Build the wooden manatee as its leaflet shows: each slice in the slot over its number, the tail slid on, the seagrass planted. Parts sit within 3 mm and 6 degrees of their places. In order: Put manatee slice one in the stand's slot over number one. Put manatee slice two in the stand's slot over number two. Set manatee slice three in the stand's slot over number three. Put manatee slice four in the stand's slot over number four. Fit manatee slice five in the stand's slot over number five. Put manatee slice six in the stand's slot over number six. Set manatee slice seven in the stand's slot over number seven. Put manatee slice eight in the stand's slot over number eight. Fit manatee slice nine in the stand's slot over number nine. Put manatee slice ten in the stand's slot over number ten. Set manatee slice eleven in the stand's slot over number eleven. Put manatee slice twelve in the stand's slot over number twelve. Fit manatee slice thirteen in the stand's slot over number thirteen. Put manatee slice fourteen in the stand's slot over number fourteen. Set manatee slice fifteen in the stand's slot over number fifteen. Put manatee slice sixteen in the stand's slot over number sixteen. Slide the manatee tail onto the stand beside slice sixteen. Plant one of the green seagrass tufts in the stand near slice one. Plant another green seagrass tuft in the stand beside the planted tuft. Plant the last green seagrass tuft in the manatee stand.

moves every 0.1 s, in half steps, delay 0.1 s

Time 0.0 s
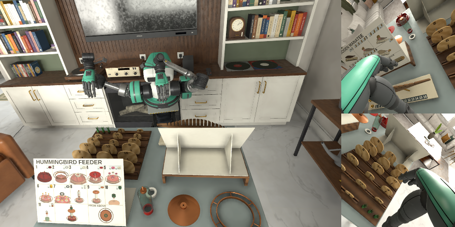C533 R369626524500600500509500400096t515488623i521606624m504606625r487607622l472604602e345639600 L473634508500600500492500600096t515512623i521394624m504394625r487393622l472396602e540632547

hold
R500494503 L500494503
R499486504e499488504 L499484504e499488504
R500472506e498474509 L500472506e498476509
R499460507497500500500e497458513 L499460507497500500500e498464511
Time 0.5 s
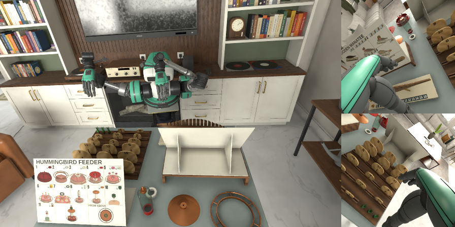C533 R369624524500600500509500400096t515488623i521606624m504606625r487607622l472604602e345638601 L473631508500600500492500600096t515512623i521394624m504394625r487393622l472396602e540631548

R500454506e497450516 L500454506e495462512
R500448503e501440517 L500446503e491458511
R500448500e502438515 L500450500e489460509
R500450500e502440515 L500452500e491462511
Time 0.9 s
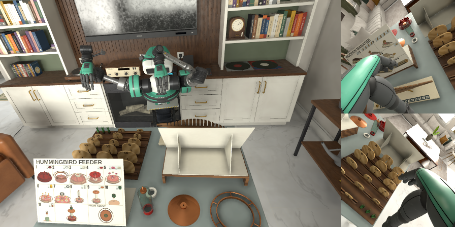C533 R369613525500600499509499400096t515488623i521606624m504606625r487607622l472604602e345627604 L473620509500600499492501600096t515512623i521394624m504394625r487393622l472396602e539623550

R500458500e498448514 L500460500e494464510
R500458500e498448514 L500458500e494462510
R500456500e500446516 L500456500e495460512
R502456501e501446514 L502456501e494460510
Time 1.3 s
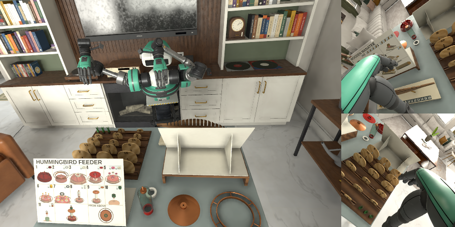C533 R369603525500600499509499400096t515488623i521606624m504606625r487607622l472604602e346614607 L473611509500600499492501600096t515512623i521394624m504394625r487393622l472396602e537614553

R500460500e499450513 L501460498e495464509
R501460498e499450513 L501460498e494464510
R500458497e501448511 L501460498e494462510
R501460498e501450511 L500462500e495464509
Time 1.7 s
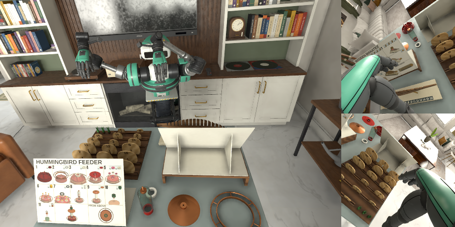C533 R369594525500600499509499400096t515488623i521606624m504606625r487607622l472604602e346602610 L473602509500600499492501600096t515512623i521394624m504394625r487393622l472396602e536606555

R500460500e499452510 L500462500e494464510
R500458500e502450510 L501458498e492464509
R500462497e501452508 L500462497e492466509
R501462498e502452507 L500462497e491466508
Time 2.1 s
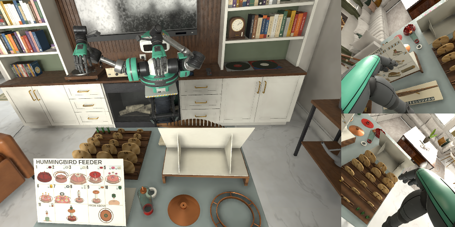C533 R369585525500600499509499400096t515488623i521606624m504606625r487607622l472604602e346591612 L473593509500600499492501600096t515512623i521394624m504394625r487393622l472396602e534598557

R501462498e502454507 L500464500e492468506
R500462497e500454506 L501464498e490470505
R500462497500500500500e500454506 L501464498501500498500e490470505
R501466498e499456504 L500466497e490470505
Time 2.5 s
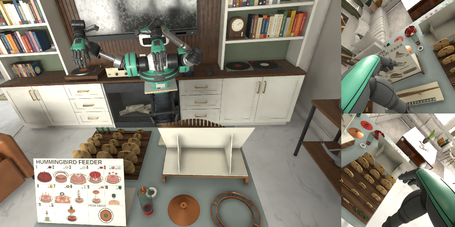C533 R369577524500600499509499400096t515488623i521606624m504606625r487607622l472604602e347581613 L473585508500600499492501600096t515512623i521394624m504394625r487393622l472396602e532591558

R501476498e496464505 L500476497e496476505
R500486497e496478502 L500486497
R500496497501500498500e498492499 L501496498502500501500
Re501500496 L501502498
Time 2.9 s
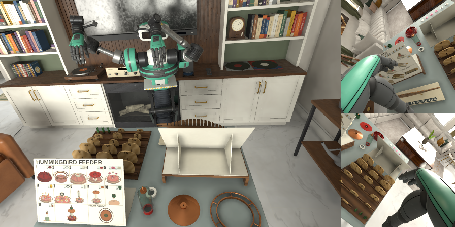C533 R369573524500600500509500400096t515488623i521606624m504606625r487607622l472604602e346573614 L473581508501600500492500600096t515512623i521394624m504394625r487393622l472396602e531586559

hold
hold
hold
B500501498
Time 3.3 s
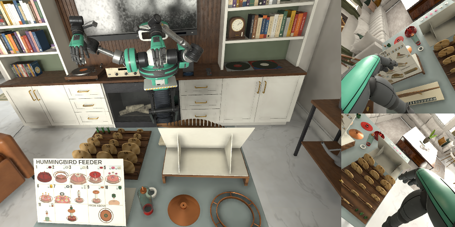C533 R369574523501600501509500400096t515488623i521606624m504606625r487607622l472604602e346574613 L473581507500600501492499600096t515512623i521394624m504394625r487393622l472396602e531586559

B500503486
B499508468
B499512453
B499513447
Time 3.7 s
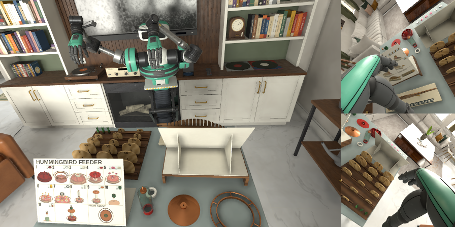C533 R364574530501600501503501400096t515488623i521606624m504606625r487607622l472604602e347573619 L467582507500600501498499600096t515512623i521394624m504394625r487393622l472396602e530586557

R505496504499500502500 B499512450
B499510462
B500505480
hold
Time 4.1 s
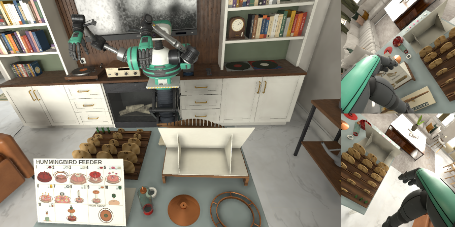C533 R357573545500600500490500400096t515488623i521606624m504606625r487607622l472604602e351574636 L456581510500600500511500599096t515512623i521394624m504394625r487393622l472396602e524586549

hold
hold
hold
R503496503
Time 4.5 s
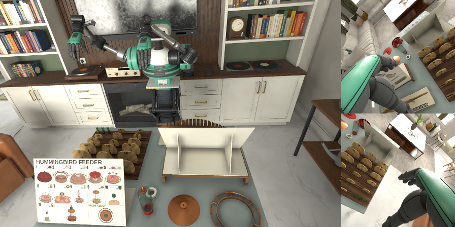C533 R356574545500600500490500401096t515488623i521606624m504606625r487607622l472604602e352574637 L455581509501600501512499599096t515512623i521394624m504394625r487393622l472396602e523586548

hold
hold
hold
hold
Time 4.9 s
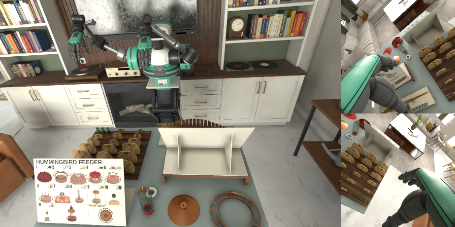C533 R357573545500600500490500401096t515488623i521606624m504606625r487607622l472604602e352573637 L456581509500600500512499599096t515512623i521394624m504394625r487393622l472396602e523586548

hold
Ri499500500m500496500
Ri497500500m500476497r500484501l500495502
Ri496500500m501449480r500456492l502471507
Ri495500500m502445456r502438465l506442491
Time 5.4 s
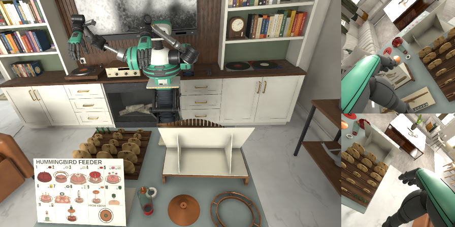C533 R357573545500600500490500401096t515488623i520606624m504599625r487603622l472603603e352573637 L456581509500600500512500599096t515512623i521394624m504394625r487393622l472396602e523586548

Rm502465456r503452448l507441463
Rm501487473r502478457l505466455
Rl501493468
Rm500499495r500500495l500501489
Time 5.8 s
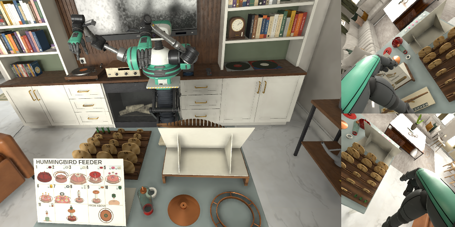C533 R357573545500600500490500401072t515488623i515605624m506544579r490540574l479538574e352573637 L456581509500600500512499599096t515512623i521394624m504394625r487393622l472396602e523586548

Rr500500498
Rr500500498l501500498
Rr500500498l500501497
Rr500500498l500500498
Rl500500498
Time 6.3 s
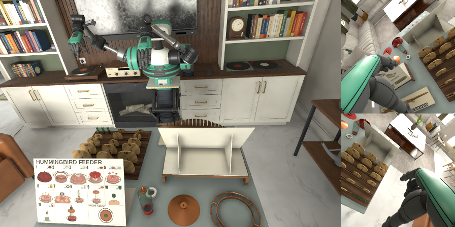C533 R357573545500600500490500401072t515488623i515605624m506543574r490540567l479539561e352573637 L456581509500600500512499599096t515512623i521394624m504394625r487393622l472396602e523586548

R500502500
R493510499
R484528497503504500500
R473550495507506501500
R465572491509506502500
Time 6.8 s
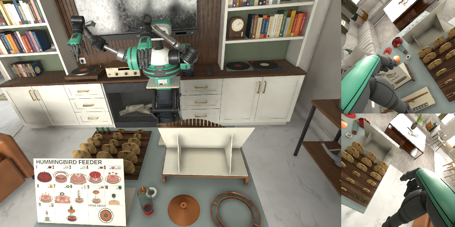C533 R355576544500600501489501401072t515488623i515605624m506543574r490540567l479539559e351575637 L456581509500600500512500599096t515512623i521394624m504394625r487393622l472396602e523586548

R461590487510506504500
R462610486512506505500
R472628484512504505500
R486642480513500506500e475594480
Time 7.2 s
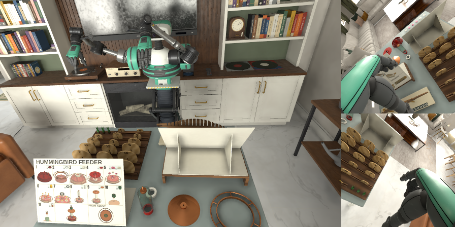C533 R347595542498600508484508402072t515488623i515605624m506543574r490540567l479539559e346585636 L456581509500600500512500599096t515512623i521394624m504394625r487393622l472396602e523586548

R503652476515496507500e480602474
R519656472512494511500e488604471 Le500500500
R528648468508494512500e497606470
R530636468505494515500e507614461
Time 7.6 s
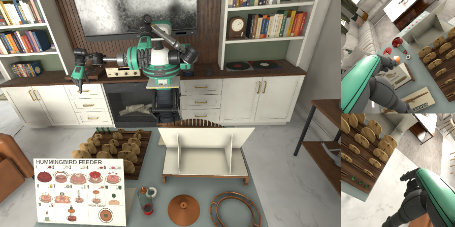C533 R347627538493598518485516402072t515488623i515605624m506543574r490540567l479539559e342606631 L455581509500600500512500599096t515512623i521394624m504394625r487393622l472396602e523586548

R536624468503496518500e517614462
R549614468500496518500e528612461
R563598467494496519500e538608462
R576582465490496518500e547604464
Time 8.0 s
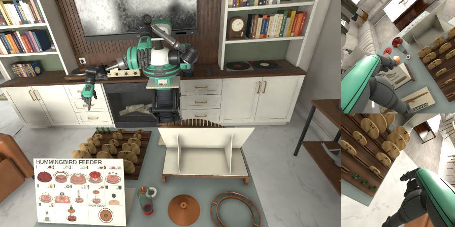C533 R355655531481596520487517402072t515488623i515605624m506543574r490540567l479539559e346630623 L455581509500600500512500599096t515512623i521394624m504394625r487393622l472396602e523586548

R584564467488496516500e556598464
R589546471485496514500e563588467
R589530474484498510500e565578471
R588516478482500508500e565566474
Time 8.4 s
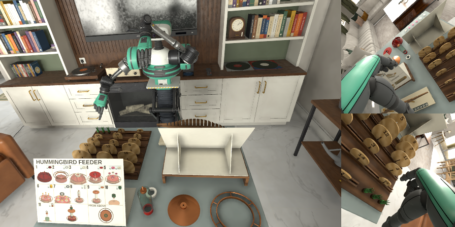C533 R372669524470595511488508401072t515488623i515605624m506543574r490540567l479539559e357651615 L456581509500600501512499599096t515512623i521394624m504394625r487393622l472396602e523586548

R582504482481500507500e564558479
R573494486482500506500e558548482
R563490491485502502500e553538485
R552488495486502501500e545528488
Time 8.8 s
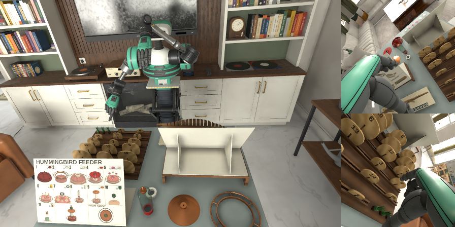C533 R389671519465594498488494401072t515488623i515605624m506543574r490540567l479539559e371664610 L456581509500600500511499599096t515512623i521394624m504394625r487393622l472396602e523586548

R538488496489502501500e533520492
R525492498493502499500e524514494
R514494499e514508496
hold
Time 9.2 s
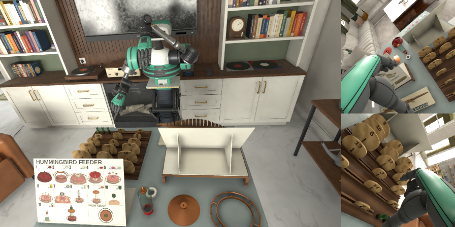C533 R398668518465593491486486402072t515488623i515605624m506543574r490540567l479539559e378669608 L456581509500600500512499599096t515512623i521394624m504394625r487393622l472396602e523586548

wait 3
R500500500
hold
hold
R500516500t500505502i500490502
R500532500t500510502i500484502
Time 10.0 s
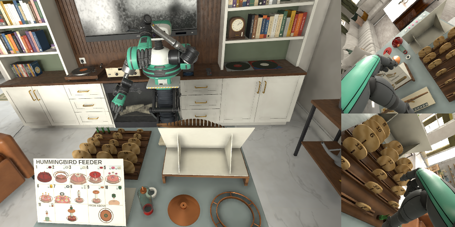C533 R399668518465593491486486402072t515488623i515605624m506543574r490540567l479539559e379669608 L456581509500600500512499599096t515512623i521394624m504394625r487393622l472396602e523586548

R499542502t500511501i500484501
R500546500t500512500i500489500
R500548500t500510500i500489500
R500548500t500511500i500488500
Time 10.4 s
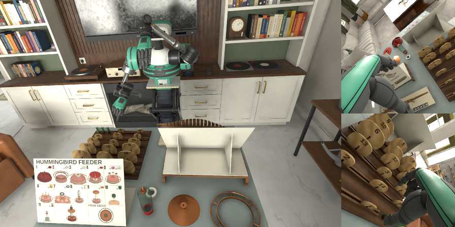C533 R398676518465593491486486402050t515500625i515588625m506543574r490540567l479539559e379670612 L456581509500600500512499599096t515512623i521394624m504394625r487393622l472396602e523586548

R500548500t500511500i500489500
R500548500t500510500i500488500
R502544501t500510500i500488500
R502534501t500509500i500489500
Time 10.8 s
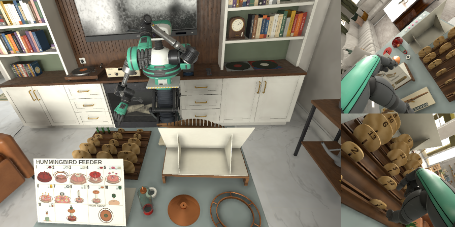C533 R398687518465593491486486402031t515513625i515574626m506543574r490540567l479539559e380672617 L456581509500600500512499599096t515512623i521394624m504394625r487393622l472396602e523586548

R500520500t500509500i500494500
R500506500t500511500i500496500
Rt500503499i500495499r500501499
Rt501516496i503482494m500500498r500501498l500500498
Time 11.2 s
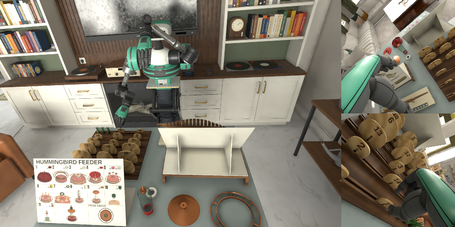C533 R399692518465593491486486402014t515524625i515564626m506543574r490540567l479539559e380672619 L456581509500600500512500599096t515512623i521394624m504394625r487393622l472396602e523586548

R500502500t500504500i500500499m500501500r500501500l501500500
R499516502t500507499i500496499m500500499r500500499
R499530502t501514495i501490496m500500498r500500498l500500498
R499538502t499500500i500503501m500500501r500500501l500500501
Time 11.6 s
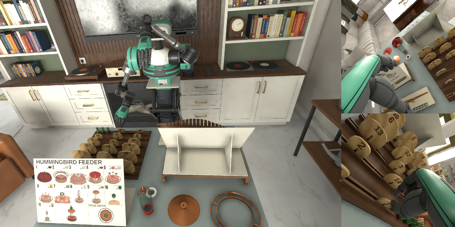C533 R398693518465593491486486402002t516533624i516557624m506544574r490541566l479539559e380673619 L456581509500600500512500599096t515512623i521394624m504394625r487393622l472396602e523586548

R502536501t499495502i498510503r500500501l500500501
R502522501t499492503m500500502
hold
Ri500502500
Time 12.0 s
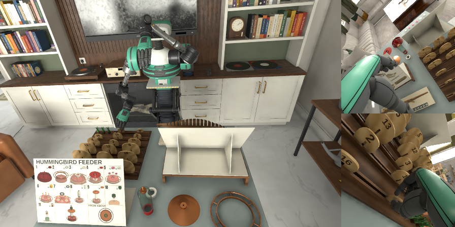C533 R398700518465593491486486402005t515533624i515561625m506544575r490540566l479539559e381673621 L456581509500600500512499599096t515512623i521394624m504394625r487393622l472396602e523586548

hold
Rt500504500i500496500
Rt500506500i500495500
hold
Rt500505500i501494500
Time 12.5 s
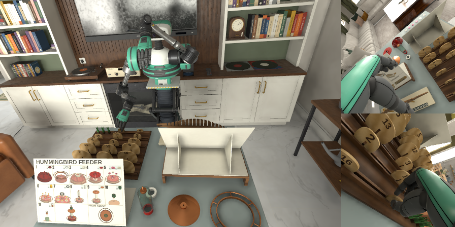C533 R398700518465593491486486402001t515535625i516559626m506544574r490540566l479539559e381673622 L456581509500600500512500599096t515512623i521394624m504394625r487393622l472396602e523586548

Rt500505500i501495500
Rt500505500i501494500
Rt500502499i500497499
R500500500500498500500t501506497i501493497m500500498r500500499l500500499
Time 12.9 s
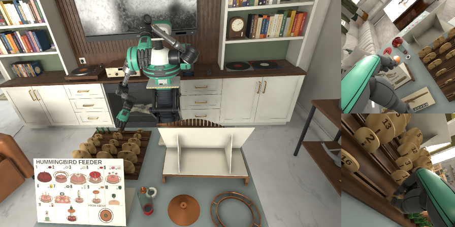C533 R398700518465593491486485402000t515539625i516556627m506544574r490540566l479539559e381673622 L456581509500600500512500599096t515512623i521394624m504394625r487393622l472396602e523586548

Rt501510496i502488495m500500497r500500497l500500497
Rt502514495i502491496m500500497l501500497
Ri502492496m500500497r500500497
R502496501t501513496i501493497m500500497r500500497l501501498 L504500501
R502480501i501493496m500500497l501500498 L520500499e523496501
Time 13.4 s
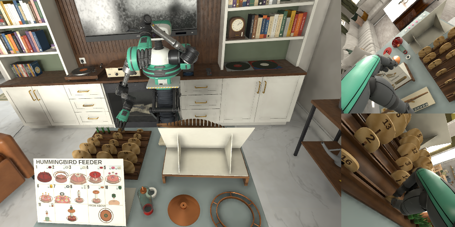C533 R398700518465593491487485402000t515537625i517552626m506544571r490540563l479539557e380673622 L456581509500600500512499599096t515512623i521394624m504394625r487393622l472396602e523586548

R502460501m500500497r500500497l500500498 L544500496e550492504
R504436501500494500500t502513496m500500497r500500497l500500498 L575500493e576490508
R507420501500486500500 L596502491e599488517
R517408499499478502500t502510496i502489496m500500497r500501497l500501498 L606504488e610484529
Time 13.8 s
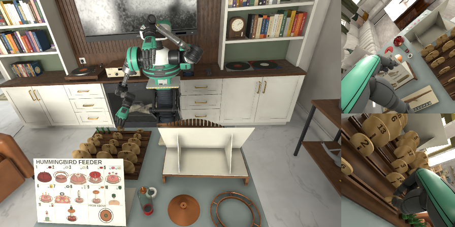C533 R399693518466593490489485402000t515540624i517554625m506544567r490540560l479540554e379672620 L464582508501600500511500599096t515512623i521394624m504394625r487393622l472396602e533585549

R531406495499472502500 L607504487e606482539
R552412492502468501500 L607504487e598484546
R569424488502468501500m500501498r500501499l500501499 L606504488e588504542
R585440484500470500500 L607504487e573518535
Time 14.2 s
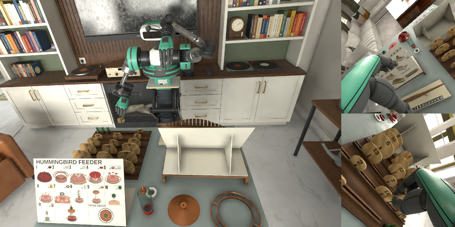C533 R405673517467593483508485401000t515540624i517555626m506544564r490541557l479541552e377669612 L487583505501600500512499599096t515512623i521394624m504394625r487393622l472396602e555582557

R595458482500470500500 L607506487
R601474482500468500500t502510497r499501499 L607504487500500500500
R602482483499468502500 L606504488
R602488483499468502500 L606504488
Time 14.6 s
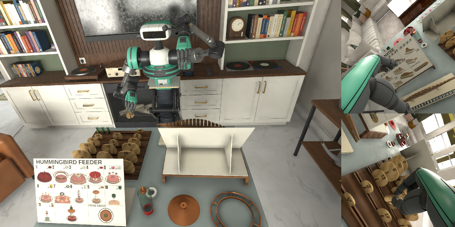C533 R425663513471593476531485406000t515540624i517554626m506545563r490542556l478541551e383668599 L510584503500600500512500599096t515512623i521394624m504394625r487393622l472396602e570586564

R604488481500470500500 L606506488
R604490481500470500500 L606506488e542518540
R605490483500468500500 L606506488e537516537
R604490481498468499500 L607504487e531514535
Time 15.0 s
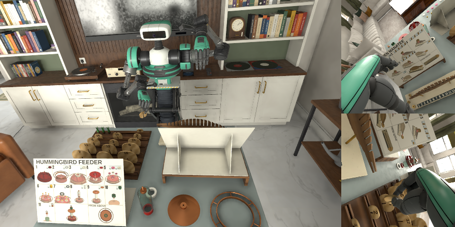C533 R448661509476592470551486415000t515540624i517554626m506545563r490542556l478542551e393666589 L532585500500600501512499599096t515512623i521394624m504394625r487393622l472396602e579591572

R604490481498468499500e534472452 L606506488500498500500
R604488481500468500500e515450444 L603504489
R602488480500468500500e508434438 L597504489
R602490480498470499500e520440446 L577504490498500499500
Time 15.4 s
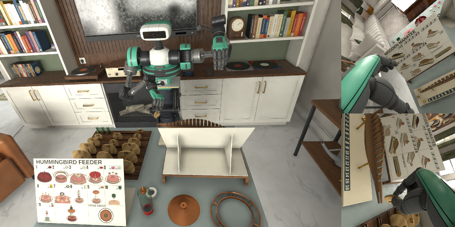C533 R471659505483592465570486430000t515540624i517554626m506545563r490542556l478542551e401659578 L555586497500600501511499599096t515512623i521394624m504394625r487393622l472396602e585594578

R602490480498470499500e542458457 L555504495
R602490480498468499500t503510497r500501500 L525500498
R602490480501468498500 L508498499
R604488481501468498500e563454473
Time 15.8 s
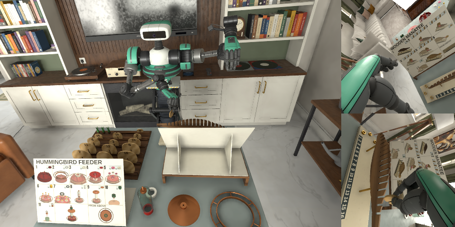C533 R493657501490592461584487448000t515540624i517554626m506545563r490542556l478542551e409649568 L567587496500600500511500599096t515512623i521394624m504394625r487393622l472396602e587595580

R604490481498468499500e553432467
R601490482498468499500e550418467 L499500502
R594490481498472499500e556418475
R575490483500478497500e553434488
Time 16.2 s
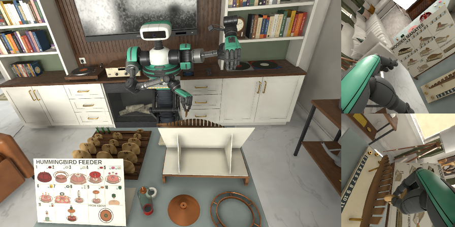C533 R516655497498592461594488469000t516540624i517554626m506545563r490543556l478542551e423635561 L567587496500600500511500599096t515512623i521394624m504394625r487393622l472396602e587594580

R553492488500484497500e541456496
R527494494e520478499
hold
hold
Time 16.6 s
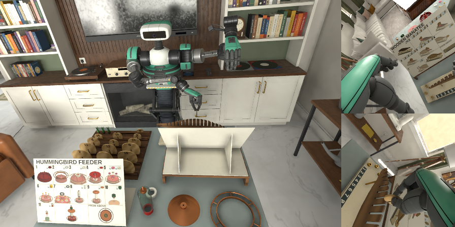C533 R528653495503592461597488480000t516540624i517554626m506545563r490543556l478542551e432624560 L568587496500600500511500599096t515512623i521394624m504394625r487393622l472396602e587595580

hold
B500501500
R500500500 B501506500
R500500500500498500500 B502517500
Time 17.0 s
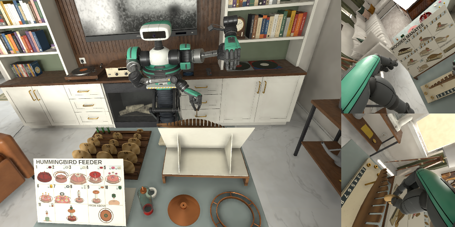C533 R528653494504592460597487480000t516540624i517554626m506545563r490543556l478542551e432624560 L567587496500600500511500599096t515512623i521394624m504394625r487393622l472396602e587595580

B503529500
B504538500
B505545500
B506549500
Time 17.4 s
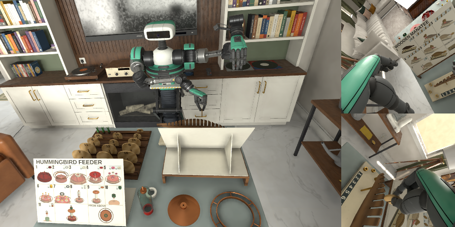C533 R538653492505592460597487481000t516540624i517554626m506545563r490543556l478542551e442625557 L577587493501600500511500599096t515512623i521394624m504394625r487393622l472396602e597595578

B506549500
B505545500
B504539500
B503530500
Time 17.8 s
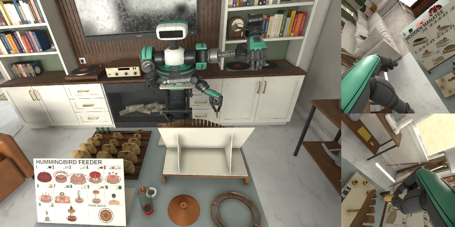C533 R559654487504592460597487481000t516540624i517554626m506545563r490543556l478542551e462625553 L599587488500600500511500599096t515512623i521394624m504394625r487393622l472396602e617595573

B502519500
hold
hold
hold
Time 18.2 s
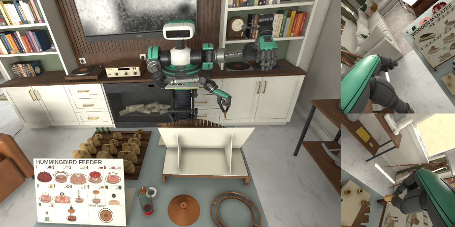C533 R568654485504592460597488481000t516540624i517554626m506545563r490543556l478542551e471624551 L608588487500600500511500599096t515512623i521394624m504394625r487393622l472396602e626595571

hold
Rt504510497
hold
hold
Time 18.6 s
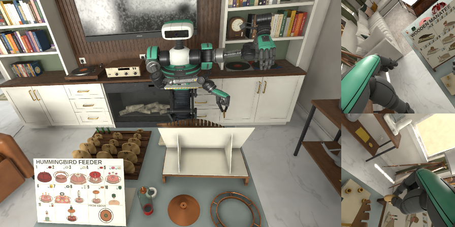C533 R567653486504592460597487481000t516540624i517554626m506545563r490543556l478542551e471625551 L607587487500600500511500599096t515512623i521394624m504394625r487393622l472396602e626595571

hold
R497512500e496498499
R500528500e491496498
R500544500e490494496
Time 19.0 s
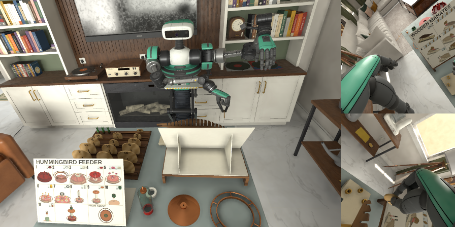C533 R567654486504592460597487481000t517539624i517554626m506545563r490543556l478542551e471624551 L607587487500600500511500599096t515512623i521394624m504394625r487393622l472396602e626595571

R500552500e491496498
R498548499t501510496i501489496e493498499
R497534500e497500500
R497516500
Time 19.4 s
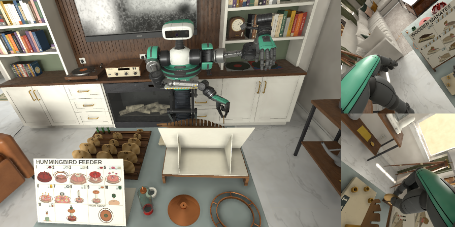C533 R567664486504592460597487481000t517539624i517554626m506545563r490543556l478542551e469624550 L607587487500600500511500599096t515512623i521394624m504394625r487393622l472396602e626595571

hold
hold
hold
hold
hold
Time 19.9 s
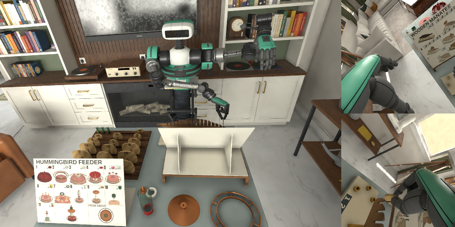C533 R567667486504592460597487481000t516539624i517554625m506545563r490543556l478542551e469624550 L607587487500600500511500599096t515512623i521394624m504394625r487393622l472396602e626594572

hold
R502498501
hold
R500498500
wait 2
R500504500500496506500
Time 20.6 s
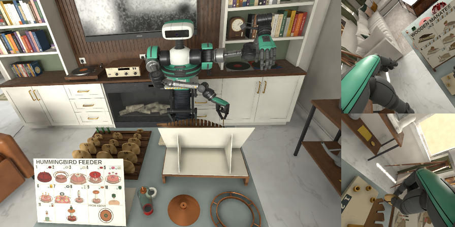C533 R567666486504592460597487481000t516539624i517554625m506545563r490543556l478542551e469624551 L607587487500600500511500599096t515512623i521394624m504394625r487393622l472396602e626594572

R498510499501492508500e511488499
R498516499501490511500e516486500
R497520500501490511500e517494502
R499524502e511502502
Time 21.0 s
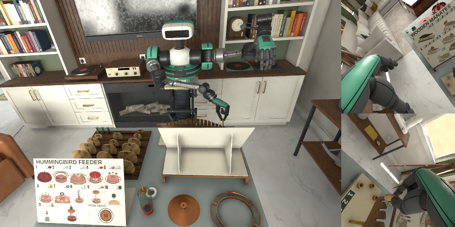C533 R567669485501592461599494487000t516539624i517554625m506545563r490543556l478542551e471622551 L607587487500600500511500599096t515512623i521394624m504394625r487393622l472396602e626595571

R499526502
R500516500
R500506500
hold
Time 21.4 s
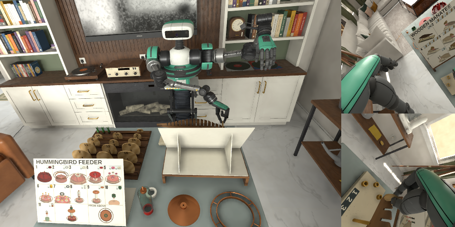C533 R567673485500592461599495488000t516539624i517554625m506545563r490543556l478542551e473623551 L607587487500600500511500599096t515512623i521394624m504394625r487393622l472396602e626595571

hold
hold
R499504502500498500500
R497508503t500510497
R499514502
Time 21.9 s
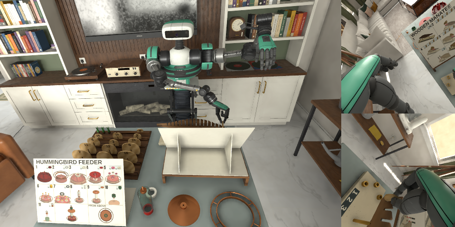C533 R567674485500592461599495489000t516539624i517554625m506545563r490543556l478542551e473623551 L607587487500600500511500599096t515512623i521394624m504394625r487393622l472396602e626595571

R500518500
R502524501500502500500
R500526500
R500516500498502499500
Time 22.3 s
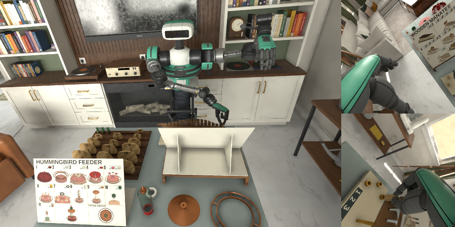C533 R566678486500592461599495488000t515539624i517554625m506545563r490543556l478542551e473625552 L607587487500600500511500599096t515512623i521394624m504394625r487393622l472396602e626595571

hold
hold
hold
hold
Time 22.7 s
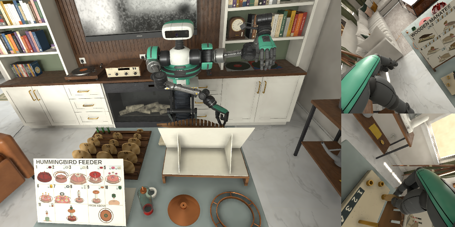C533 R567680486500592460599495487000t515539624i517554625m506545563r490543556l478542551e473626552 L607587487500600500511500599096t515512623i521394624m504394625r487393622l472396602e626595571

hold
Rt501505498i501494498
Rt500501500i500499500
Rt500499500i500501500
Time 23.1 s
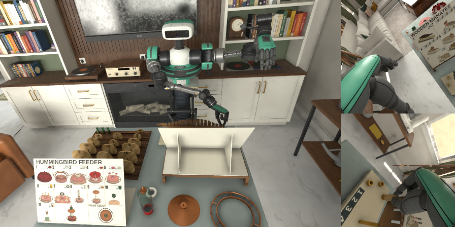C533 R567680486500592460599495488000t515539624i517554626m506545563r490543556l478542551e473626552 L607587487500600500511500599096t515512623i521394624m504394625r487393622l472396602e626595571

Rt500498500i500502500
Rt500498500i500502500
Rt500498500i499502500
Rt500498500
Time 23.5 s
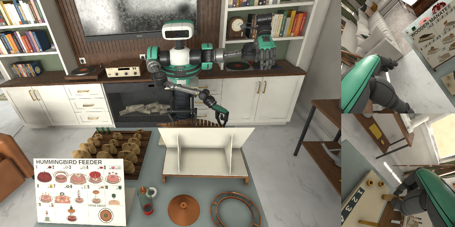C533 R566680486500592460599495488000t515537624i517556626m506545563r490543556l478542551e473626552 L607587487500600500511500599096t515512623i521394624m504394625r487393622l472396602e626595571

Ri499502500m500498503r500498503l500499501
Rm500499504r500497504l501498505
Rm500499508r500498507l500499504
Rl500499503
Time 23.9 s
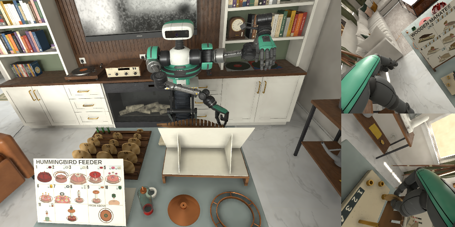C533 R566680486500592460599495488001t515535624i516559626m506544566r490541560l478540554e473626552 L607587487500600500511500599096t515512623i521394624m504394625r487393622l472396602e626595571

Rm500500503r500500504l500500502
Rm500500502
Rm500500502r500500502l501500502
Rr500500502
R502488501m500500502l500500502
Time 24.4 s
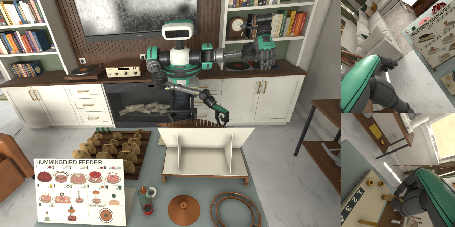C533 R567680486500592460599495488001t515535624i516559626m506543572r490540565l478540557e473626552 L607587487500600500511500599096t515512623i521394624m504394625r487393622l472396602e626595571

R502468501m500500502
R497444500501506498500l500500501
R492424501501516498500
R470416503498526499500e459448483
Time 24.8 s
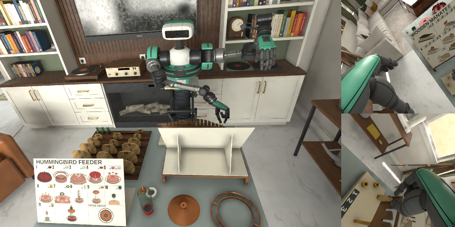C533 R566671486499592461599494484001t515535624i516559626m506543574r490540566l478540559e472624551 L607587487500600500511500599096t515512623i521394624m504394625r487393622l472396602e626595571

R439422506500534497500e434448482
R413442506500538497500e411464489
R396466507500540497500e406478495
R389492509500540497500e405490502
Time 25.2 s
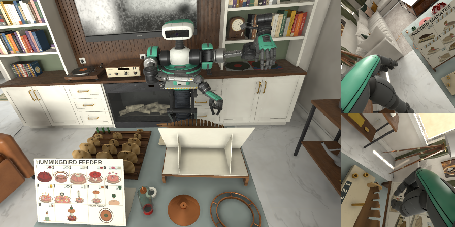C533 R552657487491592461592492461001t515535624i516559626m506543574r490540566l478539559e459614548 L607587487500600500511500599096t515512623i521394624m504394625r487393622l472396602e626595571

R387506508500540497500e410498509
R387514508501538498500
R387518511501538498500
R387518511500540500500
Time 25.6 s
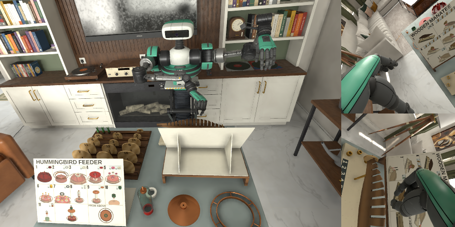C533 R528658489483592465577490437001t515535624i516559626m506543574r490540566l478539559e439613549 L607587487500600500511500599096t515512623i521394624m504394625r487393622l472396602e626595571

R387518508500540500500e431506525
R387518508501538498500e433504529
R386518509501538498500e436506531
R386518509501540498500e439508534
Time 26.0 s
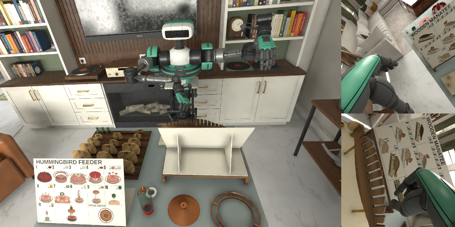C533 R504661491476592470555488418001t515535624i516559626m506543574r490540566l478539559e424615555 L607587487500600500511500599096t515512623i521394624m504394625r487393622l472396602e626595571

R384518508501540498500e446508535
R386518506500540500500e446506538
R387518508500538500500e449506540
R386518509501538498500e453506542
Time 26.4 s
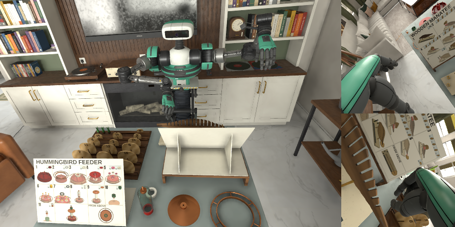C533 R480665492470593478529487405001t515535624i516559626m506543574r490540566l478539559e411616563 L607587487500600500511500599096t515512623i521394624m504394625r487393622l472396602e626595571

R387516508500540497500e455504543
R387518508500540497500e462506541
R387520508498538499500e463504542
R393526507500532500500e466504542
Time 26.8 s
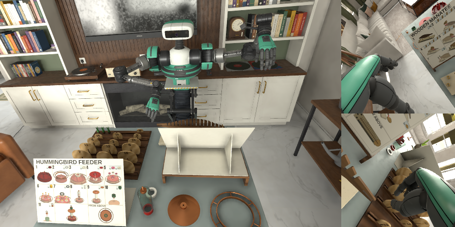C533 R455668494467593486501486401001t515535624i516559626m506543574r490540566l478539559e401618572 L607587487500600500511500599096t515512623i521394624m504394625r487393622l472396602e626595571

R403536508500522500500e468504543
R418548506500512500500
R435562504
R456566504
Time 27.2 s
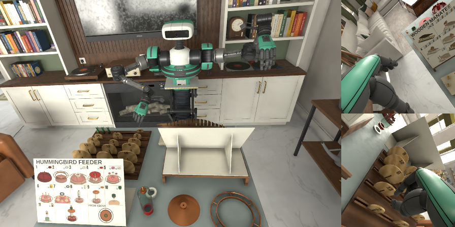C533 R436677496466594491487486402001t515535624i516559626m506543574r490540566l478539559e394619581 L607587487500600500511500599096t515512623i521394624m504394625r487393622l472396602e626595571

R476558503
R490540502
R499518502
R500504500
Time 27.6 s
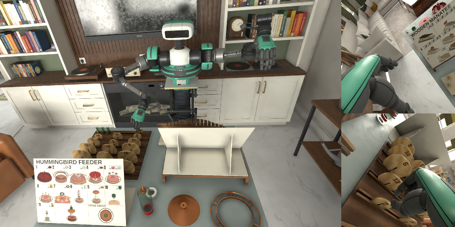C533 R431688496466594491487486402001t515535624i516559626m506543574r490540566l478539559e393623584 L607587487500600500511500599096t515512623i521394624m504394625r487393622l472396602e626595571

hold
hold
R504516501t500496500i500504500
R507534501
R504544501
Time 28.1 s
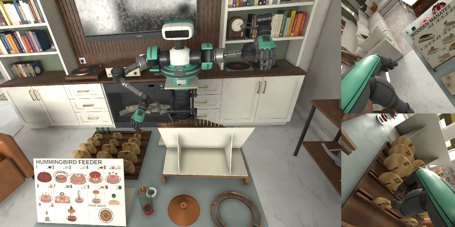C533 R431690496466593491487486402002t515534624i516559626m506543574r490540566l478539559e393623584 L607587487500600500511500599096t515512623i521394624m504394625r487393622l472396602e626595571

R501538498
R502524501
hold
hold
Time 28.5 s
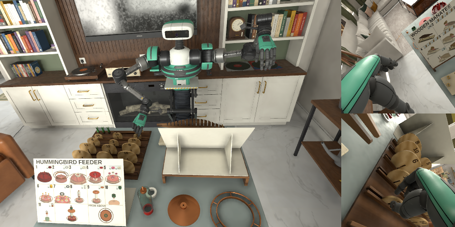C533 R432697496466593491487486402007t515531624i516563626m506543574r490540566l478539559e394627583 L607587487500600500511500599096t515512623i521394624m504394625r487393622l472396602e626595571

hold
Rt500505500i500494500
hold
Ri500493500
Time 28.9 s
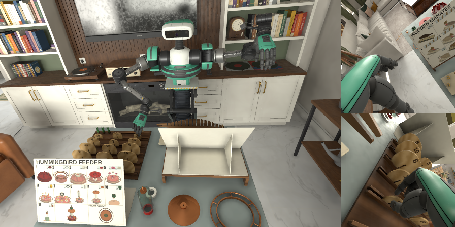C533 R432697497466594491487486402003t515533624i516560626m506543574r490540566l478539559e394627583 L607587487500600500511500599096t515512623i521394624m504394625r487393622l472396602e626595571

Rt500504500i501493499
Rt500504500i501493499
Rt500504500
Rt501503499m500500499
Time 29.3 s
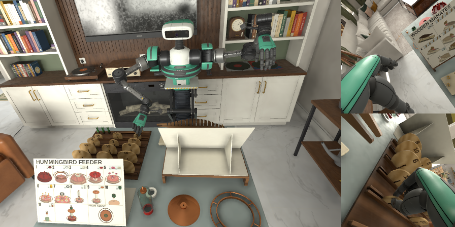C533 R432697497466594491487486402000t515537625i516554626m506543574r490540566l478539559e394627583 L607587487500600500511500599096t515512623i521394624m504394625r487393622l472396602e626595571

Rt501507497i502492497m500500497r500500498l501500499
Rt501511495i502488495r500500497l501500497
Rt501511496m500500497
Rt501512496m500500497r500500497
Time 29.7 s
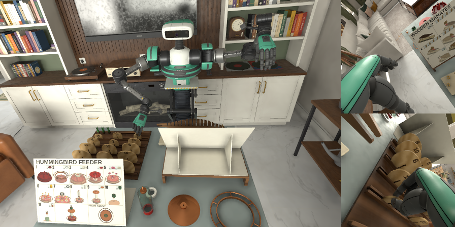C533 R432697496466594491487486402000t515537624i517552625m506544572r490540564l479540557e394627583 L607587487500600500511500599096t515512623i521394624m504394625r487393622l472396602e626595571

R500488500i502489496m500500497r500500497l501501498
R500468500m500500497l501501498e496480499
R500446500500496500500m500500497r500500497l500500498
R503426500502488501500m500500497l500500498
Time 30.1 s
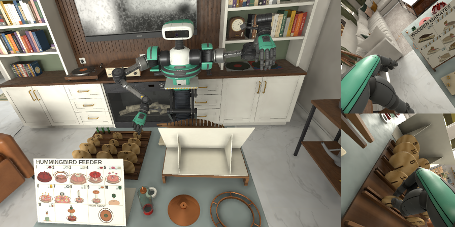C533 R432693496466593491487486402000t515538624i517553626m506544568r490540561l479540555e394625583 L607587487500600500511500599096t515512623i521394624m504394625r487393622l472396602e626595571

R511412502502478501500m500500497r500501497l500500498
R528402501499470502500
R547404498499466502500m500501497r500501498l500501498
R566414497502464501500
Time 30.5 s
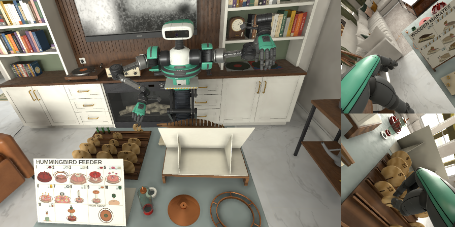C533 R436674496467593484505485401000t515538624i517553626m506544565r490541558l479540552e390618587 L607587487500600500511500599096t515512623i521394624m504394625r487393622l472396602e626595571

R585434494502464501500r500501498e512474474
R599452493500464503500
R604468493500464503500
R607478493500464500500r499502499l500501500
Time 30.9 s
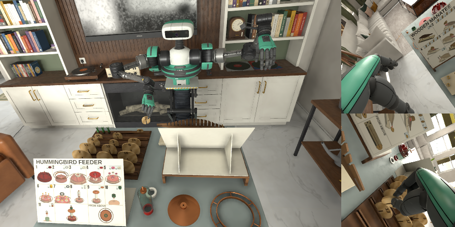C533 R455661495470593476531486406000t515538624i517553626m507545563r490542556l478541551e393614582 L607587487500600500511500599096t515512623i521394624m504394625r487393622l472396602e626595571

R609486494500464500500
R609488494500464500500e546492447
R610490492502464501500e549490447
R610488492499464502500e552492450
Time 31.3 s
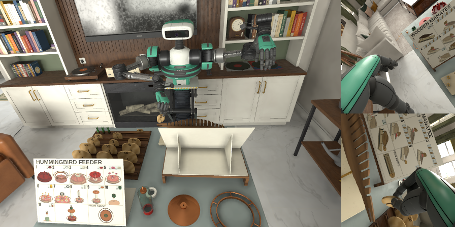C533 R479658493477592470555487418000t515538624i517553626m507545563r489543556l478542551e401613572 L607587487500600500511500599096t515512623i521394624m504394625r487393622l472396602e626595571

R610490492499464502500e551496454
R607488493500464500500e558496455
R607490493500466500500e561496458
R609488491500464500500e567494460
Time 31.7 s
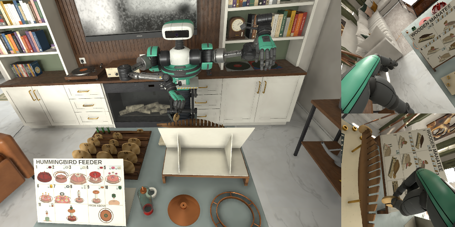C533 R502656491484592465575488435000t515538624i517553626m507545563r489543556l478542551e413611561 L607587487500600500511500599096t515512623i521394624m504394625r487393622l472396602e626595571

R610488492500464500500e570494463
R609488491500464500500e576494465
R607490493499464502500
R609488491499464502500
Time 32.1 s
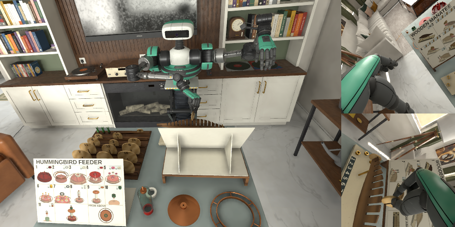C533 R526654489493592462590489457000t515538624i517553626m507545563r489543556l478542551e428610553 L607587487500600500511500599096t515512623i521394624m504394625r487393622l472396602e626595571

R607490493500466500500
R606494491500466500500
R597508492498474499500
R586526493498488499500e584514498
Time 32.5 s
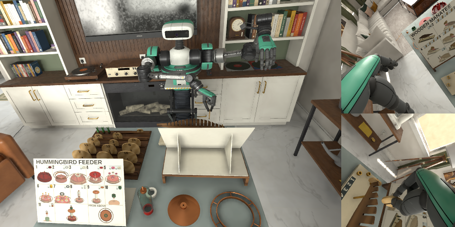C533 R550652488501592462598490480000t515538624i517553626m507545563r489543556l478542551e448611548 L607587487500600500511500599096t515512623i521394624m504394625r487393622l472396602e626595571

R563540494e567514502
R535546496e536520505
R511538496e514518502
R500520497
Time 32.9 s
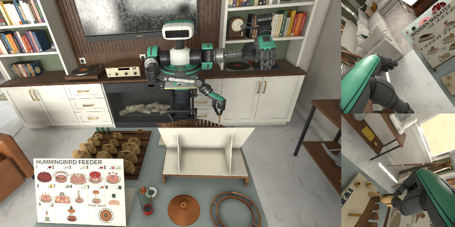C533 R562660487502592461598490483000t515538624i517553626m507545563r489543556l478542551e462614548 L607587487500600500511500599096t515512623i521394624m504394625r487393622l472396602e626595571

hold
R499500502
hold
hold
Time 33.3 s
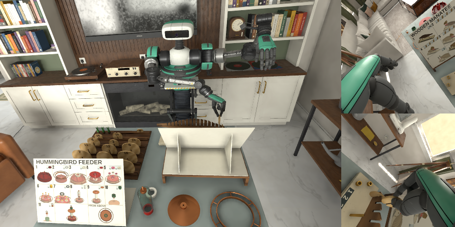C533 R561662487503592461598490483000t515538624i517553626m507545563r489543556l478542551e462615548 L607587487500600500511500599096t515512623i521394624m504394625r487393622l472396602e626595571

hold
hold
R497504500504502495500
R497512500507504492500
R498520499504504493500
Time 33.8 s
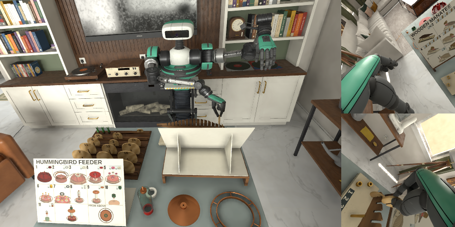C533 R561663487504593463598488482000t515538624i517553626m507545563r489543556l478542551e462616548 L607587487500600500511500599096t515512623i521394624m504394625r487393622l472396602e626595571

R500524500
R500528500501500498500t503511497
R500526500
R499516502
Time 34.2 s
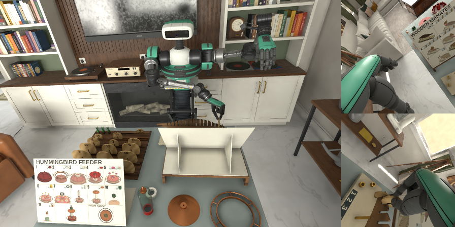C533 R561668487506593464597486480000t516538624i517553626m507545563r489543556l478542551e461619549 L607587487500600500511500599096t515512623i521394624m504394625r487393622l472396602e626595571

R499506502
hold
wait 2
R502504501500498503500
R503512500499496504500
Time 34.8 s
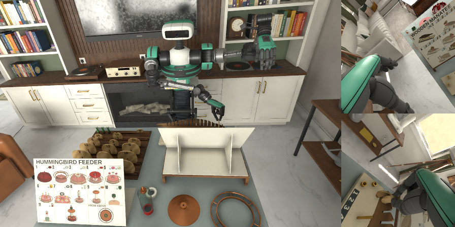C533 R561670487506593464597486480000t516538624i517553626m507545563r489543556l478542551e461620549 L607587487500600500511500599096t515512623i521394624m504394625r487393622l472396602e626595571

R500520500499498504500
R500526500
R498532499499502502500
R501530498500502500500
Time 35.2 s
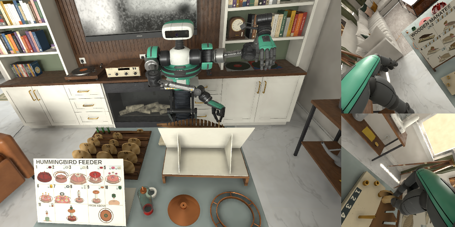C533 R561673487504593464598489482000t516538624i517553626m507545563r489543556l478542551e463622549 L607587487500600500511500599096t515512623i521394624m504394625r487393622l472396602e626595571

R500516500500502500500
hold
hold
Rt501511496
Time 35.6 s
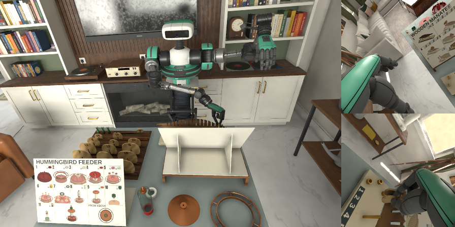C533 R561677487504593463597489481000t516538624i517553626m507545563r489543556l478542551e464624549 L607587487500600500511500599096t515512623i521394624m504394625r487393622l472396602e626595571

Rt500509497i501491497
R500500500t500503499i500497499
Rt500499500i500501500
Rt500498500
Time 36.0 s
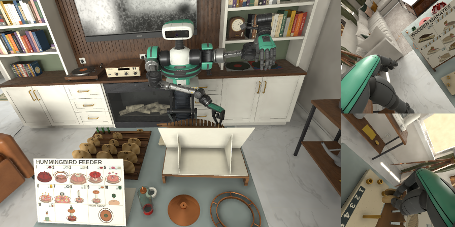C533 R561677487504593464597489481000t516538624i516553626m507545563r489543556l478542551e464624549 L607587487500600500511500599096t515512623i521394624m504394625r487393622l472396602e626595571

Rt501498500i500502500
Rt501498500i500502500
Rt501497500i500503500
Rt500498500i500504500m500500502r500499501l500499501
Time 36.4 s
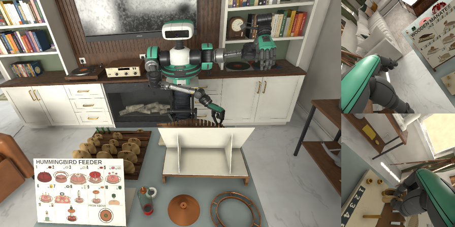C533 R561677487504593464597489481000t516535624i516555626m507545563r489543556l478542551e464624549 L607587487500600500511500599096t515512623i521394624m504394625r487393622l472396602e626595571

Rt499500500i499503500l501498504
Rm500499507r500498506l500499503
Rm500499504r500499504l501498505
Rm500498505r500498507l500500503
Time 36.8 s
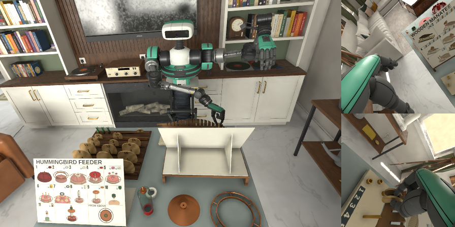C533 R561677487504593464597489481002t516534624i516559626m507544566r490542558l478541554e464624550 L607587487500600500511500599096t515512623i521394624m504394625r487393622l472396602e626595571

Rm500499504l500500503
Rr500499504l500500502
hold
R500496500m500501502
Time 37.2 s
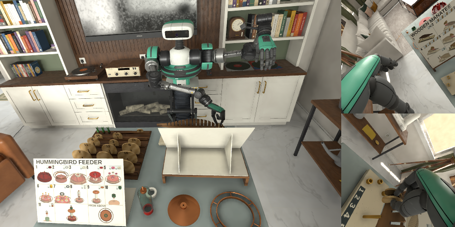C533 R561677487504593464597489481001t516534624i516559626m507542572r490540565l478540558e464624550 L607587487500600500511500599096t515512623i521394624m504394625r487393622l472396602e626595571

R500480500l501500501
R500458500500502500500
R494436500500508500500e490460494
R483424501500516500500l500499501e478450492
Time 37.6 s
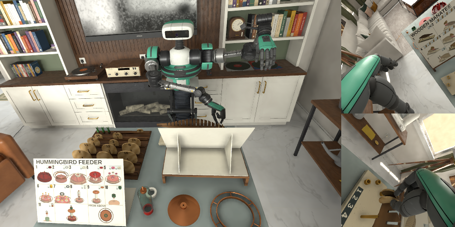C533 R562673487503593463597489480002t516534624i516559626m507543574r490540566l478540559e463622549 L607587487500600500511500599096t515512623i521394624m504394625r487393622l472396602e626595571

R456424499498522499500e453452493
R426438499501526498500e429462496
R405458497501530498500e416472502
R394482497500530500500e414484507
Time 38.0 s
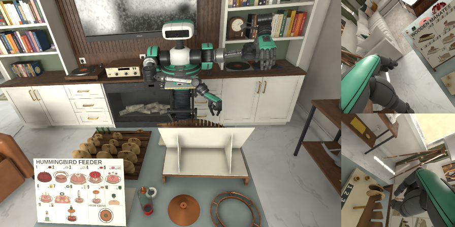C533 R553658487499593463593488466002t516534624i516559626m507543574r490540566l478539560e454612548 L607587487500600500511500599096t515512623i521394624m504394625r487393622l472396602e626594571

R390498495500530500500e414494513
R391506498500530500500e418498518
R392514499502530501500e422504522
R392514496502528501500e428504525
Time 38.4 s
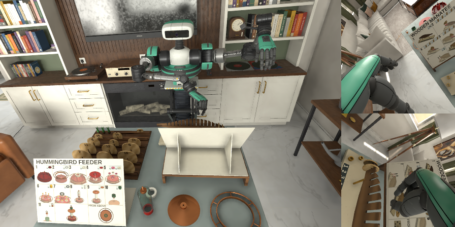C533 R530656486492593464583487446002t516534624i516559626m507543574r490540566l478539560e435610550 L607587487500600500511500599096t515512623i521394624m504394625r487393622l472396602e626595571

R391516498503528500500e430506529
R391514498500530500500e431504533
R392512496500530500500e439504534
R392514496502530501500e443506535
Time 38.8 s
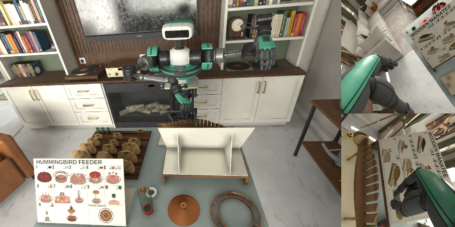C533 R506659485485593467570486430002t516534624i516559626m507543574r490540566l478539560e420611556 L607587487500600500511500599096t515512623i521394624m504394625r487393622l472396602e626595571

R392512496502530501500e446504538
R392512496500530500500e450504539
R394512497500528500500e452504540
R392514499500528500500e457506540
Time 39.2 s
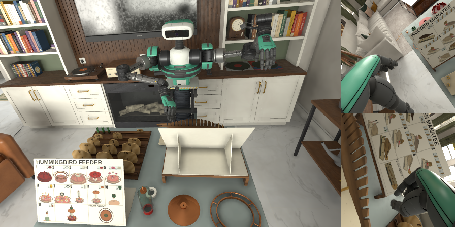C533 R483662484478593471553486416002t516534624i516559626m507543574r490540566l478539560e408612565 L607587487500600500511500599096t515512623i521394624m504394625r487393622l472396602e626594571

R392512496500530500500e460502540
R392510496500530500500
R392512496500530500500
R392510496500528500500
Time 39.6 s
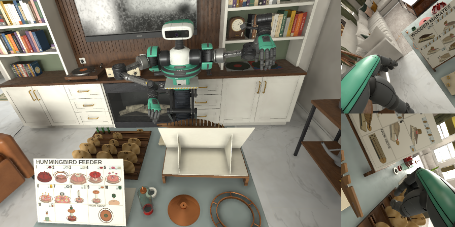C533 R459665484473593476534486407002t516534624i516559626m507543574r490540566l478539560e399613573 L607587487500600500511500599096t515512623i521394624m504394625r487393622l472396602e626595571

R392512496500528500500
R394512497500530500500e479496530
R392512496500530500500
R392510496500528500500
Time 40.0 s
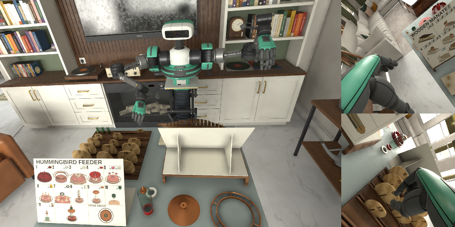C533 R436667483469593483513486402002t516534624i516559626m507543574r490540566l478539560e393614581 L607587487500600500511500599096t515512623i521394624m504394625r487393622l472396602e626595571

R394516497500528500500
R395518496500528500500
R402524497500520500500
R413534499500512500500e493502515
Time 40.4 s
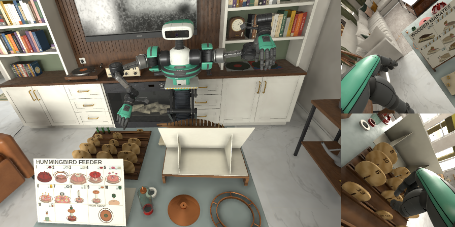C533 R413671483466594490492486401002t516534624i516559626m507543574r490540566l478539560e390615586 L607587487500600500511500599096t515512623i521394624m504394625r487393622l472396602e626595571

R429548499
R443558498
R466560500
R484548500
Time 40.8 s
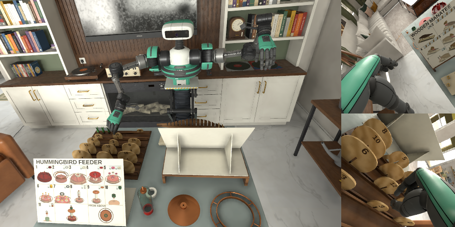C533 R397680482466594492487487402002t516534624i516559626m507543574r490540566l478539560e389617589 L607587487500600500511500599096t515512623i521394624m504394625r487393622l472396602e626595571

R497526500
R499508502
R502500501
hold
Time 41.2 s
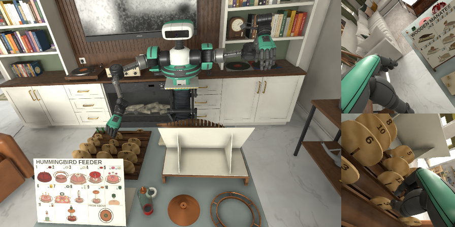C533 R395687482466594492487486402002t516534624i516559626m507543574r490540566l478539560e390619588 L607587487500600500511500599096t515512623i521394624m504394625r487393622l472396602e626595571

R500502500t500498500i500503500
R503516500t500497500i500504500
R503530500499500502500
R503538500
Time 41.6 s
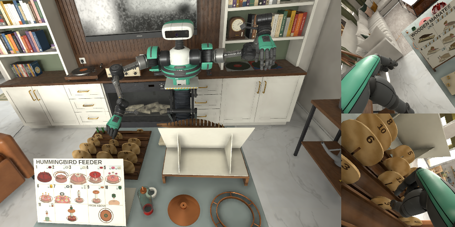C533 R395689482466594491487486402004t515533624i516561626m507544574r490540566l478539560e390619588 L607587487500600500511500599096t515512623i521394624m504394625r487393622l472396602e626595571

R502536501
R502520501
R500506500
hold
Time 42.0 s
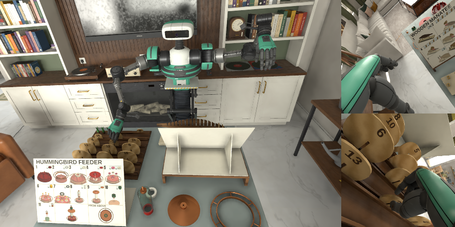C533 R396695482465593491487486402006t515531624i516562626m507544574r490540566l478539560e391622587 L607587487500600500511500599096t515512623i521394624m504394625r487393622l472396602e626595571

hold
Rt500503500i500496500
Rt499505500i500494500
Ri500494500
Rt500505500i501494500
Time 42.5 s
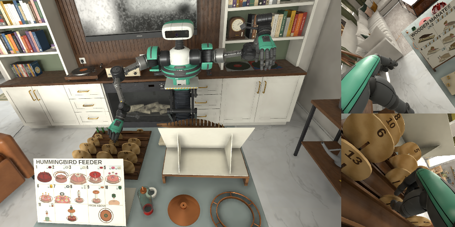C533 R396695482465593491487486402001t515535624i516558626m507544574r490540566l478539560e391622587 L607587487500600500511500599096t515512623i521394624m504394625r487393622l472396602e626595571

Rt500505500i501494500
Ri501494499
Rt500501500i500496499
Rt501506497i501493497m500500499r500501499l501500499
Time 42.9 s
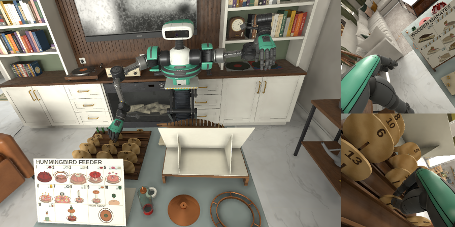C533 R396695482465593491487486402000t515537625i516554626m507544574r490540566l478539560e391622587 L607587487500600500511500599096t515512623i521394624m504394625r487393622l472396602e626595571

Rt502511496i502489496m500500497r500500497l501500497
Rt502513495i502488495
Rt501512496m500500497r500500497
R500496500m500500497r500500497l501501497
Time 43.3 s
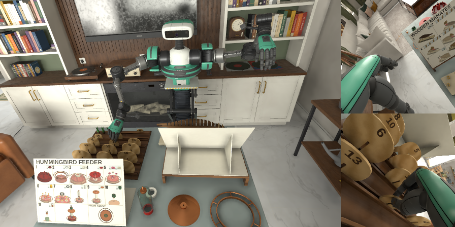C533 R396695482465593491487486402000t515538624i516553626m507544571r490540563l479539557e391622587 L607587487500600500511500599096t515512623i521394624m504394625r487393622l472396602e626595571

R500478500i502489496m500500497
R500456500m500500497r500500497
R503432503500492500500m500500497r500501497l500500498e488472514
R509416502500484500500e486466519
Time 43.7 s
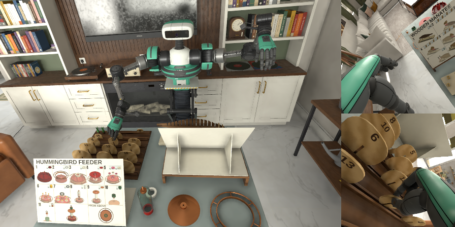C533 R396689482465593491487486402000t515538624i517553626m507544567r490540560l479540554e390621588 L607587487500600500511500599096t515512623i521394624m504394625r487393622l472396602e626595571

R521402503500476500500m500500497r500501498l500500498e485464524
R541400504502472501500
R564412505502470501500
R581426504502470501500t502511496m500501498r500501499l500501499
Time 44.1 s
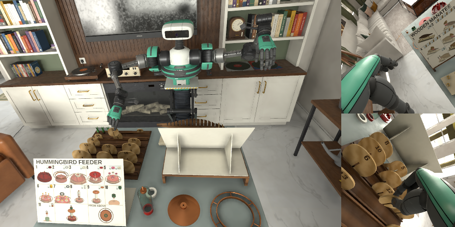C533 R402669483467593484505485401000t515538624i517553626m507544564r490541558l479540552e387613593 L607587487500600500511500599096t515512623i521394624m504394625r487393622l472396602e626595571

R597448505502470501500
R607464505500470500500
R611478504500470500500r500501499l500501499e511490475
R612486505500470500500e516490466
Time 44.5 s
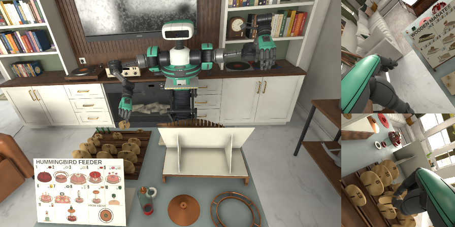C533 R423659483470593477527485405000t515538624i517553626m507545563r490542557l478541551e388611592 L607587487500600500511500599096t515512623i521394624m504394625r487393622l472396602e626595571

R612490505500470500500
R612492505502470501500
R612490505502470501500
R612490505500470500500
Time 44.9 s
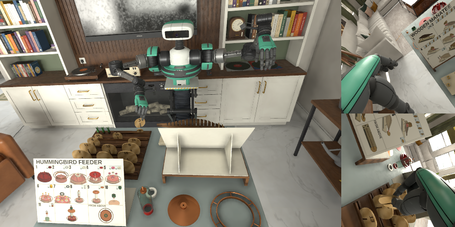C533 R448656484475593472548487413000t515538624i517553626m507545563r490542556l478542551e391610584 L607587487500600500511500599096t515512623i521394624m504394625r487393622l472396602e626595571

R612490505500470500500e530492457
R612492505500470500500e535490454
R612490505500470500500e543492450
R612490505500470500500e545496452
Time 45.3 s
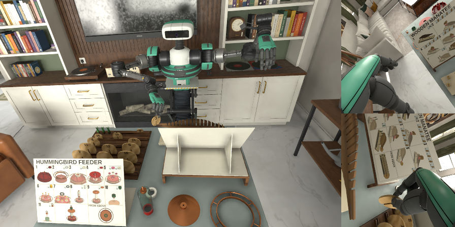C533 R472655485481593467566487426000t515538624i517553626m507545563r490542556l478542551e398609574 L607587487500600500511500599096t515512623i521394624m504394625r487393622l472396602e626595571

R614488503500470500500e550494451
R611492504500470500500e556496451
R611488504500470500500e558494455
R612492505500470500500e562496456
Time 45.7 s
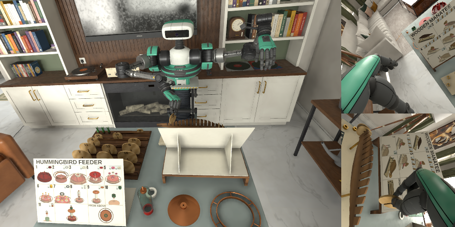C533 R496653486488593464581488442000t515538624i517553626m507545563r490542556l478542551e409607564 L607587487500600500511500599096t515512623i521394624m504394625r487393622l472396602e626594571

R612490505499470502500
R612490505499470502500
R612488505498470499500
R612492505500470500500
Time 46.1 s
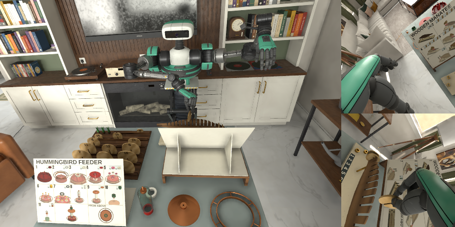C533 R521651487495592462592489462000t515538624i517553626m507545563r490542556l478542551e424607554 L607587487500600500511500599096t515512623i521394624m504394625r487393622l472396602e626595571

R610494505500470500500e586500474
R608496504500472500500e589502480
R598508503498482499500e584508486
R585526503
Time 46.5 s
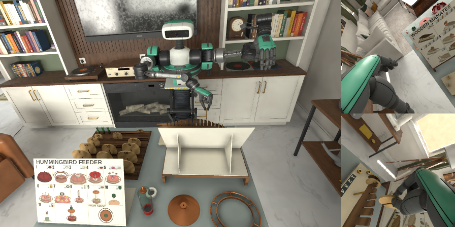C533 R545650488503593462598489481000t515538624i517553626m507545563r490542556l478542551e443607549 L607587487500600500511500599096t515512623i521394624m504394625r487393622l472396602e626594571

R557538502
R528542501
R508526499
R500510500
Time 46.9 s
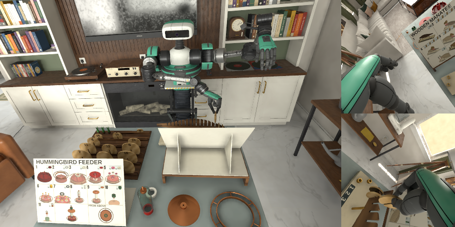C533 R556658488504593462598489483000t515538624i517553626m507545563r490542556l478542551e455611548 L607587487500600500511500599096t515512623i521394624m504394625r487393622l472396602e626595571

hold
hold
hold
R498506499500502497500
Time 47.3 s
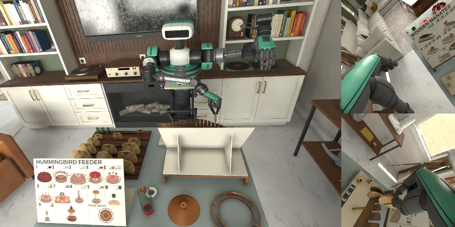C533 R556658488504592462598489482000t515538624i517553626m507545563r490542556l478542551e455612548 L607587487500600500511500599096t515512623i521394624m504394625r487393622l472396602e626595571

R497514500499504492500
R497524500
R499532502500502497500
R500534500
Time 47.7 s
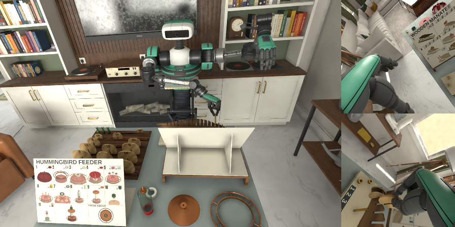C533 R555662488507592462597485481000t515538624i517553626m507545563r490542556l478542551e453614548 L607587487500600500511500599096t515512623i521394624m504394625r487393622l472396602e626595571

R500530500
R500518500
hold
hold
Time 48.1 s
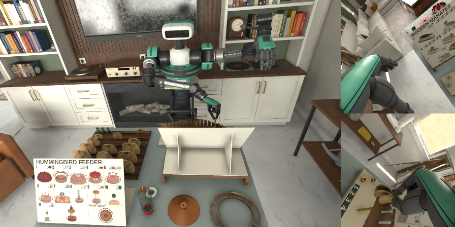C533 R555667488507592462597485480000t515538624i517553626m507545563r490542556l478542551e454617548 L607587487500600500511500599096t515512623i521394624m504394625r487393622l472396602e626595571

hold
hold
R500504500
R500512500502500501500e503498500
R502522501502502501500
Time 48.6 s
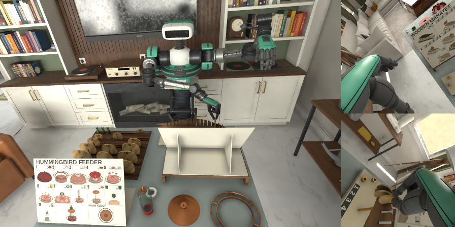C533 R555668488506592462597485480000t515538624i517553626m507545563r490542556l478542551e454617548 L607587487500600500511500599096t515512623i521394624m504394625r487393622l472396602e626595571

R502528501
R500532500500502500500
R500532500500502500500
R500520500
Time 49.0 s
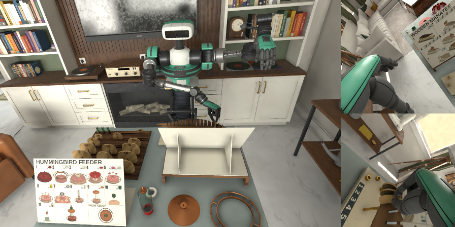C533 R556674488505592462597486479000t515538624i517553626m507545563r490542556l478542551e455619548 L607587487500600500511500599096t515512623i521394624m504394625r487393622l472396602e626595571

hold
hold
hold
Rt501506498i501494498
Rt500499500i500499500
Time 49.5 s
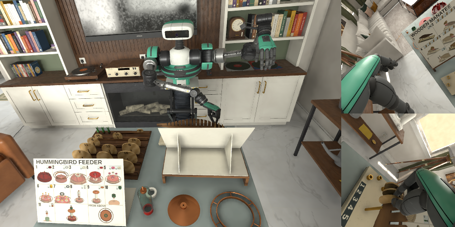C533 R556675488505592462597485478000t515538624i517553626m507545563r490542556l478542551e455620548 L607587487500600500511500599096t515512623i521394624m504394625r487393622l472396602e626595571

Ri500501500
Rt500498500i500502500
Rt500498500i500502500
Rt500498500i499503500
hold
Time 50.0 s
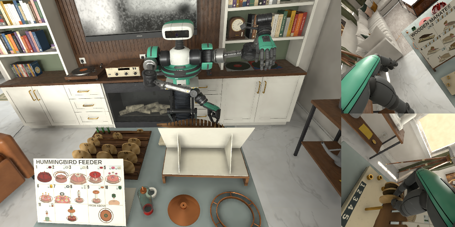C533 R556676488505592462597486478000t515536624i517555626m507545563r490542556l478542551e455620548 L607587487500600500511500599096t515512623i521394624m504394625r487393622l472396602e626595571

Ri499503499m500499505r500500503l500499504
Rm500499504r500499504l500499503
Ri500502500m500499508r500500505l501498506
Rr500500504l500499503
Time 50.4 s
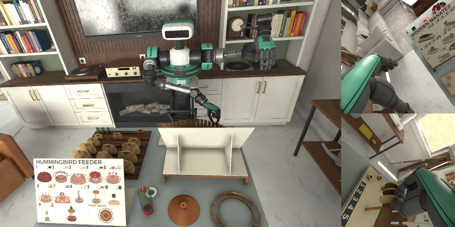C533 R556676488505592462597486478001t515535624i516558625m507544566r490542559l478541553e455620548 L607587487500600500511500599096t515512623i521394624m504394625r487393622l472396602e626595571

Rm499501504r499500504l500500503
Rm499500502l500500502
Rm500500502
Rm500500502r500500502
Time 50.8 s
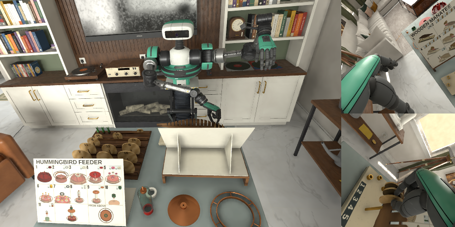C533 R556676488505592462597486478002t515535624i516559626m506544572r490542564l478540558e455620548 L607587487500600500511500599096t515512623i521394624m504394625r487393622l472396602e626595571

R500488500m500500502l501500501
R500470500r500499501
R497446500500504500500r500499501
R489428501501512498500l500499501e484458497
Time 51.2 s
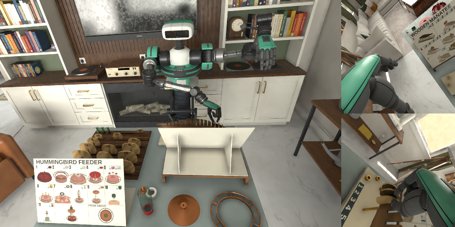C533 R556672488505592462597486478002t515535624i516559626m506544574r490541565l479540559e455619548 L607587487500600500511500599096t515512623i521394624m504394625r487393622l472396602e626595571

R467424501501518498500
R433436500501520498500
R408456499501524498500
R395476499501526498500
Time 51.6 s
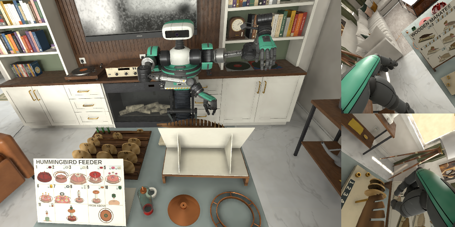C533 R546657488501593462593485466002t515535624i516559626m506544574r490541566l478539560e447611548 L607587487500600500511500599096t515512623i521394624m504394625r487393622l472396602e626595571

R392494499501524498500e415490521
R392504499501524498500e415494527
R391508500503524500500e420500531
R391512500503524500500e424506535
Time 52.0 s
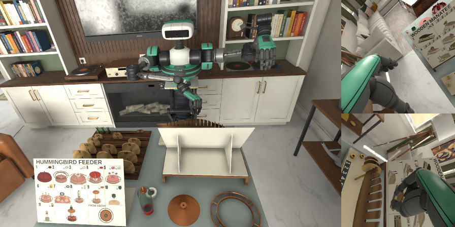C533 R523656488496593463585483449002t515535624i516559626m506544574r490541566l478539560e429609552 L607587487500600500511500599096t515512623i521394624m504394625r487393622l472396602e626594571

R391510498503526500500e430504537
R391512498504526498500e432504542
R389512499504524498500e438506544
R391510498501524498500e440504548
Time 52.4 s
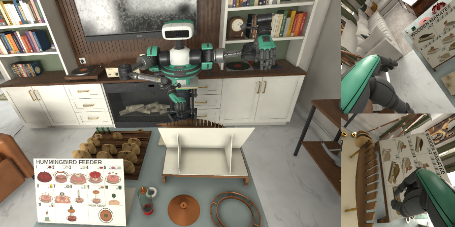C533 R499658487491594466573483434002t515535624i516559626m506544574r490541566l478539560e413610560 L607587487500600500511500599096t515512623i521394624m504394625r487393622l472396602e626595571

R392510499501524498500e444502549
R394512500503524500500e450504549
R392510499503524500500e454504550
R392510499501526498500e458502551
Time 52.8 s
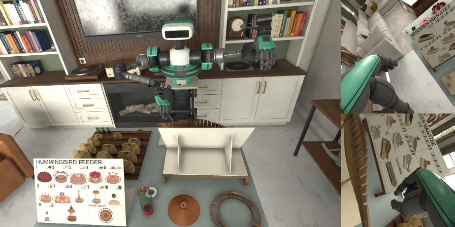C533 R476660487486594469560483422002t515535624i516559626m506544574r490541566l478539560e401611571 L607587487500600500511500599096t515512623i521394624m504394625r487393622l472396602e626595571

R392512499501526498500e464504551
R391510498501524498500e468500549
R392510499503524500500
R392510499503524500500
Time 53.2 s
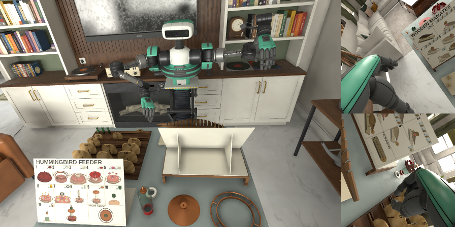C533 R452663487482595473545483412002t515535624i516559626m506544574r490541566l478539560e393612582 L607587487500600500511500599096t515512623i521394624m504394625r487393622l472396602e626594572

R391508498501524498500
R391510498501524498500
R392510499500526500500
R392510499501526498500
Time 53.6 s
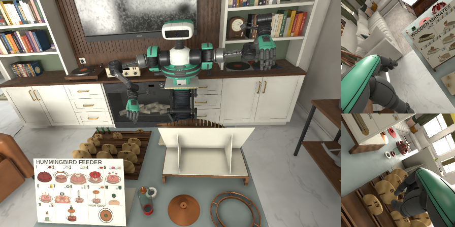C533 R429665486479595478528484405002t515535624i516559626m506544574r490541566l478539560e388612591 L607587487500600500511500599096t515512623i521394624m504394625r487393622l472396602e626595571

R392510499501524498500
R392510499503524500500e492492522
R391510498503524500500
R392508496500524500500
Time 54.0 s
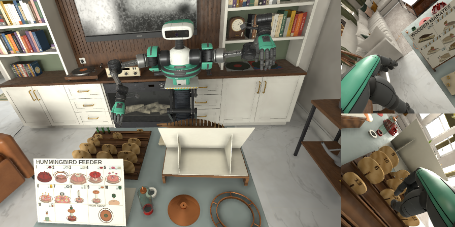C533 R405668486476596483510485402002t515535624i516559626m506544574r490541566l478539560e385612597 L607587487500600500511500599096t515512623i521394624m504394625r487393622l472396602e626595571

R392510499501526498500
R392510499501526498500
R395514499500522500500
R401518498500516500500
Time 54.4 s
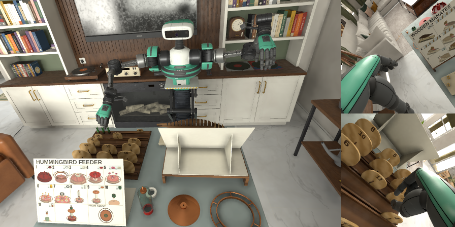C533 R382670486475596489492486401002t515535624i516559626m506544574r490541566l478539560e385613599 L607587487500600500511500599096t515512623i521394624m504394625r487393622l472396602e626595571

R409526498500510500500
R419538499
R438544501e505506486
R465546501
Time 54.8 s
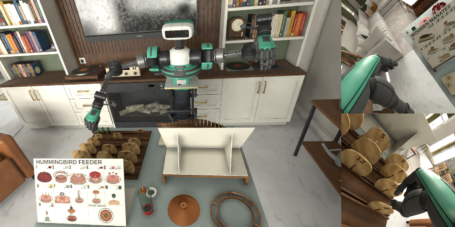C533 R363677486474596491486487402002t515535624i516559626m506544574r490541566l478539560e386615597 L607587487500600500511500599096t515512623i521394624m504394625r487393622l472396602e626595571

R484532500
R496518502
hold
hold
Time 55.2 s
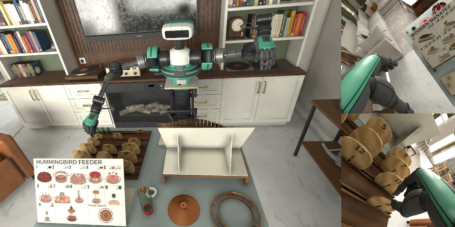C533 R360683486474596490486486402002t515535624i516559626m506544574r490541566l478539560e387616595 L607587487500600500511500599096t515512623i521394624m504394625r487393622l472396602e626595571

R500498500
R500508500500502500500t500496501i499503500
R503524500
R503536500t500497500
R503538500
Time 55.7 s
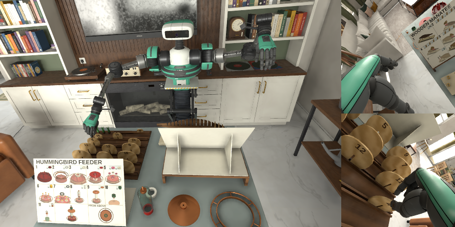C533 R360685486474596491485486402005t515532625i515561626m506544574r490541566l478539560e387617594 L607587487500600500511500599096t515512623i521394624m504394625r487393622l472396602e626595571

R502530501i500501500
hold
R500502500
hold
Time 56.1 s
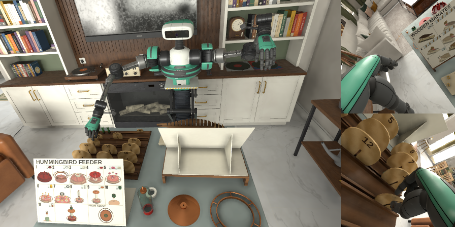C533 R361691486474596491485486402006t515531624i515562626m506544574r490541566l478539560e388619593 L607587487500600500511500599096t515512623i521394624m504394625r487393622l472396602e626595571

hold
Rt500505500i500495500
hold
Ri501494500
Rt501504500i501494500
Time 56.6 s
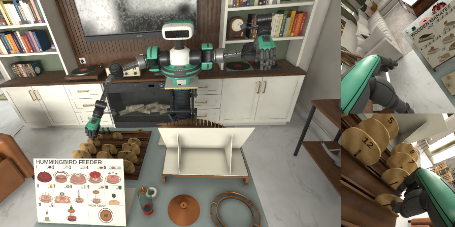C533 R361691486474596490485486402002t515534624i516559626m506544574r490541566l478539560e388619593 L607587487500600500511500599096t515512623i521394624m504394625r487393622l472396602e626595571

Rt501504500i501494500
Rt500504500i500495499
Rt500502499
Rt501507497i502491496m500500498r500500499l501501498
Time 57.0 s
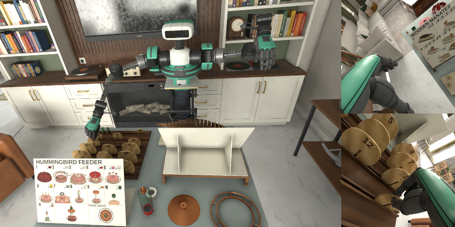C533 R361691486474596490485486402000t515537625i516554626m506544574r490541566l478539560e388619593 L607587487500600500511500599096t515512623i521394624m504394625r487393622l472396602e626595571

Rt501513495i502486495m500500497r500500497
Rt502514495i503486494m500500497l501501497
Rm500500497r500500497
Rm500500497r500500497l501500498
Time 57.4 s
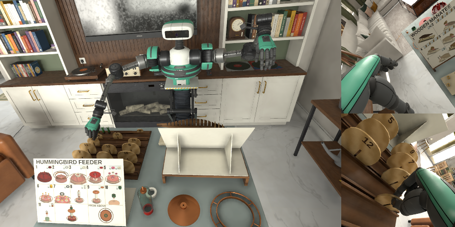C533 R361691486474596490485486402000t515538624i516553626m506544572r490541564l479540558e388619593 L607587487500600500511500599096t515512623i521394624m504394625r487393622l472396602e626595571

Rt501514495m500500497l500500498
Rm500500497r500500497l500500498
hold
R500488500m500500497r500501497l500501498
R500468500
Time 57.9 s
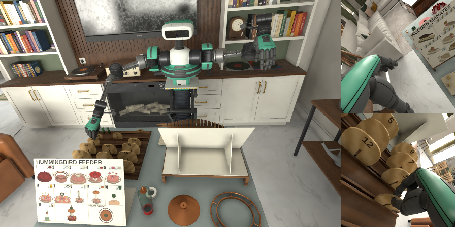C533 R361691486474596491485486402000t516538624i519553625m506544567r490541560l479540554e388619593 L607587487500600500511500599096t515512623i521394624m504394625r487393622l472396602e626595571

R500444500500496500500m500500497r500501497l500501498
R502426501500492500500
R510412501500486500500
R523402498500480500500m500501499r500501499l500501499
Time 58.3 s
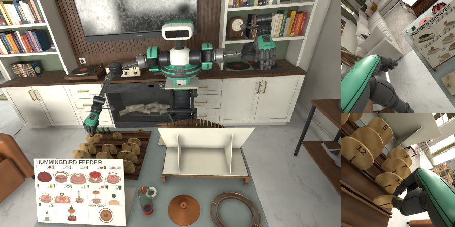C533 R361681486474596490488486402000t515538624i519553625m506544564r490542557l478541552e386616596 L607587487500600500511500599096t515512623i521394624m504394625r487393622l472396602e626595571

R539402494500476500500
R559412490500474500500e496474510
R580434487500474500500t503514496r500501499
R595458485502476501500
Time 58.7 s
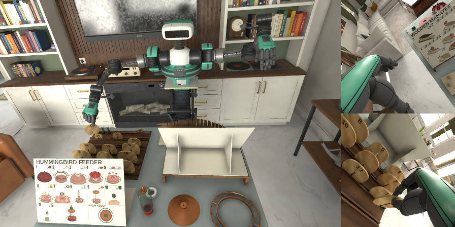C533 R369661484475596485504486401000t515538624i519553625m506545563r490542556l478542551e385611599 L607587487500600500511500599096t515512623i521394624m504394625r487393622l472396602e626595571

R605478486502476501500
R609486484500476500500
R610492487500476500500
R609492491500476500500
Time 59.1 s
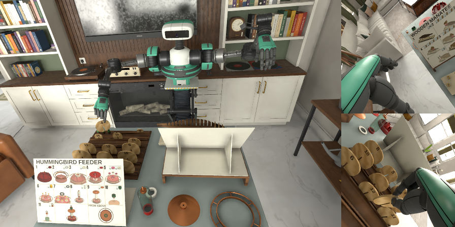C533 R391655481477596481522486403000t515539624i519553625m506545563r490543556l478542551e385609597 L607587487500600500511500599096t515512623i521394624m504394625r487393622l472396602e626595571

R609492494500474500500t504513495e508494478
R607492495500474500500e510492477
R610492495500476500500e513494469
R610492498500476500500e515496468
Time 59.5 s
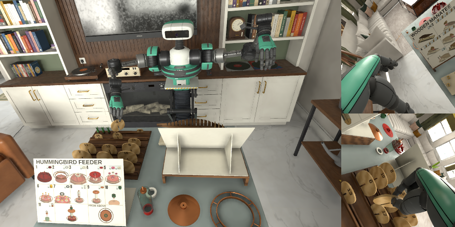C533 R414653479481595477540486409000t516539624i519553625m506545563r490543556l478542551e387609592 L607587487500600500511500599096t515512623i521394624m504394625r487393622l472396602e626595571

R611492501500476500500
R609492502500476500500
R608492504500474500500
R608492507500474500500
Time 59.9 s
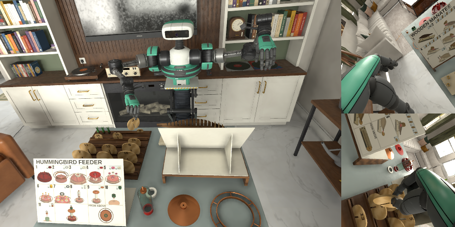C533 R438651479485595474555487418000t516539624i519553625m506545563r490543556l478542551e391608585 L607587487500600500511500599096t515512623i521394624m504394625r487393622l472396602e626595571

R610492508500476500500e526490461
R610492508500476500500
R610490508500476500500
R608492510500476500500
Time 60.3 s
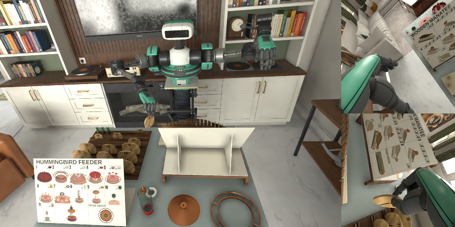C533 R462650481489595472569487429000t516539624i519553625m506545563r490543556l478542551e397607577 L607587487500600500511500599096t515512623i521394624m504394625r487393622l472396602e626595571

R608492510500476500500
R608492510500474500500e544496456
R608492510500474500500t505514495e548492457
R608492510500476500500e554496457
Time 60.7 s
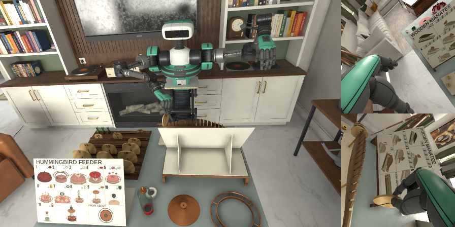C533 R485648483494595470581487443000t516539624i519553625m506545563r490543556l478542551e406607567 L607587487500600500511500599096t515512623i521394624m504394625r487393622l472396602e626595571

R608490510500476500500e561494458
R607492511500476500500e565498459
R608490510497476500500e567500463
R610494511498476499500e574502464
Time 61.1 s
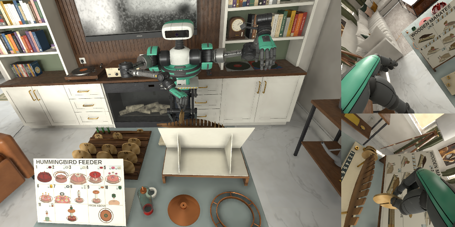C533 R509646485499595470590488459000t517539624i519553625m506545563r490543556l478542551e419605557 L607587487500600500511500599096t515512623i521394624m504394625r487393622l472396602e626594571

R608492510500476500500
R608494510500476500500
R603500510498480499500
R596508509498488499500
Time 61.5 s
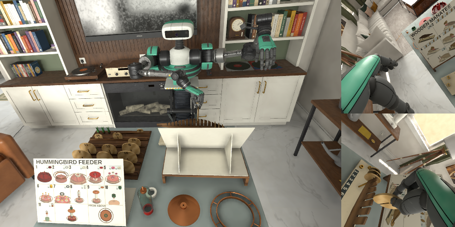C533 R532645487504595471596488475000t517539624i519553625m506545563r490543556l478542551e436606550 L607587487500600500511500599096t515512623i521394624m504394625r487393622l472396602e626595571

R574520506e560502492
R547530504
R521526503
R507514501
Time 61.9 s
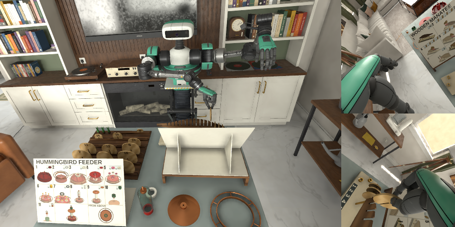C533 R549649488506595471597488481000t517539624i519553625m506545563r490543556l478542551e450607548 L607587487500600500511500599096t515512623i521394624m504394625r487393622l472396602e626595571

hold
hold
hold
hold
R499508502495502503500
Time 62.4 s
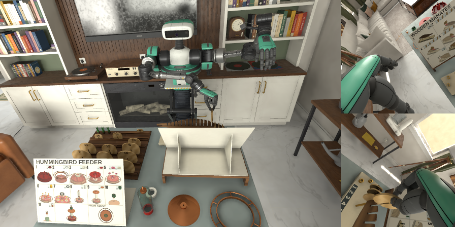C533 R550651488506595470597488481000t517539624i519553625m506545563r490543556l478542551e450608548 L607587487500600500511500599096t515512623i521394624m504394625r487393622l472396602e626595571

R499518502490506505500
R499528502
R499536502
R500540500
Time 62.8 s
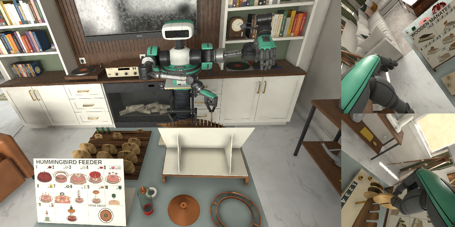C533 R550655488503594466597489479000t517539624i519553625m506545563r490543556l478542551e450608548 L607587487500600500511500599096t515512623i521394624m504394625r487393622l472396602e626595571

R500536500
R500522500
hold
hold
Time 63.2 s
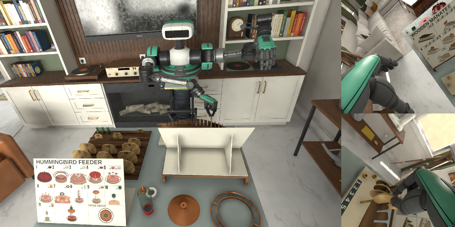C533 R550662488503594466597489479000t517539624i519553625m506545563r490543556l478542551e450612548 L607587487500600500511500599096t515512623i521394624m504394625r487393622l472396602e626595571

hold
Ri500487495
hold
hold
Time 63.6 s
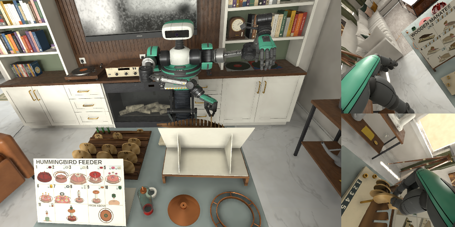C533 R550662488503594466597489479000t517539624i518553625m506545563r490543556l478542551e450612548 L607587487500600500511500599096t515512623i521394624m504394625r487393622l472396602e626595571

R502502501
R502508501
R502518501
R500524500499502502500
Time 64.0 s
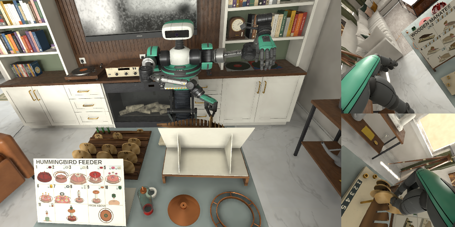C533 R550663489503594466597489479000t518539624i516554626m506545563r490543556l478542551e450613548 L607587487500600500511500599096t515512623i521394624m504394625r487393622l472396602e626595571

R498534499t501513495e502506501
R498542499500502500500
R498542499
R500538500502502501500
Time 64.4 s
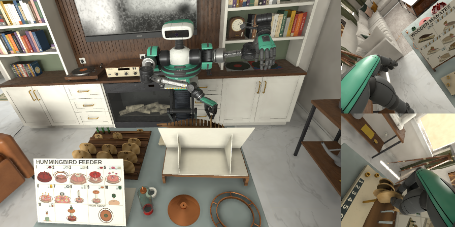C533 R550667489503594465597489478000t518540624i516554626m506545563r490543556l478542551e451614548 L607587487500600500511500599096t515512623i521394624m504394625r487393622l472396602e626595571

R500526500
hold
hold
hold
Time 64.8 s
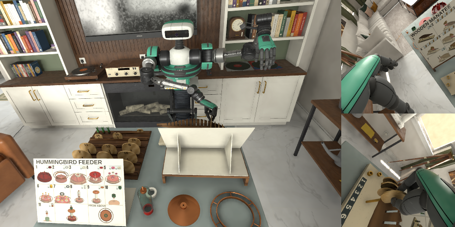C533 R550671489502594465597489477000t517539624i516554626m506545562r490543556l478542551e451616548 L607587487500600500511500599096t515512623i521394624m504394625r487393622l472396602e626595571

R498496499
R498478499
R500460500
R499450502t500513495
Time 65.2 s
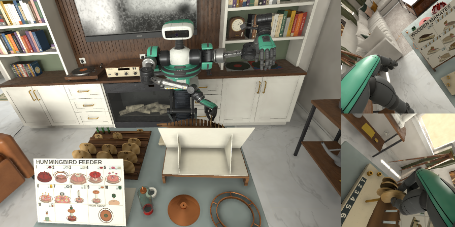C533 R550669488502594466597490477000t517539624i516554626m506545563r490543556l478542551e451615548 L607587487500600500511500599096t515512623i521394624m504394625r487393622l472396602e626595571

R499452502
R500460500
R500476500
hold
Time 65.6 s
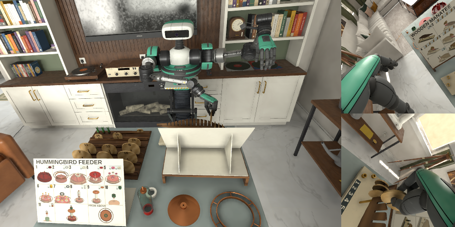C533 R550660488502594466597489477000t517539624i516554626m506545563r490543556l478542551e451611548 L607587487500600500511500599096t515512623i521394624m504394625r487393622l472396602e626595571

hold
hold
hold
R499500502500496500500e497496500
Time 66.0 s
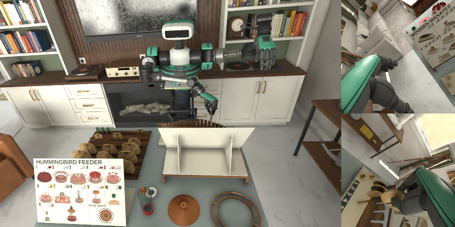C533 R550659488502594466597489477000t517539624i516554626m506545563r490543556l478542551e451610548 L607587487500600500511500599096t515512623i521394624m504394625r487393622l472396602e626595571

R499500502498490499500t499513495i503485494e498498499
R498498499497486500500
R500498500497482500500
R499500502499484502500
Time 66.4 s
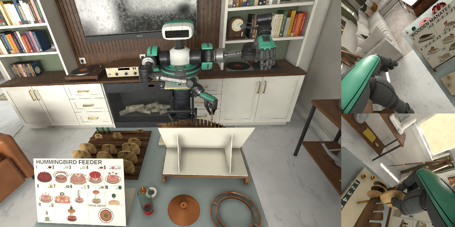C533 R550658488505593465598489485000t517539624i518554626m506545563r490543556l478542551e450610548 L607587487500600500511500599096t515512623i521394624m504394625r487393622l472396602e626595571

R499500502500488500500
hold
hold
hold
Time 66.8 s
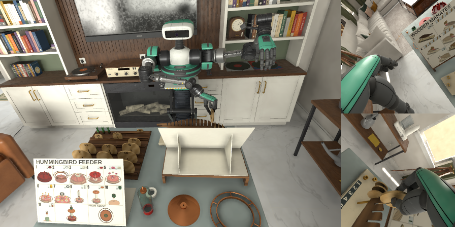C533 R550659488507593465599489492000t516539624i518554626m506545563r490543556l478542551e450612548 L607587487500600500511500599096t515512623i521394624m504394625r487393622l472396602e626595571

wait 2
R499500502498504499500
R499500502497508497500
R499498502495514493500
R499498502497516492500
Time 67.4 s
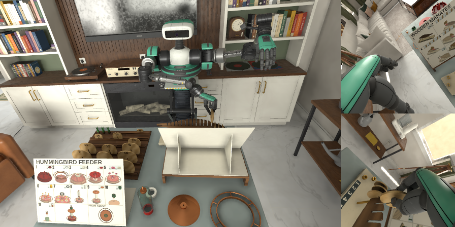C533 R550659488507593463598488488000t516539624i518554626m506545563r490543556l478542551e449612548 L607587487500600500511500599096t515512623i521394624m504394625r487393622l472396602e626595571

R499498502495514493500
R502500501495512496500
hold
hold
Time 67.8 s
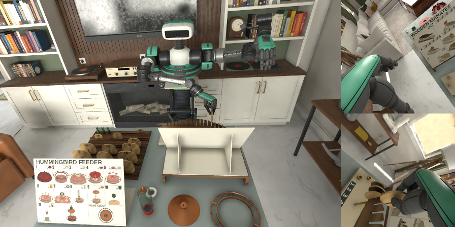C533 R550659489507591460596483478000t516539624i518554626m506545563r490543556l478542551e447611548 L607587487500600500511500599096t515512623i521394624m504394625r487393622l472396602e626595571

hold
R499498502
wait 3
R498510499501502498500
R498522499
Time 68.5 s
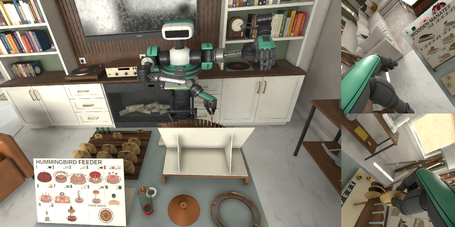C533 R550659489507591460596483478000t516539624i518554626m506545563r490543556l478542551e447611548 L607587487500600500511500599096t515512623i521394624m504394625r487393622l472396602e626595571

R498532499
R500534500
R499534502e503510500
R499528502
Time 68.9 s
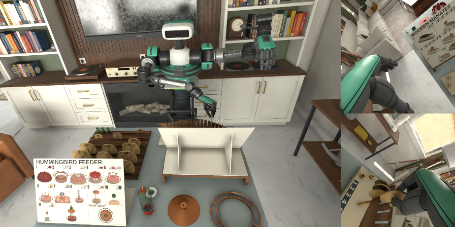C533 R549665488508592461596482478000t516539624i518554626m506545563r490543556l478542551e447614548 L607587487500600500511500599096t515512623i521394624m504394625r487393622l472396602e626595571

R500516500
hold
hold
hold
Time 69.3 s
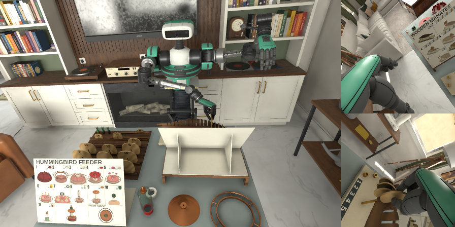C533 R549669489508592460596482478000t516539624i518554626m506545563r490543556l478542551e447615548 L607587487500600500511500599096t515512623i521394624m504394625r487393622l472396602e626595571

Rt501512496
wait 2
R500504500500502497500
R502508501500504497500
R502514501500506500500
R502516501
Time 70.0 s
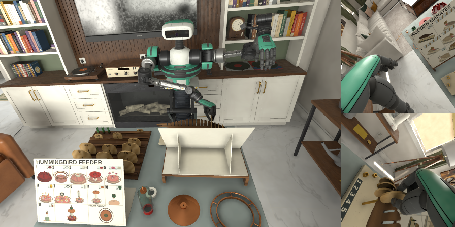C533 R550670489508591460595481476000t516539624i518554626m506545563r490543556l478542551e447616548 L607587487500600500511500599096t515512623i521394624m504394625r487393622l472396602e626595571

R500512500500502500500
hold
hold
R500498500
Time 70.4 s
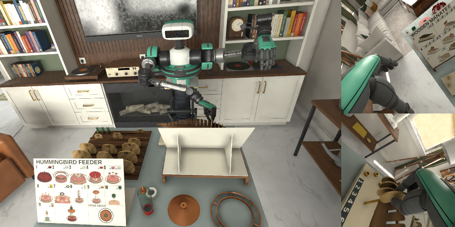C533 R550672489507592460595482474000t516539624i518553626m506545563r490543556l478542551e448617548 L607587487500600500511500599096t515512623i521394624m504394625r487393622l472396602e626595571

Rt501510497i500489496
Rt500503499i500496499
Rt500499500i500501500
Ri501501500
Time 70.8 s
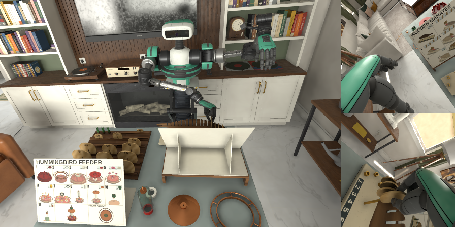C533 R550672489507592460595482474000t516538624i517554626m506545563r490543556l478542551e448617548 L607587487500600500511500599096t515512623i521394624m504394625r487393622l472396602e626595571

Rt500498500i500502500
Rt500498500i500502500
Rt500495500i500506500m500500502r500499501l500499501
Ri499505499m500500504r500499502l500500503
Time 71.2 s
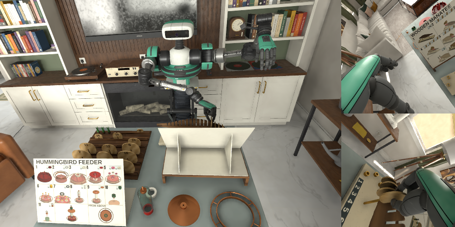C533 R550672488507592460595482474000t516536624i517557626m506545563r490543556l478542551e448617548 L607587487500600500511500599096t515512623i521394624m504394625r487393622l472396602e626595571

Rt500498500m500499504r500498506l500499504
Rm500497505r500499504l501498506
Ri499501500m500498505r500497504
Rt499500500i499500500m500500503r500498503l500500502
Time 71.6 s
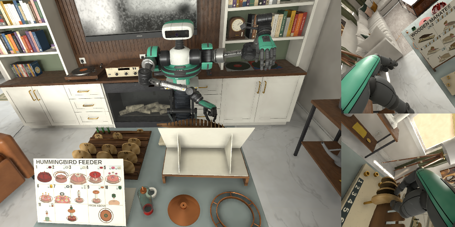C533 R550672488507592460595482474004t516533624i517561625m506543569r490541561l478540556e448617548 L607587487500600500511500599096t515512623i521394624m504394625r487393622l472396602e626595571

Rm500500502r500499503l500500502
Rm500500502r500500502
Rm500500502r500500502
R500496500m500500502r500500502
R502480501m500501502r500501501
R500458500500502500500r500501501
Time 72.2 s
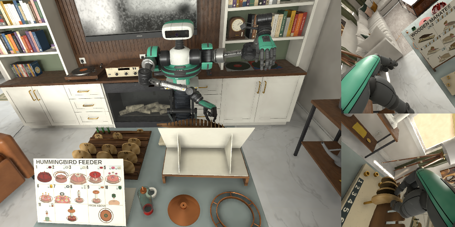C533 R550672488507592460595482474004t515533624i516561625m506543573r490539565l478540559e448617548 L607587487500600500511500599096t515512623i521394624m504394625r487393622l472396602e626595571

R487438497500510500500
R471430493501518498500e479460500
R441442483501526498500
R413460475503530500500
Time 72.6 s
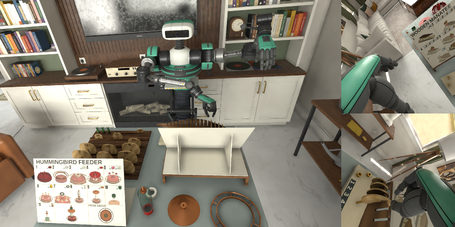C533 R547660488505592460593481468004t515533624i516561625m506543574r490540566l478540559e445611548 L607587487500600500511500599096t515512623i521394624m504394625r487393622l472396602e626595571

R399480470503532500500
R396494470503534500500
R396504470503534500500e445496518
R396508470503534500500e449496519
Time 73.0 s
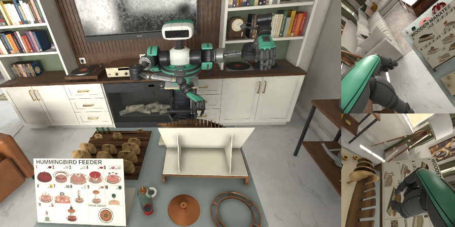C533 R527655482496592462583481447004t515533624i516561625m506543574r490540566l478540559e433609551 L607587487500600500511500599096t515512623i521394624m504394625r487393622l472396602e626595571

R394510469503532500500e455500519
R396510470504532501500e455502522
R394508469503532500500e463502518
R394508469503534500500e464502519
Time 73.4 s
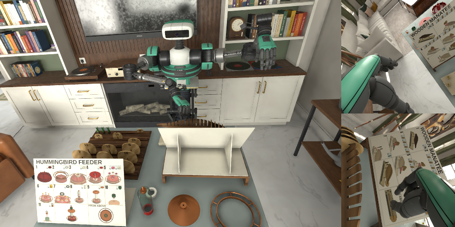C533 R504657475488593466567483428004t515533624i516561625m506543574r490540566l478540559e422609555 L607587487500600500511500599096t515512623i521394624m504394625r487393622l472396602e626595571

R394508469503534500500e467502519
R396510470503532500500e471504518
R396510470503532500500e476504516
R396508470503534500500e480502514
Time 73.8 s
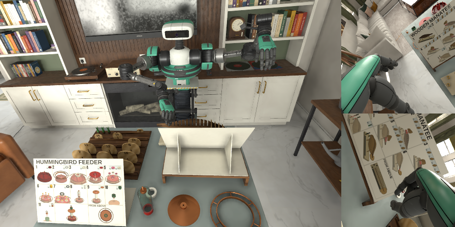C533 R481659469481594472547484413004t515533624i516561625m506543574r490540566l478540559e415609560 L607587487500600500511500599096t515512623i521394624m504394625r487393622l472396602e626595571

R394508469503534500500e485502511
R394508469502532501500e488502508
R394508469502532501500e492502506
R396508470503532500500e496504505
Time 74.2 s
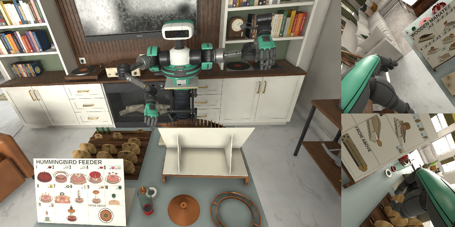C533 R458661462475595479525486404004t515533624i516561625m506543574r490540566l478540559e411610562 L607587487500600500511500599096t515512623i521394624m504394625r487393622l472396602e626595571

R397506469503532500500e502502501
R402510473503532500500e507504495
R422508477500526500500
R446504482500518500500
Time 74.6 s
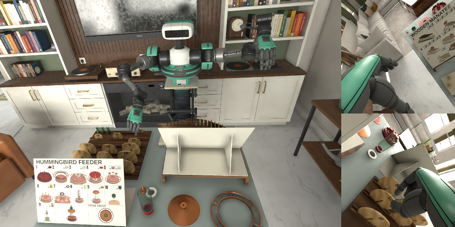C533 R436663456471595488501488401004t515533624i516561625m506543574r490540566l478540559e411611562 L607587487500600500511500599096t515512623i521394624m504394625r487393622l472396602e626595572

R473502492
hold
hold
hold
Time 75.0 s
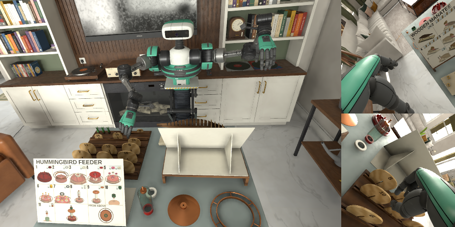C533 R428664454471595491493488401004t515533624i516561625m506543574r490540566l478540559e412611562 L607587487500600500511500599096t515512623i521394624m504394625r487393622l472396602e626595571

hold
B504495500
B512487500
B520478500
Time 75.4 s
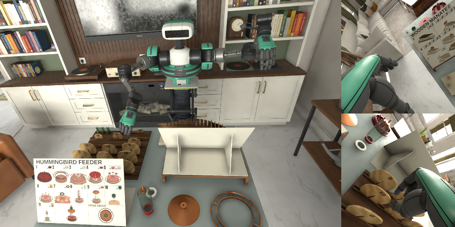C533 R428664454470595490494488401004t515533624i516561625m506543574r490540566l478540559e411611561 L607587487500600500511500599096t515512623i521394624m504394625r487393622l472396602e625595571

B526470500
B531463500
B534460500
B534460500
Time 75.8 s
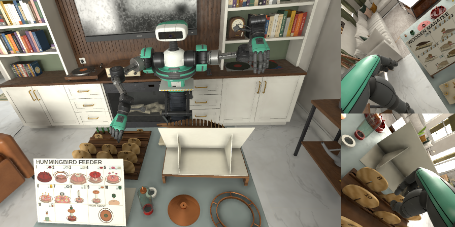C533 R415664444470595490494488401004t515533624i516561625m506543574r490540566l478540559e398611552 L593587477500600500511500599096t515512623i521394624m504394625r487393622l472396602e612595562

B533461500
B529465500
B524471500
R503496503 B517480500
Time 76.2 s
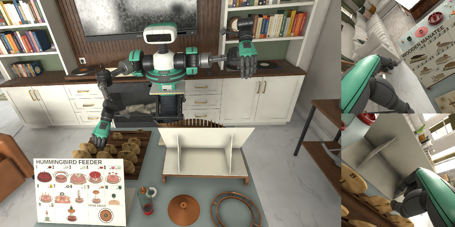C533 R396664432471595491494488401004t515533624i516561625m506543574r490540566l478540559e380611540 L575587465500600500511500599096t515512623i521394624m504394625r487393622l472396602e594594550

B510489500
hold
hold
hold
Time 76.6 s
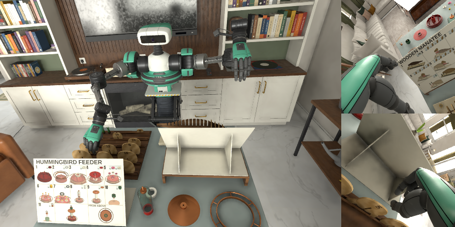C533 R390664428471595491494488401004t515533624i516561625m506543574r490540566l478540559e374611536 L568587460501600500511500599096t515512623i521394624m504394625r487393622l472396602e588594546

hold
hold
hold
hold
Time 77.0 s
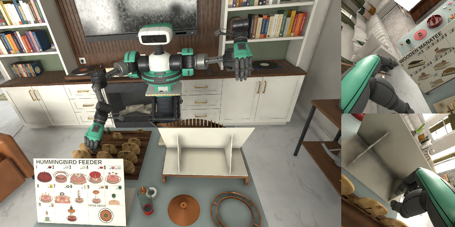C533 R391664428471595491494488401004t515533624i516561625m506543574r490540566l478540559e374611536 L569587461500600500511500599096t515512623i521394624m504394625r487393622l472396602e588595546

hold
Ri500501500
Rt500494501i500508502m500500505
Rt500480503i500521503m499507525
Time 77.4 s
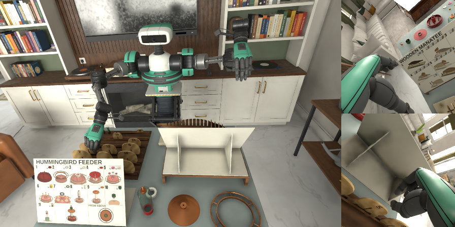C533 R391664428470595490494488401004t515533624i516561625m506543574r490540566l478540559e374611536 L569587461500600500511500599096t515512623i521394624m504394625r487393622l472396602e588594546

Rt500465501i503533501m497531545
Rt500462498i507535497m500553543
Rt500473496m503550526
Ri505512497m501536506
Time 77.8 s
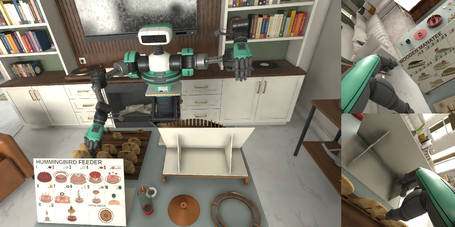C533 R391664428471595491494488401065t515501626i519594627m506570619r490540566l478540559e374611536 L569587461500600500511500599096t515512623i521394624m504394625r487393622l472396602e588595546

Ri502504499m501517500
hold
hold
R502520501t500507501i500493501m500496500
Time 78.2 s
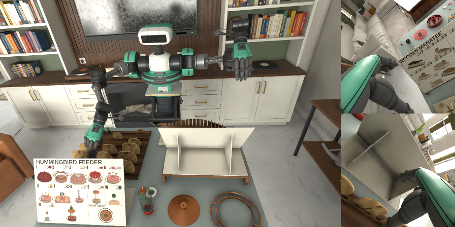C533 R391664428471595491494488401096t515488623i524606624m507606625r490540566l478540559e374611536 L569587461500600500511500599096t515512623i521394624m504394625r487393622l472396602e588595546

R503538500t500513501i500488501m500490500
R503548500t500515501i500487501m500488500
R503542500t500513500i500488500m500488500
R502526501t500512500i500489500m500488500
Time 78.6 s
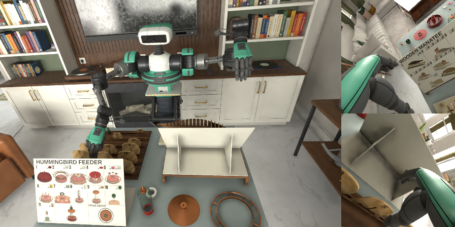C533 R391671428471595491494488401081t515500624i524594625m507598625r490540566l478540559e375614535 L569587461500600500511500599096t515512623i521394624m504394625r487393622l472396602e588595546

Rt500514500i500489500m500488500
Rt500514500i500489500m500488500
Rt500512500i500488500m500488500
Rt500509500i500488500m500488500
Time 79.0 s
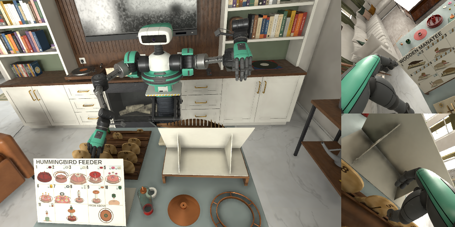C533 R391674428471595491494488401051t515516624i523580626m507583625r490540566l478540559e375616535 L569587461500600500511500599096t515512623i521394624m504394625r487393622l472396602e588595546

Rt500509500i500487500m500488500
Rt500509500i500488500m500488500
R498500499t500508500i500494500m500492500
Rt500504500i500496500m500494500
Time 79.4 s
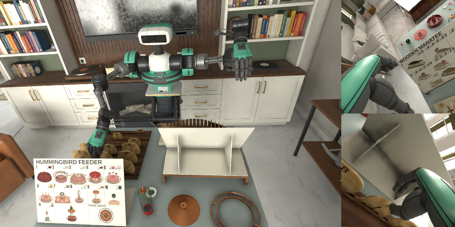C533 R391674428471595491494488401024t515527624i524565626m507568626r490540566l478540559e375616535 L569587461500600500511500599096t515512623i521394624m504394625r487393622l472396602e588595546

Rt500499500m500499500
Rt501504499i500496499m500497499r500500499l501500500
Rt500502500i500499500m500498500r499500500
R500508503t500501500i500502500m499500500
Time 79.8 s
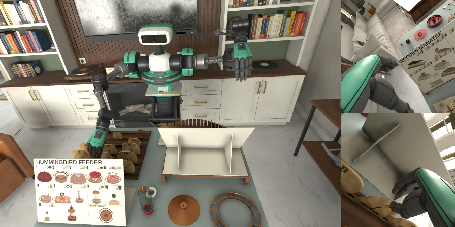C533 R391674428471595491494488401016t515531624i524561626m507563625r490540566l478540559e376616535 L569587461500600500511500599096t515512623i521394624m504394625r487393622l472396602e588595546

R500524503t500498500m500501500r500500501
R500536503500500503500
R499540502t500499500
R500530500
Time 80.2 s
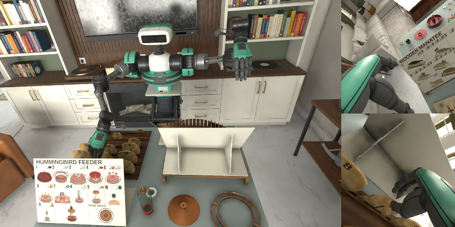C533 R391678428470595491494488401016t515531624i524562626m506562625r490540566l479540559e376618535 L569587461500600500511500599096t515512623i521394624m504394625r487393622l472396602e588595546

R499516502
hold
hold
R500498500
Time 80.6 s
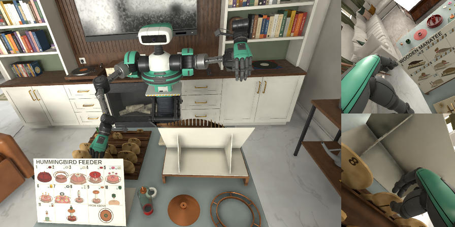C533 R391683429469595491494488401016t515531624i524563626m507562625r490540566l479540559e377620535 L569587461500600500511500599096t515512623i521394624m504394625r487393622l472396602e588595546

Rt500505500i500494500m500495500
hold
Rt500505500i500494500m500495500
Rt500504500i500494499m500495500
Rt500504500i500494500m500495500
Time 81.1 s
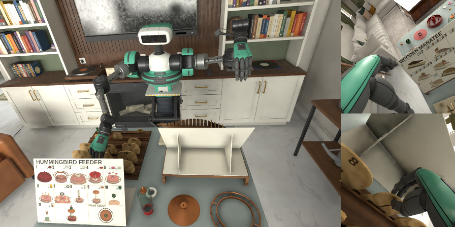C533 R391683428469595491494488401007t515535624i524557626m507558625r490540566l479540559e377620535 L569587461500600500511500599096t515512623i521394624m504394625r487393622l472396602e588595546

Rt500504500i500495500m500495500
Rt500503499i499498499m500499499
Rt501511496i498496497m499497497r500501498l500500499
Rt502518493i498493496m499494496r500500497l500500497
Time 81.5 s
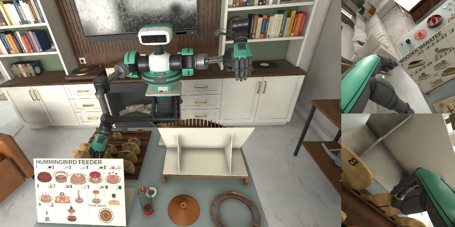C533 R391682428469595491494488401002t515536625i524553626m507554626r490540566l479540559e377620535 L569587461500600500511500599096t515512623i521394624m504394625r487393622l472396602e588595546

Rt502518493i498491496m499492496
Ri498490496r500500497
Rr500500497l501501498
Rl501501498
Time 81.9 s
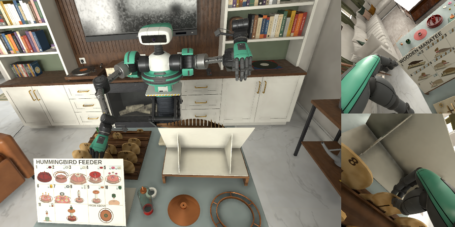C533 R391683428469595491494488401000t515539624i524554625m506554625r490540562l479540556e377620535 L569587461500600500511500599096t515512623i521394624m504394625r487393622l472396602e588595546

Rr500500497l501501498
Rl500500498
R500488500
R500468500r500501497l500500498e494480500
R502442501500496500500
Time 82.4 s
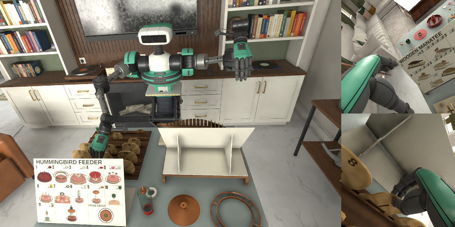C533 R391681428469595491494488401000t515539624i524554625m506554625r490540559l479541553e377620535 L569587461500600500511500599096t515512623i521394624m504394625r487393622l472396602e588595546

R502424504500490500500
R506408508500482500500r499501499l500501499
R511398515500476500500
R527398526500474500500e469456526
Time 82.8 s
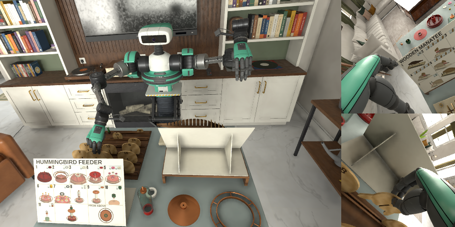C533 R392664429470595487503488401000t515539624i524554625m506554625r490541557l479541552e372613537 L569587461500600500511500599096t515512623i521394624m504394625r487393622l472396602e588595546

R544410541501472498500r500502499
R563434555501472498500
R578466565500472500500
R590486565502472501500
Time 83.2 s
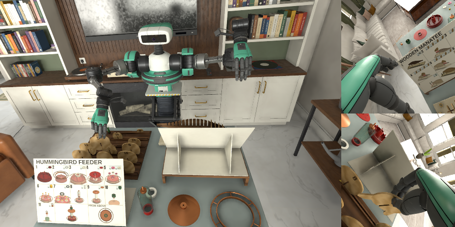C533 R403647439474595481523487404000t515539624i524554625m506554625r490543556l478542551e366606543 L569587461500600500511500599096t515512623i521394624m504394625r487393622l472396602e588594546

R596492560503472500500
R600492553501472498500e501492498
R604494548500472500500e512486489
R607492545502472501500
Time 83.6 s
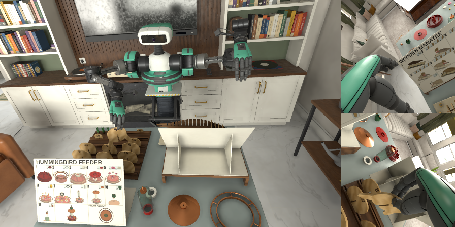C533 R423645451478594476543487410000t515539624i524554625m506554625r490543556l478542551e364605545 L569587461500600500511500599096t515512623i521394624m504394625r487393622l472396602e588594546

R606490542500472500500
R605494541501472498500
R605492538501472498500
R606492537500472500500e538490469
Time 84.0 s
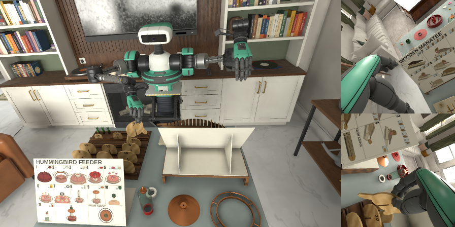C533 R446643460483594472560488421000t515539624i524554625m506554625r490543556l478542551e368603541 L569587461500600500511500599096t515512623i521394624m504394625r487393622l472396602e588594546

R606492537500472500500
R607490535500472500500
R607488535500472500500
R606490534500472500500e557494468
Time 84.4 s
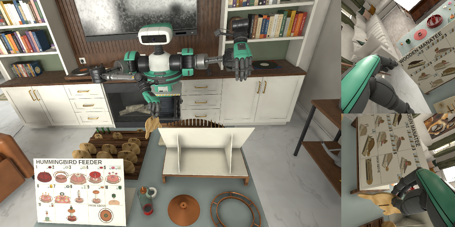C533 R469642467488594469575488435000t515539624i524553625m506554625r490543556l478542551e377602534 L569587461500600500511500599096t515512623i521394624m504394625r487393622l472396602e588594546

R606492534500472500500e560490470
R606492534500472500500e563490473
R606490534498472499500
R606490534498472499500
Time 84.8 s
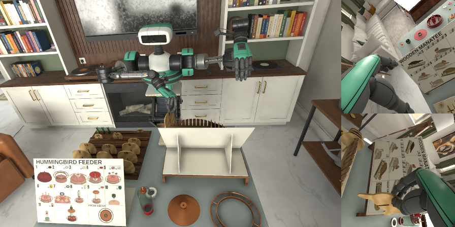C533 R492640474494594467587489452000t515539624i524553625m506554625r490543556l478542551e391600527 L569587461500600500511500599096t515512623i521394624m504394625r487393622l472396602e588594546

R605490535500472500500
R606490534500472500500
R606490534498472499500e581500489
R606492534498472499500e582498494
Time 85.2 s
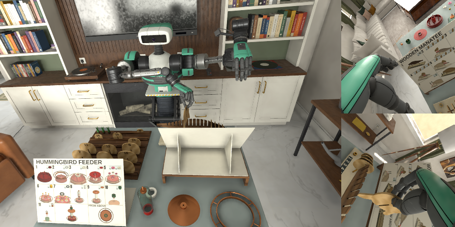C533 R515638482501594467595489471000t515539624i524553625m506554625r490543556l478542551e407600523 L569587461500600500511500599096t515512623i521394624m504394625r487393622l472396602e588594546

R603494534500472500500e584488501
R597506532500478500500e581484507
R588520526498490499500e576494510
R565536520e557518507
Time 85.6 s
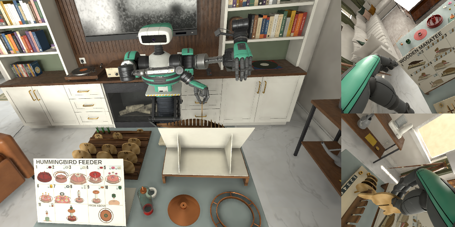C533 R537639489506594467599489488000t515539624i524553625m506554625r490543556l478542551e425598523 L569587461500600500511500599096t515512623i521394624m504394625r487393622l472396602e588594546

R536542510e533532502
R513536503e510522501
R503518500e503510500
hold
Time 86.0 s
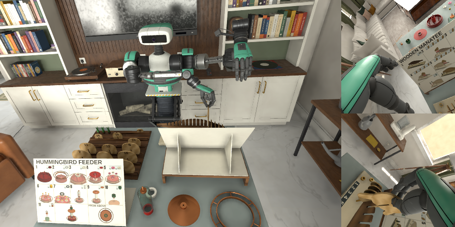C533 R545646491507594467599489488000t515539624i524553625m506554625r490543556l478542551e434603524 L569587461500600500511500599096t515512623i521394624m504394625r487393622l472396602e588595546

hold
hold
hold
hold
R496506502
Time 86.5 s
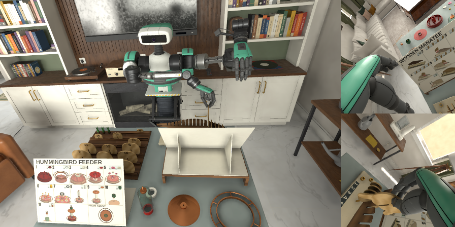C533 R545646491507594467599488488000t515539624i524553625m506554625r490543556l478542551e434603524 L569587461500600500511500599096t515512623i521394624m504394625r487393622l472396602e588595546

R495514503499502502500
R497524503
R499530502499502502500
R500534500
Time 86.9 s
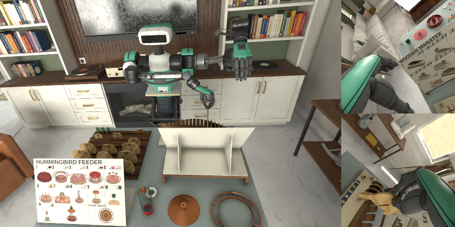C533 R544649491506594466599489488000t515539624i524553625m506554625r490543556l478542551e434604524 L569587461500600500511500599096t515512623i521394624m504394625r487393622l472396602e588595546

R500534500
R500530500e497530500
R499524502e498532499
R499514502
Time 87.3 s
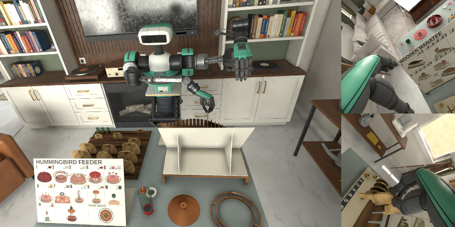C533 R544656491506594466599489487000t515539624i524553625m506554625r490543556l478542551e434608524 L569587461500600500511500599096t515512623i521394624m504394625r487393622l472396602e588594546

hold
hold
hold
hold
R500504500
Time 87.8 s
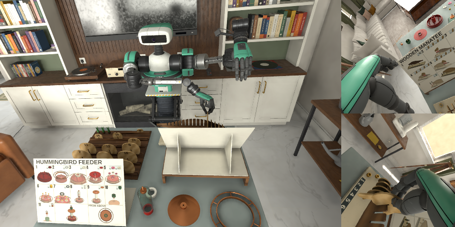C533 R544658491506594466599489487000t515539624i524553625m506554625r490543556l478542551e434610524 L569587461500600500511500599096t515512623i521394624m504394625r487393622l472396602e588595546

R502512501499500502500
R502522501e503524503
R502528501t501516494e500538503
R500534500e500534503
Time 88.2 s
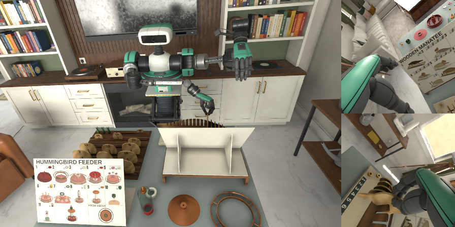C533 R544661491505594466599490487000t515539624i524553625m506554625r490543556l478542551e434613524 L569587461500600500511500599096t515512623i521394624m504394625r487393622l472396602e588595546

R500536500
R500534500
R499532502e499526504
R500518500e499522504
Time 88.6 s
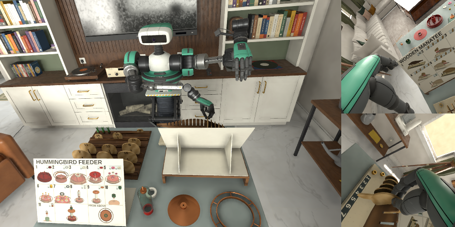C533 R544668491505594466599490487000t515539624i524553625m506554625r490543556l478542551e435618525 L569587461500600500511500599096t515512623i521394624m504394625r487393622l472396602e588595546

hold
hold
hold
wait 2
Rt500508497i499495498m500496498
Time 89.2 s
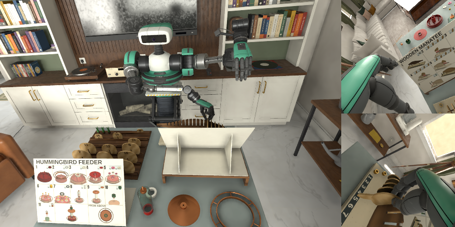C533 R544671491505594465599490487000t515539624i524553625m506554625r490543556l478542551e435621525 L569587461500600500511500599096t515512623i521394624m504394625r487393622l472396602e588594546

Rt499500500i500499500m500499500
Rt500499500i500501500m500501500
Rt500499500i500502500m500502500
Rt500499500i500502500
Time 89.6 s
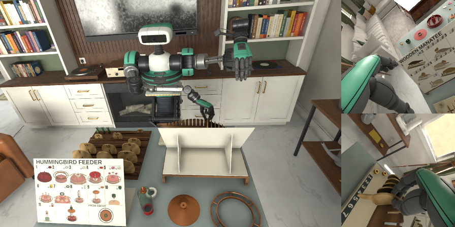C533 R544670491505594465599490487003t514537624i524554625m506555625r490543556l478542551e435621525 L569587461500600500511500599096t515512623i521394624m504394625r487393622l472396602e588594546

Rm500501500
hold
hold
R499478502i500502500m500501500r500499502l500499502
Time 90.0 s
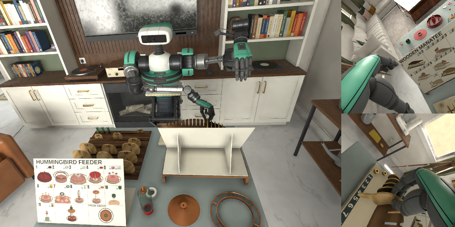C533 R544671491505594465599490487005t514536624i524556625m506556625r490543556l478542551e435621525 L569587461500600500511500599096t515512623i521394624m504394625r487393622l472396602e588594546

R496456502500502500500t501500500r500500504l500499503
R484440497500512500500m500501500r500499504l501497504
R470436492500522497500m500501500r500497504l501499505
R444450485500530497500r500497504l500500503
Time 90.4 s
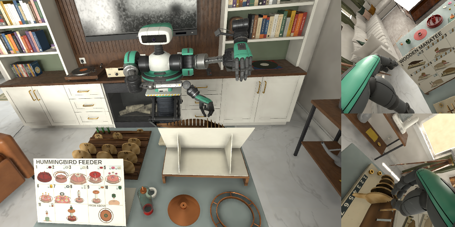C533 R542661491503594465598490481006t515536624i524558625m506557625r490542560l479539555e433618524 L569587461500600500511500599096t515512623i521394624m504394625r487393622l472396602e588594546

R421470479501536498500r500499504l500500503e440482490
R409488474503538497500r500501503e433488492
R406498474503538497500r500500502
R406506474501538498500r500500502l500500501
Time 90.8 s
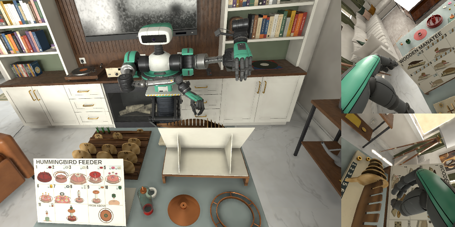C533 R525656486497594466589487457006t515536624i524558625m506558625r490541564l478539558e422614522 L569587461500600500511500599096t515512623i521394624m504394625r487393622l472396602e588594546

R406508474501540498500
R406510474503540500500
R406512474503538500500e447500507
R406512474501538498500e447500509
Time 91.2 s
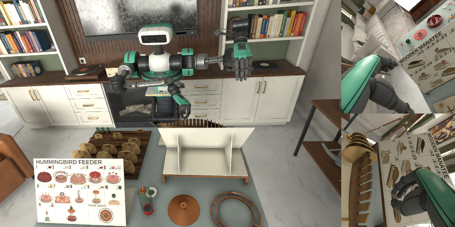C533 R505657481489595469573487433006t515536624i524558625m506558625r490540566l478539559e408616523 L569587461500600500511500599096t515512623i521394624m504394625r487393622l472396602e588594546

R406512474501540498500e447506512
R405512475503538497500e451506513
R405512475503538500500e453504515
R406512474503538500500e458502514
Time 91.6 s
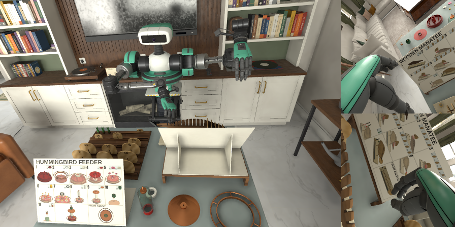C533 R484660475484595474551486415006t515536624i524558625m506558625r490540566l478539559e396616525 L569587461500600500511500599096t515512623i521394624m504394625r487393622l472396602e588595546

R409510474501538498500
R406512474501540498500
R406510474501540498500
R406510474501538498500
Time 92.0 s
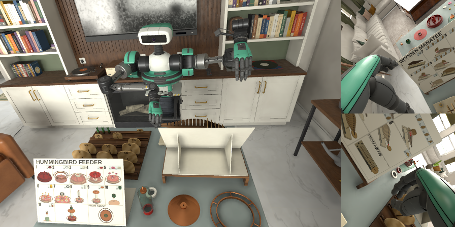C533 R464662470479596481525487404006t515536624i524558625m506558625r490540566l478539559e387618529 L569587461500600500511500599096t515512623i521394624m504394625r487393622l472396602e588595546

R406510474501538498500e466500518
R409514474501536498500e469500518
R412520474501530498500e470504519
R416532477501518498500e466510524
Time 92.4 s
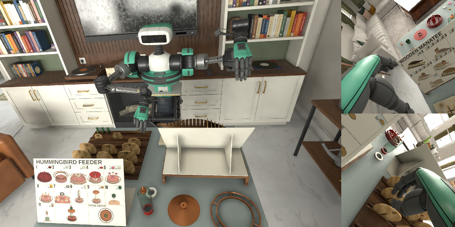C533 R444665464476596488498488401006t515536624i524558625m506558625r490540566l478539559e380619533 L569587461500600500511500599096t515512623i521394624m504394625r487393622l472396602e588595546

R424540481e464512527
R447546488e473512522
R471542493e489514512
R490524496499500502500
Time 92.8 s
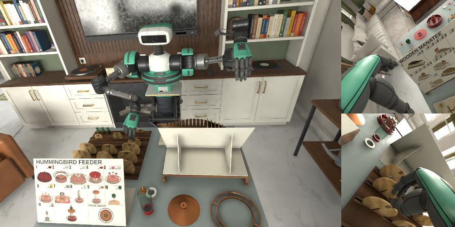C533 R431674461476597490493488401006t515536624i524558625m506558625r490540566l478539559e373621538 L569587461500600500511500599096t515512623i521394624m504394625r487393622l472396602e588595546

hold
hold
hold
R499518502t500497500i500503500m500503500
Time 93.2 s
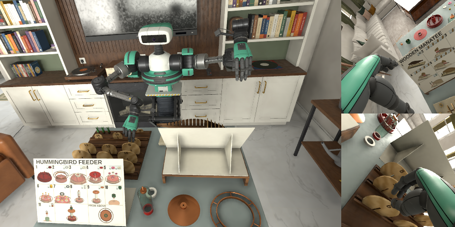C533 R430676460476596490493488401006t515536624i524558625m506558625r490540566l478539559e373622539 L569587461500600500511500599096t515512623i521394624m504394625r487393622l472396602e588594546

R500536503501500498500t500495500i500505500m500505500
R502544501
R500538500
R500522500
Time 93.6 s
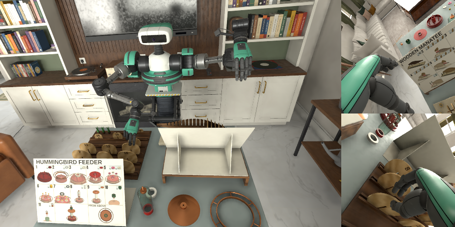C533 R430684461476597491493489401015t515532624i524562625m506562625r490540566l478539559e373625539 L569587461500600500511500599096t515512623i521394624m504394625r487393622l472396602e588594546

hold
R500500500
hold
Rt500503500i500497500m500498500
Rt500505500i500495500m500496500
Ri500495500m500496500
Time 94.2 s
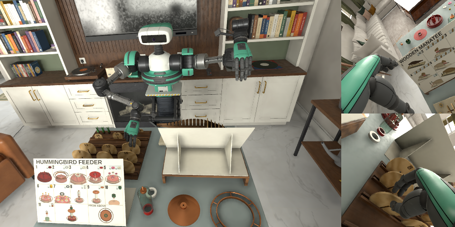C533 R430686461476597490493488401015t515532624i524562625m506563625r490540566l478539559e374626539 L569587461500600500511500599096t515512623i521394624m504394625r487393622l472396602e588594546

Rt500504500i500495500m500495500
Rt500504500i500495500m500495500
Rt500504500i500494500m500495500
Rt500504500i500494500m500495500
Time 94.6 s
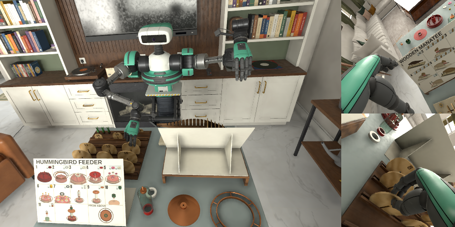C533 R430685461476597490493488401004t515537624i524556626m506557625r490540566l478539559e374626539 L569587461500600500511500599096t515512623i521394624m504394625r487393622l472396602e588594546

Rt500502499i499498499m500499499
Rt501509497i498496498m500497498r500500499l501500499
Rt502516493i498493496m499495496r500500497l501500497
Rt502520492i498491496m499492496
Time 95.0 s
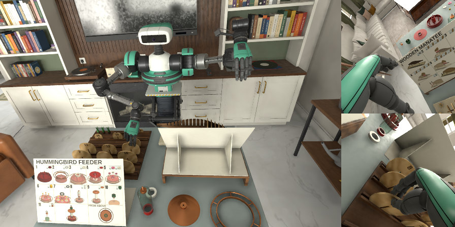C533 R430685461476597490493488401002t515537625i524554626m507555625r490540566l478539559e374626539 L569587461500600500511500599096t515512623i521394624m504394625r487393622l472396602e588594546

Rt502518493r500500497
Ri497490496r500500497l501500498
Rl501501498
Rr500500497l500501498
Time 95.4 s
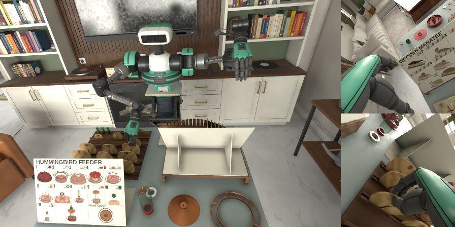C533 R430686461476597490493488401000t515539624i524554626m506554625r490540562l479539556e374626539 L569587461500600500511500599096t515512623i521394624m504394625r487393622l472396602e588594546

R500496500r500500497l500500498
R500478500
R502456501r500501497l500501498
R500436503500492500500e489470501
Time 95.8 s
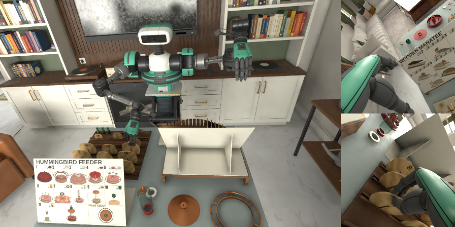C533 R430684461476597490493488401000t515539624i524554626m506554625r490540559l479540553e373626539 L569587461500600500511500599096t515512623i521394624m504394625r487393622l472396602e588594546

R505424504502482501500e482464506
R516412506500472503500e479460509
R531406511500466500500r499501499l500501499e483458507
R547410517500462500500
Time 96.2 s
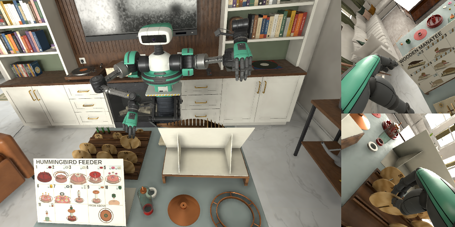C533 R432668461477596487505488401000t515539624i524554626m506554625r490541557l479541552e370619540 L569587461500600500511500599096t515512623i521394624m504394625r487393622l472396602e588595546

R562422520500462500500
R578440523500462500500r500502499
R590452525500462500500
R595466527499462502500e532484475
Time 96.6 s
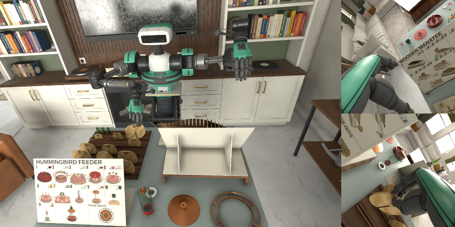C533 R444652465481596481532488406000t515539624i524554626m506554625r490542556l478542551e370613539 L569587461500600500511500599096t515512623i521394624m504394625r487393622l472396602e588595546

R597476529499464502500e536486473
R598484530500464500500e539490473
R598486530500462500500
R597486529500462500500
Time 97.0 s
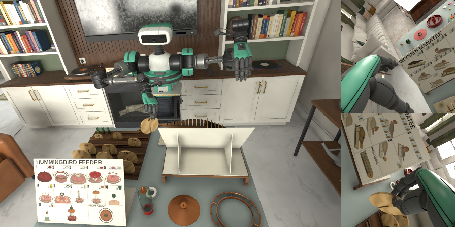C533 R465646471486596476556488418000t515539624i523554626m506554625r490543556l478542551e378610533 L569587461500600500511500599096t515512623i521394624m504394625r487393622l472396602e588595546

R597486529500462500500
R597486529500462500500
R598484530500462500500e561492476
R598484530500464500500e561490479
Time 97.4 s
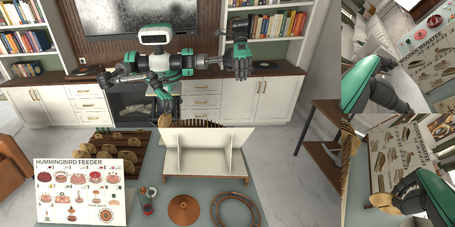C533 R487643477493596473577488438000t515539624i523554626m506554625r490543556l478542551e389609527 L569587461500600500511500599096t515512623i521394624m504394625r487393622l472396602e588594546

R598486530498464499500e564492481
R598486527498462499500
R598484527500462500500
R597486529500462500500
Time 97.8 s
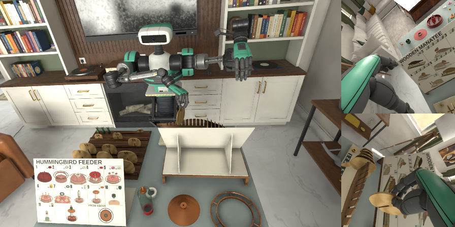C533 R508640483500596472591489461000t515539624i523554626m506554625r490543556l478542551e404607523 L569587461500600500511500599096t515512623i521394624m504394625r487393622l472396602e588594546

R597488529498464499500e576494495
R594496529498474499500e574472501
R587504525498484499500e569456507
R562514517e556472506
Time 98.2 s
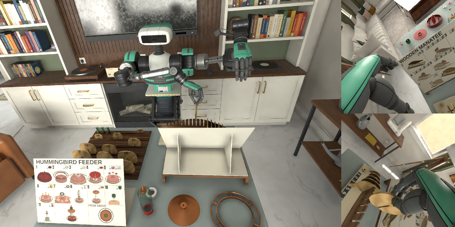C533 R529638489506596472598489485000t515539624i523554626m506554625r490543556l478542551e420605522 L569587461500600500511500599096t515512623i521394624m504394625r487393622l472396602e588595546

R536524510e531498503
R514520505
hold
hold
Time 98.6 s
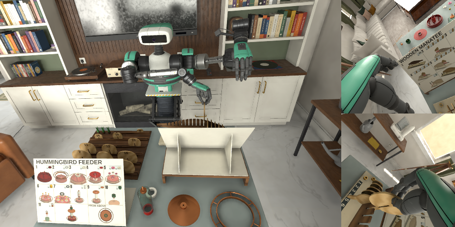C533 R539642492508596472599489488000t515539624i523554626m506554625r490543556l478542551e429602523 L569587461500600500511500599096t515512623i521394624m504394625r487393622l472396602e588595546

hold
hold
R499508502
R496518502501502498500
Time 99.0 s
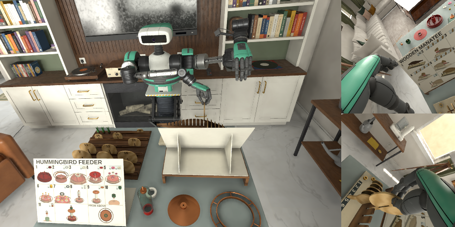C533 R539642492508596472599488488000t515539624i523554626m506554625r490543556l478542551e428602523 L569587461500600500511500599096t515512623i521394624m504394625r487393622l472396602e588595546

R496526502
R499532502
R500536500
R500536500
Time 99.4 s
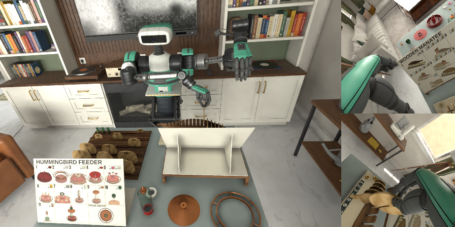C533 R538647492508596473598488487000t515539624i523554626m506554625r490543556l478542551e427605523 L569587461500600500511500599096t515512623i521394624m504394625r487393622l472396602e588595546

R500534500
R500530500
R499518502
Rt501517494
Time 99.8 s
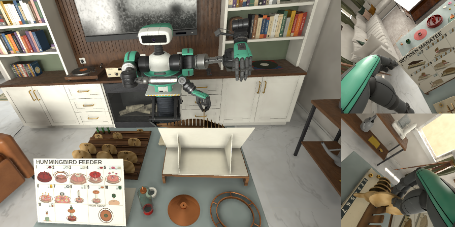C533 R539655492508596473598488487000t515539624i523554626m506554625r490543556l478542551e427608523 L569587461500600500511500599096t515512623i521394624m504394625r487393622l472396602e588595546

hold
R500498500
hold
hold
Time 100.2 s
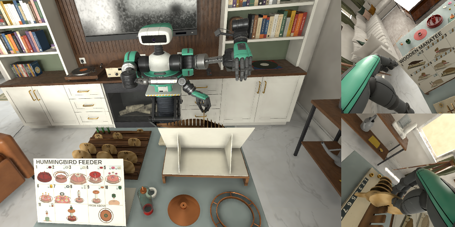C533 R538655492508596473598488487000t515539624i523554625m506555625r490543556l478542551e427609523 L569587461500600500511500599096t515512623i521394624m504394625r487393622l472396602e588595546

R500504500499502502500
R500510500
R500520500
R500528500
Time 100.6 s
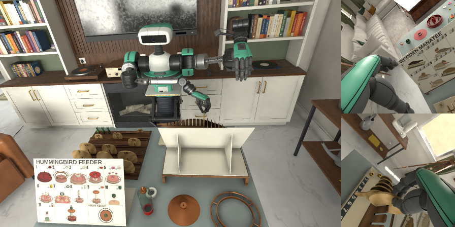C533 R539657492507596472598488486000t515539624i523554625m506555625r490543556l478542551e428609523 L569587461500600500511500599096t515512623i521394624m504394625r487393622l472396602e588595546

R498536499e502532501
R499538502e502536501
R500538500e500530503
R500534500e503530503
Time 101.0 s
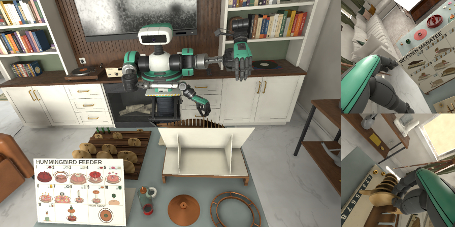C533 R538665492507596472598488486000t514539624i523554625m506555625r490543556l478542551e428615523 L569587461500600500511500599096t515512623i521394624m504394625r487393622l472396602e588594546

R500518500e500520503
R499506502e500508500
hold
hold
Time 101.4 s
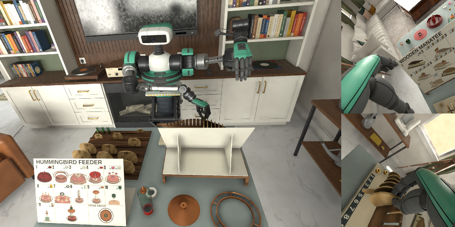C533 R538668492507596472598488486000t514539624i523554625m506555625r490543556l478542551e428619523 L569587461500600500511500599096t515512623i521394624m504394625r487393622l472396602e588595546

Rt501513495i499493497m500494497
Rt500504499i500498499m500498499
Rt500499500i500501500m500501500
Rt500499500i499501500
Rt500498500i499502500m500502500
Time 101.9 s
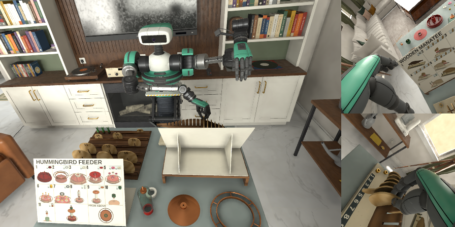C533 R538668492507596472598488486002t515538624i524555626m506556625r490543556l478542551e428619523 L569587461500600500511500599096t515512623i521394624m504394625r487393622l472396602e588595546

hold
hold
Ri500502500r500499502l500499501
Rr500498504l500498503
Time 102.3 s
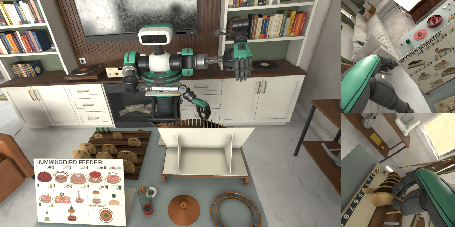C533 R538668492507596472598488486005t514536624i523557626m506557625r490543556l478542551e428619523 L569587461500600500511500599096t515512623i521394624m504394625r487393622l472396602e588595546

Rr500496505l501498506
Rr500498506l500499504
Rr500499504l500500502
Rl500500502
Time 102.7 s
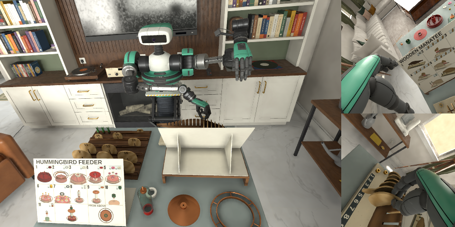C533 R538668492507596472598488486006t515536624i523558626m506557625r490540561l478540556e428619523 L569587461500600500511500599096t515512623i521394624m504394625r487393622l472396602e588595546

R500496500r500500502
R500478500r500500502
R496458499502502501500r500500502l500500502
R477444496502508501500r500500502
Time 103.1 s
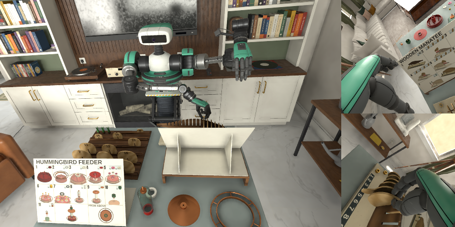C533 R538666492507596472598488486006t515536624i523558626m506557625r490540564l478540558e428618523 L569587461500600500511500599096t515512623i521394624m504394625r487393622l472396602e588595546

R454442492501516498500l501500501
R424456484501522498500l501499501
R401476477500526500500
R390492474500528500500e408490505
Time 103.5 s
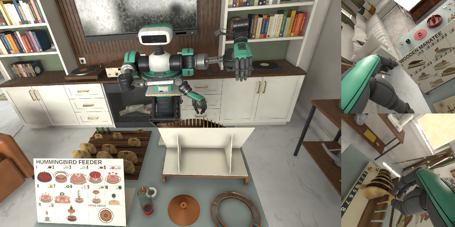C533 R529656490505596472596488476006t515536624i523558626m506557625r490540566l479540559e419613522 L569587461500600500511500599096t515512623i521394624m504394625r487393622l472396602e588595546

R390502474501528498500e411494510
R392506475503528500500e415498516
R391510476502528501500e419504520
R389510475502528501500e420504525
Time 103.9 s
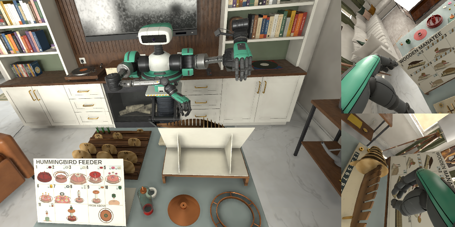C533 R506655485500596472589487457006t515536624i523558626m506557625r490540566l479539560e400612524 L569587461500600500511500599096t515512623i521394624m504394625r487393622l472396602e588594546

R389510475502530501500e424504529
R389508475500530500500e424502535
R389508475501528498500e430502537
R390508474503528500500e433502540
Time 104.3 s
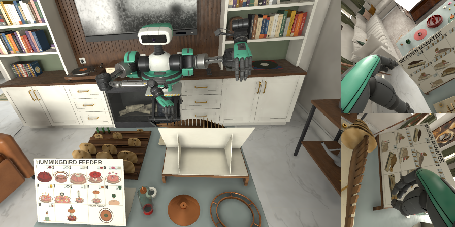C533 R482657479495596473578487439006t515536624i523558626m506557625r490540566l479539560e383613530 L569587461500600500511500599096t515512623i521394624m504394625r487393622l472396602e588594546

R390508474502528501500e440502541
R390508474500528500500e442498545
R392508475500528500500e446500546
R392506475502528501500
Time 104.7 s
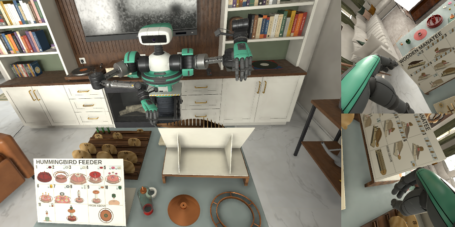C533 R458659473490596475563487424006t515536624i523558626m506557625r490540566l479539560e370613540 L569587461500600500511500599096t515512623i521394624m504394625r487393622l472396602e588595546

R392506475502528501500
R390508474501528498500
R390508474501528498500
R390506474500528500500e473498537
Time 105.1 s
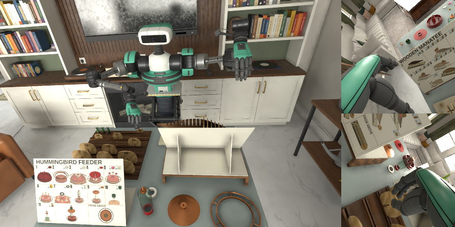C533 R435660468486597478546487412006t515536624i523558626m506557625r490540566l479539560e360614549 L569587461500600500511500599096t515512623i521394624m504394625r487393622l472396602e588595546

R391506476500528500500e474492536
R391506476500528500500
R390508474500528500500
R392506472500528500500
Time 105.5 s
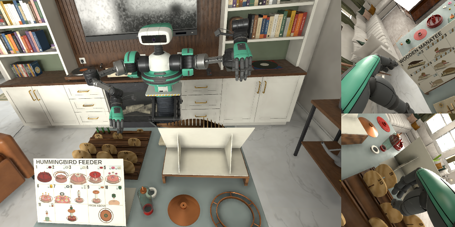C533 R411662463482597482527487405006t515536624i523558626m506557625r490540566l479539560e355613557 L569587461500600500511500599096t515512623i521394624m504394625r487393622l472396602e588595546

R390508474500528500500
R389506475500528500500
R392506475500526500500e496498507
R396510476500524500500e499492502
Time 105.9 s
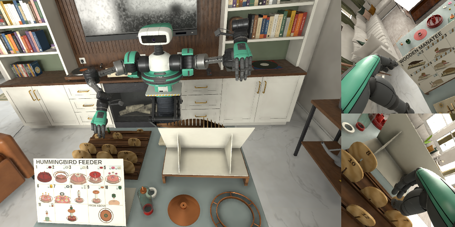C533 R387664457479597487507488401006t515536624i523558626m506557625r490540566l479539560e352614561 L569587461500600500511500599096t515512623i521394624m504394625r487393622l472396602e588595546

R401516477500520500500e500498500
R409528479500512500500
R421538481
R447542488
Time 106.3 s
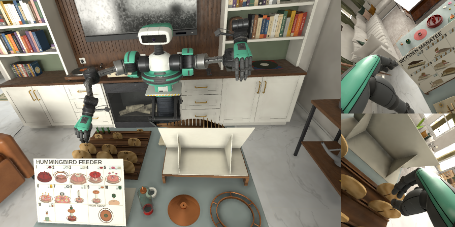C533 R366667452478597490492488401006t515536624i523558626m506557625r490540566l479539560e352614562 L569587461500600500511500599096t515512623i521394624m504394625r487393622l472396602e588594546

R471542493
R489526498
hold
hold
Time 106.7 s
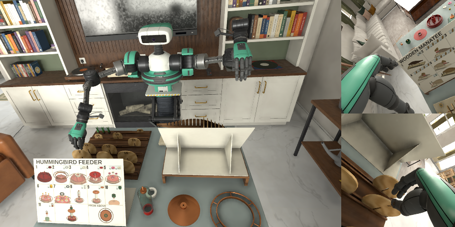C533 R358676450478597490492488401006t515536624i523558626m506557625r490540566l479539560e353617561 L569587461500600500511500599096t515512623i521394624m504394625r487393622l472396602e588595546

hold
R503516500t500497500i501502500m500503500
R501532498t500495500i501504500m500505500
R501540498
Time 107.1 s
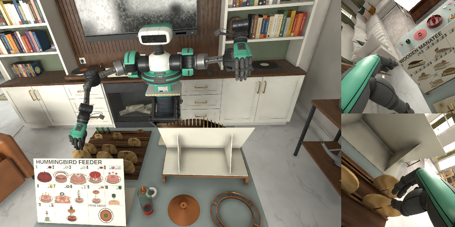C533 R358678450478597490492488401009t514535624i524559626m506559625r490540566l479539560e353617561 L569587461500600500511500599096t515512623i521394624m504394625r487393622l472396602e588594546

R500536500
R502522501
hold
R500498500
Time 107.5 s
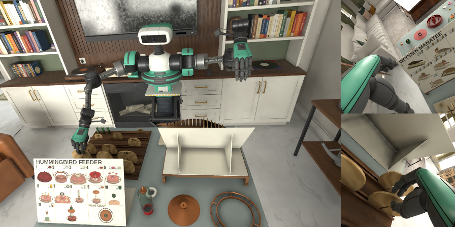C533 R358684450478597490492488401015t514532624i524562626m506562625r490540566l479539560e354620560 L569587461500600500511500599096t515512623i521394624m504394625r487393622l472396602e588594546

hold
Rt501503500i500496500m500497500
Rt501505500i500494500m500495500
Rt500505500m500495500
Rt500505500i499494500m500495500
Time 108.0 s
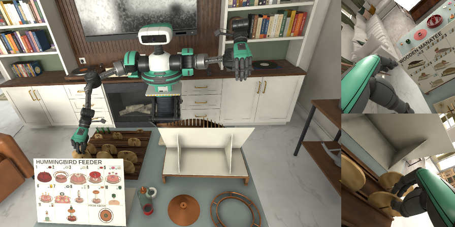C533 R358684450478597490492488401008t515535624i524558626m506559625r490540566l479539560e354620560 L569587461500600500511500599096t515512623i521394624m504394625r487393622l472396602e588594546

Rt500504500i499494500m500495500
Rt500504500i500494500m500495500
Rt500501500i500497499m500497500
Rt501508497i499495498m500497498r500501499l500500499
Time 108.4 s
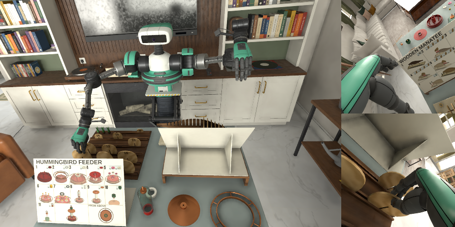C533 R358684450478597490492488401002t515537625i524554627m507554626r490540566l479539560e354620560 L569587461500600500511500599096t515512623i521394624m504394625r487393622l472396602e588594546

Rt502516494i498492496m499495496r500500497l500500497
Rt503522491i498493496m499494496l501500497
Rr500500497
R500496500i497492496r500500497l501501497
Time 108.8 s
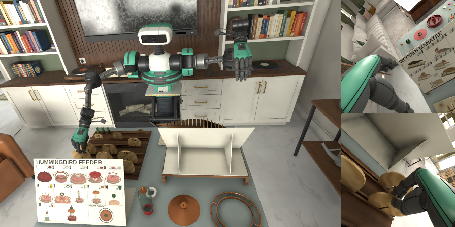C533 R358684450478597490492488401000t515538624i524553626m506553624r490540564l479539557e354620560 L569587461500600500511500599096t515512623i521394624m504394625r487393622l472396602e588594546

R500478500t502518493i497490496r500500497
R500456500r500500497
R502434501500494500500r500500497l500500498
R507420504500486500500e489468512
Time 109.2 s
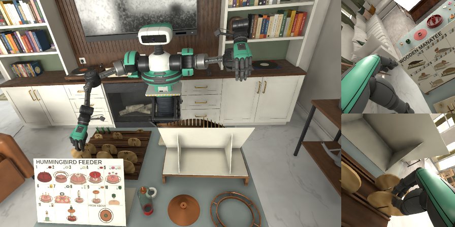C533 R358678450478597490493488401000t515539624i524553626m506554625r490540560l479540554e353618561 L569587461500600500511500599096t515512623i521394624m504394625r487393622l472396602e588594546

R520406507500480500500r500501497l500500498
R535402512500476500500
R556408515500474500500
R574422519502474501500r499501499l500501499
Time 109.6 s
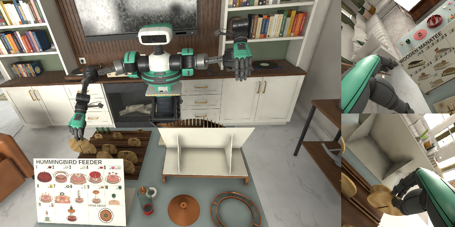C533 R364658451479597486508487401000t515539624i524553626m506554625r491541557l479540552e351612564 L569587461500600500511500599096t515512623i521394624m504394625r487393622l472396602e588595546

R591444523502474501500
R600460526500474500500
R604476527500474500500r500502499l500501499
R605484525500474500500e506490487
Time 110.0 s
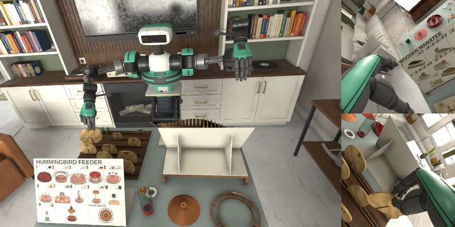C533 R383647456482597482527487405000t515539624i524553626m506554625r490541557l478541552e350610565 L569587461500600500511500599096t515512623i521394624m504394625r487393622l472396602e588595546

R608490525500474500500e507490485
R608488525500474500500e510494479
R607490527501474498500e513496476
R608492528501474498500e516500469
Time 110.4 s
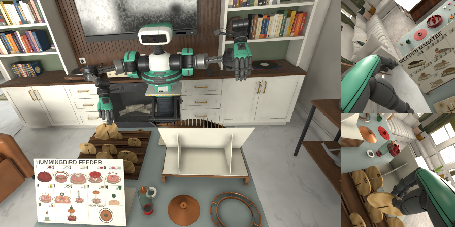C533 R406645462485596479545487412000t515539624i524553626m506554625r490543556l478542551e352608562 L569587461500600500511500599096t515512623i521394624m504394625r487393622l472396602e588594546

R607488527500474500500e519496466
R605492528500474500500e524494463
R605486525500474500500
R607488527500474500500
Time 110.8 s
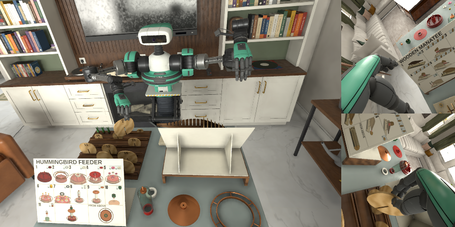C533 R430642467489597476561488422000t515539624i524553626m506554625r490543556l478542551e356607555 L569587461500600500511500599096t515512623i521394624m504394625r487393622l472396602e588595546

R608494528500474500500
R607490527500474500500
R605490525500474500500e544490453
R605488525500474500500e549488453
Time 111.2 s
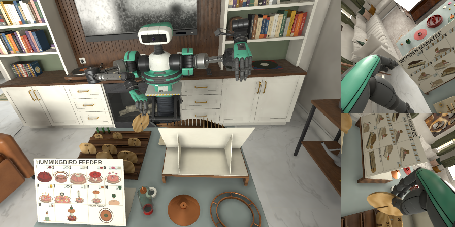C533 R453640473493597475575488435000t515539624i524553626m506554625r490543556l478542551e364607545 L569587461500600500511500599096t515512623i521394624m504394625r487393622l472396602e588594546

R607488527500474500500e554490454
R607486527498474499500e559488456
R607490527498474499500
R607490527498476499500
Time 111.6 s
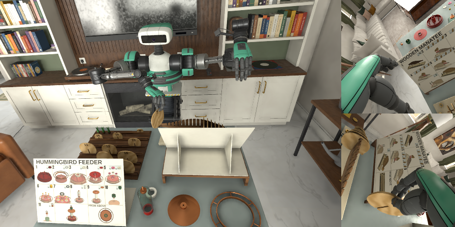C533 R476638479498596474586488451000t515539624i524553626m506554625r490543556l478542551e375604535 L569587461500600500511500599096t515512623i521394624m504394625r487393622l472396602e588594546

R607490527500474500500
R607490527500474500500
R605490525500474500500
R605490525498474499500e582494476
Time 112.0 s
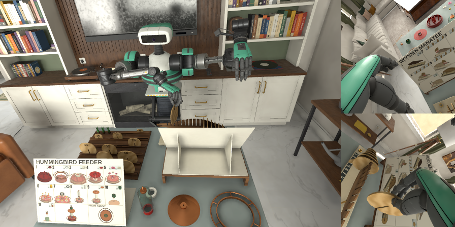C533 R499636484503596474594489468000t515539624i524553626m506554625r490543556l478542551e392603527 L569587461500600500511500599096t515512623i521394624m504394625r487393622l472396602e588594546

R607490527498474499500e585492481
R604492527498476499500e588494487
R598498524498484499500
R587506522498492499500e575488499
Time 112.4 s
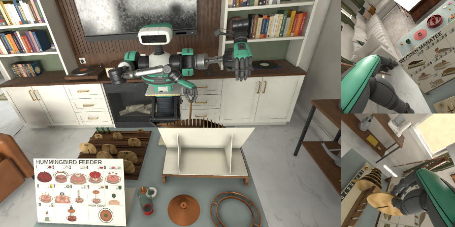C533 R522635490507596474598489485000t515539624i524553626m506554625r490543556l478542551e410602523 L569587461500600500511500599096t515512623i521394624m504394625r487393622l472396602e588595546

R562520517e554482502
R537526509e533490502
R514520502
Ri497489495
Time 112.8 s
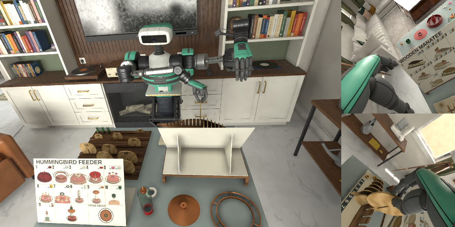C533 R534639493508596474599489487000t515539624i524553626m506554625r490543556l478542551e423600523 L569587461500600500511500599096t515512623i521394624m504394625r487393622l472396602e588595546

hold
hold
hold
R497508500497504500500
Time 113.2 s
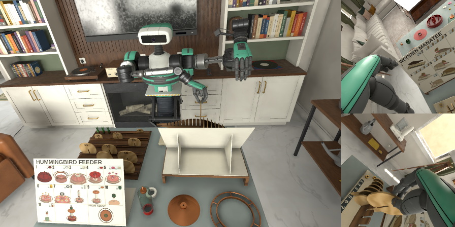C533 R534639493508596474598488487000t514539624i523553626m506554625r490543556l478542551e423600523 L569587461500600500511500599096t515512623i521394624m504394625r487393622l472396602e588595546

R493516502496506499500
R495526503496504499500
R497534503
R500540500
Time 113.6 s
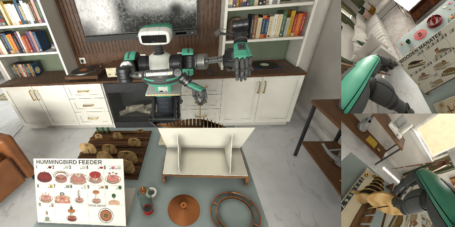C533 R533644493508596472598487485000t514539624i523553626m506554625r490543556l478542551e422600523 L569587461500600500511500599096t515512623i521394624m504394625r487393622l472396602e588595546

R500540500
R500536500
R499532502
R500518500
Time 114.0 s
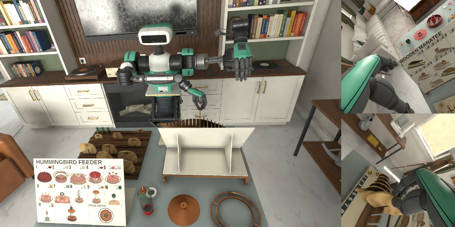C533 R533652493508596472598487485000t514539624i523553626m506554625r490543556l478542551e422605522 L569587461500600500511500599096t515512623i521394624m504394625r487393622l472396602e588595546

hold
hold
hold
R499500502
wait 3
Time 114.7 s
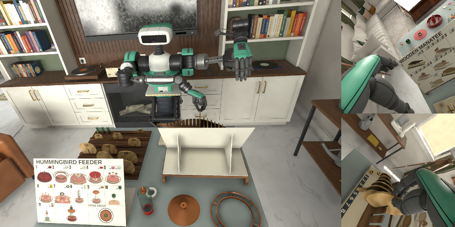C533 R533654493508596472598487485000t514539624i523553626m506554625r490543556l478542551e422606522 L569587461500600500511500599096t515512623i521394624m504394625r487393622l472396602e588595546

R500504500
R499512502
R500522503e497528500
R500528500e500534500
R500534500
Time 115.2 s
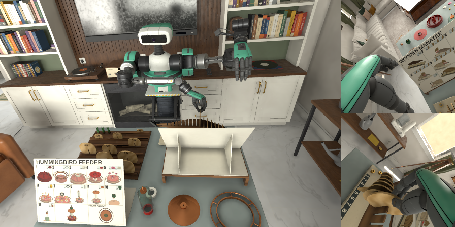C533 R533656493508596472598487485000t514539624i523553626m506554625r490543556l478542551e421609522 L569587461500600500511500599096t515512623i521394624m504394625r487393622l472396602e588595546

R500538500
R500536500e499532502
R500532500e499542504
R499520502e497530503
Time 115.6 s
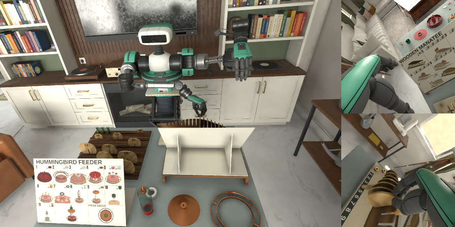C533 R533664493508596472598487485000t514539624i523553626m506554625r490543556l478542551e422615522 L569587461500600500511500599096t515512623i521394624m504394625r487393622l472396602e588595546

hold
hold
hold
Rt501513496i499492497m500495498
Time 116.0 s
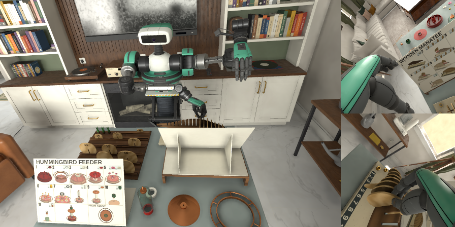C533 R533667493508596472598487485000t514539624i523553626m506554625r490543556l478542551e422619523 L569587461500600500511500599096t515512623i521394624m504394625r487393622l472396602e588595546

Rt500504499i500497499m500498499
Rt500499500i500501500m500501500
Ri499502500m500501500
Rt500499500i499502500m500502500
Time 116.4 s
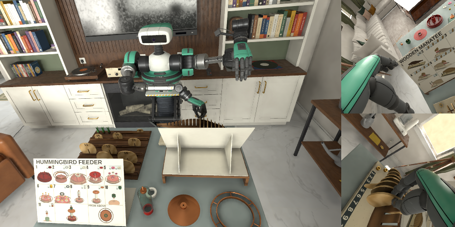C533 R533667493508596472598487485002t514537624i523554626m506555625r490543556l478542551e422618523 L569587461500600500511500599096t515512623i521394624m504394625r487393622l472396602e588595546

Rt500499500
Ri500501500
hold
Rt501500500i501502500r500499502l500499501
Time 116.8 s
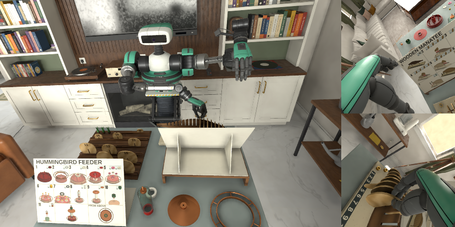C533 R533666493508596472598487485005t514536624i522556626m506557625r490543556l478542551e422618523 L569587461500600500511500599096t515512623i521394624m504394625r487393622l472396602e588595546

Rm500501500r500498506l501498506
Rr500499505l500499504
Rr500499503l500499503
Rr500500502l500500502
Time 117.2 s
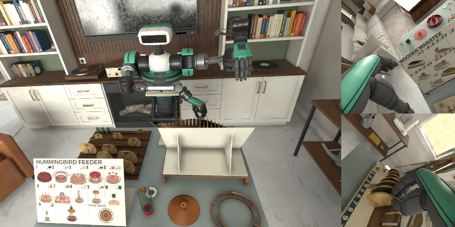C533 R533666493508596472598487485006t515536624i523557626m506558625r490541561l478540555e422618523 L569587461500600500511500599096t515512623i521394624m504394625r487393622l472396602e588595546

R500496500
R500478500r500500502
R496458499r500500502l500500502
R482446490500510500500r500500502
R463444478500522500500r500500502
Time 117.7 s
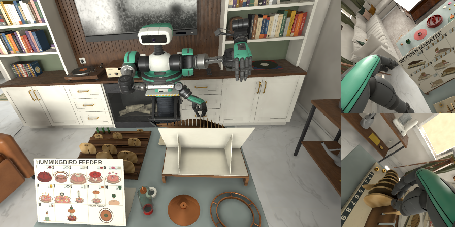C533 R533662493508596471598487485007t515536624i523558626m506558625r490541563l478540557e421616522 L569587461500600500511500599096t515512623i521394624m504394625r487393622l472396602e588595546

R441458462501530498500l501500501
R421480450501536498500r500499501
R414496444501538498500r500499501e444492504
R412502442501538498500l500499501
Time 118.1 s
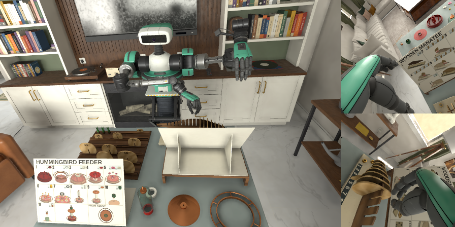C533 R521654486503596471593487465007t515536624i523558626m506558625r490541565l479540559e413613522 L569587461500600500511500599096t515512623i521394624m504394625r487393622l472396602e588595546

R414506444501538498500
R413508445501538498500
R413508445500538500500
R414508444500538500500e464498508
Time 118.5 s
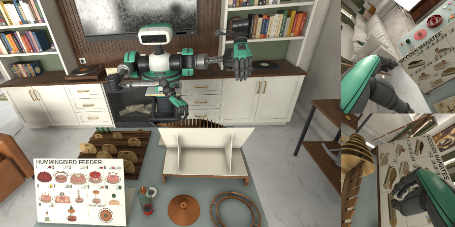C533 R502655474496596472579486440007t515536624i523558626m506558625r490540566l478539560e402613524 L569587461500600500511500599096t515512623i521394624m504394625r487393622l472396602e588594546

R414510444501538498500e469498508
R412510442501538498500e471500509
R414510444501538498500
R413508445500538500500
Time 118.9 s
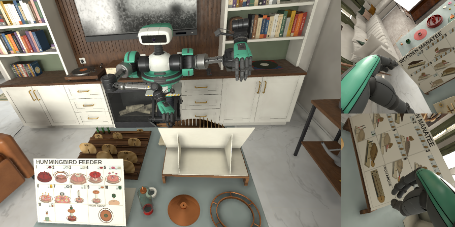C533 R483657461490596475559486421007t515536624i523558626m506558625r490540566l478539560e394613526 L569587461500600500511500599096t515512623i521394624m504394625r487393622l472396602e588595546

R413508445503538500500
R414510444503538500500
R412510442501538498500
R412508442500538500500e496498502
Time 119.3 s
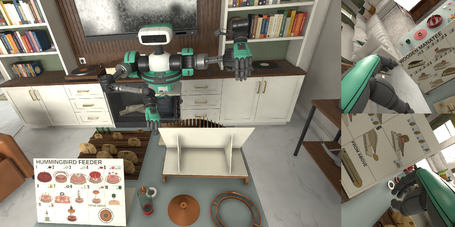C533 R464659449484597481534487407007t515536624i523558626m506558625r490540566l478539560e390615527 L569587461500600500511500599096t515512623i521394624m504394625r487393622l472396602e588594546

R414508444500538500500e500494500
R414508444500538500500
R415514445500536500500
R418518448500530500500
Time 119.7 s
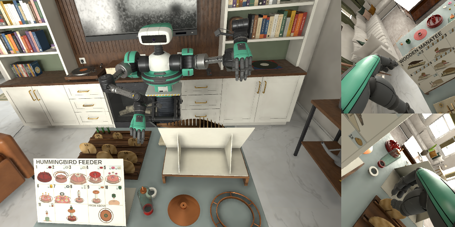C533 R445662437480597487507488401007t515536624i523558626m506558625r490540566l478539560e391615527 L569587461500600500511500599096t515512623i521394624m504394625r487393622l472396602e588595546

R424530453500518500500
R435538459
R456544472
R476542485
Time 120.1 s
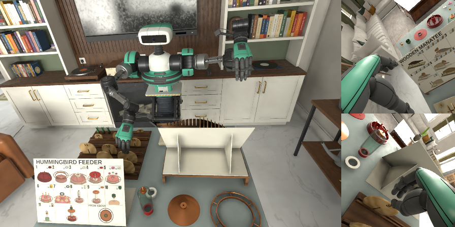C533 R429668427479597491492489401007t515536624i523558626m506558625r490540566l478539560e393617527 L569587461500600500511500599096t515512623i521394624m504394625r487393622l472396602e588595546

R492526493
hold
hold
hold
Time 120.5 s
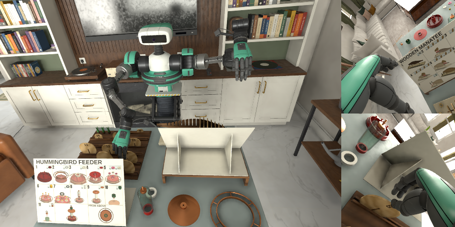C533 R426674424479597490492488401007t515536624i523558626m506558625r490540566l478539560e393620527 L569587461500600500511500599096t515512623i521394624m504394625r487393622l472396602e588595546

R500518503498500499500t500497500i500503500m500502500
R500536503t500495500i500505500m500505500e502510501
R502544501
R502538501
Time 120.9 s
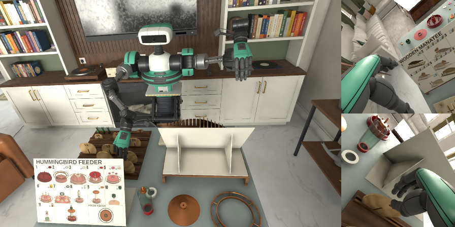C533 R426677425479597489492488401011t515534624i523560626m506560625r490540566l478539560e393622527 L569587461500600500511500599096t515512623i521394624m504394625r487393622l472396602e588595546

R502526501
hold
hold
hold
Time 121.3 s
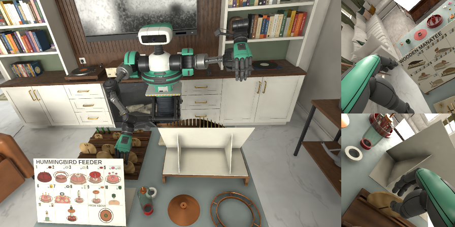C533 R426683425479597489492487401016t515531624i523563626m506563625r490540566l478539560e395624527 L569587461500600500511500599096t515512623i521394624m504394625r487393622l472396602e588594546

Rt500505500i500494500m500495500
hold
Rt500505500i500493499m500495500
Rt500504500i500493499m500495500
Rt500504500i500494500m500495500
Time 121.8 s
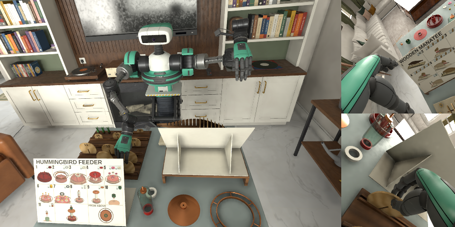C533 R426683425479597489492488401005t515536624i523556625m506558625r490540566l478539560e395624527 L569587461500600500511500599096t515512623i521394624m504394625r487393622l472396602e588594546

Rt500502500i500497500m500495500
Rt500503499m500499499
Rt501511496i499495497m500497497r500500498l501501498
Rt502518493i498492496m499494496r500500497
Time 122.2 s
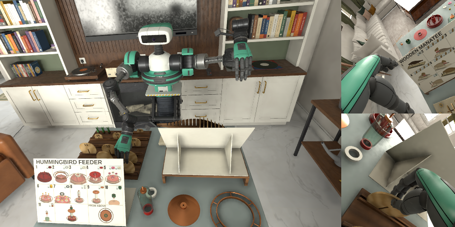C533 R426683425479597489492487401002t515537625i524554626m506554625r490540566l478539560e395624527 L569587461500600500511500599096t515512623i521394624m504394625r487393622l472396602e588594546

Rt502519493i498491496m499492496l501500497
Rt502517493i497490496r500500497l501500497
R500488500r500500497
R499468502r500500497l500500498
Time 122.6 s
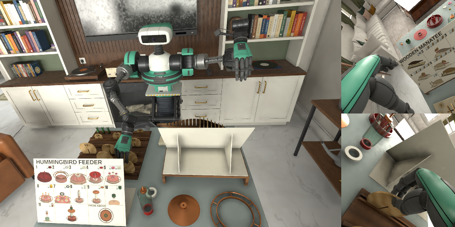C533 R426683425479597489492488401000t515539624i524554625m506554625r490540562l479539556e395624527 L569587461500600500511500599096t515512623i521394624m504394625r487393622l472396602e588594546

R500442503500494500500r500500497l500500498
R503422503500486500500
R511410509500476500500r500501497l500501498e468458506
R522402517500468500500
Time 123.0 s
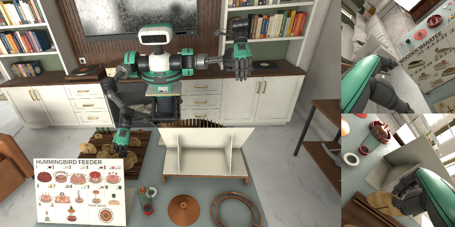C533 R427670425480597488499487401000t515539624i523553625m506554625r490540559l479539554e391620527 L569587461500600500511500599096t515512623i521394624m504394625r487393622l472396602e588594546

R539402528499464502500
R555412540500462503500r499501499l500501498
R569430549502462501500
R579448555502464501500
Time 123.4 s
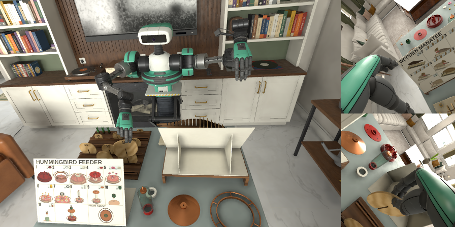C533 R436650432483597482526487404000t515539624i523553625m506554625r490541557l478541552e384612530 L569587461500600500511500599096t515512623i521394624m504394625r487393622l472396602e588594546

R588464561500464500500r500501499l500501499e496484502
R592476562500462500500e500486500
R592482562500462500500
R592486564502462501500
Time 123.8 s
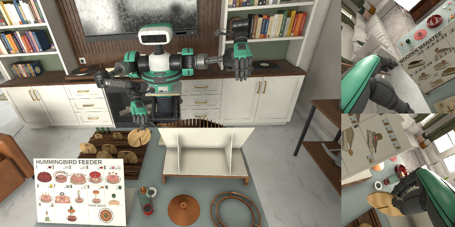C533 R455643444488597477551486415000t515539624i523553625m506554625r490542556l478542551e383608530 L569587461500600500511500599096t515512623i521394624m504394625r487393622l472396602e588594546

R592486564502462501500
R594484563500464500500
R592484562500464500500e526492488
R591486563502462501500e530490487
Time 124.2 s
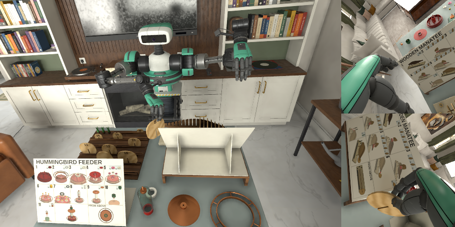C533 R475640458493596474572487432000t515539624i523553625m506554625r490542556l478542551e386608529 L569587461500600500511500599096t515512623i521394624m504394625r487393622l472396602e588594546

R591484563502462501500e536494486
R592486562500464500500e543498484
R592484562500464500500e547494485
R591486563500462500500e550496485
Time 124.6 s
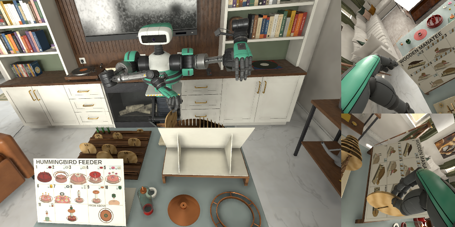C533 R495637471499596474588488454000t515539624i523553625m506554625r490542556l478542551e394606526 L569587461500600500511500599096t515512623i521394624m504394625r487393622l472396602e588594546

R591482563500462500500
R591486563500464500500
R589490559500470500500
R583498557500478500500
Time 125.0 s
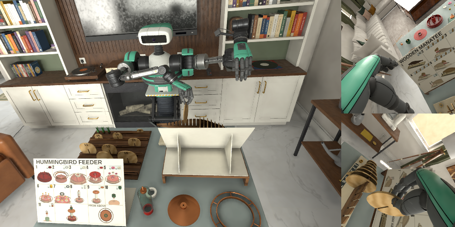C533 R514634485506596474597488479000t515539624i523553625m506554625r490542556l478542551e406605523 L569587461500600500511500599096t515512623i521394624m504394625r487393622l472396602e588595545

R568510546500488500500
R545522531
R524522515
R508512507
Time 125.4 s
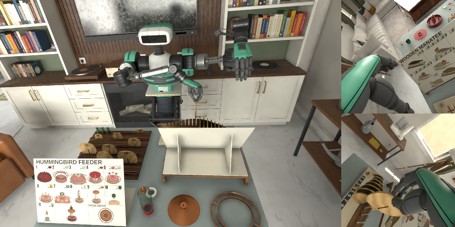C533 R527637493507597475598489487000t515539624i523553625m506554625r490542556l478542551e417606522 L569587461500600500511500599096t515512623i521394624m504394625r487393622l472396602e588595545

hold
hold
hold
hold
R499508502501500498500t501516494m500493497r500501500
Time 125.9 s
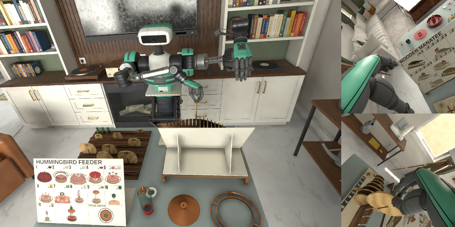C533 R528638494508596475598488486000t515539624i523553625m506554625r490542556l478542551e418607522 L569587461500600500511500599096t515512623i521394624m504394625r487393622l472396602e588595545

R495518503503500497500e489508501
R493530502e486512501
R497534500501500498500e494514500
R500540500
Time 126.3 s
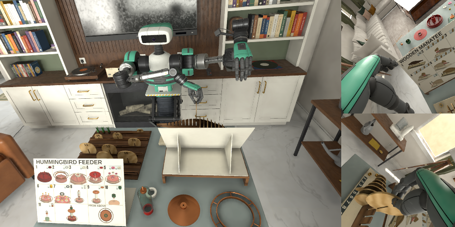C533 R527641494509597476598487486000t514539624i523553625m507554625r490543556l478542550e416608522 L569587461500600500511500599096t515512623i521394624m504394625r487393622l472396602e588594546

R501538498
R500538500
R499532502
R499518502
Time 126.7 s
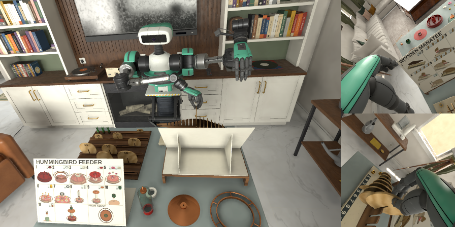C533 R527650494509597477598487486000t514539624i523553625m507554625r490543556l478542550e416613522 L569587461500600500511500599096t515512623i521394624m504394625r487393622l472396602e588594546

hold
hold
hold
hold
R500500500498504499500
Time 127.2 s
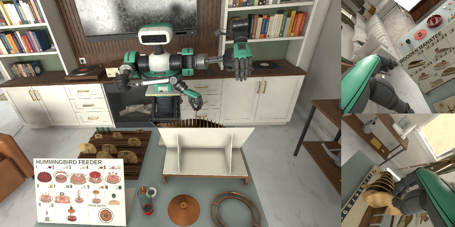C533 R527652494509597476598487486000t514539624i523553625m507554625r490543556l478542550e416614522 L569587461500600500511500599096t515512623i521394624m504394625r487393622l472396602e588594546

R502502501498508499500
R502508501498506499500
R500514500
R500524500
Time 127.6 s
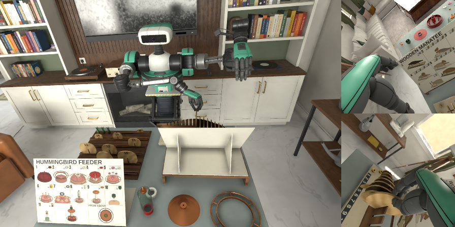C533 R527654494509596475598486483000t514539624i523553625m507554625r490543556l478542550e416614522 L569587461500600500511500599096t515512623i521394624m504394625r487393622l472396602e588594546

R500530500
R499536502
R499538502
R500534500e500510500
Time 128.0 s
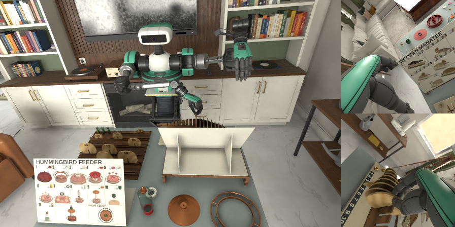C533 R527661494509596475598486483000t514539624i523553625m507554625r490543556l478542550e415618522 L569587461500600500511500599096t515512623i521394624m504394625r487393622l472396602e588594546

R500528500t503516494m499492496
R500518500
hold
hold
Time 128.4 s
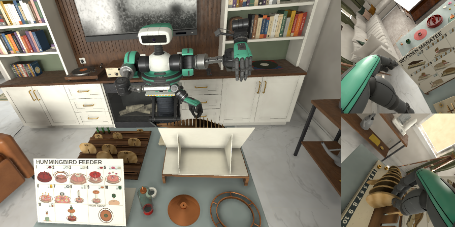C533 R527666494509596475598486483000t514539624i523553625m506554625r490543556l478542550e415620523 L569587461500600500511500599096t515512623i521394624m504394625r487393622l472396602e588595546

hold
Rt501508497i499495498m500496498
Rt500499500i500499500m500499500
Ri500501500m500501500
Rt500499500i500502500m500502500
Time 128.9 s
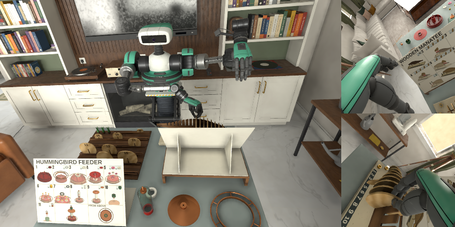C533 R527666494509596475598486483002t514537624i523554626m506554625r490543556l478542550e416620523 L569587461500600500511500599096t515512623i521394624m504394625r487393622l472396602e588595546

Ri500502500m500502500
hold
hold
hold
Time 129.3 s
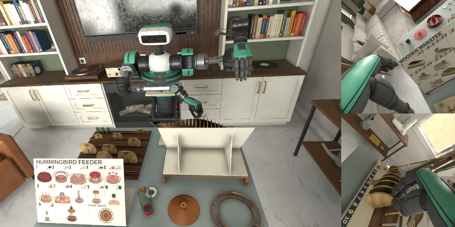C533 R527666494509596475598486483005t514536624i523556626m506557625r490543556l478542550e416620523 L569587461500600500511500599096t515512623i521394624m504394625r487393622l472396602e588595546

R499478502
R494458500500502500500
R480444493500508500500i500502500m500501500r500499502l500499501
R459442486500516500500r500498504l501498505
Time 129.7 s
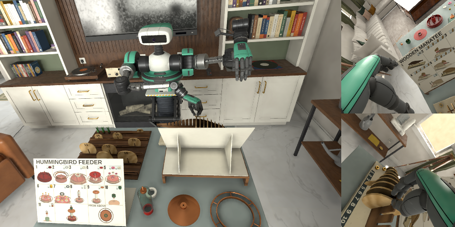C533 R526660494509596475597486482005t514536624i523556626m506557625r490543556l478542550e415618522 L569587461500600500511500599096t515512623i521394624m504394625r487393622l472396602e588595546

R430458476500522500500t501500500m500501500r500499503l500498504
R407478467500524500500r500499506l501498506e426484509
R395492462502526501500e420490515
R394500463502528501500t500499501i501500500r500499505l501500504e421496521
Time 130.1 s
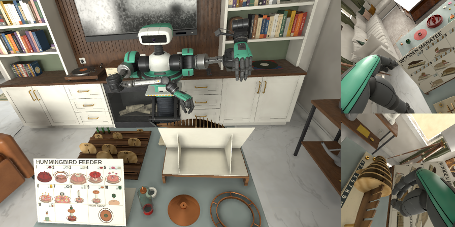C533 R510653488505596474593486466006t515536624i523558626m506558625r490541562l478539556e404614523 L569587461500600500511500599096t515512623i521394624m504394625r487393622l472396602e588595546

R397506463500528500500r500500502l500500502e425502525
R397510463500528500500r500500502e428504528
R397510463502528501500l500500501e434504530
R397508463502528501500e437502533
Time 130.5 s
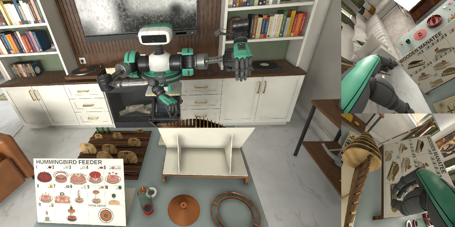C533 R488654480500596473584486448007t515535625i524557626m506558625r490540565l478539559e387614528 L569587461500600500511500599096t515512623i521394624m504394625r487393622l472396602e588595546

R397506463502528501500e441500534
R395508462502528501500e446502535
R397508463500528500500e450502536
R397508463500526500500e454500537
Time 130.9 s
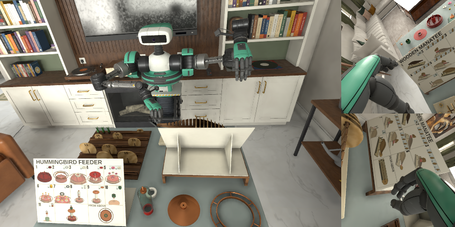C533 R465656472494597475571486431007t515535625i524557626m506558625r490541566l479539560e375614536 L569587461500600500511500599096t515512623i521394624m504394625r487393622l472396602e588595546

R397508463502526501500
R397506460502528501500
R395508462500528500500
R395510462500528500500
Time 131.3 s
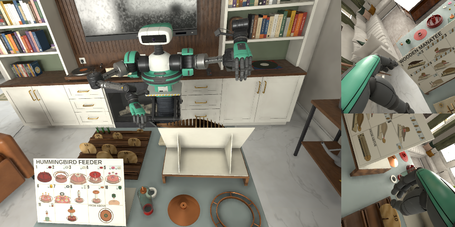C533 R443657463490597477556487418007t515535625i524557626m506558625r490541566l479539560e366615543 L569587461500600500511500599096t515512623i521394624m504394625r487393622l472396602e588594546

R397508463500528500500e478498526
R397506463500528500500e480494523
R397506463500528500500e484496518
R397508463502528501500e489498512
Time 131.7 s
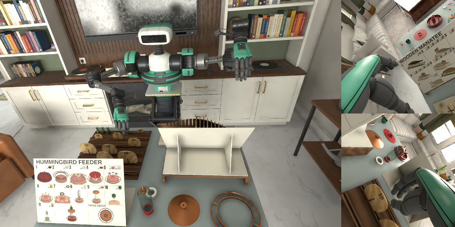C533 R420659455486597480538487408007t515535625i524557626m506558625r490541566l479539560e360615549 L569587461500600500511500599096t515512623i521394624m504394625r487393622l472396602e588594546

R395508462502528501500
R397508460500526500500
R397508463500526500500
R397508463499528502500
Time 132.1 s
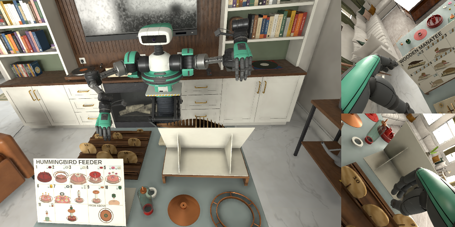C533 R398661447482597485519488403007t515535625i524557626m506558625r490541566l479539560e358615552 L569587461500600500511500599096t515512623i521394624m504394625r487393622l472396602e588595546

R397508463499528502500
R397508463500528500500e509498489
R401512464500524500500e512498486
R407516464499518502500e516502482
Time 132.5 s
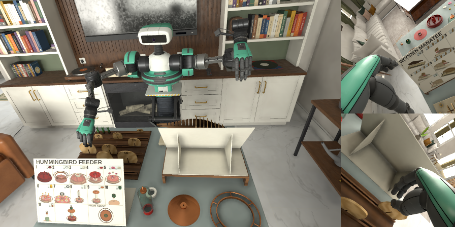C533 R375663439480597489498488401007t515535625i524557626m506558625r490541566l479539560e359616551 L569587461500600500511500599096t515512623i521394624m504394625r487393622l472396602e588595546

R416530469499510502500
R429538472
R450544481
R474540490
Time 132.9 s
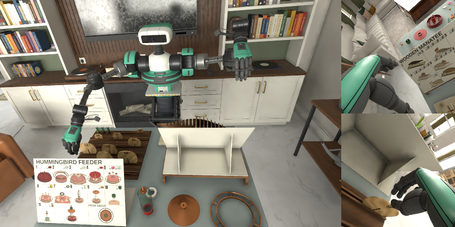C533 R358670433479597490492488401007t515535625i524557626m506558625r490541566l479539560e363617546 L569587461500600500511500599096t515512623i521394624m504394625r487393622l472396602e588594546

R493526496
R498508499
hold
hold
hold
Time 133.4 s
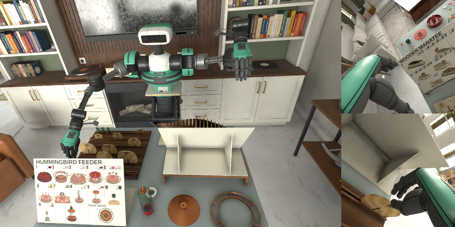C533 R356675432478597490492488401007t515535625i524557626m506558625r490541566l479539560e365620545 L569587461500600500511500599096t515512623i521394624m504394625r487393622l472396602e588594546

R500518500t500499500i500502500m500502500
R500534500t500495500i500505500m500505500
R501542498
R501536498
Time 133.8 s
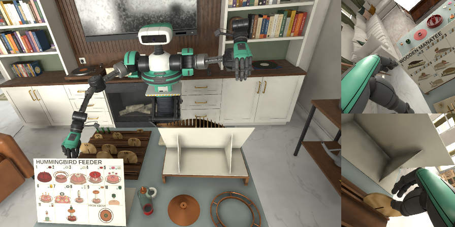C533 R356679432478597490492488401012t515533625i524560625m506561625r490541566l479539560e365621545 L569587461500600500511500599096t515512623i521394624m504394625r487393622l472396602e588594546

R500522500
hold
hold
hold
Rt500507500i500494500m500495500
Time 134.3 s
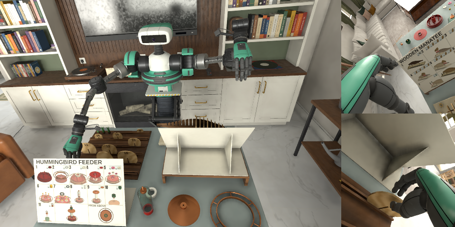C533 R356683432478597490492488401017t515531625i524562626m506563625r490541566l479539560e367623544 L569587461500600500511500599096t515512623i521394624m504394625r487393622l472396602e588594546

hold
Rt500507500i500494500m500494500
Rt500507500i499494500m500494500
Rt500506500i500494500m500494500
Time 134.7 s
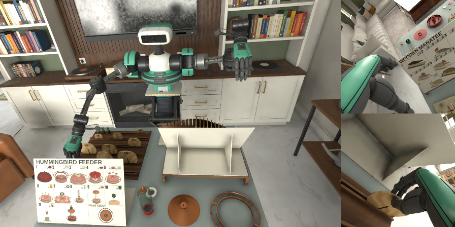C533 R356684432478597490492488401004t515537625i524556626m506557626r490541566l479539560e367623544 L569587461500600500511500599096t515512623i521394624m504394625r487393622l472396602e588594546

Rt500502499i500498499m500497499
Rt501510497i499496498m499497498l500500499
Rt502518493i498493497m499494496r500500497l500500497
Rt503523491i497490496m499492495l501500497
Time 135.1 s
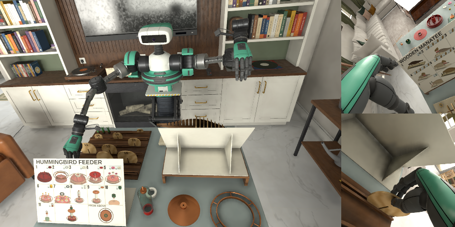C533 R356683432478597490492488401001t515539625i524555626m506555626r490541566l478539559e367623544 L569587461500600500511500599096t515512623i521394624m504394625r487393622l472396602e588594546

Rr500500497
Rt502520492i497489496m499490495r500500497l501501498
R502488501l501501498
R502470501r500500497l500500498
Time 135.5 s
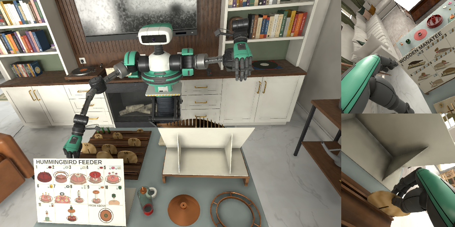C533 R356683432478597490492488401000t514540625i523555626m506555625r490541562l479540556e367623544 L569587461500600500511500599096t515512623i521394624m504394625r487393622l472396602e588594546

R500446500500498500500r500500497l500500498
R500428503500492500500e485468508
R510412506500484500500r500501497l500501498e480462514
R524402513500478500500
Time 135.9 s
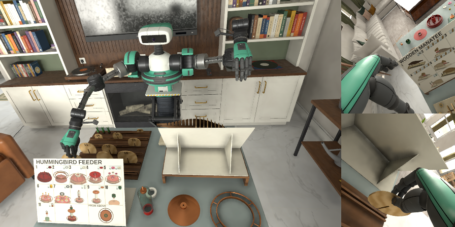C533 R357671432479597489496488401000t514540625i523555626m505555625r490540559l479540553e364619545 L569587461500600500511500599096t515512623i521394624m504394625r487393622l472396602e588594546

R541404517500476500500
R558414524500474500500r499501499l500501499
R576430529500474500500
R589448535502474501500
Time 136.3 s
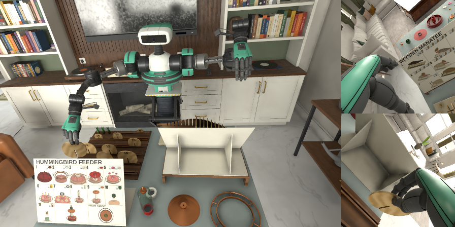C533 R367652436481597484514487402000t514540625i523555626m505555625r490542557l478541552e360613550 L569587461500600500511500599096t515512623i521394624m504394625r487393622l472396602e588595546

R596464536502474501500m500491496r500501499l500500499e488486516
R599480539500474500500e490492515
R602488538501474498500e494496510
R603490540501474498500e499498502
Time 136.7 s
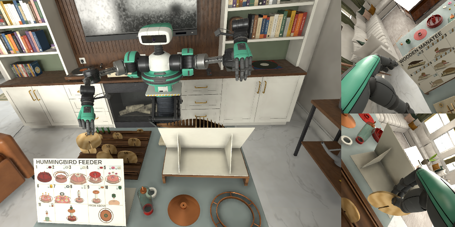C533 R387645444483596480533487407000t514540625i523555626m506555626r490543556l478541551e357610554 L569587461500600500511500599096t515512623i521394624m504394625r487393622l472396602e588595546

R605490538501474498500e501498498
R603490540500474500500e505498491
R603490540500474500500e509498487
R602492538500474500500e510498485
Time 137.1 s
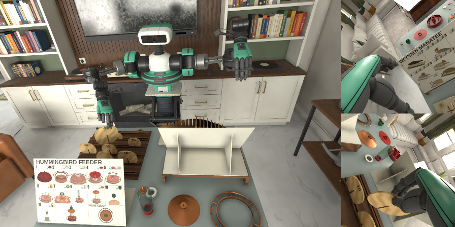C533 R409643452487596477550487415000t514540625i523555626m506555626r490543556l478541551e357610554 L569587461500600500511500599096t515512623i521394624m504394625r487393622l472396602e588595546

R600488537500474500500
R602490538503474500500
R602488538501474498500
R602490538500474500500
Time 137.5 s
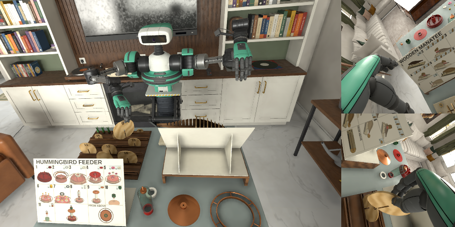C533 R431641460491597476566487426000t514540625i523555626m506555626r490543556l478541551e360609550 L569587461500600500511500599096t515512623i521394624m504394625r487393622l472396602e588595546

R601490540500474500500e525492471
R601490540500474500500
R602490538500474500500
R602488538500474500500
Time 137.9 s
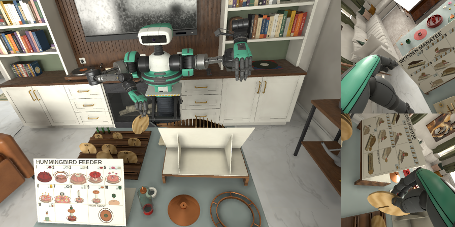C533 R453639469495597474579488440000t514540625i523555626m506555626r490543556l478541551e366608543 L569587461500600500511500599096t515512623i521394624m504394625r487393622l472396602e588595545

R602488538500474500500
R602490538500474500500e551490462
R600490537500474500500e556490464
R599490539498474499500e559490466
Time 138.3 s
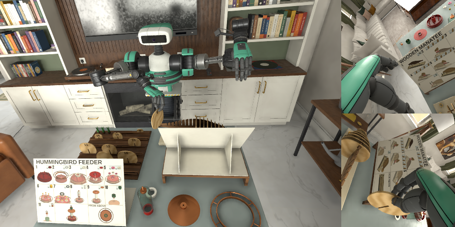C533 R475637477500597474589488456000t514540625i523555626m506555626r490543556l478541551e376607535 L569587461500600500511500599096t515512623i521394624m504394625r487393622l472396602e588595545

R601490540498474499500
R602490538500474500500
R600490537500474500500
R600490537498474499500
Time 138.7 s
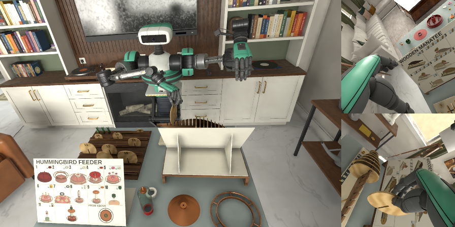C533 R497635485505596474596488474000t514540625i523555626m506555626r490543556l478541551e390605527 L569587461500600500511500599096t515512623i521394624m504394625r487393622l472396602e588594546

R596494536498480499500
R589502535498488499500e571490485
R571514528
R548526518
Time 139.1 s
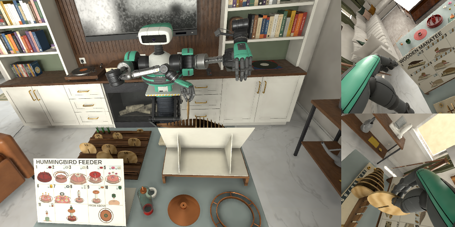C533 R517635493508596474598488486000t514540625i523555626m506555626r490543556l478541551e406604523 L569587461500600500511500599096t515512623i521394624m504394625r487393622l472396602e588594546

R523524510
R507512504
R500502500500500500500
hold
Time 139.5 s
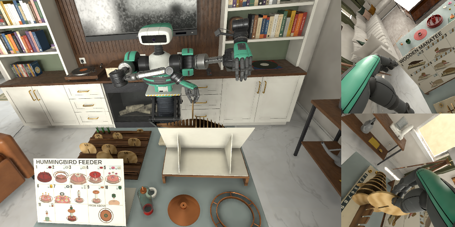C533 R522639494508596474598488486000t514540625i523555626m506555626r490543556l478541551e411606522 L569587461500600500511500599096t515512623i521394624m504394625r487393622l472396602e588595546

hold
hold
R495506503503500500500t501519492i498489495
R493516505507500498500
R495528503
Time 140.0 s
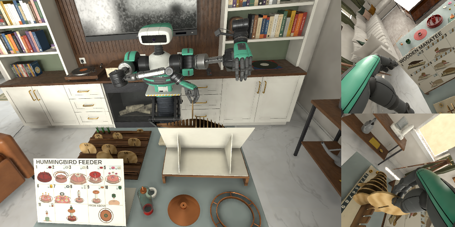C533 R521640495508597476598488486000t514540625i524554626m506555626r490543556l478541551e411606522 L569587461500600500511500599096t515512623i521394624m504394625r487393622l472396602e588595546

R497534500
R500538500
R500538500
R499538502
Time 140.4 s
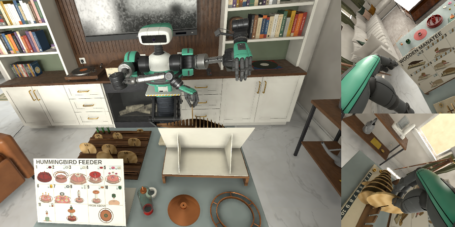C533 R521647495509597477598488486000t513540625i524553625m506555626r490543556l478541551e410610522 L569587461500600500511500599096t515512623i521394624m504394625r487393622l472396602e588595546

R500530500
R502518501
R502506501
Rt503520493i498491497m500490495
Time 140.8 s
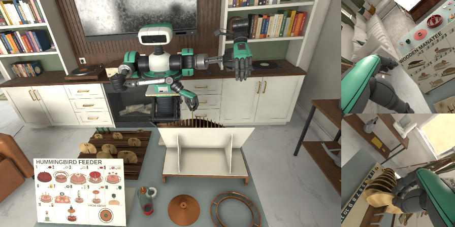C533 R521653495509597477598488486000t513540625i524553625m506555626r490543556l478541551e410613522 L569587461500600500511500599096t515512623i521394624m504394625r487393622l472396602e588595546

hold
hold
R500496506496506502500
R503494508493510502500e503480500
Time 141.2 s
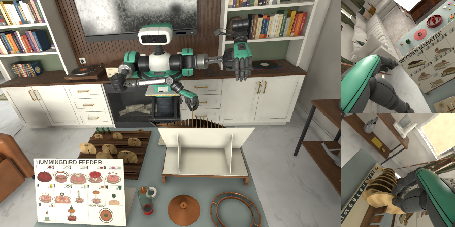C533 R521653495509597477598488485000t514540625i524554626m507555626r490543556l478541551e410613522 L569587461500600500511500599096t515512623i521394624m504394625r487393622l472396602e588595546

R505494510490512502500
R503494508492510501500
R502496507496506502500
hold
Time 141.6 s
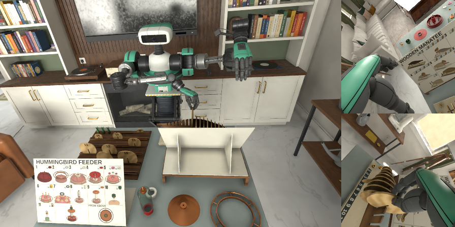C533 R522651497506596471597488479000t514540625i524554626m507555626r490543556l478541551e411610522 L569587461500600500511500599096t515512623i521394624m504394625r487393622l472396602e588594546

hold
hold
hold
R500484500
R500468500
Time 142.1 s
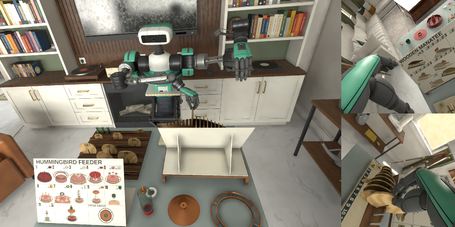C533 R522651497505596471597488478000t514540625i524554626m507555626r490543556l478541551e411610522 L569587461500600500511500599096t515512623i521394624m504394625r487393622l472396602e588594546

R500458500
R499456502
R499458502
R500466500t503520492i497490496
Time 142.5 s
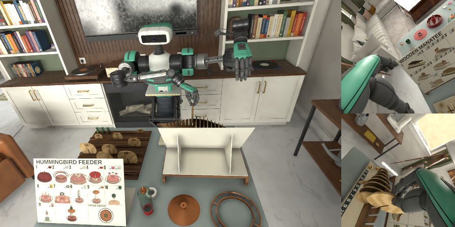C533 R522644497505596471597488478000t514540625i524554626m507555626r490543556l478541551e411606522 L569587461500600500511500599096t515512623i521394624m504394625r487393622l472396602e588594546

R500478500
R500492500
hold
hold
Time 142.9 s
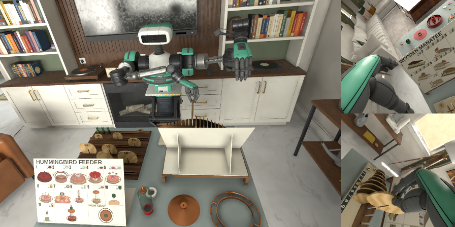C533 R522639497505596471597488478000t514540625i523554626m507555626r490543556l478541551e412604522 L569587461500600500511500599096t515512623i521394624m504394625r487393622l472396602e588594546

hold
R498504493504498498500
R496508486510494498500
R495522488
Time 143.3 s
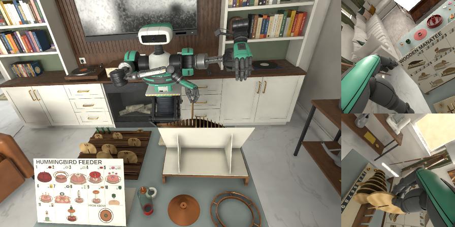C533 R522640496506596473597488479000t514540625i523554626m507555626r490543556l478541551e412605522 L569587461500600500511500599096t515512623i521394624m504394625r487393622l472396602e588594546

R498534493503498500500
R500542500e494514500
R500542500
R500538500
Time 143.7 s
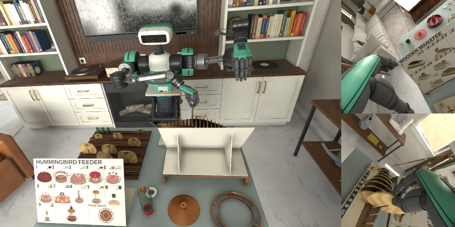C533 R521647495506597476597489481000t514540625i523554626m507555626r490543556l478541551e411609522 L569587461500600500511500599096t515512623i521394624m504394625r487393622l472396602e588594546

R499534502
R499520502
hold
R500500500
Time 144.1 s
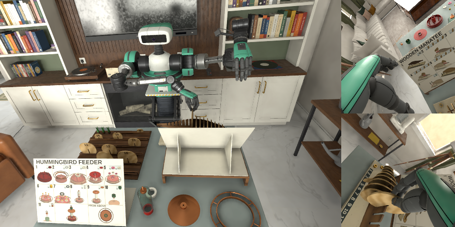C533 R521653495506597476597489480000t514540625i523554626m507555626r490543556l478541551e411612522 L569587461500600500511500599096t515512623i521394624m504394625r487393622l472396602e588594546

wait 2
R499504502
R499510502503500500500
R500516500
R500518500500500500500
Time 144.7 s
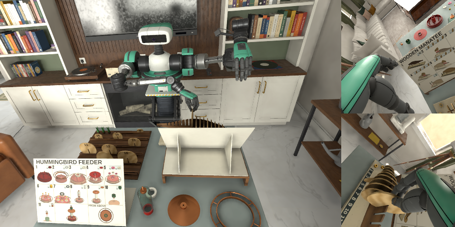C533 R521654495506597476597489480000t514540625i523554626m507555626r490543556l478541551e411612522 L569587461500600500511500599096t515512623i521394624m504394625r487393622l472396602e588594546

hold
R499502502
hold
R500500500t504520492m499489494
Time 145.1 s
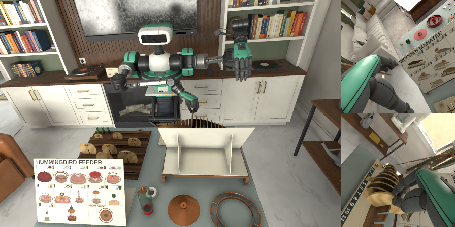C533 R521657495506597476597489480000t514540625i523554626m507555626r490543556l478541551e411614522 L569587461500600500511500599096t515512623i521394624m504394625r487393622l472396602e588594546

hold
R502504501
R503508503499500502500
R502514501
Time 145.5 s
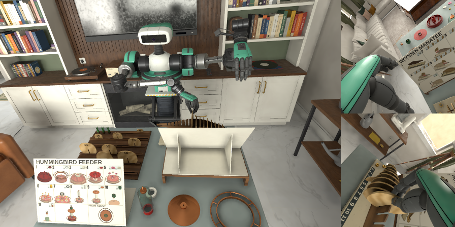C533 R521657495506597476597489480000t515540625i523554626m507555625r490543556l478541551e411614522 L569587461500600500511500599096t515512623i521394624m504394625r487393622l472396602e588594546

R499520502
R499524502
R500522500498500499500
R500520500
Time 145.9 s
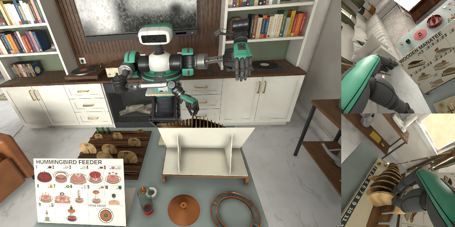C533 R521662495506597476597489480000t515540625i523554626m507555625r490543556l478541551e411616522 L569587461500600500511500599096t515512623i521394624m504394625r487393622l472396602e588594546

R500520500
R500512500
hold
hold
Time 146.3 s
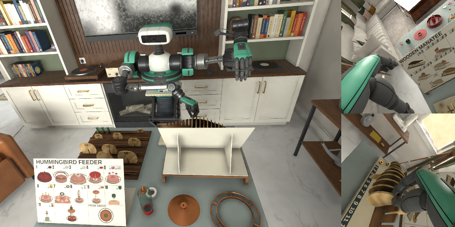C533 R522665495506597475597489480000t515540625i523554626m507555625r490543556l478541551e411618523 L569587461500600500511500599096t515512623i521394624m504394625r487393622l472396602e588594546

Rt502510496i499495498m499495497
Rt499500500i500499500m500499500
Rt500499500i500501500m500501500
Rt500499500i500502500m500502500
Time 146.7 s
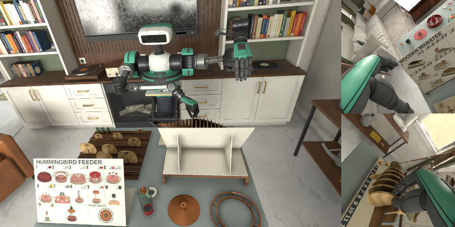C533 R522665495506597475597489480002t514538625i523555626m507555626r490543556l478541551e411618523 L569587461500600500511500599096t515512623i521394624m504394625r487393622l472396602e588594546

Rt500499500i500503500m500503500
R499500502t500498500i500503500m500503500
Rt501496500i500503500m500503500r500500503l500499503
Rt501498500m499501500r500499504
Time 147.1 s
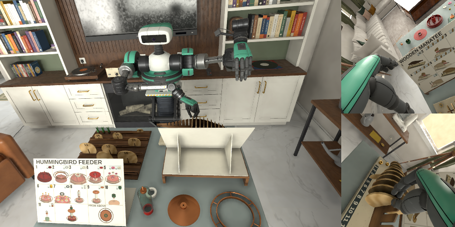C533 R521665495506597475597489480007t514536625i523558626m507559626r490543556l478541551e411618523 L569587461500600500511500599096t515512623i521394624m504394625r487393622l472396602e588594546

Rt501499500r500498507l501498506
Rt500500499
Rr500501504l500500503
Rr500500502l500500502
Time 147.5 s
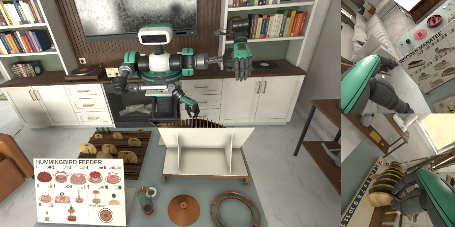C533 R521665495506597475597489480009t515535625i523559626m506559626r490541563l479539557e411618523 L569587461500600500511500599096t515512623i521394624m504394625r487393622l472396602e588594546

Rr500500502
hold
Rl501500501
R500488500r500499501
R500468500t500501500e500478497
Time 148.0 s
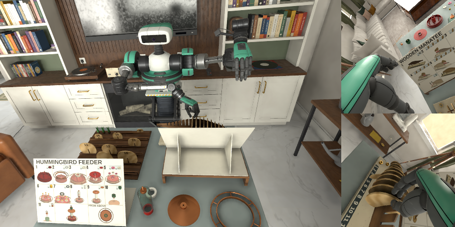C533 R521665495506597475597489480010t515534624i523559626m506559626r490541565l479539559e411618523 L569587461500600500511500599096t515512623i521394624m504394625r487393622l472396602e588594546

R491450495500506500500l500500501e494468498
R476444485500516500500e484468500
R457454470500526500500
R435474456500534500500
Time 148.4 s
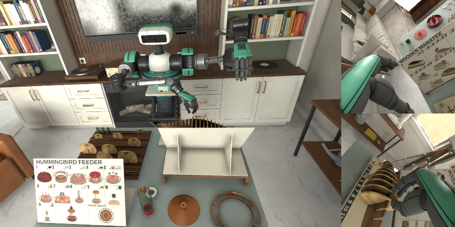C533 R518655492504597475596489473009t515535624i523559626m506559626r490540566l479539560e409613522 L569587461500600500511500599096t515512623i521394624m504394625r487393622l472396602e588594546

R423490446500538500500
R420500443500538500500
R421506445500538500500
R421510445500538500500e462498510
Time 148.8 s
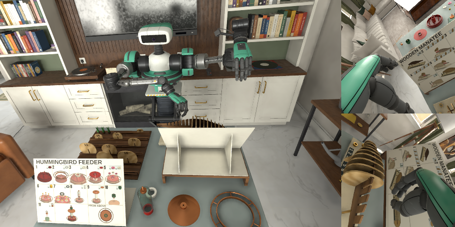C533 R502653481498597475585489448009t515535624i523559626m506559626r490540566l479539560e400611524 L569587461500600500511500599096t515512623i521394624m504394625r487393622l472396602e588594546

R423512446500538500500
R421512445499538502500
R421512445499538502500
R420514446499540502500
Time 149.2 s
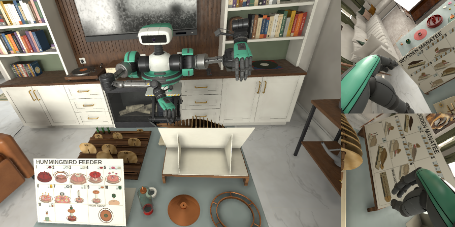C533 R484656469491597476567488426009t515535624i523559626m506559626r490540566l479539560e392612526 L569587461500600500511500599096t515512623i521394624m504394625r487393622l472396602e588595546

R418514448500540500500
R418512448498538499500e479500509
R417512449497538500500e483498507
R417512452499538502500e486502507
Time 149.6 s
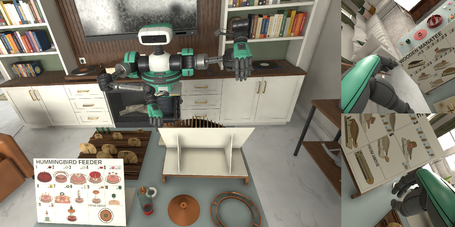C533 R467659458485597479543488410009t515535624i523559626m506559626r490540566l479539560e387613528 L569587461500600500511500599096t515512623i521394624m504394625r487393622l472396602e588595546

R416514453500538500500e489504506
R415514455500538500500
R412514461499538502500
R408516468499538502500
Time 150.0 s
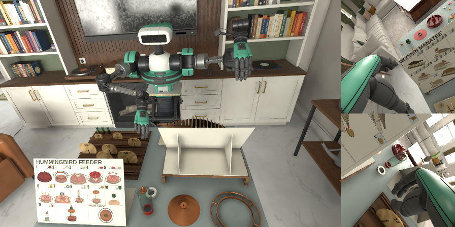C533 R448662448480597485516488402009t515535624i523559626m506559626r490540566l479539560e385614530 L569587461500600500511500599096t515512623i521394624m504394625r487393622l472396602e588594546

R413526475500534500500
R424540481500526500500e484510510
R442550487499516502500
R467550492
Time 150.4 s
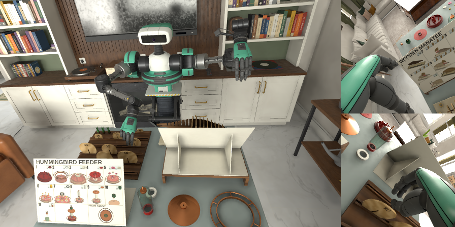C533 R431669443477597490494488401009t515535624i523559626m506559626r490540566l479539560e382616531 L569587461500600500511500599096t515512623i521394624m504394625r487393622l472396602e588595546

R489538498
R497518500
hold
hold
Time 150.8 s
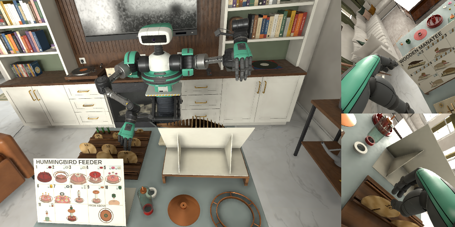C533 R428676442476597490492487401009t515535624i523559626m506559626r490540566l479539560e381619532 L569587461500600500511500599096t515512623i521394624m504394625r487393622l472396602e588595546

R499516502501500498500t500497500i500502499m500502499
R497534503t500496500i500503499m500503499
R500542503m500503500
R502538501
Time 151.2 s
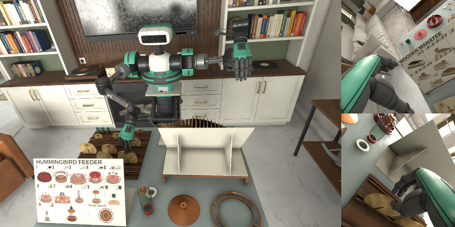C533 R428680443476597490492488401014t515532624i523561625m506561625r490540566l479539560e381621532 L569587461500600500511500599096t515512623i521394624m504394625r487393622l472396602e588595546

R502522501
R500506500
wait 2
Rt500505500i500496500m500495500
hold
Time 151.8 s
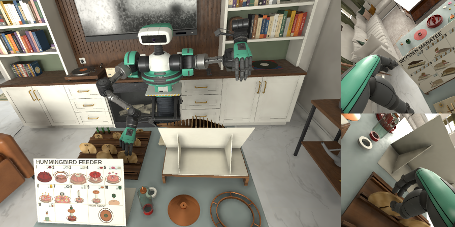C533 R428684443477597490492488401016t515532624i523562625m506562625r490540566l479539560e382623532 L569587461500600500511500599096t515512623i521394624m504394625r487393622l472396602e588595546

Rm500495500
Rt500504500i500496500m500495500
Rt500504500i500496500m500495500
Rt500504500i500496500m500495500
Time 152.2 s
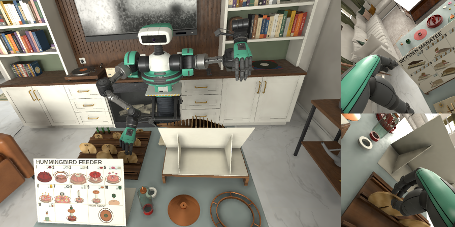C533 R428684443477597490492488401005t515537624i523558625m506557625r490540566l479539560e382623532 L569587461500600500511500599096t515512623i521394624m504394625r487393622l472396602e588595546

Rt500499500i500496500m500500499
Rm500500499
Rt501508497i500498499m500495498r500500499l500500499
Rt502517495i499496498m499492497r500500497l500500497
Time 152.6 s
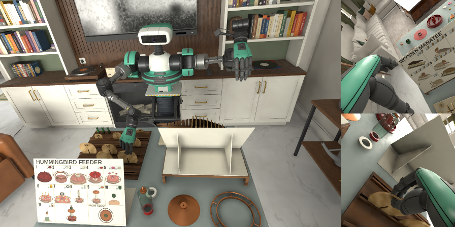C533 R428684443477597490492488401003t515536625i524554626m506555625r490540566l479539560e382623532 L569587461500600500511500599096t515512623i521394624m504394625r487393622l472396602e588595546

Rt502522492i498494497m499490496l501500497
Rt502520493i498493497r500500497
Rt502518493i498492497m499490495r500500497l501501498
R500488500l501500498
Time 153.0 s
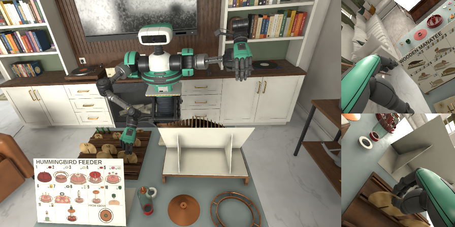C533 R428684443477597490492488401000t515539624i523554625m506554626r490540563l479539557e382623532 L569587461500600500511500599096t515512623i521394624m504394625r487393622l472396602e588595546

R500468500r500500497l500500498
R500442503500494500500r500500497l500500498e486470504
R502424504500484500500e477460509
R506410511500474500500r500501497l500501498e470458513
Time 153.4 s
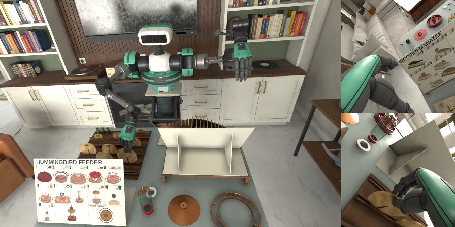C533 R428678443477597490494488401000t515539624i523554625m506554626r490540560l479540554e380621533 L569587461500600500511500599096t515512623i521394624m504394625r487393622l472396602e588595546

R514402520500468500500e466460518
R525402532500462500500e466460521
R539412547500460500500r499501499l500501499
R552430562500462500500
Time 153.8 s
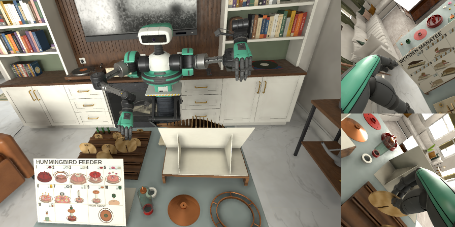C533 R431658446480597484517488402000t515539624i523554625m506554626r490541557l479541552e374612536 L569587461500600500511500599096t515512623i521394624m504394625r487393622l472396602e588594546

R563452574500462500500
R569470579502460501500t501517493m500490494r500502499l500501499
R572482579502460501500e491488508
R576486577500460500500
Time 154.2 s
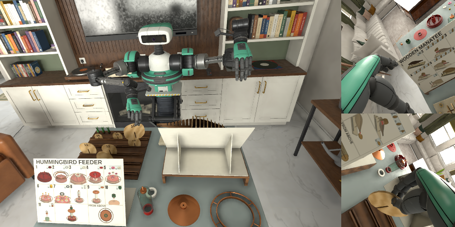C533 R444647461484596478544487411000t515539624i523554625m506554625r490542556l478542551e369608540 L569587461500600500511500599096t515512623i521394624m504394625r487393622l472396602e588594546

R578488575500460500500
R583486572502462501500
R588486566502462501500
R589484559500460500500e531490477
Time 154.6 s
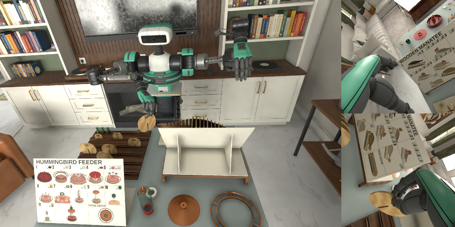C533 R460644477490596474568487428000t515539624i523554625m508553625r490543556l478542551e370607539 L569587461500600500511500599096t515512623i521394624m504394625r487393622l472396602e588595546

R592484553500460500500e536490473
R595482546500462500500e550492467
R599482539500462500500e557492465
R603482531500460500500e568490464
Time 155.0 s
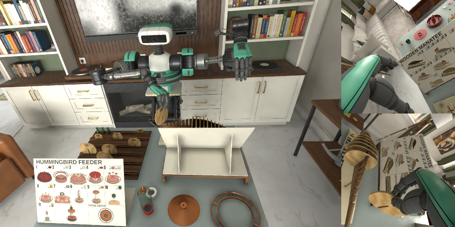C533 R480641488497596472586488450000t515539624i523554625m508553625r490543556l478542551e378605533 L569587461500600500511500599096t515512623i521394624m504394625r487393622l472396602e588594546

R604480524500460500500
R602484517500464500500
R601490511500468500500
R586502508498476499500
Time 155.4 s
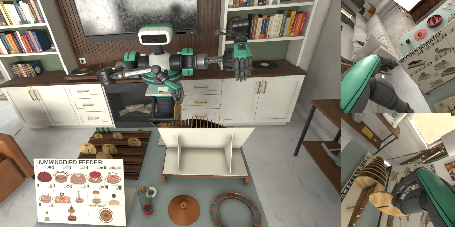C533 R503637494505596473596489476000t515539624i523554625m508553625r490543556l478542551e394603526 L569587461500600500511500599096t515512623i521394624m504394625r487393622l472396602e588594546

R557520505
R527526502
R507514501
hold
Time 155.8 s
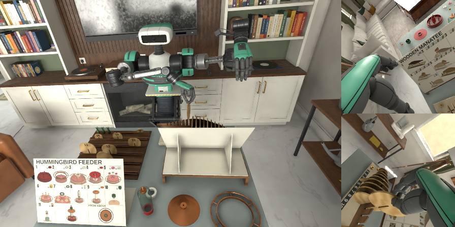C533 R516640495508596473598489487000t515539624i523554625m508553625r490543556l478542551e406605523 L569587461500600500511500599096t515512623i521394624m504394625r487393622l472396602e588594546

hold
hold
hold
R497504500503494503500
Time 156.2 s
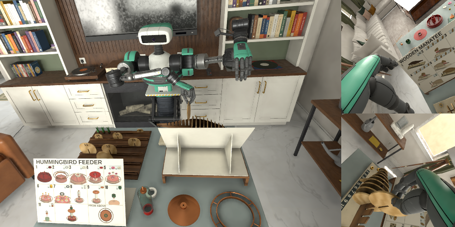C533 R516640495508596473598488486000t515539624i523554625m508553625r490543556l478542551e406606523 L569587461500600500511500599096t515512623i521394624m504394625r487393622l472396602e588594546

R496508499506488505500e503500500
R497520500507490504500e500504500
R497530500
R497538500502498501500
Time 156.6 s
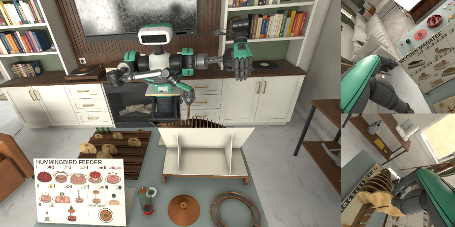C533 R516642495507597476599491492000t515539624i523554625m508553625r490543556l478542551e406606523 L569587461500600500511500599096t515512623i521394624m504394625r487393622l472396602e588594546

R500540500
R500540500
R500536500
R500520500
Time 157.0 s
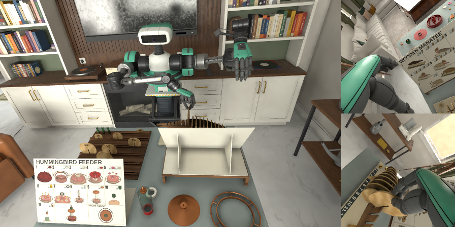C533 R516651495507597477599491493000t515539624i523554625m508553625r490543556l478542551e406610523 L569587461500600500511500599096t515512623i521394624m504394625r487393622l472396602e588594546

hold
hold
hold
Rm498489495
hold
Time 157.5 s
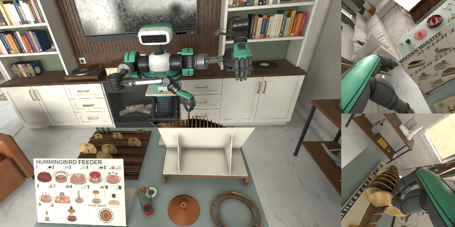C533 R516654495507597477599491493000t515539624i523554625m508553625r490543556l478542551e406612523 L569587461500600500511500599096t515512623i521394624m504394625r487393622l472396602e588594546

hold
R499504502
R500512503
R500520503
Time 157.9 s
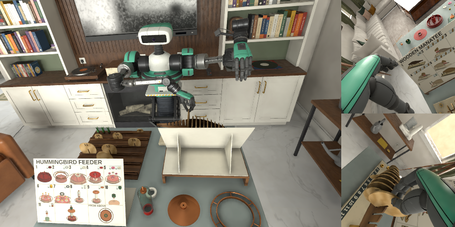C533 R516654495507597477599491493000t515539624i523554625m507553625r490543556l478542551e406612523 L569587461500600500511500599096t515512623i521394624m504394625r487393622l472396602e588594546

R499526502
R498532499
R500536500
R500536500
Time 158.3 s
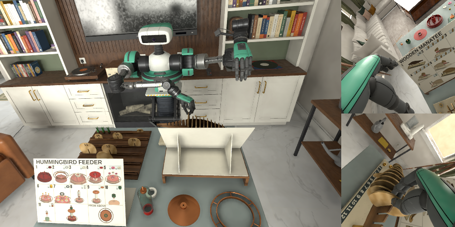C533 R516661495507597477599491493000t515539624i523554625m507553625r490543556l478542551e405615523 L569587461500600500511500599096t515512623i521394624m504394625r487393622l472396602e588594546

R500530500
R500518500
hold
hold
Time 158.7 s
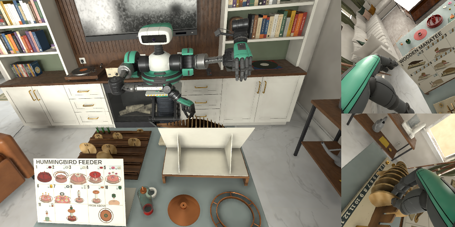C533 R516666495507597477599491493000t515539624i523554625m507553625r490543556l478542551e406618523 L569587461500600500511500599096t515512623i521394624m504394625r487393622l472396602e588594546

hold
Rt500509497i500496498m499494497
Rt501500500i500499500m500499500
Rt500499500i500501500m500501500
Rt500499500i499502500m500502500
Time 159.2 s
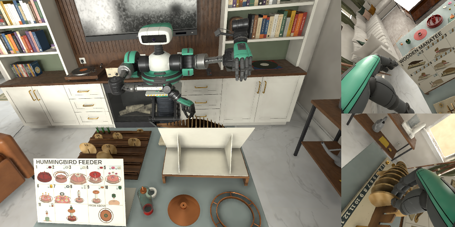C533 R516666495507597477599491493002t516537625i524555625m507553626r490543556l478542551e406618523 L569587461500600500511500599096t515512623i521394624m504394625r487393622l472396602e588594546

Rt500499500i500503500m500502500
Rm500502500
Ri500501500
Rm500502500
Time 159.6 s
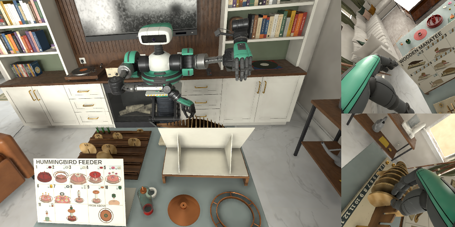C533 R516666495507597477599491493005t516536625i523557625m507555626r490543556l478542551e406618523 L569587461500600500511500599096t515512623i521394624m504394625r487393622l472396602e588594546

Rm500501500
hold
hold
R499478502e498482499
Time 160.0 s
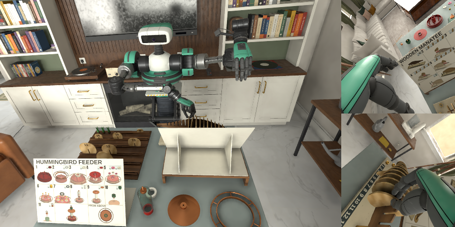C533 R516666495507597477599491493006t516536625i523557625m507556625r490543556l478542551e406618523 L569587461500600500511500599096t515512623i521394624m504394625r487393622l472396602e588594546

R494456500500502500500
R477444493500510500500m500502500r500499504l501498502
R457444486501520498500m499502500l500499502
R427460474501528496500t499500500i501501500r500498507l500499504
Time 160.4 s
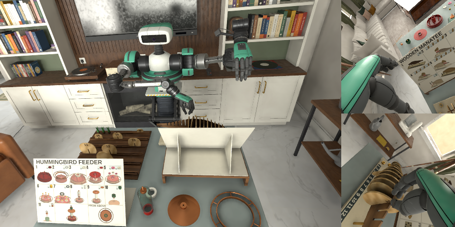C533 R513657494506597477599491488006t516536625i523557625m507557625r490542558l478541552e404613523 L569587461500600500511500599096t515512623i521394624m504394625r487393622l472396602e588594546

R404480467501532496500l500499503
R394496463503534497500r500500503l501497504e420494528
R392504462503536497500r500500502l501498503e423496534
R394508463503536497500r500500502l501499504e427502538
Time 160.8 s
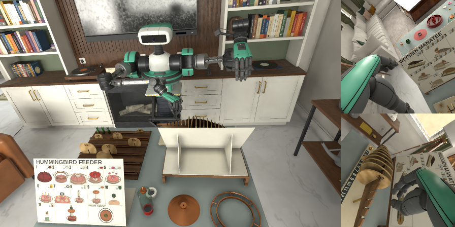C533 R492653487503597477593488464007t515536625i524558625m506558625r490541563l478539556e388611528 L569587461500600500511500599096t515512623i521394624m504394625r487393622l472396602e588594546

R394508463503534497500e433504540
R394510463501534498500r500500502
R394510463501534498500r500499501
R395508462503534497500
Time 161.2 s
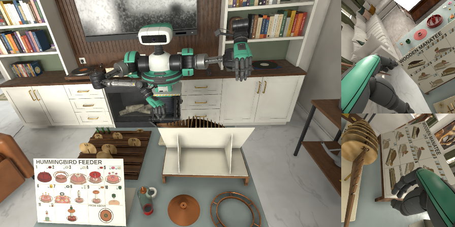C533 R469655479500597478580487442007t515536625i524558625m506558625r490541566l479539559e373612537 L569587461500600500511500599096t515512623i521394624m504394625r487393622l472396602e588595546

R395510462503536497500
R395510462503536497500e459500541
R394510463501534498500e462494541
R394508463501534498500
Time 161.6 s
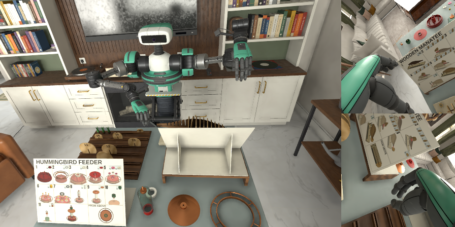C533 R447658471497598480562486423007t515536625i524558625m506558625r490540566l479539560e363613546 L569587461500600500511500599096t515512623i521394624m504394625r487393622l472396602e588595546

R395508462503536497500
R395510462503536497500
R394510463501534498500
R394510463500534497500
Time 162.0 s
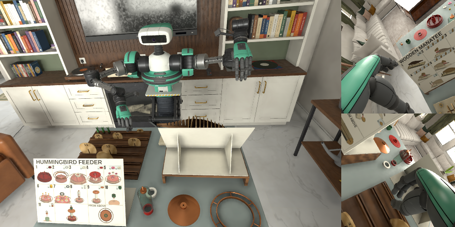C533 R424660463495598483539486409007t515536625i524558625m506558625r490540566l479539560e357614553 L569587461500600500511500599096t515512623i521394624m504394625r487393622l472396602e588595546

R394510463501536496500
R392508462503536497500e494494510
R395508462501534498500
R397508463500534497500
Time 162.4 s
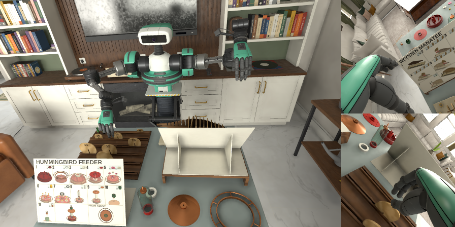C533 R401662455493599486514487402007t515536625i524558625m506558625r490540566l479539560e355614557 L569587461500600500511500599096t515512623i521394624m504394625r487393622l472396602e588595546

R400512466503534497500
R419506472501526498500
R446504480500518500500
R474502490
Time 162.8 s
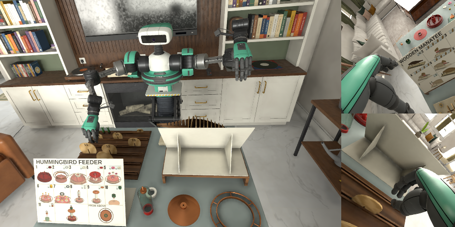C533 R382664448493599489493488401007t515536625i524558625m506558625r490540566l479539560e355615557 L569587461500600500511500599096t515512623i521394624m504394625r487393622l472396602e588595546

R491500498500504500500
hold
hold
hold
hold
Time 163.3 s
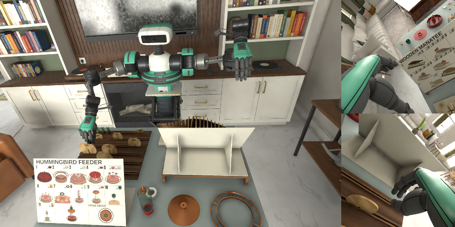C533 R380664447492599489490488401007t515536625i524558625m506558625r490540566l479539560e355615557 L569587461500600500511500599096t515512623i521394624m504394625r487393622l472396602e588595546

B499497500
B494490500
B486481500
R495498506 B480473500
B476468500
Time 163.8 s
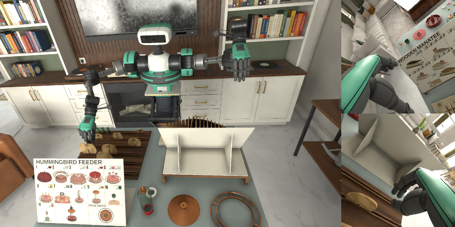C533 R377665449492599490490489401007t515536625i524558625m506558625r490540566l479539560e351615560 L567588463500600501511499599096t515512623i521394624m504394625r487393622l472396602e584595549

B474465500
B475466500
B478470500
B483477500
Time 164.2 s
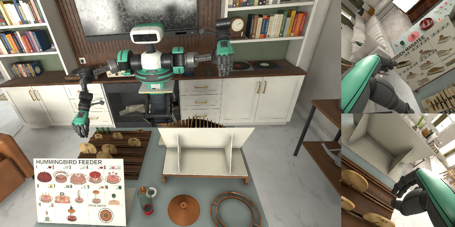C533 R363664463492599489490488401007t515536625i524558625m506558625r490540566l479539560e338615572 L552586477500600500511500599096t515512623i521394624m504394625r487393622l472396602e571595561

B490485500
hold
hold
hold
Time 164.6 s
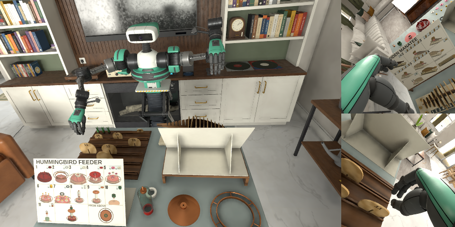C533 R356664469493599489490488401007t515536625i524558625m506558625r490540566l479539560e332615577 L545586483501600500511500599096t515512623i521394624m504394625r487393622l472396602e565595566

hold
hold
hold
hold
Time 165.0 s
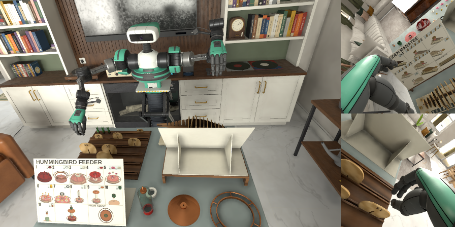C533 R357664468492599489490488401007t515536625i524558625m506558625r490540566l479539560e332615577 L546587482500600500511500599096t515512623i521394624m504394625r487393622l472396602e565595566

hold
hold
hold
R499512502
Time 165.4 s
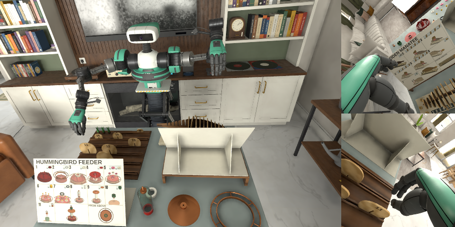C533 R357664468492599489490488401007t515536625i524558625m506558625r490540566l479539560e332615577 L546587482500600500511500599096t515512623i521394624m504394625r487393622l472396602e565595566

R499528502
R497544500
R498552499
R497548500
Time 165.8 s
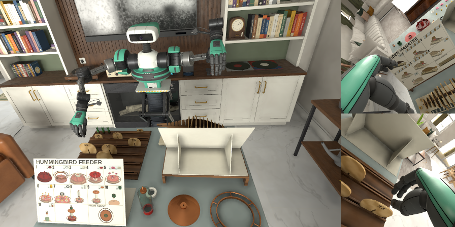C533 R357669468492599489490488401007t515536625i524558625m506558625r490540566l479539560e332617577 L546587482500600500511500599096t515512623i521394624m504394625r487393622l472396602e565595566

R499532502
R499516502
hold
hold
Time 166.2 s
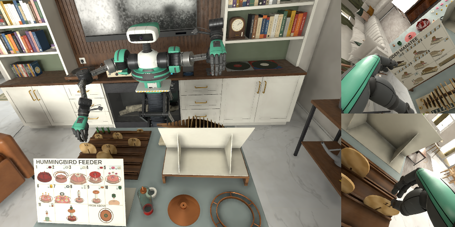C533 R356677468492599489490488401007t515536625i524558625m506558625r490540566l479539560e333620577 L546587482500600500511500599096t515512623i521394624m504394625r487393622l472396602e565595566

hold
R500516500500498500500t500495500i500504500m500504500
R500532500
R499540502i500504500
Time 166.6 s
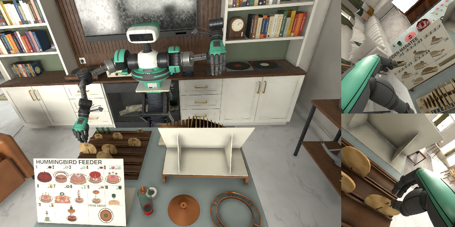C533 R356680468492599489491488401011t515534625i524560625m506560625r490540566l479539560e333620577 L546587482500600500511500599096t515512623i521394624m504394625r487393622l472396602e565595566

R500536500
R500524500
hold
hold
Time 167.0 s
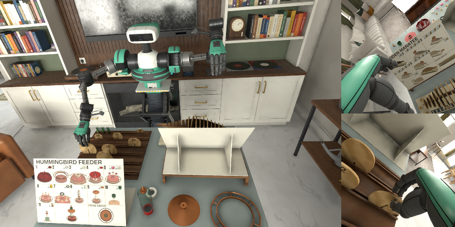C533 R356686468492599489491488401016t515531625i524563625m506562625r490540566l479539560e334623576 L546587482500600500511500599096t515512623i521394624m504394625r487393622l472396602e565595566

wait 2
Rt500504500i500498500m500497500
Rt500506500i500496500m500495500
Rt500506500i500496500m500495500
Rt500506500i500495500m500494500
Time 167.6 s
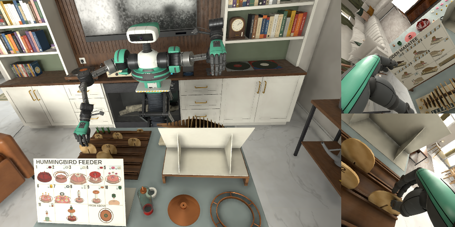C533 R356686468492599489491488401009t515535625i524560625m506559626r490540566l479539560e334623576 L546587482500600500511500599096t515512623i521394624m504394625r487393622l472396602e565595566

Rt500505500i500495500m500494500
Rt500505500i500495500m500494500
Rt500501499i500495500m500499499
Rt500504499i500499500m500497499
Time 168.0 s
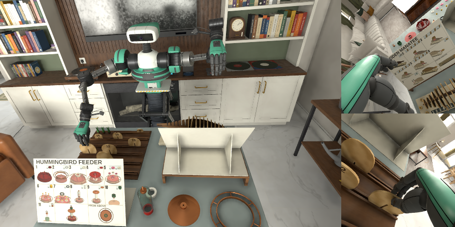C533 R356686468492599489491488401002t515538626i524555626m507555627r490540566l479539560e334623576 L546587482500600500511500599096t515512623i521394624m504394625r487393622l472396602e565595566

Rt501512496i499497498m499494497r500500499l500501499
Rt502519494i498494497m499491496r500500497l500500498
Rt503523491i497491496m499489494l501500497
R500496500t503521492r500500497l501500497
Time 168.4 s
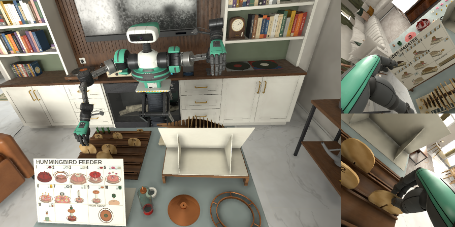C533 R356686468492599489491488401000t515539625i524555625m506554626r490540564l479539558e334623576 L546587482500600500511500599096t515512623i521394624m504394625r487393622l472396602e565595566

R500478500r500500497
R500456500499498502500t502520492r500500497l501500497e493480505
R503434500499492502500r500500497l500500498e491472508
R509420502500486500500e489470509
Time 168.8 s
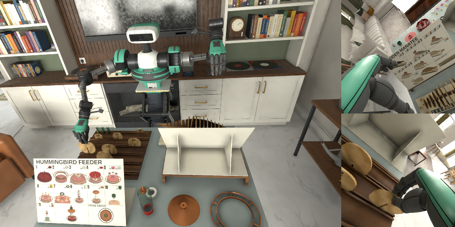C533 R356680468492599488492488401000t515540625i523555625m507554626r490540561l479539555e333621577 L546587482500600500511500599096t515512623i521394624m504394625r487393622l472396602e565595566

R519408506501478498500r500501497l500501498e491468508
R534402506501472498500
R554408508500470500500
R573424513500470500500r499501499l500501499
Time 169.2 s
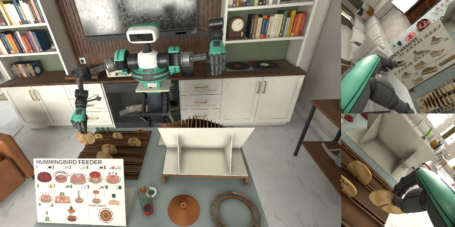C533 R362660469494599487509488401000t515540625i523555625m507554626r490540558l479540552e331614578 L546587482500600500511500599096t515512623i521394624m504394625r487393622l472396602e565595566

R589440514500470500500
R599458514502472501500
R606472515502472501500r500501499l500501499e517488475
R607484517501470498500
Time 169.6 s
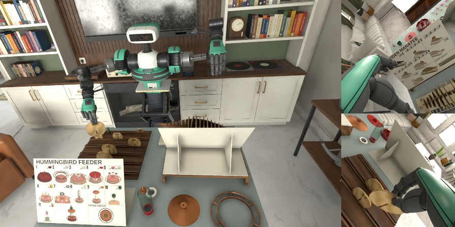C533 R381649472496599486530488405000t515540625i523555625m507554626r490541557l479541552e333611576 L546587482500600500511500599096t515512623i521394624m504394625r487393622l472396602e565595566

R607488517501470498500
R609490518501470498500i499491497r500502499
R607488517500470500500
R607490517500470500500e534494461
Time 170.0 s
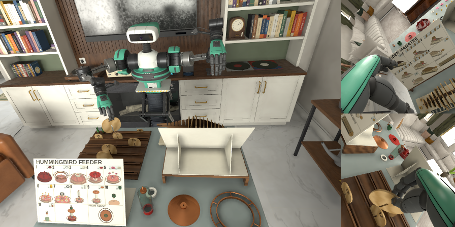C533 R405646476500599487550489414000t515540625i523555625m507554626r490543556l478542551e338611569 L546587482500600500511500599096t515512623i521394624m504394625r487393622l472396602e565595566

R607488517500470500500e541492459
R607488517500470500500e543494460
R607486517500470500500
R606492518500472500500
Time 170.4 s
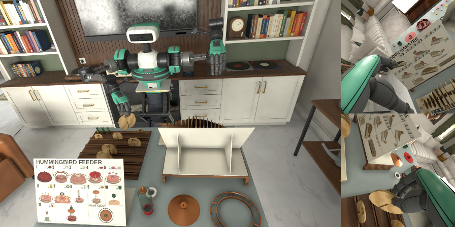C533 R428644479502599487568489428000t515540625i524555625m507554626r490543556l478542551e346609560 L546587482500600500511500599096t515512623i521394624m504394625r487393622l472396602e565594566

R607488517501472498500
R607490517501470498500
R609490518500470500500e568494464
R609488518500470500500e573492468
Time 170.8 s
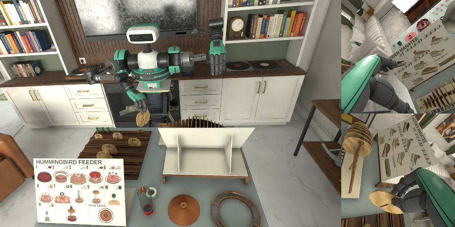C533 R451642483505599489582490444000t515540625i524555625m507554626r490543556l478542551e359610551 L546587482500600500511500599096t515512623i521394624m504394625r487393622l472396602e565595566

R607488517498470499500e580496469
R607488517498472499500e583498474
R607490517500472500500e589498480
R607488517500470500500e599498483
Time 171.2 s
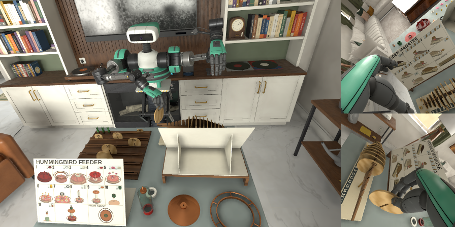C533 R475640487507599490592490463000t515540625i524555625m507554626r490543556l478542551e376608545 L546587482500600500511500599096t515512623i521394624m504394625r487393622l472396602e565595566

R607490517500470500500e603498491
R606492518498472499500e602480499
R600498516498482499500e594464508
R589506514498492499500e583464514
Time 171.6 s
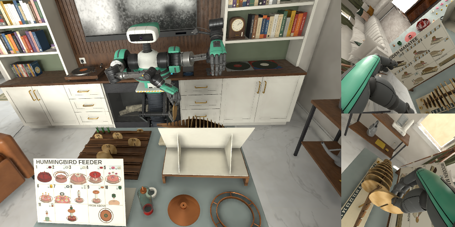C533 R498638490509599492598490484000t515540625i524555625m507554626r490543556l478542551e399606543 L546587482500600500511500599096t515512623i521394624m504394625r487393622l472396602e565595566

R563518510e559486512
R537524506e534506506
R513520501e513510501
R503506500e503502500
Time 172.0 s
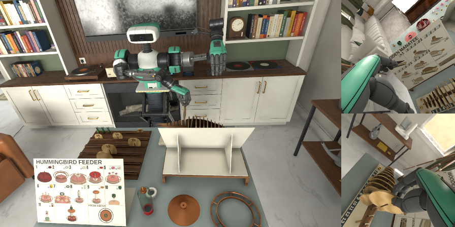C533 R510642493509599492598490486000t515540625i524555625m507554626r490543556l478542551e413603545 L546587482500600500511500599096t515512623i521394624m504394625r487393622l472396602e565595566

R498500499
hold
hold
hold
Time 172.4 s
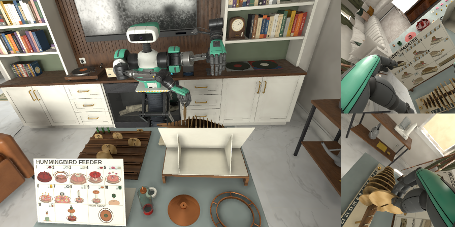C533 R510642492509599492598490485000t515540625i524555625m507554626r490543556l478542551e413603545 L546587482500600500511500599096t515512623i521394624m504394625r487393622l472396602e565594566

hold
hold
R496506502501496498500
R492514503503492500500
R493524502
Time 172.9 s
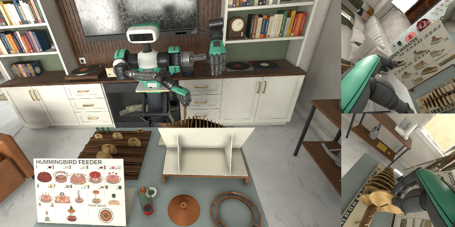C533 R510643492510599492598489486000t515540625i524555625m507554626r490543556l478542551e413604545 L546587482500600500511500599096t515512623i521394624m504394625r487393622l472396602e565594566

R499530502
R502536501
R500534500
R499532502
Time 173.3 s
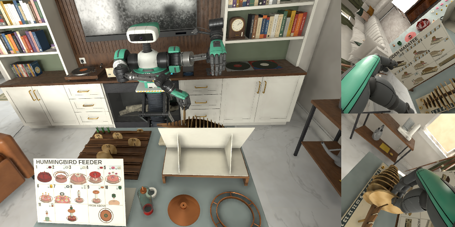C533 R509649493510599493599490489000t515540625i524555625m507554626r490543556l478542551e412607545 L546587482500600500511500599096t515512623i521394624m504394625r487393622l472396602e565594566

R499528502
R500518500
hold
hold
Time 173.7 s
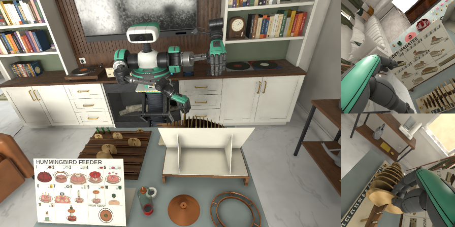C533 R509655493510599493599490488000t515540625i524555625m507554626r490543556l478542551e412611545 L546587482500600500511500599096t515512623i521394624m504394625r487393622l472396602e565594566

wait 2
R499502502
R500508503499500502500
R502514501
R502520501
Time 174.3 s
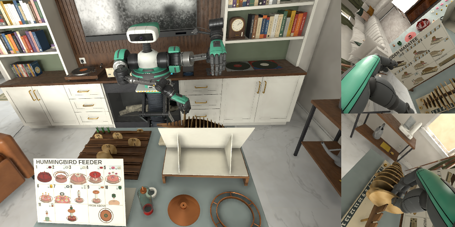C533 R509656493509599493599490488000t515540625i524555625m507554626r490543556l478542551e412611545 L546587482500600500511500599096t515512623i521394624m504394625r487393622l472396602e565594566

R500526500e499506502
R500530500
R498528499
R499526502
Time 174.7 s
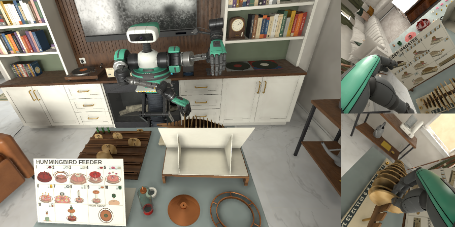C533 R509661493509599493599490489000t515540625i524555625m507554626r490543556l478542551e412613545 L546587482500600500511500599096t515512623i521394624m504394625r487393622l472396602e565594566

R499516502
hold
hold
hold
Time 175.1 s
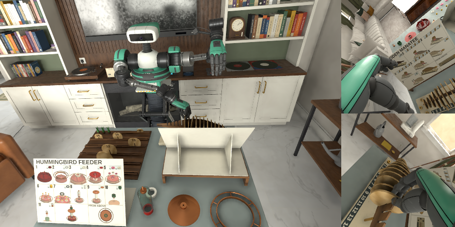C533 R509665493509599493599490489000t515540625i524555626m507554626r490543556l478542551e412615545 L546587482500600500511500599096t515512623i521394624m504394625r487393622l472396602e565594566

Rt501510497i499495499m499494498
Rt500499500i500499500m500499500
Ri500501500m500501500
Rt500499500i500502500m500501500
Rt500498499i500502499m500502499
Ri500503499m500503499
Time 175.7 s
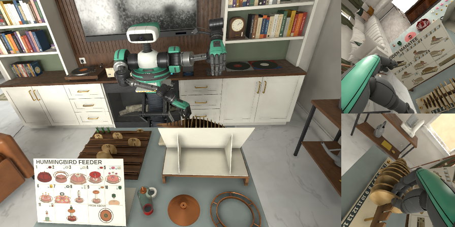C533 R509665493509599493599490489003t515538625i524557626m507556627r490543556l478542551e412615545 L546587482500600500511500599096t515512623i521394624m504394625r487393622l472396602e565594566

Rt500497500m500503499
Ri500502500
Ri500499500r500498504l500498504
Rm500499500r500499503l500499503
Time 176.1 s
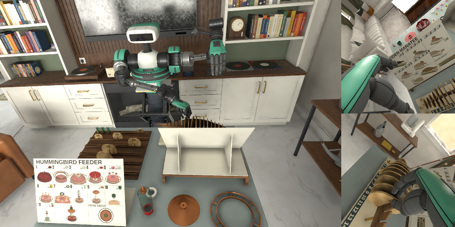C533 R509665493509599493599490489009t514535625i524559625m507559626r490543556l478542551e412615545 L546587482500600500511500599096t515512623i521394624m504394625r487393622l472396602e565594566

Rt501501500m499499500r500498507l501498506
Rr500499504
Rr500500504l500500503
R500488500r500500502l500500502
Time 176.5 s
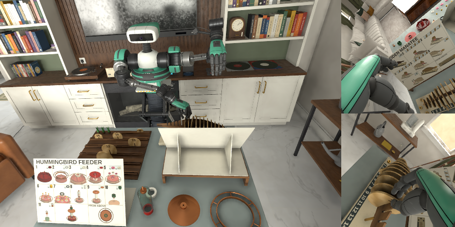C533 R509665493509599493599490489008t515535625i524558625m506559626r490541562l479539557e412615545 L546587482500600500511500599096t515512623i521394624m504394625r487393622l472396602e565594566

R500468500r500500502l500500502
R490452496498506499500
R471444491498516499500r500499501
R446454482500526500500r500499501e438458489
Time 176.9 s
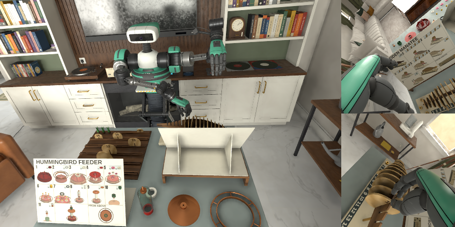C533 R508659493509599492599490487007t515536625i524558625m506559626r490541565l478539559e411612544 L546587482500600500511500599096t515512623i521394624m504394625r487393622l472396602e565594566

R422474474500532500500e424458490
R407494470500536500500r500500501
R404502467500538500500
R404510467500538500500
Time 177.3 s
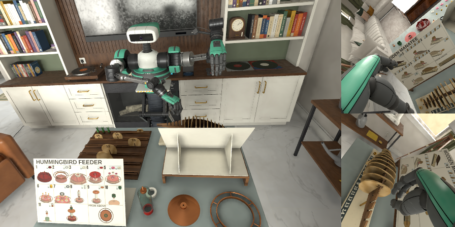C533 R493653487507599489593490465007t515536625i524558625m506559626r490540566l478539559e395604543 L546587482500600500511500599096t515512623i521394624m504394625r487393622l472396602e565595566

R405512465500538500500e437476509
R407514467500538500500e441476513
R406514468500538500500e446480514
R406516468500538500500e450486515
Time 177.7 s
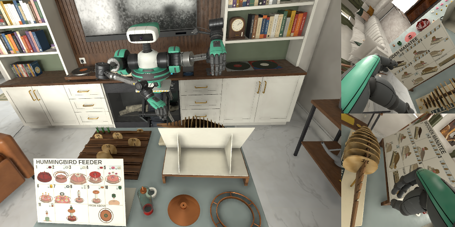C533 R473656480504599488580489441007t515536625i524558625m506559626r490540566l478539559e380599545 L546587482500600500511500599096t515512623i521394624m504394625r487393622l472396602e565595566

R406514468500538500500e454486516
R404514470499536502500e457490516
R405516473499536502500e461496514
R405514473500538500500e464498514
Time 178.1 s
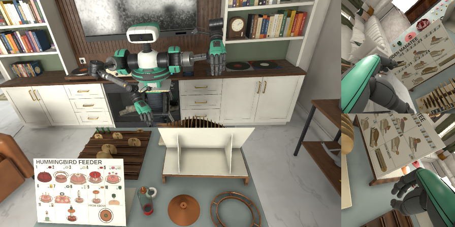C533 R452659473501599487560489421007t515536625i524558625m506559626r490540566l478539559e370596548 L546587482500600500511500599096t515512623i521394624m504394625r487393622l472396602e565595566

R405514473500538500500e466500515
R403518477500538500500e464504517
R402514478499538502500e468504515
R401516483499538502500e471502515
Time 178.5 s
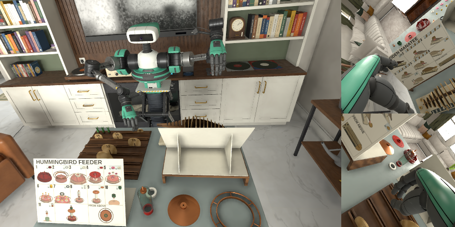C533 R432663467498599487536488407007t515536625i524558625m506559626r490540566l478539559e362596551 L546587482500600500511500599096t515512623i521394624m504394625r487393622l472396602e565595566

R401516486500538500500
R400516490500538500500
R402520497499538502500
R409528501499532502500e474506517
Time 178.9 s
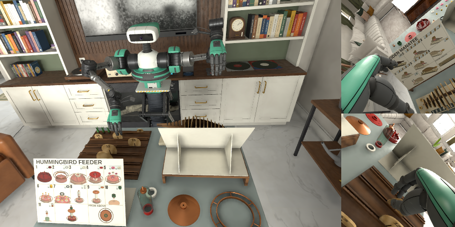C533 R410666464494599488509488401007t515536625i524558625m506559626r490540566l478539559e355598555 L546587482500600500511500599096t515512623i521394624m504394625r487393622l472396602e565595566

R418542503500522500500
R439550503500512500500
R466554502
R487536499
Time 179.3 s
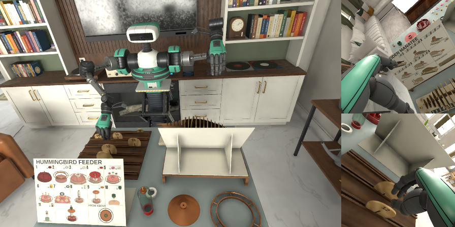C533 R393675464492599489491488401007t515536625i524558625m506559626r490540566l478539559e349601558 L546587482500600500511500599096t515512623i521394624m504394625r487393622l472396602e565594567

R497516500
hold
hold
R499498502
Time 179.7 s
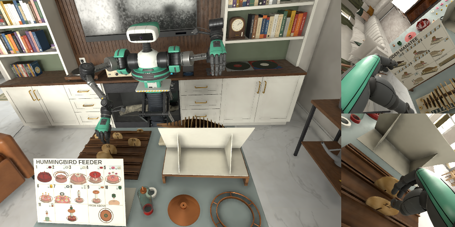C533 R391680464492599489491488401007t515536625i524558625m506559626r490540566l478539559e349604558 L546587482500600500511500599096t515512623i521394624m504394625r487393622l472396602e565594567

R499508502t500495500i500505501m500504500
R499526502500502500500
R500538503i500504500
R500540503
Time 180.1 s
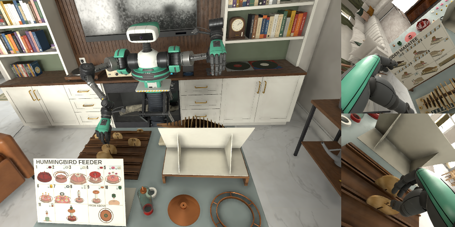C533 R391682464491599489490488401014t515532625i524561626m506561625r490540566l478539559e349605558 L546587482500600500511500599096t515512623i521394624m504394625r487393622l472396602e565594567

R500528500
R500514500
Re503494497
hold
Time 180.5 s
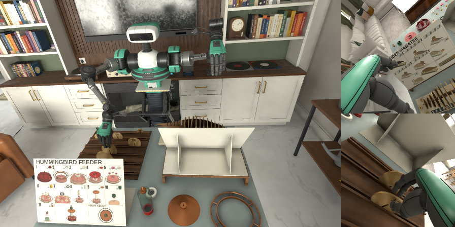C533 R391688465491599489490488401017t515531625i524563625m506562626r490540566l478539559e350608557 L546587482500600500511500599096t515512623i521394624m504394625r487393622l472396602e565594567

hold
hold
Rt500507500i499495500m500495500
hold
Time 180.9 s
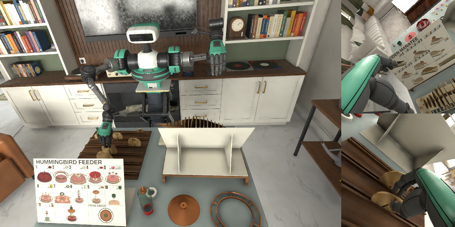C533 R391688465491599489490488401017t515531625i524563625m506562626r490540566l478539559e351607557 L546587482500600500511500599096t515512623i521394624m504394625r487393622l472396602e565595566

Rt500507500i500495500m500494500
Rt500506500i500495500m500494500
Rt500506500i500495500m500494500
Rt500502499i500495500m500499499
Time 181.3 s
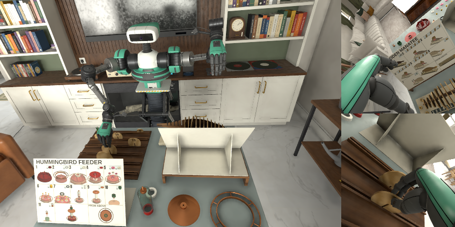C533 R391688465491599489490488401003t515538625i524557625m506556626r490540566l478539559e351607557 L546587482500600500511500599096t515512623i521394624m504394625r487393622l472396602e565595566

Rt500507498i500498499m500497498
Rt501514495i499496498m500494497r500500498l500500499
Rt502521492i498493497m499491496r500500497l501500497
Rt502522491i498491496m499490495
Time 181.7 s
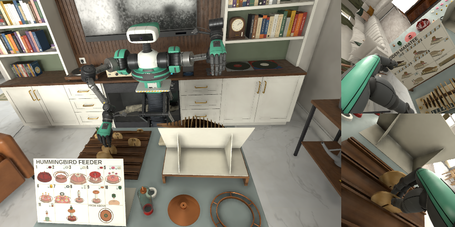C533 R391688465491599489490488401001t515539625i524555626m506555626r490540566l478539559e351607557 L546587482500600500511500599096t515512623i521394624m504394625r487393622l472396602e565595566

Rm499489495r500500497
R500488500t502520492r500500497l501500498
R502468501l500500498
R502444501500494500500r500500497l500500498
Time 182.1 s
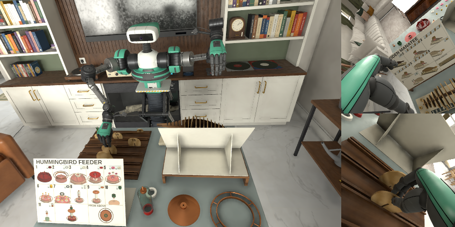C533 R391688465491599489490488401000t515540625i524555625m506555626r490540562l479539556e350607557 L546587482500600500511500599096t515512623i521394624m504394625r487393622l472396602e565595566

R503428503502486501500l500500498
R510414504502476501500r500501497l500501498e482458521
R525406508500468500500e484452521
R540406511500464500500
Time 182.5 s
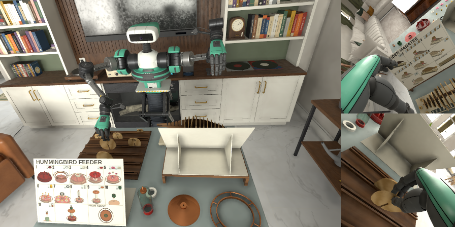C533 R392673465492599488500488401000t515540625i524555625m506555626r490540559l479540553e347600560 L546587482500600500511500599096t515512623i521394624m504394625r487393622l472396602e565595566

R561418516503462500500r499501498l500501498
R576432519503462500500
R589448522500462500500
R595462525500462500500t503520492m499489494r500502499l500501500e522482487
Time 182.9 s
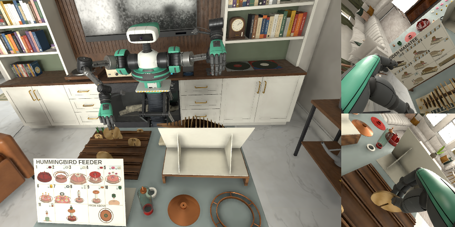C533 R404656468495599487527489404000t515540625i524555625m506555626r490542557l478541551e347593562 L546587482500600500511500599096t515512623i521394624m504394625r487393622l472396602e565595566

R600476526501462498500e531484479
R601482524501462498500
R602488526500462500500
R601488527500462500500
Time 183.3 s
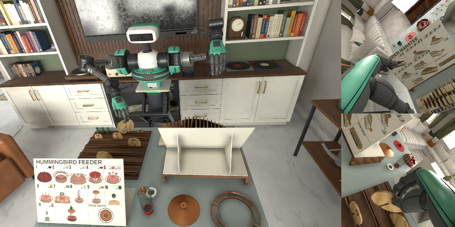C533 R426649473499599486553489416000t515540625i524555625m506555626r490543556l478542551e352590559 L546587482500600500511500599096t515512623i521394624m504394625r487393622l472396602e565595566

R601488527503462500500
R601486524501462498500e550506470
R602488526500462500500
R602486526500464500500
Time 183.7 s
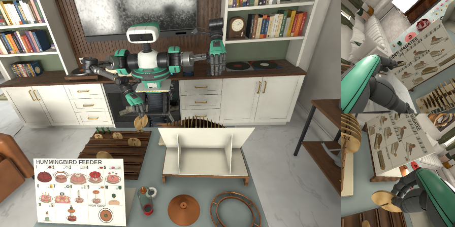C533 R448647479503599487574489434000t515540625i524555625m506555626r490543556l478542551e362592553 L546587482500600500511500599096t515512623i521394624m504394625r487393622l472396602e565594566

R601490527500464500500
R601488524500462500500
R601488524500462500500e572518478
R602488526501462498500e580518482
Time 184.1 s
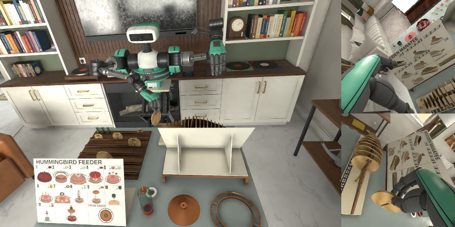C533 R470644484505599488590490457000t515540625i524555625m506555626r490543556l478542551e375596546 L546587482500600500511500599096t515512623i521394624m504394625r487393622l472396602e565594566

R602488526501462498500e591520484
R600492526500468500500
R595500525498480499500
R576510519498490499500
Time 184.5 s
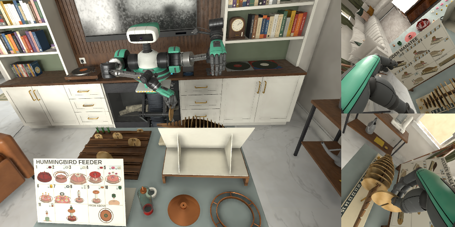C533 R492642490508599491598490482000t515540625i524555625m506555626r490543556l478542551e394599543 L546587482500600500511500599096t515512623i521394624m504394625r487393622l472396602e565595566

R550522512
R526524507
hold
hold
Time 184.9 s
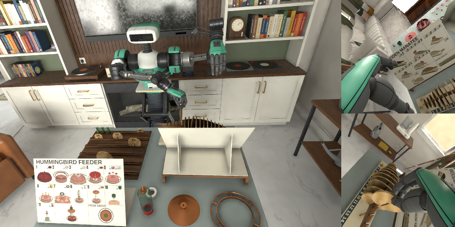C533 R504646493509599491599490486000t515540625i524555625m506555626r490543556l478542551e405603544 L546587482500600500511500599096t515512623i521394624m504394625r487393622l472396602e565595566

R500498500
hold
hold
hold
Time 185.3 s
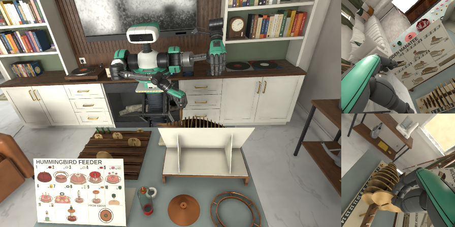C533 R504646493509599491599490486000t515540625i524555625m506555626r490543556l478542551e405603544 L546587482500600500511500599096t515512623i521394624m504394625r487393622l472396602e565595566

hold
R496510502497498500500
R496522505496496502500
R496534505
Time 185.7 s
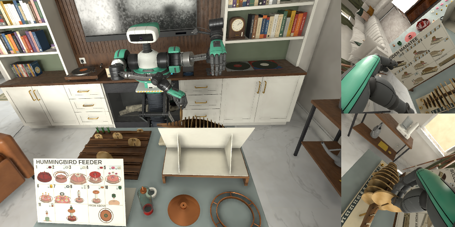C533 R504648493509599490599490487000t515540625i524555625m506555626r490543556l478542551e405603543 L546587482500600500511500599096t515512623i521394624m504394625r487393622l472396602e565595566

R499540502e497510500
R498540499e500514500
R498534499e501516498
R499522502
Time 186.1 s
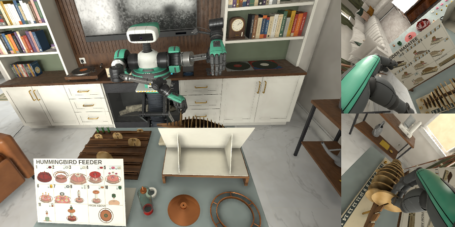C533 R503656493509599490599490488000t515540625i524555625m506555626r490543556l478542551e404606543 L546587482500600500511500599096t515512623i521394624m504394625r487393622l472396602e565594566

hold
R500498500
hold
hold
hold
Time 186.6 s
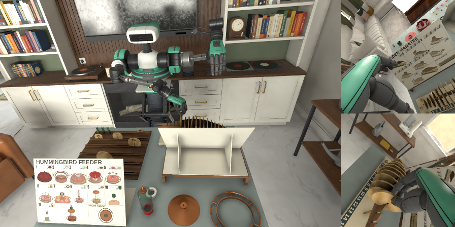C533 R503658494509599490599490488000t515540625i524555625m506555626r490543556l478542551e404607543 L546587482500600500511500599096t515512623i521394624m504394625r487393622l472396602e565595566

Ri497490496m499490495
R500502500
R500508500
R500516500502500501500
R500526500e504526501
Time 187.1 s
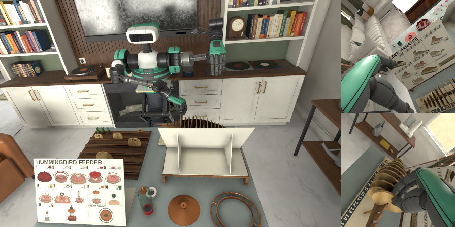C533 R504659493509599490599490488000t515540625i524555625m506555626r490543556l478542551e404608543 L546587482500600500511500599096t515512623i521394624m504394625r487393622l472396602e565595566

R500532500e502532501
R500534500
R500524500
R499512502
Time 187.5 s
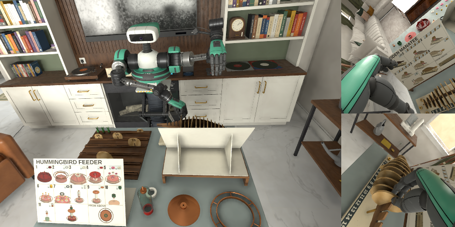C533 R504665493508599490599491488000t515540625i523555625m506555626r490543556l478542551e405613543 L546587482500600500511500599096t515512623i521394624m504394625r487393622l472396602e565595566

hold
hold
hold
Rt501510497i499495499m500495498
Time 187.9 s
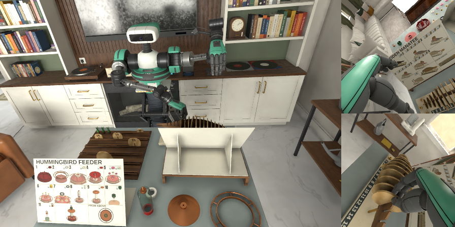C533 R504667494508599490599491488000t515540625i523555625m506555626r490543556l478542551e405614543 L546587482500600500511500599096t515512623i521394624m504394625r487393622l472396602e565595566

Rt501500500i500499500m500499500
Rt500499500i500501500m500501500
R500500500t500499500i500502500m500502500
Rt500499499i500502499m500502499
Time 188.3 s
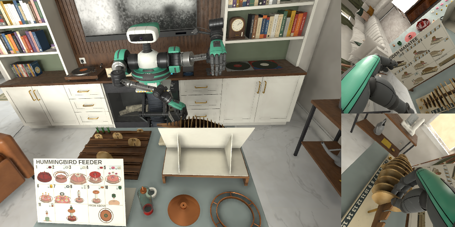C533 R504667494508599490599491488003t515538625i524556626m506556626r490543556l478542551e405614543 L546587482500600500511500599096t515512623i521394624m504394625r487393622l472396602e565595566

Rt500498500i500503500m500503500
Ri500502500
Rt500497500i500501500m500501500r500499501l500499501
Ri500498500
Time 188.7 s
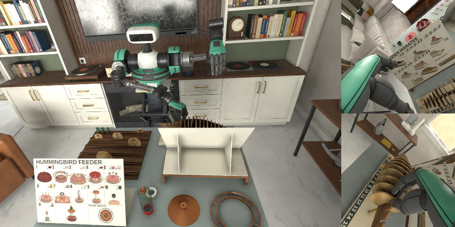C533 R503667493508599490599491488007t515536625i524559625m506558626r490543556l478542551e405614543 L546587482500600500511500599096t515512623i521394624m504394625r487393622l472396602e565595566

hold
hold
hold
hold
R500478500
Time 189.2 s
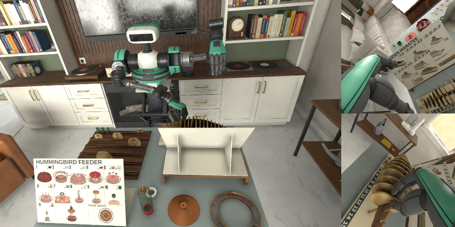C533 R504667493508599490599491488008t515535625i524557625m506558625r490542557l478541552e405614543 L546587482500600500511500599096t515512623i521394624m504394625r487393622l472396602e565595566

R497456500500502500500
R489448501500512500500t500501500r500499502l501499503
R477456499500522500500i500501500r500498506
R461470493498530499500m500499500
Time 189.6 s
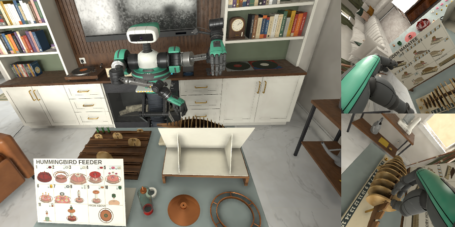C533 R502659493508599490598491482008t515535625i524557625m506559626r490542558l478540553e403610543 L546587482500600500511500599096t515512623i521394624m504394625r487393622l472396602e565595566

R445486490498536499500l500500502e440478498
R438498489500538500500r500500502e443476501
R441504488500540500500r500500502l500500502e451472505
R441508488500540500500r500500502e458472506
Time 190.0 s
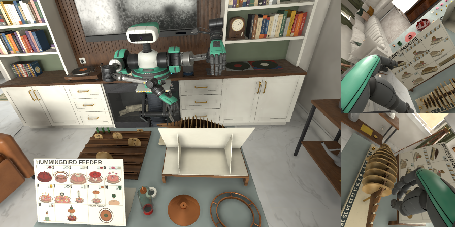C533 R491656491505599487590490457007t515535625i524558625m506558626r490540563l478540556e391604543 L546587482500600500511500599096t515512623i521394624m504394625r487393622l472396602e565595566

R441510488500540500500r500500502l500500502
R441512488499538502500r500500502
R441514488499538502500
R441514488500540500500l501500501
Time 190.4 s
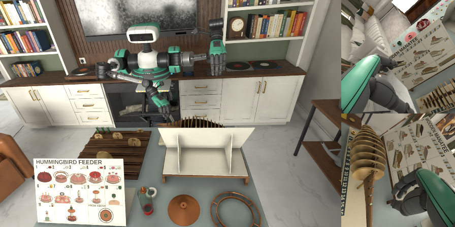C533 R478659488501599486574490434007t515535625i524558625m506558626r490540566l478540558e383599544 L546587482500600500511500599096t515512623i521394624m504394625r487393622l472396602e565594566

R443516490500540500500
R443516490500538500500l501499501e479494506
R441516488499538502500e482494506
R443516490499540502500e486498504
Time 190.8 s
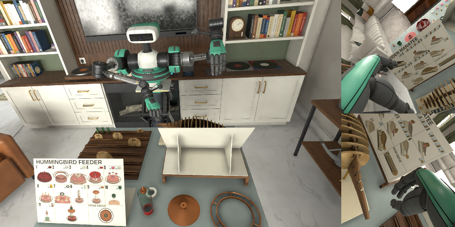C533 R465662486497599486552489415007t515535625i524558625m506558626r490540566l479540559e377598546 L546587482500600500511500599096t515512623i521394624m504394625r487393622l472396602e565594566

R443516490500540500500e486500504
R441514488500538500500
R441514488499538502500
R443518490499538502500
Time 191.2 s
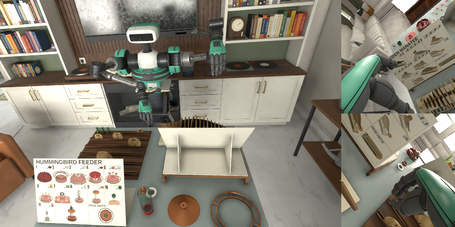C533 R452665483493599487526489404007t515535625i524558625m506558626r490540566l479539559e373598547 L546587482500600500511500599096t515512623i521394624m504394625r487393622l472396602e565595566

R444518488499538502500
R444522488500538500500
R442526487500536500500e494510500
R437536487500522500500e482508506
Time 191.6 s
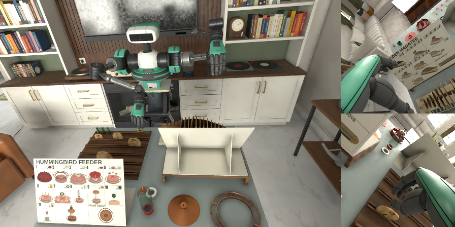C533 R440670481490599489498489401007t515535625i524558625m506558626r490540566l479539559e371600547 L546587482500600500511500599096t515512623i521394624m504394625r487393622l472396602e565595566

R435548489499508502500
R451552492
R473548498
R490526499
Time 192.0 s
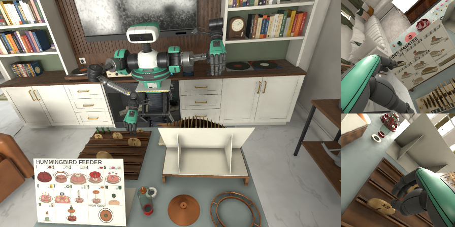C533 R429680479488599489491488401007t515535625i524558625m506558626r490540566l479539559e366604548 L546587482500600500511500599096t515512623i521394624m504394625r487393622l472396602e565594566

R498510499
hold
hold
R500516503t500498500i500502500m500503500
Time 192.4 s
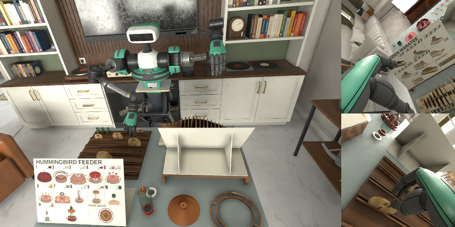C533 R428682478488599489491488401007t515535625i524558625m506558626r490540566l479539559e366606548 L546587482500600500511500599096t515512623i521394624m504394625r487393622l472396602e565594566

R500532503t500496500i500504500m500505500
R502540501t500496500i500504500
R502536501
R502524501e508508497
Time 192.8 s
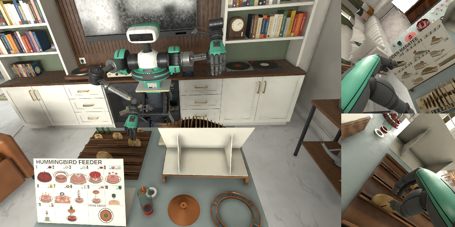C533 R428689479488599489491488401015t515532625i524562625m506562626r490540566l479539559e367609548 L546587482500600500511500599096t515512623i521394624m504394625r487393622l472396602e565595566

hold
hold
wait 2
Rt500504500i500497500m500497500
Rt500506500i500495500m500495500
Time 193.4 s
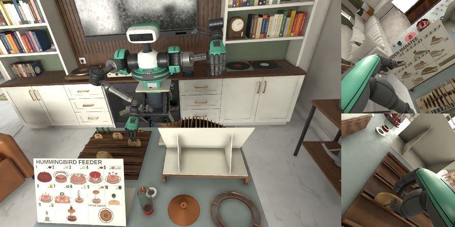C533 R428691479488599489491488401016t515531625i524562625m506563626r490540566l479539559e368610547 L546587482500600500511500599096t515512623i521394624m504394625r487393622l472396602e565595566

Rt500506500i500495500m500495500
Rt500506500i500495500m500494500
Rt500505500i500495500m500494500
Rt500505500i500494500m500494500
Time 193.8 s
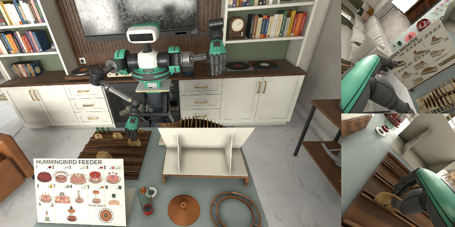C533 R428691479488599489491488401004t515538625i524557626m506557626r490540566l479539559e368610547 L546587482500600500511500599096t515512623i521394624m504394625r487393622l472396602e565595566

Rt500503499i500498500m500498499
Rt501511496i499497498m500496497r500500499l500500499
Rt502518493i498494497m500494496r500500497l500500497
Rt502522491i498491496m499491495
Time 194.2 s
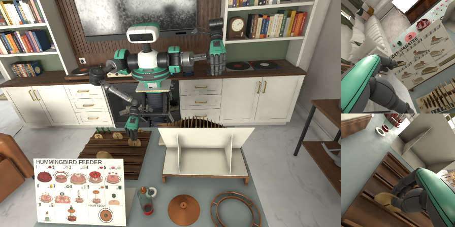C533 R428691479488599489491488401001t515538625i524555626m506555626r490540566l479539559e368610547 L546587482500600500511500599096t515512623i521394624m504394625r487393622l472396602e565595566

Rt502520492m499490495r500500497
R500496500i498490496r500500497l501501498
R500478500l501501498
R499458502500498500500r500500497l501501498
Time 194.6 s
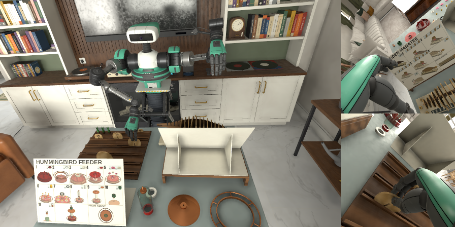C533 R428691479488599489491488401000t515540624i524555626m506555626r490540562l479539556e368610547 L546587482500600500511500599096t515512623i521394624m504394625r487393622l472396602e565595566

R499446502500492500500r500500497l500500498
R502440501500482500500
R507434501500472500500r500501497l500500498e474462515
R512432505502466501500e474456517
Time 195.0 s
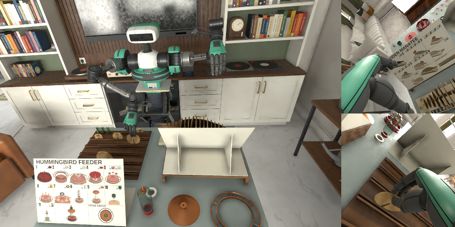C533 R428680479489599488498488401000t515540624i524555625m506555626r490540559l479540553e364605549 L546587482500600500511500599096t515512623i521394624m504394625r487393622l472396602e565595566

R520434507502464501500e478464516
R529436507500462500500r499501499l500501499e481468515
R536444507501462498500e492474509
R542446510503462500500e502474504
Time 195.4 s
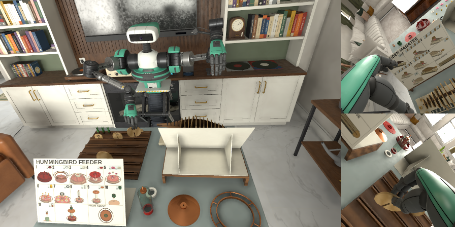C533 R433667480492599486524488404000t515540624i524555625m506555626r490541557l479540552e359597552 L546587482500600500511500599096t515512623i521394624m504394625r487393622l472396602e565595566

R548456512502464501500r500501499l500501499e506482500
R555458513500464500500e511484499
R559470514500462500500e518486494
R563474513500462500500
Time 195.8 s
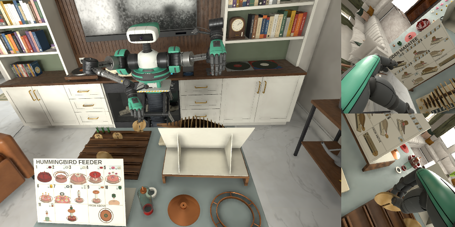C533 R443657482495599485549489414000t515540624i524555625m506555626r490542556l478542551e361592553 L546587482500600500511500599096t515512623i521394624m504394625r487393622l472396602e565595566

R565478514500462500500
R565484517501464498500
R566486515501464498500
R565488514500462500500
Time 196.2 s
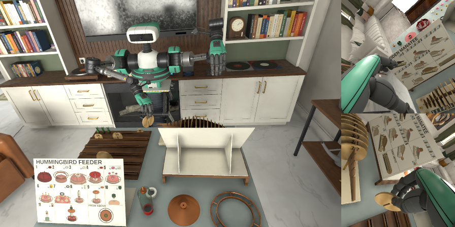C533 R457652485500599484571489431000t515540624i524555625m506555626r490542556l478542551e366592550 L546587482500600500511500599096t515512623i521394624m504394625r487393622l472396602e565595566

R566490515500462500500
R566488515500462500500
R566488515502462501500
R565488514500462500500e547520485
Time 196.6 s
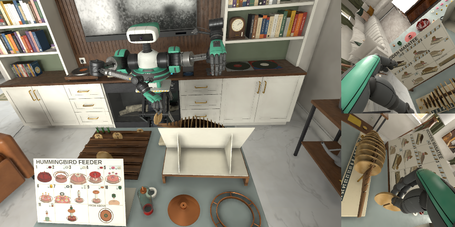C533 R471649489504599485588490453000t515540624i524555625m506555626r490542556l478542551e374596547 L546587482500600500511500599096t515512623i521394624m504394625r487393622l472396602e565595566

R565490514500464500500
R566492515500464500500
R571498516500472500500
R572504515500480500500
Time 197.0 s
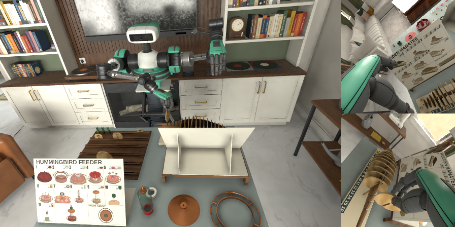C533 R486647492507599487597490478000t515540624i524555625m506555626r490542556l478542551e386601543 L546587482500600500511500599096t515512623i521394624m504394625r487393622l472396602e565595566

R558516513
R537522509
R516518503498500499500
hold
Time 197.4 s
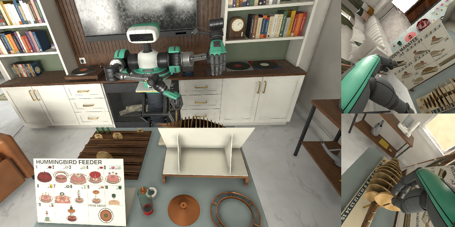C533 R498650494508599488599491487000t515540624i524555625m506555626r490542556l478542551e397605543 L546587482500600500511500599096t515512623i521394624m504394625r487393622l472396602e565595566

hold
hold
hold
R499508502500502497500e492496501
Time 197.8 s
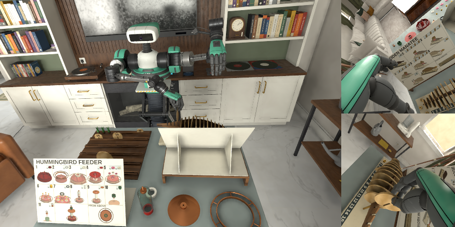C533 R499651494509599488599490487000t515540624i524555625m506555626r490542556l478542551e397605543 L546587482500600500511500599096t515512623i521394624m504394625r487393622l472396602e565595566

R495518503498504496500
R495528503
R499534502
R500536500
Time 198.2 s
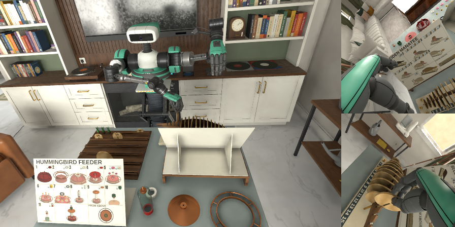C533 R498655495510599487598488486000t515540624i524555625m506555626r490542556l478542551e395606543 L546587482500600500511500599096t515512623i521394624m504394625r487393622l472396602e565595566

R500532500
R500518500
hold
hold
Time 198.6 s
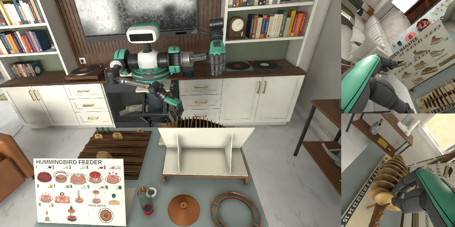C533 R498661495510599487598488486000t515540624i524555625m506555626r490542556l478542551e396609543 L546587482500600500511500599096t515512623i521394624m504394625r487393622l472396602e565595566

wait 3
R500504500501500498500
R500510500
R500518500
R499524502
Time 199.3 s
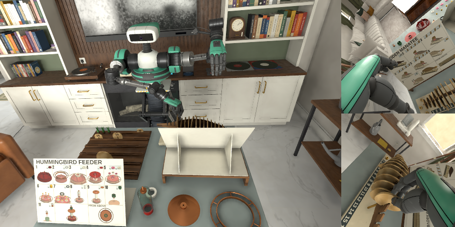C533 R498662495511599487598488486000t515540624i524555625m506555626r490542556l478542551e396610543 L546587482500600500511500599096t515512623i521394624m504394625r487393622l472396602e565595566

R499528502t503519493i497489496r500501500e500526500
R500526500e502530501
R500516500
R502504501500500500500
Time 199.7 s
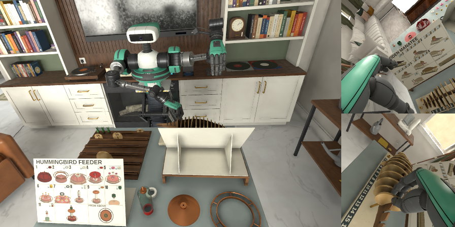C533 R498668495511599488598488486000t515540625i524555626m506555626r490543556l478542551e396615543 L546587482500600500511500599096t515512623i521394624m504394625r487393622l472396602e565595566

hold
hold
hold
hold
Rt501510497i499495498m500495498
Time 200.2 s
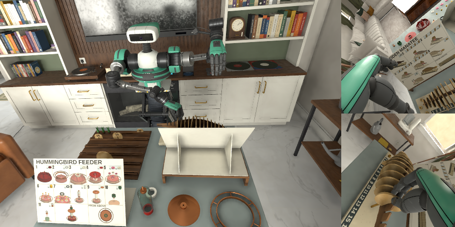C533 R498668495511599488598488486000t515540625i524555626m506555626r490543556l478542551e396615543 L546587482500600500511500599096t515512623i521394624m504394625r487393622l472396602e565595566

Rt500501500i500500501m500500501
Rt500499500i500501500m500501500
Rt500499500i500502500m500502500
Rt500498499i500502499m500502499
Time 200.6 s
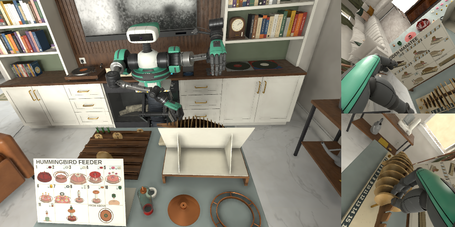C533 R498668495511599488598488486003t515538625i524556626m506556626r490543556l478542551e396615543 L546587482500600500511500599096t515512623i521394624m504394625r487393622l472396602e565595566

Rt500498499i500503499m500503499
Ri500502500
hold
hold
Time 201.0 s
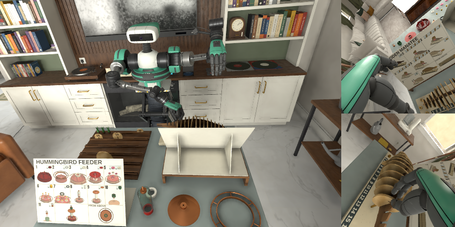C533 R498668495511599488598488486008t515536624i524559626m506558625r490543556l478542551e396615543 L546587482500600500511500599096t515512623i521394624m504394625r487393622l472396602e565595566

Rm500501501
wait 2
R500480500m499502501
R496458502500502500500
R483446501500510500500m500499500r500499502l500499501
R465450501500522500500r500499504l501498505
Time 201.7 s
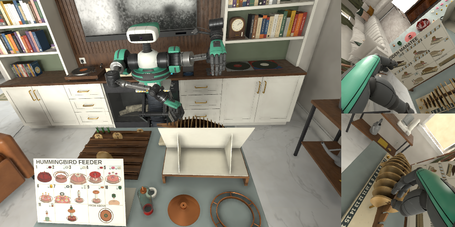C533 R498664495511599488598487485009t515536624i524559626m505560626r490543556l478542551e395613543 L546587482500600500511500599096t515512623i521394624m504394625r487393622l472396602e565595566

R442468503500532500500i500499499m501498499l500498504e441446504
R424488505502536501500r500498506l501498504e427448511
R417502507502538501500r500499505l500499504
R417510507499538502500r500499505
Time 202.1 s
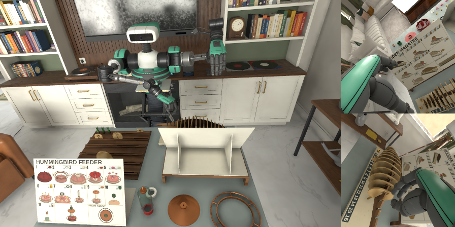C533 R487657495508599486593488465007t515536624i524558625m506558625r490541561l478540555e383603544 L546587482500600500511500599096t515512623i521394624m504394625r487393622l472396602e565595566

R417512504499538502500r500500502l500500503
R418514506502538501500r500500502
R419516504502540501500e450488520
R419518504500540503500
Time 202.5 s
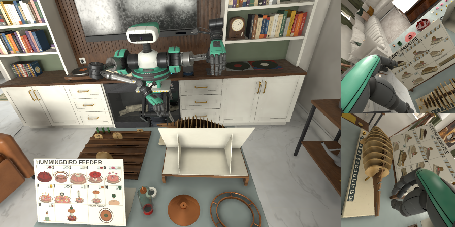C533 R469660496503599484580488441007t515536624i524558625m506558625r490540565l478539559e369599548 L546587482500600500511500599096t515512623i521394624m504394625r487393622l472396602e565595566

R419518504500538503500
R418518506502538501500
R418518506500538500500
R418518506500540503500e462506522
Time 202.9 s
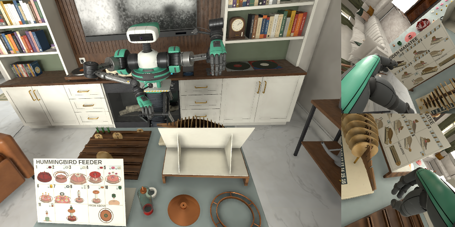C533 R451664497497599484559489420007t515536624i524558625m506558625r490541566l478539559e358599553 L546587482500600500511500599096t515512623i521394624m504394625r487393622l472396602e565595566

R419518504500540503500e469504521
R419518504500538503500e468508522
R419520504500538503500e466508524
R418518503500538503500e469510523
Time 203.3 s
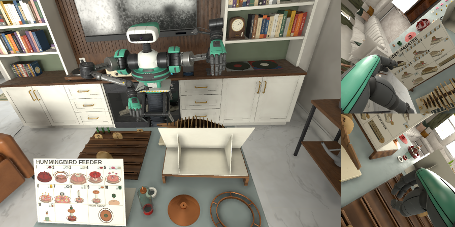C533 R433667498492599485534489407007t515536624i524558625m506558625r490541566l478539559e350601558 L546587482500600500511500599096t515512623i521394624m504394625r487393622l472396602e565595566

R418518503500538503500e472508523
R418522506502538501500e476510522
R419522504500536500500e477508523
R421530505499532502500
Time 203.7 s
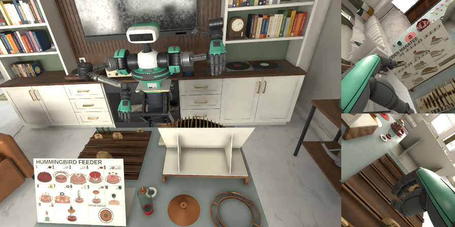C533 R415671499487598488507489401007t515536624i524558625m506558625r490541566l478539559e344603563 L546587482500600500511500599096t515512623i521394624m504394625r487393622l472396602e565595566

R422536504499520502500
R427550505
R448550502
R472546502
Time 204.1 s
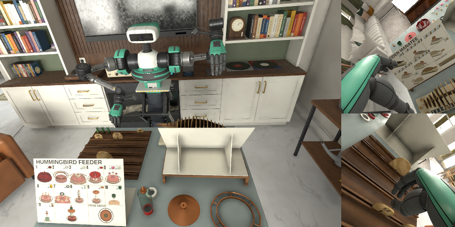C533 R399680500485598490491488401007t515536624i524558625m506558625r490541566l478539559e337607570 L546587482500600500511500599096t515512623i521394624m504394625r487393622l472396602e565594566

R492528501
hold
hold
hold
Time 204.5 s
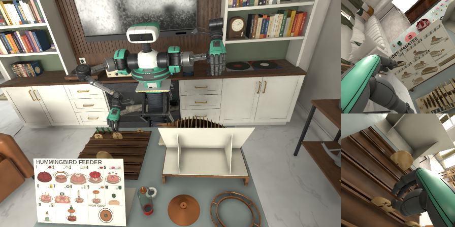C533 R395686500485598490492489401007t515536624i524558625m506558625r490541566l478539559e336610572 L546587482500600500511500599096t515512623i521394624m504394625r487393622l472396602e565594566

hold
hold
R499516502t500495500i500505500m500505500e505500494
R500532503
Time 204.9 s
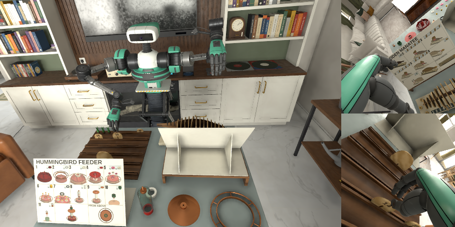C533 R395686500485598490492488401007t515535624i524558625m506558625r490541566l478539559e336610572 L546587482500600500511500599096t515512623i521394624m504394625r487393622l472396602e565594566

R500540503t500496500
R499536502
R499522502
hold
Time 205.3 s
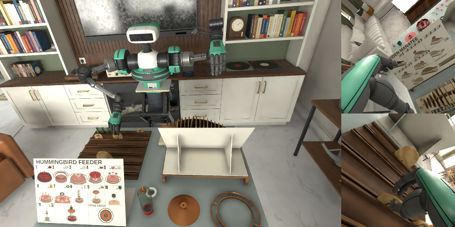C533 R395694501485598490492489401017t515531624i524563625m506563625r490541566l478539559e337613570 L546587482500600500511500599096t515512623i521394624m504394625r487393622l472396602e565595566

R500500500
hold
Rt500503500i500499500m500497500
Rt500505500i500496500m500495500
hold
Rt500504500i500496500m500495500
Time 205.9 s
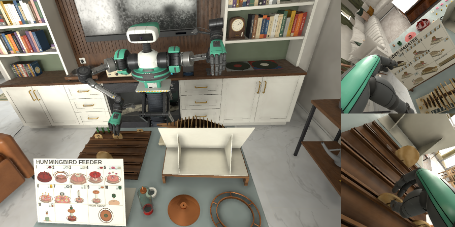C533 R395695501485598490492488401013t515533624i524562625m506560625r490541566l478539559e337613570 L546587482500600500511500599096t515512623i521394624m504394625r487393622l472396602e565595566

Rt500504500i500496500m500495500
Rt500504500i500496500m500495500
Rt500504500i500496500m500495500
Rt500499500i500496500m500500499
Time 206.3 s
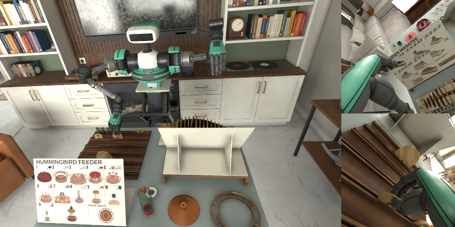C533 R395694501485598490492488401003t515537625i524556625m506555626r490541566l478539559e337613570 L546587482500600500511500599096t515512623i521394624m504394625r487393622l472396602e565595566

Ri500495500
Rt501507498i499499499m500496498
Rt501515495i498497498m500492497r500500497l501500498
Rt502521492i498494497m499490496
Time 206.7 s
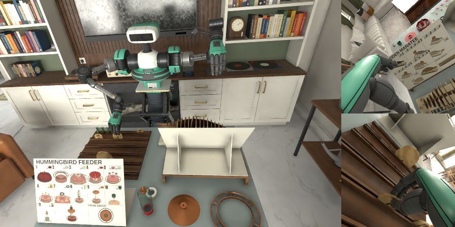C533 R395694501485598490492488401003t515536625i524553626m506554625r490541566l478539559e337613570 L546587482500600500511500599096t515512623i521394624m504394625r487393622l472396602e565595566

Ri498492497r500500497l501501497
R500496500m499490495r500500497
R500478500t502518493r500500497l501500498
R502458501r500500497l500500498
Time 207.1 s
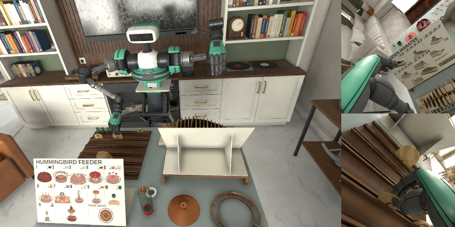C533 R395694501485598490492489401000t515539624i524554625m506554625r490541563l479540556e337613570 L546587482500600500511500599096t515512623i521394624m504394625r487393622l472396602e565595566

R502440501499492502500r500500497l500500498
R504430501500482500500e482462524
R511420499502472501500m498490495r500501497l500501498
R523416498502466501500
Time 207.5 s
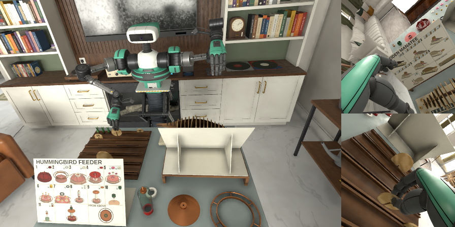C533 R396683501486598488498488401000t515539624i524554625m507554625r490540559l479540554e334608574 L546587482500600500511500599096t515512623i521394624m504394625r487393622l472396602e565595566

R538418499500462500500
R552428498500462500500r499501498l500501498
R566440497500462500500e512468486
R575452496503462500500e521470473
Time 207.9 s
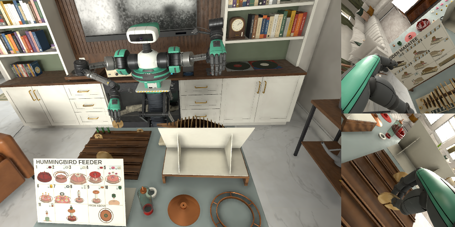C533 R403666500488598485525488404000t515539624i523554625m506553625r490541557l479541552e333601577 L546587482500600500511500599096t515512623i521394624m504394625r487393622l472396602e565595566

R582464494503462500500e528474468
R586474495500462500500e533482462
R588484497500462500500e540488458
R589488495500464500500e544490456
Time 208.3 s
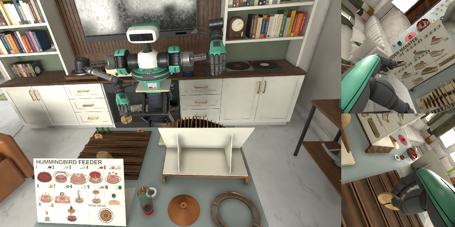C533 R421658499492598483551489414000t515539624i523554625m506553625r490542556l478542551e339595570 L546587482500600500511500599096t515512623i521394624m504394625r487393622l472396602e565595566

R589490495500464497500e547486458
R589490495500462497500
R589488495500462500500
R589490495500462500500
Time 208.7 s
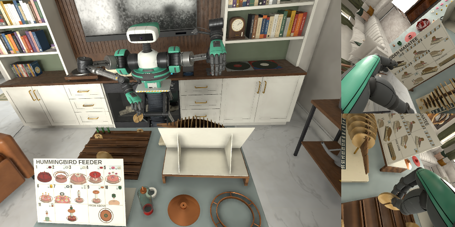C533 R440656498498598482572489431000t515539624i523554625m506553625r490542556l478542551e349593561 L546587482500600500511500599096t515512623i521394624m504394625r487393622l472396602e565595566

R587492494500462500500
R589490492500462500500
R589490495501462498500
R589490495500464497500e566520467
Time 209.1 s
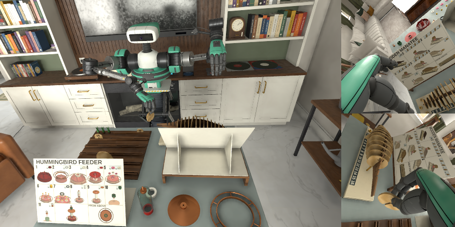C533 R459654497502598483588490454000t515539624i523554625m506553625r490542556l478542551e361594552 L546587482500600500511500599096t515512623i521394624m504394625r487393622l472396602e565595566

R587492494498464499500t501518494m499489495r500501500
R587494494500464500500
R589500495500472500500
R583506496498482499500
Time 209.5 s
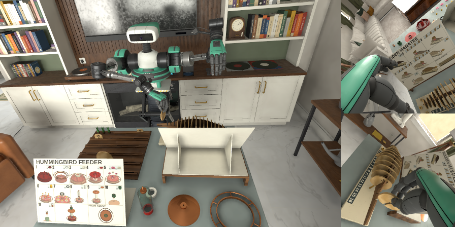C533 R479652496507599485597490479000t515539625i523554625m505553625r490542556l478542551e377600545 L546587482500600500511500599096t515512623i521394624m504394625r487393622l472396602e565595566

R564518497e560514492
R538526499
R514518499
R501506498
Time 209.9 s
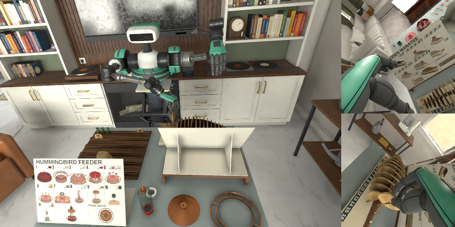C533 R493655495508599485599490488000t515539625i523554625m504552625r490543556l478542551e391604543 L546587482500600500511500599096t515512623i521394624m504394625r487393622l472396602e565594566

R498500499
hold
Rt500518493m501490494
hold
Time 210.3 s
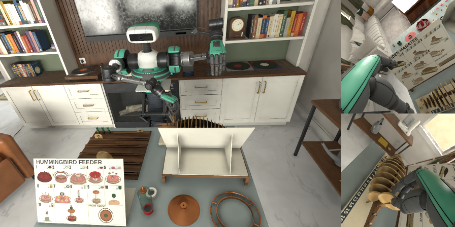C533 R493656495509598485599489487000t515539625i523554625m505552625r490543556l478542551e391605543 L546587482500600500511500599096t515512623i521394624m504394625r487393622l472396602e565594566

hold
hold
R499502502499492504500
R497508503499486507500
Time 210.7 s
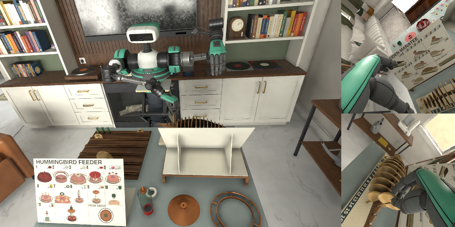C533 R493656495508598484599490488000t515539625i523554625m507553625r490543556l478542551e391605543 L546587482500600500511500599096t515512623i521394624m504394625r487393622l472396602e565594566

R499516504499488507500
R500524503500492506500
R499532502
R499534502
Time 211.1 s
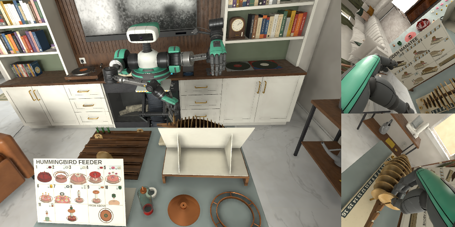C533 R493661495505599485600495496000t515539625i523554625m507553625r490543556l478542551e393607543 L546587482500600500511500599096t515512623i521394624m504394625r487393622l472396602e565594566

R500522500
hold
hold
hold
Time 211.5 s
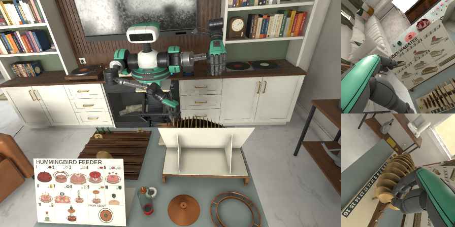C533 R493664495505599485600495496000t515539625i523554625m507553625r490543556l478542551e394610543 L546587482500600500511500599096t515512623i521394624m504394625r487393622l472396602e565594566

hold
R499502502499502502500
R499504502497504503500
R499510502i499493497m498489494
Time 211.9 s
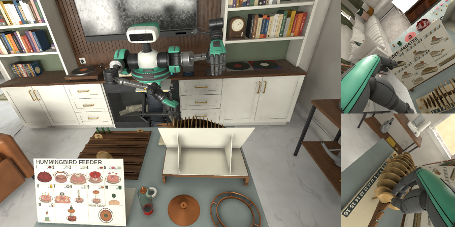C533 R493665496504599484600495495000t515539625i523554625m507553625r490543556l478542551e394609543 L546587482500600500511500599096t515512623i521394624m504394625r487393622l472396602e565594566

R500514500
R500522500
R500522500e503504500
R499514502
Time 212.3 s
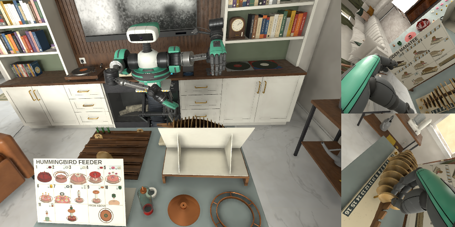C533 R493669496503599484600496494000t515539625i524554625m504553625r490543556l478542551e394610543 L546587482500600500511500599096t515512623i521394624m504394625r487393622l472396602e565594566

R499504502
hold
hold
R500500500
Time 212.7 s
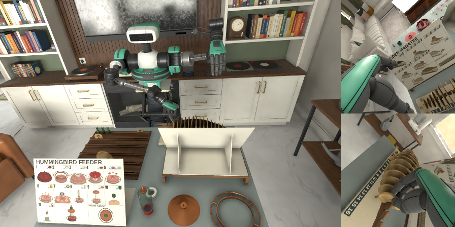C533 R493670496503599484600496494000t515539625i524554625m504553625r490543556l478542551e394610543 L546587482500600500511500599096t515512623i521394624m504394625r487393622l472396602e565595566

Rt499513495i499495498m501492495
Rt500505499i500498500m500497499
Rt500499500i500501500m500501500
Rt500499500i500502500m499501500
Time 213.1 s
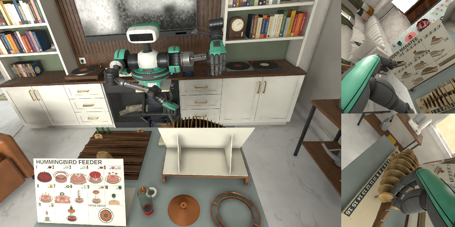C533 R493670496503599484600496494001t514538625i524555625m505553625r490543556l478542551e394610543 L546587482500600500511500599096t515512623i521394624m504394625r487393622l472396602e565595566

Rt500499500i500502500m499502500
Rt500498500i500503500m499502500
Ri500502500m500502500
Ri500501500r500500501l500500501
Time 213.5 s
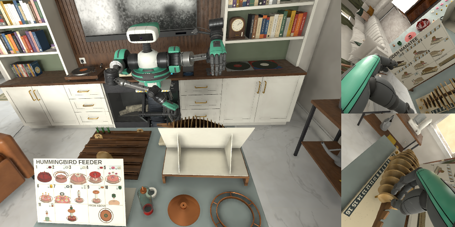C533 R493670496503599484600496494006t514535625i524557625m504555625r490543556l478542551e394610543 L546587482500600500511500599096t515512623i521394624m504394625r487393622l472396602e565595566

Rt500500499m501502500r500500503l500499504
Rm502502500r500499503l501497504
hold
Rm501501500r500500502l501499503
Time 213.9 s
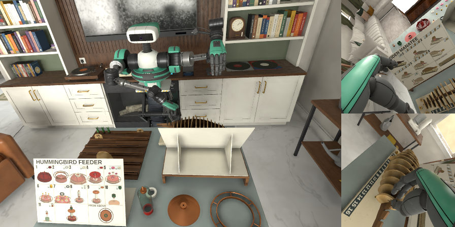C533 R493670496503599484600496494007t514535624i524558625m505557625r490542559l478539554e394610543 L546587482500600500511500599096t515512623i521394624m504394625r487393622l472396602e565595566

Rr500500502
hold
Rr500500502
Rm500501501l500500501
R502500501r500499501
Rr500499501
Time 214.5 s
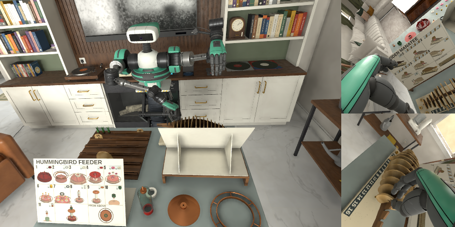C533 R493670496503599484600496494007t514535624i524558625m506557625r490542562l479539557e394610543 L546587482500600500511500599096t515512623i521394624m504394625r487393622l472396602e565595566

hold
Rm500502501
hold
R500488500m500503501
R499468502
R487452502500506500500m500501500r500499501
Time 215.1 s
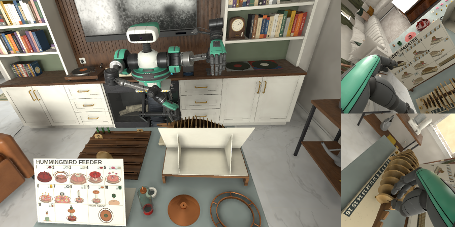C533 R493669496503599484600496494008t514535624i524558625m506558626r490541563l478539557e394610543 L546587482500600500511500599096t515512623i521394624m504394625r487393622l472396602e565595566

R469444502500516500500m500499499r500500502l500500501
R444454504498526499500r500500502l500500502e440446508
R417476507498534499500i499500500r500500502e419442517
R401494507498538499500e412448524
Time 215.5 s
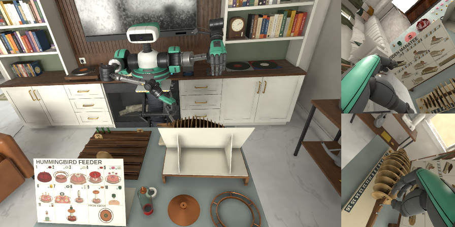C533 R486659496502598483599495484008t514535624i524558625m506558625r490541565l478539558e386602543 L546587482500600500511500599096t515512623i521394624m504394625r487393622l472396602e565594566

R398506507498538499500t501500500e417462528
R398510507498538499500e424470532
R398516507500538500500e427476535
R400516508500538500500
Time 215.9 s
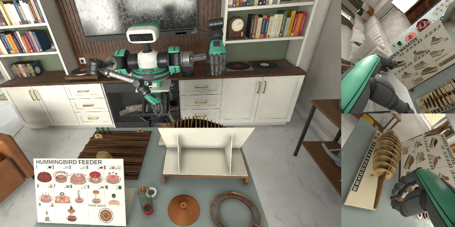C533 R465659497498598481590493457008t515535624i523558625m506558625r490540566l478539559e368593549 L546587482500600500511500599096t515512623i521394624m504394625r487393622l472396602e565595566

R401516507500538500500
R398518507500538500500
R398516507500538500500
R400516506498538499500e439510545
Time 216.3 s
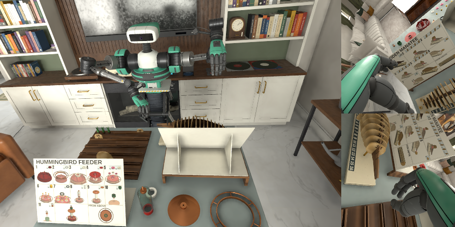C533 R443663499494598482575493434008t515535624i523558625m506558625r490540566l478539559e353592557 L546587482500600500511500599096t515512623i521394624m504394625r487393622l472396602e565595566

R400518506498538499500e448512545
R400516506499538502500e449514546
R398516507499540502500e451518547
R398516507500538500500e457518550
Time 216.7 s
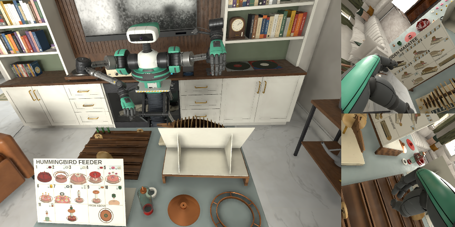C533 R421666500490598483553491416008t515535624i523558625m506558625r490540566l478539559e341596568 L546587482500600500511500599096t515512623i521394624m504394625r487393622l472396602e565595566

R398518507500538500500e462518549
R400516506500538500500e465518549
R401516507498538499500e467516551
R398518507497538500500
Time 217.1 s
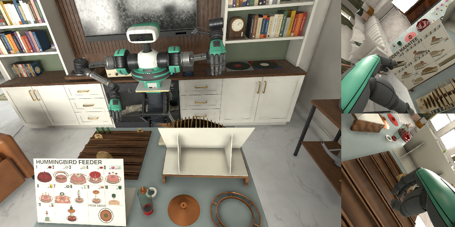C533 R399670502486598486527490404008t515535624i523558625m506558625r490540566l478539559e332599579 L546587482500600500511500599096t515512623i521394624m504394625r487393622l472396602e565594566

R400518506499538502500
R403520505500534500500
R407528506500528500500
R415540506500518500500e487514536
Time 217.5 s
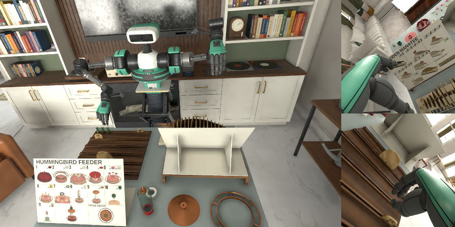C533 R378674503483598489500489401008t515535624i523558625m506558625r490540566l478539559e326604589 L546587482500600500511500599096t515512623i521394624m504394625r487393622l472396602e565595566

R427552505e490516533
R446556504e493522523
R469556502499500502500e499522504
R487540499e501516496
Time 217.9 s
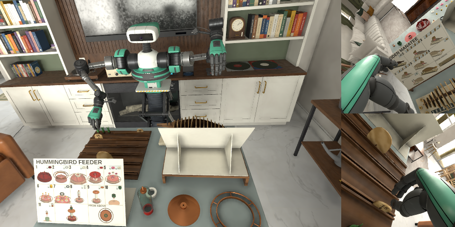C533 R362684504483598490492489401008t515535624i523558625m506558625r490540566l478539559e323608596 L546587482500600500511500599096t515512623i521394624m504394625r487393622l472396602e565594566

R497516500
hold
R502498501
hold
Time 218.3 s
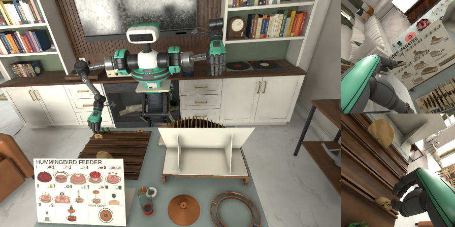C533 R360690504482598490492488401008t515535624i523558625m506558625r490540566l478539559e323610596 L546587482500600500511500599096t515512623i521394624m504394625r487393622l472396602e565595566

R500508500t500496500i500505500m501504500
R500524500
R500536500m500504500
R500538500
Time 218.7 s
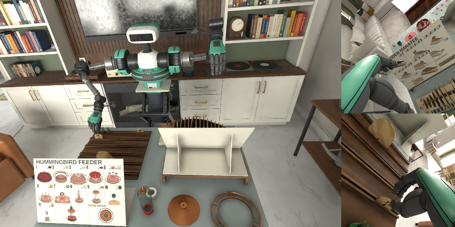C533 R361692504482598490492488401013t515533624i523561625m507561625r490540566l478539559e324611595 L546587482500600500511500599096t515512623i521394624m504394625r487393622l472396602e565595566

R499528502
R499512502
hold
hold
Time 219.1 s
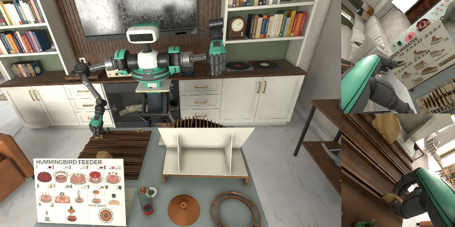C533 R360698504482598490492488401016t515532624i523563625m506563625r490540566l478539559e324612593 L546587482500600500511500599096t515512623i521394624m504394625r487393622l472396602e565595566

Rt500504500i500495500m500495500
hold
Rt500504500i500495500
Rt500504500i500495500m500495500
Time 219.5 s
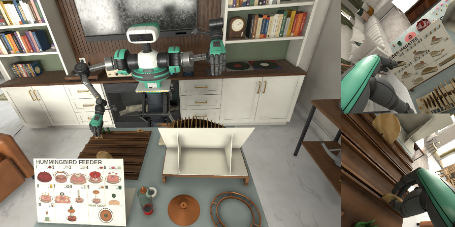C533 R360698504482598490492488401009t515535624i523559625m506559625r490540566l478539559e324612593 L546587482500600500511500599096t515512623i521394624m504394625r487393622l472396602e565595566

Ri500495500m500495500
Rt500503500i500495500m500495500
R500500500t500499500i500495500m500495500
Rt500506498i499497499m500498499
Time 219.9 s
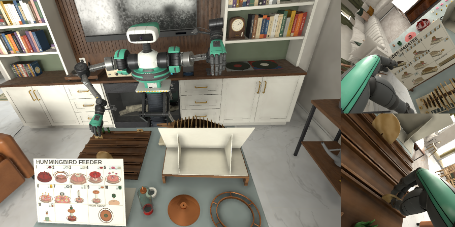C533 R360698504482598490492488401003t515536625i524554626m506554626r490540566l478539559e324612593 L546587482500600500511500599096t515512623i521394624m504394625r487393622l472396602e565595566

Rt501514495i499495497m500496497r500500497l501500497
Rt502520492i498493496m500494495
Rt502518493r500500497
Ri498491497m499492496r500500497l501501497
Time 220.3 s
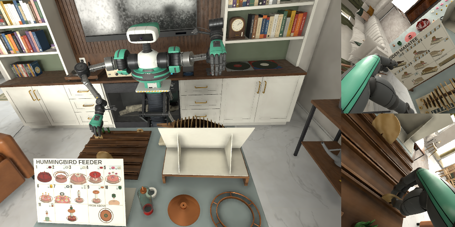C533 R360698504482598490492488401000t515539623i524554625m507554625r490540563l479539557e324612593 L546587482500600500511500599096t515512623i521394624m504394625r487393622l472396602e565595566

Rt502516494
Ri498491496r500500497
Rr500500497l500500498
R500488500
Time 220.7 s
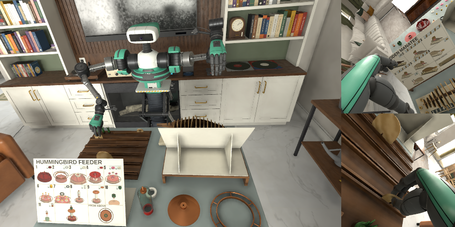C533 R360698504482598490492488401000t515539623i524554625m506554625r490540560l479540554e324612593 L546587482500600500511500599096t515512623i521394624m504394625r487393622l472396602e565595566

R500468500r500501497l500500498
R502442501500496500500
R504422501500486500500
R516410500500476500500i498491497r499501499l500501499
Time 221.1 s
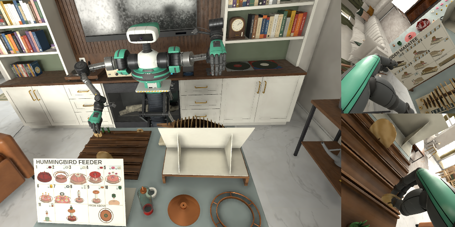C533 R361689504482598489495488401000t515539623i524554625m506554625r490541557l479540552e323611596 L546587482500600500511500599096t515512623i521394624m504394625r487393622l472396602e565595566

R533402499500468500500
R555406498502462501500e498476509
R576420495502462501500r500502499l500501499e502474489
R593442494502462501500e506476468
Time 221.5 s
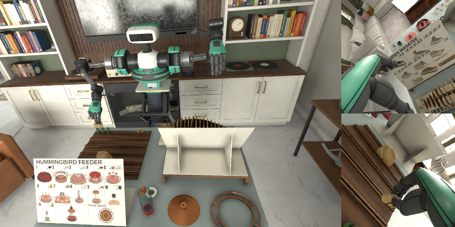C533 R369669504485598485519488403000t515539623i524554625m506554625r490542556l478541551e322607602 L546587482500600500511500599096t515512623i521394624m504394625r487393622l472396602e565595566

R603462494502462501500e512474450
R609474494500462500500e521472442
R613484492501462498500
R613490492501462498500
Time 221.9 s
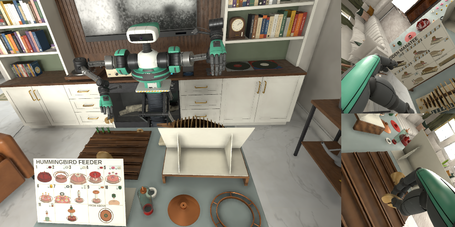C533 R392662502489598482545489412000t515539623i524554626m506554625r490543556l478542550e325602592 L546587482500600500511500599096t515512623i521394624m504394625r487393622l472396602e565595566

R613492492500462500500
R612492494500462500500e546478429
R612492494500462500500e550476430
R613492492501462498500e553484433
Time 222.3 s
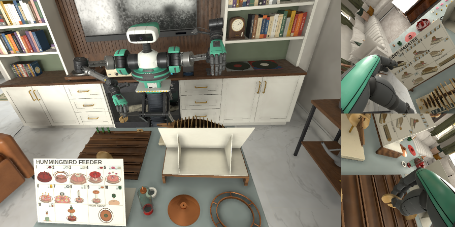C533 R416660501493598480568490428000t515539623i524554626m506554625r490543556l478542550e333597577 L546587482500600500511500599096t515512623i521394624m504394625r487393622l472396602e565595566

R613490492500462497500e559486435
R612494494500462500500e565488437
R613490492500462500500
R613492492500462500500
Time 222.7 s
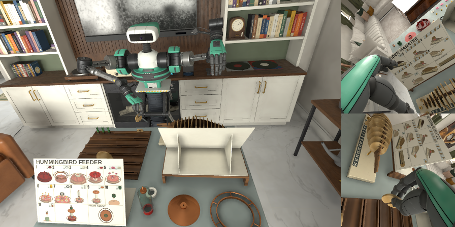C533 R441658499499598480586491450000t515539623i524554626m506554625r490543556l478542550e346593562 L546587482500600500511500599096t515512623i521394624m504394625r487393622l472396602e565594566

R611492491500462500500
R610492492500462500500e580524451
R610494492500462497500e588528454
R607498493500468497500
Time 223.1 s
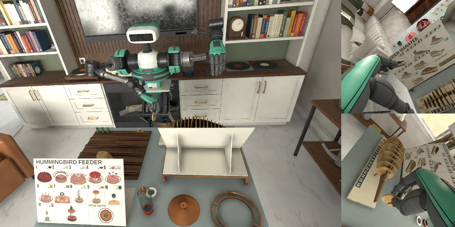C533 R465657498504598481597491476000t515539623i524554626m506554625r490543556l478542550e364596550 L546587482500600500511500599096t515512623i521394624m504394625r487393622l472396602e565595566

R600506492500480500500
R580516493500490500500
R554526496
R527526497
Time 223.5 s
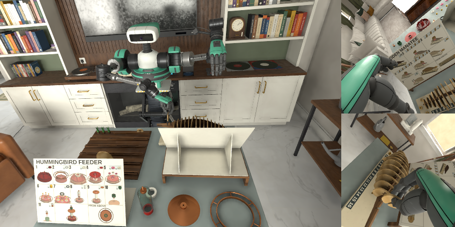C533 R485659497507598483599491489000t515539623i524554626m506554625r490543556l478542550e382602544 L546587482500600500511500599096t515512623i521394624m504394625r487393622l472396602e565595566

hold
R498504499
hold
R500500500
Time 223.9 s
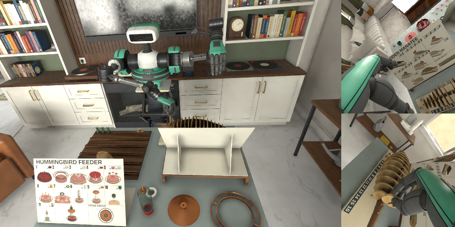C533 R487661496507598482599491489000t515539623i524554626m506554625r490543556l478542550e386605543 L546587482500600500511500599096t515512623i521394624m504394625r487393622l472396602e565595566

hold
hold
hold
R496510502500502497500
R493522502501502496500e492506501
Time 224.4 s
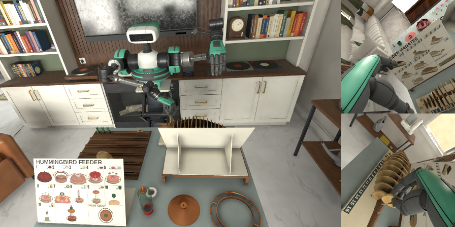C533 R488661496507598482599491489000t515539623i524554626m506554625r490543556l478542550e386605543 L546587482500600500511500599096t515512623i521394624m504394625r487393622l472396602e565595566

R494530500
R500528500
R502520501
hold
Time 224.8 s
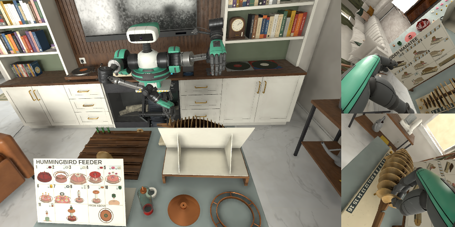C533 R487667496509598483599489488000t515539623i524554626m506554625r490543556l478542550e385607543 L546587482500600500511500599096t515512623i521394624m504394625r487393622l472396602e565595566

hold
hold
hold
R500506500
R500512500500502500500
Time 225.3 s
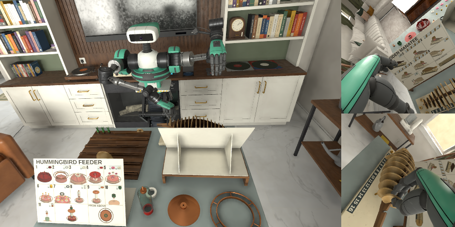C533 R487668496509598483599489488000t515539623i524554626m506554625r490543556l478542550e385607543 L546587482500600500511500599096t515512623i521394624m504394625r487393622l472396602e565595566

R500518500
R500518500
R500512500
hold
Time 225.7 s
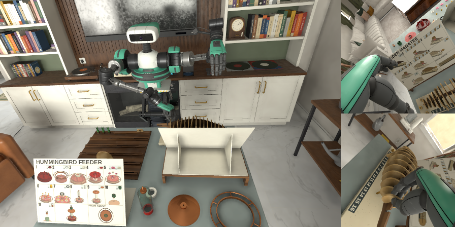C533 R487672496509598483599489487000t515539623i524554626m506554625r490543556l478542550e385609543 L546587482500600500511500599096t515512623i521394624m504394625r487393622l472396602e565595566

hold
Rt502512496i498492497m500494497
Rt501504499i499497499m500498499
Rt500499500i500501500m500501500
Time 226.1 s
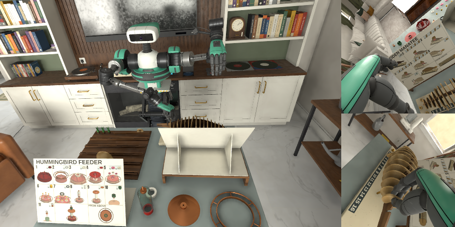C533 R487672496509598483599489487000t515538624i523554626m507554625r490543556l478542550e385609543 L546587482500600500511500599096t515512623i521394624m504394625r487393622l472396602e565595566

Rt500499500i500502500
Rt500499500i500502500m500502500
hold
hold
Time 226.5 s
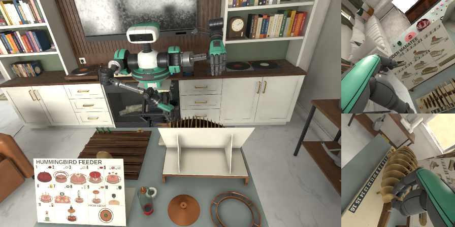C533 R487672496509598483599489487004t515536624i523556626m506556625r490543556l478542550e385609543 L546587482500600500511500599096t515512623i521394624m504394625r487393622l472396602e565595566

hold
hold
R499480502
R499458502
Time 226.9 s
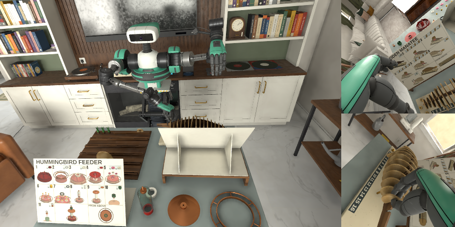C533 R487672496509598483599489487005t515536624i523556626m507556625r490543556l478542550e385609543 L546587482500600500511500599096t515512623i521394624m504394625r487393622l472396602e565595566

R494448500499510502500i500501500m500501500r500499501l500499501e492456503
R487452502499522502500i500502500r500499502l501497503e489440506
R472466505499530502500m500501500r500498506l500499504e480436511
R458482503499536502500r500499504l500499503e476434516
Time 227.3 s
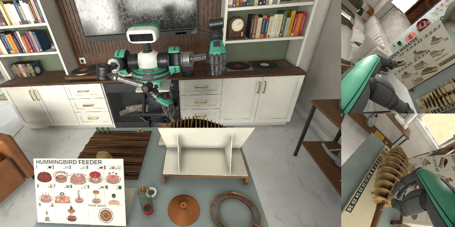C533 R485662497506598481597489477006t515537624i523557626m507557625r490542557l478540552e383601544 L546587482500600500511500599096t515512623i521394624m504394625r487393622l472396602e565595566

R449498504499538502500t500499500r500499507l501500506
R448504505499538502500r500499505
R449512506499538502500
R449514504499540502500
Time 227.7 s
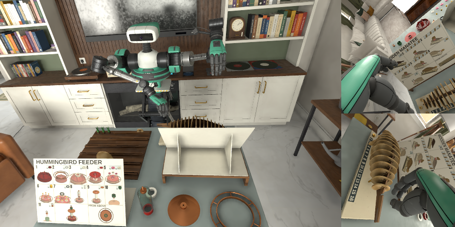C533 R474662497500598479587490452007t515536624i523558626m507557625r490540565l479539558e378590547 L546587482500600500511500599096t515512623i521394624m504394625r487393622l472396602e565594566

R452516503499540502500r500500501
R451518505499538502500
R451518508499538502500
R451516508499538502500e489502504
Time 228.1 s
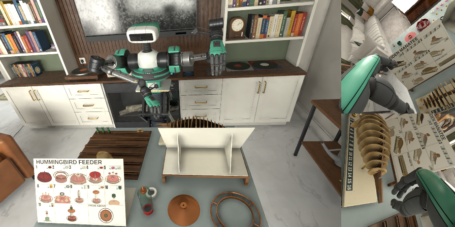C533 R463665498493598479570490429007t515536624i523558626m507557625r490540566l479540559e373590549 L546587482500600500511500599096t515512623i521394624m504394625r487393622l472396602e565594566

R451516510499538502500e492500503
R453518512499538502500
R453516515499538502500
R453516517500538503500
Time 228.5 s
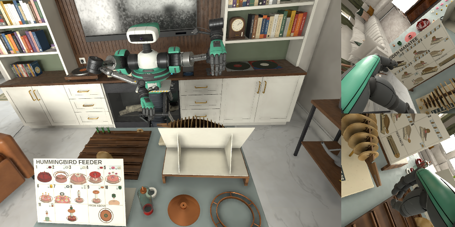C533 R452669500487597481547489413007t515536624i523558626m507557625r490540566l479540559e370591549 L546587482500600500511500599096t515512623i521394624m504394625r487393622l472396602e565595566

R453516520500538503500
R456518523499538502500e501502498
R459518528499538502500
R464518532500538503500
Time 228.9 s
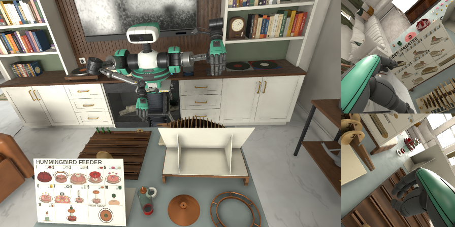C533 R442672505481597485521489403007t515536624i523558626m507557625r490540566l479540559e368592549 L546587482500600500511500599096t515512623i521394624m504394625r487393622l472396602e565595566

R468524533500538503500
R471532530499536504500
R474554527500524503500e515526489
R477570523502510501500e511532491
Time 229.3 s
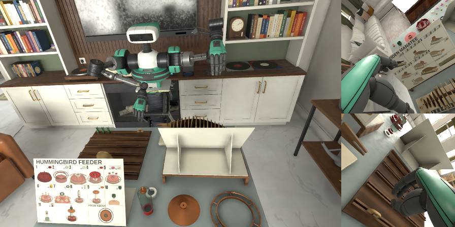C533 R435678512476597489495488401007t515536624i523558626m507557625r490540566l479540559e370595548 L546587482500600500511500599096t515512623i521394624m504394625r487393622l472396602e565595566

R486566517
R493552508
R499528502
R499510502
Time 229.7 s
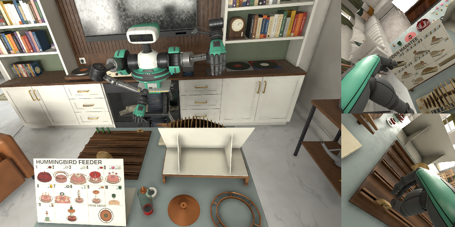C533 R432691515476597491493489401007t515536624i523558626m507557625r490540566l479540559e372602546 L546587482500600500511500599096t515512623i521394624m504394625r487393622l472396602e565595566

hold
hold
R499518502t500497500i500503499m500504500
R500536503t500495500i500504499m500505500
R500542503499500502500i500504500e515524495
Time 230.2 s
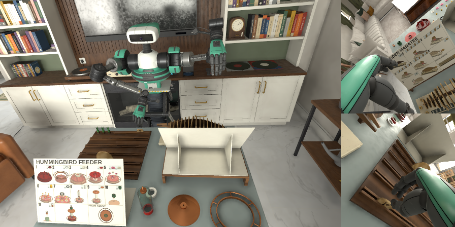C533 R432693515476597491493489401008t515535624i523559625m507558625r490540566l479540559e372604546 L546587482500600500511500599096t515512623i521394624m504394625r487393622l472396602e565595566

R499536502e514518496
R500522500e507512498
Re504504498
hold
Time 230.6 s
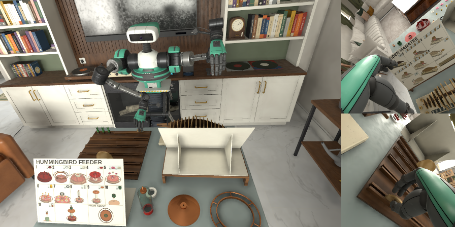C533 R432701515475596490493488401016t515531624i523563625m507562625r490540566l479540559e375608545 L546587482500600500511500599096t515512623i521394624m504394625r487393622l472396602e565595566

hold
Rt500501500i500497500m500498500
Rt500504500i500495500m500495500
Ri500495500
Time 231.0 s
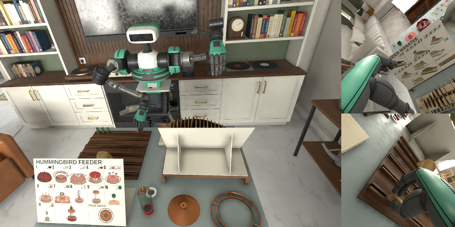C533 R432701515475596490493488401015t515531624i523561626m507561625r490540566l479540559e375608545 L546587482500600500511500599096t515512623i521394624m504394625r487393622l472396602e565595566

Ri500495500m500495500
Rt500503500i500495500m500495500
Ri500494500m500495500
Rt500503501i500495500m500495500
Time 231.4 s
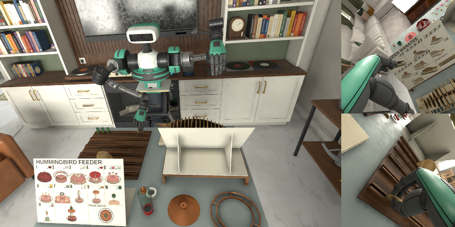C533 R432701515475596490493488401004t516535624i523555626m507555625r490540566l479540559e375608545 L546587482500600500511500599096t515512623i521394624m504394625r487393622l472396602e565595566

Rt499500500m500498500
Rt500506498i499496498m499497498r500500499
Rt501513495i498493497m499495497r500500497l500500498
Rt502518493i498491496m499492496
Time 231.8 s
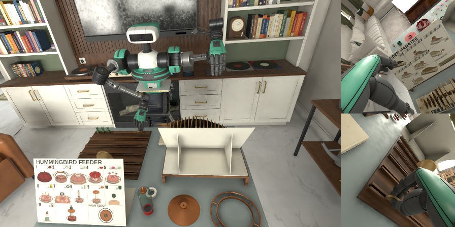C533 R432701515475596490493488401001t515536624i524553626m506553625r490540566l479540559e375608545 L546587482500600500511500599096t515512623i521394624m504394625r487393622l472396602e565595566

Rr500500497l500500497
Rt502517494i498490496m499491496r500500497
Rl501501498
Rr500500497l501501498
R500496503l500501498
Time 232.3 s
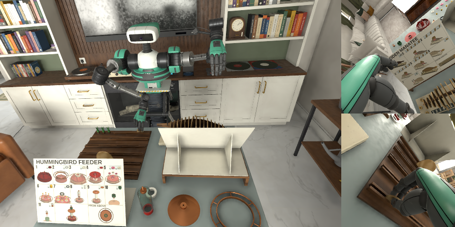C533 R432701515475596490493488401000t515537624i524552626m505552625r490540561l479540555e375608545 L546587482500600500511500599096t515512623i521394624m504394625r487393622l472396602e565595566

R500480503r500501497l500500498
R502460501
R500448500500492500500r500501498l500501498
R500446500500482500500
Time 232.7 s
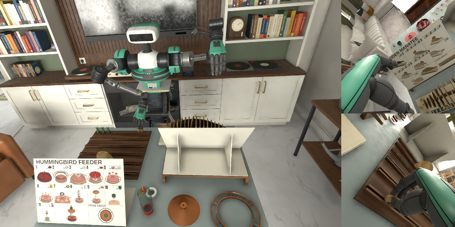C533 R432695515475596490494488401000t515537624i524552626m505552625r490541558l479541553e374606545 L546587482500600500511500599096t515512623i521394624m504394625r487393622l472396602e565595566

R503448500500472500500e470452516
R506448500502466501500r499501499l500500499
R510448498502464501500
R514448496500462500500
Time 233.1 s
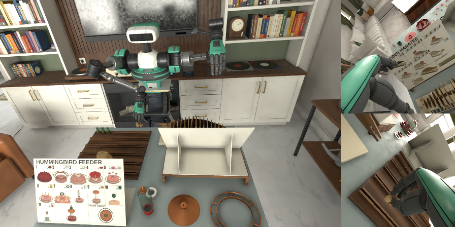C533 R433684515477596485515488402000t515537624i524552626m505552625r490542557l478542551e368596549 L546587482500600500511500599096t515512623i521394624m504394625r487393622l472396602e565594566

R519450493500462500500
R525454493501464498500e482460521
R529458491503464500500e487466518
R535460488502462501500e490472515
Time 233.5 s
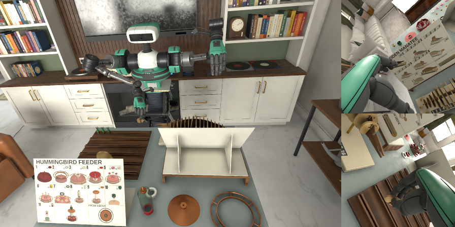C533 R438674513482596480541489410000t515537624i524552626m505552625r490542557l478541551e362588553 L546587482500600500511500599096t515512623i521394624m504394625r487393622l472396602e565595566

R537464485500462500500e496480510
R539470486500464500500e502478507
R542476486501464498500
R546480484503462500500i497489495r500501499
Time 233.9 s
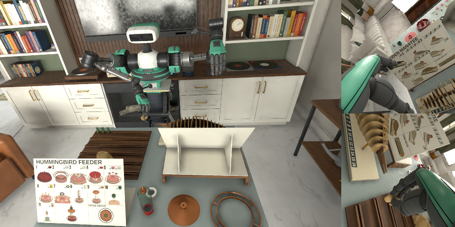C533 R446667510488596476564490424000t515537624i524552626m505552625r490542557l478541551e361583556 L546587482500600500511500599096t515512623i521394624m504394625r487393622l472396602e565595566

R547482483502462501500
R547486483500462500500
R546490484501464498500e534478495
R546492484501464498500e544474496
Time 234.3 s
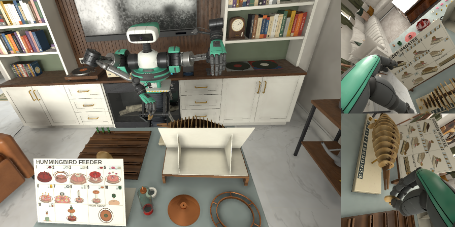C533 R457664506494597475583491445000t515537624i525551625m505552625r490543556l478541551e366580555 L546587482500600500511500599096t515512623i521394624m504394625r487393622l472396602e565595566

R547490483500462500500e543482493
R548494481500462500500e536504486
R548492478500462500500e521530479
R548498481500464500500e508564470
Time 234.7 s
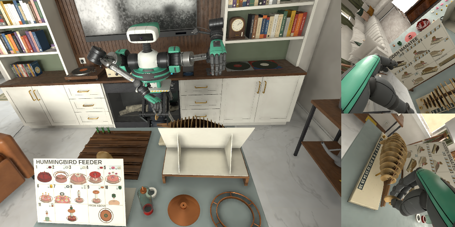C533 R467662502501597474595491470000t515537624i525551625m505552625r490543556l478541551e375577553 L546587482500600500511500599096t515512623i521394624m504394625r487393622l472396602e565594566

R554500481501470498500e515572468
R555508479501478498500
R549518484500486500500
R533526489
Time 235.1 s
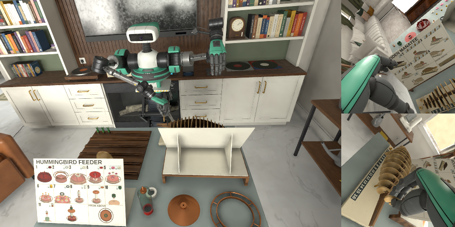C533 R479663498506597476599491488000t515537624i525551625m505552625r490543556l478541551e379590547 L546587482500600500511500599096t515512623i521394624m504394625r487393622l472396602e565594566

R518516494
hold
hold
hold
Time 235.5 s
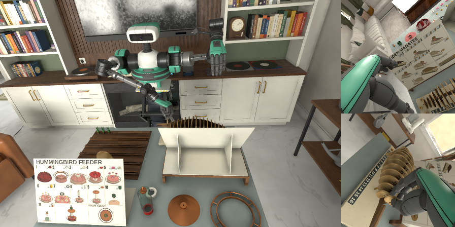C533 R482666497506597476599491490000t515537624i525551625m505552625r490543556l478541551e384595545 L546587482500600500511500599096t515512623i521394624m504394625r487393622l472396602e565594566

R500500500
hold
hold
hold
R499502502497506500500
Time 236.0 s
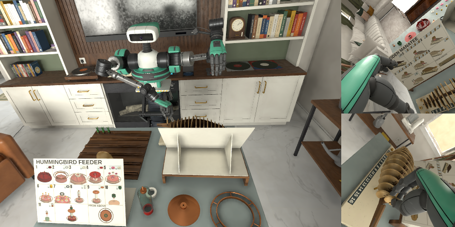C533 R482666497506597476599491490000t515537624i525551625m505552625r490543556l478541551e384595545 L546587482500600500511500599096t515512623i521394624m504394625r487393622l472396602e565594566

R497504503494510500500e507476504
R497508503493510502500
R499512502496510502500e507484504
R499516502e505506497
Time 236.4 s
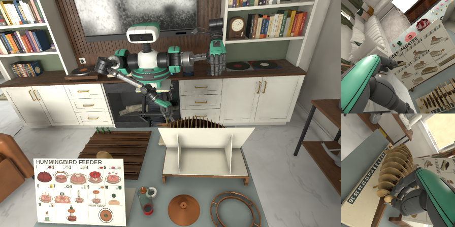C533 R482667497504596473598491485000t515537624i525551625m505552625r490543556l478541551e385591545 L546587482500600500511500599096t515512623i521394624m504394625r487393622l472396602e565595566

R499522502t503518493i496490496m500491495e501514496
R500514500e498512499
R500504500
R500500500
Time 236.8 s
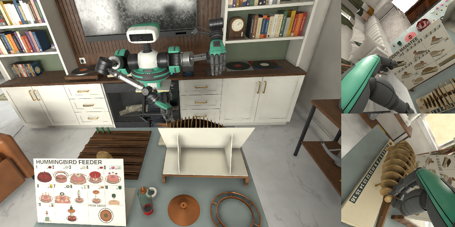C533 R482671497503596472598491482000t515537624i524551625m506552625r490543556l478541551e386592545 L546587482500600500511500599096t515512623i521394624m504394625r487393622l472396602e565595566

hold
hold
hold
R500502500500498500500
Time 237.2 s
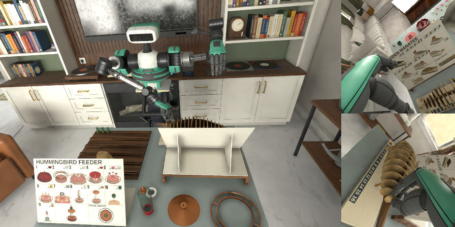C533 R482671497503596472598491482000t515537624i524551625m506552625r490543556l478541551e386592545 L546587482500600500511500599096t515512623i521394624m504394625r487393622l472396602e565595566

R500506500500496500500
R500512500
R499516502e494518498
hold
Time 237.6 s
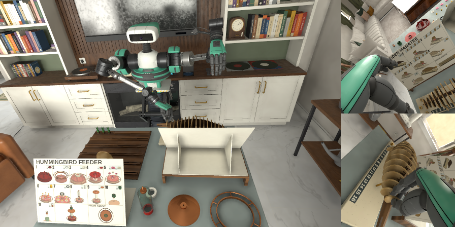C533 R482672497504596472598491484000t515537624i524551625m506552625r490543556l478541551e385594545 L546587482500600500511500599096t515512623i521394624m504394625r487393622l472396602e565595566

R501510498
R501502498
hold
hold
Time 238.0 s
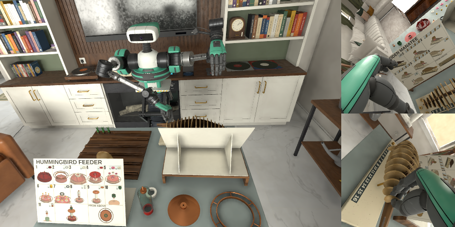C533 R482674497504596472598491484000t515537624i524551625m506552625r490543556l478541551e385596544 L546587482500600500511500599096t515512623i521394624m504394625r487393622l472396602e565594566

Rt502514495i497492497m500494497
Rt501505499i499497499m500498499
Rt500499500i500501500m500501500
Rt500499500
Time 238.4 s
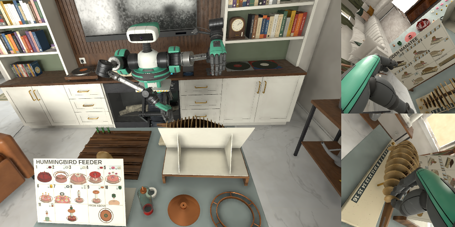C533 R482674497504596472598491484001t515536624i524552626m506552625r490543556l478541551e385596544 L546587482500600500511500599096t515512623i521394624m504394625r487393622l472396602e565594566

Rt500498500i500502500m500502500
Rm500502500
Ri500502500m500502500
Rm500503500
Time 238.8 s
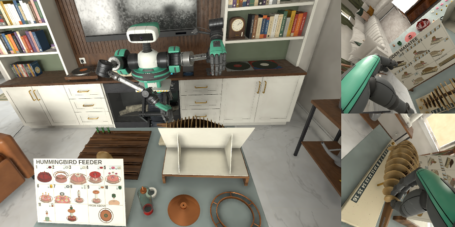C533 R482674497504596472598491484004t515534624i524554626m506553625r490543556l478541551e385596544 L546587482500600500511500599096t515512623i521394624m504394625r487393622l472396602e565594566

hold
hold
hold
Rm500502502
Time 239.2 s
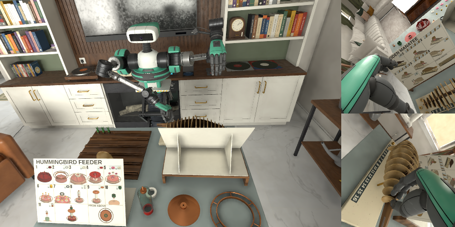C533 R482674497504596472598491484006t515534624i524555626m506554624r490543556l478541551e385596544 L546587482500600500511500599096t515512623i521394624m504394625r487393622l472396602e565594566

hold
R500484500m499503502
R500464500t500501500
R490448494503506497500t500502500i500502500m500503500r500499502l500499501
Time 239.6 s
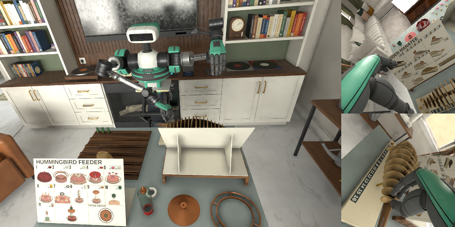C533 R482671497504596472598491484007t515534624i524555626m505557626r490543556l478541551e385596544 L546587482500600500511500599096t515512623i521394624m504394625r487393622l472396602e565594566

R475446486505516494500i500503500m501501499r500497503l501497503
R456456472506526490500r500498506l501498505e468474512
R438472459509532487500r500499504e460476516
R427488450510534485500l500500502
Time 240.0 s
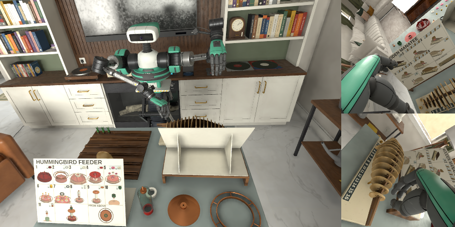C533 R475662493506597475595487470007t515536624i524558626m506558625r490540560l479539555e379591546 L546587482500600500511500599096t515512623i521394624m504394625r487393622l472396602e565595566

R424496450509534487500r500500502l500500502
R424502450509534487500r500500502l501499502
R424502450509536487500r500500502l501500502
R424506450509536487500r500500502l501500502e471500512
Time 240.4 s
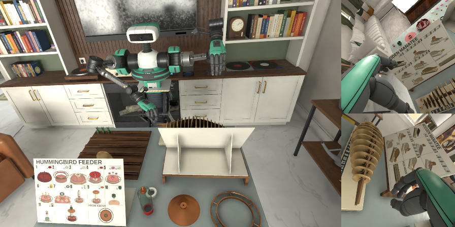C533 R459661482510597480582480446007t515536624i524558626m506558625r490540563l479538557e370590549 L546587482500600500511500599096t515512623i521394624m504394625r487393622l472396602e565594566

R424508450509534487500r500500502e474500512
R423508451509534487500r500500502l500500501
R423508451509534487500
R424508453508534488500
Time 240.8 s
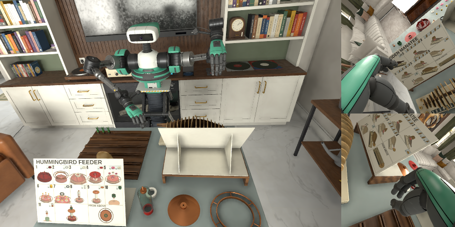C533 R443663472516597484563478426007t515536624i524558626m506558625r490540565l479539559e363591552 L546587482500600500511500599096t515512623i521394624m504394625r487393622l472396602e565595566

R422506453508536488500
R422506456509536487500e483508507
R422508456509534487500e488508505
R420508457509534487500
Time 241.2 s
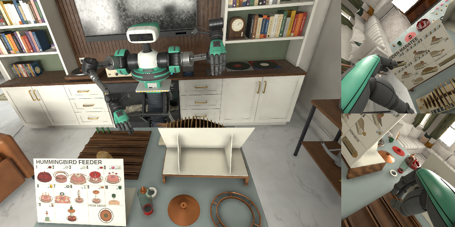C533 R427664462521597486539478411007t515536624i524558626m506558625r490540566l479539559e359594553 L546587482500600500511500599096t515512623i521394624m504394625r487393622l472396602e565595566

R419508459509536487500
R418508460509536487500
R418508463508534488500
R416510469508534488500e490510505
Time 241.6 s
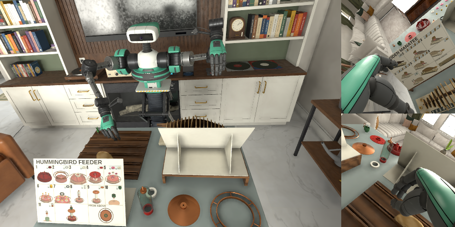C533 R410666453527595486513482402007t515536624i524558626m506558625r490540566l479539559e356597554 L546587482500600500511500599096t515512623i521394624m504394625r487393622l472396602e565594566

R415510476509534487500e490506505
R418522482508530488500
R424538487507522492500
R447548491503512497500
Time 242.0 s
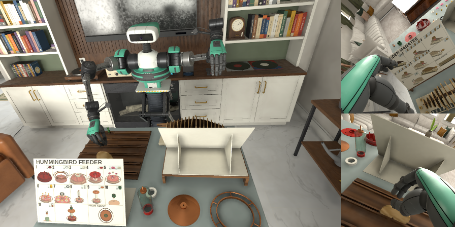C533 R392671448533593485489488401007t515536624i524558626m506558625r490540566l479539559e354600555 L546587482500600500511500599096t515512623i521394624m504394625r487393622l472396602e565595566

R473548495
R490534499
R497514500
hold
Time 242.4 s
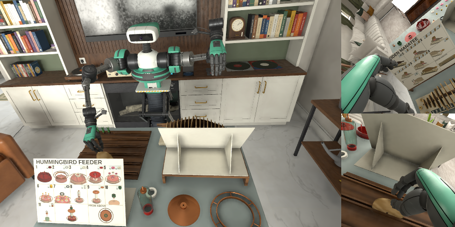C533 R387679447533593485486489402007t515536624i524558626m506558625r490540566l479539559e353607555 L546587482500600500511500599096t515512623i521394624m504394625r487393622l472396602e565595566

hold
R500518500t500499500i500501500m500501500
R498538499498500499500t500493500i500507500m500507500
R498546499
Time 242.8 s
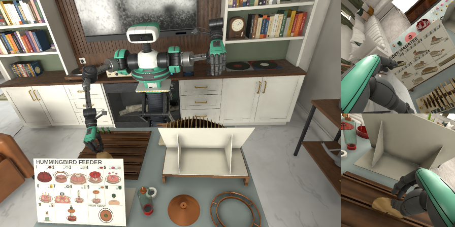C533 R386682447533593484486489402008t515535624i524558626m506558625r490540566l479539559e353608555 L546587482500600500511500599096t515512623i521394624m504394625r487393622l472396602e565595566

R501540498
R500526500
hold
hold
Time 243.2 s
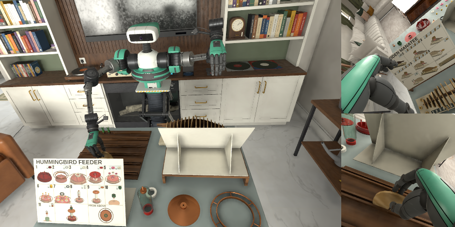C533 R386689447533593484486488402021t515529624i524565626m506565625r490540566l479539559e355614554 L546587482500600500511500599096t515512623i521394624m504394625r487393622l472396602e565595566

hold
Rt500503500i500496500m500498500
Rt500505500i500494500m500495500
Ri500494500
Rt500504500i499493500m500495500
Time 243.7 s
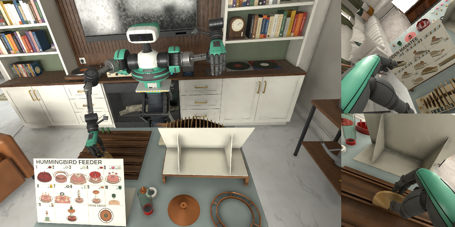C533 R386689447533593484485488402014t515532624i524561626m506562625r490540566l479539559e355614554 L546587482500600500511500599096t515512623i521394624m504394625r487393622l472396602e565595566

Rt500504500i500494500m500495500
Rt499504500i500493499m500495500
Rt499504500i500494499m500495500
Rt500501500i500498500m500495500
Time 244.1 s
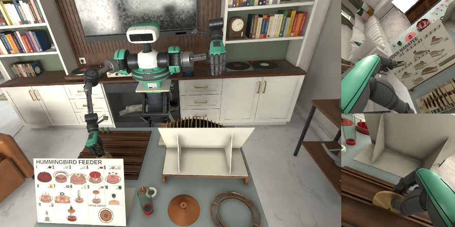C533 R386689447533593484485488402004t515536625i524554626m506556625r490540566l479539559e355614554 L546587482500600500511500599096t515512623i521394624m504394625r487393622l472396602e565595566

Rm500499500
Rt501510497i498495498m500498498r500500499
Rt501518493i497491496m499495496r500500497l501501498
Rt502523491i497489495m499491495
Rt502521492r500500497l501500497
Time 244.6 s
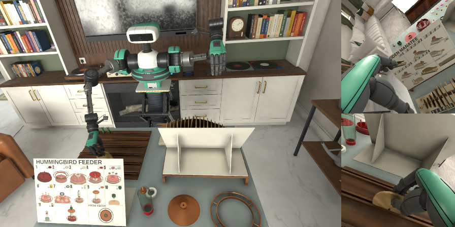C533 R386689447533593484485488402001t515538624i524553626m506554625r490540565l479539559e355614554 L546587482500600500511500599096t515512623i521394624m504394625r487393622l472396602e565595566

R502496501i497488495r500500497l500500497
R502478501e498480499
R500458500500502500500r500500497l500500498
R497446500505506494500r500501497l500501498
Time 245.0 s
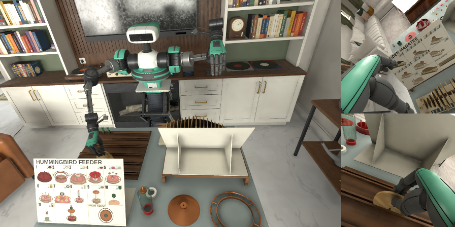C533 R387687447533593484485488402000t515538624i524553626m506553625r490540561l479539555e355612554 L546587482500600500511500599096t515512623i521394624m504394625r487393622l472396602e565595566

R495446503511512488500
R492446506514516481500
R487448512518520476500r500501498l500501498
R476452519520520475500
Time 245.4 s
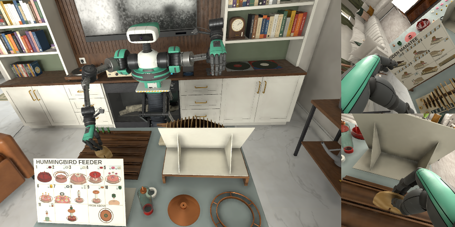C533 R386676447540591487477496403000t515538624i523553626m506553625r490541558l479540553e352606556 L546587482500600500511500599096t515512623i521394624m504394625r487393622l472396602e565595566

R471458525521520476500
R465468531521522476500r499501499l500501499e475480523
R461478535520522475500
R457486537520522475500
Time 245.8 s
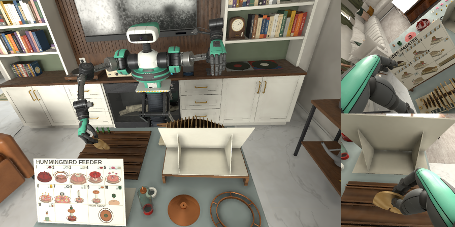C533 R380667452554584492463516409000t515538624i523553626m506553625r490542557l478541551e347603560 L546587482500600500511500599096t515512623i521394624m504394625r487393622l472396602e565595566

R457492537520520475500
R456498538521520476500
R455502540521522476500
R456502538520522475500
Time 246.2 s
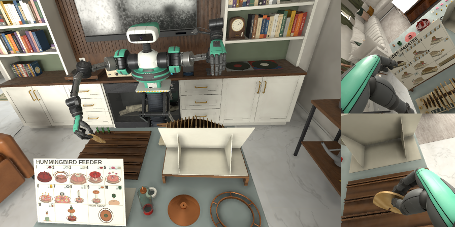C533 R372665460568573494453536419000t515538624i523553626m506553625r489543556l478542551e340603567 L546587482500600500511500599096t515512623i521394624m504394625r487393622l472396602e565595566

R456502538518520476500
R456502541518520476500
R456502541520522475500
R457502540520522475500e481502528
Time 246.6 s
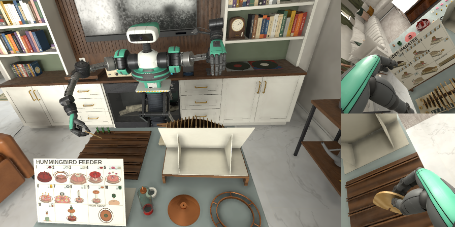C533 R363665469579561491450555434000t515538624i523553626m506553625r489543556l478542551e334604574 L546587482500600500511500599096t515512623i521394624m504394625r487393622l472396602e565595566

R457502540521520476500e485498527
R457502540521520476500
R457502540520520475500
R458502543520520475500
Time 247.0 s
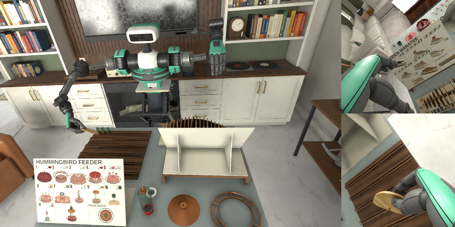C533 R354665477587548486452573452000t515538624i523553626m506553625r489543556l478542551e330605580 L546587482500600500511500599096t515512623i521394624m504394625r487393622l472396602e565595566

R456502541520522475500
R457502540520522475500
R459504541518520476500
R460504542520520477500
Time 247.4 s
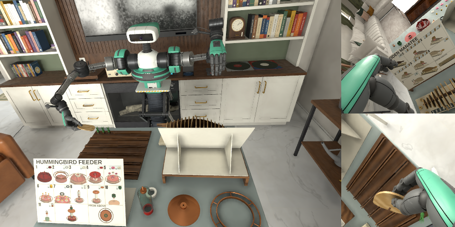C533 R345665485591533477461587470000t515538624i523553626m506553625r489543556l478542551e327607586 L546587482500600500511500599096t515512623i521394624m504394625r487393622l472396602e565595566

R459502541521522476500
R459500541520522475500
R459502541520520475500
R460502542518520476500
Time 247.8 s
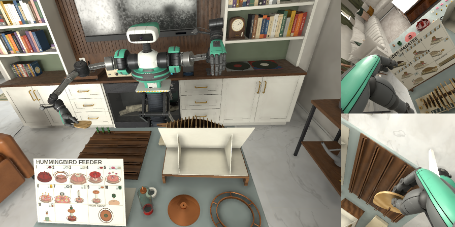C533 R336665494591521466474596489000t515538624i523553626m506553625r489543556l478542551e325609592 L546587482500600500511500599096t515512623i521394624m504394625r487393622l472396602e565595566

R462502538517520478500
R470502532514516481500
R480502523510510485500
R489500512
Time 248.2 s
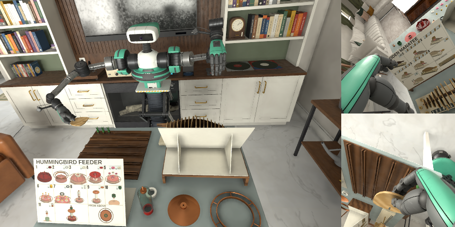C533 R328665501588511455490599504000t515538624i523553626m506553625r489543556l478542551e323611597 L546587482500600500511500599096t515512623i521394624m504394625r487393622l472396602e565595566

R497500503501502498500t501520492m500492496
R500498500
hold
hold
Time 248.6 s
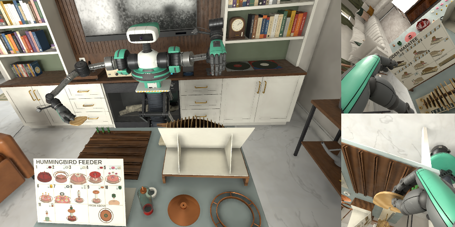C533 R326665503588509453493600507000t514538624i523552625m506554625r489543556l478542551e323611598 L546587482500600500511500599096t515512623i521394624m504394625r487393622l472396602e565595566

B499503500
B499510500
B498518500
B497524500
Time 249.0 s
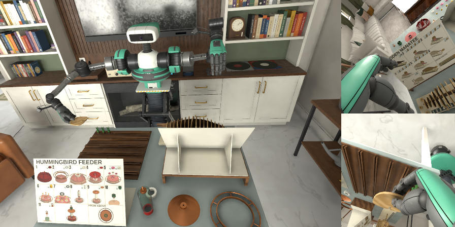C533 R327665503588509453493600507000t514538624i523552625m507554625r489543556l478542551e325611598 L547587482501600500511500599096t515512623i521394624m504394625r487393622l472396602e567595566

B496531500
B496537500
B496542499
B495547499
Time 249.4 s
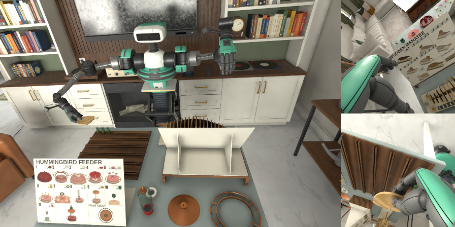C533 R341665503588509453493600507000t514538624i523552625m507554625r489543556l478542551e338611598 L560587482500600500511500599096t515512623i521394624m504394625r487393622l472396602e580595566

B494552500
B494555500
B494557500
B493558500
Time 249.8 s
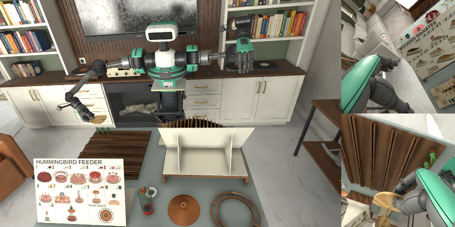C533 R362665503588509453493600507000t514538624i523552625m507554625r489543556l478542551e359611598 L582587482500600500511500599096t515512623i521394624m504394625r487393622l472396602e601595566

Rt503520492 B493559500
B494558499
B494557499
B494554500
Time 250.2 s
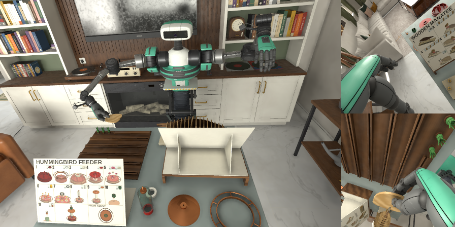C533 R388665503587509452493600507000t514538624i523552625m507554625r489543556l478542551e384611598 L607587482500600500511500599096t515512623i521394624m504394625r487393622l472396602e627595566

B494551500
B495547500
B495542500
B496536500
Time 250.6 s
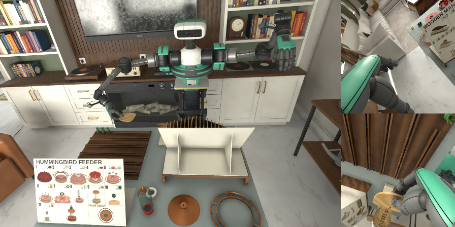C533 R410665503587509452493600507000t514538624i523552625m507554625r489543556l478542551e407611599 L630587482500600500511500599096t515512623i521394624m504394625r487393622l472396602e649595566

B497530500
B498524500
B498517500
B499509500
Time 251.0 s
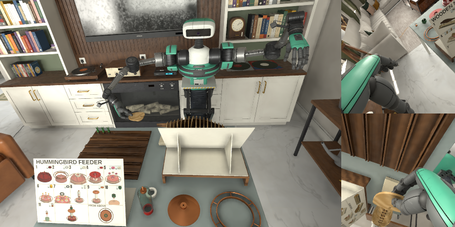C533 R424665503587510452493600507000t514538624i523552625m507554625r489543556l478542551e420611598 L643587482500600500511500599096t515512623i521394624m504394625r487393622l472396602e662595566

hold
hold
hold
hold
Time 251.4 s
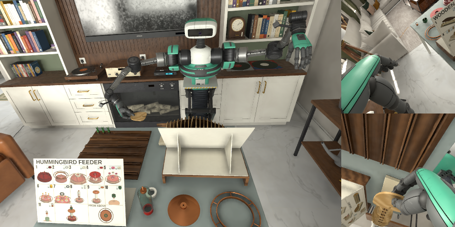C533 R425665503587509452493600507000t514538624i523552625m507554625r489543556l478542551e422611598 L645587482500600500511500599096t515512623i521394624m504394625r487393622l472396602e664595566

hold
hold
hold
hold
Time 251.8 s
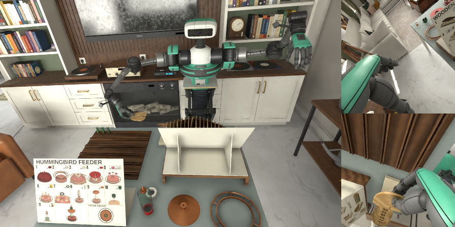C533 R426665503587509452493600507000t514538624i523552625m507554625r489543556l478542551e422611598 L645587482500600500511500599096t515512623i521394624m504394625r487393622l472396602e664595566

hold
hold
R517516499
R532536496
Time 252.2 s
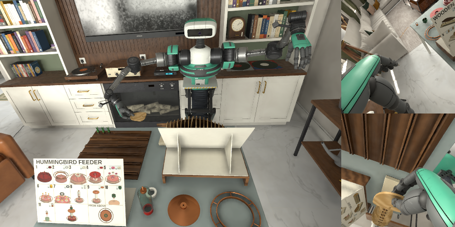C533 R425665503587509452493600507000t514538624i523552625m507554625r489543556l478542551e422611598 L645587482500600500511500599096t515512623i521394624m504394625r487393622l472396602e664595566

R544556496
R552564495
R548556497
R535542496
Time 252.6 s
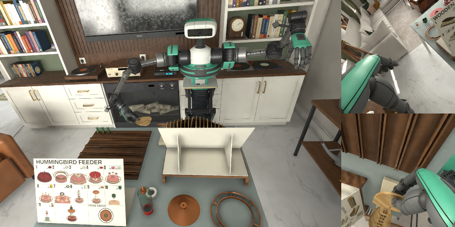C533 R434676502588509453493600507000t514538624i523552625m507554625r489543556l478542551e422613598 L645587482500600500511500599096t515512623i521394624m504394625r487393622l472396602e664595566

R520522499502500501500
hold
Rt504520492i498489496m499491496
hold
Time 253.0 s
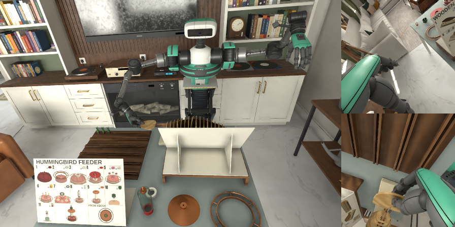C533 R439681502588510453493599507000t514538624i523552625m507554625r489543556l478542551e423615597 L645587482500600500511500599096t515512623i521394624m504394625r487393622l472396602e664595566

hold
R507500495504498495500
R514500491508498491500e506514481
R521500491507498492500
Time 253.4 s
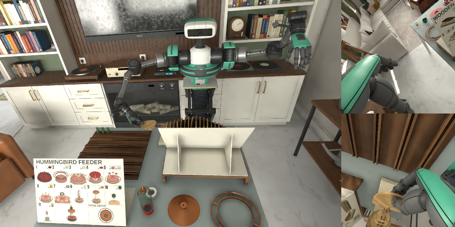C533 R440681501588509454495599509000t515538624i525552626m507554625r489543556l478542551e423615596 L645587482500600500511500599096t515512623i521394624m504394625r487393622l472396602e664595566

R525500495
R528498495
R525500498
R515500498
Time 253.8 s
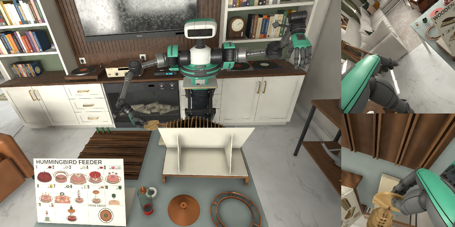C533 R445681500589508454497599511000t515538624i525552626m507554625r489543556l478542551e423616595 L645587482500600500511500599096t515512623i521394624m504394625r487393622l472396602e664595566

hold
hold
hold
hold
R506498502
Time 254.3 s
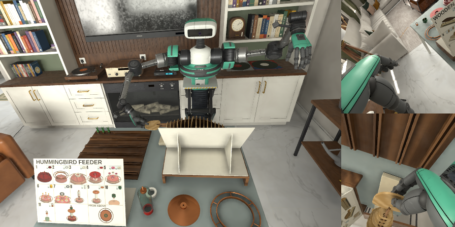C533 R447682500589508454497599511000t515538624i525552626m507554625r489543556l478542551e423616595 L645587481500600500511500599096t515512623i521394624m504394625r487393622l472396602e664595566

R510498504503500500500
R513500501
R518500497
R522500496
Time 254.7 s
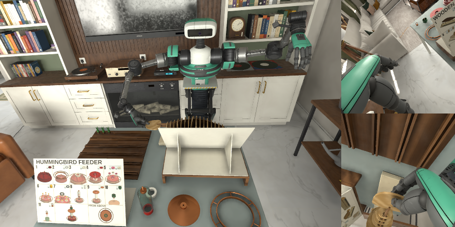C533 R448681500588508454497599512000t515538624i525552626m507554625r489543556l478542551e423616595 L645587482500600500511500599096t515512623i521394624m504394625r487393622l472396602e664595566

R524500497
R524500497
R524498497
R524498497
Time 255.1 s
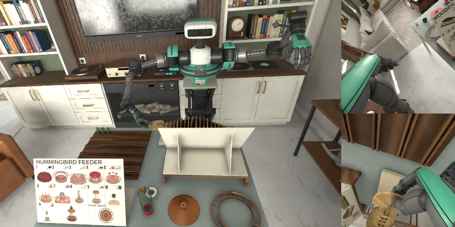C533 R453682499588508454497599512000t515538624i525552626m507554625r489543556l478542551e423616595 L645587482500600500511500599096t515512623i521394624m504394625r487393622l472396602e664595566

R521500497
R514500499
hold
hold
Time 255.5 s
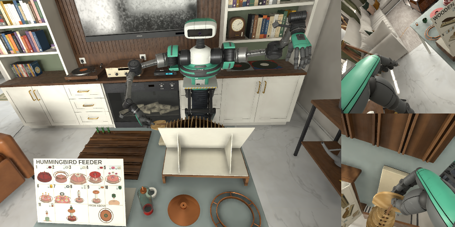C533 R457682499588508454497599512000t515538624i525552626m507554625r489543556l478542551e423616595 L645587481500600500511500599096t515512623i521394624m504394625r487393622l472396602e664595566

hold
Rt503515495i497493497m499493497
Rt501505499i499497499m500498499
Rt500499500i500501500m500501500
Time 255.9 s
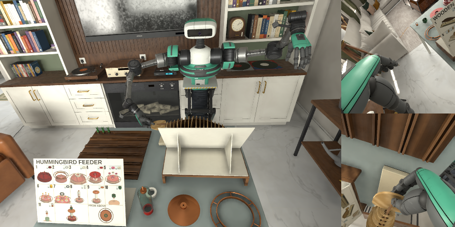C533 R457682499588508454497599512000t515538624i524552626m506554625r489543556l478542551e423616595 L645587482500600500511500599096t515512623i521394624m504394625r487393622l472396602e664595566

Rt500499500i501501500m500502500
Rt500499500i500502500m500502500
Rt500498500i500502500m500502500
Rt500495500i500507500m500505500r500499501l500499501
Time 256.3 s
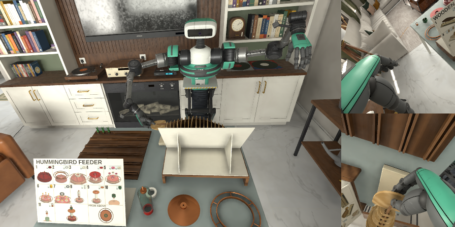C533 R458681498589508454497599512004t515536625i525554626m506556625r489543556l478542551e423616595 L645587482500600500511500599096t515512623i521394624m504394625r487393622l472396602e664595566

Rt500492500i500511500m500508500r500499504l500500503
Rt500494500i499509500l500499503
Rt500497500r500499507l501498506
Rm500502500l501499503
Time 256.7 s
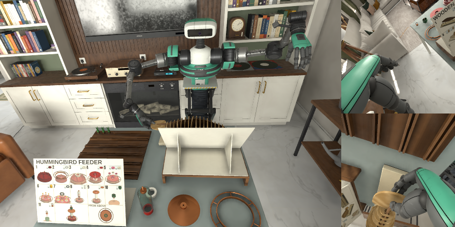C533 R458681498589508454497599512019t515529625i524563626m507563625r490541559l478541553e423616595 L645587482500600500511500599096t515512623i521394624m504394625r487393622l472396602e664595566

Rr500499505l500500503
Rl500500502
hold
hold
R479498503
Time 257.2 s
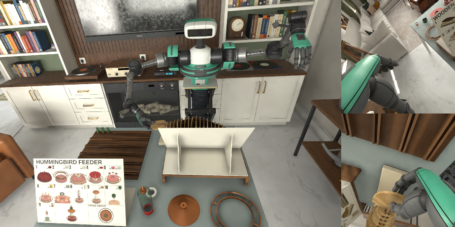C533 R458681498589508454497599512021t515528625i524565626m507565625r490540566l478540558e423616595 L645587482500600500511500599096t515512623i521394624m504394625r487393622l472396602e664595566

R458496506l501500501
R448488508499496507500
R449478506497488516500
R451466505496482523500l500499500
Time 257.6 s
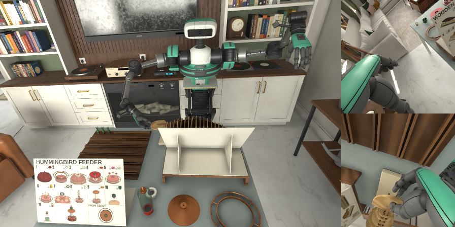C533 R451681499589510455495599512021t515529625i524565626m507565625r490540566l479540559e423616596 L645587482500600500511500599096t515512623i521394624m504394625r487393622l472396602e664595566

R452460503495478527500
R449460504495476530500
R446464504495476530500
R445470505495476530500
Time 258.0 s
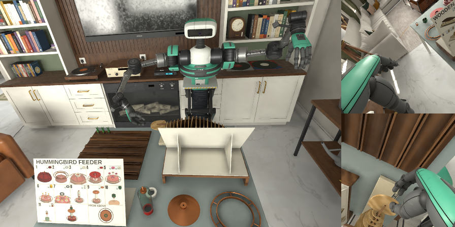C533 R440674501591526468475597506021t515529625i524565626m507565625r490540566l478539559e423613595 L645587482500600500511500599096t515512623i521394624m504394625r487393622l472396602e664595566

R444476504495476530500
R442482503495478530500e506480481
R441488501495478530500
R441492501495476530500
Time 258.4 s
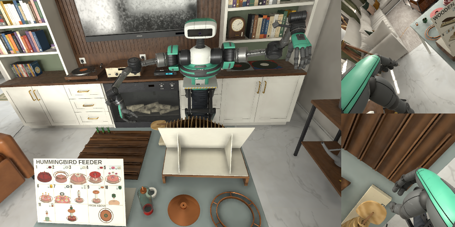C533 R427669502588545482454589497021t515529625i524565626m507565625r490540566l478539559e424609592 L645587482500600500511500599096t515512623i521394624m504394625r487393622l472396602e664595566

R441498504495476530500
R441496504495476530500
R441496504495476530500
R441496504495478530500
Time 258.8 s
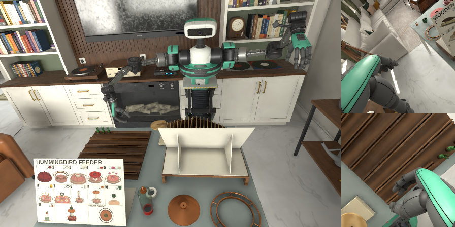C533 R414669504578562495438577484021t515529625i524565626m507565625r490540566l478539559e426608588 L645587481500600500511500599096t515512623i521394624m504394625r487393622l472396602e664594566

R442498505495478530500
R442498505495476530500
R441498507495476530500
R442498508495478530500
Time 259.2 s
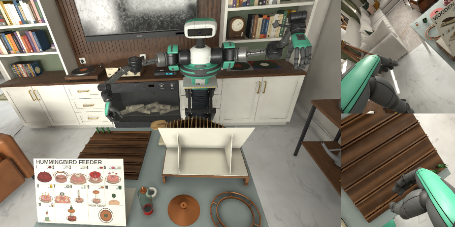C533 R401669505562578505427561469021t515529625i524565626m507565625r490540566l478539559e426607587 L645587482500600500511500599096t515512623i521394624m504394625r487393622l472396602e664594566

R444498510494478532500
R444498510494476532500
R443498511495478530500
R443498514495478530500e491496519
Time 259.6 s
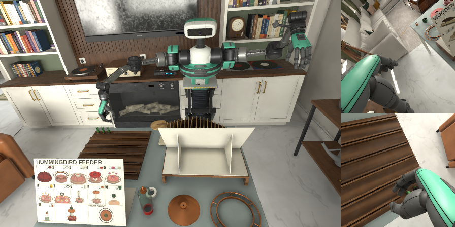C533 R387669507542590511422542454021t515529625i524565626m507565625r490540566l478539559e425607589 L645587482500600500511500599096t515512623i521394624m504394625r487393622l472396602e664594566

R444500515495476530500e492492525
R446500517495476530500e491500529
R446498519493478529500e490504533
R446500522493478529500
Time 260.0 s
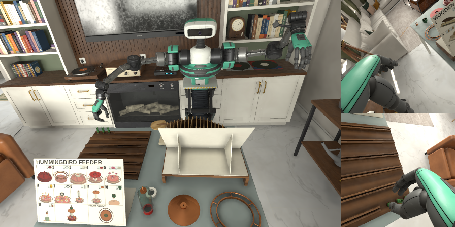C533 R374669510519597513424523439021t515529625i524565626m507565625r490540566l478539559e424606594 L645587481500600500511500599096t515512623i521394624m504394625r487393622l472396602e664595566

R446500525495478530500
R450504530495476530500
R453508533495476530500
R454518534495478527500
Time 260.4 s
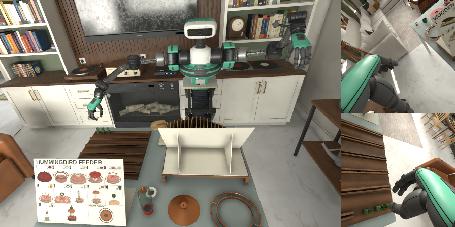C533 R362669515496599510433505426021t515529625i524565626m507565625r490540566l478539559e421607602 L645587482500600500511500599096t515512623i521394624m504394625r487393622l472396602e664595566

R458532533496482523500
R465556525495490514500
R473574519
R482568511
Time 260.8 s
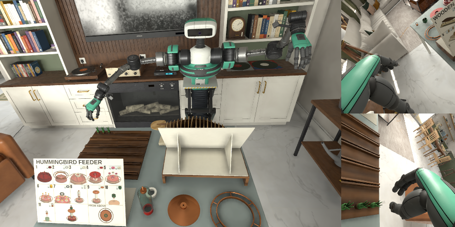C533 R352676522478597505443492418021t515529625i524565626m507565625r490540566l478539559e420610608 L645587482500600500511500599096t515512623i521394624m504394625r487393622l472396602e664595566

R493552505500500500500
R499528502
hold
hold
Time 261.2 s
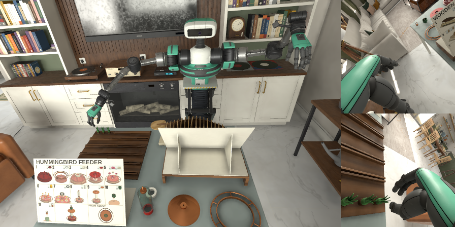C533 R350688523478597505444492418021t515529625i524565626m507565625r490540566l478539559e421613604 L645587481500600500511500599096t515512623i521394624m504394625r487393622l472396602e664595566

R500500500
R500504500t500498500i500502500m500502500
R501518498t500497500i500503500m500503500
R501536498497500500500
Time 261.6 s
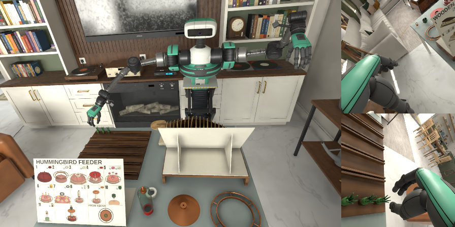C533 R350688523478597505443491418022t515528625i524565626m507565625r490540566l478539559e421613604 L645587482500600500511500599096t515512623i521394624m504394625r487393622l472396602e664595566

R501548498
R500552500
R500550500
R499542502
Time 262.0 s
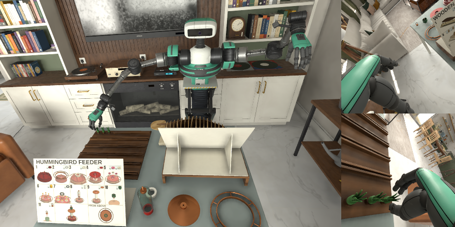C533 R350698523478597504444491418027t515526625i524568626m507568625r490540566l478539559e422616600 L645587482500600500511500599096t515512623i521394624m504394625r487393622l472396602e664595566

R500524500
hold
hold
hold
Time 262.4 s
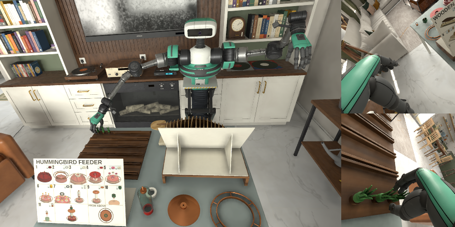C533 R350703523478597504444490418027t515526625i524568626m507568625r490540566l478539559e423619597 L645587482500600500511500599096t515512623i521394624m504394625r487393622l472396602e664595566

hold
Rt500505500i500495500m500497500
Rt500507500i500493500m500495500
Ri500493500m500495500
Rt500506500i500493499m500495500
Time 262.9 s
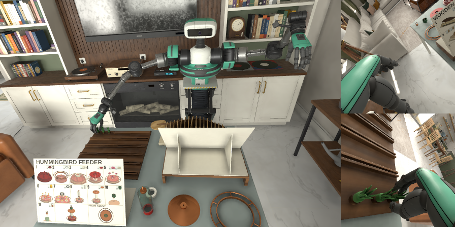C533 R350703523478597504443490418018t515530625i524563626m507564625r490540566l478539559e423619597 L645587482500600500511500599096t515512623i521394624m504394625r487393622l472396602e664595566

Rt500505500i500493499m500495500
Rt500505500i500494500m500495500
Rt500502499i500499500m500499500
Rt501507498i499498499m500498499
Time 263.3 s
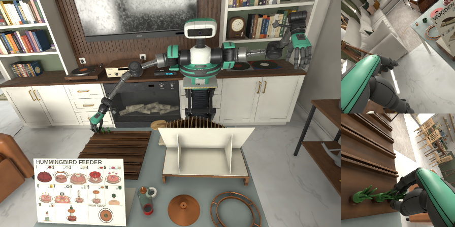C533 R350703523478597504443490418010t515533625i524557626m507560626r490540566l478539559e423619597 L645587482500600500511500599096t515512623i521394624m504394625r487393622l472396602e664595566

Rt501513495i499496497m499496497r500500497l501501498
Rt501516494i498493497m499493496
Rt501515495l501501497
R499496502r500500497e500492497
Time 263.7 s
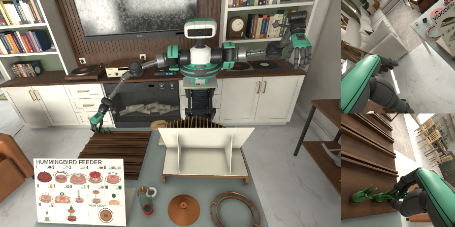C533 R350703523478597504443491418007t515536624i524557625m506560625r490540563l479540557e423619597 L645587482500600500511500599096t515512623i521394624m504394625r487393622l472396602e664595566

R499478502l501500498
R500456500m500494498r500500497l500500498
R502434501501498498500
R507416498501496498500r500501497l500500498
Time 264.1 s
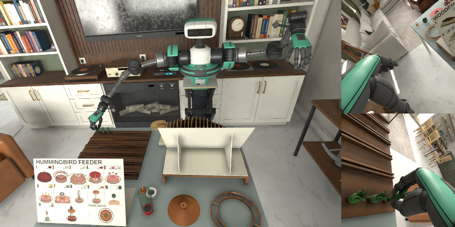C533 R350697523478597504444491418007t515536624i524557625m506560625r490540560l479540555e422616599 L645587481500600500511500599096t515512623i521394624m504394625r487393622l472396602e664595566

R517404493500494500500
R530398484500492500500m500493497r500501497l500501498
R548404473501490498500
R564418466501490498500
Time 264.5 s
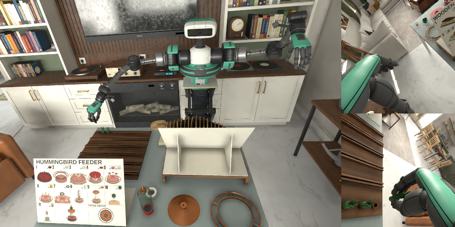C533 R355677521478597503448491415007t515536624i524557625m506560625r490541558l478541552e420611609 L645587482500600500511500599096t515512623i521394624m504394625r487393622l472396602e664595566

R578438456501490498500r500501499l500501499
R589456450500492497500
R597472447500490497500
R600484446501490498500t502513496r500502499
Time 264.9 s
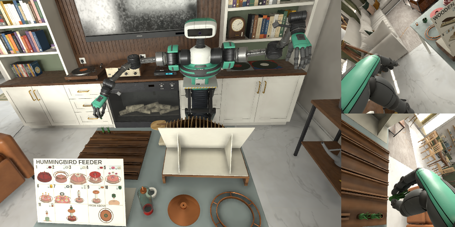C533 R372665511479598502453491412007t515536624i524557625m506560625r490542556l478542551e420609612 L645587482500600500511500599096t515512623i521394624m504394625r487393622l472396602e664595566

R600490449503490497500
R601490450501492498500e501488472
R603490455501492498500e502486470
R605488456500490497500e505488470
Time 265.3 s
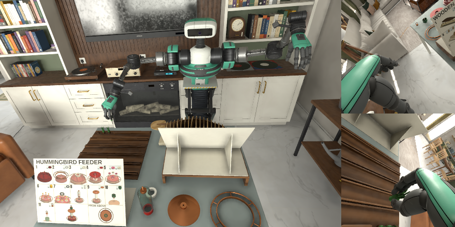C533 R394662500479598501459492409007t515536624i524557625m506560625r490543556l478542551e421608608 L645587482500600500511500599096t515512623i521394624m504394625r487393622l472396602e664594566

R605490462501490498500e505488467
R607488463501490498500
R607486466501492498500
R607488468500492497500
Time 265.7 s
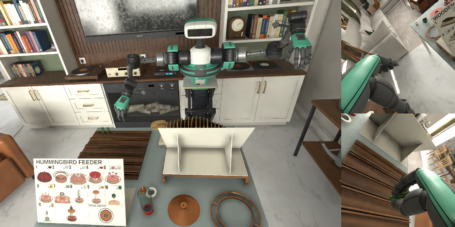C533 R417660492480598500466493406007t515536624i524557625m506560625r490543556l478542551e422605600 L645587482500600500511500599096t515512623i521394624m504394625r487393622l472396602e664595566

R607488471500490497500
R607488474501490498500e515484455
R610488477501490498500e519480450
R611488480501490498500e522480450
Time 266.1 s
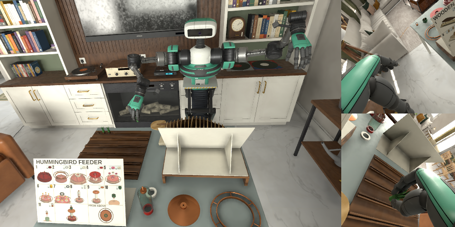C533 R440658486481598500472494404007t515536624i524557625m506560625r490543556l478542551e425602591 L645587482500600500511500599096t515512623i521394624m504394625r487393622l472396602e664595566

R611488482501492498500e525484450
R612488484498492499500e529484448
R611490485498490499500e532486448
R612488487501490498500e536486446
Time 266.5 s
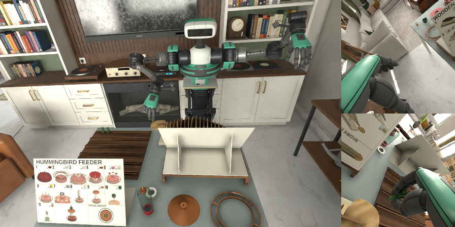C533 R464655482482598498478494403007t515536624i524557625m506560625r490543556l478542551e430599580 L645587482500600500511500599096t515512623i521394624m504394625r487393622l472396602e664595566

R611488488501490498500e543486445
R611488488501490498500e547482446
R611488488500492497500
R611486488500492497500
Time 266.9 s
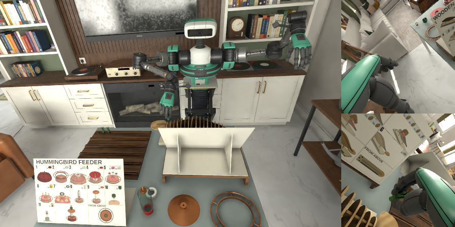C533 R488653480483599498486495401007t515536624i524557625m506560625r490543556l478542551e439595569 L645587482500600500511500599096t515512623i521394624m504394625r487393622l472396602e664595566

R610490490500490500500
R611488488500490500500e567490450
R611488488500492497500e572486454
R611488488500490497500
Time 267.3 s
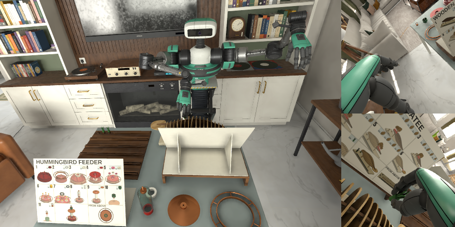C533 R512651477484599497492496400007t515536624i524557625m506560625r490543556l478542551e452594558 L645587482500600500511500599096t515512623i521394624m504394625r487393622l472396602e664595566

R611488488498490499500
R611488488498490499500
R611488488498492499500e584496470
R611488488500492497500e595496474
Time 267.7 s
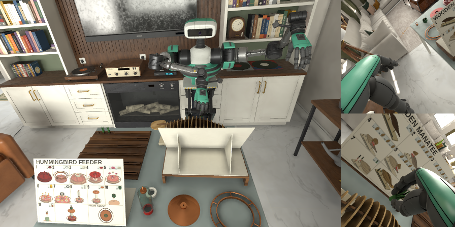C533 R536648475485599496499496400007t515536624i524557625m506560625r490543556l478542551e469593549 L645587482500600500511500599096t515512623i521394624m504394625r487393622l472396602e664595566

R613490489501490498500e596500481
R610496490500490500500
R601512490498492499500e590532488
R590532491e582556492
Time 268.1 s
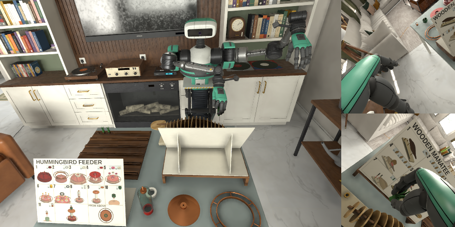C533 R560647472486599496505497400007t515536624i524557625m506560625r490543556l478542551e490593545 L645587482500600500511500599096t515512623i521394624m504394625r487393622l472396602e664595566

R569556491498498499500e565576496
R548576494e548576500
R525586495e530564502
R511590496e517564504
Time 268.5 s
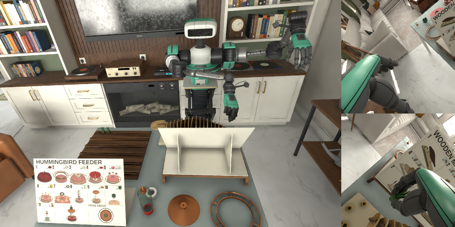C533 R574660471486599496507497400007t515536624i524557625m506560625r490543556l478542551e505607544 L645587481500600500511500599096t515512623i521394624m504394625r487393622l472396602e664595566

R501592498
R500594500e505560510
R498592499e511564512
R499590502e515554513
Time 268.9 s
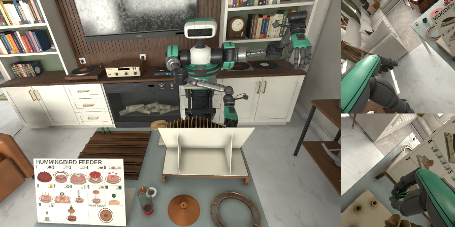C533 R574680471487599496507497400007t515536624i524557625m506560625r490543556l478542551e508620545 L645587482500600500511500599096t515512623i521394624m504394625r487393622l472396602e664595566

R499574502e514536512
R500554500e512530511
R500530500i499492497
hold
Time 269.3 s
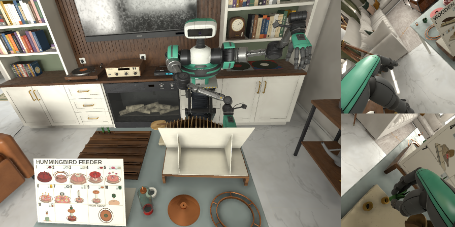C533 R574694471487599496507497400007t515536624i524557625m506560625r490543556l478542551e511629548 L645587482500600500511500599096t515512623i521394624m504394625r487393622l472396602e664595566

hold
hold
hold
R503506505498500506500
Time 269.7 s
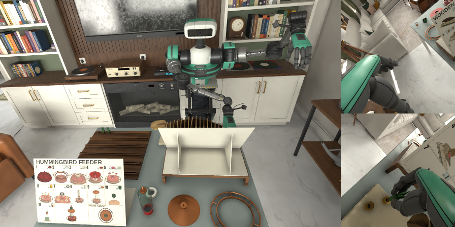C533 R574695471487599495507496400007t515536624i524556625m506560625r490543556l478542551e512630548 L645587482500600500511500599096t515512623i521394624m504394625r487393622l472396602e664595566

R506512508495500509500
R506508508
hold
hold
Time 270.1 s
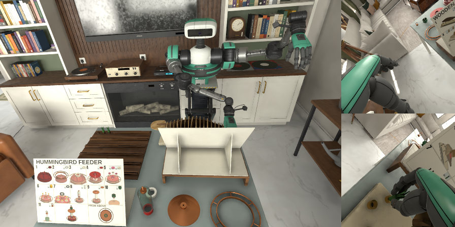C533 R575696472483598493507494400007t515536624i524556625m506560625r490543556l478542551e514631549 L645587482500600500511500599096t515512623i521394624m504394625r487393622l472396602e664595566

hold
hold
Rt503513496
hold
R500500500
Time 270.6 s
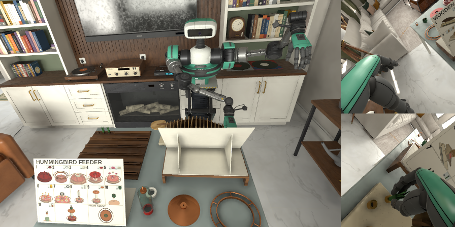C533 R575696472483598493507494400007t515536624i524556625m506560625r490543556l478542551e513631549 L645587482500600500511500599096t515512623i521394624m504394625r487393622l472396602e664595566

hold
R497504497
R495508493
R497512495
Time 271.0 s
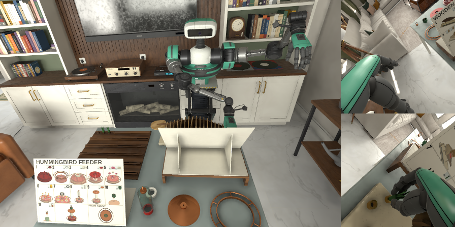C533 R575697471483598493507494400007t515536624i524556625m506560625r490543556l478542551e514631549 L645587482500600500511500599096t515512623i521394624m504394625r487393622l472396602e664595566

R500510500
R499508502
hold
hold
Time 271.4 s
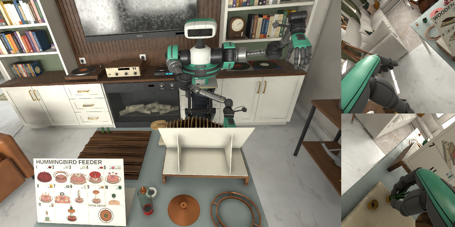C533 R575699471483598493507494400007t515536624i524556625m506559625r490543556l478542551e515632549 L645587482500600500511500599096t515512623i521394624m504394625r487393622l472396602e664595566

hold
R500506500
R500514500
R500512500
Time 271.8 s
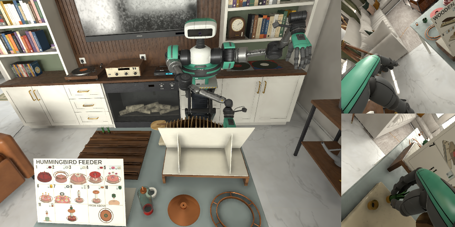C533 R575699471483598493507494400007t515536624i524556625m506559625r490543556l478542551e515632550 L645587482500600500511500599096t515512623i521394624m504394625r487393622l472396602e664595566

hold
hold
hold
Rt501507498i499497499m500497499
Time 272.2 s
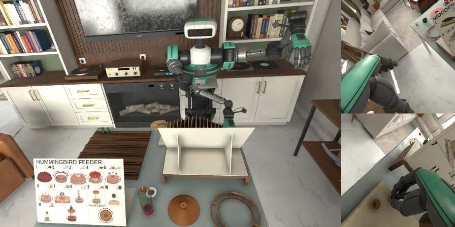C533 R575700471483598493507494400006t515536624i524556625m506559625r490543556l478542551e515632550 L645587482500600500511500599096t515512623i521394624m504394625r487393622l472396602e664595566

Rt501500500i500500501m500499500
Rt500499500i500501500m500501500
Rt500499500i500502500m500502500
Rt500498500i500502499m500503500
Rt500498500i500503500m500503500
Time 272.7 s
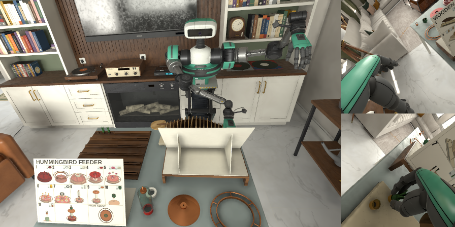C533 R575701471483598493507494400010t515534625i524557625m506561625r490543556l478542551e515633550 L645587482500600500511500599096t515512623i521394624m504394625r487393622l472396602e664595566

Rt500492499i500509500m500507500r500498504l501498502
Rt500494499m500505500r500499503l500499502
Rt500495500r500498507l501498505
Ri499503500r500500504l500500504
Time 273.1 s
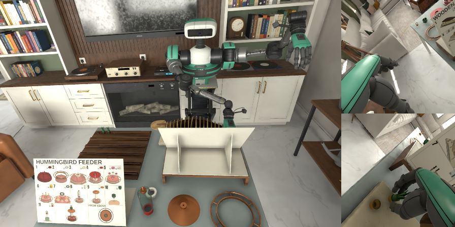C533 R575701471483598493507494400023t515528624i524565625m506567625r490542558l478540553e516633550 L645587482500600500511500599096t515512623i521394624m504394625r487393622l472396602e664595566

Rr500500504l500499503
Rr500500502l500500502
Rr500500502
Rl501500502
Rr500499502
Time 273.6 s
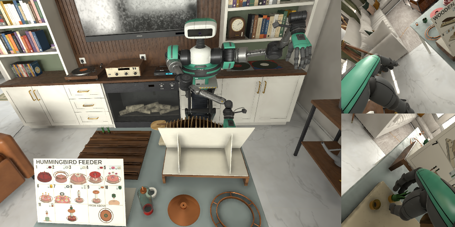C533 R575701471483598493507494400026t515526625i523567625m506567625r490541564l478540558e516633550 L645587482500600500511500599096t515512623i521394624m504394625r487393622l472396602e664595566

R500486500
R500464500l500500501
R497438500
R499418502502502501500
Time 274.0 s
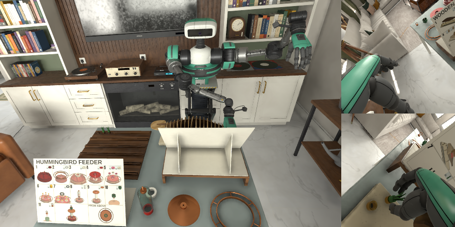C533 R575696471483598493507494400026t515526625i523567625m506567625r490540566l479539559e514631549 L645587481500600500511500599096t515512623i521394624m504394625r487393622l472396602e664595566

R499400502502504501500
R500390500500506500500
R499386502499508502500
R496386502502510501500
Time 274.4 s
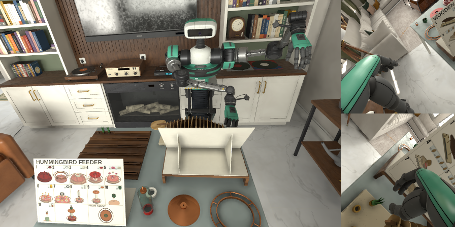C533 R575674471483598493504494400026t515526625i523567625m506567625r490540566l479539559e510623546 L645587482500600500511500599096t515512623i521394624m504394625r487393622l472396602e664595566

R482388503502510501500e488438492
R461396506500508500500e462434488
R432418508499508502500e437450487
R407448509502510501500e414474492
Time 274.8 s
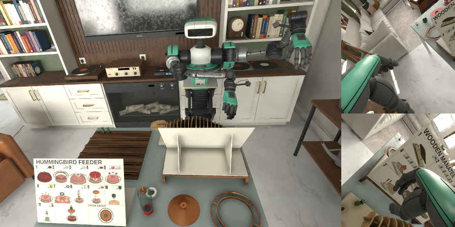C533 R569651472482598494497493400026t515526625i523567625m506567625r490540566l479539559e506611544 L645587482500600500511500599096t515512623i521394624m504394625r487393622l472396602e664595566

R390476510502510501500e399492497
R385496511500508500500e394502503
R385508514500508500500e397514511
R385514514502510501500e405522518
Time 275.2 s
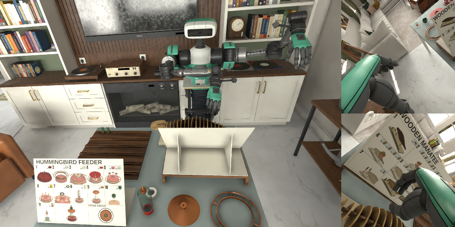C533 R546647474481598495491493401026t515526625i523567625m506567625r490540566l479539559e486608543 L645587481500600500511500599096t515512623i521394624m504394625r487393622l472396602e664595566

R385512514502510501500
R383514512502510501500
R385510511502508501500
R385514514502508501500
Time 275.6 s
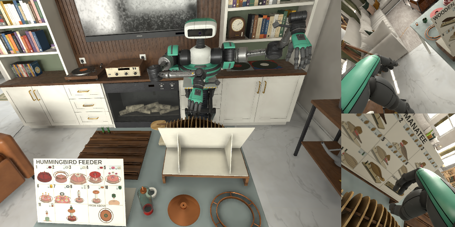C533 R522649476480598496484493402026t515526625i523567625m506567625r490540566l479539559e465612548 L645587482500600500511500599096t515512623i521394624m504394625r487393622l472396602e664595566

R386512515502510501500e422502546
R388510513500510500500e427498550
R388510513500508500500e431500554
R386510512502508501500
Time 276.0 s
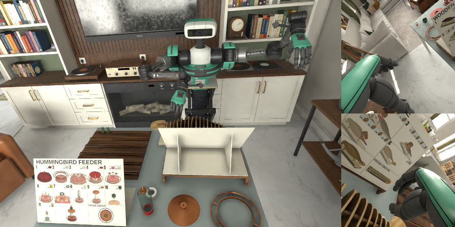C533 R497652479480598497478492403026t515526625i523567625m506567625r490540566l479539559e448613558 L645587482500600500511500599096t515512623i521394624m504394625r487393622l472396602e664595566

R386510512502510501500
R386510512500510500500
R386510515500508500500
R386510515499508502500e459496560
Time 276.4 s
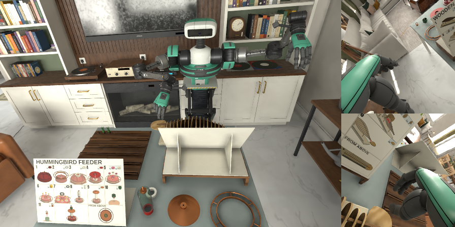C533 R473654482480598499471493404026t515526625i523567625m506567625r490540566l479539559e436614571 L645587481500600500511500599096t515512623i521394624m504394625r487393622l472396602e664595566

R388510516499510502500e466490555
R388508516500510500500
R389510518500508500500
R388510519499508502500
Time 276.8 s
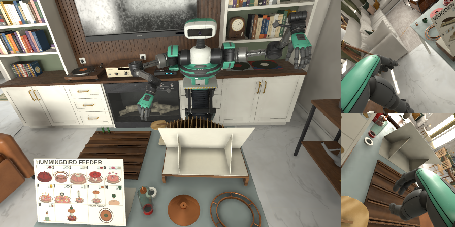C533 R448656485479598500465493407026t515526625i523567625m506567625r490540566l479539559e428613583 L645587482500600500511500599096t515512623i521394624m504394625r487393622l472396602e664595566

R387510521499510502500
R388510522500510500500
R388510525500508500500
R389510528499508502500
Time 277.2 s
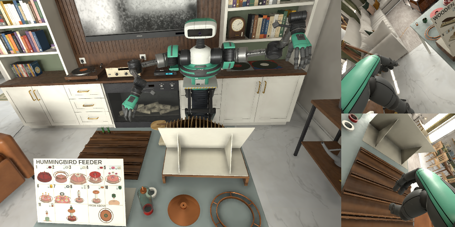C533 R424658489479598501459492409026t515526625i523567625m506567625r490540566l479539559e424613593 L645587482500600500511500599096t515512623i521394624m504394625r487393622l472396602e664595566

R389508528499508502500
R390510529500508500500
R392510530500510500500
R390510532499510502500
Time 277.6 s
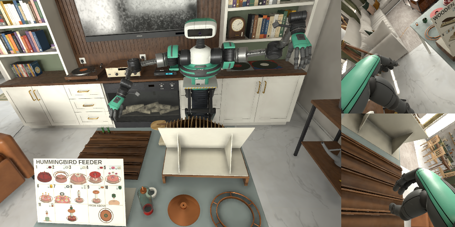C533 R400661495479598502454492412026t515526625i523567625m506567625r490540566l479539559e422613601 L645587482500600500511500599096t515512623i521394624m504394625r487393622l472396602e664595566

R392510533499508502500
R390508535499508502500
R393508534499510502500e498494499
R395510536499510502500
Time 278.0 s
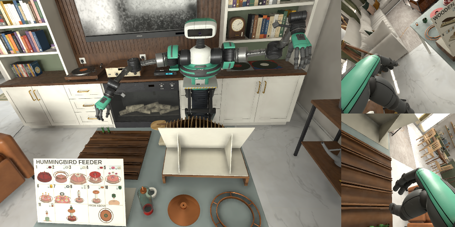C533 R377663502479598503448491415026t515526625i523567625m506567625r490540566l479539559e421613604 L645587482500600500511500599096t515512623i521394624m504394625r487393622l472396602e664595566

R407506531499508502500
R431506525
R458502514499502502500
R482502506
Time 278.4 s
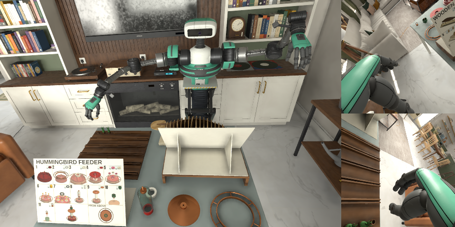C533 R359664508478598504444491418026t515526625i523567625m506567625r490540566l479539559e422613602 L645587482500600500511500599096t515512623i521394624m504394625r487393622l472396602e664595566

R497500500502502501500
hold
hold
hold
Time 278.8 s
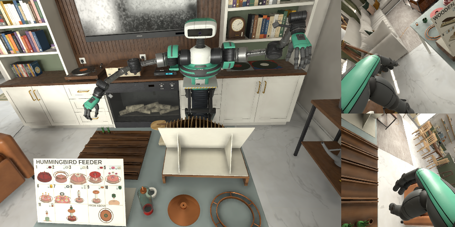C533 R358664509478597505443491418026t515526625i523567625m506567625r490540566l479539559e422613601 L645587482500600500511500599096t515512623i521394624m504394625r487393622l472396602e664595566

hold
B499500500
B491501500
B477503500
B467504500
R502488515497500500500 B467503500
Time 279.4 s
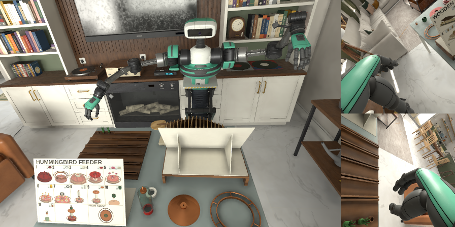C533 R359666511478597505443492418026t515526625i523567625m506567625r490540566l479539559e423613606 L645588483501600501511499599096t515512623i521394624m504394625r487393622l472396602e665595570

B478502500
hold
hold
hold
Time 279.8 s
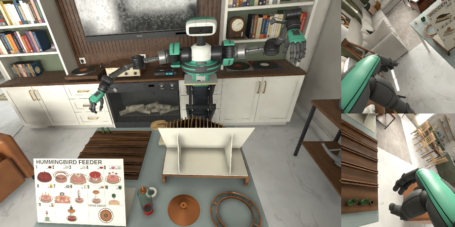C533 R361663525478597503443490418026t515526625i523567625m506567625r490540566l479539559e425613615 L648586499500600499511501599096t515512623i521394624m504394625r487393622l472396602e668595580

hold
hold
R502492513
hold
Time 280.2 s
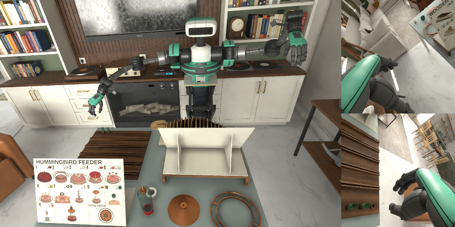C533 R361664522478597504443491418026t515526625i523567625m506567625r490540566l479539559e425613615 L648587495500600500511500599096t515512623i521394624m504394625r487393622l472396602e667595579

hold
hold
hold
R500514503
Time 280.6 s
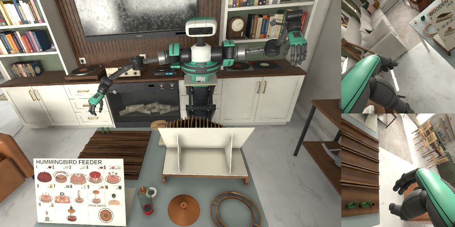C533 R361665522478597504443491418026t515526625i523567625m506567625r490540566l479539559e425613615 L648587495500600500511500599096t515512623i521394624m504394625r487393622l472396602e667595580

R500532503
R500554500
R500568497
R498576496
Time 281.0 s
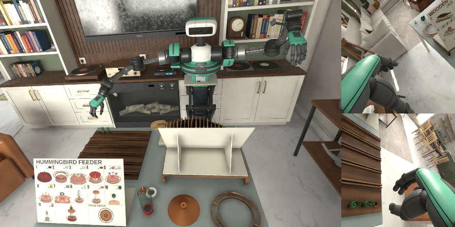C533 R361671522478597504443491418026t515526625i523567625m506567625r490540566l479539559e425615614 L648587495500600500511500599096t515512623i521394624m504394625r487393622l472396602e667595580

R498572499
R500556500
R500538500
R500520500
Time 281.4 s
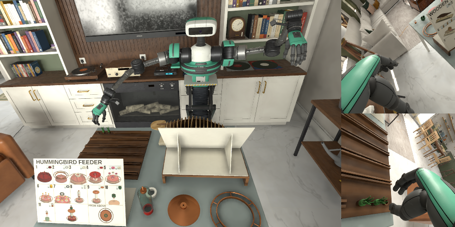C533 R361686522478598504443491418026t515526625i523567625m506567625r490540566l479539559e426619610 L648587495500600500511500599096t515512623i521394624m504394625r487393622l472396602e667595579

hold
hold
hold
R500518503
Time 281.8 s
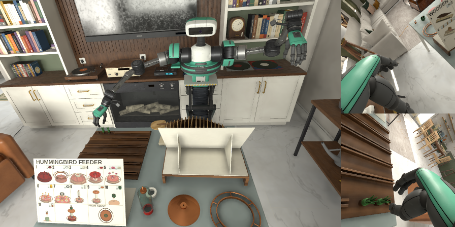C533 R361689522478597504443491418026t515526625i523567625m506567625r490540566l479539559e427620610 L648587495500600500511500599096t515512623i521394624m504394625r487393622l472396602e667595579

R500538503
R500550500
R500552500
R501548498
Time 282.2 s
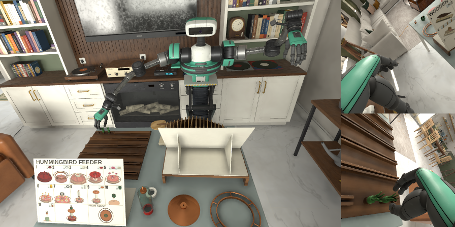C533 R361697522478598504443491418026t515526625i523567625m506567625r490540566l479539559e428623608 L648587495500600500511500599096t515512623i521394624m504394625r487393622l472396602e667595580

R500540500
R499522502
R500508500
R500500500
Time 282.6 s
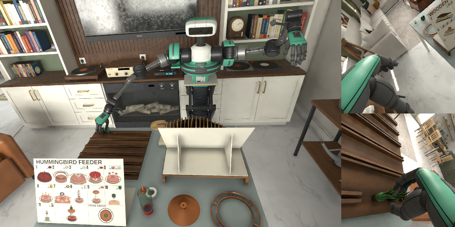C533 R361704522478598504443491418026t515526625i523567625m506567625r490540566l479539559e430627604 L648587495500600500511500599096t515512623i521394624m504394625r487393622l472396602e667595579

hold
Rt500503500i500499501m500498501
Rt500506500i500497501m500496501
Ri500496500m500495500
Rt500505500i500494500m500494500
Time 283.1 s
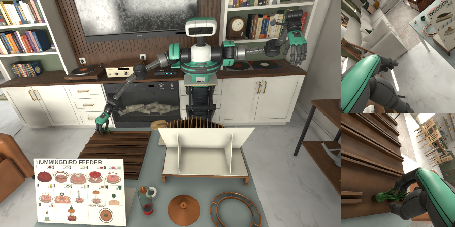C533 R361704522478597504443491418023t515528625i524567626m506566626r490540566l479539559e430627604 L648587495500600500511500599096t515512623i521394624m504394625r487393622l472396602e667595579

Rt500505500i500494500m500494500
Ri500495500m500495500
Rt500505500i500494500m500494500
Rt500502499i500498499m500498499
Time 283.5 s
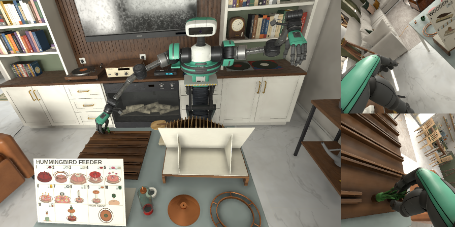C533 R361704522478597504443491418011t515534625i524560626m506559626r490540566l479539559e430627604 L648587495500600500511500599096t515512623i521394624m504394625r487393622l472396602e667595579

Rt500507497i499496498m500497498l500500499
Rt501513496i499495498m500495497r500500497l500500497
Rt501516495i499493498m500494497l501500497
Rr500500497
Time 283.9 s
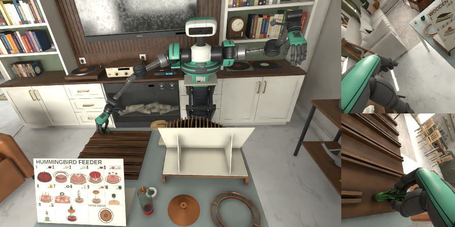C533 R361704522478597504443491418009t515534624i524559625m506558625r490540565l478539558e430627604 L648587495500600500511500599096t515512623i521394624m504394625r487393622l472396602e667595579

Ri498492497m499493497r500500497l501501498
Rt501512496i498493497m499494497l501500498
Rt501509497i499494498m499495498r500500497l500500498
R500496500r500500497l500500498
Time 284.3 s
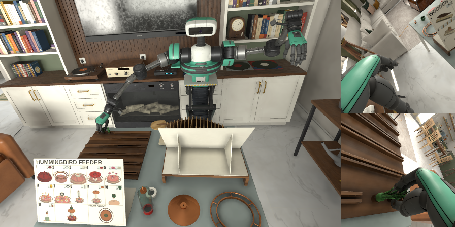C533 R361704522478597504443491418007t515535624i524559625m506557625r490540561l479540555e430627604 L648587495500600500511500599096t515512623i521394624m504394625r487393622l472396602e667595579

R500478500t501510497l500500498
R500456500500498500500m500496498r500501497l500501498
R502432501500496500500
R506418500500492500500
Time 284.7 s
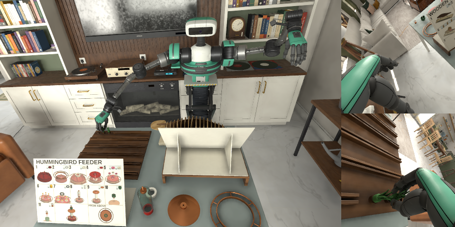C533 R361700522478597504444491418007t515535624i524558625m506557625r491540558l479540553e429625606 L648587495500600500511500599096t515512623i521394624m504394625r487393622l472396602e667595579

R514404493500488500500t501511497r499501499l500501499e484458531
R527398487501484498500t501512496i498494498m500495498
R545404478501484498500t501513496i498493498m500494498r499501499
R563418470500484497500t501514495i498492497r500502499
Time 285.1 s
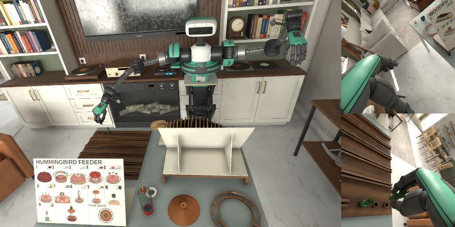C533 R364680520477597502451491414007t515536624i524559625m506557625r490542557l478541551e425617613 L648587495500600500511500599096t515512623i521394624m504394625r487393622l472396602e667594580

R579436460500484497500
R589454456501484498500m500494497
R595472452501484498500
R599482451501484498500
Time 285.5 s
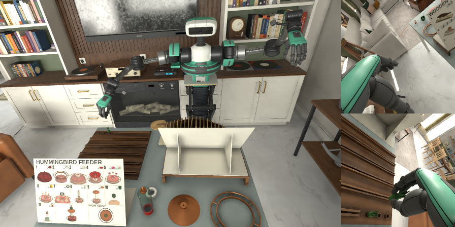C533 R380666513478598500461491408007t515536624i524559625m506557625r490543556l478542551e425614616 L648587495500600500511500599096t515512623i521394624m504394625r487393622l472396602e667594580

R601488450501484498500
R603490455501484498500t501511496i498493498m500496498e505494476
R605488459501484498500t501510497i499494498e507496474
R604488463501486498500t501509497e508502473
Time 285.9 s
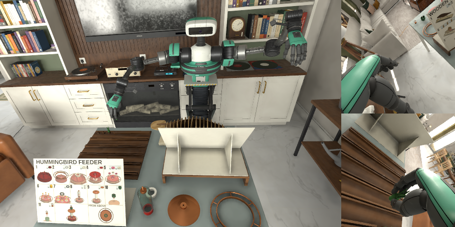C533 R401663502479598498472492404007t515536624i524559625m506557625r490543556l478542551e426614611 L648587495500600500511500599096t515512623i521394624m504394625r487393622l472396602e667595580

R605490464500486497500e509502471
R605490467500484497500m500497499
R606488470501484498500
R609488473501484498500
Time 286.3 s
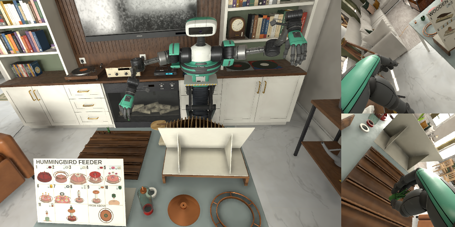C533 R424660495480598496483493402007t515535624i524558625m506557625r490543556l478542551e428614605 L648587495500600500511500599096t515512623i521394624m504394625r487393622l472396602e667594580

R610488477501484498500
R608488480501484498500
R608488483501484498500e519496460
R609488484501484498500
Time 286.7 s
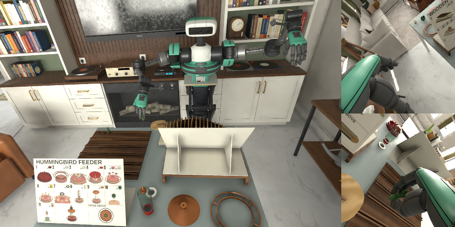C533 R447658489481598495495494400007t515535624i524558625m506557625r490543556l478542551e431615597 L648587495500600500511500599096t515512623i521394624m504394625r487393622l472396602e667594580

R611488485501484498500
R611488488500484497500t501511497m500496498
R610488492498484499500
R612488494500484500500e532496457
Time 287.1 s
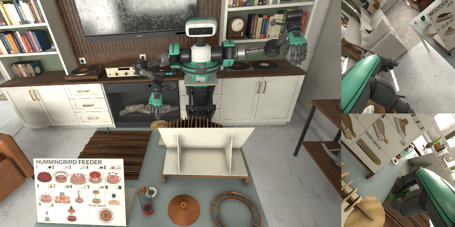C533 R471656486483598493506494400007t515535624i524558625m506557625r490543556l478542551e436615588 L648587495500600500511500599096t515512623i521394624m504394625r487393622l472396602e667595579

R612488494501484498500e538492453
R612488494501484498500e541492453
R610488492501484498500
R610488492500484500500i498493497
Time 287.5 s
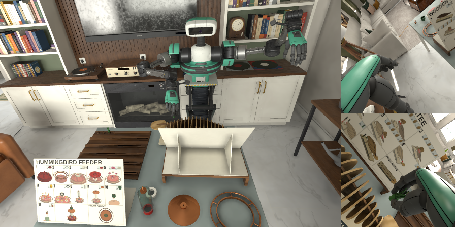C533 R495653485485598492518495402007t516536624i524559625m506557625r490543556l478542551e444614579 L648587495500600500511500599096t515512623i521394624m504394625r487393622l472396602e667595579

R610486492498484499500
R612488494500484497500
R612488494501484498500
R612488494500484500500e570488460
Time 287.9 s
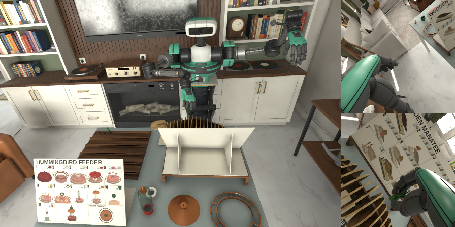C533 R519651483486599491529495405007t516536624i524559625m506557625r490543556l478542551e456614569 L648587495500600500511500599096t515512623i521394624m504394625r487393622l472396602e667595579

R610488492498484499500e571486464
R609488494498484499500t501512496
R609488494500484497500t501513496i498492498m500495498
R612488494500486497500
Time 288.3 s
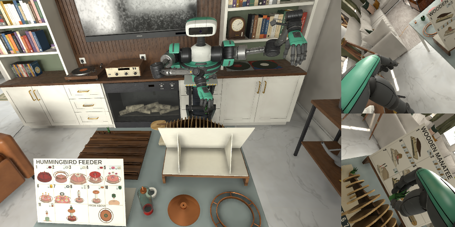C533 R543648482488599490541495409007t516536624i524559625m506557625r490543556l478542551e471612561 L648587495500600500511500599096t515512623i521394624m504394625r487393622l472396602e667595579

R612492494500486500500
R609500494500484500500i498491497e595492485
R599518493498488499500e586496493
R585540494498492499500e575496499
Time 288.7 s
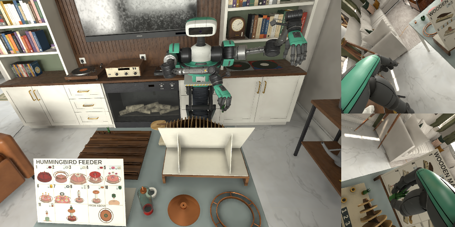C533 R567647480489599489551496414007t516536624i524559626m506557625r490543556l478542551e491610557 L648587495500600500511500599096t515512623i521394624m504394625r487393622l472396602e667595579

R562560496e558508503
R541574496e541524504
R521588497
R508592499
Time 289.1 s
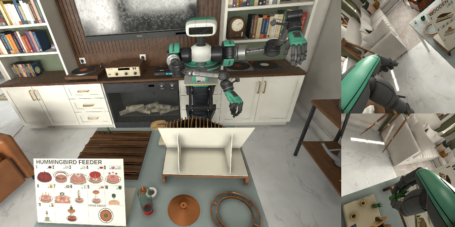C533 R581659480490599489554496416007t516536624i524559626m506557625r490543556l478542551e505612557 L648587495500600500511500599096t515512623i521394624m504394625r487393622l472396602e667594580

R501592498
R498592499
R499592502
R500588503
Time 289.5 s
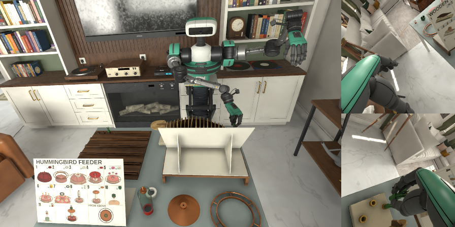C533 R582679479490599489553496416007t516536624i524559626m506557625r490543556l478542551e508622558 L648587495500600500511500599096t515512623i521394624m504394625r487393622l472396602e667595579

R499574502
R500554500
R498528499
hold
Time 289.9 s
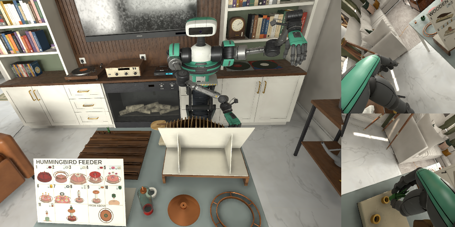C533 R583694480491599489553496416007t516536624i524559626m506557625r490543556l478542551e512630561 L648587495500600500511500599096t515512623i521394624m504394625r487393622l472396602e667595579

hold
hold
hold
R500504506500500497500
R499506510500500494500
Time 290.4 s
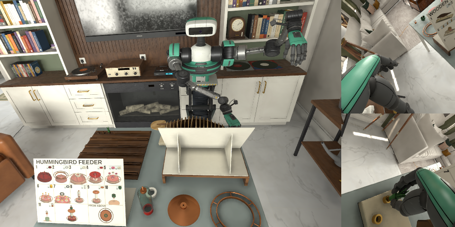C533 R582696479490599488553495416007t516536624i524559626m506557625r490543556l478542551e512630561 L648587495500600500511500599096t515512623i521394624m504394625r487393622l472396602e667595579

R499506507
hold
hold
hold
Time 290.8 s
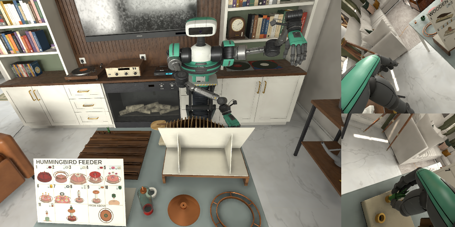C533 R583697481493599488553494416007t516536624i524559626m506557625r490543556l478542551e510631561 L648587495500600500511500599096t515512623i521394624m504394625r487393622l472396602e667595579

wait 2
R497502497
R497506495
R498508496
R501508498
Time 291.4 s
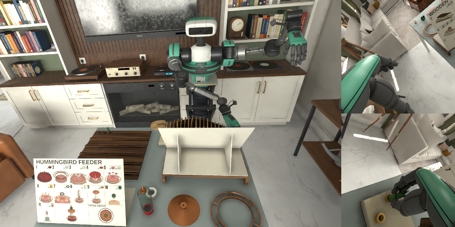C533 R582697480493599488553494416007t516536624i524559626m506557625r490543556l478542551e510632561 L648587495500600500511500599096t515512623i521394624m504394625r487393622l472396602e667595579

R500506500
hold
hold
hold
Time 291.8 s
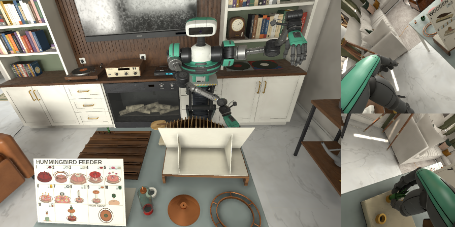C533 R582699480493599488553494416007t516536624i524559626m506557625r490543556l478542551e511632562 L648587495500600500511500599096t515512623i521394624m504394625r487393622l472396602e667595579

R500508500
R500514500
hold
R500502500
hold
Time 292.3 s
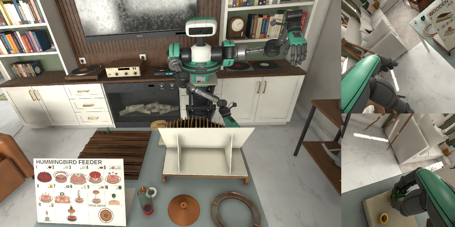C533 R582700480493599488553494416007t516536624i524559626m506557625r490543556l478542551e512633562 L648587495500600500511500599096t515512623i521394624m504394625r487393622l472396602e667595579

hold
Rt500510497i499493498m500497499
Rt500503499i500498499m500499500
Rt500499500i500501500m500501500
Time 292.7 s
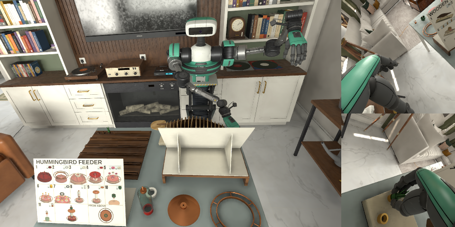C533 R582700480493599488553494416007t515536624i524559626m506557625r490543556l478542551e512633562 L648587495500600500511500599096t515512623i521394624m504394625r487393622l472396602e667595579

Rt500499500i499502500m500501500
Rt500498500i499502500m500502500
Rt500498500i500502500m500503500
Rt500494500i500505500m500507500r500499501l500499501
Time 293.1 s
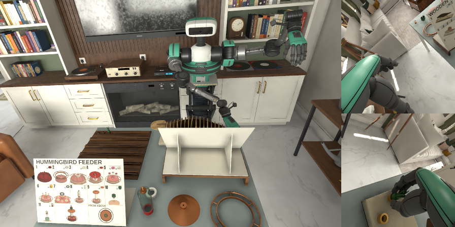C533 R582701480493599488553494416011t515534624i524561626m506559625r490543556l478542551e512633562 L648587495500600500511500599096t515512623i521394624m504394625r487393622l472396602e667595579

Rt500493500i500507500m500508500r500499502l500498504
Ri500505500r500498506l500499503
Rr500499504l501499506
Rr500498507l501499504
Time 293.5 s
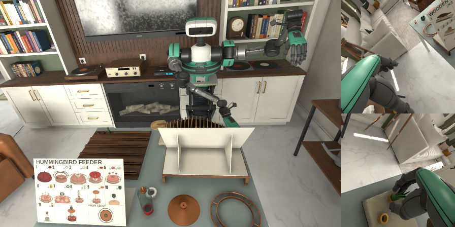C533 R582701480493599488553494416025t515527624i524567626m506567625r490542558l478540554e512633562 L648587495500600500511500599096t515512623i521394624m504394625r487393622l472396602e667595579

Rr500499505l501499504
Rr500499503l500500502
Rr500500502
Rl500500501
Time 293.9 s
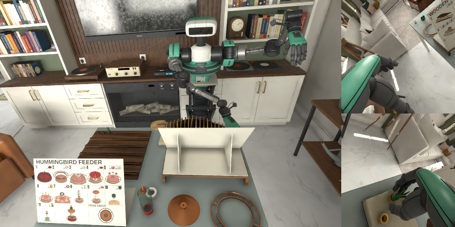C533 R582701480493599488553494416026t515526624i524568626m506567625r490540566l478539559e512633562 L648587495500600500511500599096t515512623i521394624m504394625r487393622l472396602e667595579

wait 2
R499476502
R499450502
R498424499500502500500
R500408500500506500500e479454484
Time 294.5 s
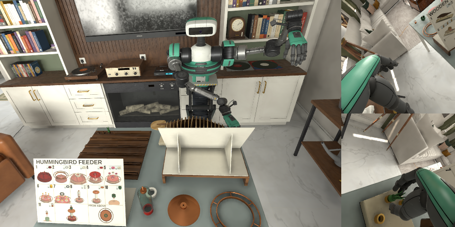C533 R582696480493599488553494416026t515526624i524568626m506567625r490540566l479539560e510631561 L648587495500600500511500599096t515512623i521394624m504394625r487393622l472396602e667595579

R500394500500510500500e485446484
R502388501500514500500e492444488
R499386502502516501500
R490386502500516503500
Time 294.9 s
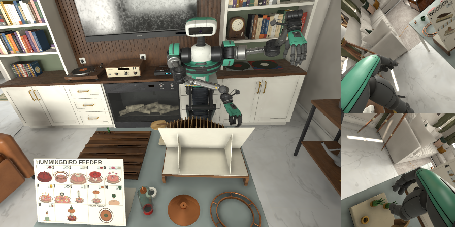C533 R582674480492599488547493412026t515526624i524568626m506567625r490540566l479539560e506621558 L648587495500600500511500599096t515512623i521394624m504394625r487393622l472396602e667595580

R472394505500516503500
R448406508502516501500e454446495
R420434510500516500500e426456497
R399462513499516502500e408474502
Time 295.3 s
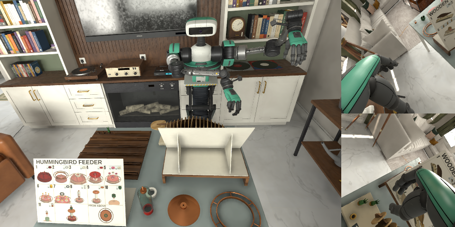C533 R576652481490599489537494407026t515526624i524568626m506567625r490540566l479539560e501610556 L648587495500600500511500599096t515512623i521394624m504394625r487393622l472396602e667595579

R388488513502516501500e401492510
R385506514503516503500e403502517
R385514514502516501500e408508521
R386516515502516501500e410508528
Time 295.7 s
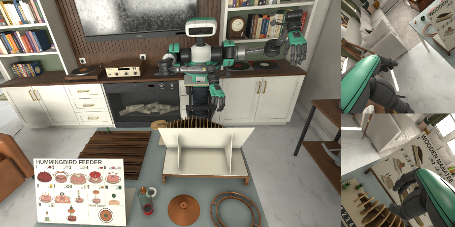C533 R554647483488599490525493403026t515526624i524568626m506567625r490540566l479539560e481607558 L648587495500600500511500599096t515512623i521394624m504394625r487393622l472396602e667595579

R386518515502516501500e417508531
R386518515500516503500e422506535
R386516515500516503500
R386516515502516501500
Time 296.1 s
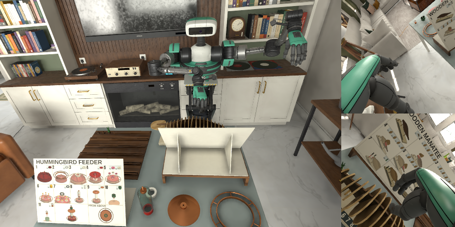C533 R530650486486599491514493401026t515526624i524568626m506567625r490540566l479539560e463608565 L648587495500600500511500599096t515512623i521394624m504394625r487393622l472396602e667595579

R386514515502516501500
R386514515502516501500e438502550
R389512515502516501500e447500549
R389512515500514503500e450502552
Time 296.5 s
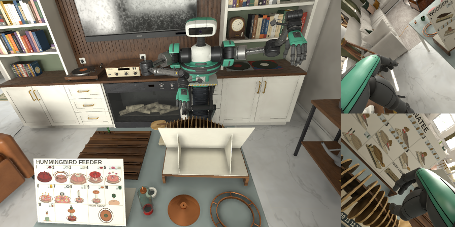C533 R505654489484599493502493400026t515526624i524568626m506567625r490540566l479539560e448610575 L648587495500600500511500599096t515512623i521394624m504394625r487393622l472396602e667595579

R388514516500516503500e451504553
R386514515500516503500e457504553
R388512513502516501500e461504554
R389510515500516500500e466500555
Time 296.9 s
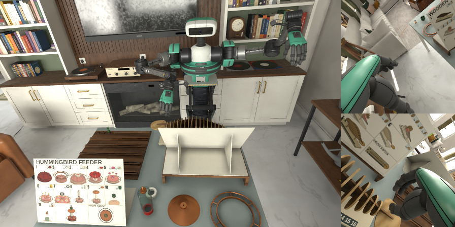C533 R481657493482598495490493401026t515526624i524568626m506567625r490540566l479539560e437611586 L648587495500600500511500599096t515512623i521394624m504394625r487393622l472396602e667595579

R388514519499516502500
R389512520500516503500
R388514522500516503500
R388514522499516502500
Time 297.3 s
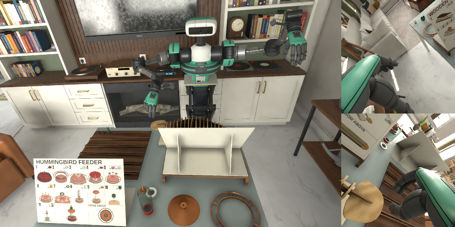C533 R457659496481598497479493402026t515526624i524568626m506567625r490540566l479539560e431611597 L648587495500600500511500599096t515512623i521394624m504394625r487393622l472396602e667594580

R390514523500516500500
R390512526502516501500
R391512527500516503500
R390512529499516502500
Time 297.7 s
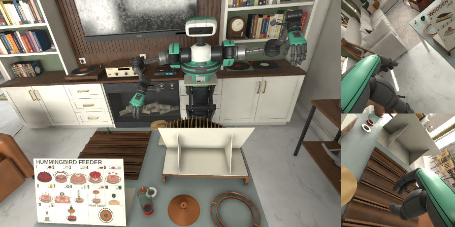C533 R433662501480598499468493406026t515526624i524568626m506567625r490540566l479539560e427612607 L648587495500600500511500599096t515512623i521394624m504394625r487393622l472396602e667594580

R392512530499516502500
R392512533499516502500
R392512533499516502500
R392514536500516503500
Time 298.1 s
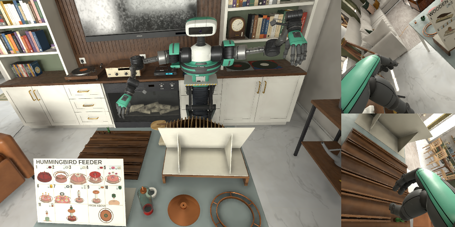C533 R410665507479598501457492410026t515526624i524568626m506567625r490540566l479539560e425612614 L648587495500600500511500599096t515512623i521394624m504394625r487393622l472396602e667594580

R395516536500516503500
R396520537499516502500
R406532535499512502500e497498503
R418548530499508502500
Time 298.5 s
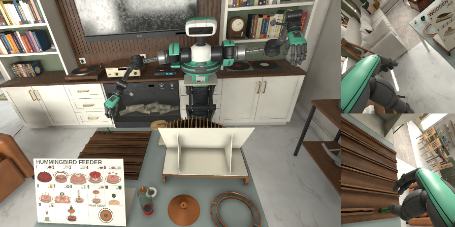C533 R387669515479598503447491416026t515526624i524568626m506567625r490540566l479539560e424613618 L648587495500600500511500599096t515512623i521394624m504394625r487393622l472396602e667594580

R439562521499504502500
R457574516
R477570509
R490556505
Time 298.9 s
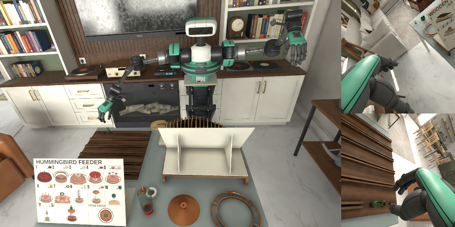C533 R372681520478598504444491418026t515526624i524568626m506567625r490540566l479539560e425615616 L648587495500600500511500599096t515512623i521394624m504394625r487393622l472396602e667595579

R499530502
R500508500
hold
hold
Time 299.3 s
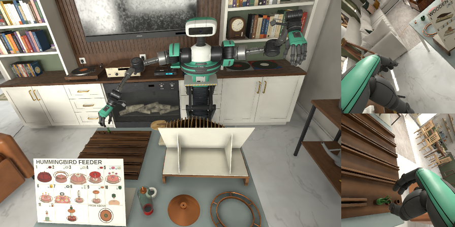C533 R371689521478597504444491418026t515526624i524568626m506567625r490540566l479539560e425617614 L648587495500600500511500599096t515512623i521394624m504394625r487393622l472396602e667595579

R503518500
R503536500500502500500
R503548500
R502550501
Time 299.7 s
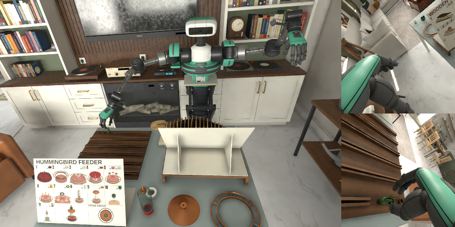C533 R372694521478597504443491418026t515526624i524568626m506567625r490540566l479539560e426618613 L648587495500600500511500599096t515512623i521394624m504394625r487393622l472396602e667595579

R499548502
R500540500
R500522500
hold
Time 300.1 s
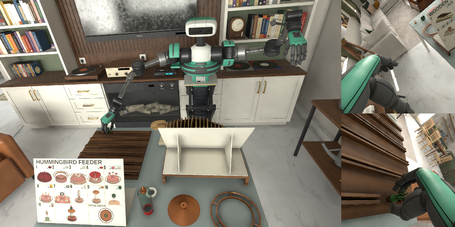C533 R372703521478598504443491418026t515526624i524568626m506567625r490540566l479539560e427622609 L648587495500600500511500599096t515512623i521394624m504394625r487393622l472396602e667595579

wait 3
Rt500503500i500496500m500497500
Rt500505500i500494500m500495500
Rt500505500i500494500m500495500
Rt500505500i500493500m500494500
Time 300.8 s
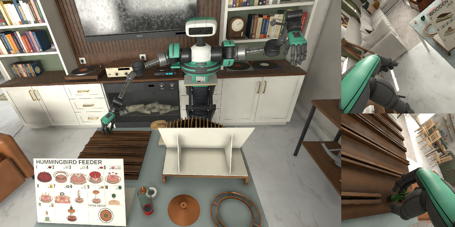C533 R372703521478597504443491418021t515528624i524565626m506565626r490540566l479539560e427622609 L648587495500600500511500599096t515512623i521394624m504394625r487393622l472396602e667595579

Rt500504500i500494500m500494500
Rt500504500i500493500m500494500
Rt499500500i500493500m500494500
Rt500503499i499497499m500498499
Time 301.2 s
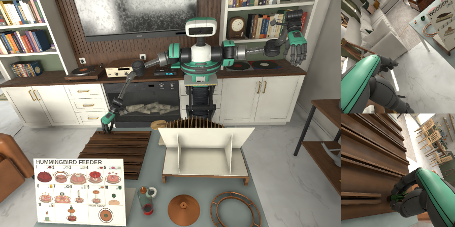C533 R372703521478597504443491418010t515532625i524557626m506559626r490540566l479539560e427622609 L648587495500600500511500599096t515512623i521394624m504394625r487393622l472396602e667595579

Rt501510497i499496498m500497498r500500498l500500498
Rt502516495i498495497m499495497r500500497l501500497
Rt502516495i498494497m499494497
Ri498492497m499492496r500500497l501501497
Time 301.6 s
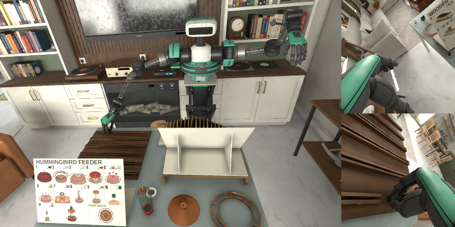C533 R371703521478597504443491418008t515534624i524556626m506558626r490540565l479539558e427622609 L648587495500600500511500599096t515512623i521394624m504394625r487393622l472396602e667595579

Rt501510497i499494498m500494497r500500497
Rl500500498
Rm500495498r500500497l500500498
R500496500l500500498
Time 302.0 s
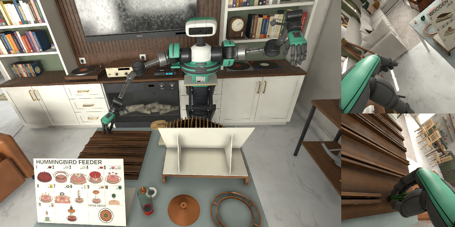C533 R372703521478597504443491418007t515534624i524556626m506557625r490540561l479540555e427622609 L648587495500600500511500599096t515512623i521394624m504394625r487393622l472396602e667595579

R500478500
R502456501500498500500r500501498l500501498
R503432500500492500500
R507416498501484498500
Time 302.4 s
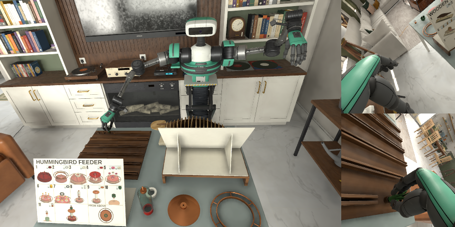C533 R371699521478597504443491418007t515534624i524556626m506557625r491540559l479540553e426620611 L648587495500600500511500599096t515512623i521394624m504394625r487393622l472396602e667595579

R515402495501478498500t501511497i498494498r499501498l500501499
R527396487501474498500t501512496i498493497m500494497
R548402478501470498500t501514496i498492497m500493497r499501499l500501499
R567416468501470498500r500502499
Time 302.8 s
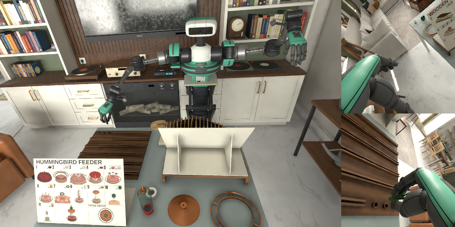C533 R375679519478597501456491411007t515534624i524556626m506557625r490541556l478541551e424614618 L648587495500600500511500599096t515512623i521394624m504394625r487393622l472396602e667595579

R582438460501470498500
R593460454501470498500e501488487
R600476452501472498500
R603482452501472498500
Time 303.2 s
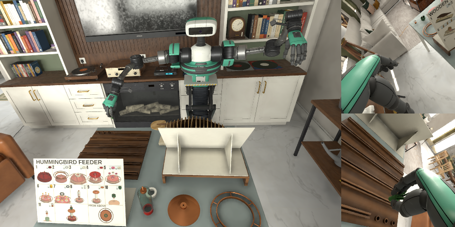C533 R391665511478598497477492403007t515534624i524555625m506557625r490543556l478542551e424612619 L648587495500600500511500599096t515512623i521394624m504394625r487393622l472396602e667595579

R605490459501470498500
R608488461500470497500
R607488466500472497500
R608488467501472498500
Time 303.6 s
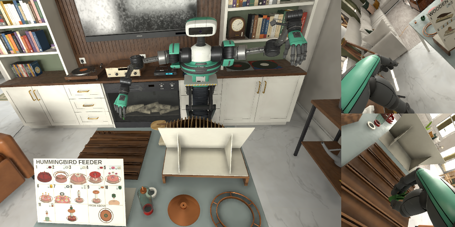C533 R414662502480598493498493400007t515534624i524555625m506557625r490543556l478542551e425611614 L648587495500600500511500599096t515512623i521394624m504394625r487393622l472396602e667595579

R609488473501470498500e508494470
R610486477501470498500
R611484480501472498500
R612486481501472498500
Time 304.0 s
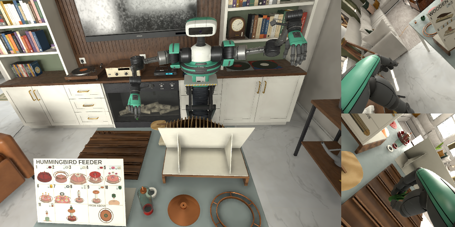C533 R437660496482598490519493402007t515534624i524555625m506557625r490543556l478542551e427611607 L648587495500600500511500599096t515512623i521394624m504394625r487393622l472396602e667595579

R611488485501472498500
R611488488501470498500
R611486491500470497500e517494462
R613486495500470497500
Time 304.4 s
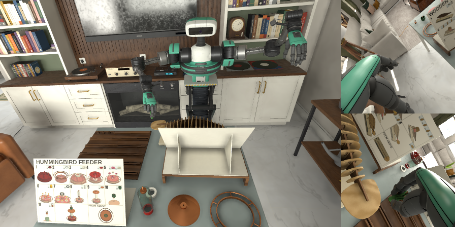C533 R462657492486598488540494408007t515534624i524555625m506557625r490543556l478542551e430611599 L648587495500600500511500599096t515512623i521394624m504394625r487393622l472396602e667595579

R612486497501472498500
R613488498501472498500
R613488498501472498500t502515495
R612488499501470498500e534494452
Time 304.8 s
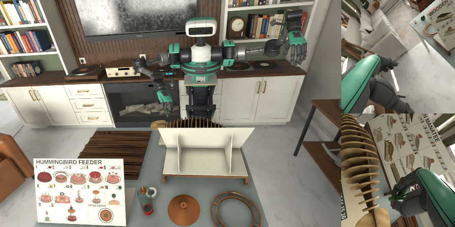C533 R486654491490598486558494419007t515534624i524555625m506557625r490543556l478542551e435611590 L648587495500600500511500599096t515512623i521394624m504394625r487393622l472396602e667595579

R612488499501470498500e539492449
R612486499500472497500e542496452
R613486498500472497500e549502450
R613486498500472500500e555498449
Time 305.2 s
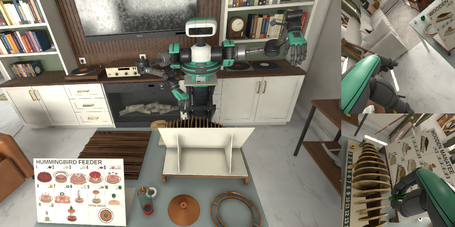C533 R511652491494599485574494433007t515535624i524555625m506557625r490543556l478542551e443610580 L648587495500600500511500599096t515512623i521394624m504394625r487393622l472396602e667595579

R612490499500470500500e560498449
R612486499500470497500e562498453
R612486499500472497500
R612488499501472498500
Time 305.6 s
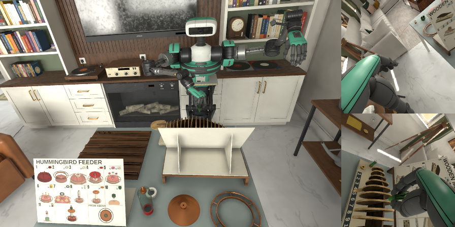C533 R535649491498599484587494451007t515535624i524555625m506557625r490543556l478542551e456609569 L648587495500600500511500599096t515512623i521394624m504394625r487393622l472396602e667595580

R613488498501472498500
R612496499501472498500
R603512500498476499500e587506473
R594532499498482499500e580510482
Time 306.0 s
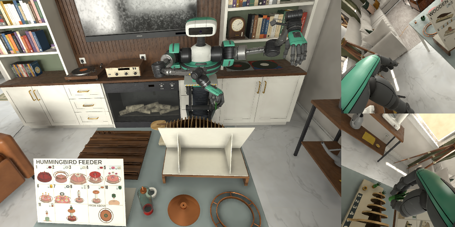C533 R559647490502599486595494470007t515535624i524555625m506558626r490543556l478542551e475610560 L648587495500600500511500599096t515512623i521394624m504394625r487393622l472396602e667595579

R571554498
R548576500
R525586498
R510592501
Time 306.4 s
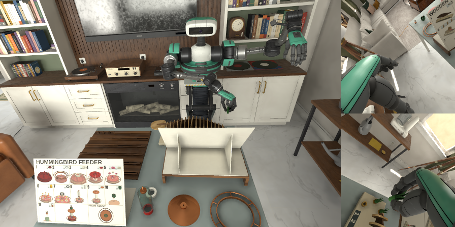C533 R576658490503599486597494478007t515535624i524555625m506558626r490543556l478542551e489615557 L648587495500600500511500599096t515512623i521394624m504394625r487393622l472396602e667595580

R502592501
R500592500e508540507
R500592500e513538506
R500590500e516542509
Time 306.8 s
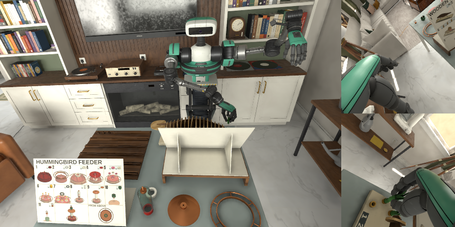C533 R577678490503599485597493478007t515535624i524555625m506558626r490543556l478542551e491624558 L648587495500600500511500599096t515512623i521394624m504394625r487393622l472396602e667595580

R499576502e516536509
R497558500
R500528500
R500508500
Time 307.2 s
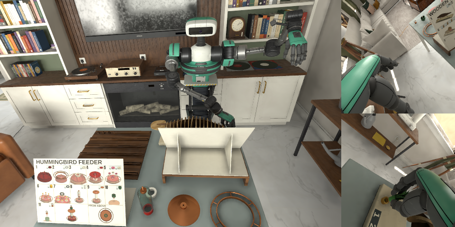C533 R577694490503599485597493478007t515535624i524555625m506558626r490543556l478542551e495632560 L648587495500600500511500599096t515512623i521394624m504394625r487393622l472396602e667594580

Rt503514495m499492496
hold
hold
R499504504496500502500t502512496i499494498m500493497
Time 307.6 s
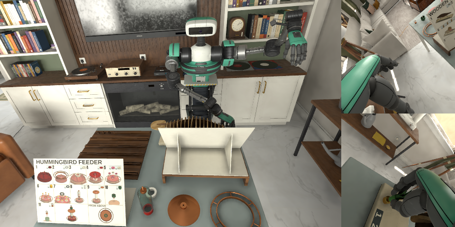C533 R577695490503599485597493478006t516535624i524555625m506557625r490543556l478542551e495632560 L648587495500600500511500599096t515512623i521394624m504394625r487393622l472396602e667594580

R498506509493500502500t501510497i499495498m500495498
R496504507
hold
hold
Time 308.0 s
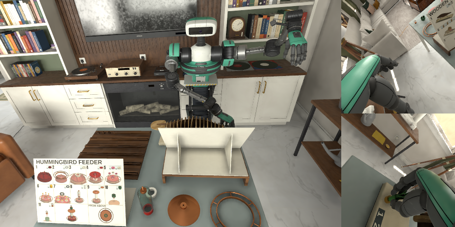C533 R577696491503598482597493478007t516534624i524556625m506557625r490543556l478542551e493632560 L648587495500600500511500599096t515512623i521394624m504394625r487393622l472396602e667594580

R500500500
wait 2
R503504497
R502508494
R503510497
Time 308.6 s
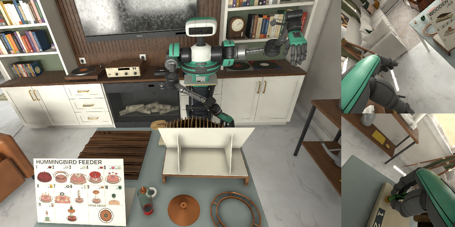C533 R577697491503598482597493478007t516534624i524556625m506557625r490543556l478542551e493633560 L648587495500600500511500599096t515512623i521394624m504394625r487393622l472396602e667594580

R501508498
R500504500
hold
hold
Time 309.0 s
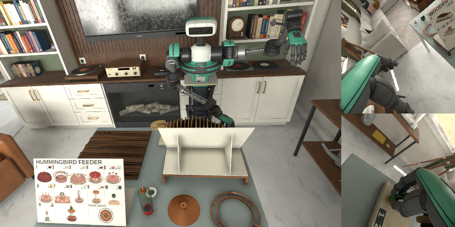C533 R577698491503598482597493478007t516534624i524556625m506557625r490543556l478542551e495634561 L648587495500600500511500599096t515512623i521394624m504394625r487393622l472396602e667594580

R500500500
R500502500
R500508500t500510497
R500512500
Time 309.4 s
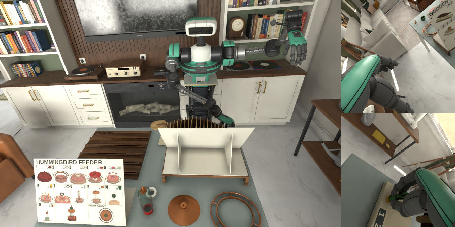C533 R577699491503598482597493478007t516534624i524556625m506557625r490543556l478542551e495634561 L648587495500600500511500599096t515512623i521394624m504394625r487393622l472396602e667594580

R500510500
hold
Rt500511496i498494498m500494497
Rt500513496i498493498m500493497
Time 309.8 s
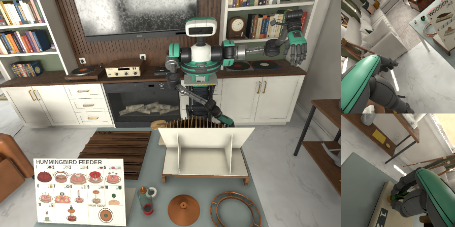C533 R577700491503598482597493478007t515534624i524556625m506557625r490543556l478542551e496635561 L648587495500600500511500599096t515512623i521394624m504394625r487393622l472396602e667594580

Rt500510497i499495498m500494497
Rt500504499i500498499m500498499
Rt501500500i500501500m500501500
Rt500499500i500502500m500502500
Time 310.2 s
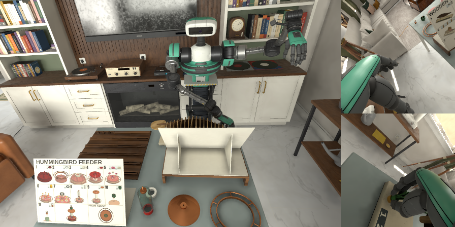C533 R577700491503598482597493478007t515534624i524555625m506557625r490543556l478542551e496635561 L648587495500600500511500599096t515512623i521394624m504394625r487393622l472396602e667594580

Rt500498500i500502500m500502500
Rt500498500i500503500m500502500
Rt500494500i500508500m500506500r500499501l500499501
Rt500493500i500510500m500508500r500499502
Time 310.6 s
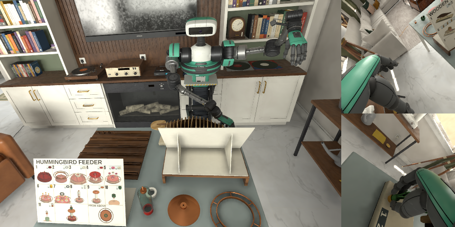C533 R577701491503598482597493478012t515532624i524558625m506560625r490543556l478542551e496635561 L648587495500600500511500599096t515512623i521394624m504394625r487393622l472396602e667595580

Rt500496500m500506500r500498506l501498505
Ri499503500r500499504l501499503
Rr500499507l501499506
Rl500499504
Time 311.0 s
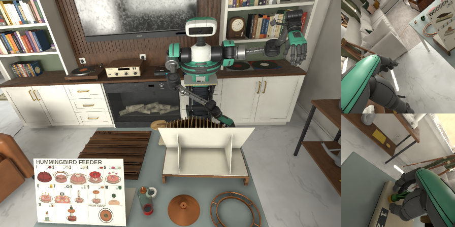C533 R577701491503598482597493478026t515526624i524568625m506567625r490541560l479540555e496635561 L648587495500600500511500599096t515512623i521394624m504394625r487393622l472396602e667594580

Rr500499504l500499504
hold
Rr500500501
R500496500
R500478500
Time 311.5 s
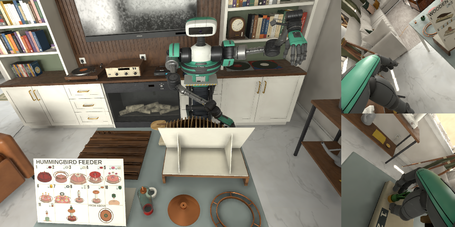C533 R577701491503598482597493478025t515526624i523567625m506567625r490540565l478539559e496635561 L648587495500600500511500599096t515512623i521394624m504394625r487393622l472396602e667594580

R500454500
R499430502
R499412502501504498500e475454486
R500398500504508498500e478442486
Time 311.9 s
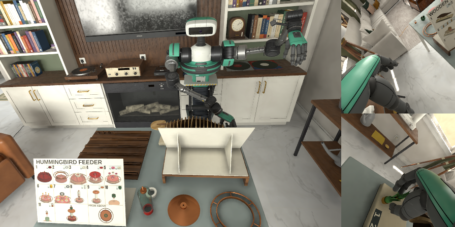C533 R577692491503598482597493478025t515526624i523567625m506567625r490540566l478539559e493631560 L648587495500600500511500599096t515512623i521394624m504394625r487393622l472396602e667594580

R500390500506512500500
R498388499506514500500
R496388499506514500500
R483392501506514500500
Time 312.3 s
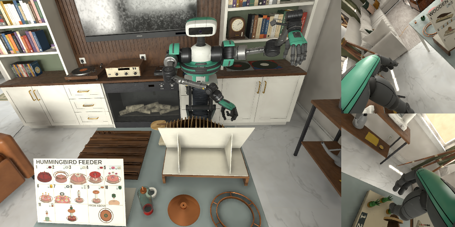C533 R577669490502599485595493470025t515526624i523567625m506567625r490540566l478539559e488619557 L648587495500600500511500599096t515512623i521394624m504394625r487393622l472396602e667595579

R467396501506514500500e472444502
R445406500506514500500e461448506
R426420499506514500500e447460512
R412438500506514500500e437472517
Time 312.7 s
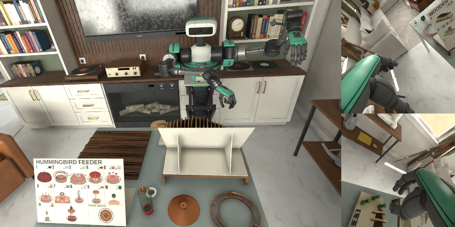C533 R570647490501599488591494460025t515527624i523567625m506567625r490540566l478539559e482608558 L648587495500600500511500599096t515512623i521394624m504394625r487393622l472396602e667595579

R402452500507514501500e436482521
R397462500507514501500e436486524
R394464500506514500500e435488529
R394468500506514500500e438492531
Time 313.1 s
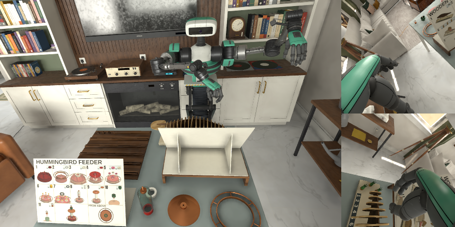C533 R550636490500600492587496450025t515527624i523567625m506567625r490540566l478539559e468603562 L648587495500600500511500599096t515512623i521394624m504394625r487393622l472396602e667594580

R394468500506514500500e444494531
R394468500506514500500e450494530
R394468500507514501500e455488533
R395468499507514501500
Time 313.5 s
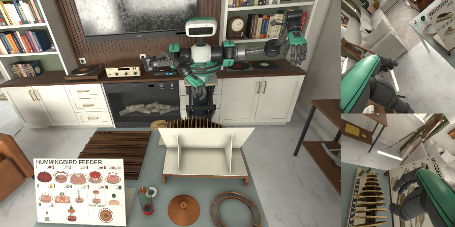C533 R527629491500600496581497441025t515526624i523567625m506567625r490540566l478539559e456602569 L648587495500600500511500599096t515512623i521394624m504394625r487393622l472396602e667595579

R401470501506514500500
R421480503506510500500
R445482500503506500500
R473490498503504500500
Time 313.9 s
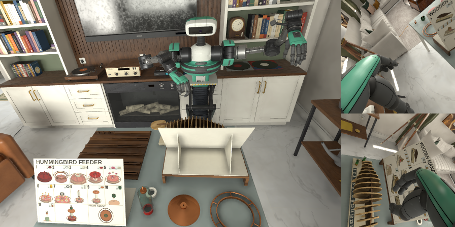C533 R507623491501600500575499434025t515526624i523567625m506567625r490540566l478539559e448600575 L648587495500600500511500599096t515512623i521394624m504394625r487393622l472396602e668594580

hold
R502500501
R500500500
Ri500501500
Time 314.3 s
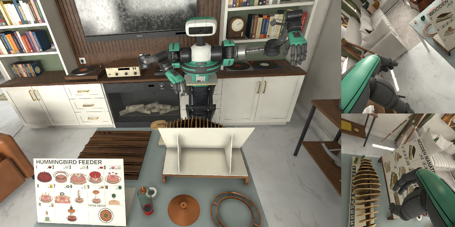C533 R503622491501600501574500432025t515526624i523567625m506567625r490540566l478539559e448600576 L648587495500600500511500599096t515512623i521394624m504394625r487393622l472396602e668594580

Rt515505500i501511501m500505502r500500501
Rt538523493i503535498m501528504r499500517l501498505
Rt549542478i503558486m500560496r496526548l497507528
Rt536557462i502561473m498572480r492578547l486542544
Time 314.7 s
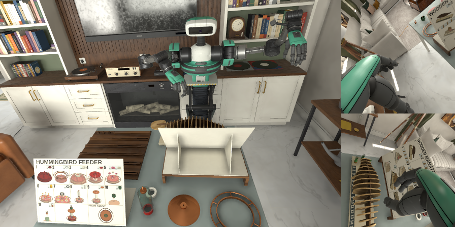C533 R503622490501600501574500432034t542538623i525590626m507584629r490539576l479538563e448600576 L648587495500600500511500599096t515512623i521394624m504394625r487393622l472396602e668594580

Rt504559455i500538478r493598516l477575525
Rt490539468r496575487l483572501
Rt489517487i500505495m499510491l496545483
Rt496501501i497492507m500498502r500509493l500514490
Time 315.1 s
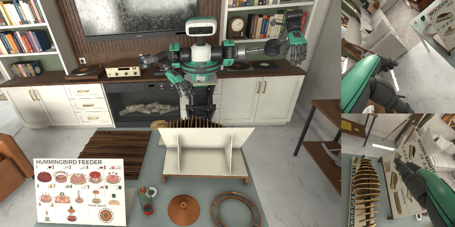C533 R503622490501600501574500432026t560601575i526639602m504647609r482636605l459612595e448600576 L648587495500600500511500599096t515512623i521394624m504394625r487393622l472396602e668594580

Rt498487510i491464523m499460518r500486509l502498502
Rt489473513i491429527m500411506r504433515l507461515
Rt478460509i495423515m502406469r507404483l515427497
Rt468454498i499443501m503439449r507424455l516429468
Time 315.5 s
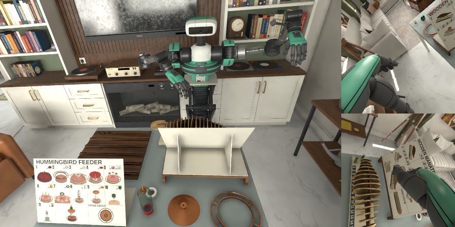C533 R503622490501600501574500432000t551585587i517591628m503583623r485597619l465596602e448600576 L648587495500600500511500599096t515512623i521394624m504394625r487393622l472396602e668594580

Rr504466450l506459458
Rt485483495i500490497l504490474
Rt495496496i501495498l504500493
R500500500t497498497l501501496
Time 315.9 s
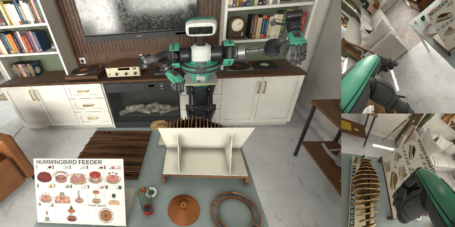C533 R503622490501600501574500432000t523546583i517549625m506544575r490540567l476538563e448600576 L648587495500600500511500599096t515512623i521394624m504394625r487393622l472396602e668594580

R504510495501494496500i500498500
R508522488502486491500i500499500
R511538481503478484500
R514550475504474480500i500502501
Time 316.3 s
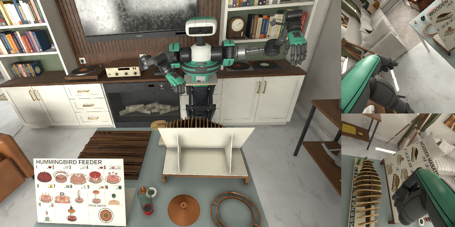C533 R504625489505600502578498437000t521545581i518546624m506544575r490540566l478539560e449601574 L648587495500600500511500599096t515512623i521394624m504394625r487393622l472396602e668594580

R516556472504472477500
R518554470505470476500
R515554471507470477500
R516554472506472478500
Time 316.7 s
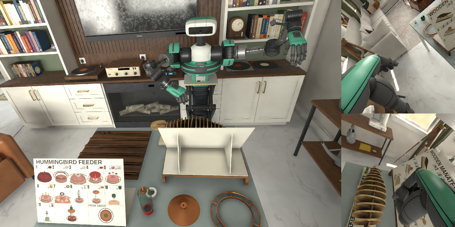C533 R508637483521597509588485455000t521545581i517549625m506544575r490540566l478539560e457609568 L648587495500600500511500599096t515512623i521394624m504394625r487393622l472396602e668594580

R514544478503476481500i500499500
R509530484502484489500e601484463
R504516493500492494500e593478472
Re559484487
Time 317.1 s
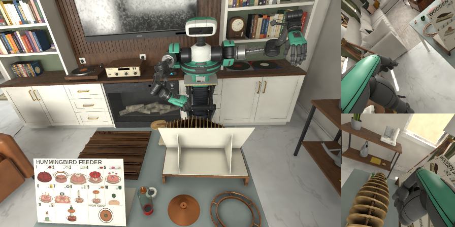C533 R511645479530594515592476468000t521545581i518548624m506544575r490540566l478539560e478610559 L648587495500600500511500599096t515512623i521394624m504394625r487393622l472396602e667594580

R500502503
hold
R499500502500500500500
hold
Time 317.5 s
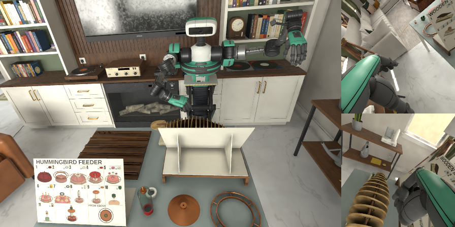C533 R511646479531594515592475469000t521545581i518548624m506544575r490540566l478539560e485608557 L648587495500600500511500599096t515512623i521394624m504394625r487393622l472396602e667594580

hold
Re513496498
R500498503
B501500500
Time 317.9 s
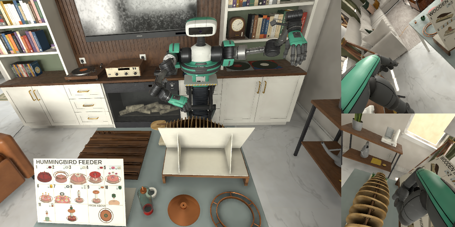C533 R511646479531594515592475469000t521545581i518548624m506544575r490540566l478539560e486607557 L648587495500600500511500599096t515512623i521394624m504394625r487393622l472396602e667595580

R500498503
hold
B501499500
hold
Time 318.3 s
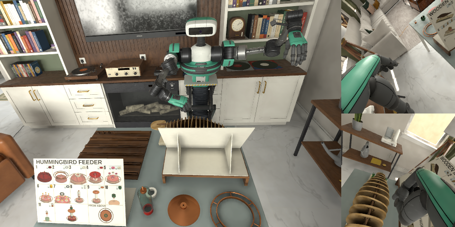C533 R511646479531594515592475469000t521545581i518548624m506544575r490540566l478539560e490606556 L648587495500600500511500599096t515512623i521394624m504394625r487393622l472396602e667595579

hold
hold
hold
hold
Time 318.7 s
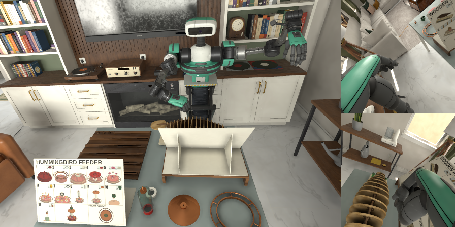C533 R511646479531594515592475469000t521545581i518548624m506544575r490540566l478539560e490606556 L647587494500600500511500599096t515512623i521394624m504394625r487393622l472396602e667595579

hold
R501500498
R504500498
R507500498500498497500e468514504
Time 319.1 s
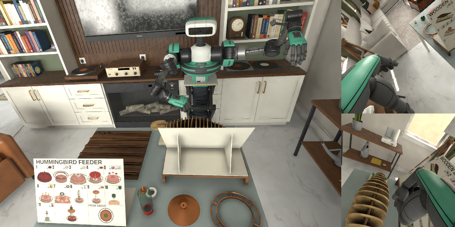C533 R511646479531594515592475469000t521545581i518548624m506544575r490540566l478539560e489606556 L648587495500600500511500599096t515512623i521394624m504394625r487393622l472396602e667595579

R513500501e455524503
R510500504500498497500e452526509
R513500509500496497500e453522512
R517502517500496497500e447528515
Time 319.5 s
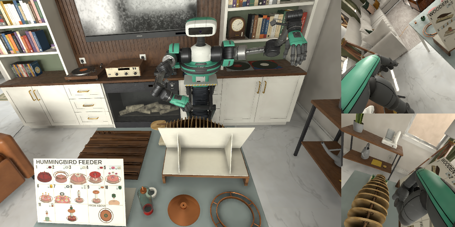C533 R514646479532593516592473471000t521545581i518548624m506544575r490540566l478539560e482610557 L648587495500600500511500599096t515512623i521394624m504394625r487393622l472396602e667595579

R520500523500496497500e446528519
R519496530500496494500
R521500540
R520496544501496496500
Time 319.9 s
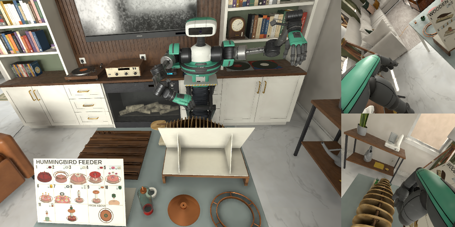C533 R518646485534593517592471474000t521545581i518548624m506544575r490540566l478539560e471615561 L648587495500600500511500599096t515512623i521394624m504394625r487393622l472396602e667595579

R520496547501496496500
R520498547503496497500
R517498544503496497500
R513500537503496497500
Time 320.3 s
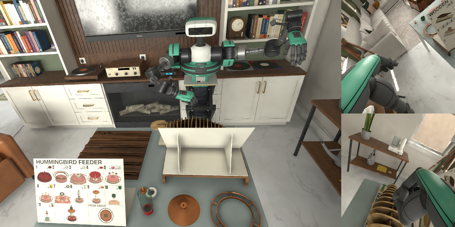C533 R523645495535592519592470476000t521545581i518548624m506544575r490540566l478539560e460621566 L648587495500600500511500599096t515512623i521394624m504394625r487393622l472396602e667595579

R509500529
R507498519
R503498508
hold
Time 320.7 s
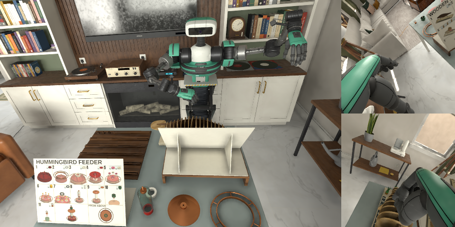C533 R524645500536591520592469477000t521545581i518548624m506544575r490540566l478539560e456623569 L648587495500600500511500599096t515512623i521394624m504394625r487393622l472396602e667595579

R500500500
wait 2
B503499500
B510497500
B518495500
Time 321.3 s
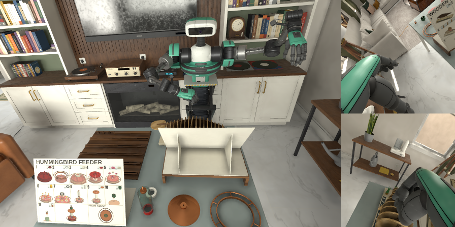C533 R524645500536591520592469477000t521545581i518548624m506544575r490540566l478539560e455623569 L648587495500600500511500599096t515512623i521394624m504394625r487393622l472396602e667595578

B525494500
B530493500
B533491500
B533491500
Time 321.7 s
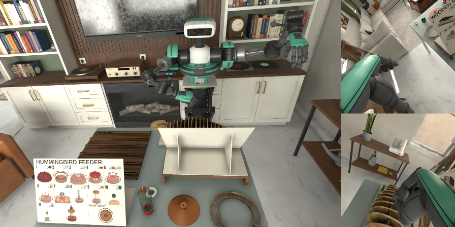C533 R521645490536591520592469477000t521545581i518548624m506544575r490540566l478539560e452623560 L644587485500600500511500599096t515512623i521394624m504394625r487393622l472396602e663595569

B531492500
B527493500
B520495500
B512497500
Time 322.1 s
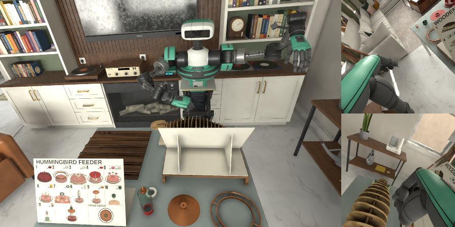C533 R516645477536591520592469477000t521545581i518548624m506544575r490540566l478539560e447623547 L639587472500600500511500599096t515512623i521394624m504394625r487393622l472396602e658595556

hold
hold
hold
hold
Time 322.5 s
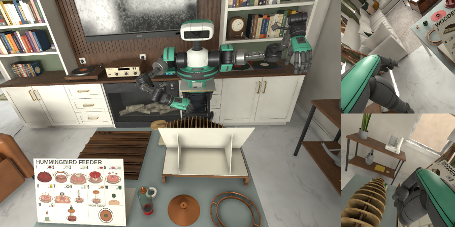C533 R515645474536591520592469477000t521545581i518548624m506544575r490540566l478539560e446623544 L638587469500600500511500599096t515512623i521394624m504394625r487393622l472396602e657595553

hold
R498516496
R500532500
R500548500
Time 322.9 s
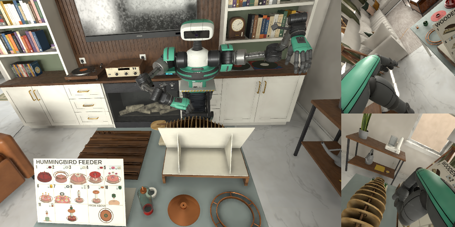C533 R515646474536591520592469477000t521545581i518548624m506544575r490540566l478539560e446623544 L638587469500600500511500599096t515512623i521394624m504394625r487393622l472396602e657595553

R500556500
R500552500
R500538500
R498520499
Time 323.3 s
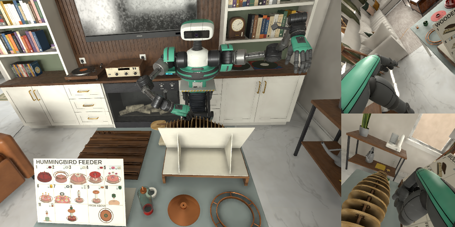C533 R515657474536591520592469477000t521545581i518548624m506544575r490540566l478539560e447628545 L638587469500600500511500599096t515512623i521394624m504394625r487393622l472396602e657595553

hold
hold
hold
R499510502
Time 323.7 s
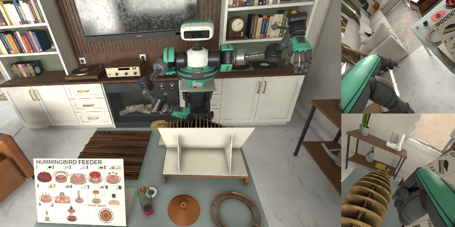C533 R515660474536591520592469477000t521545581i518548624m506544575r490540566l478539560e447630545 L638587469500600500511500599096t515512623i521394624m504394625r487393622l472396602e657595553

R499522502
R499530502
R499528502
R500524503500498500500
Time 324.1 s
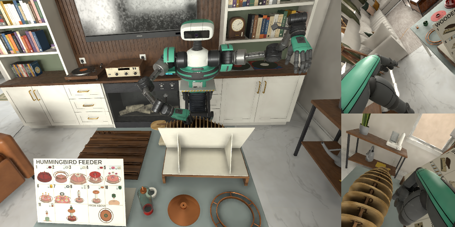C533 R514664474536591520592469477000t521545581i518548624m506544575r490540566l478539560e447631546 L638587469500600500511500599096t515512623i521394624m504394625r487393622l472396602e657595553

R502516504e500500500
R505510504
R505506504
R506506505
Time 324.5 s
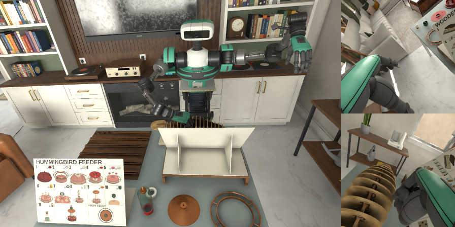C533 R515668475536591520592469478000t521545581i518548624m506544575r490540566l478539560e447632546 L638587469500600500511500599096t515512623i521394624m504394625r487393622l472396602e657595553

R505506507
hold
hold
hold
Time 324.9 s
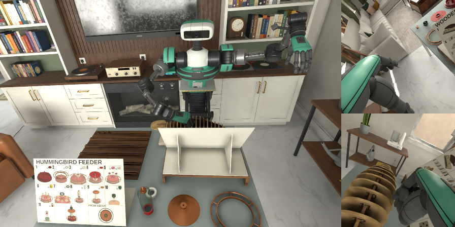C533 R515668475536591520592468477000t521545581i517548625m506544575r490540566l478539560e447632546 L638587469500600500511500599096t515512623i521394624m504394625r487393622l472396602e657595553

R503506505
R506506505
hold
hold
hold
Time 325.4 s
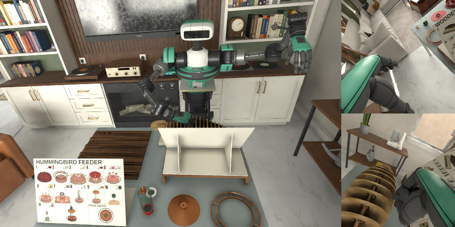C533 R516668475536591520592468477000t521545581i517549625m506544575r490540566l478539560e447633546 L638587469500600500511500599096t515512623i521394624m504394625r487393622l472396602e657595553

R501496498
R502486494i500498499
R502468494
R500456497i500501500
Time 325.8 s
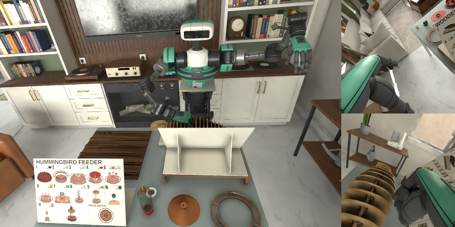C533 R516666474536591520592469477000t521545581i517547624m506544575r490540566l478539560e448632545 L638587469500600500511500599096t515512623i521394624m504394625r487393622l472396602e657595553

R498456499i500500501
R500464500i500499500
R502480501i500499500
R500492500i500501500
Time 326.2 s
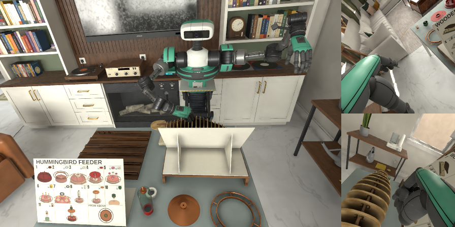C533 R516658474536591520592469478000t521544581i517547624m506544575r490540566l478539560e448629544 L638587469500600500511500599096t515512623i521394624m504394625r487393622l472396602e657595553

Ri500501500
hold
R499498502499502502500
R496486507499506504500
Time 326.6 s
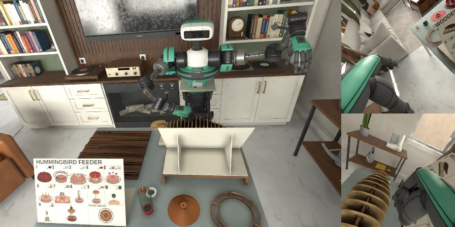C533 R516658474536591520592469477000t521544581i518546624m506544575r490540566l478539560e448629544 L638587469500600500511500599096t515512623i521394624m504394625r487393622l472396602e657595553

R491470513498512509500
R485450524497520516500e449464528
R479438530496528520500
R478430534494530522500
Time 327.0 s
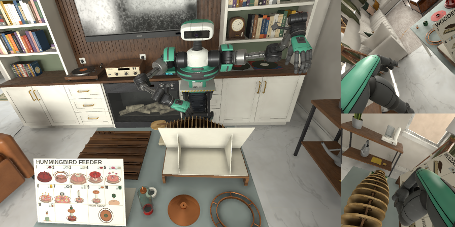C533 R514650477529595515592477467000t521544581i518546624m506544575r490540566l478539560e441625548 L638587469500600500511500599096t515512623i521394624m504394625r487393622l472396602e657595553

R478430534494530522500
R478430534496530523500
R478430534496530523500
R478432531496528523500
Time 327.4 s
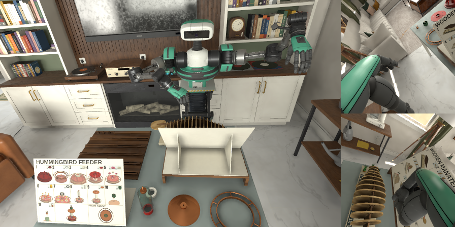C533 R508635484515599505585490448000t521544581i518546624m506544575r490540566l478539560e431615555 L638587469500600500511500599096t515512623i521394624m504394625r487393622l472396602e657595553

R479436530494526522500
R483448525496522517500e492460512
R490462518499516513500e496468507
R495480509500508506500
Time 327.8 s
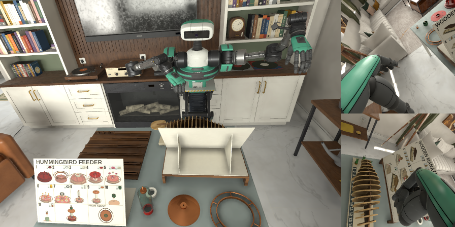C533 R504623490502600500575499434000t521544581i518546624m506544575r490540566l478539560e428606559 L638587469500600500511500599096t515512623i521394624m504394625r487393622l472396602e657595553

hold
hold
hold
hold
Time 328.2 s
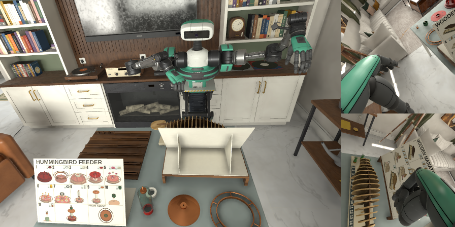C533 R503622490500600500573500432000t521544581i518546624m506544575r490540566l478539560e428603560 L638587469500600500511500599096t515512623i521394624m504394625r487393622l472396602e657595553

Rt500501507i499510503m500499504r500500501
Rt498493527i499524505m499502520r500498513l501498505
Rt496470542i498546503m498523541r499507537l500500526
Rt494446534i502548499m498555544r497544553l497525546
Rt496451517i504534497m499553529r498562542l493555540
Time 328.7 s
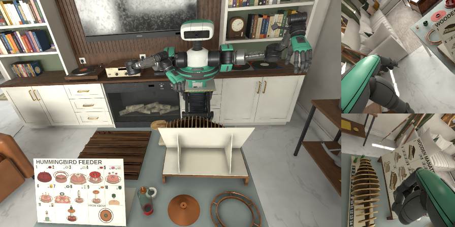C533 R503622490500600501573500432004t519538607i516567629m505547597r490538582l479536568e428603560 L638587469500600500511500599096t515512623i521394624m504394625r487393622l472396602e657595553

Rt498472502i504519496m500536509r499553518l494559518
Rt500490498i503508498m500518500r499530500l498539499
Rt500497499r500513498l500517495
Rl501507497
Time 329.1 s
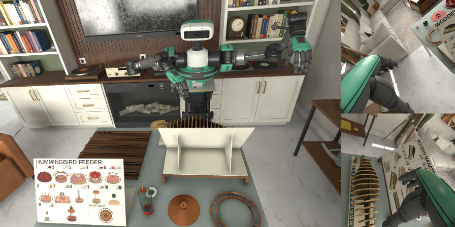C533 R503622490500600501574500432096t515490624i520604625m504601625r488600623l472596607e428603560 L638587469500600500511500599096t515512623i521394624m504394625r487393622l472396602e657595553

Rl500505497
hold
hold
hold
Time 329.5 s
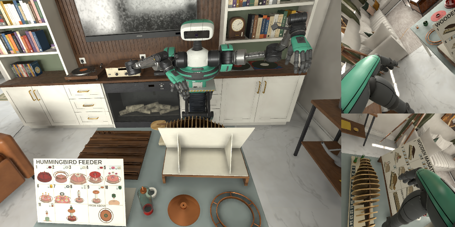C533 R503622490500600501574500432096t515488623i521606624m504606625r488607622l472602603e428603560 L638587469500600500511500599096t515512623i521394624m504394625r487393622l472396602e657595553

hold
hold
hold
hold
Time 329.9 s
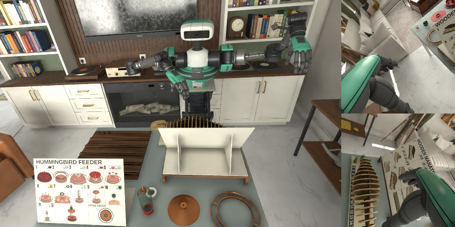C533 R503622490500600501574500432096t515488623i521606624m504606625r488607622l472602604e428603560 L638587469500600500511500599096t515512623i521394624m504394625r487393622l472396602e657595553

hold
hold
hold
hold
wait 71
done
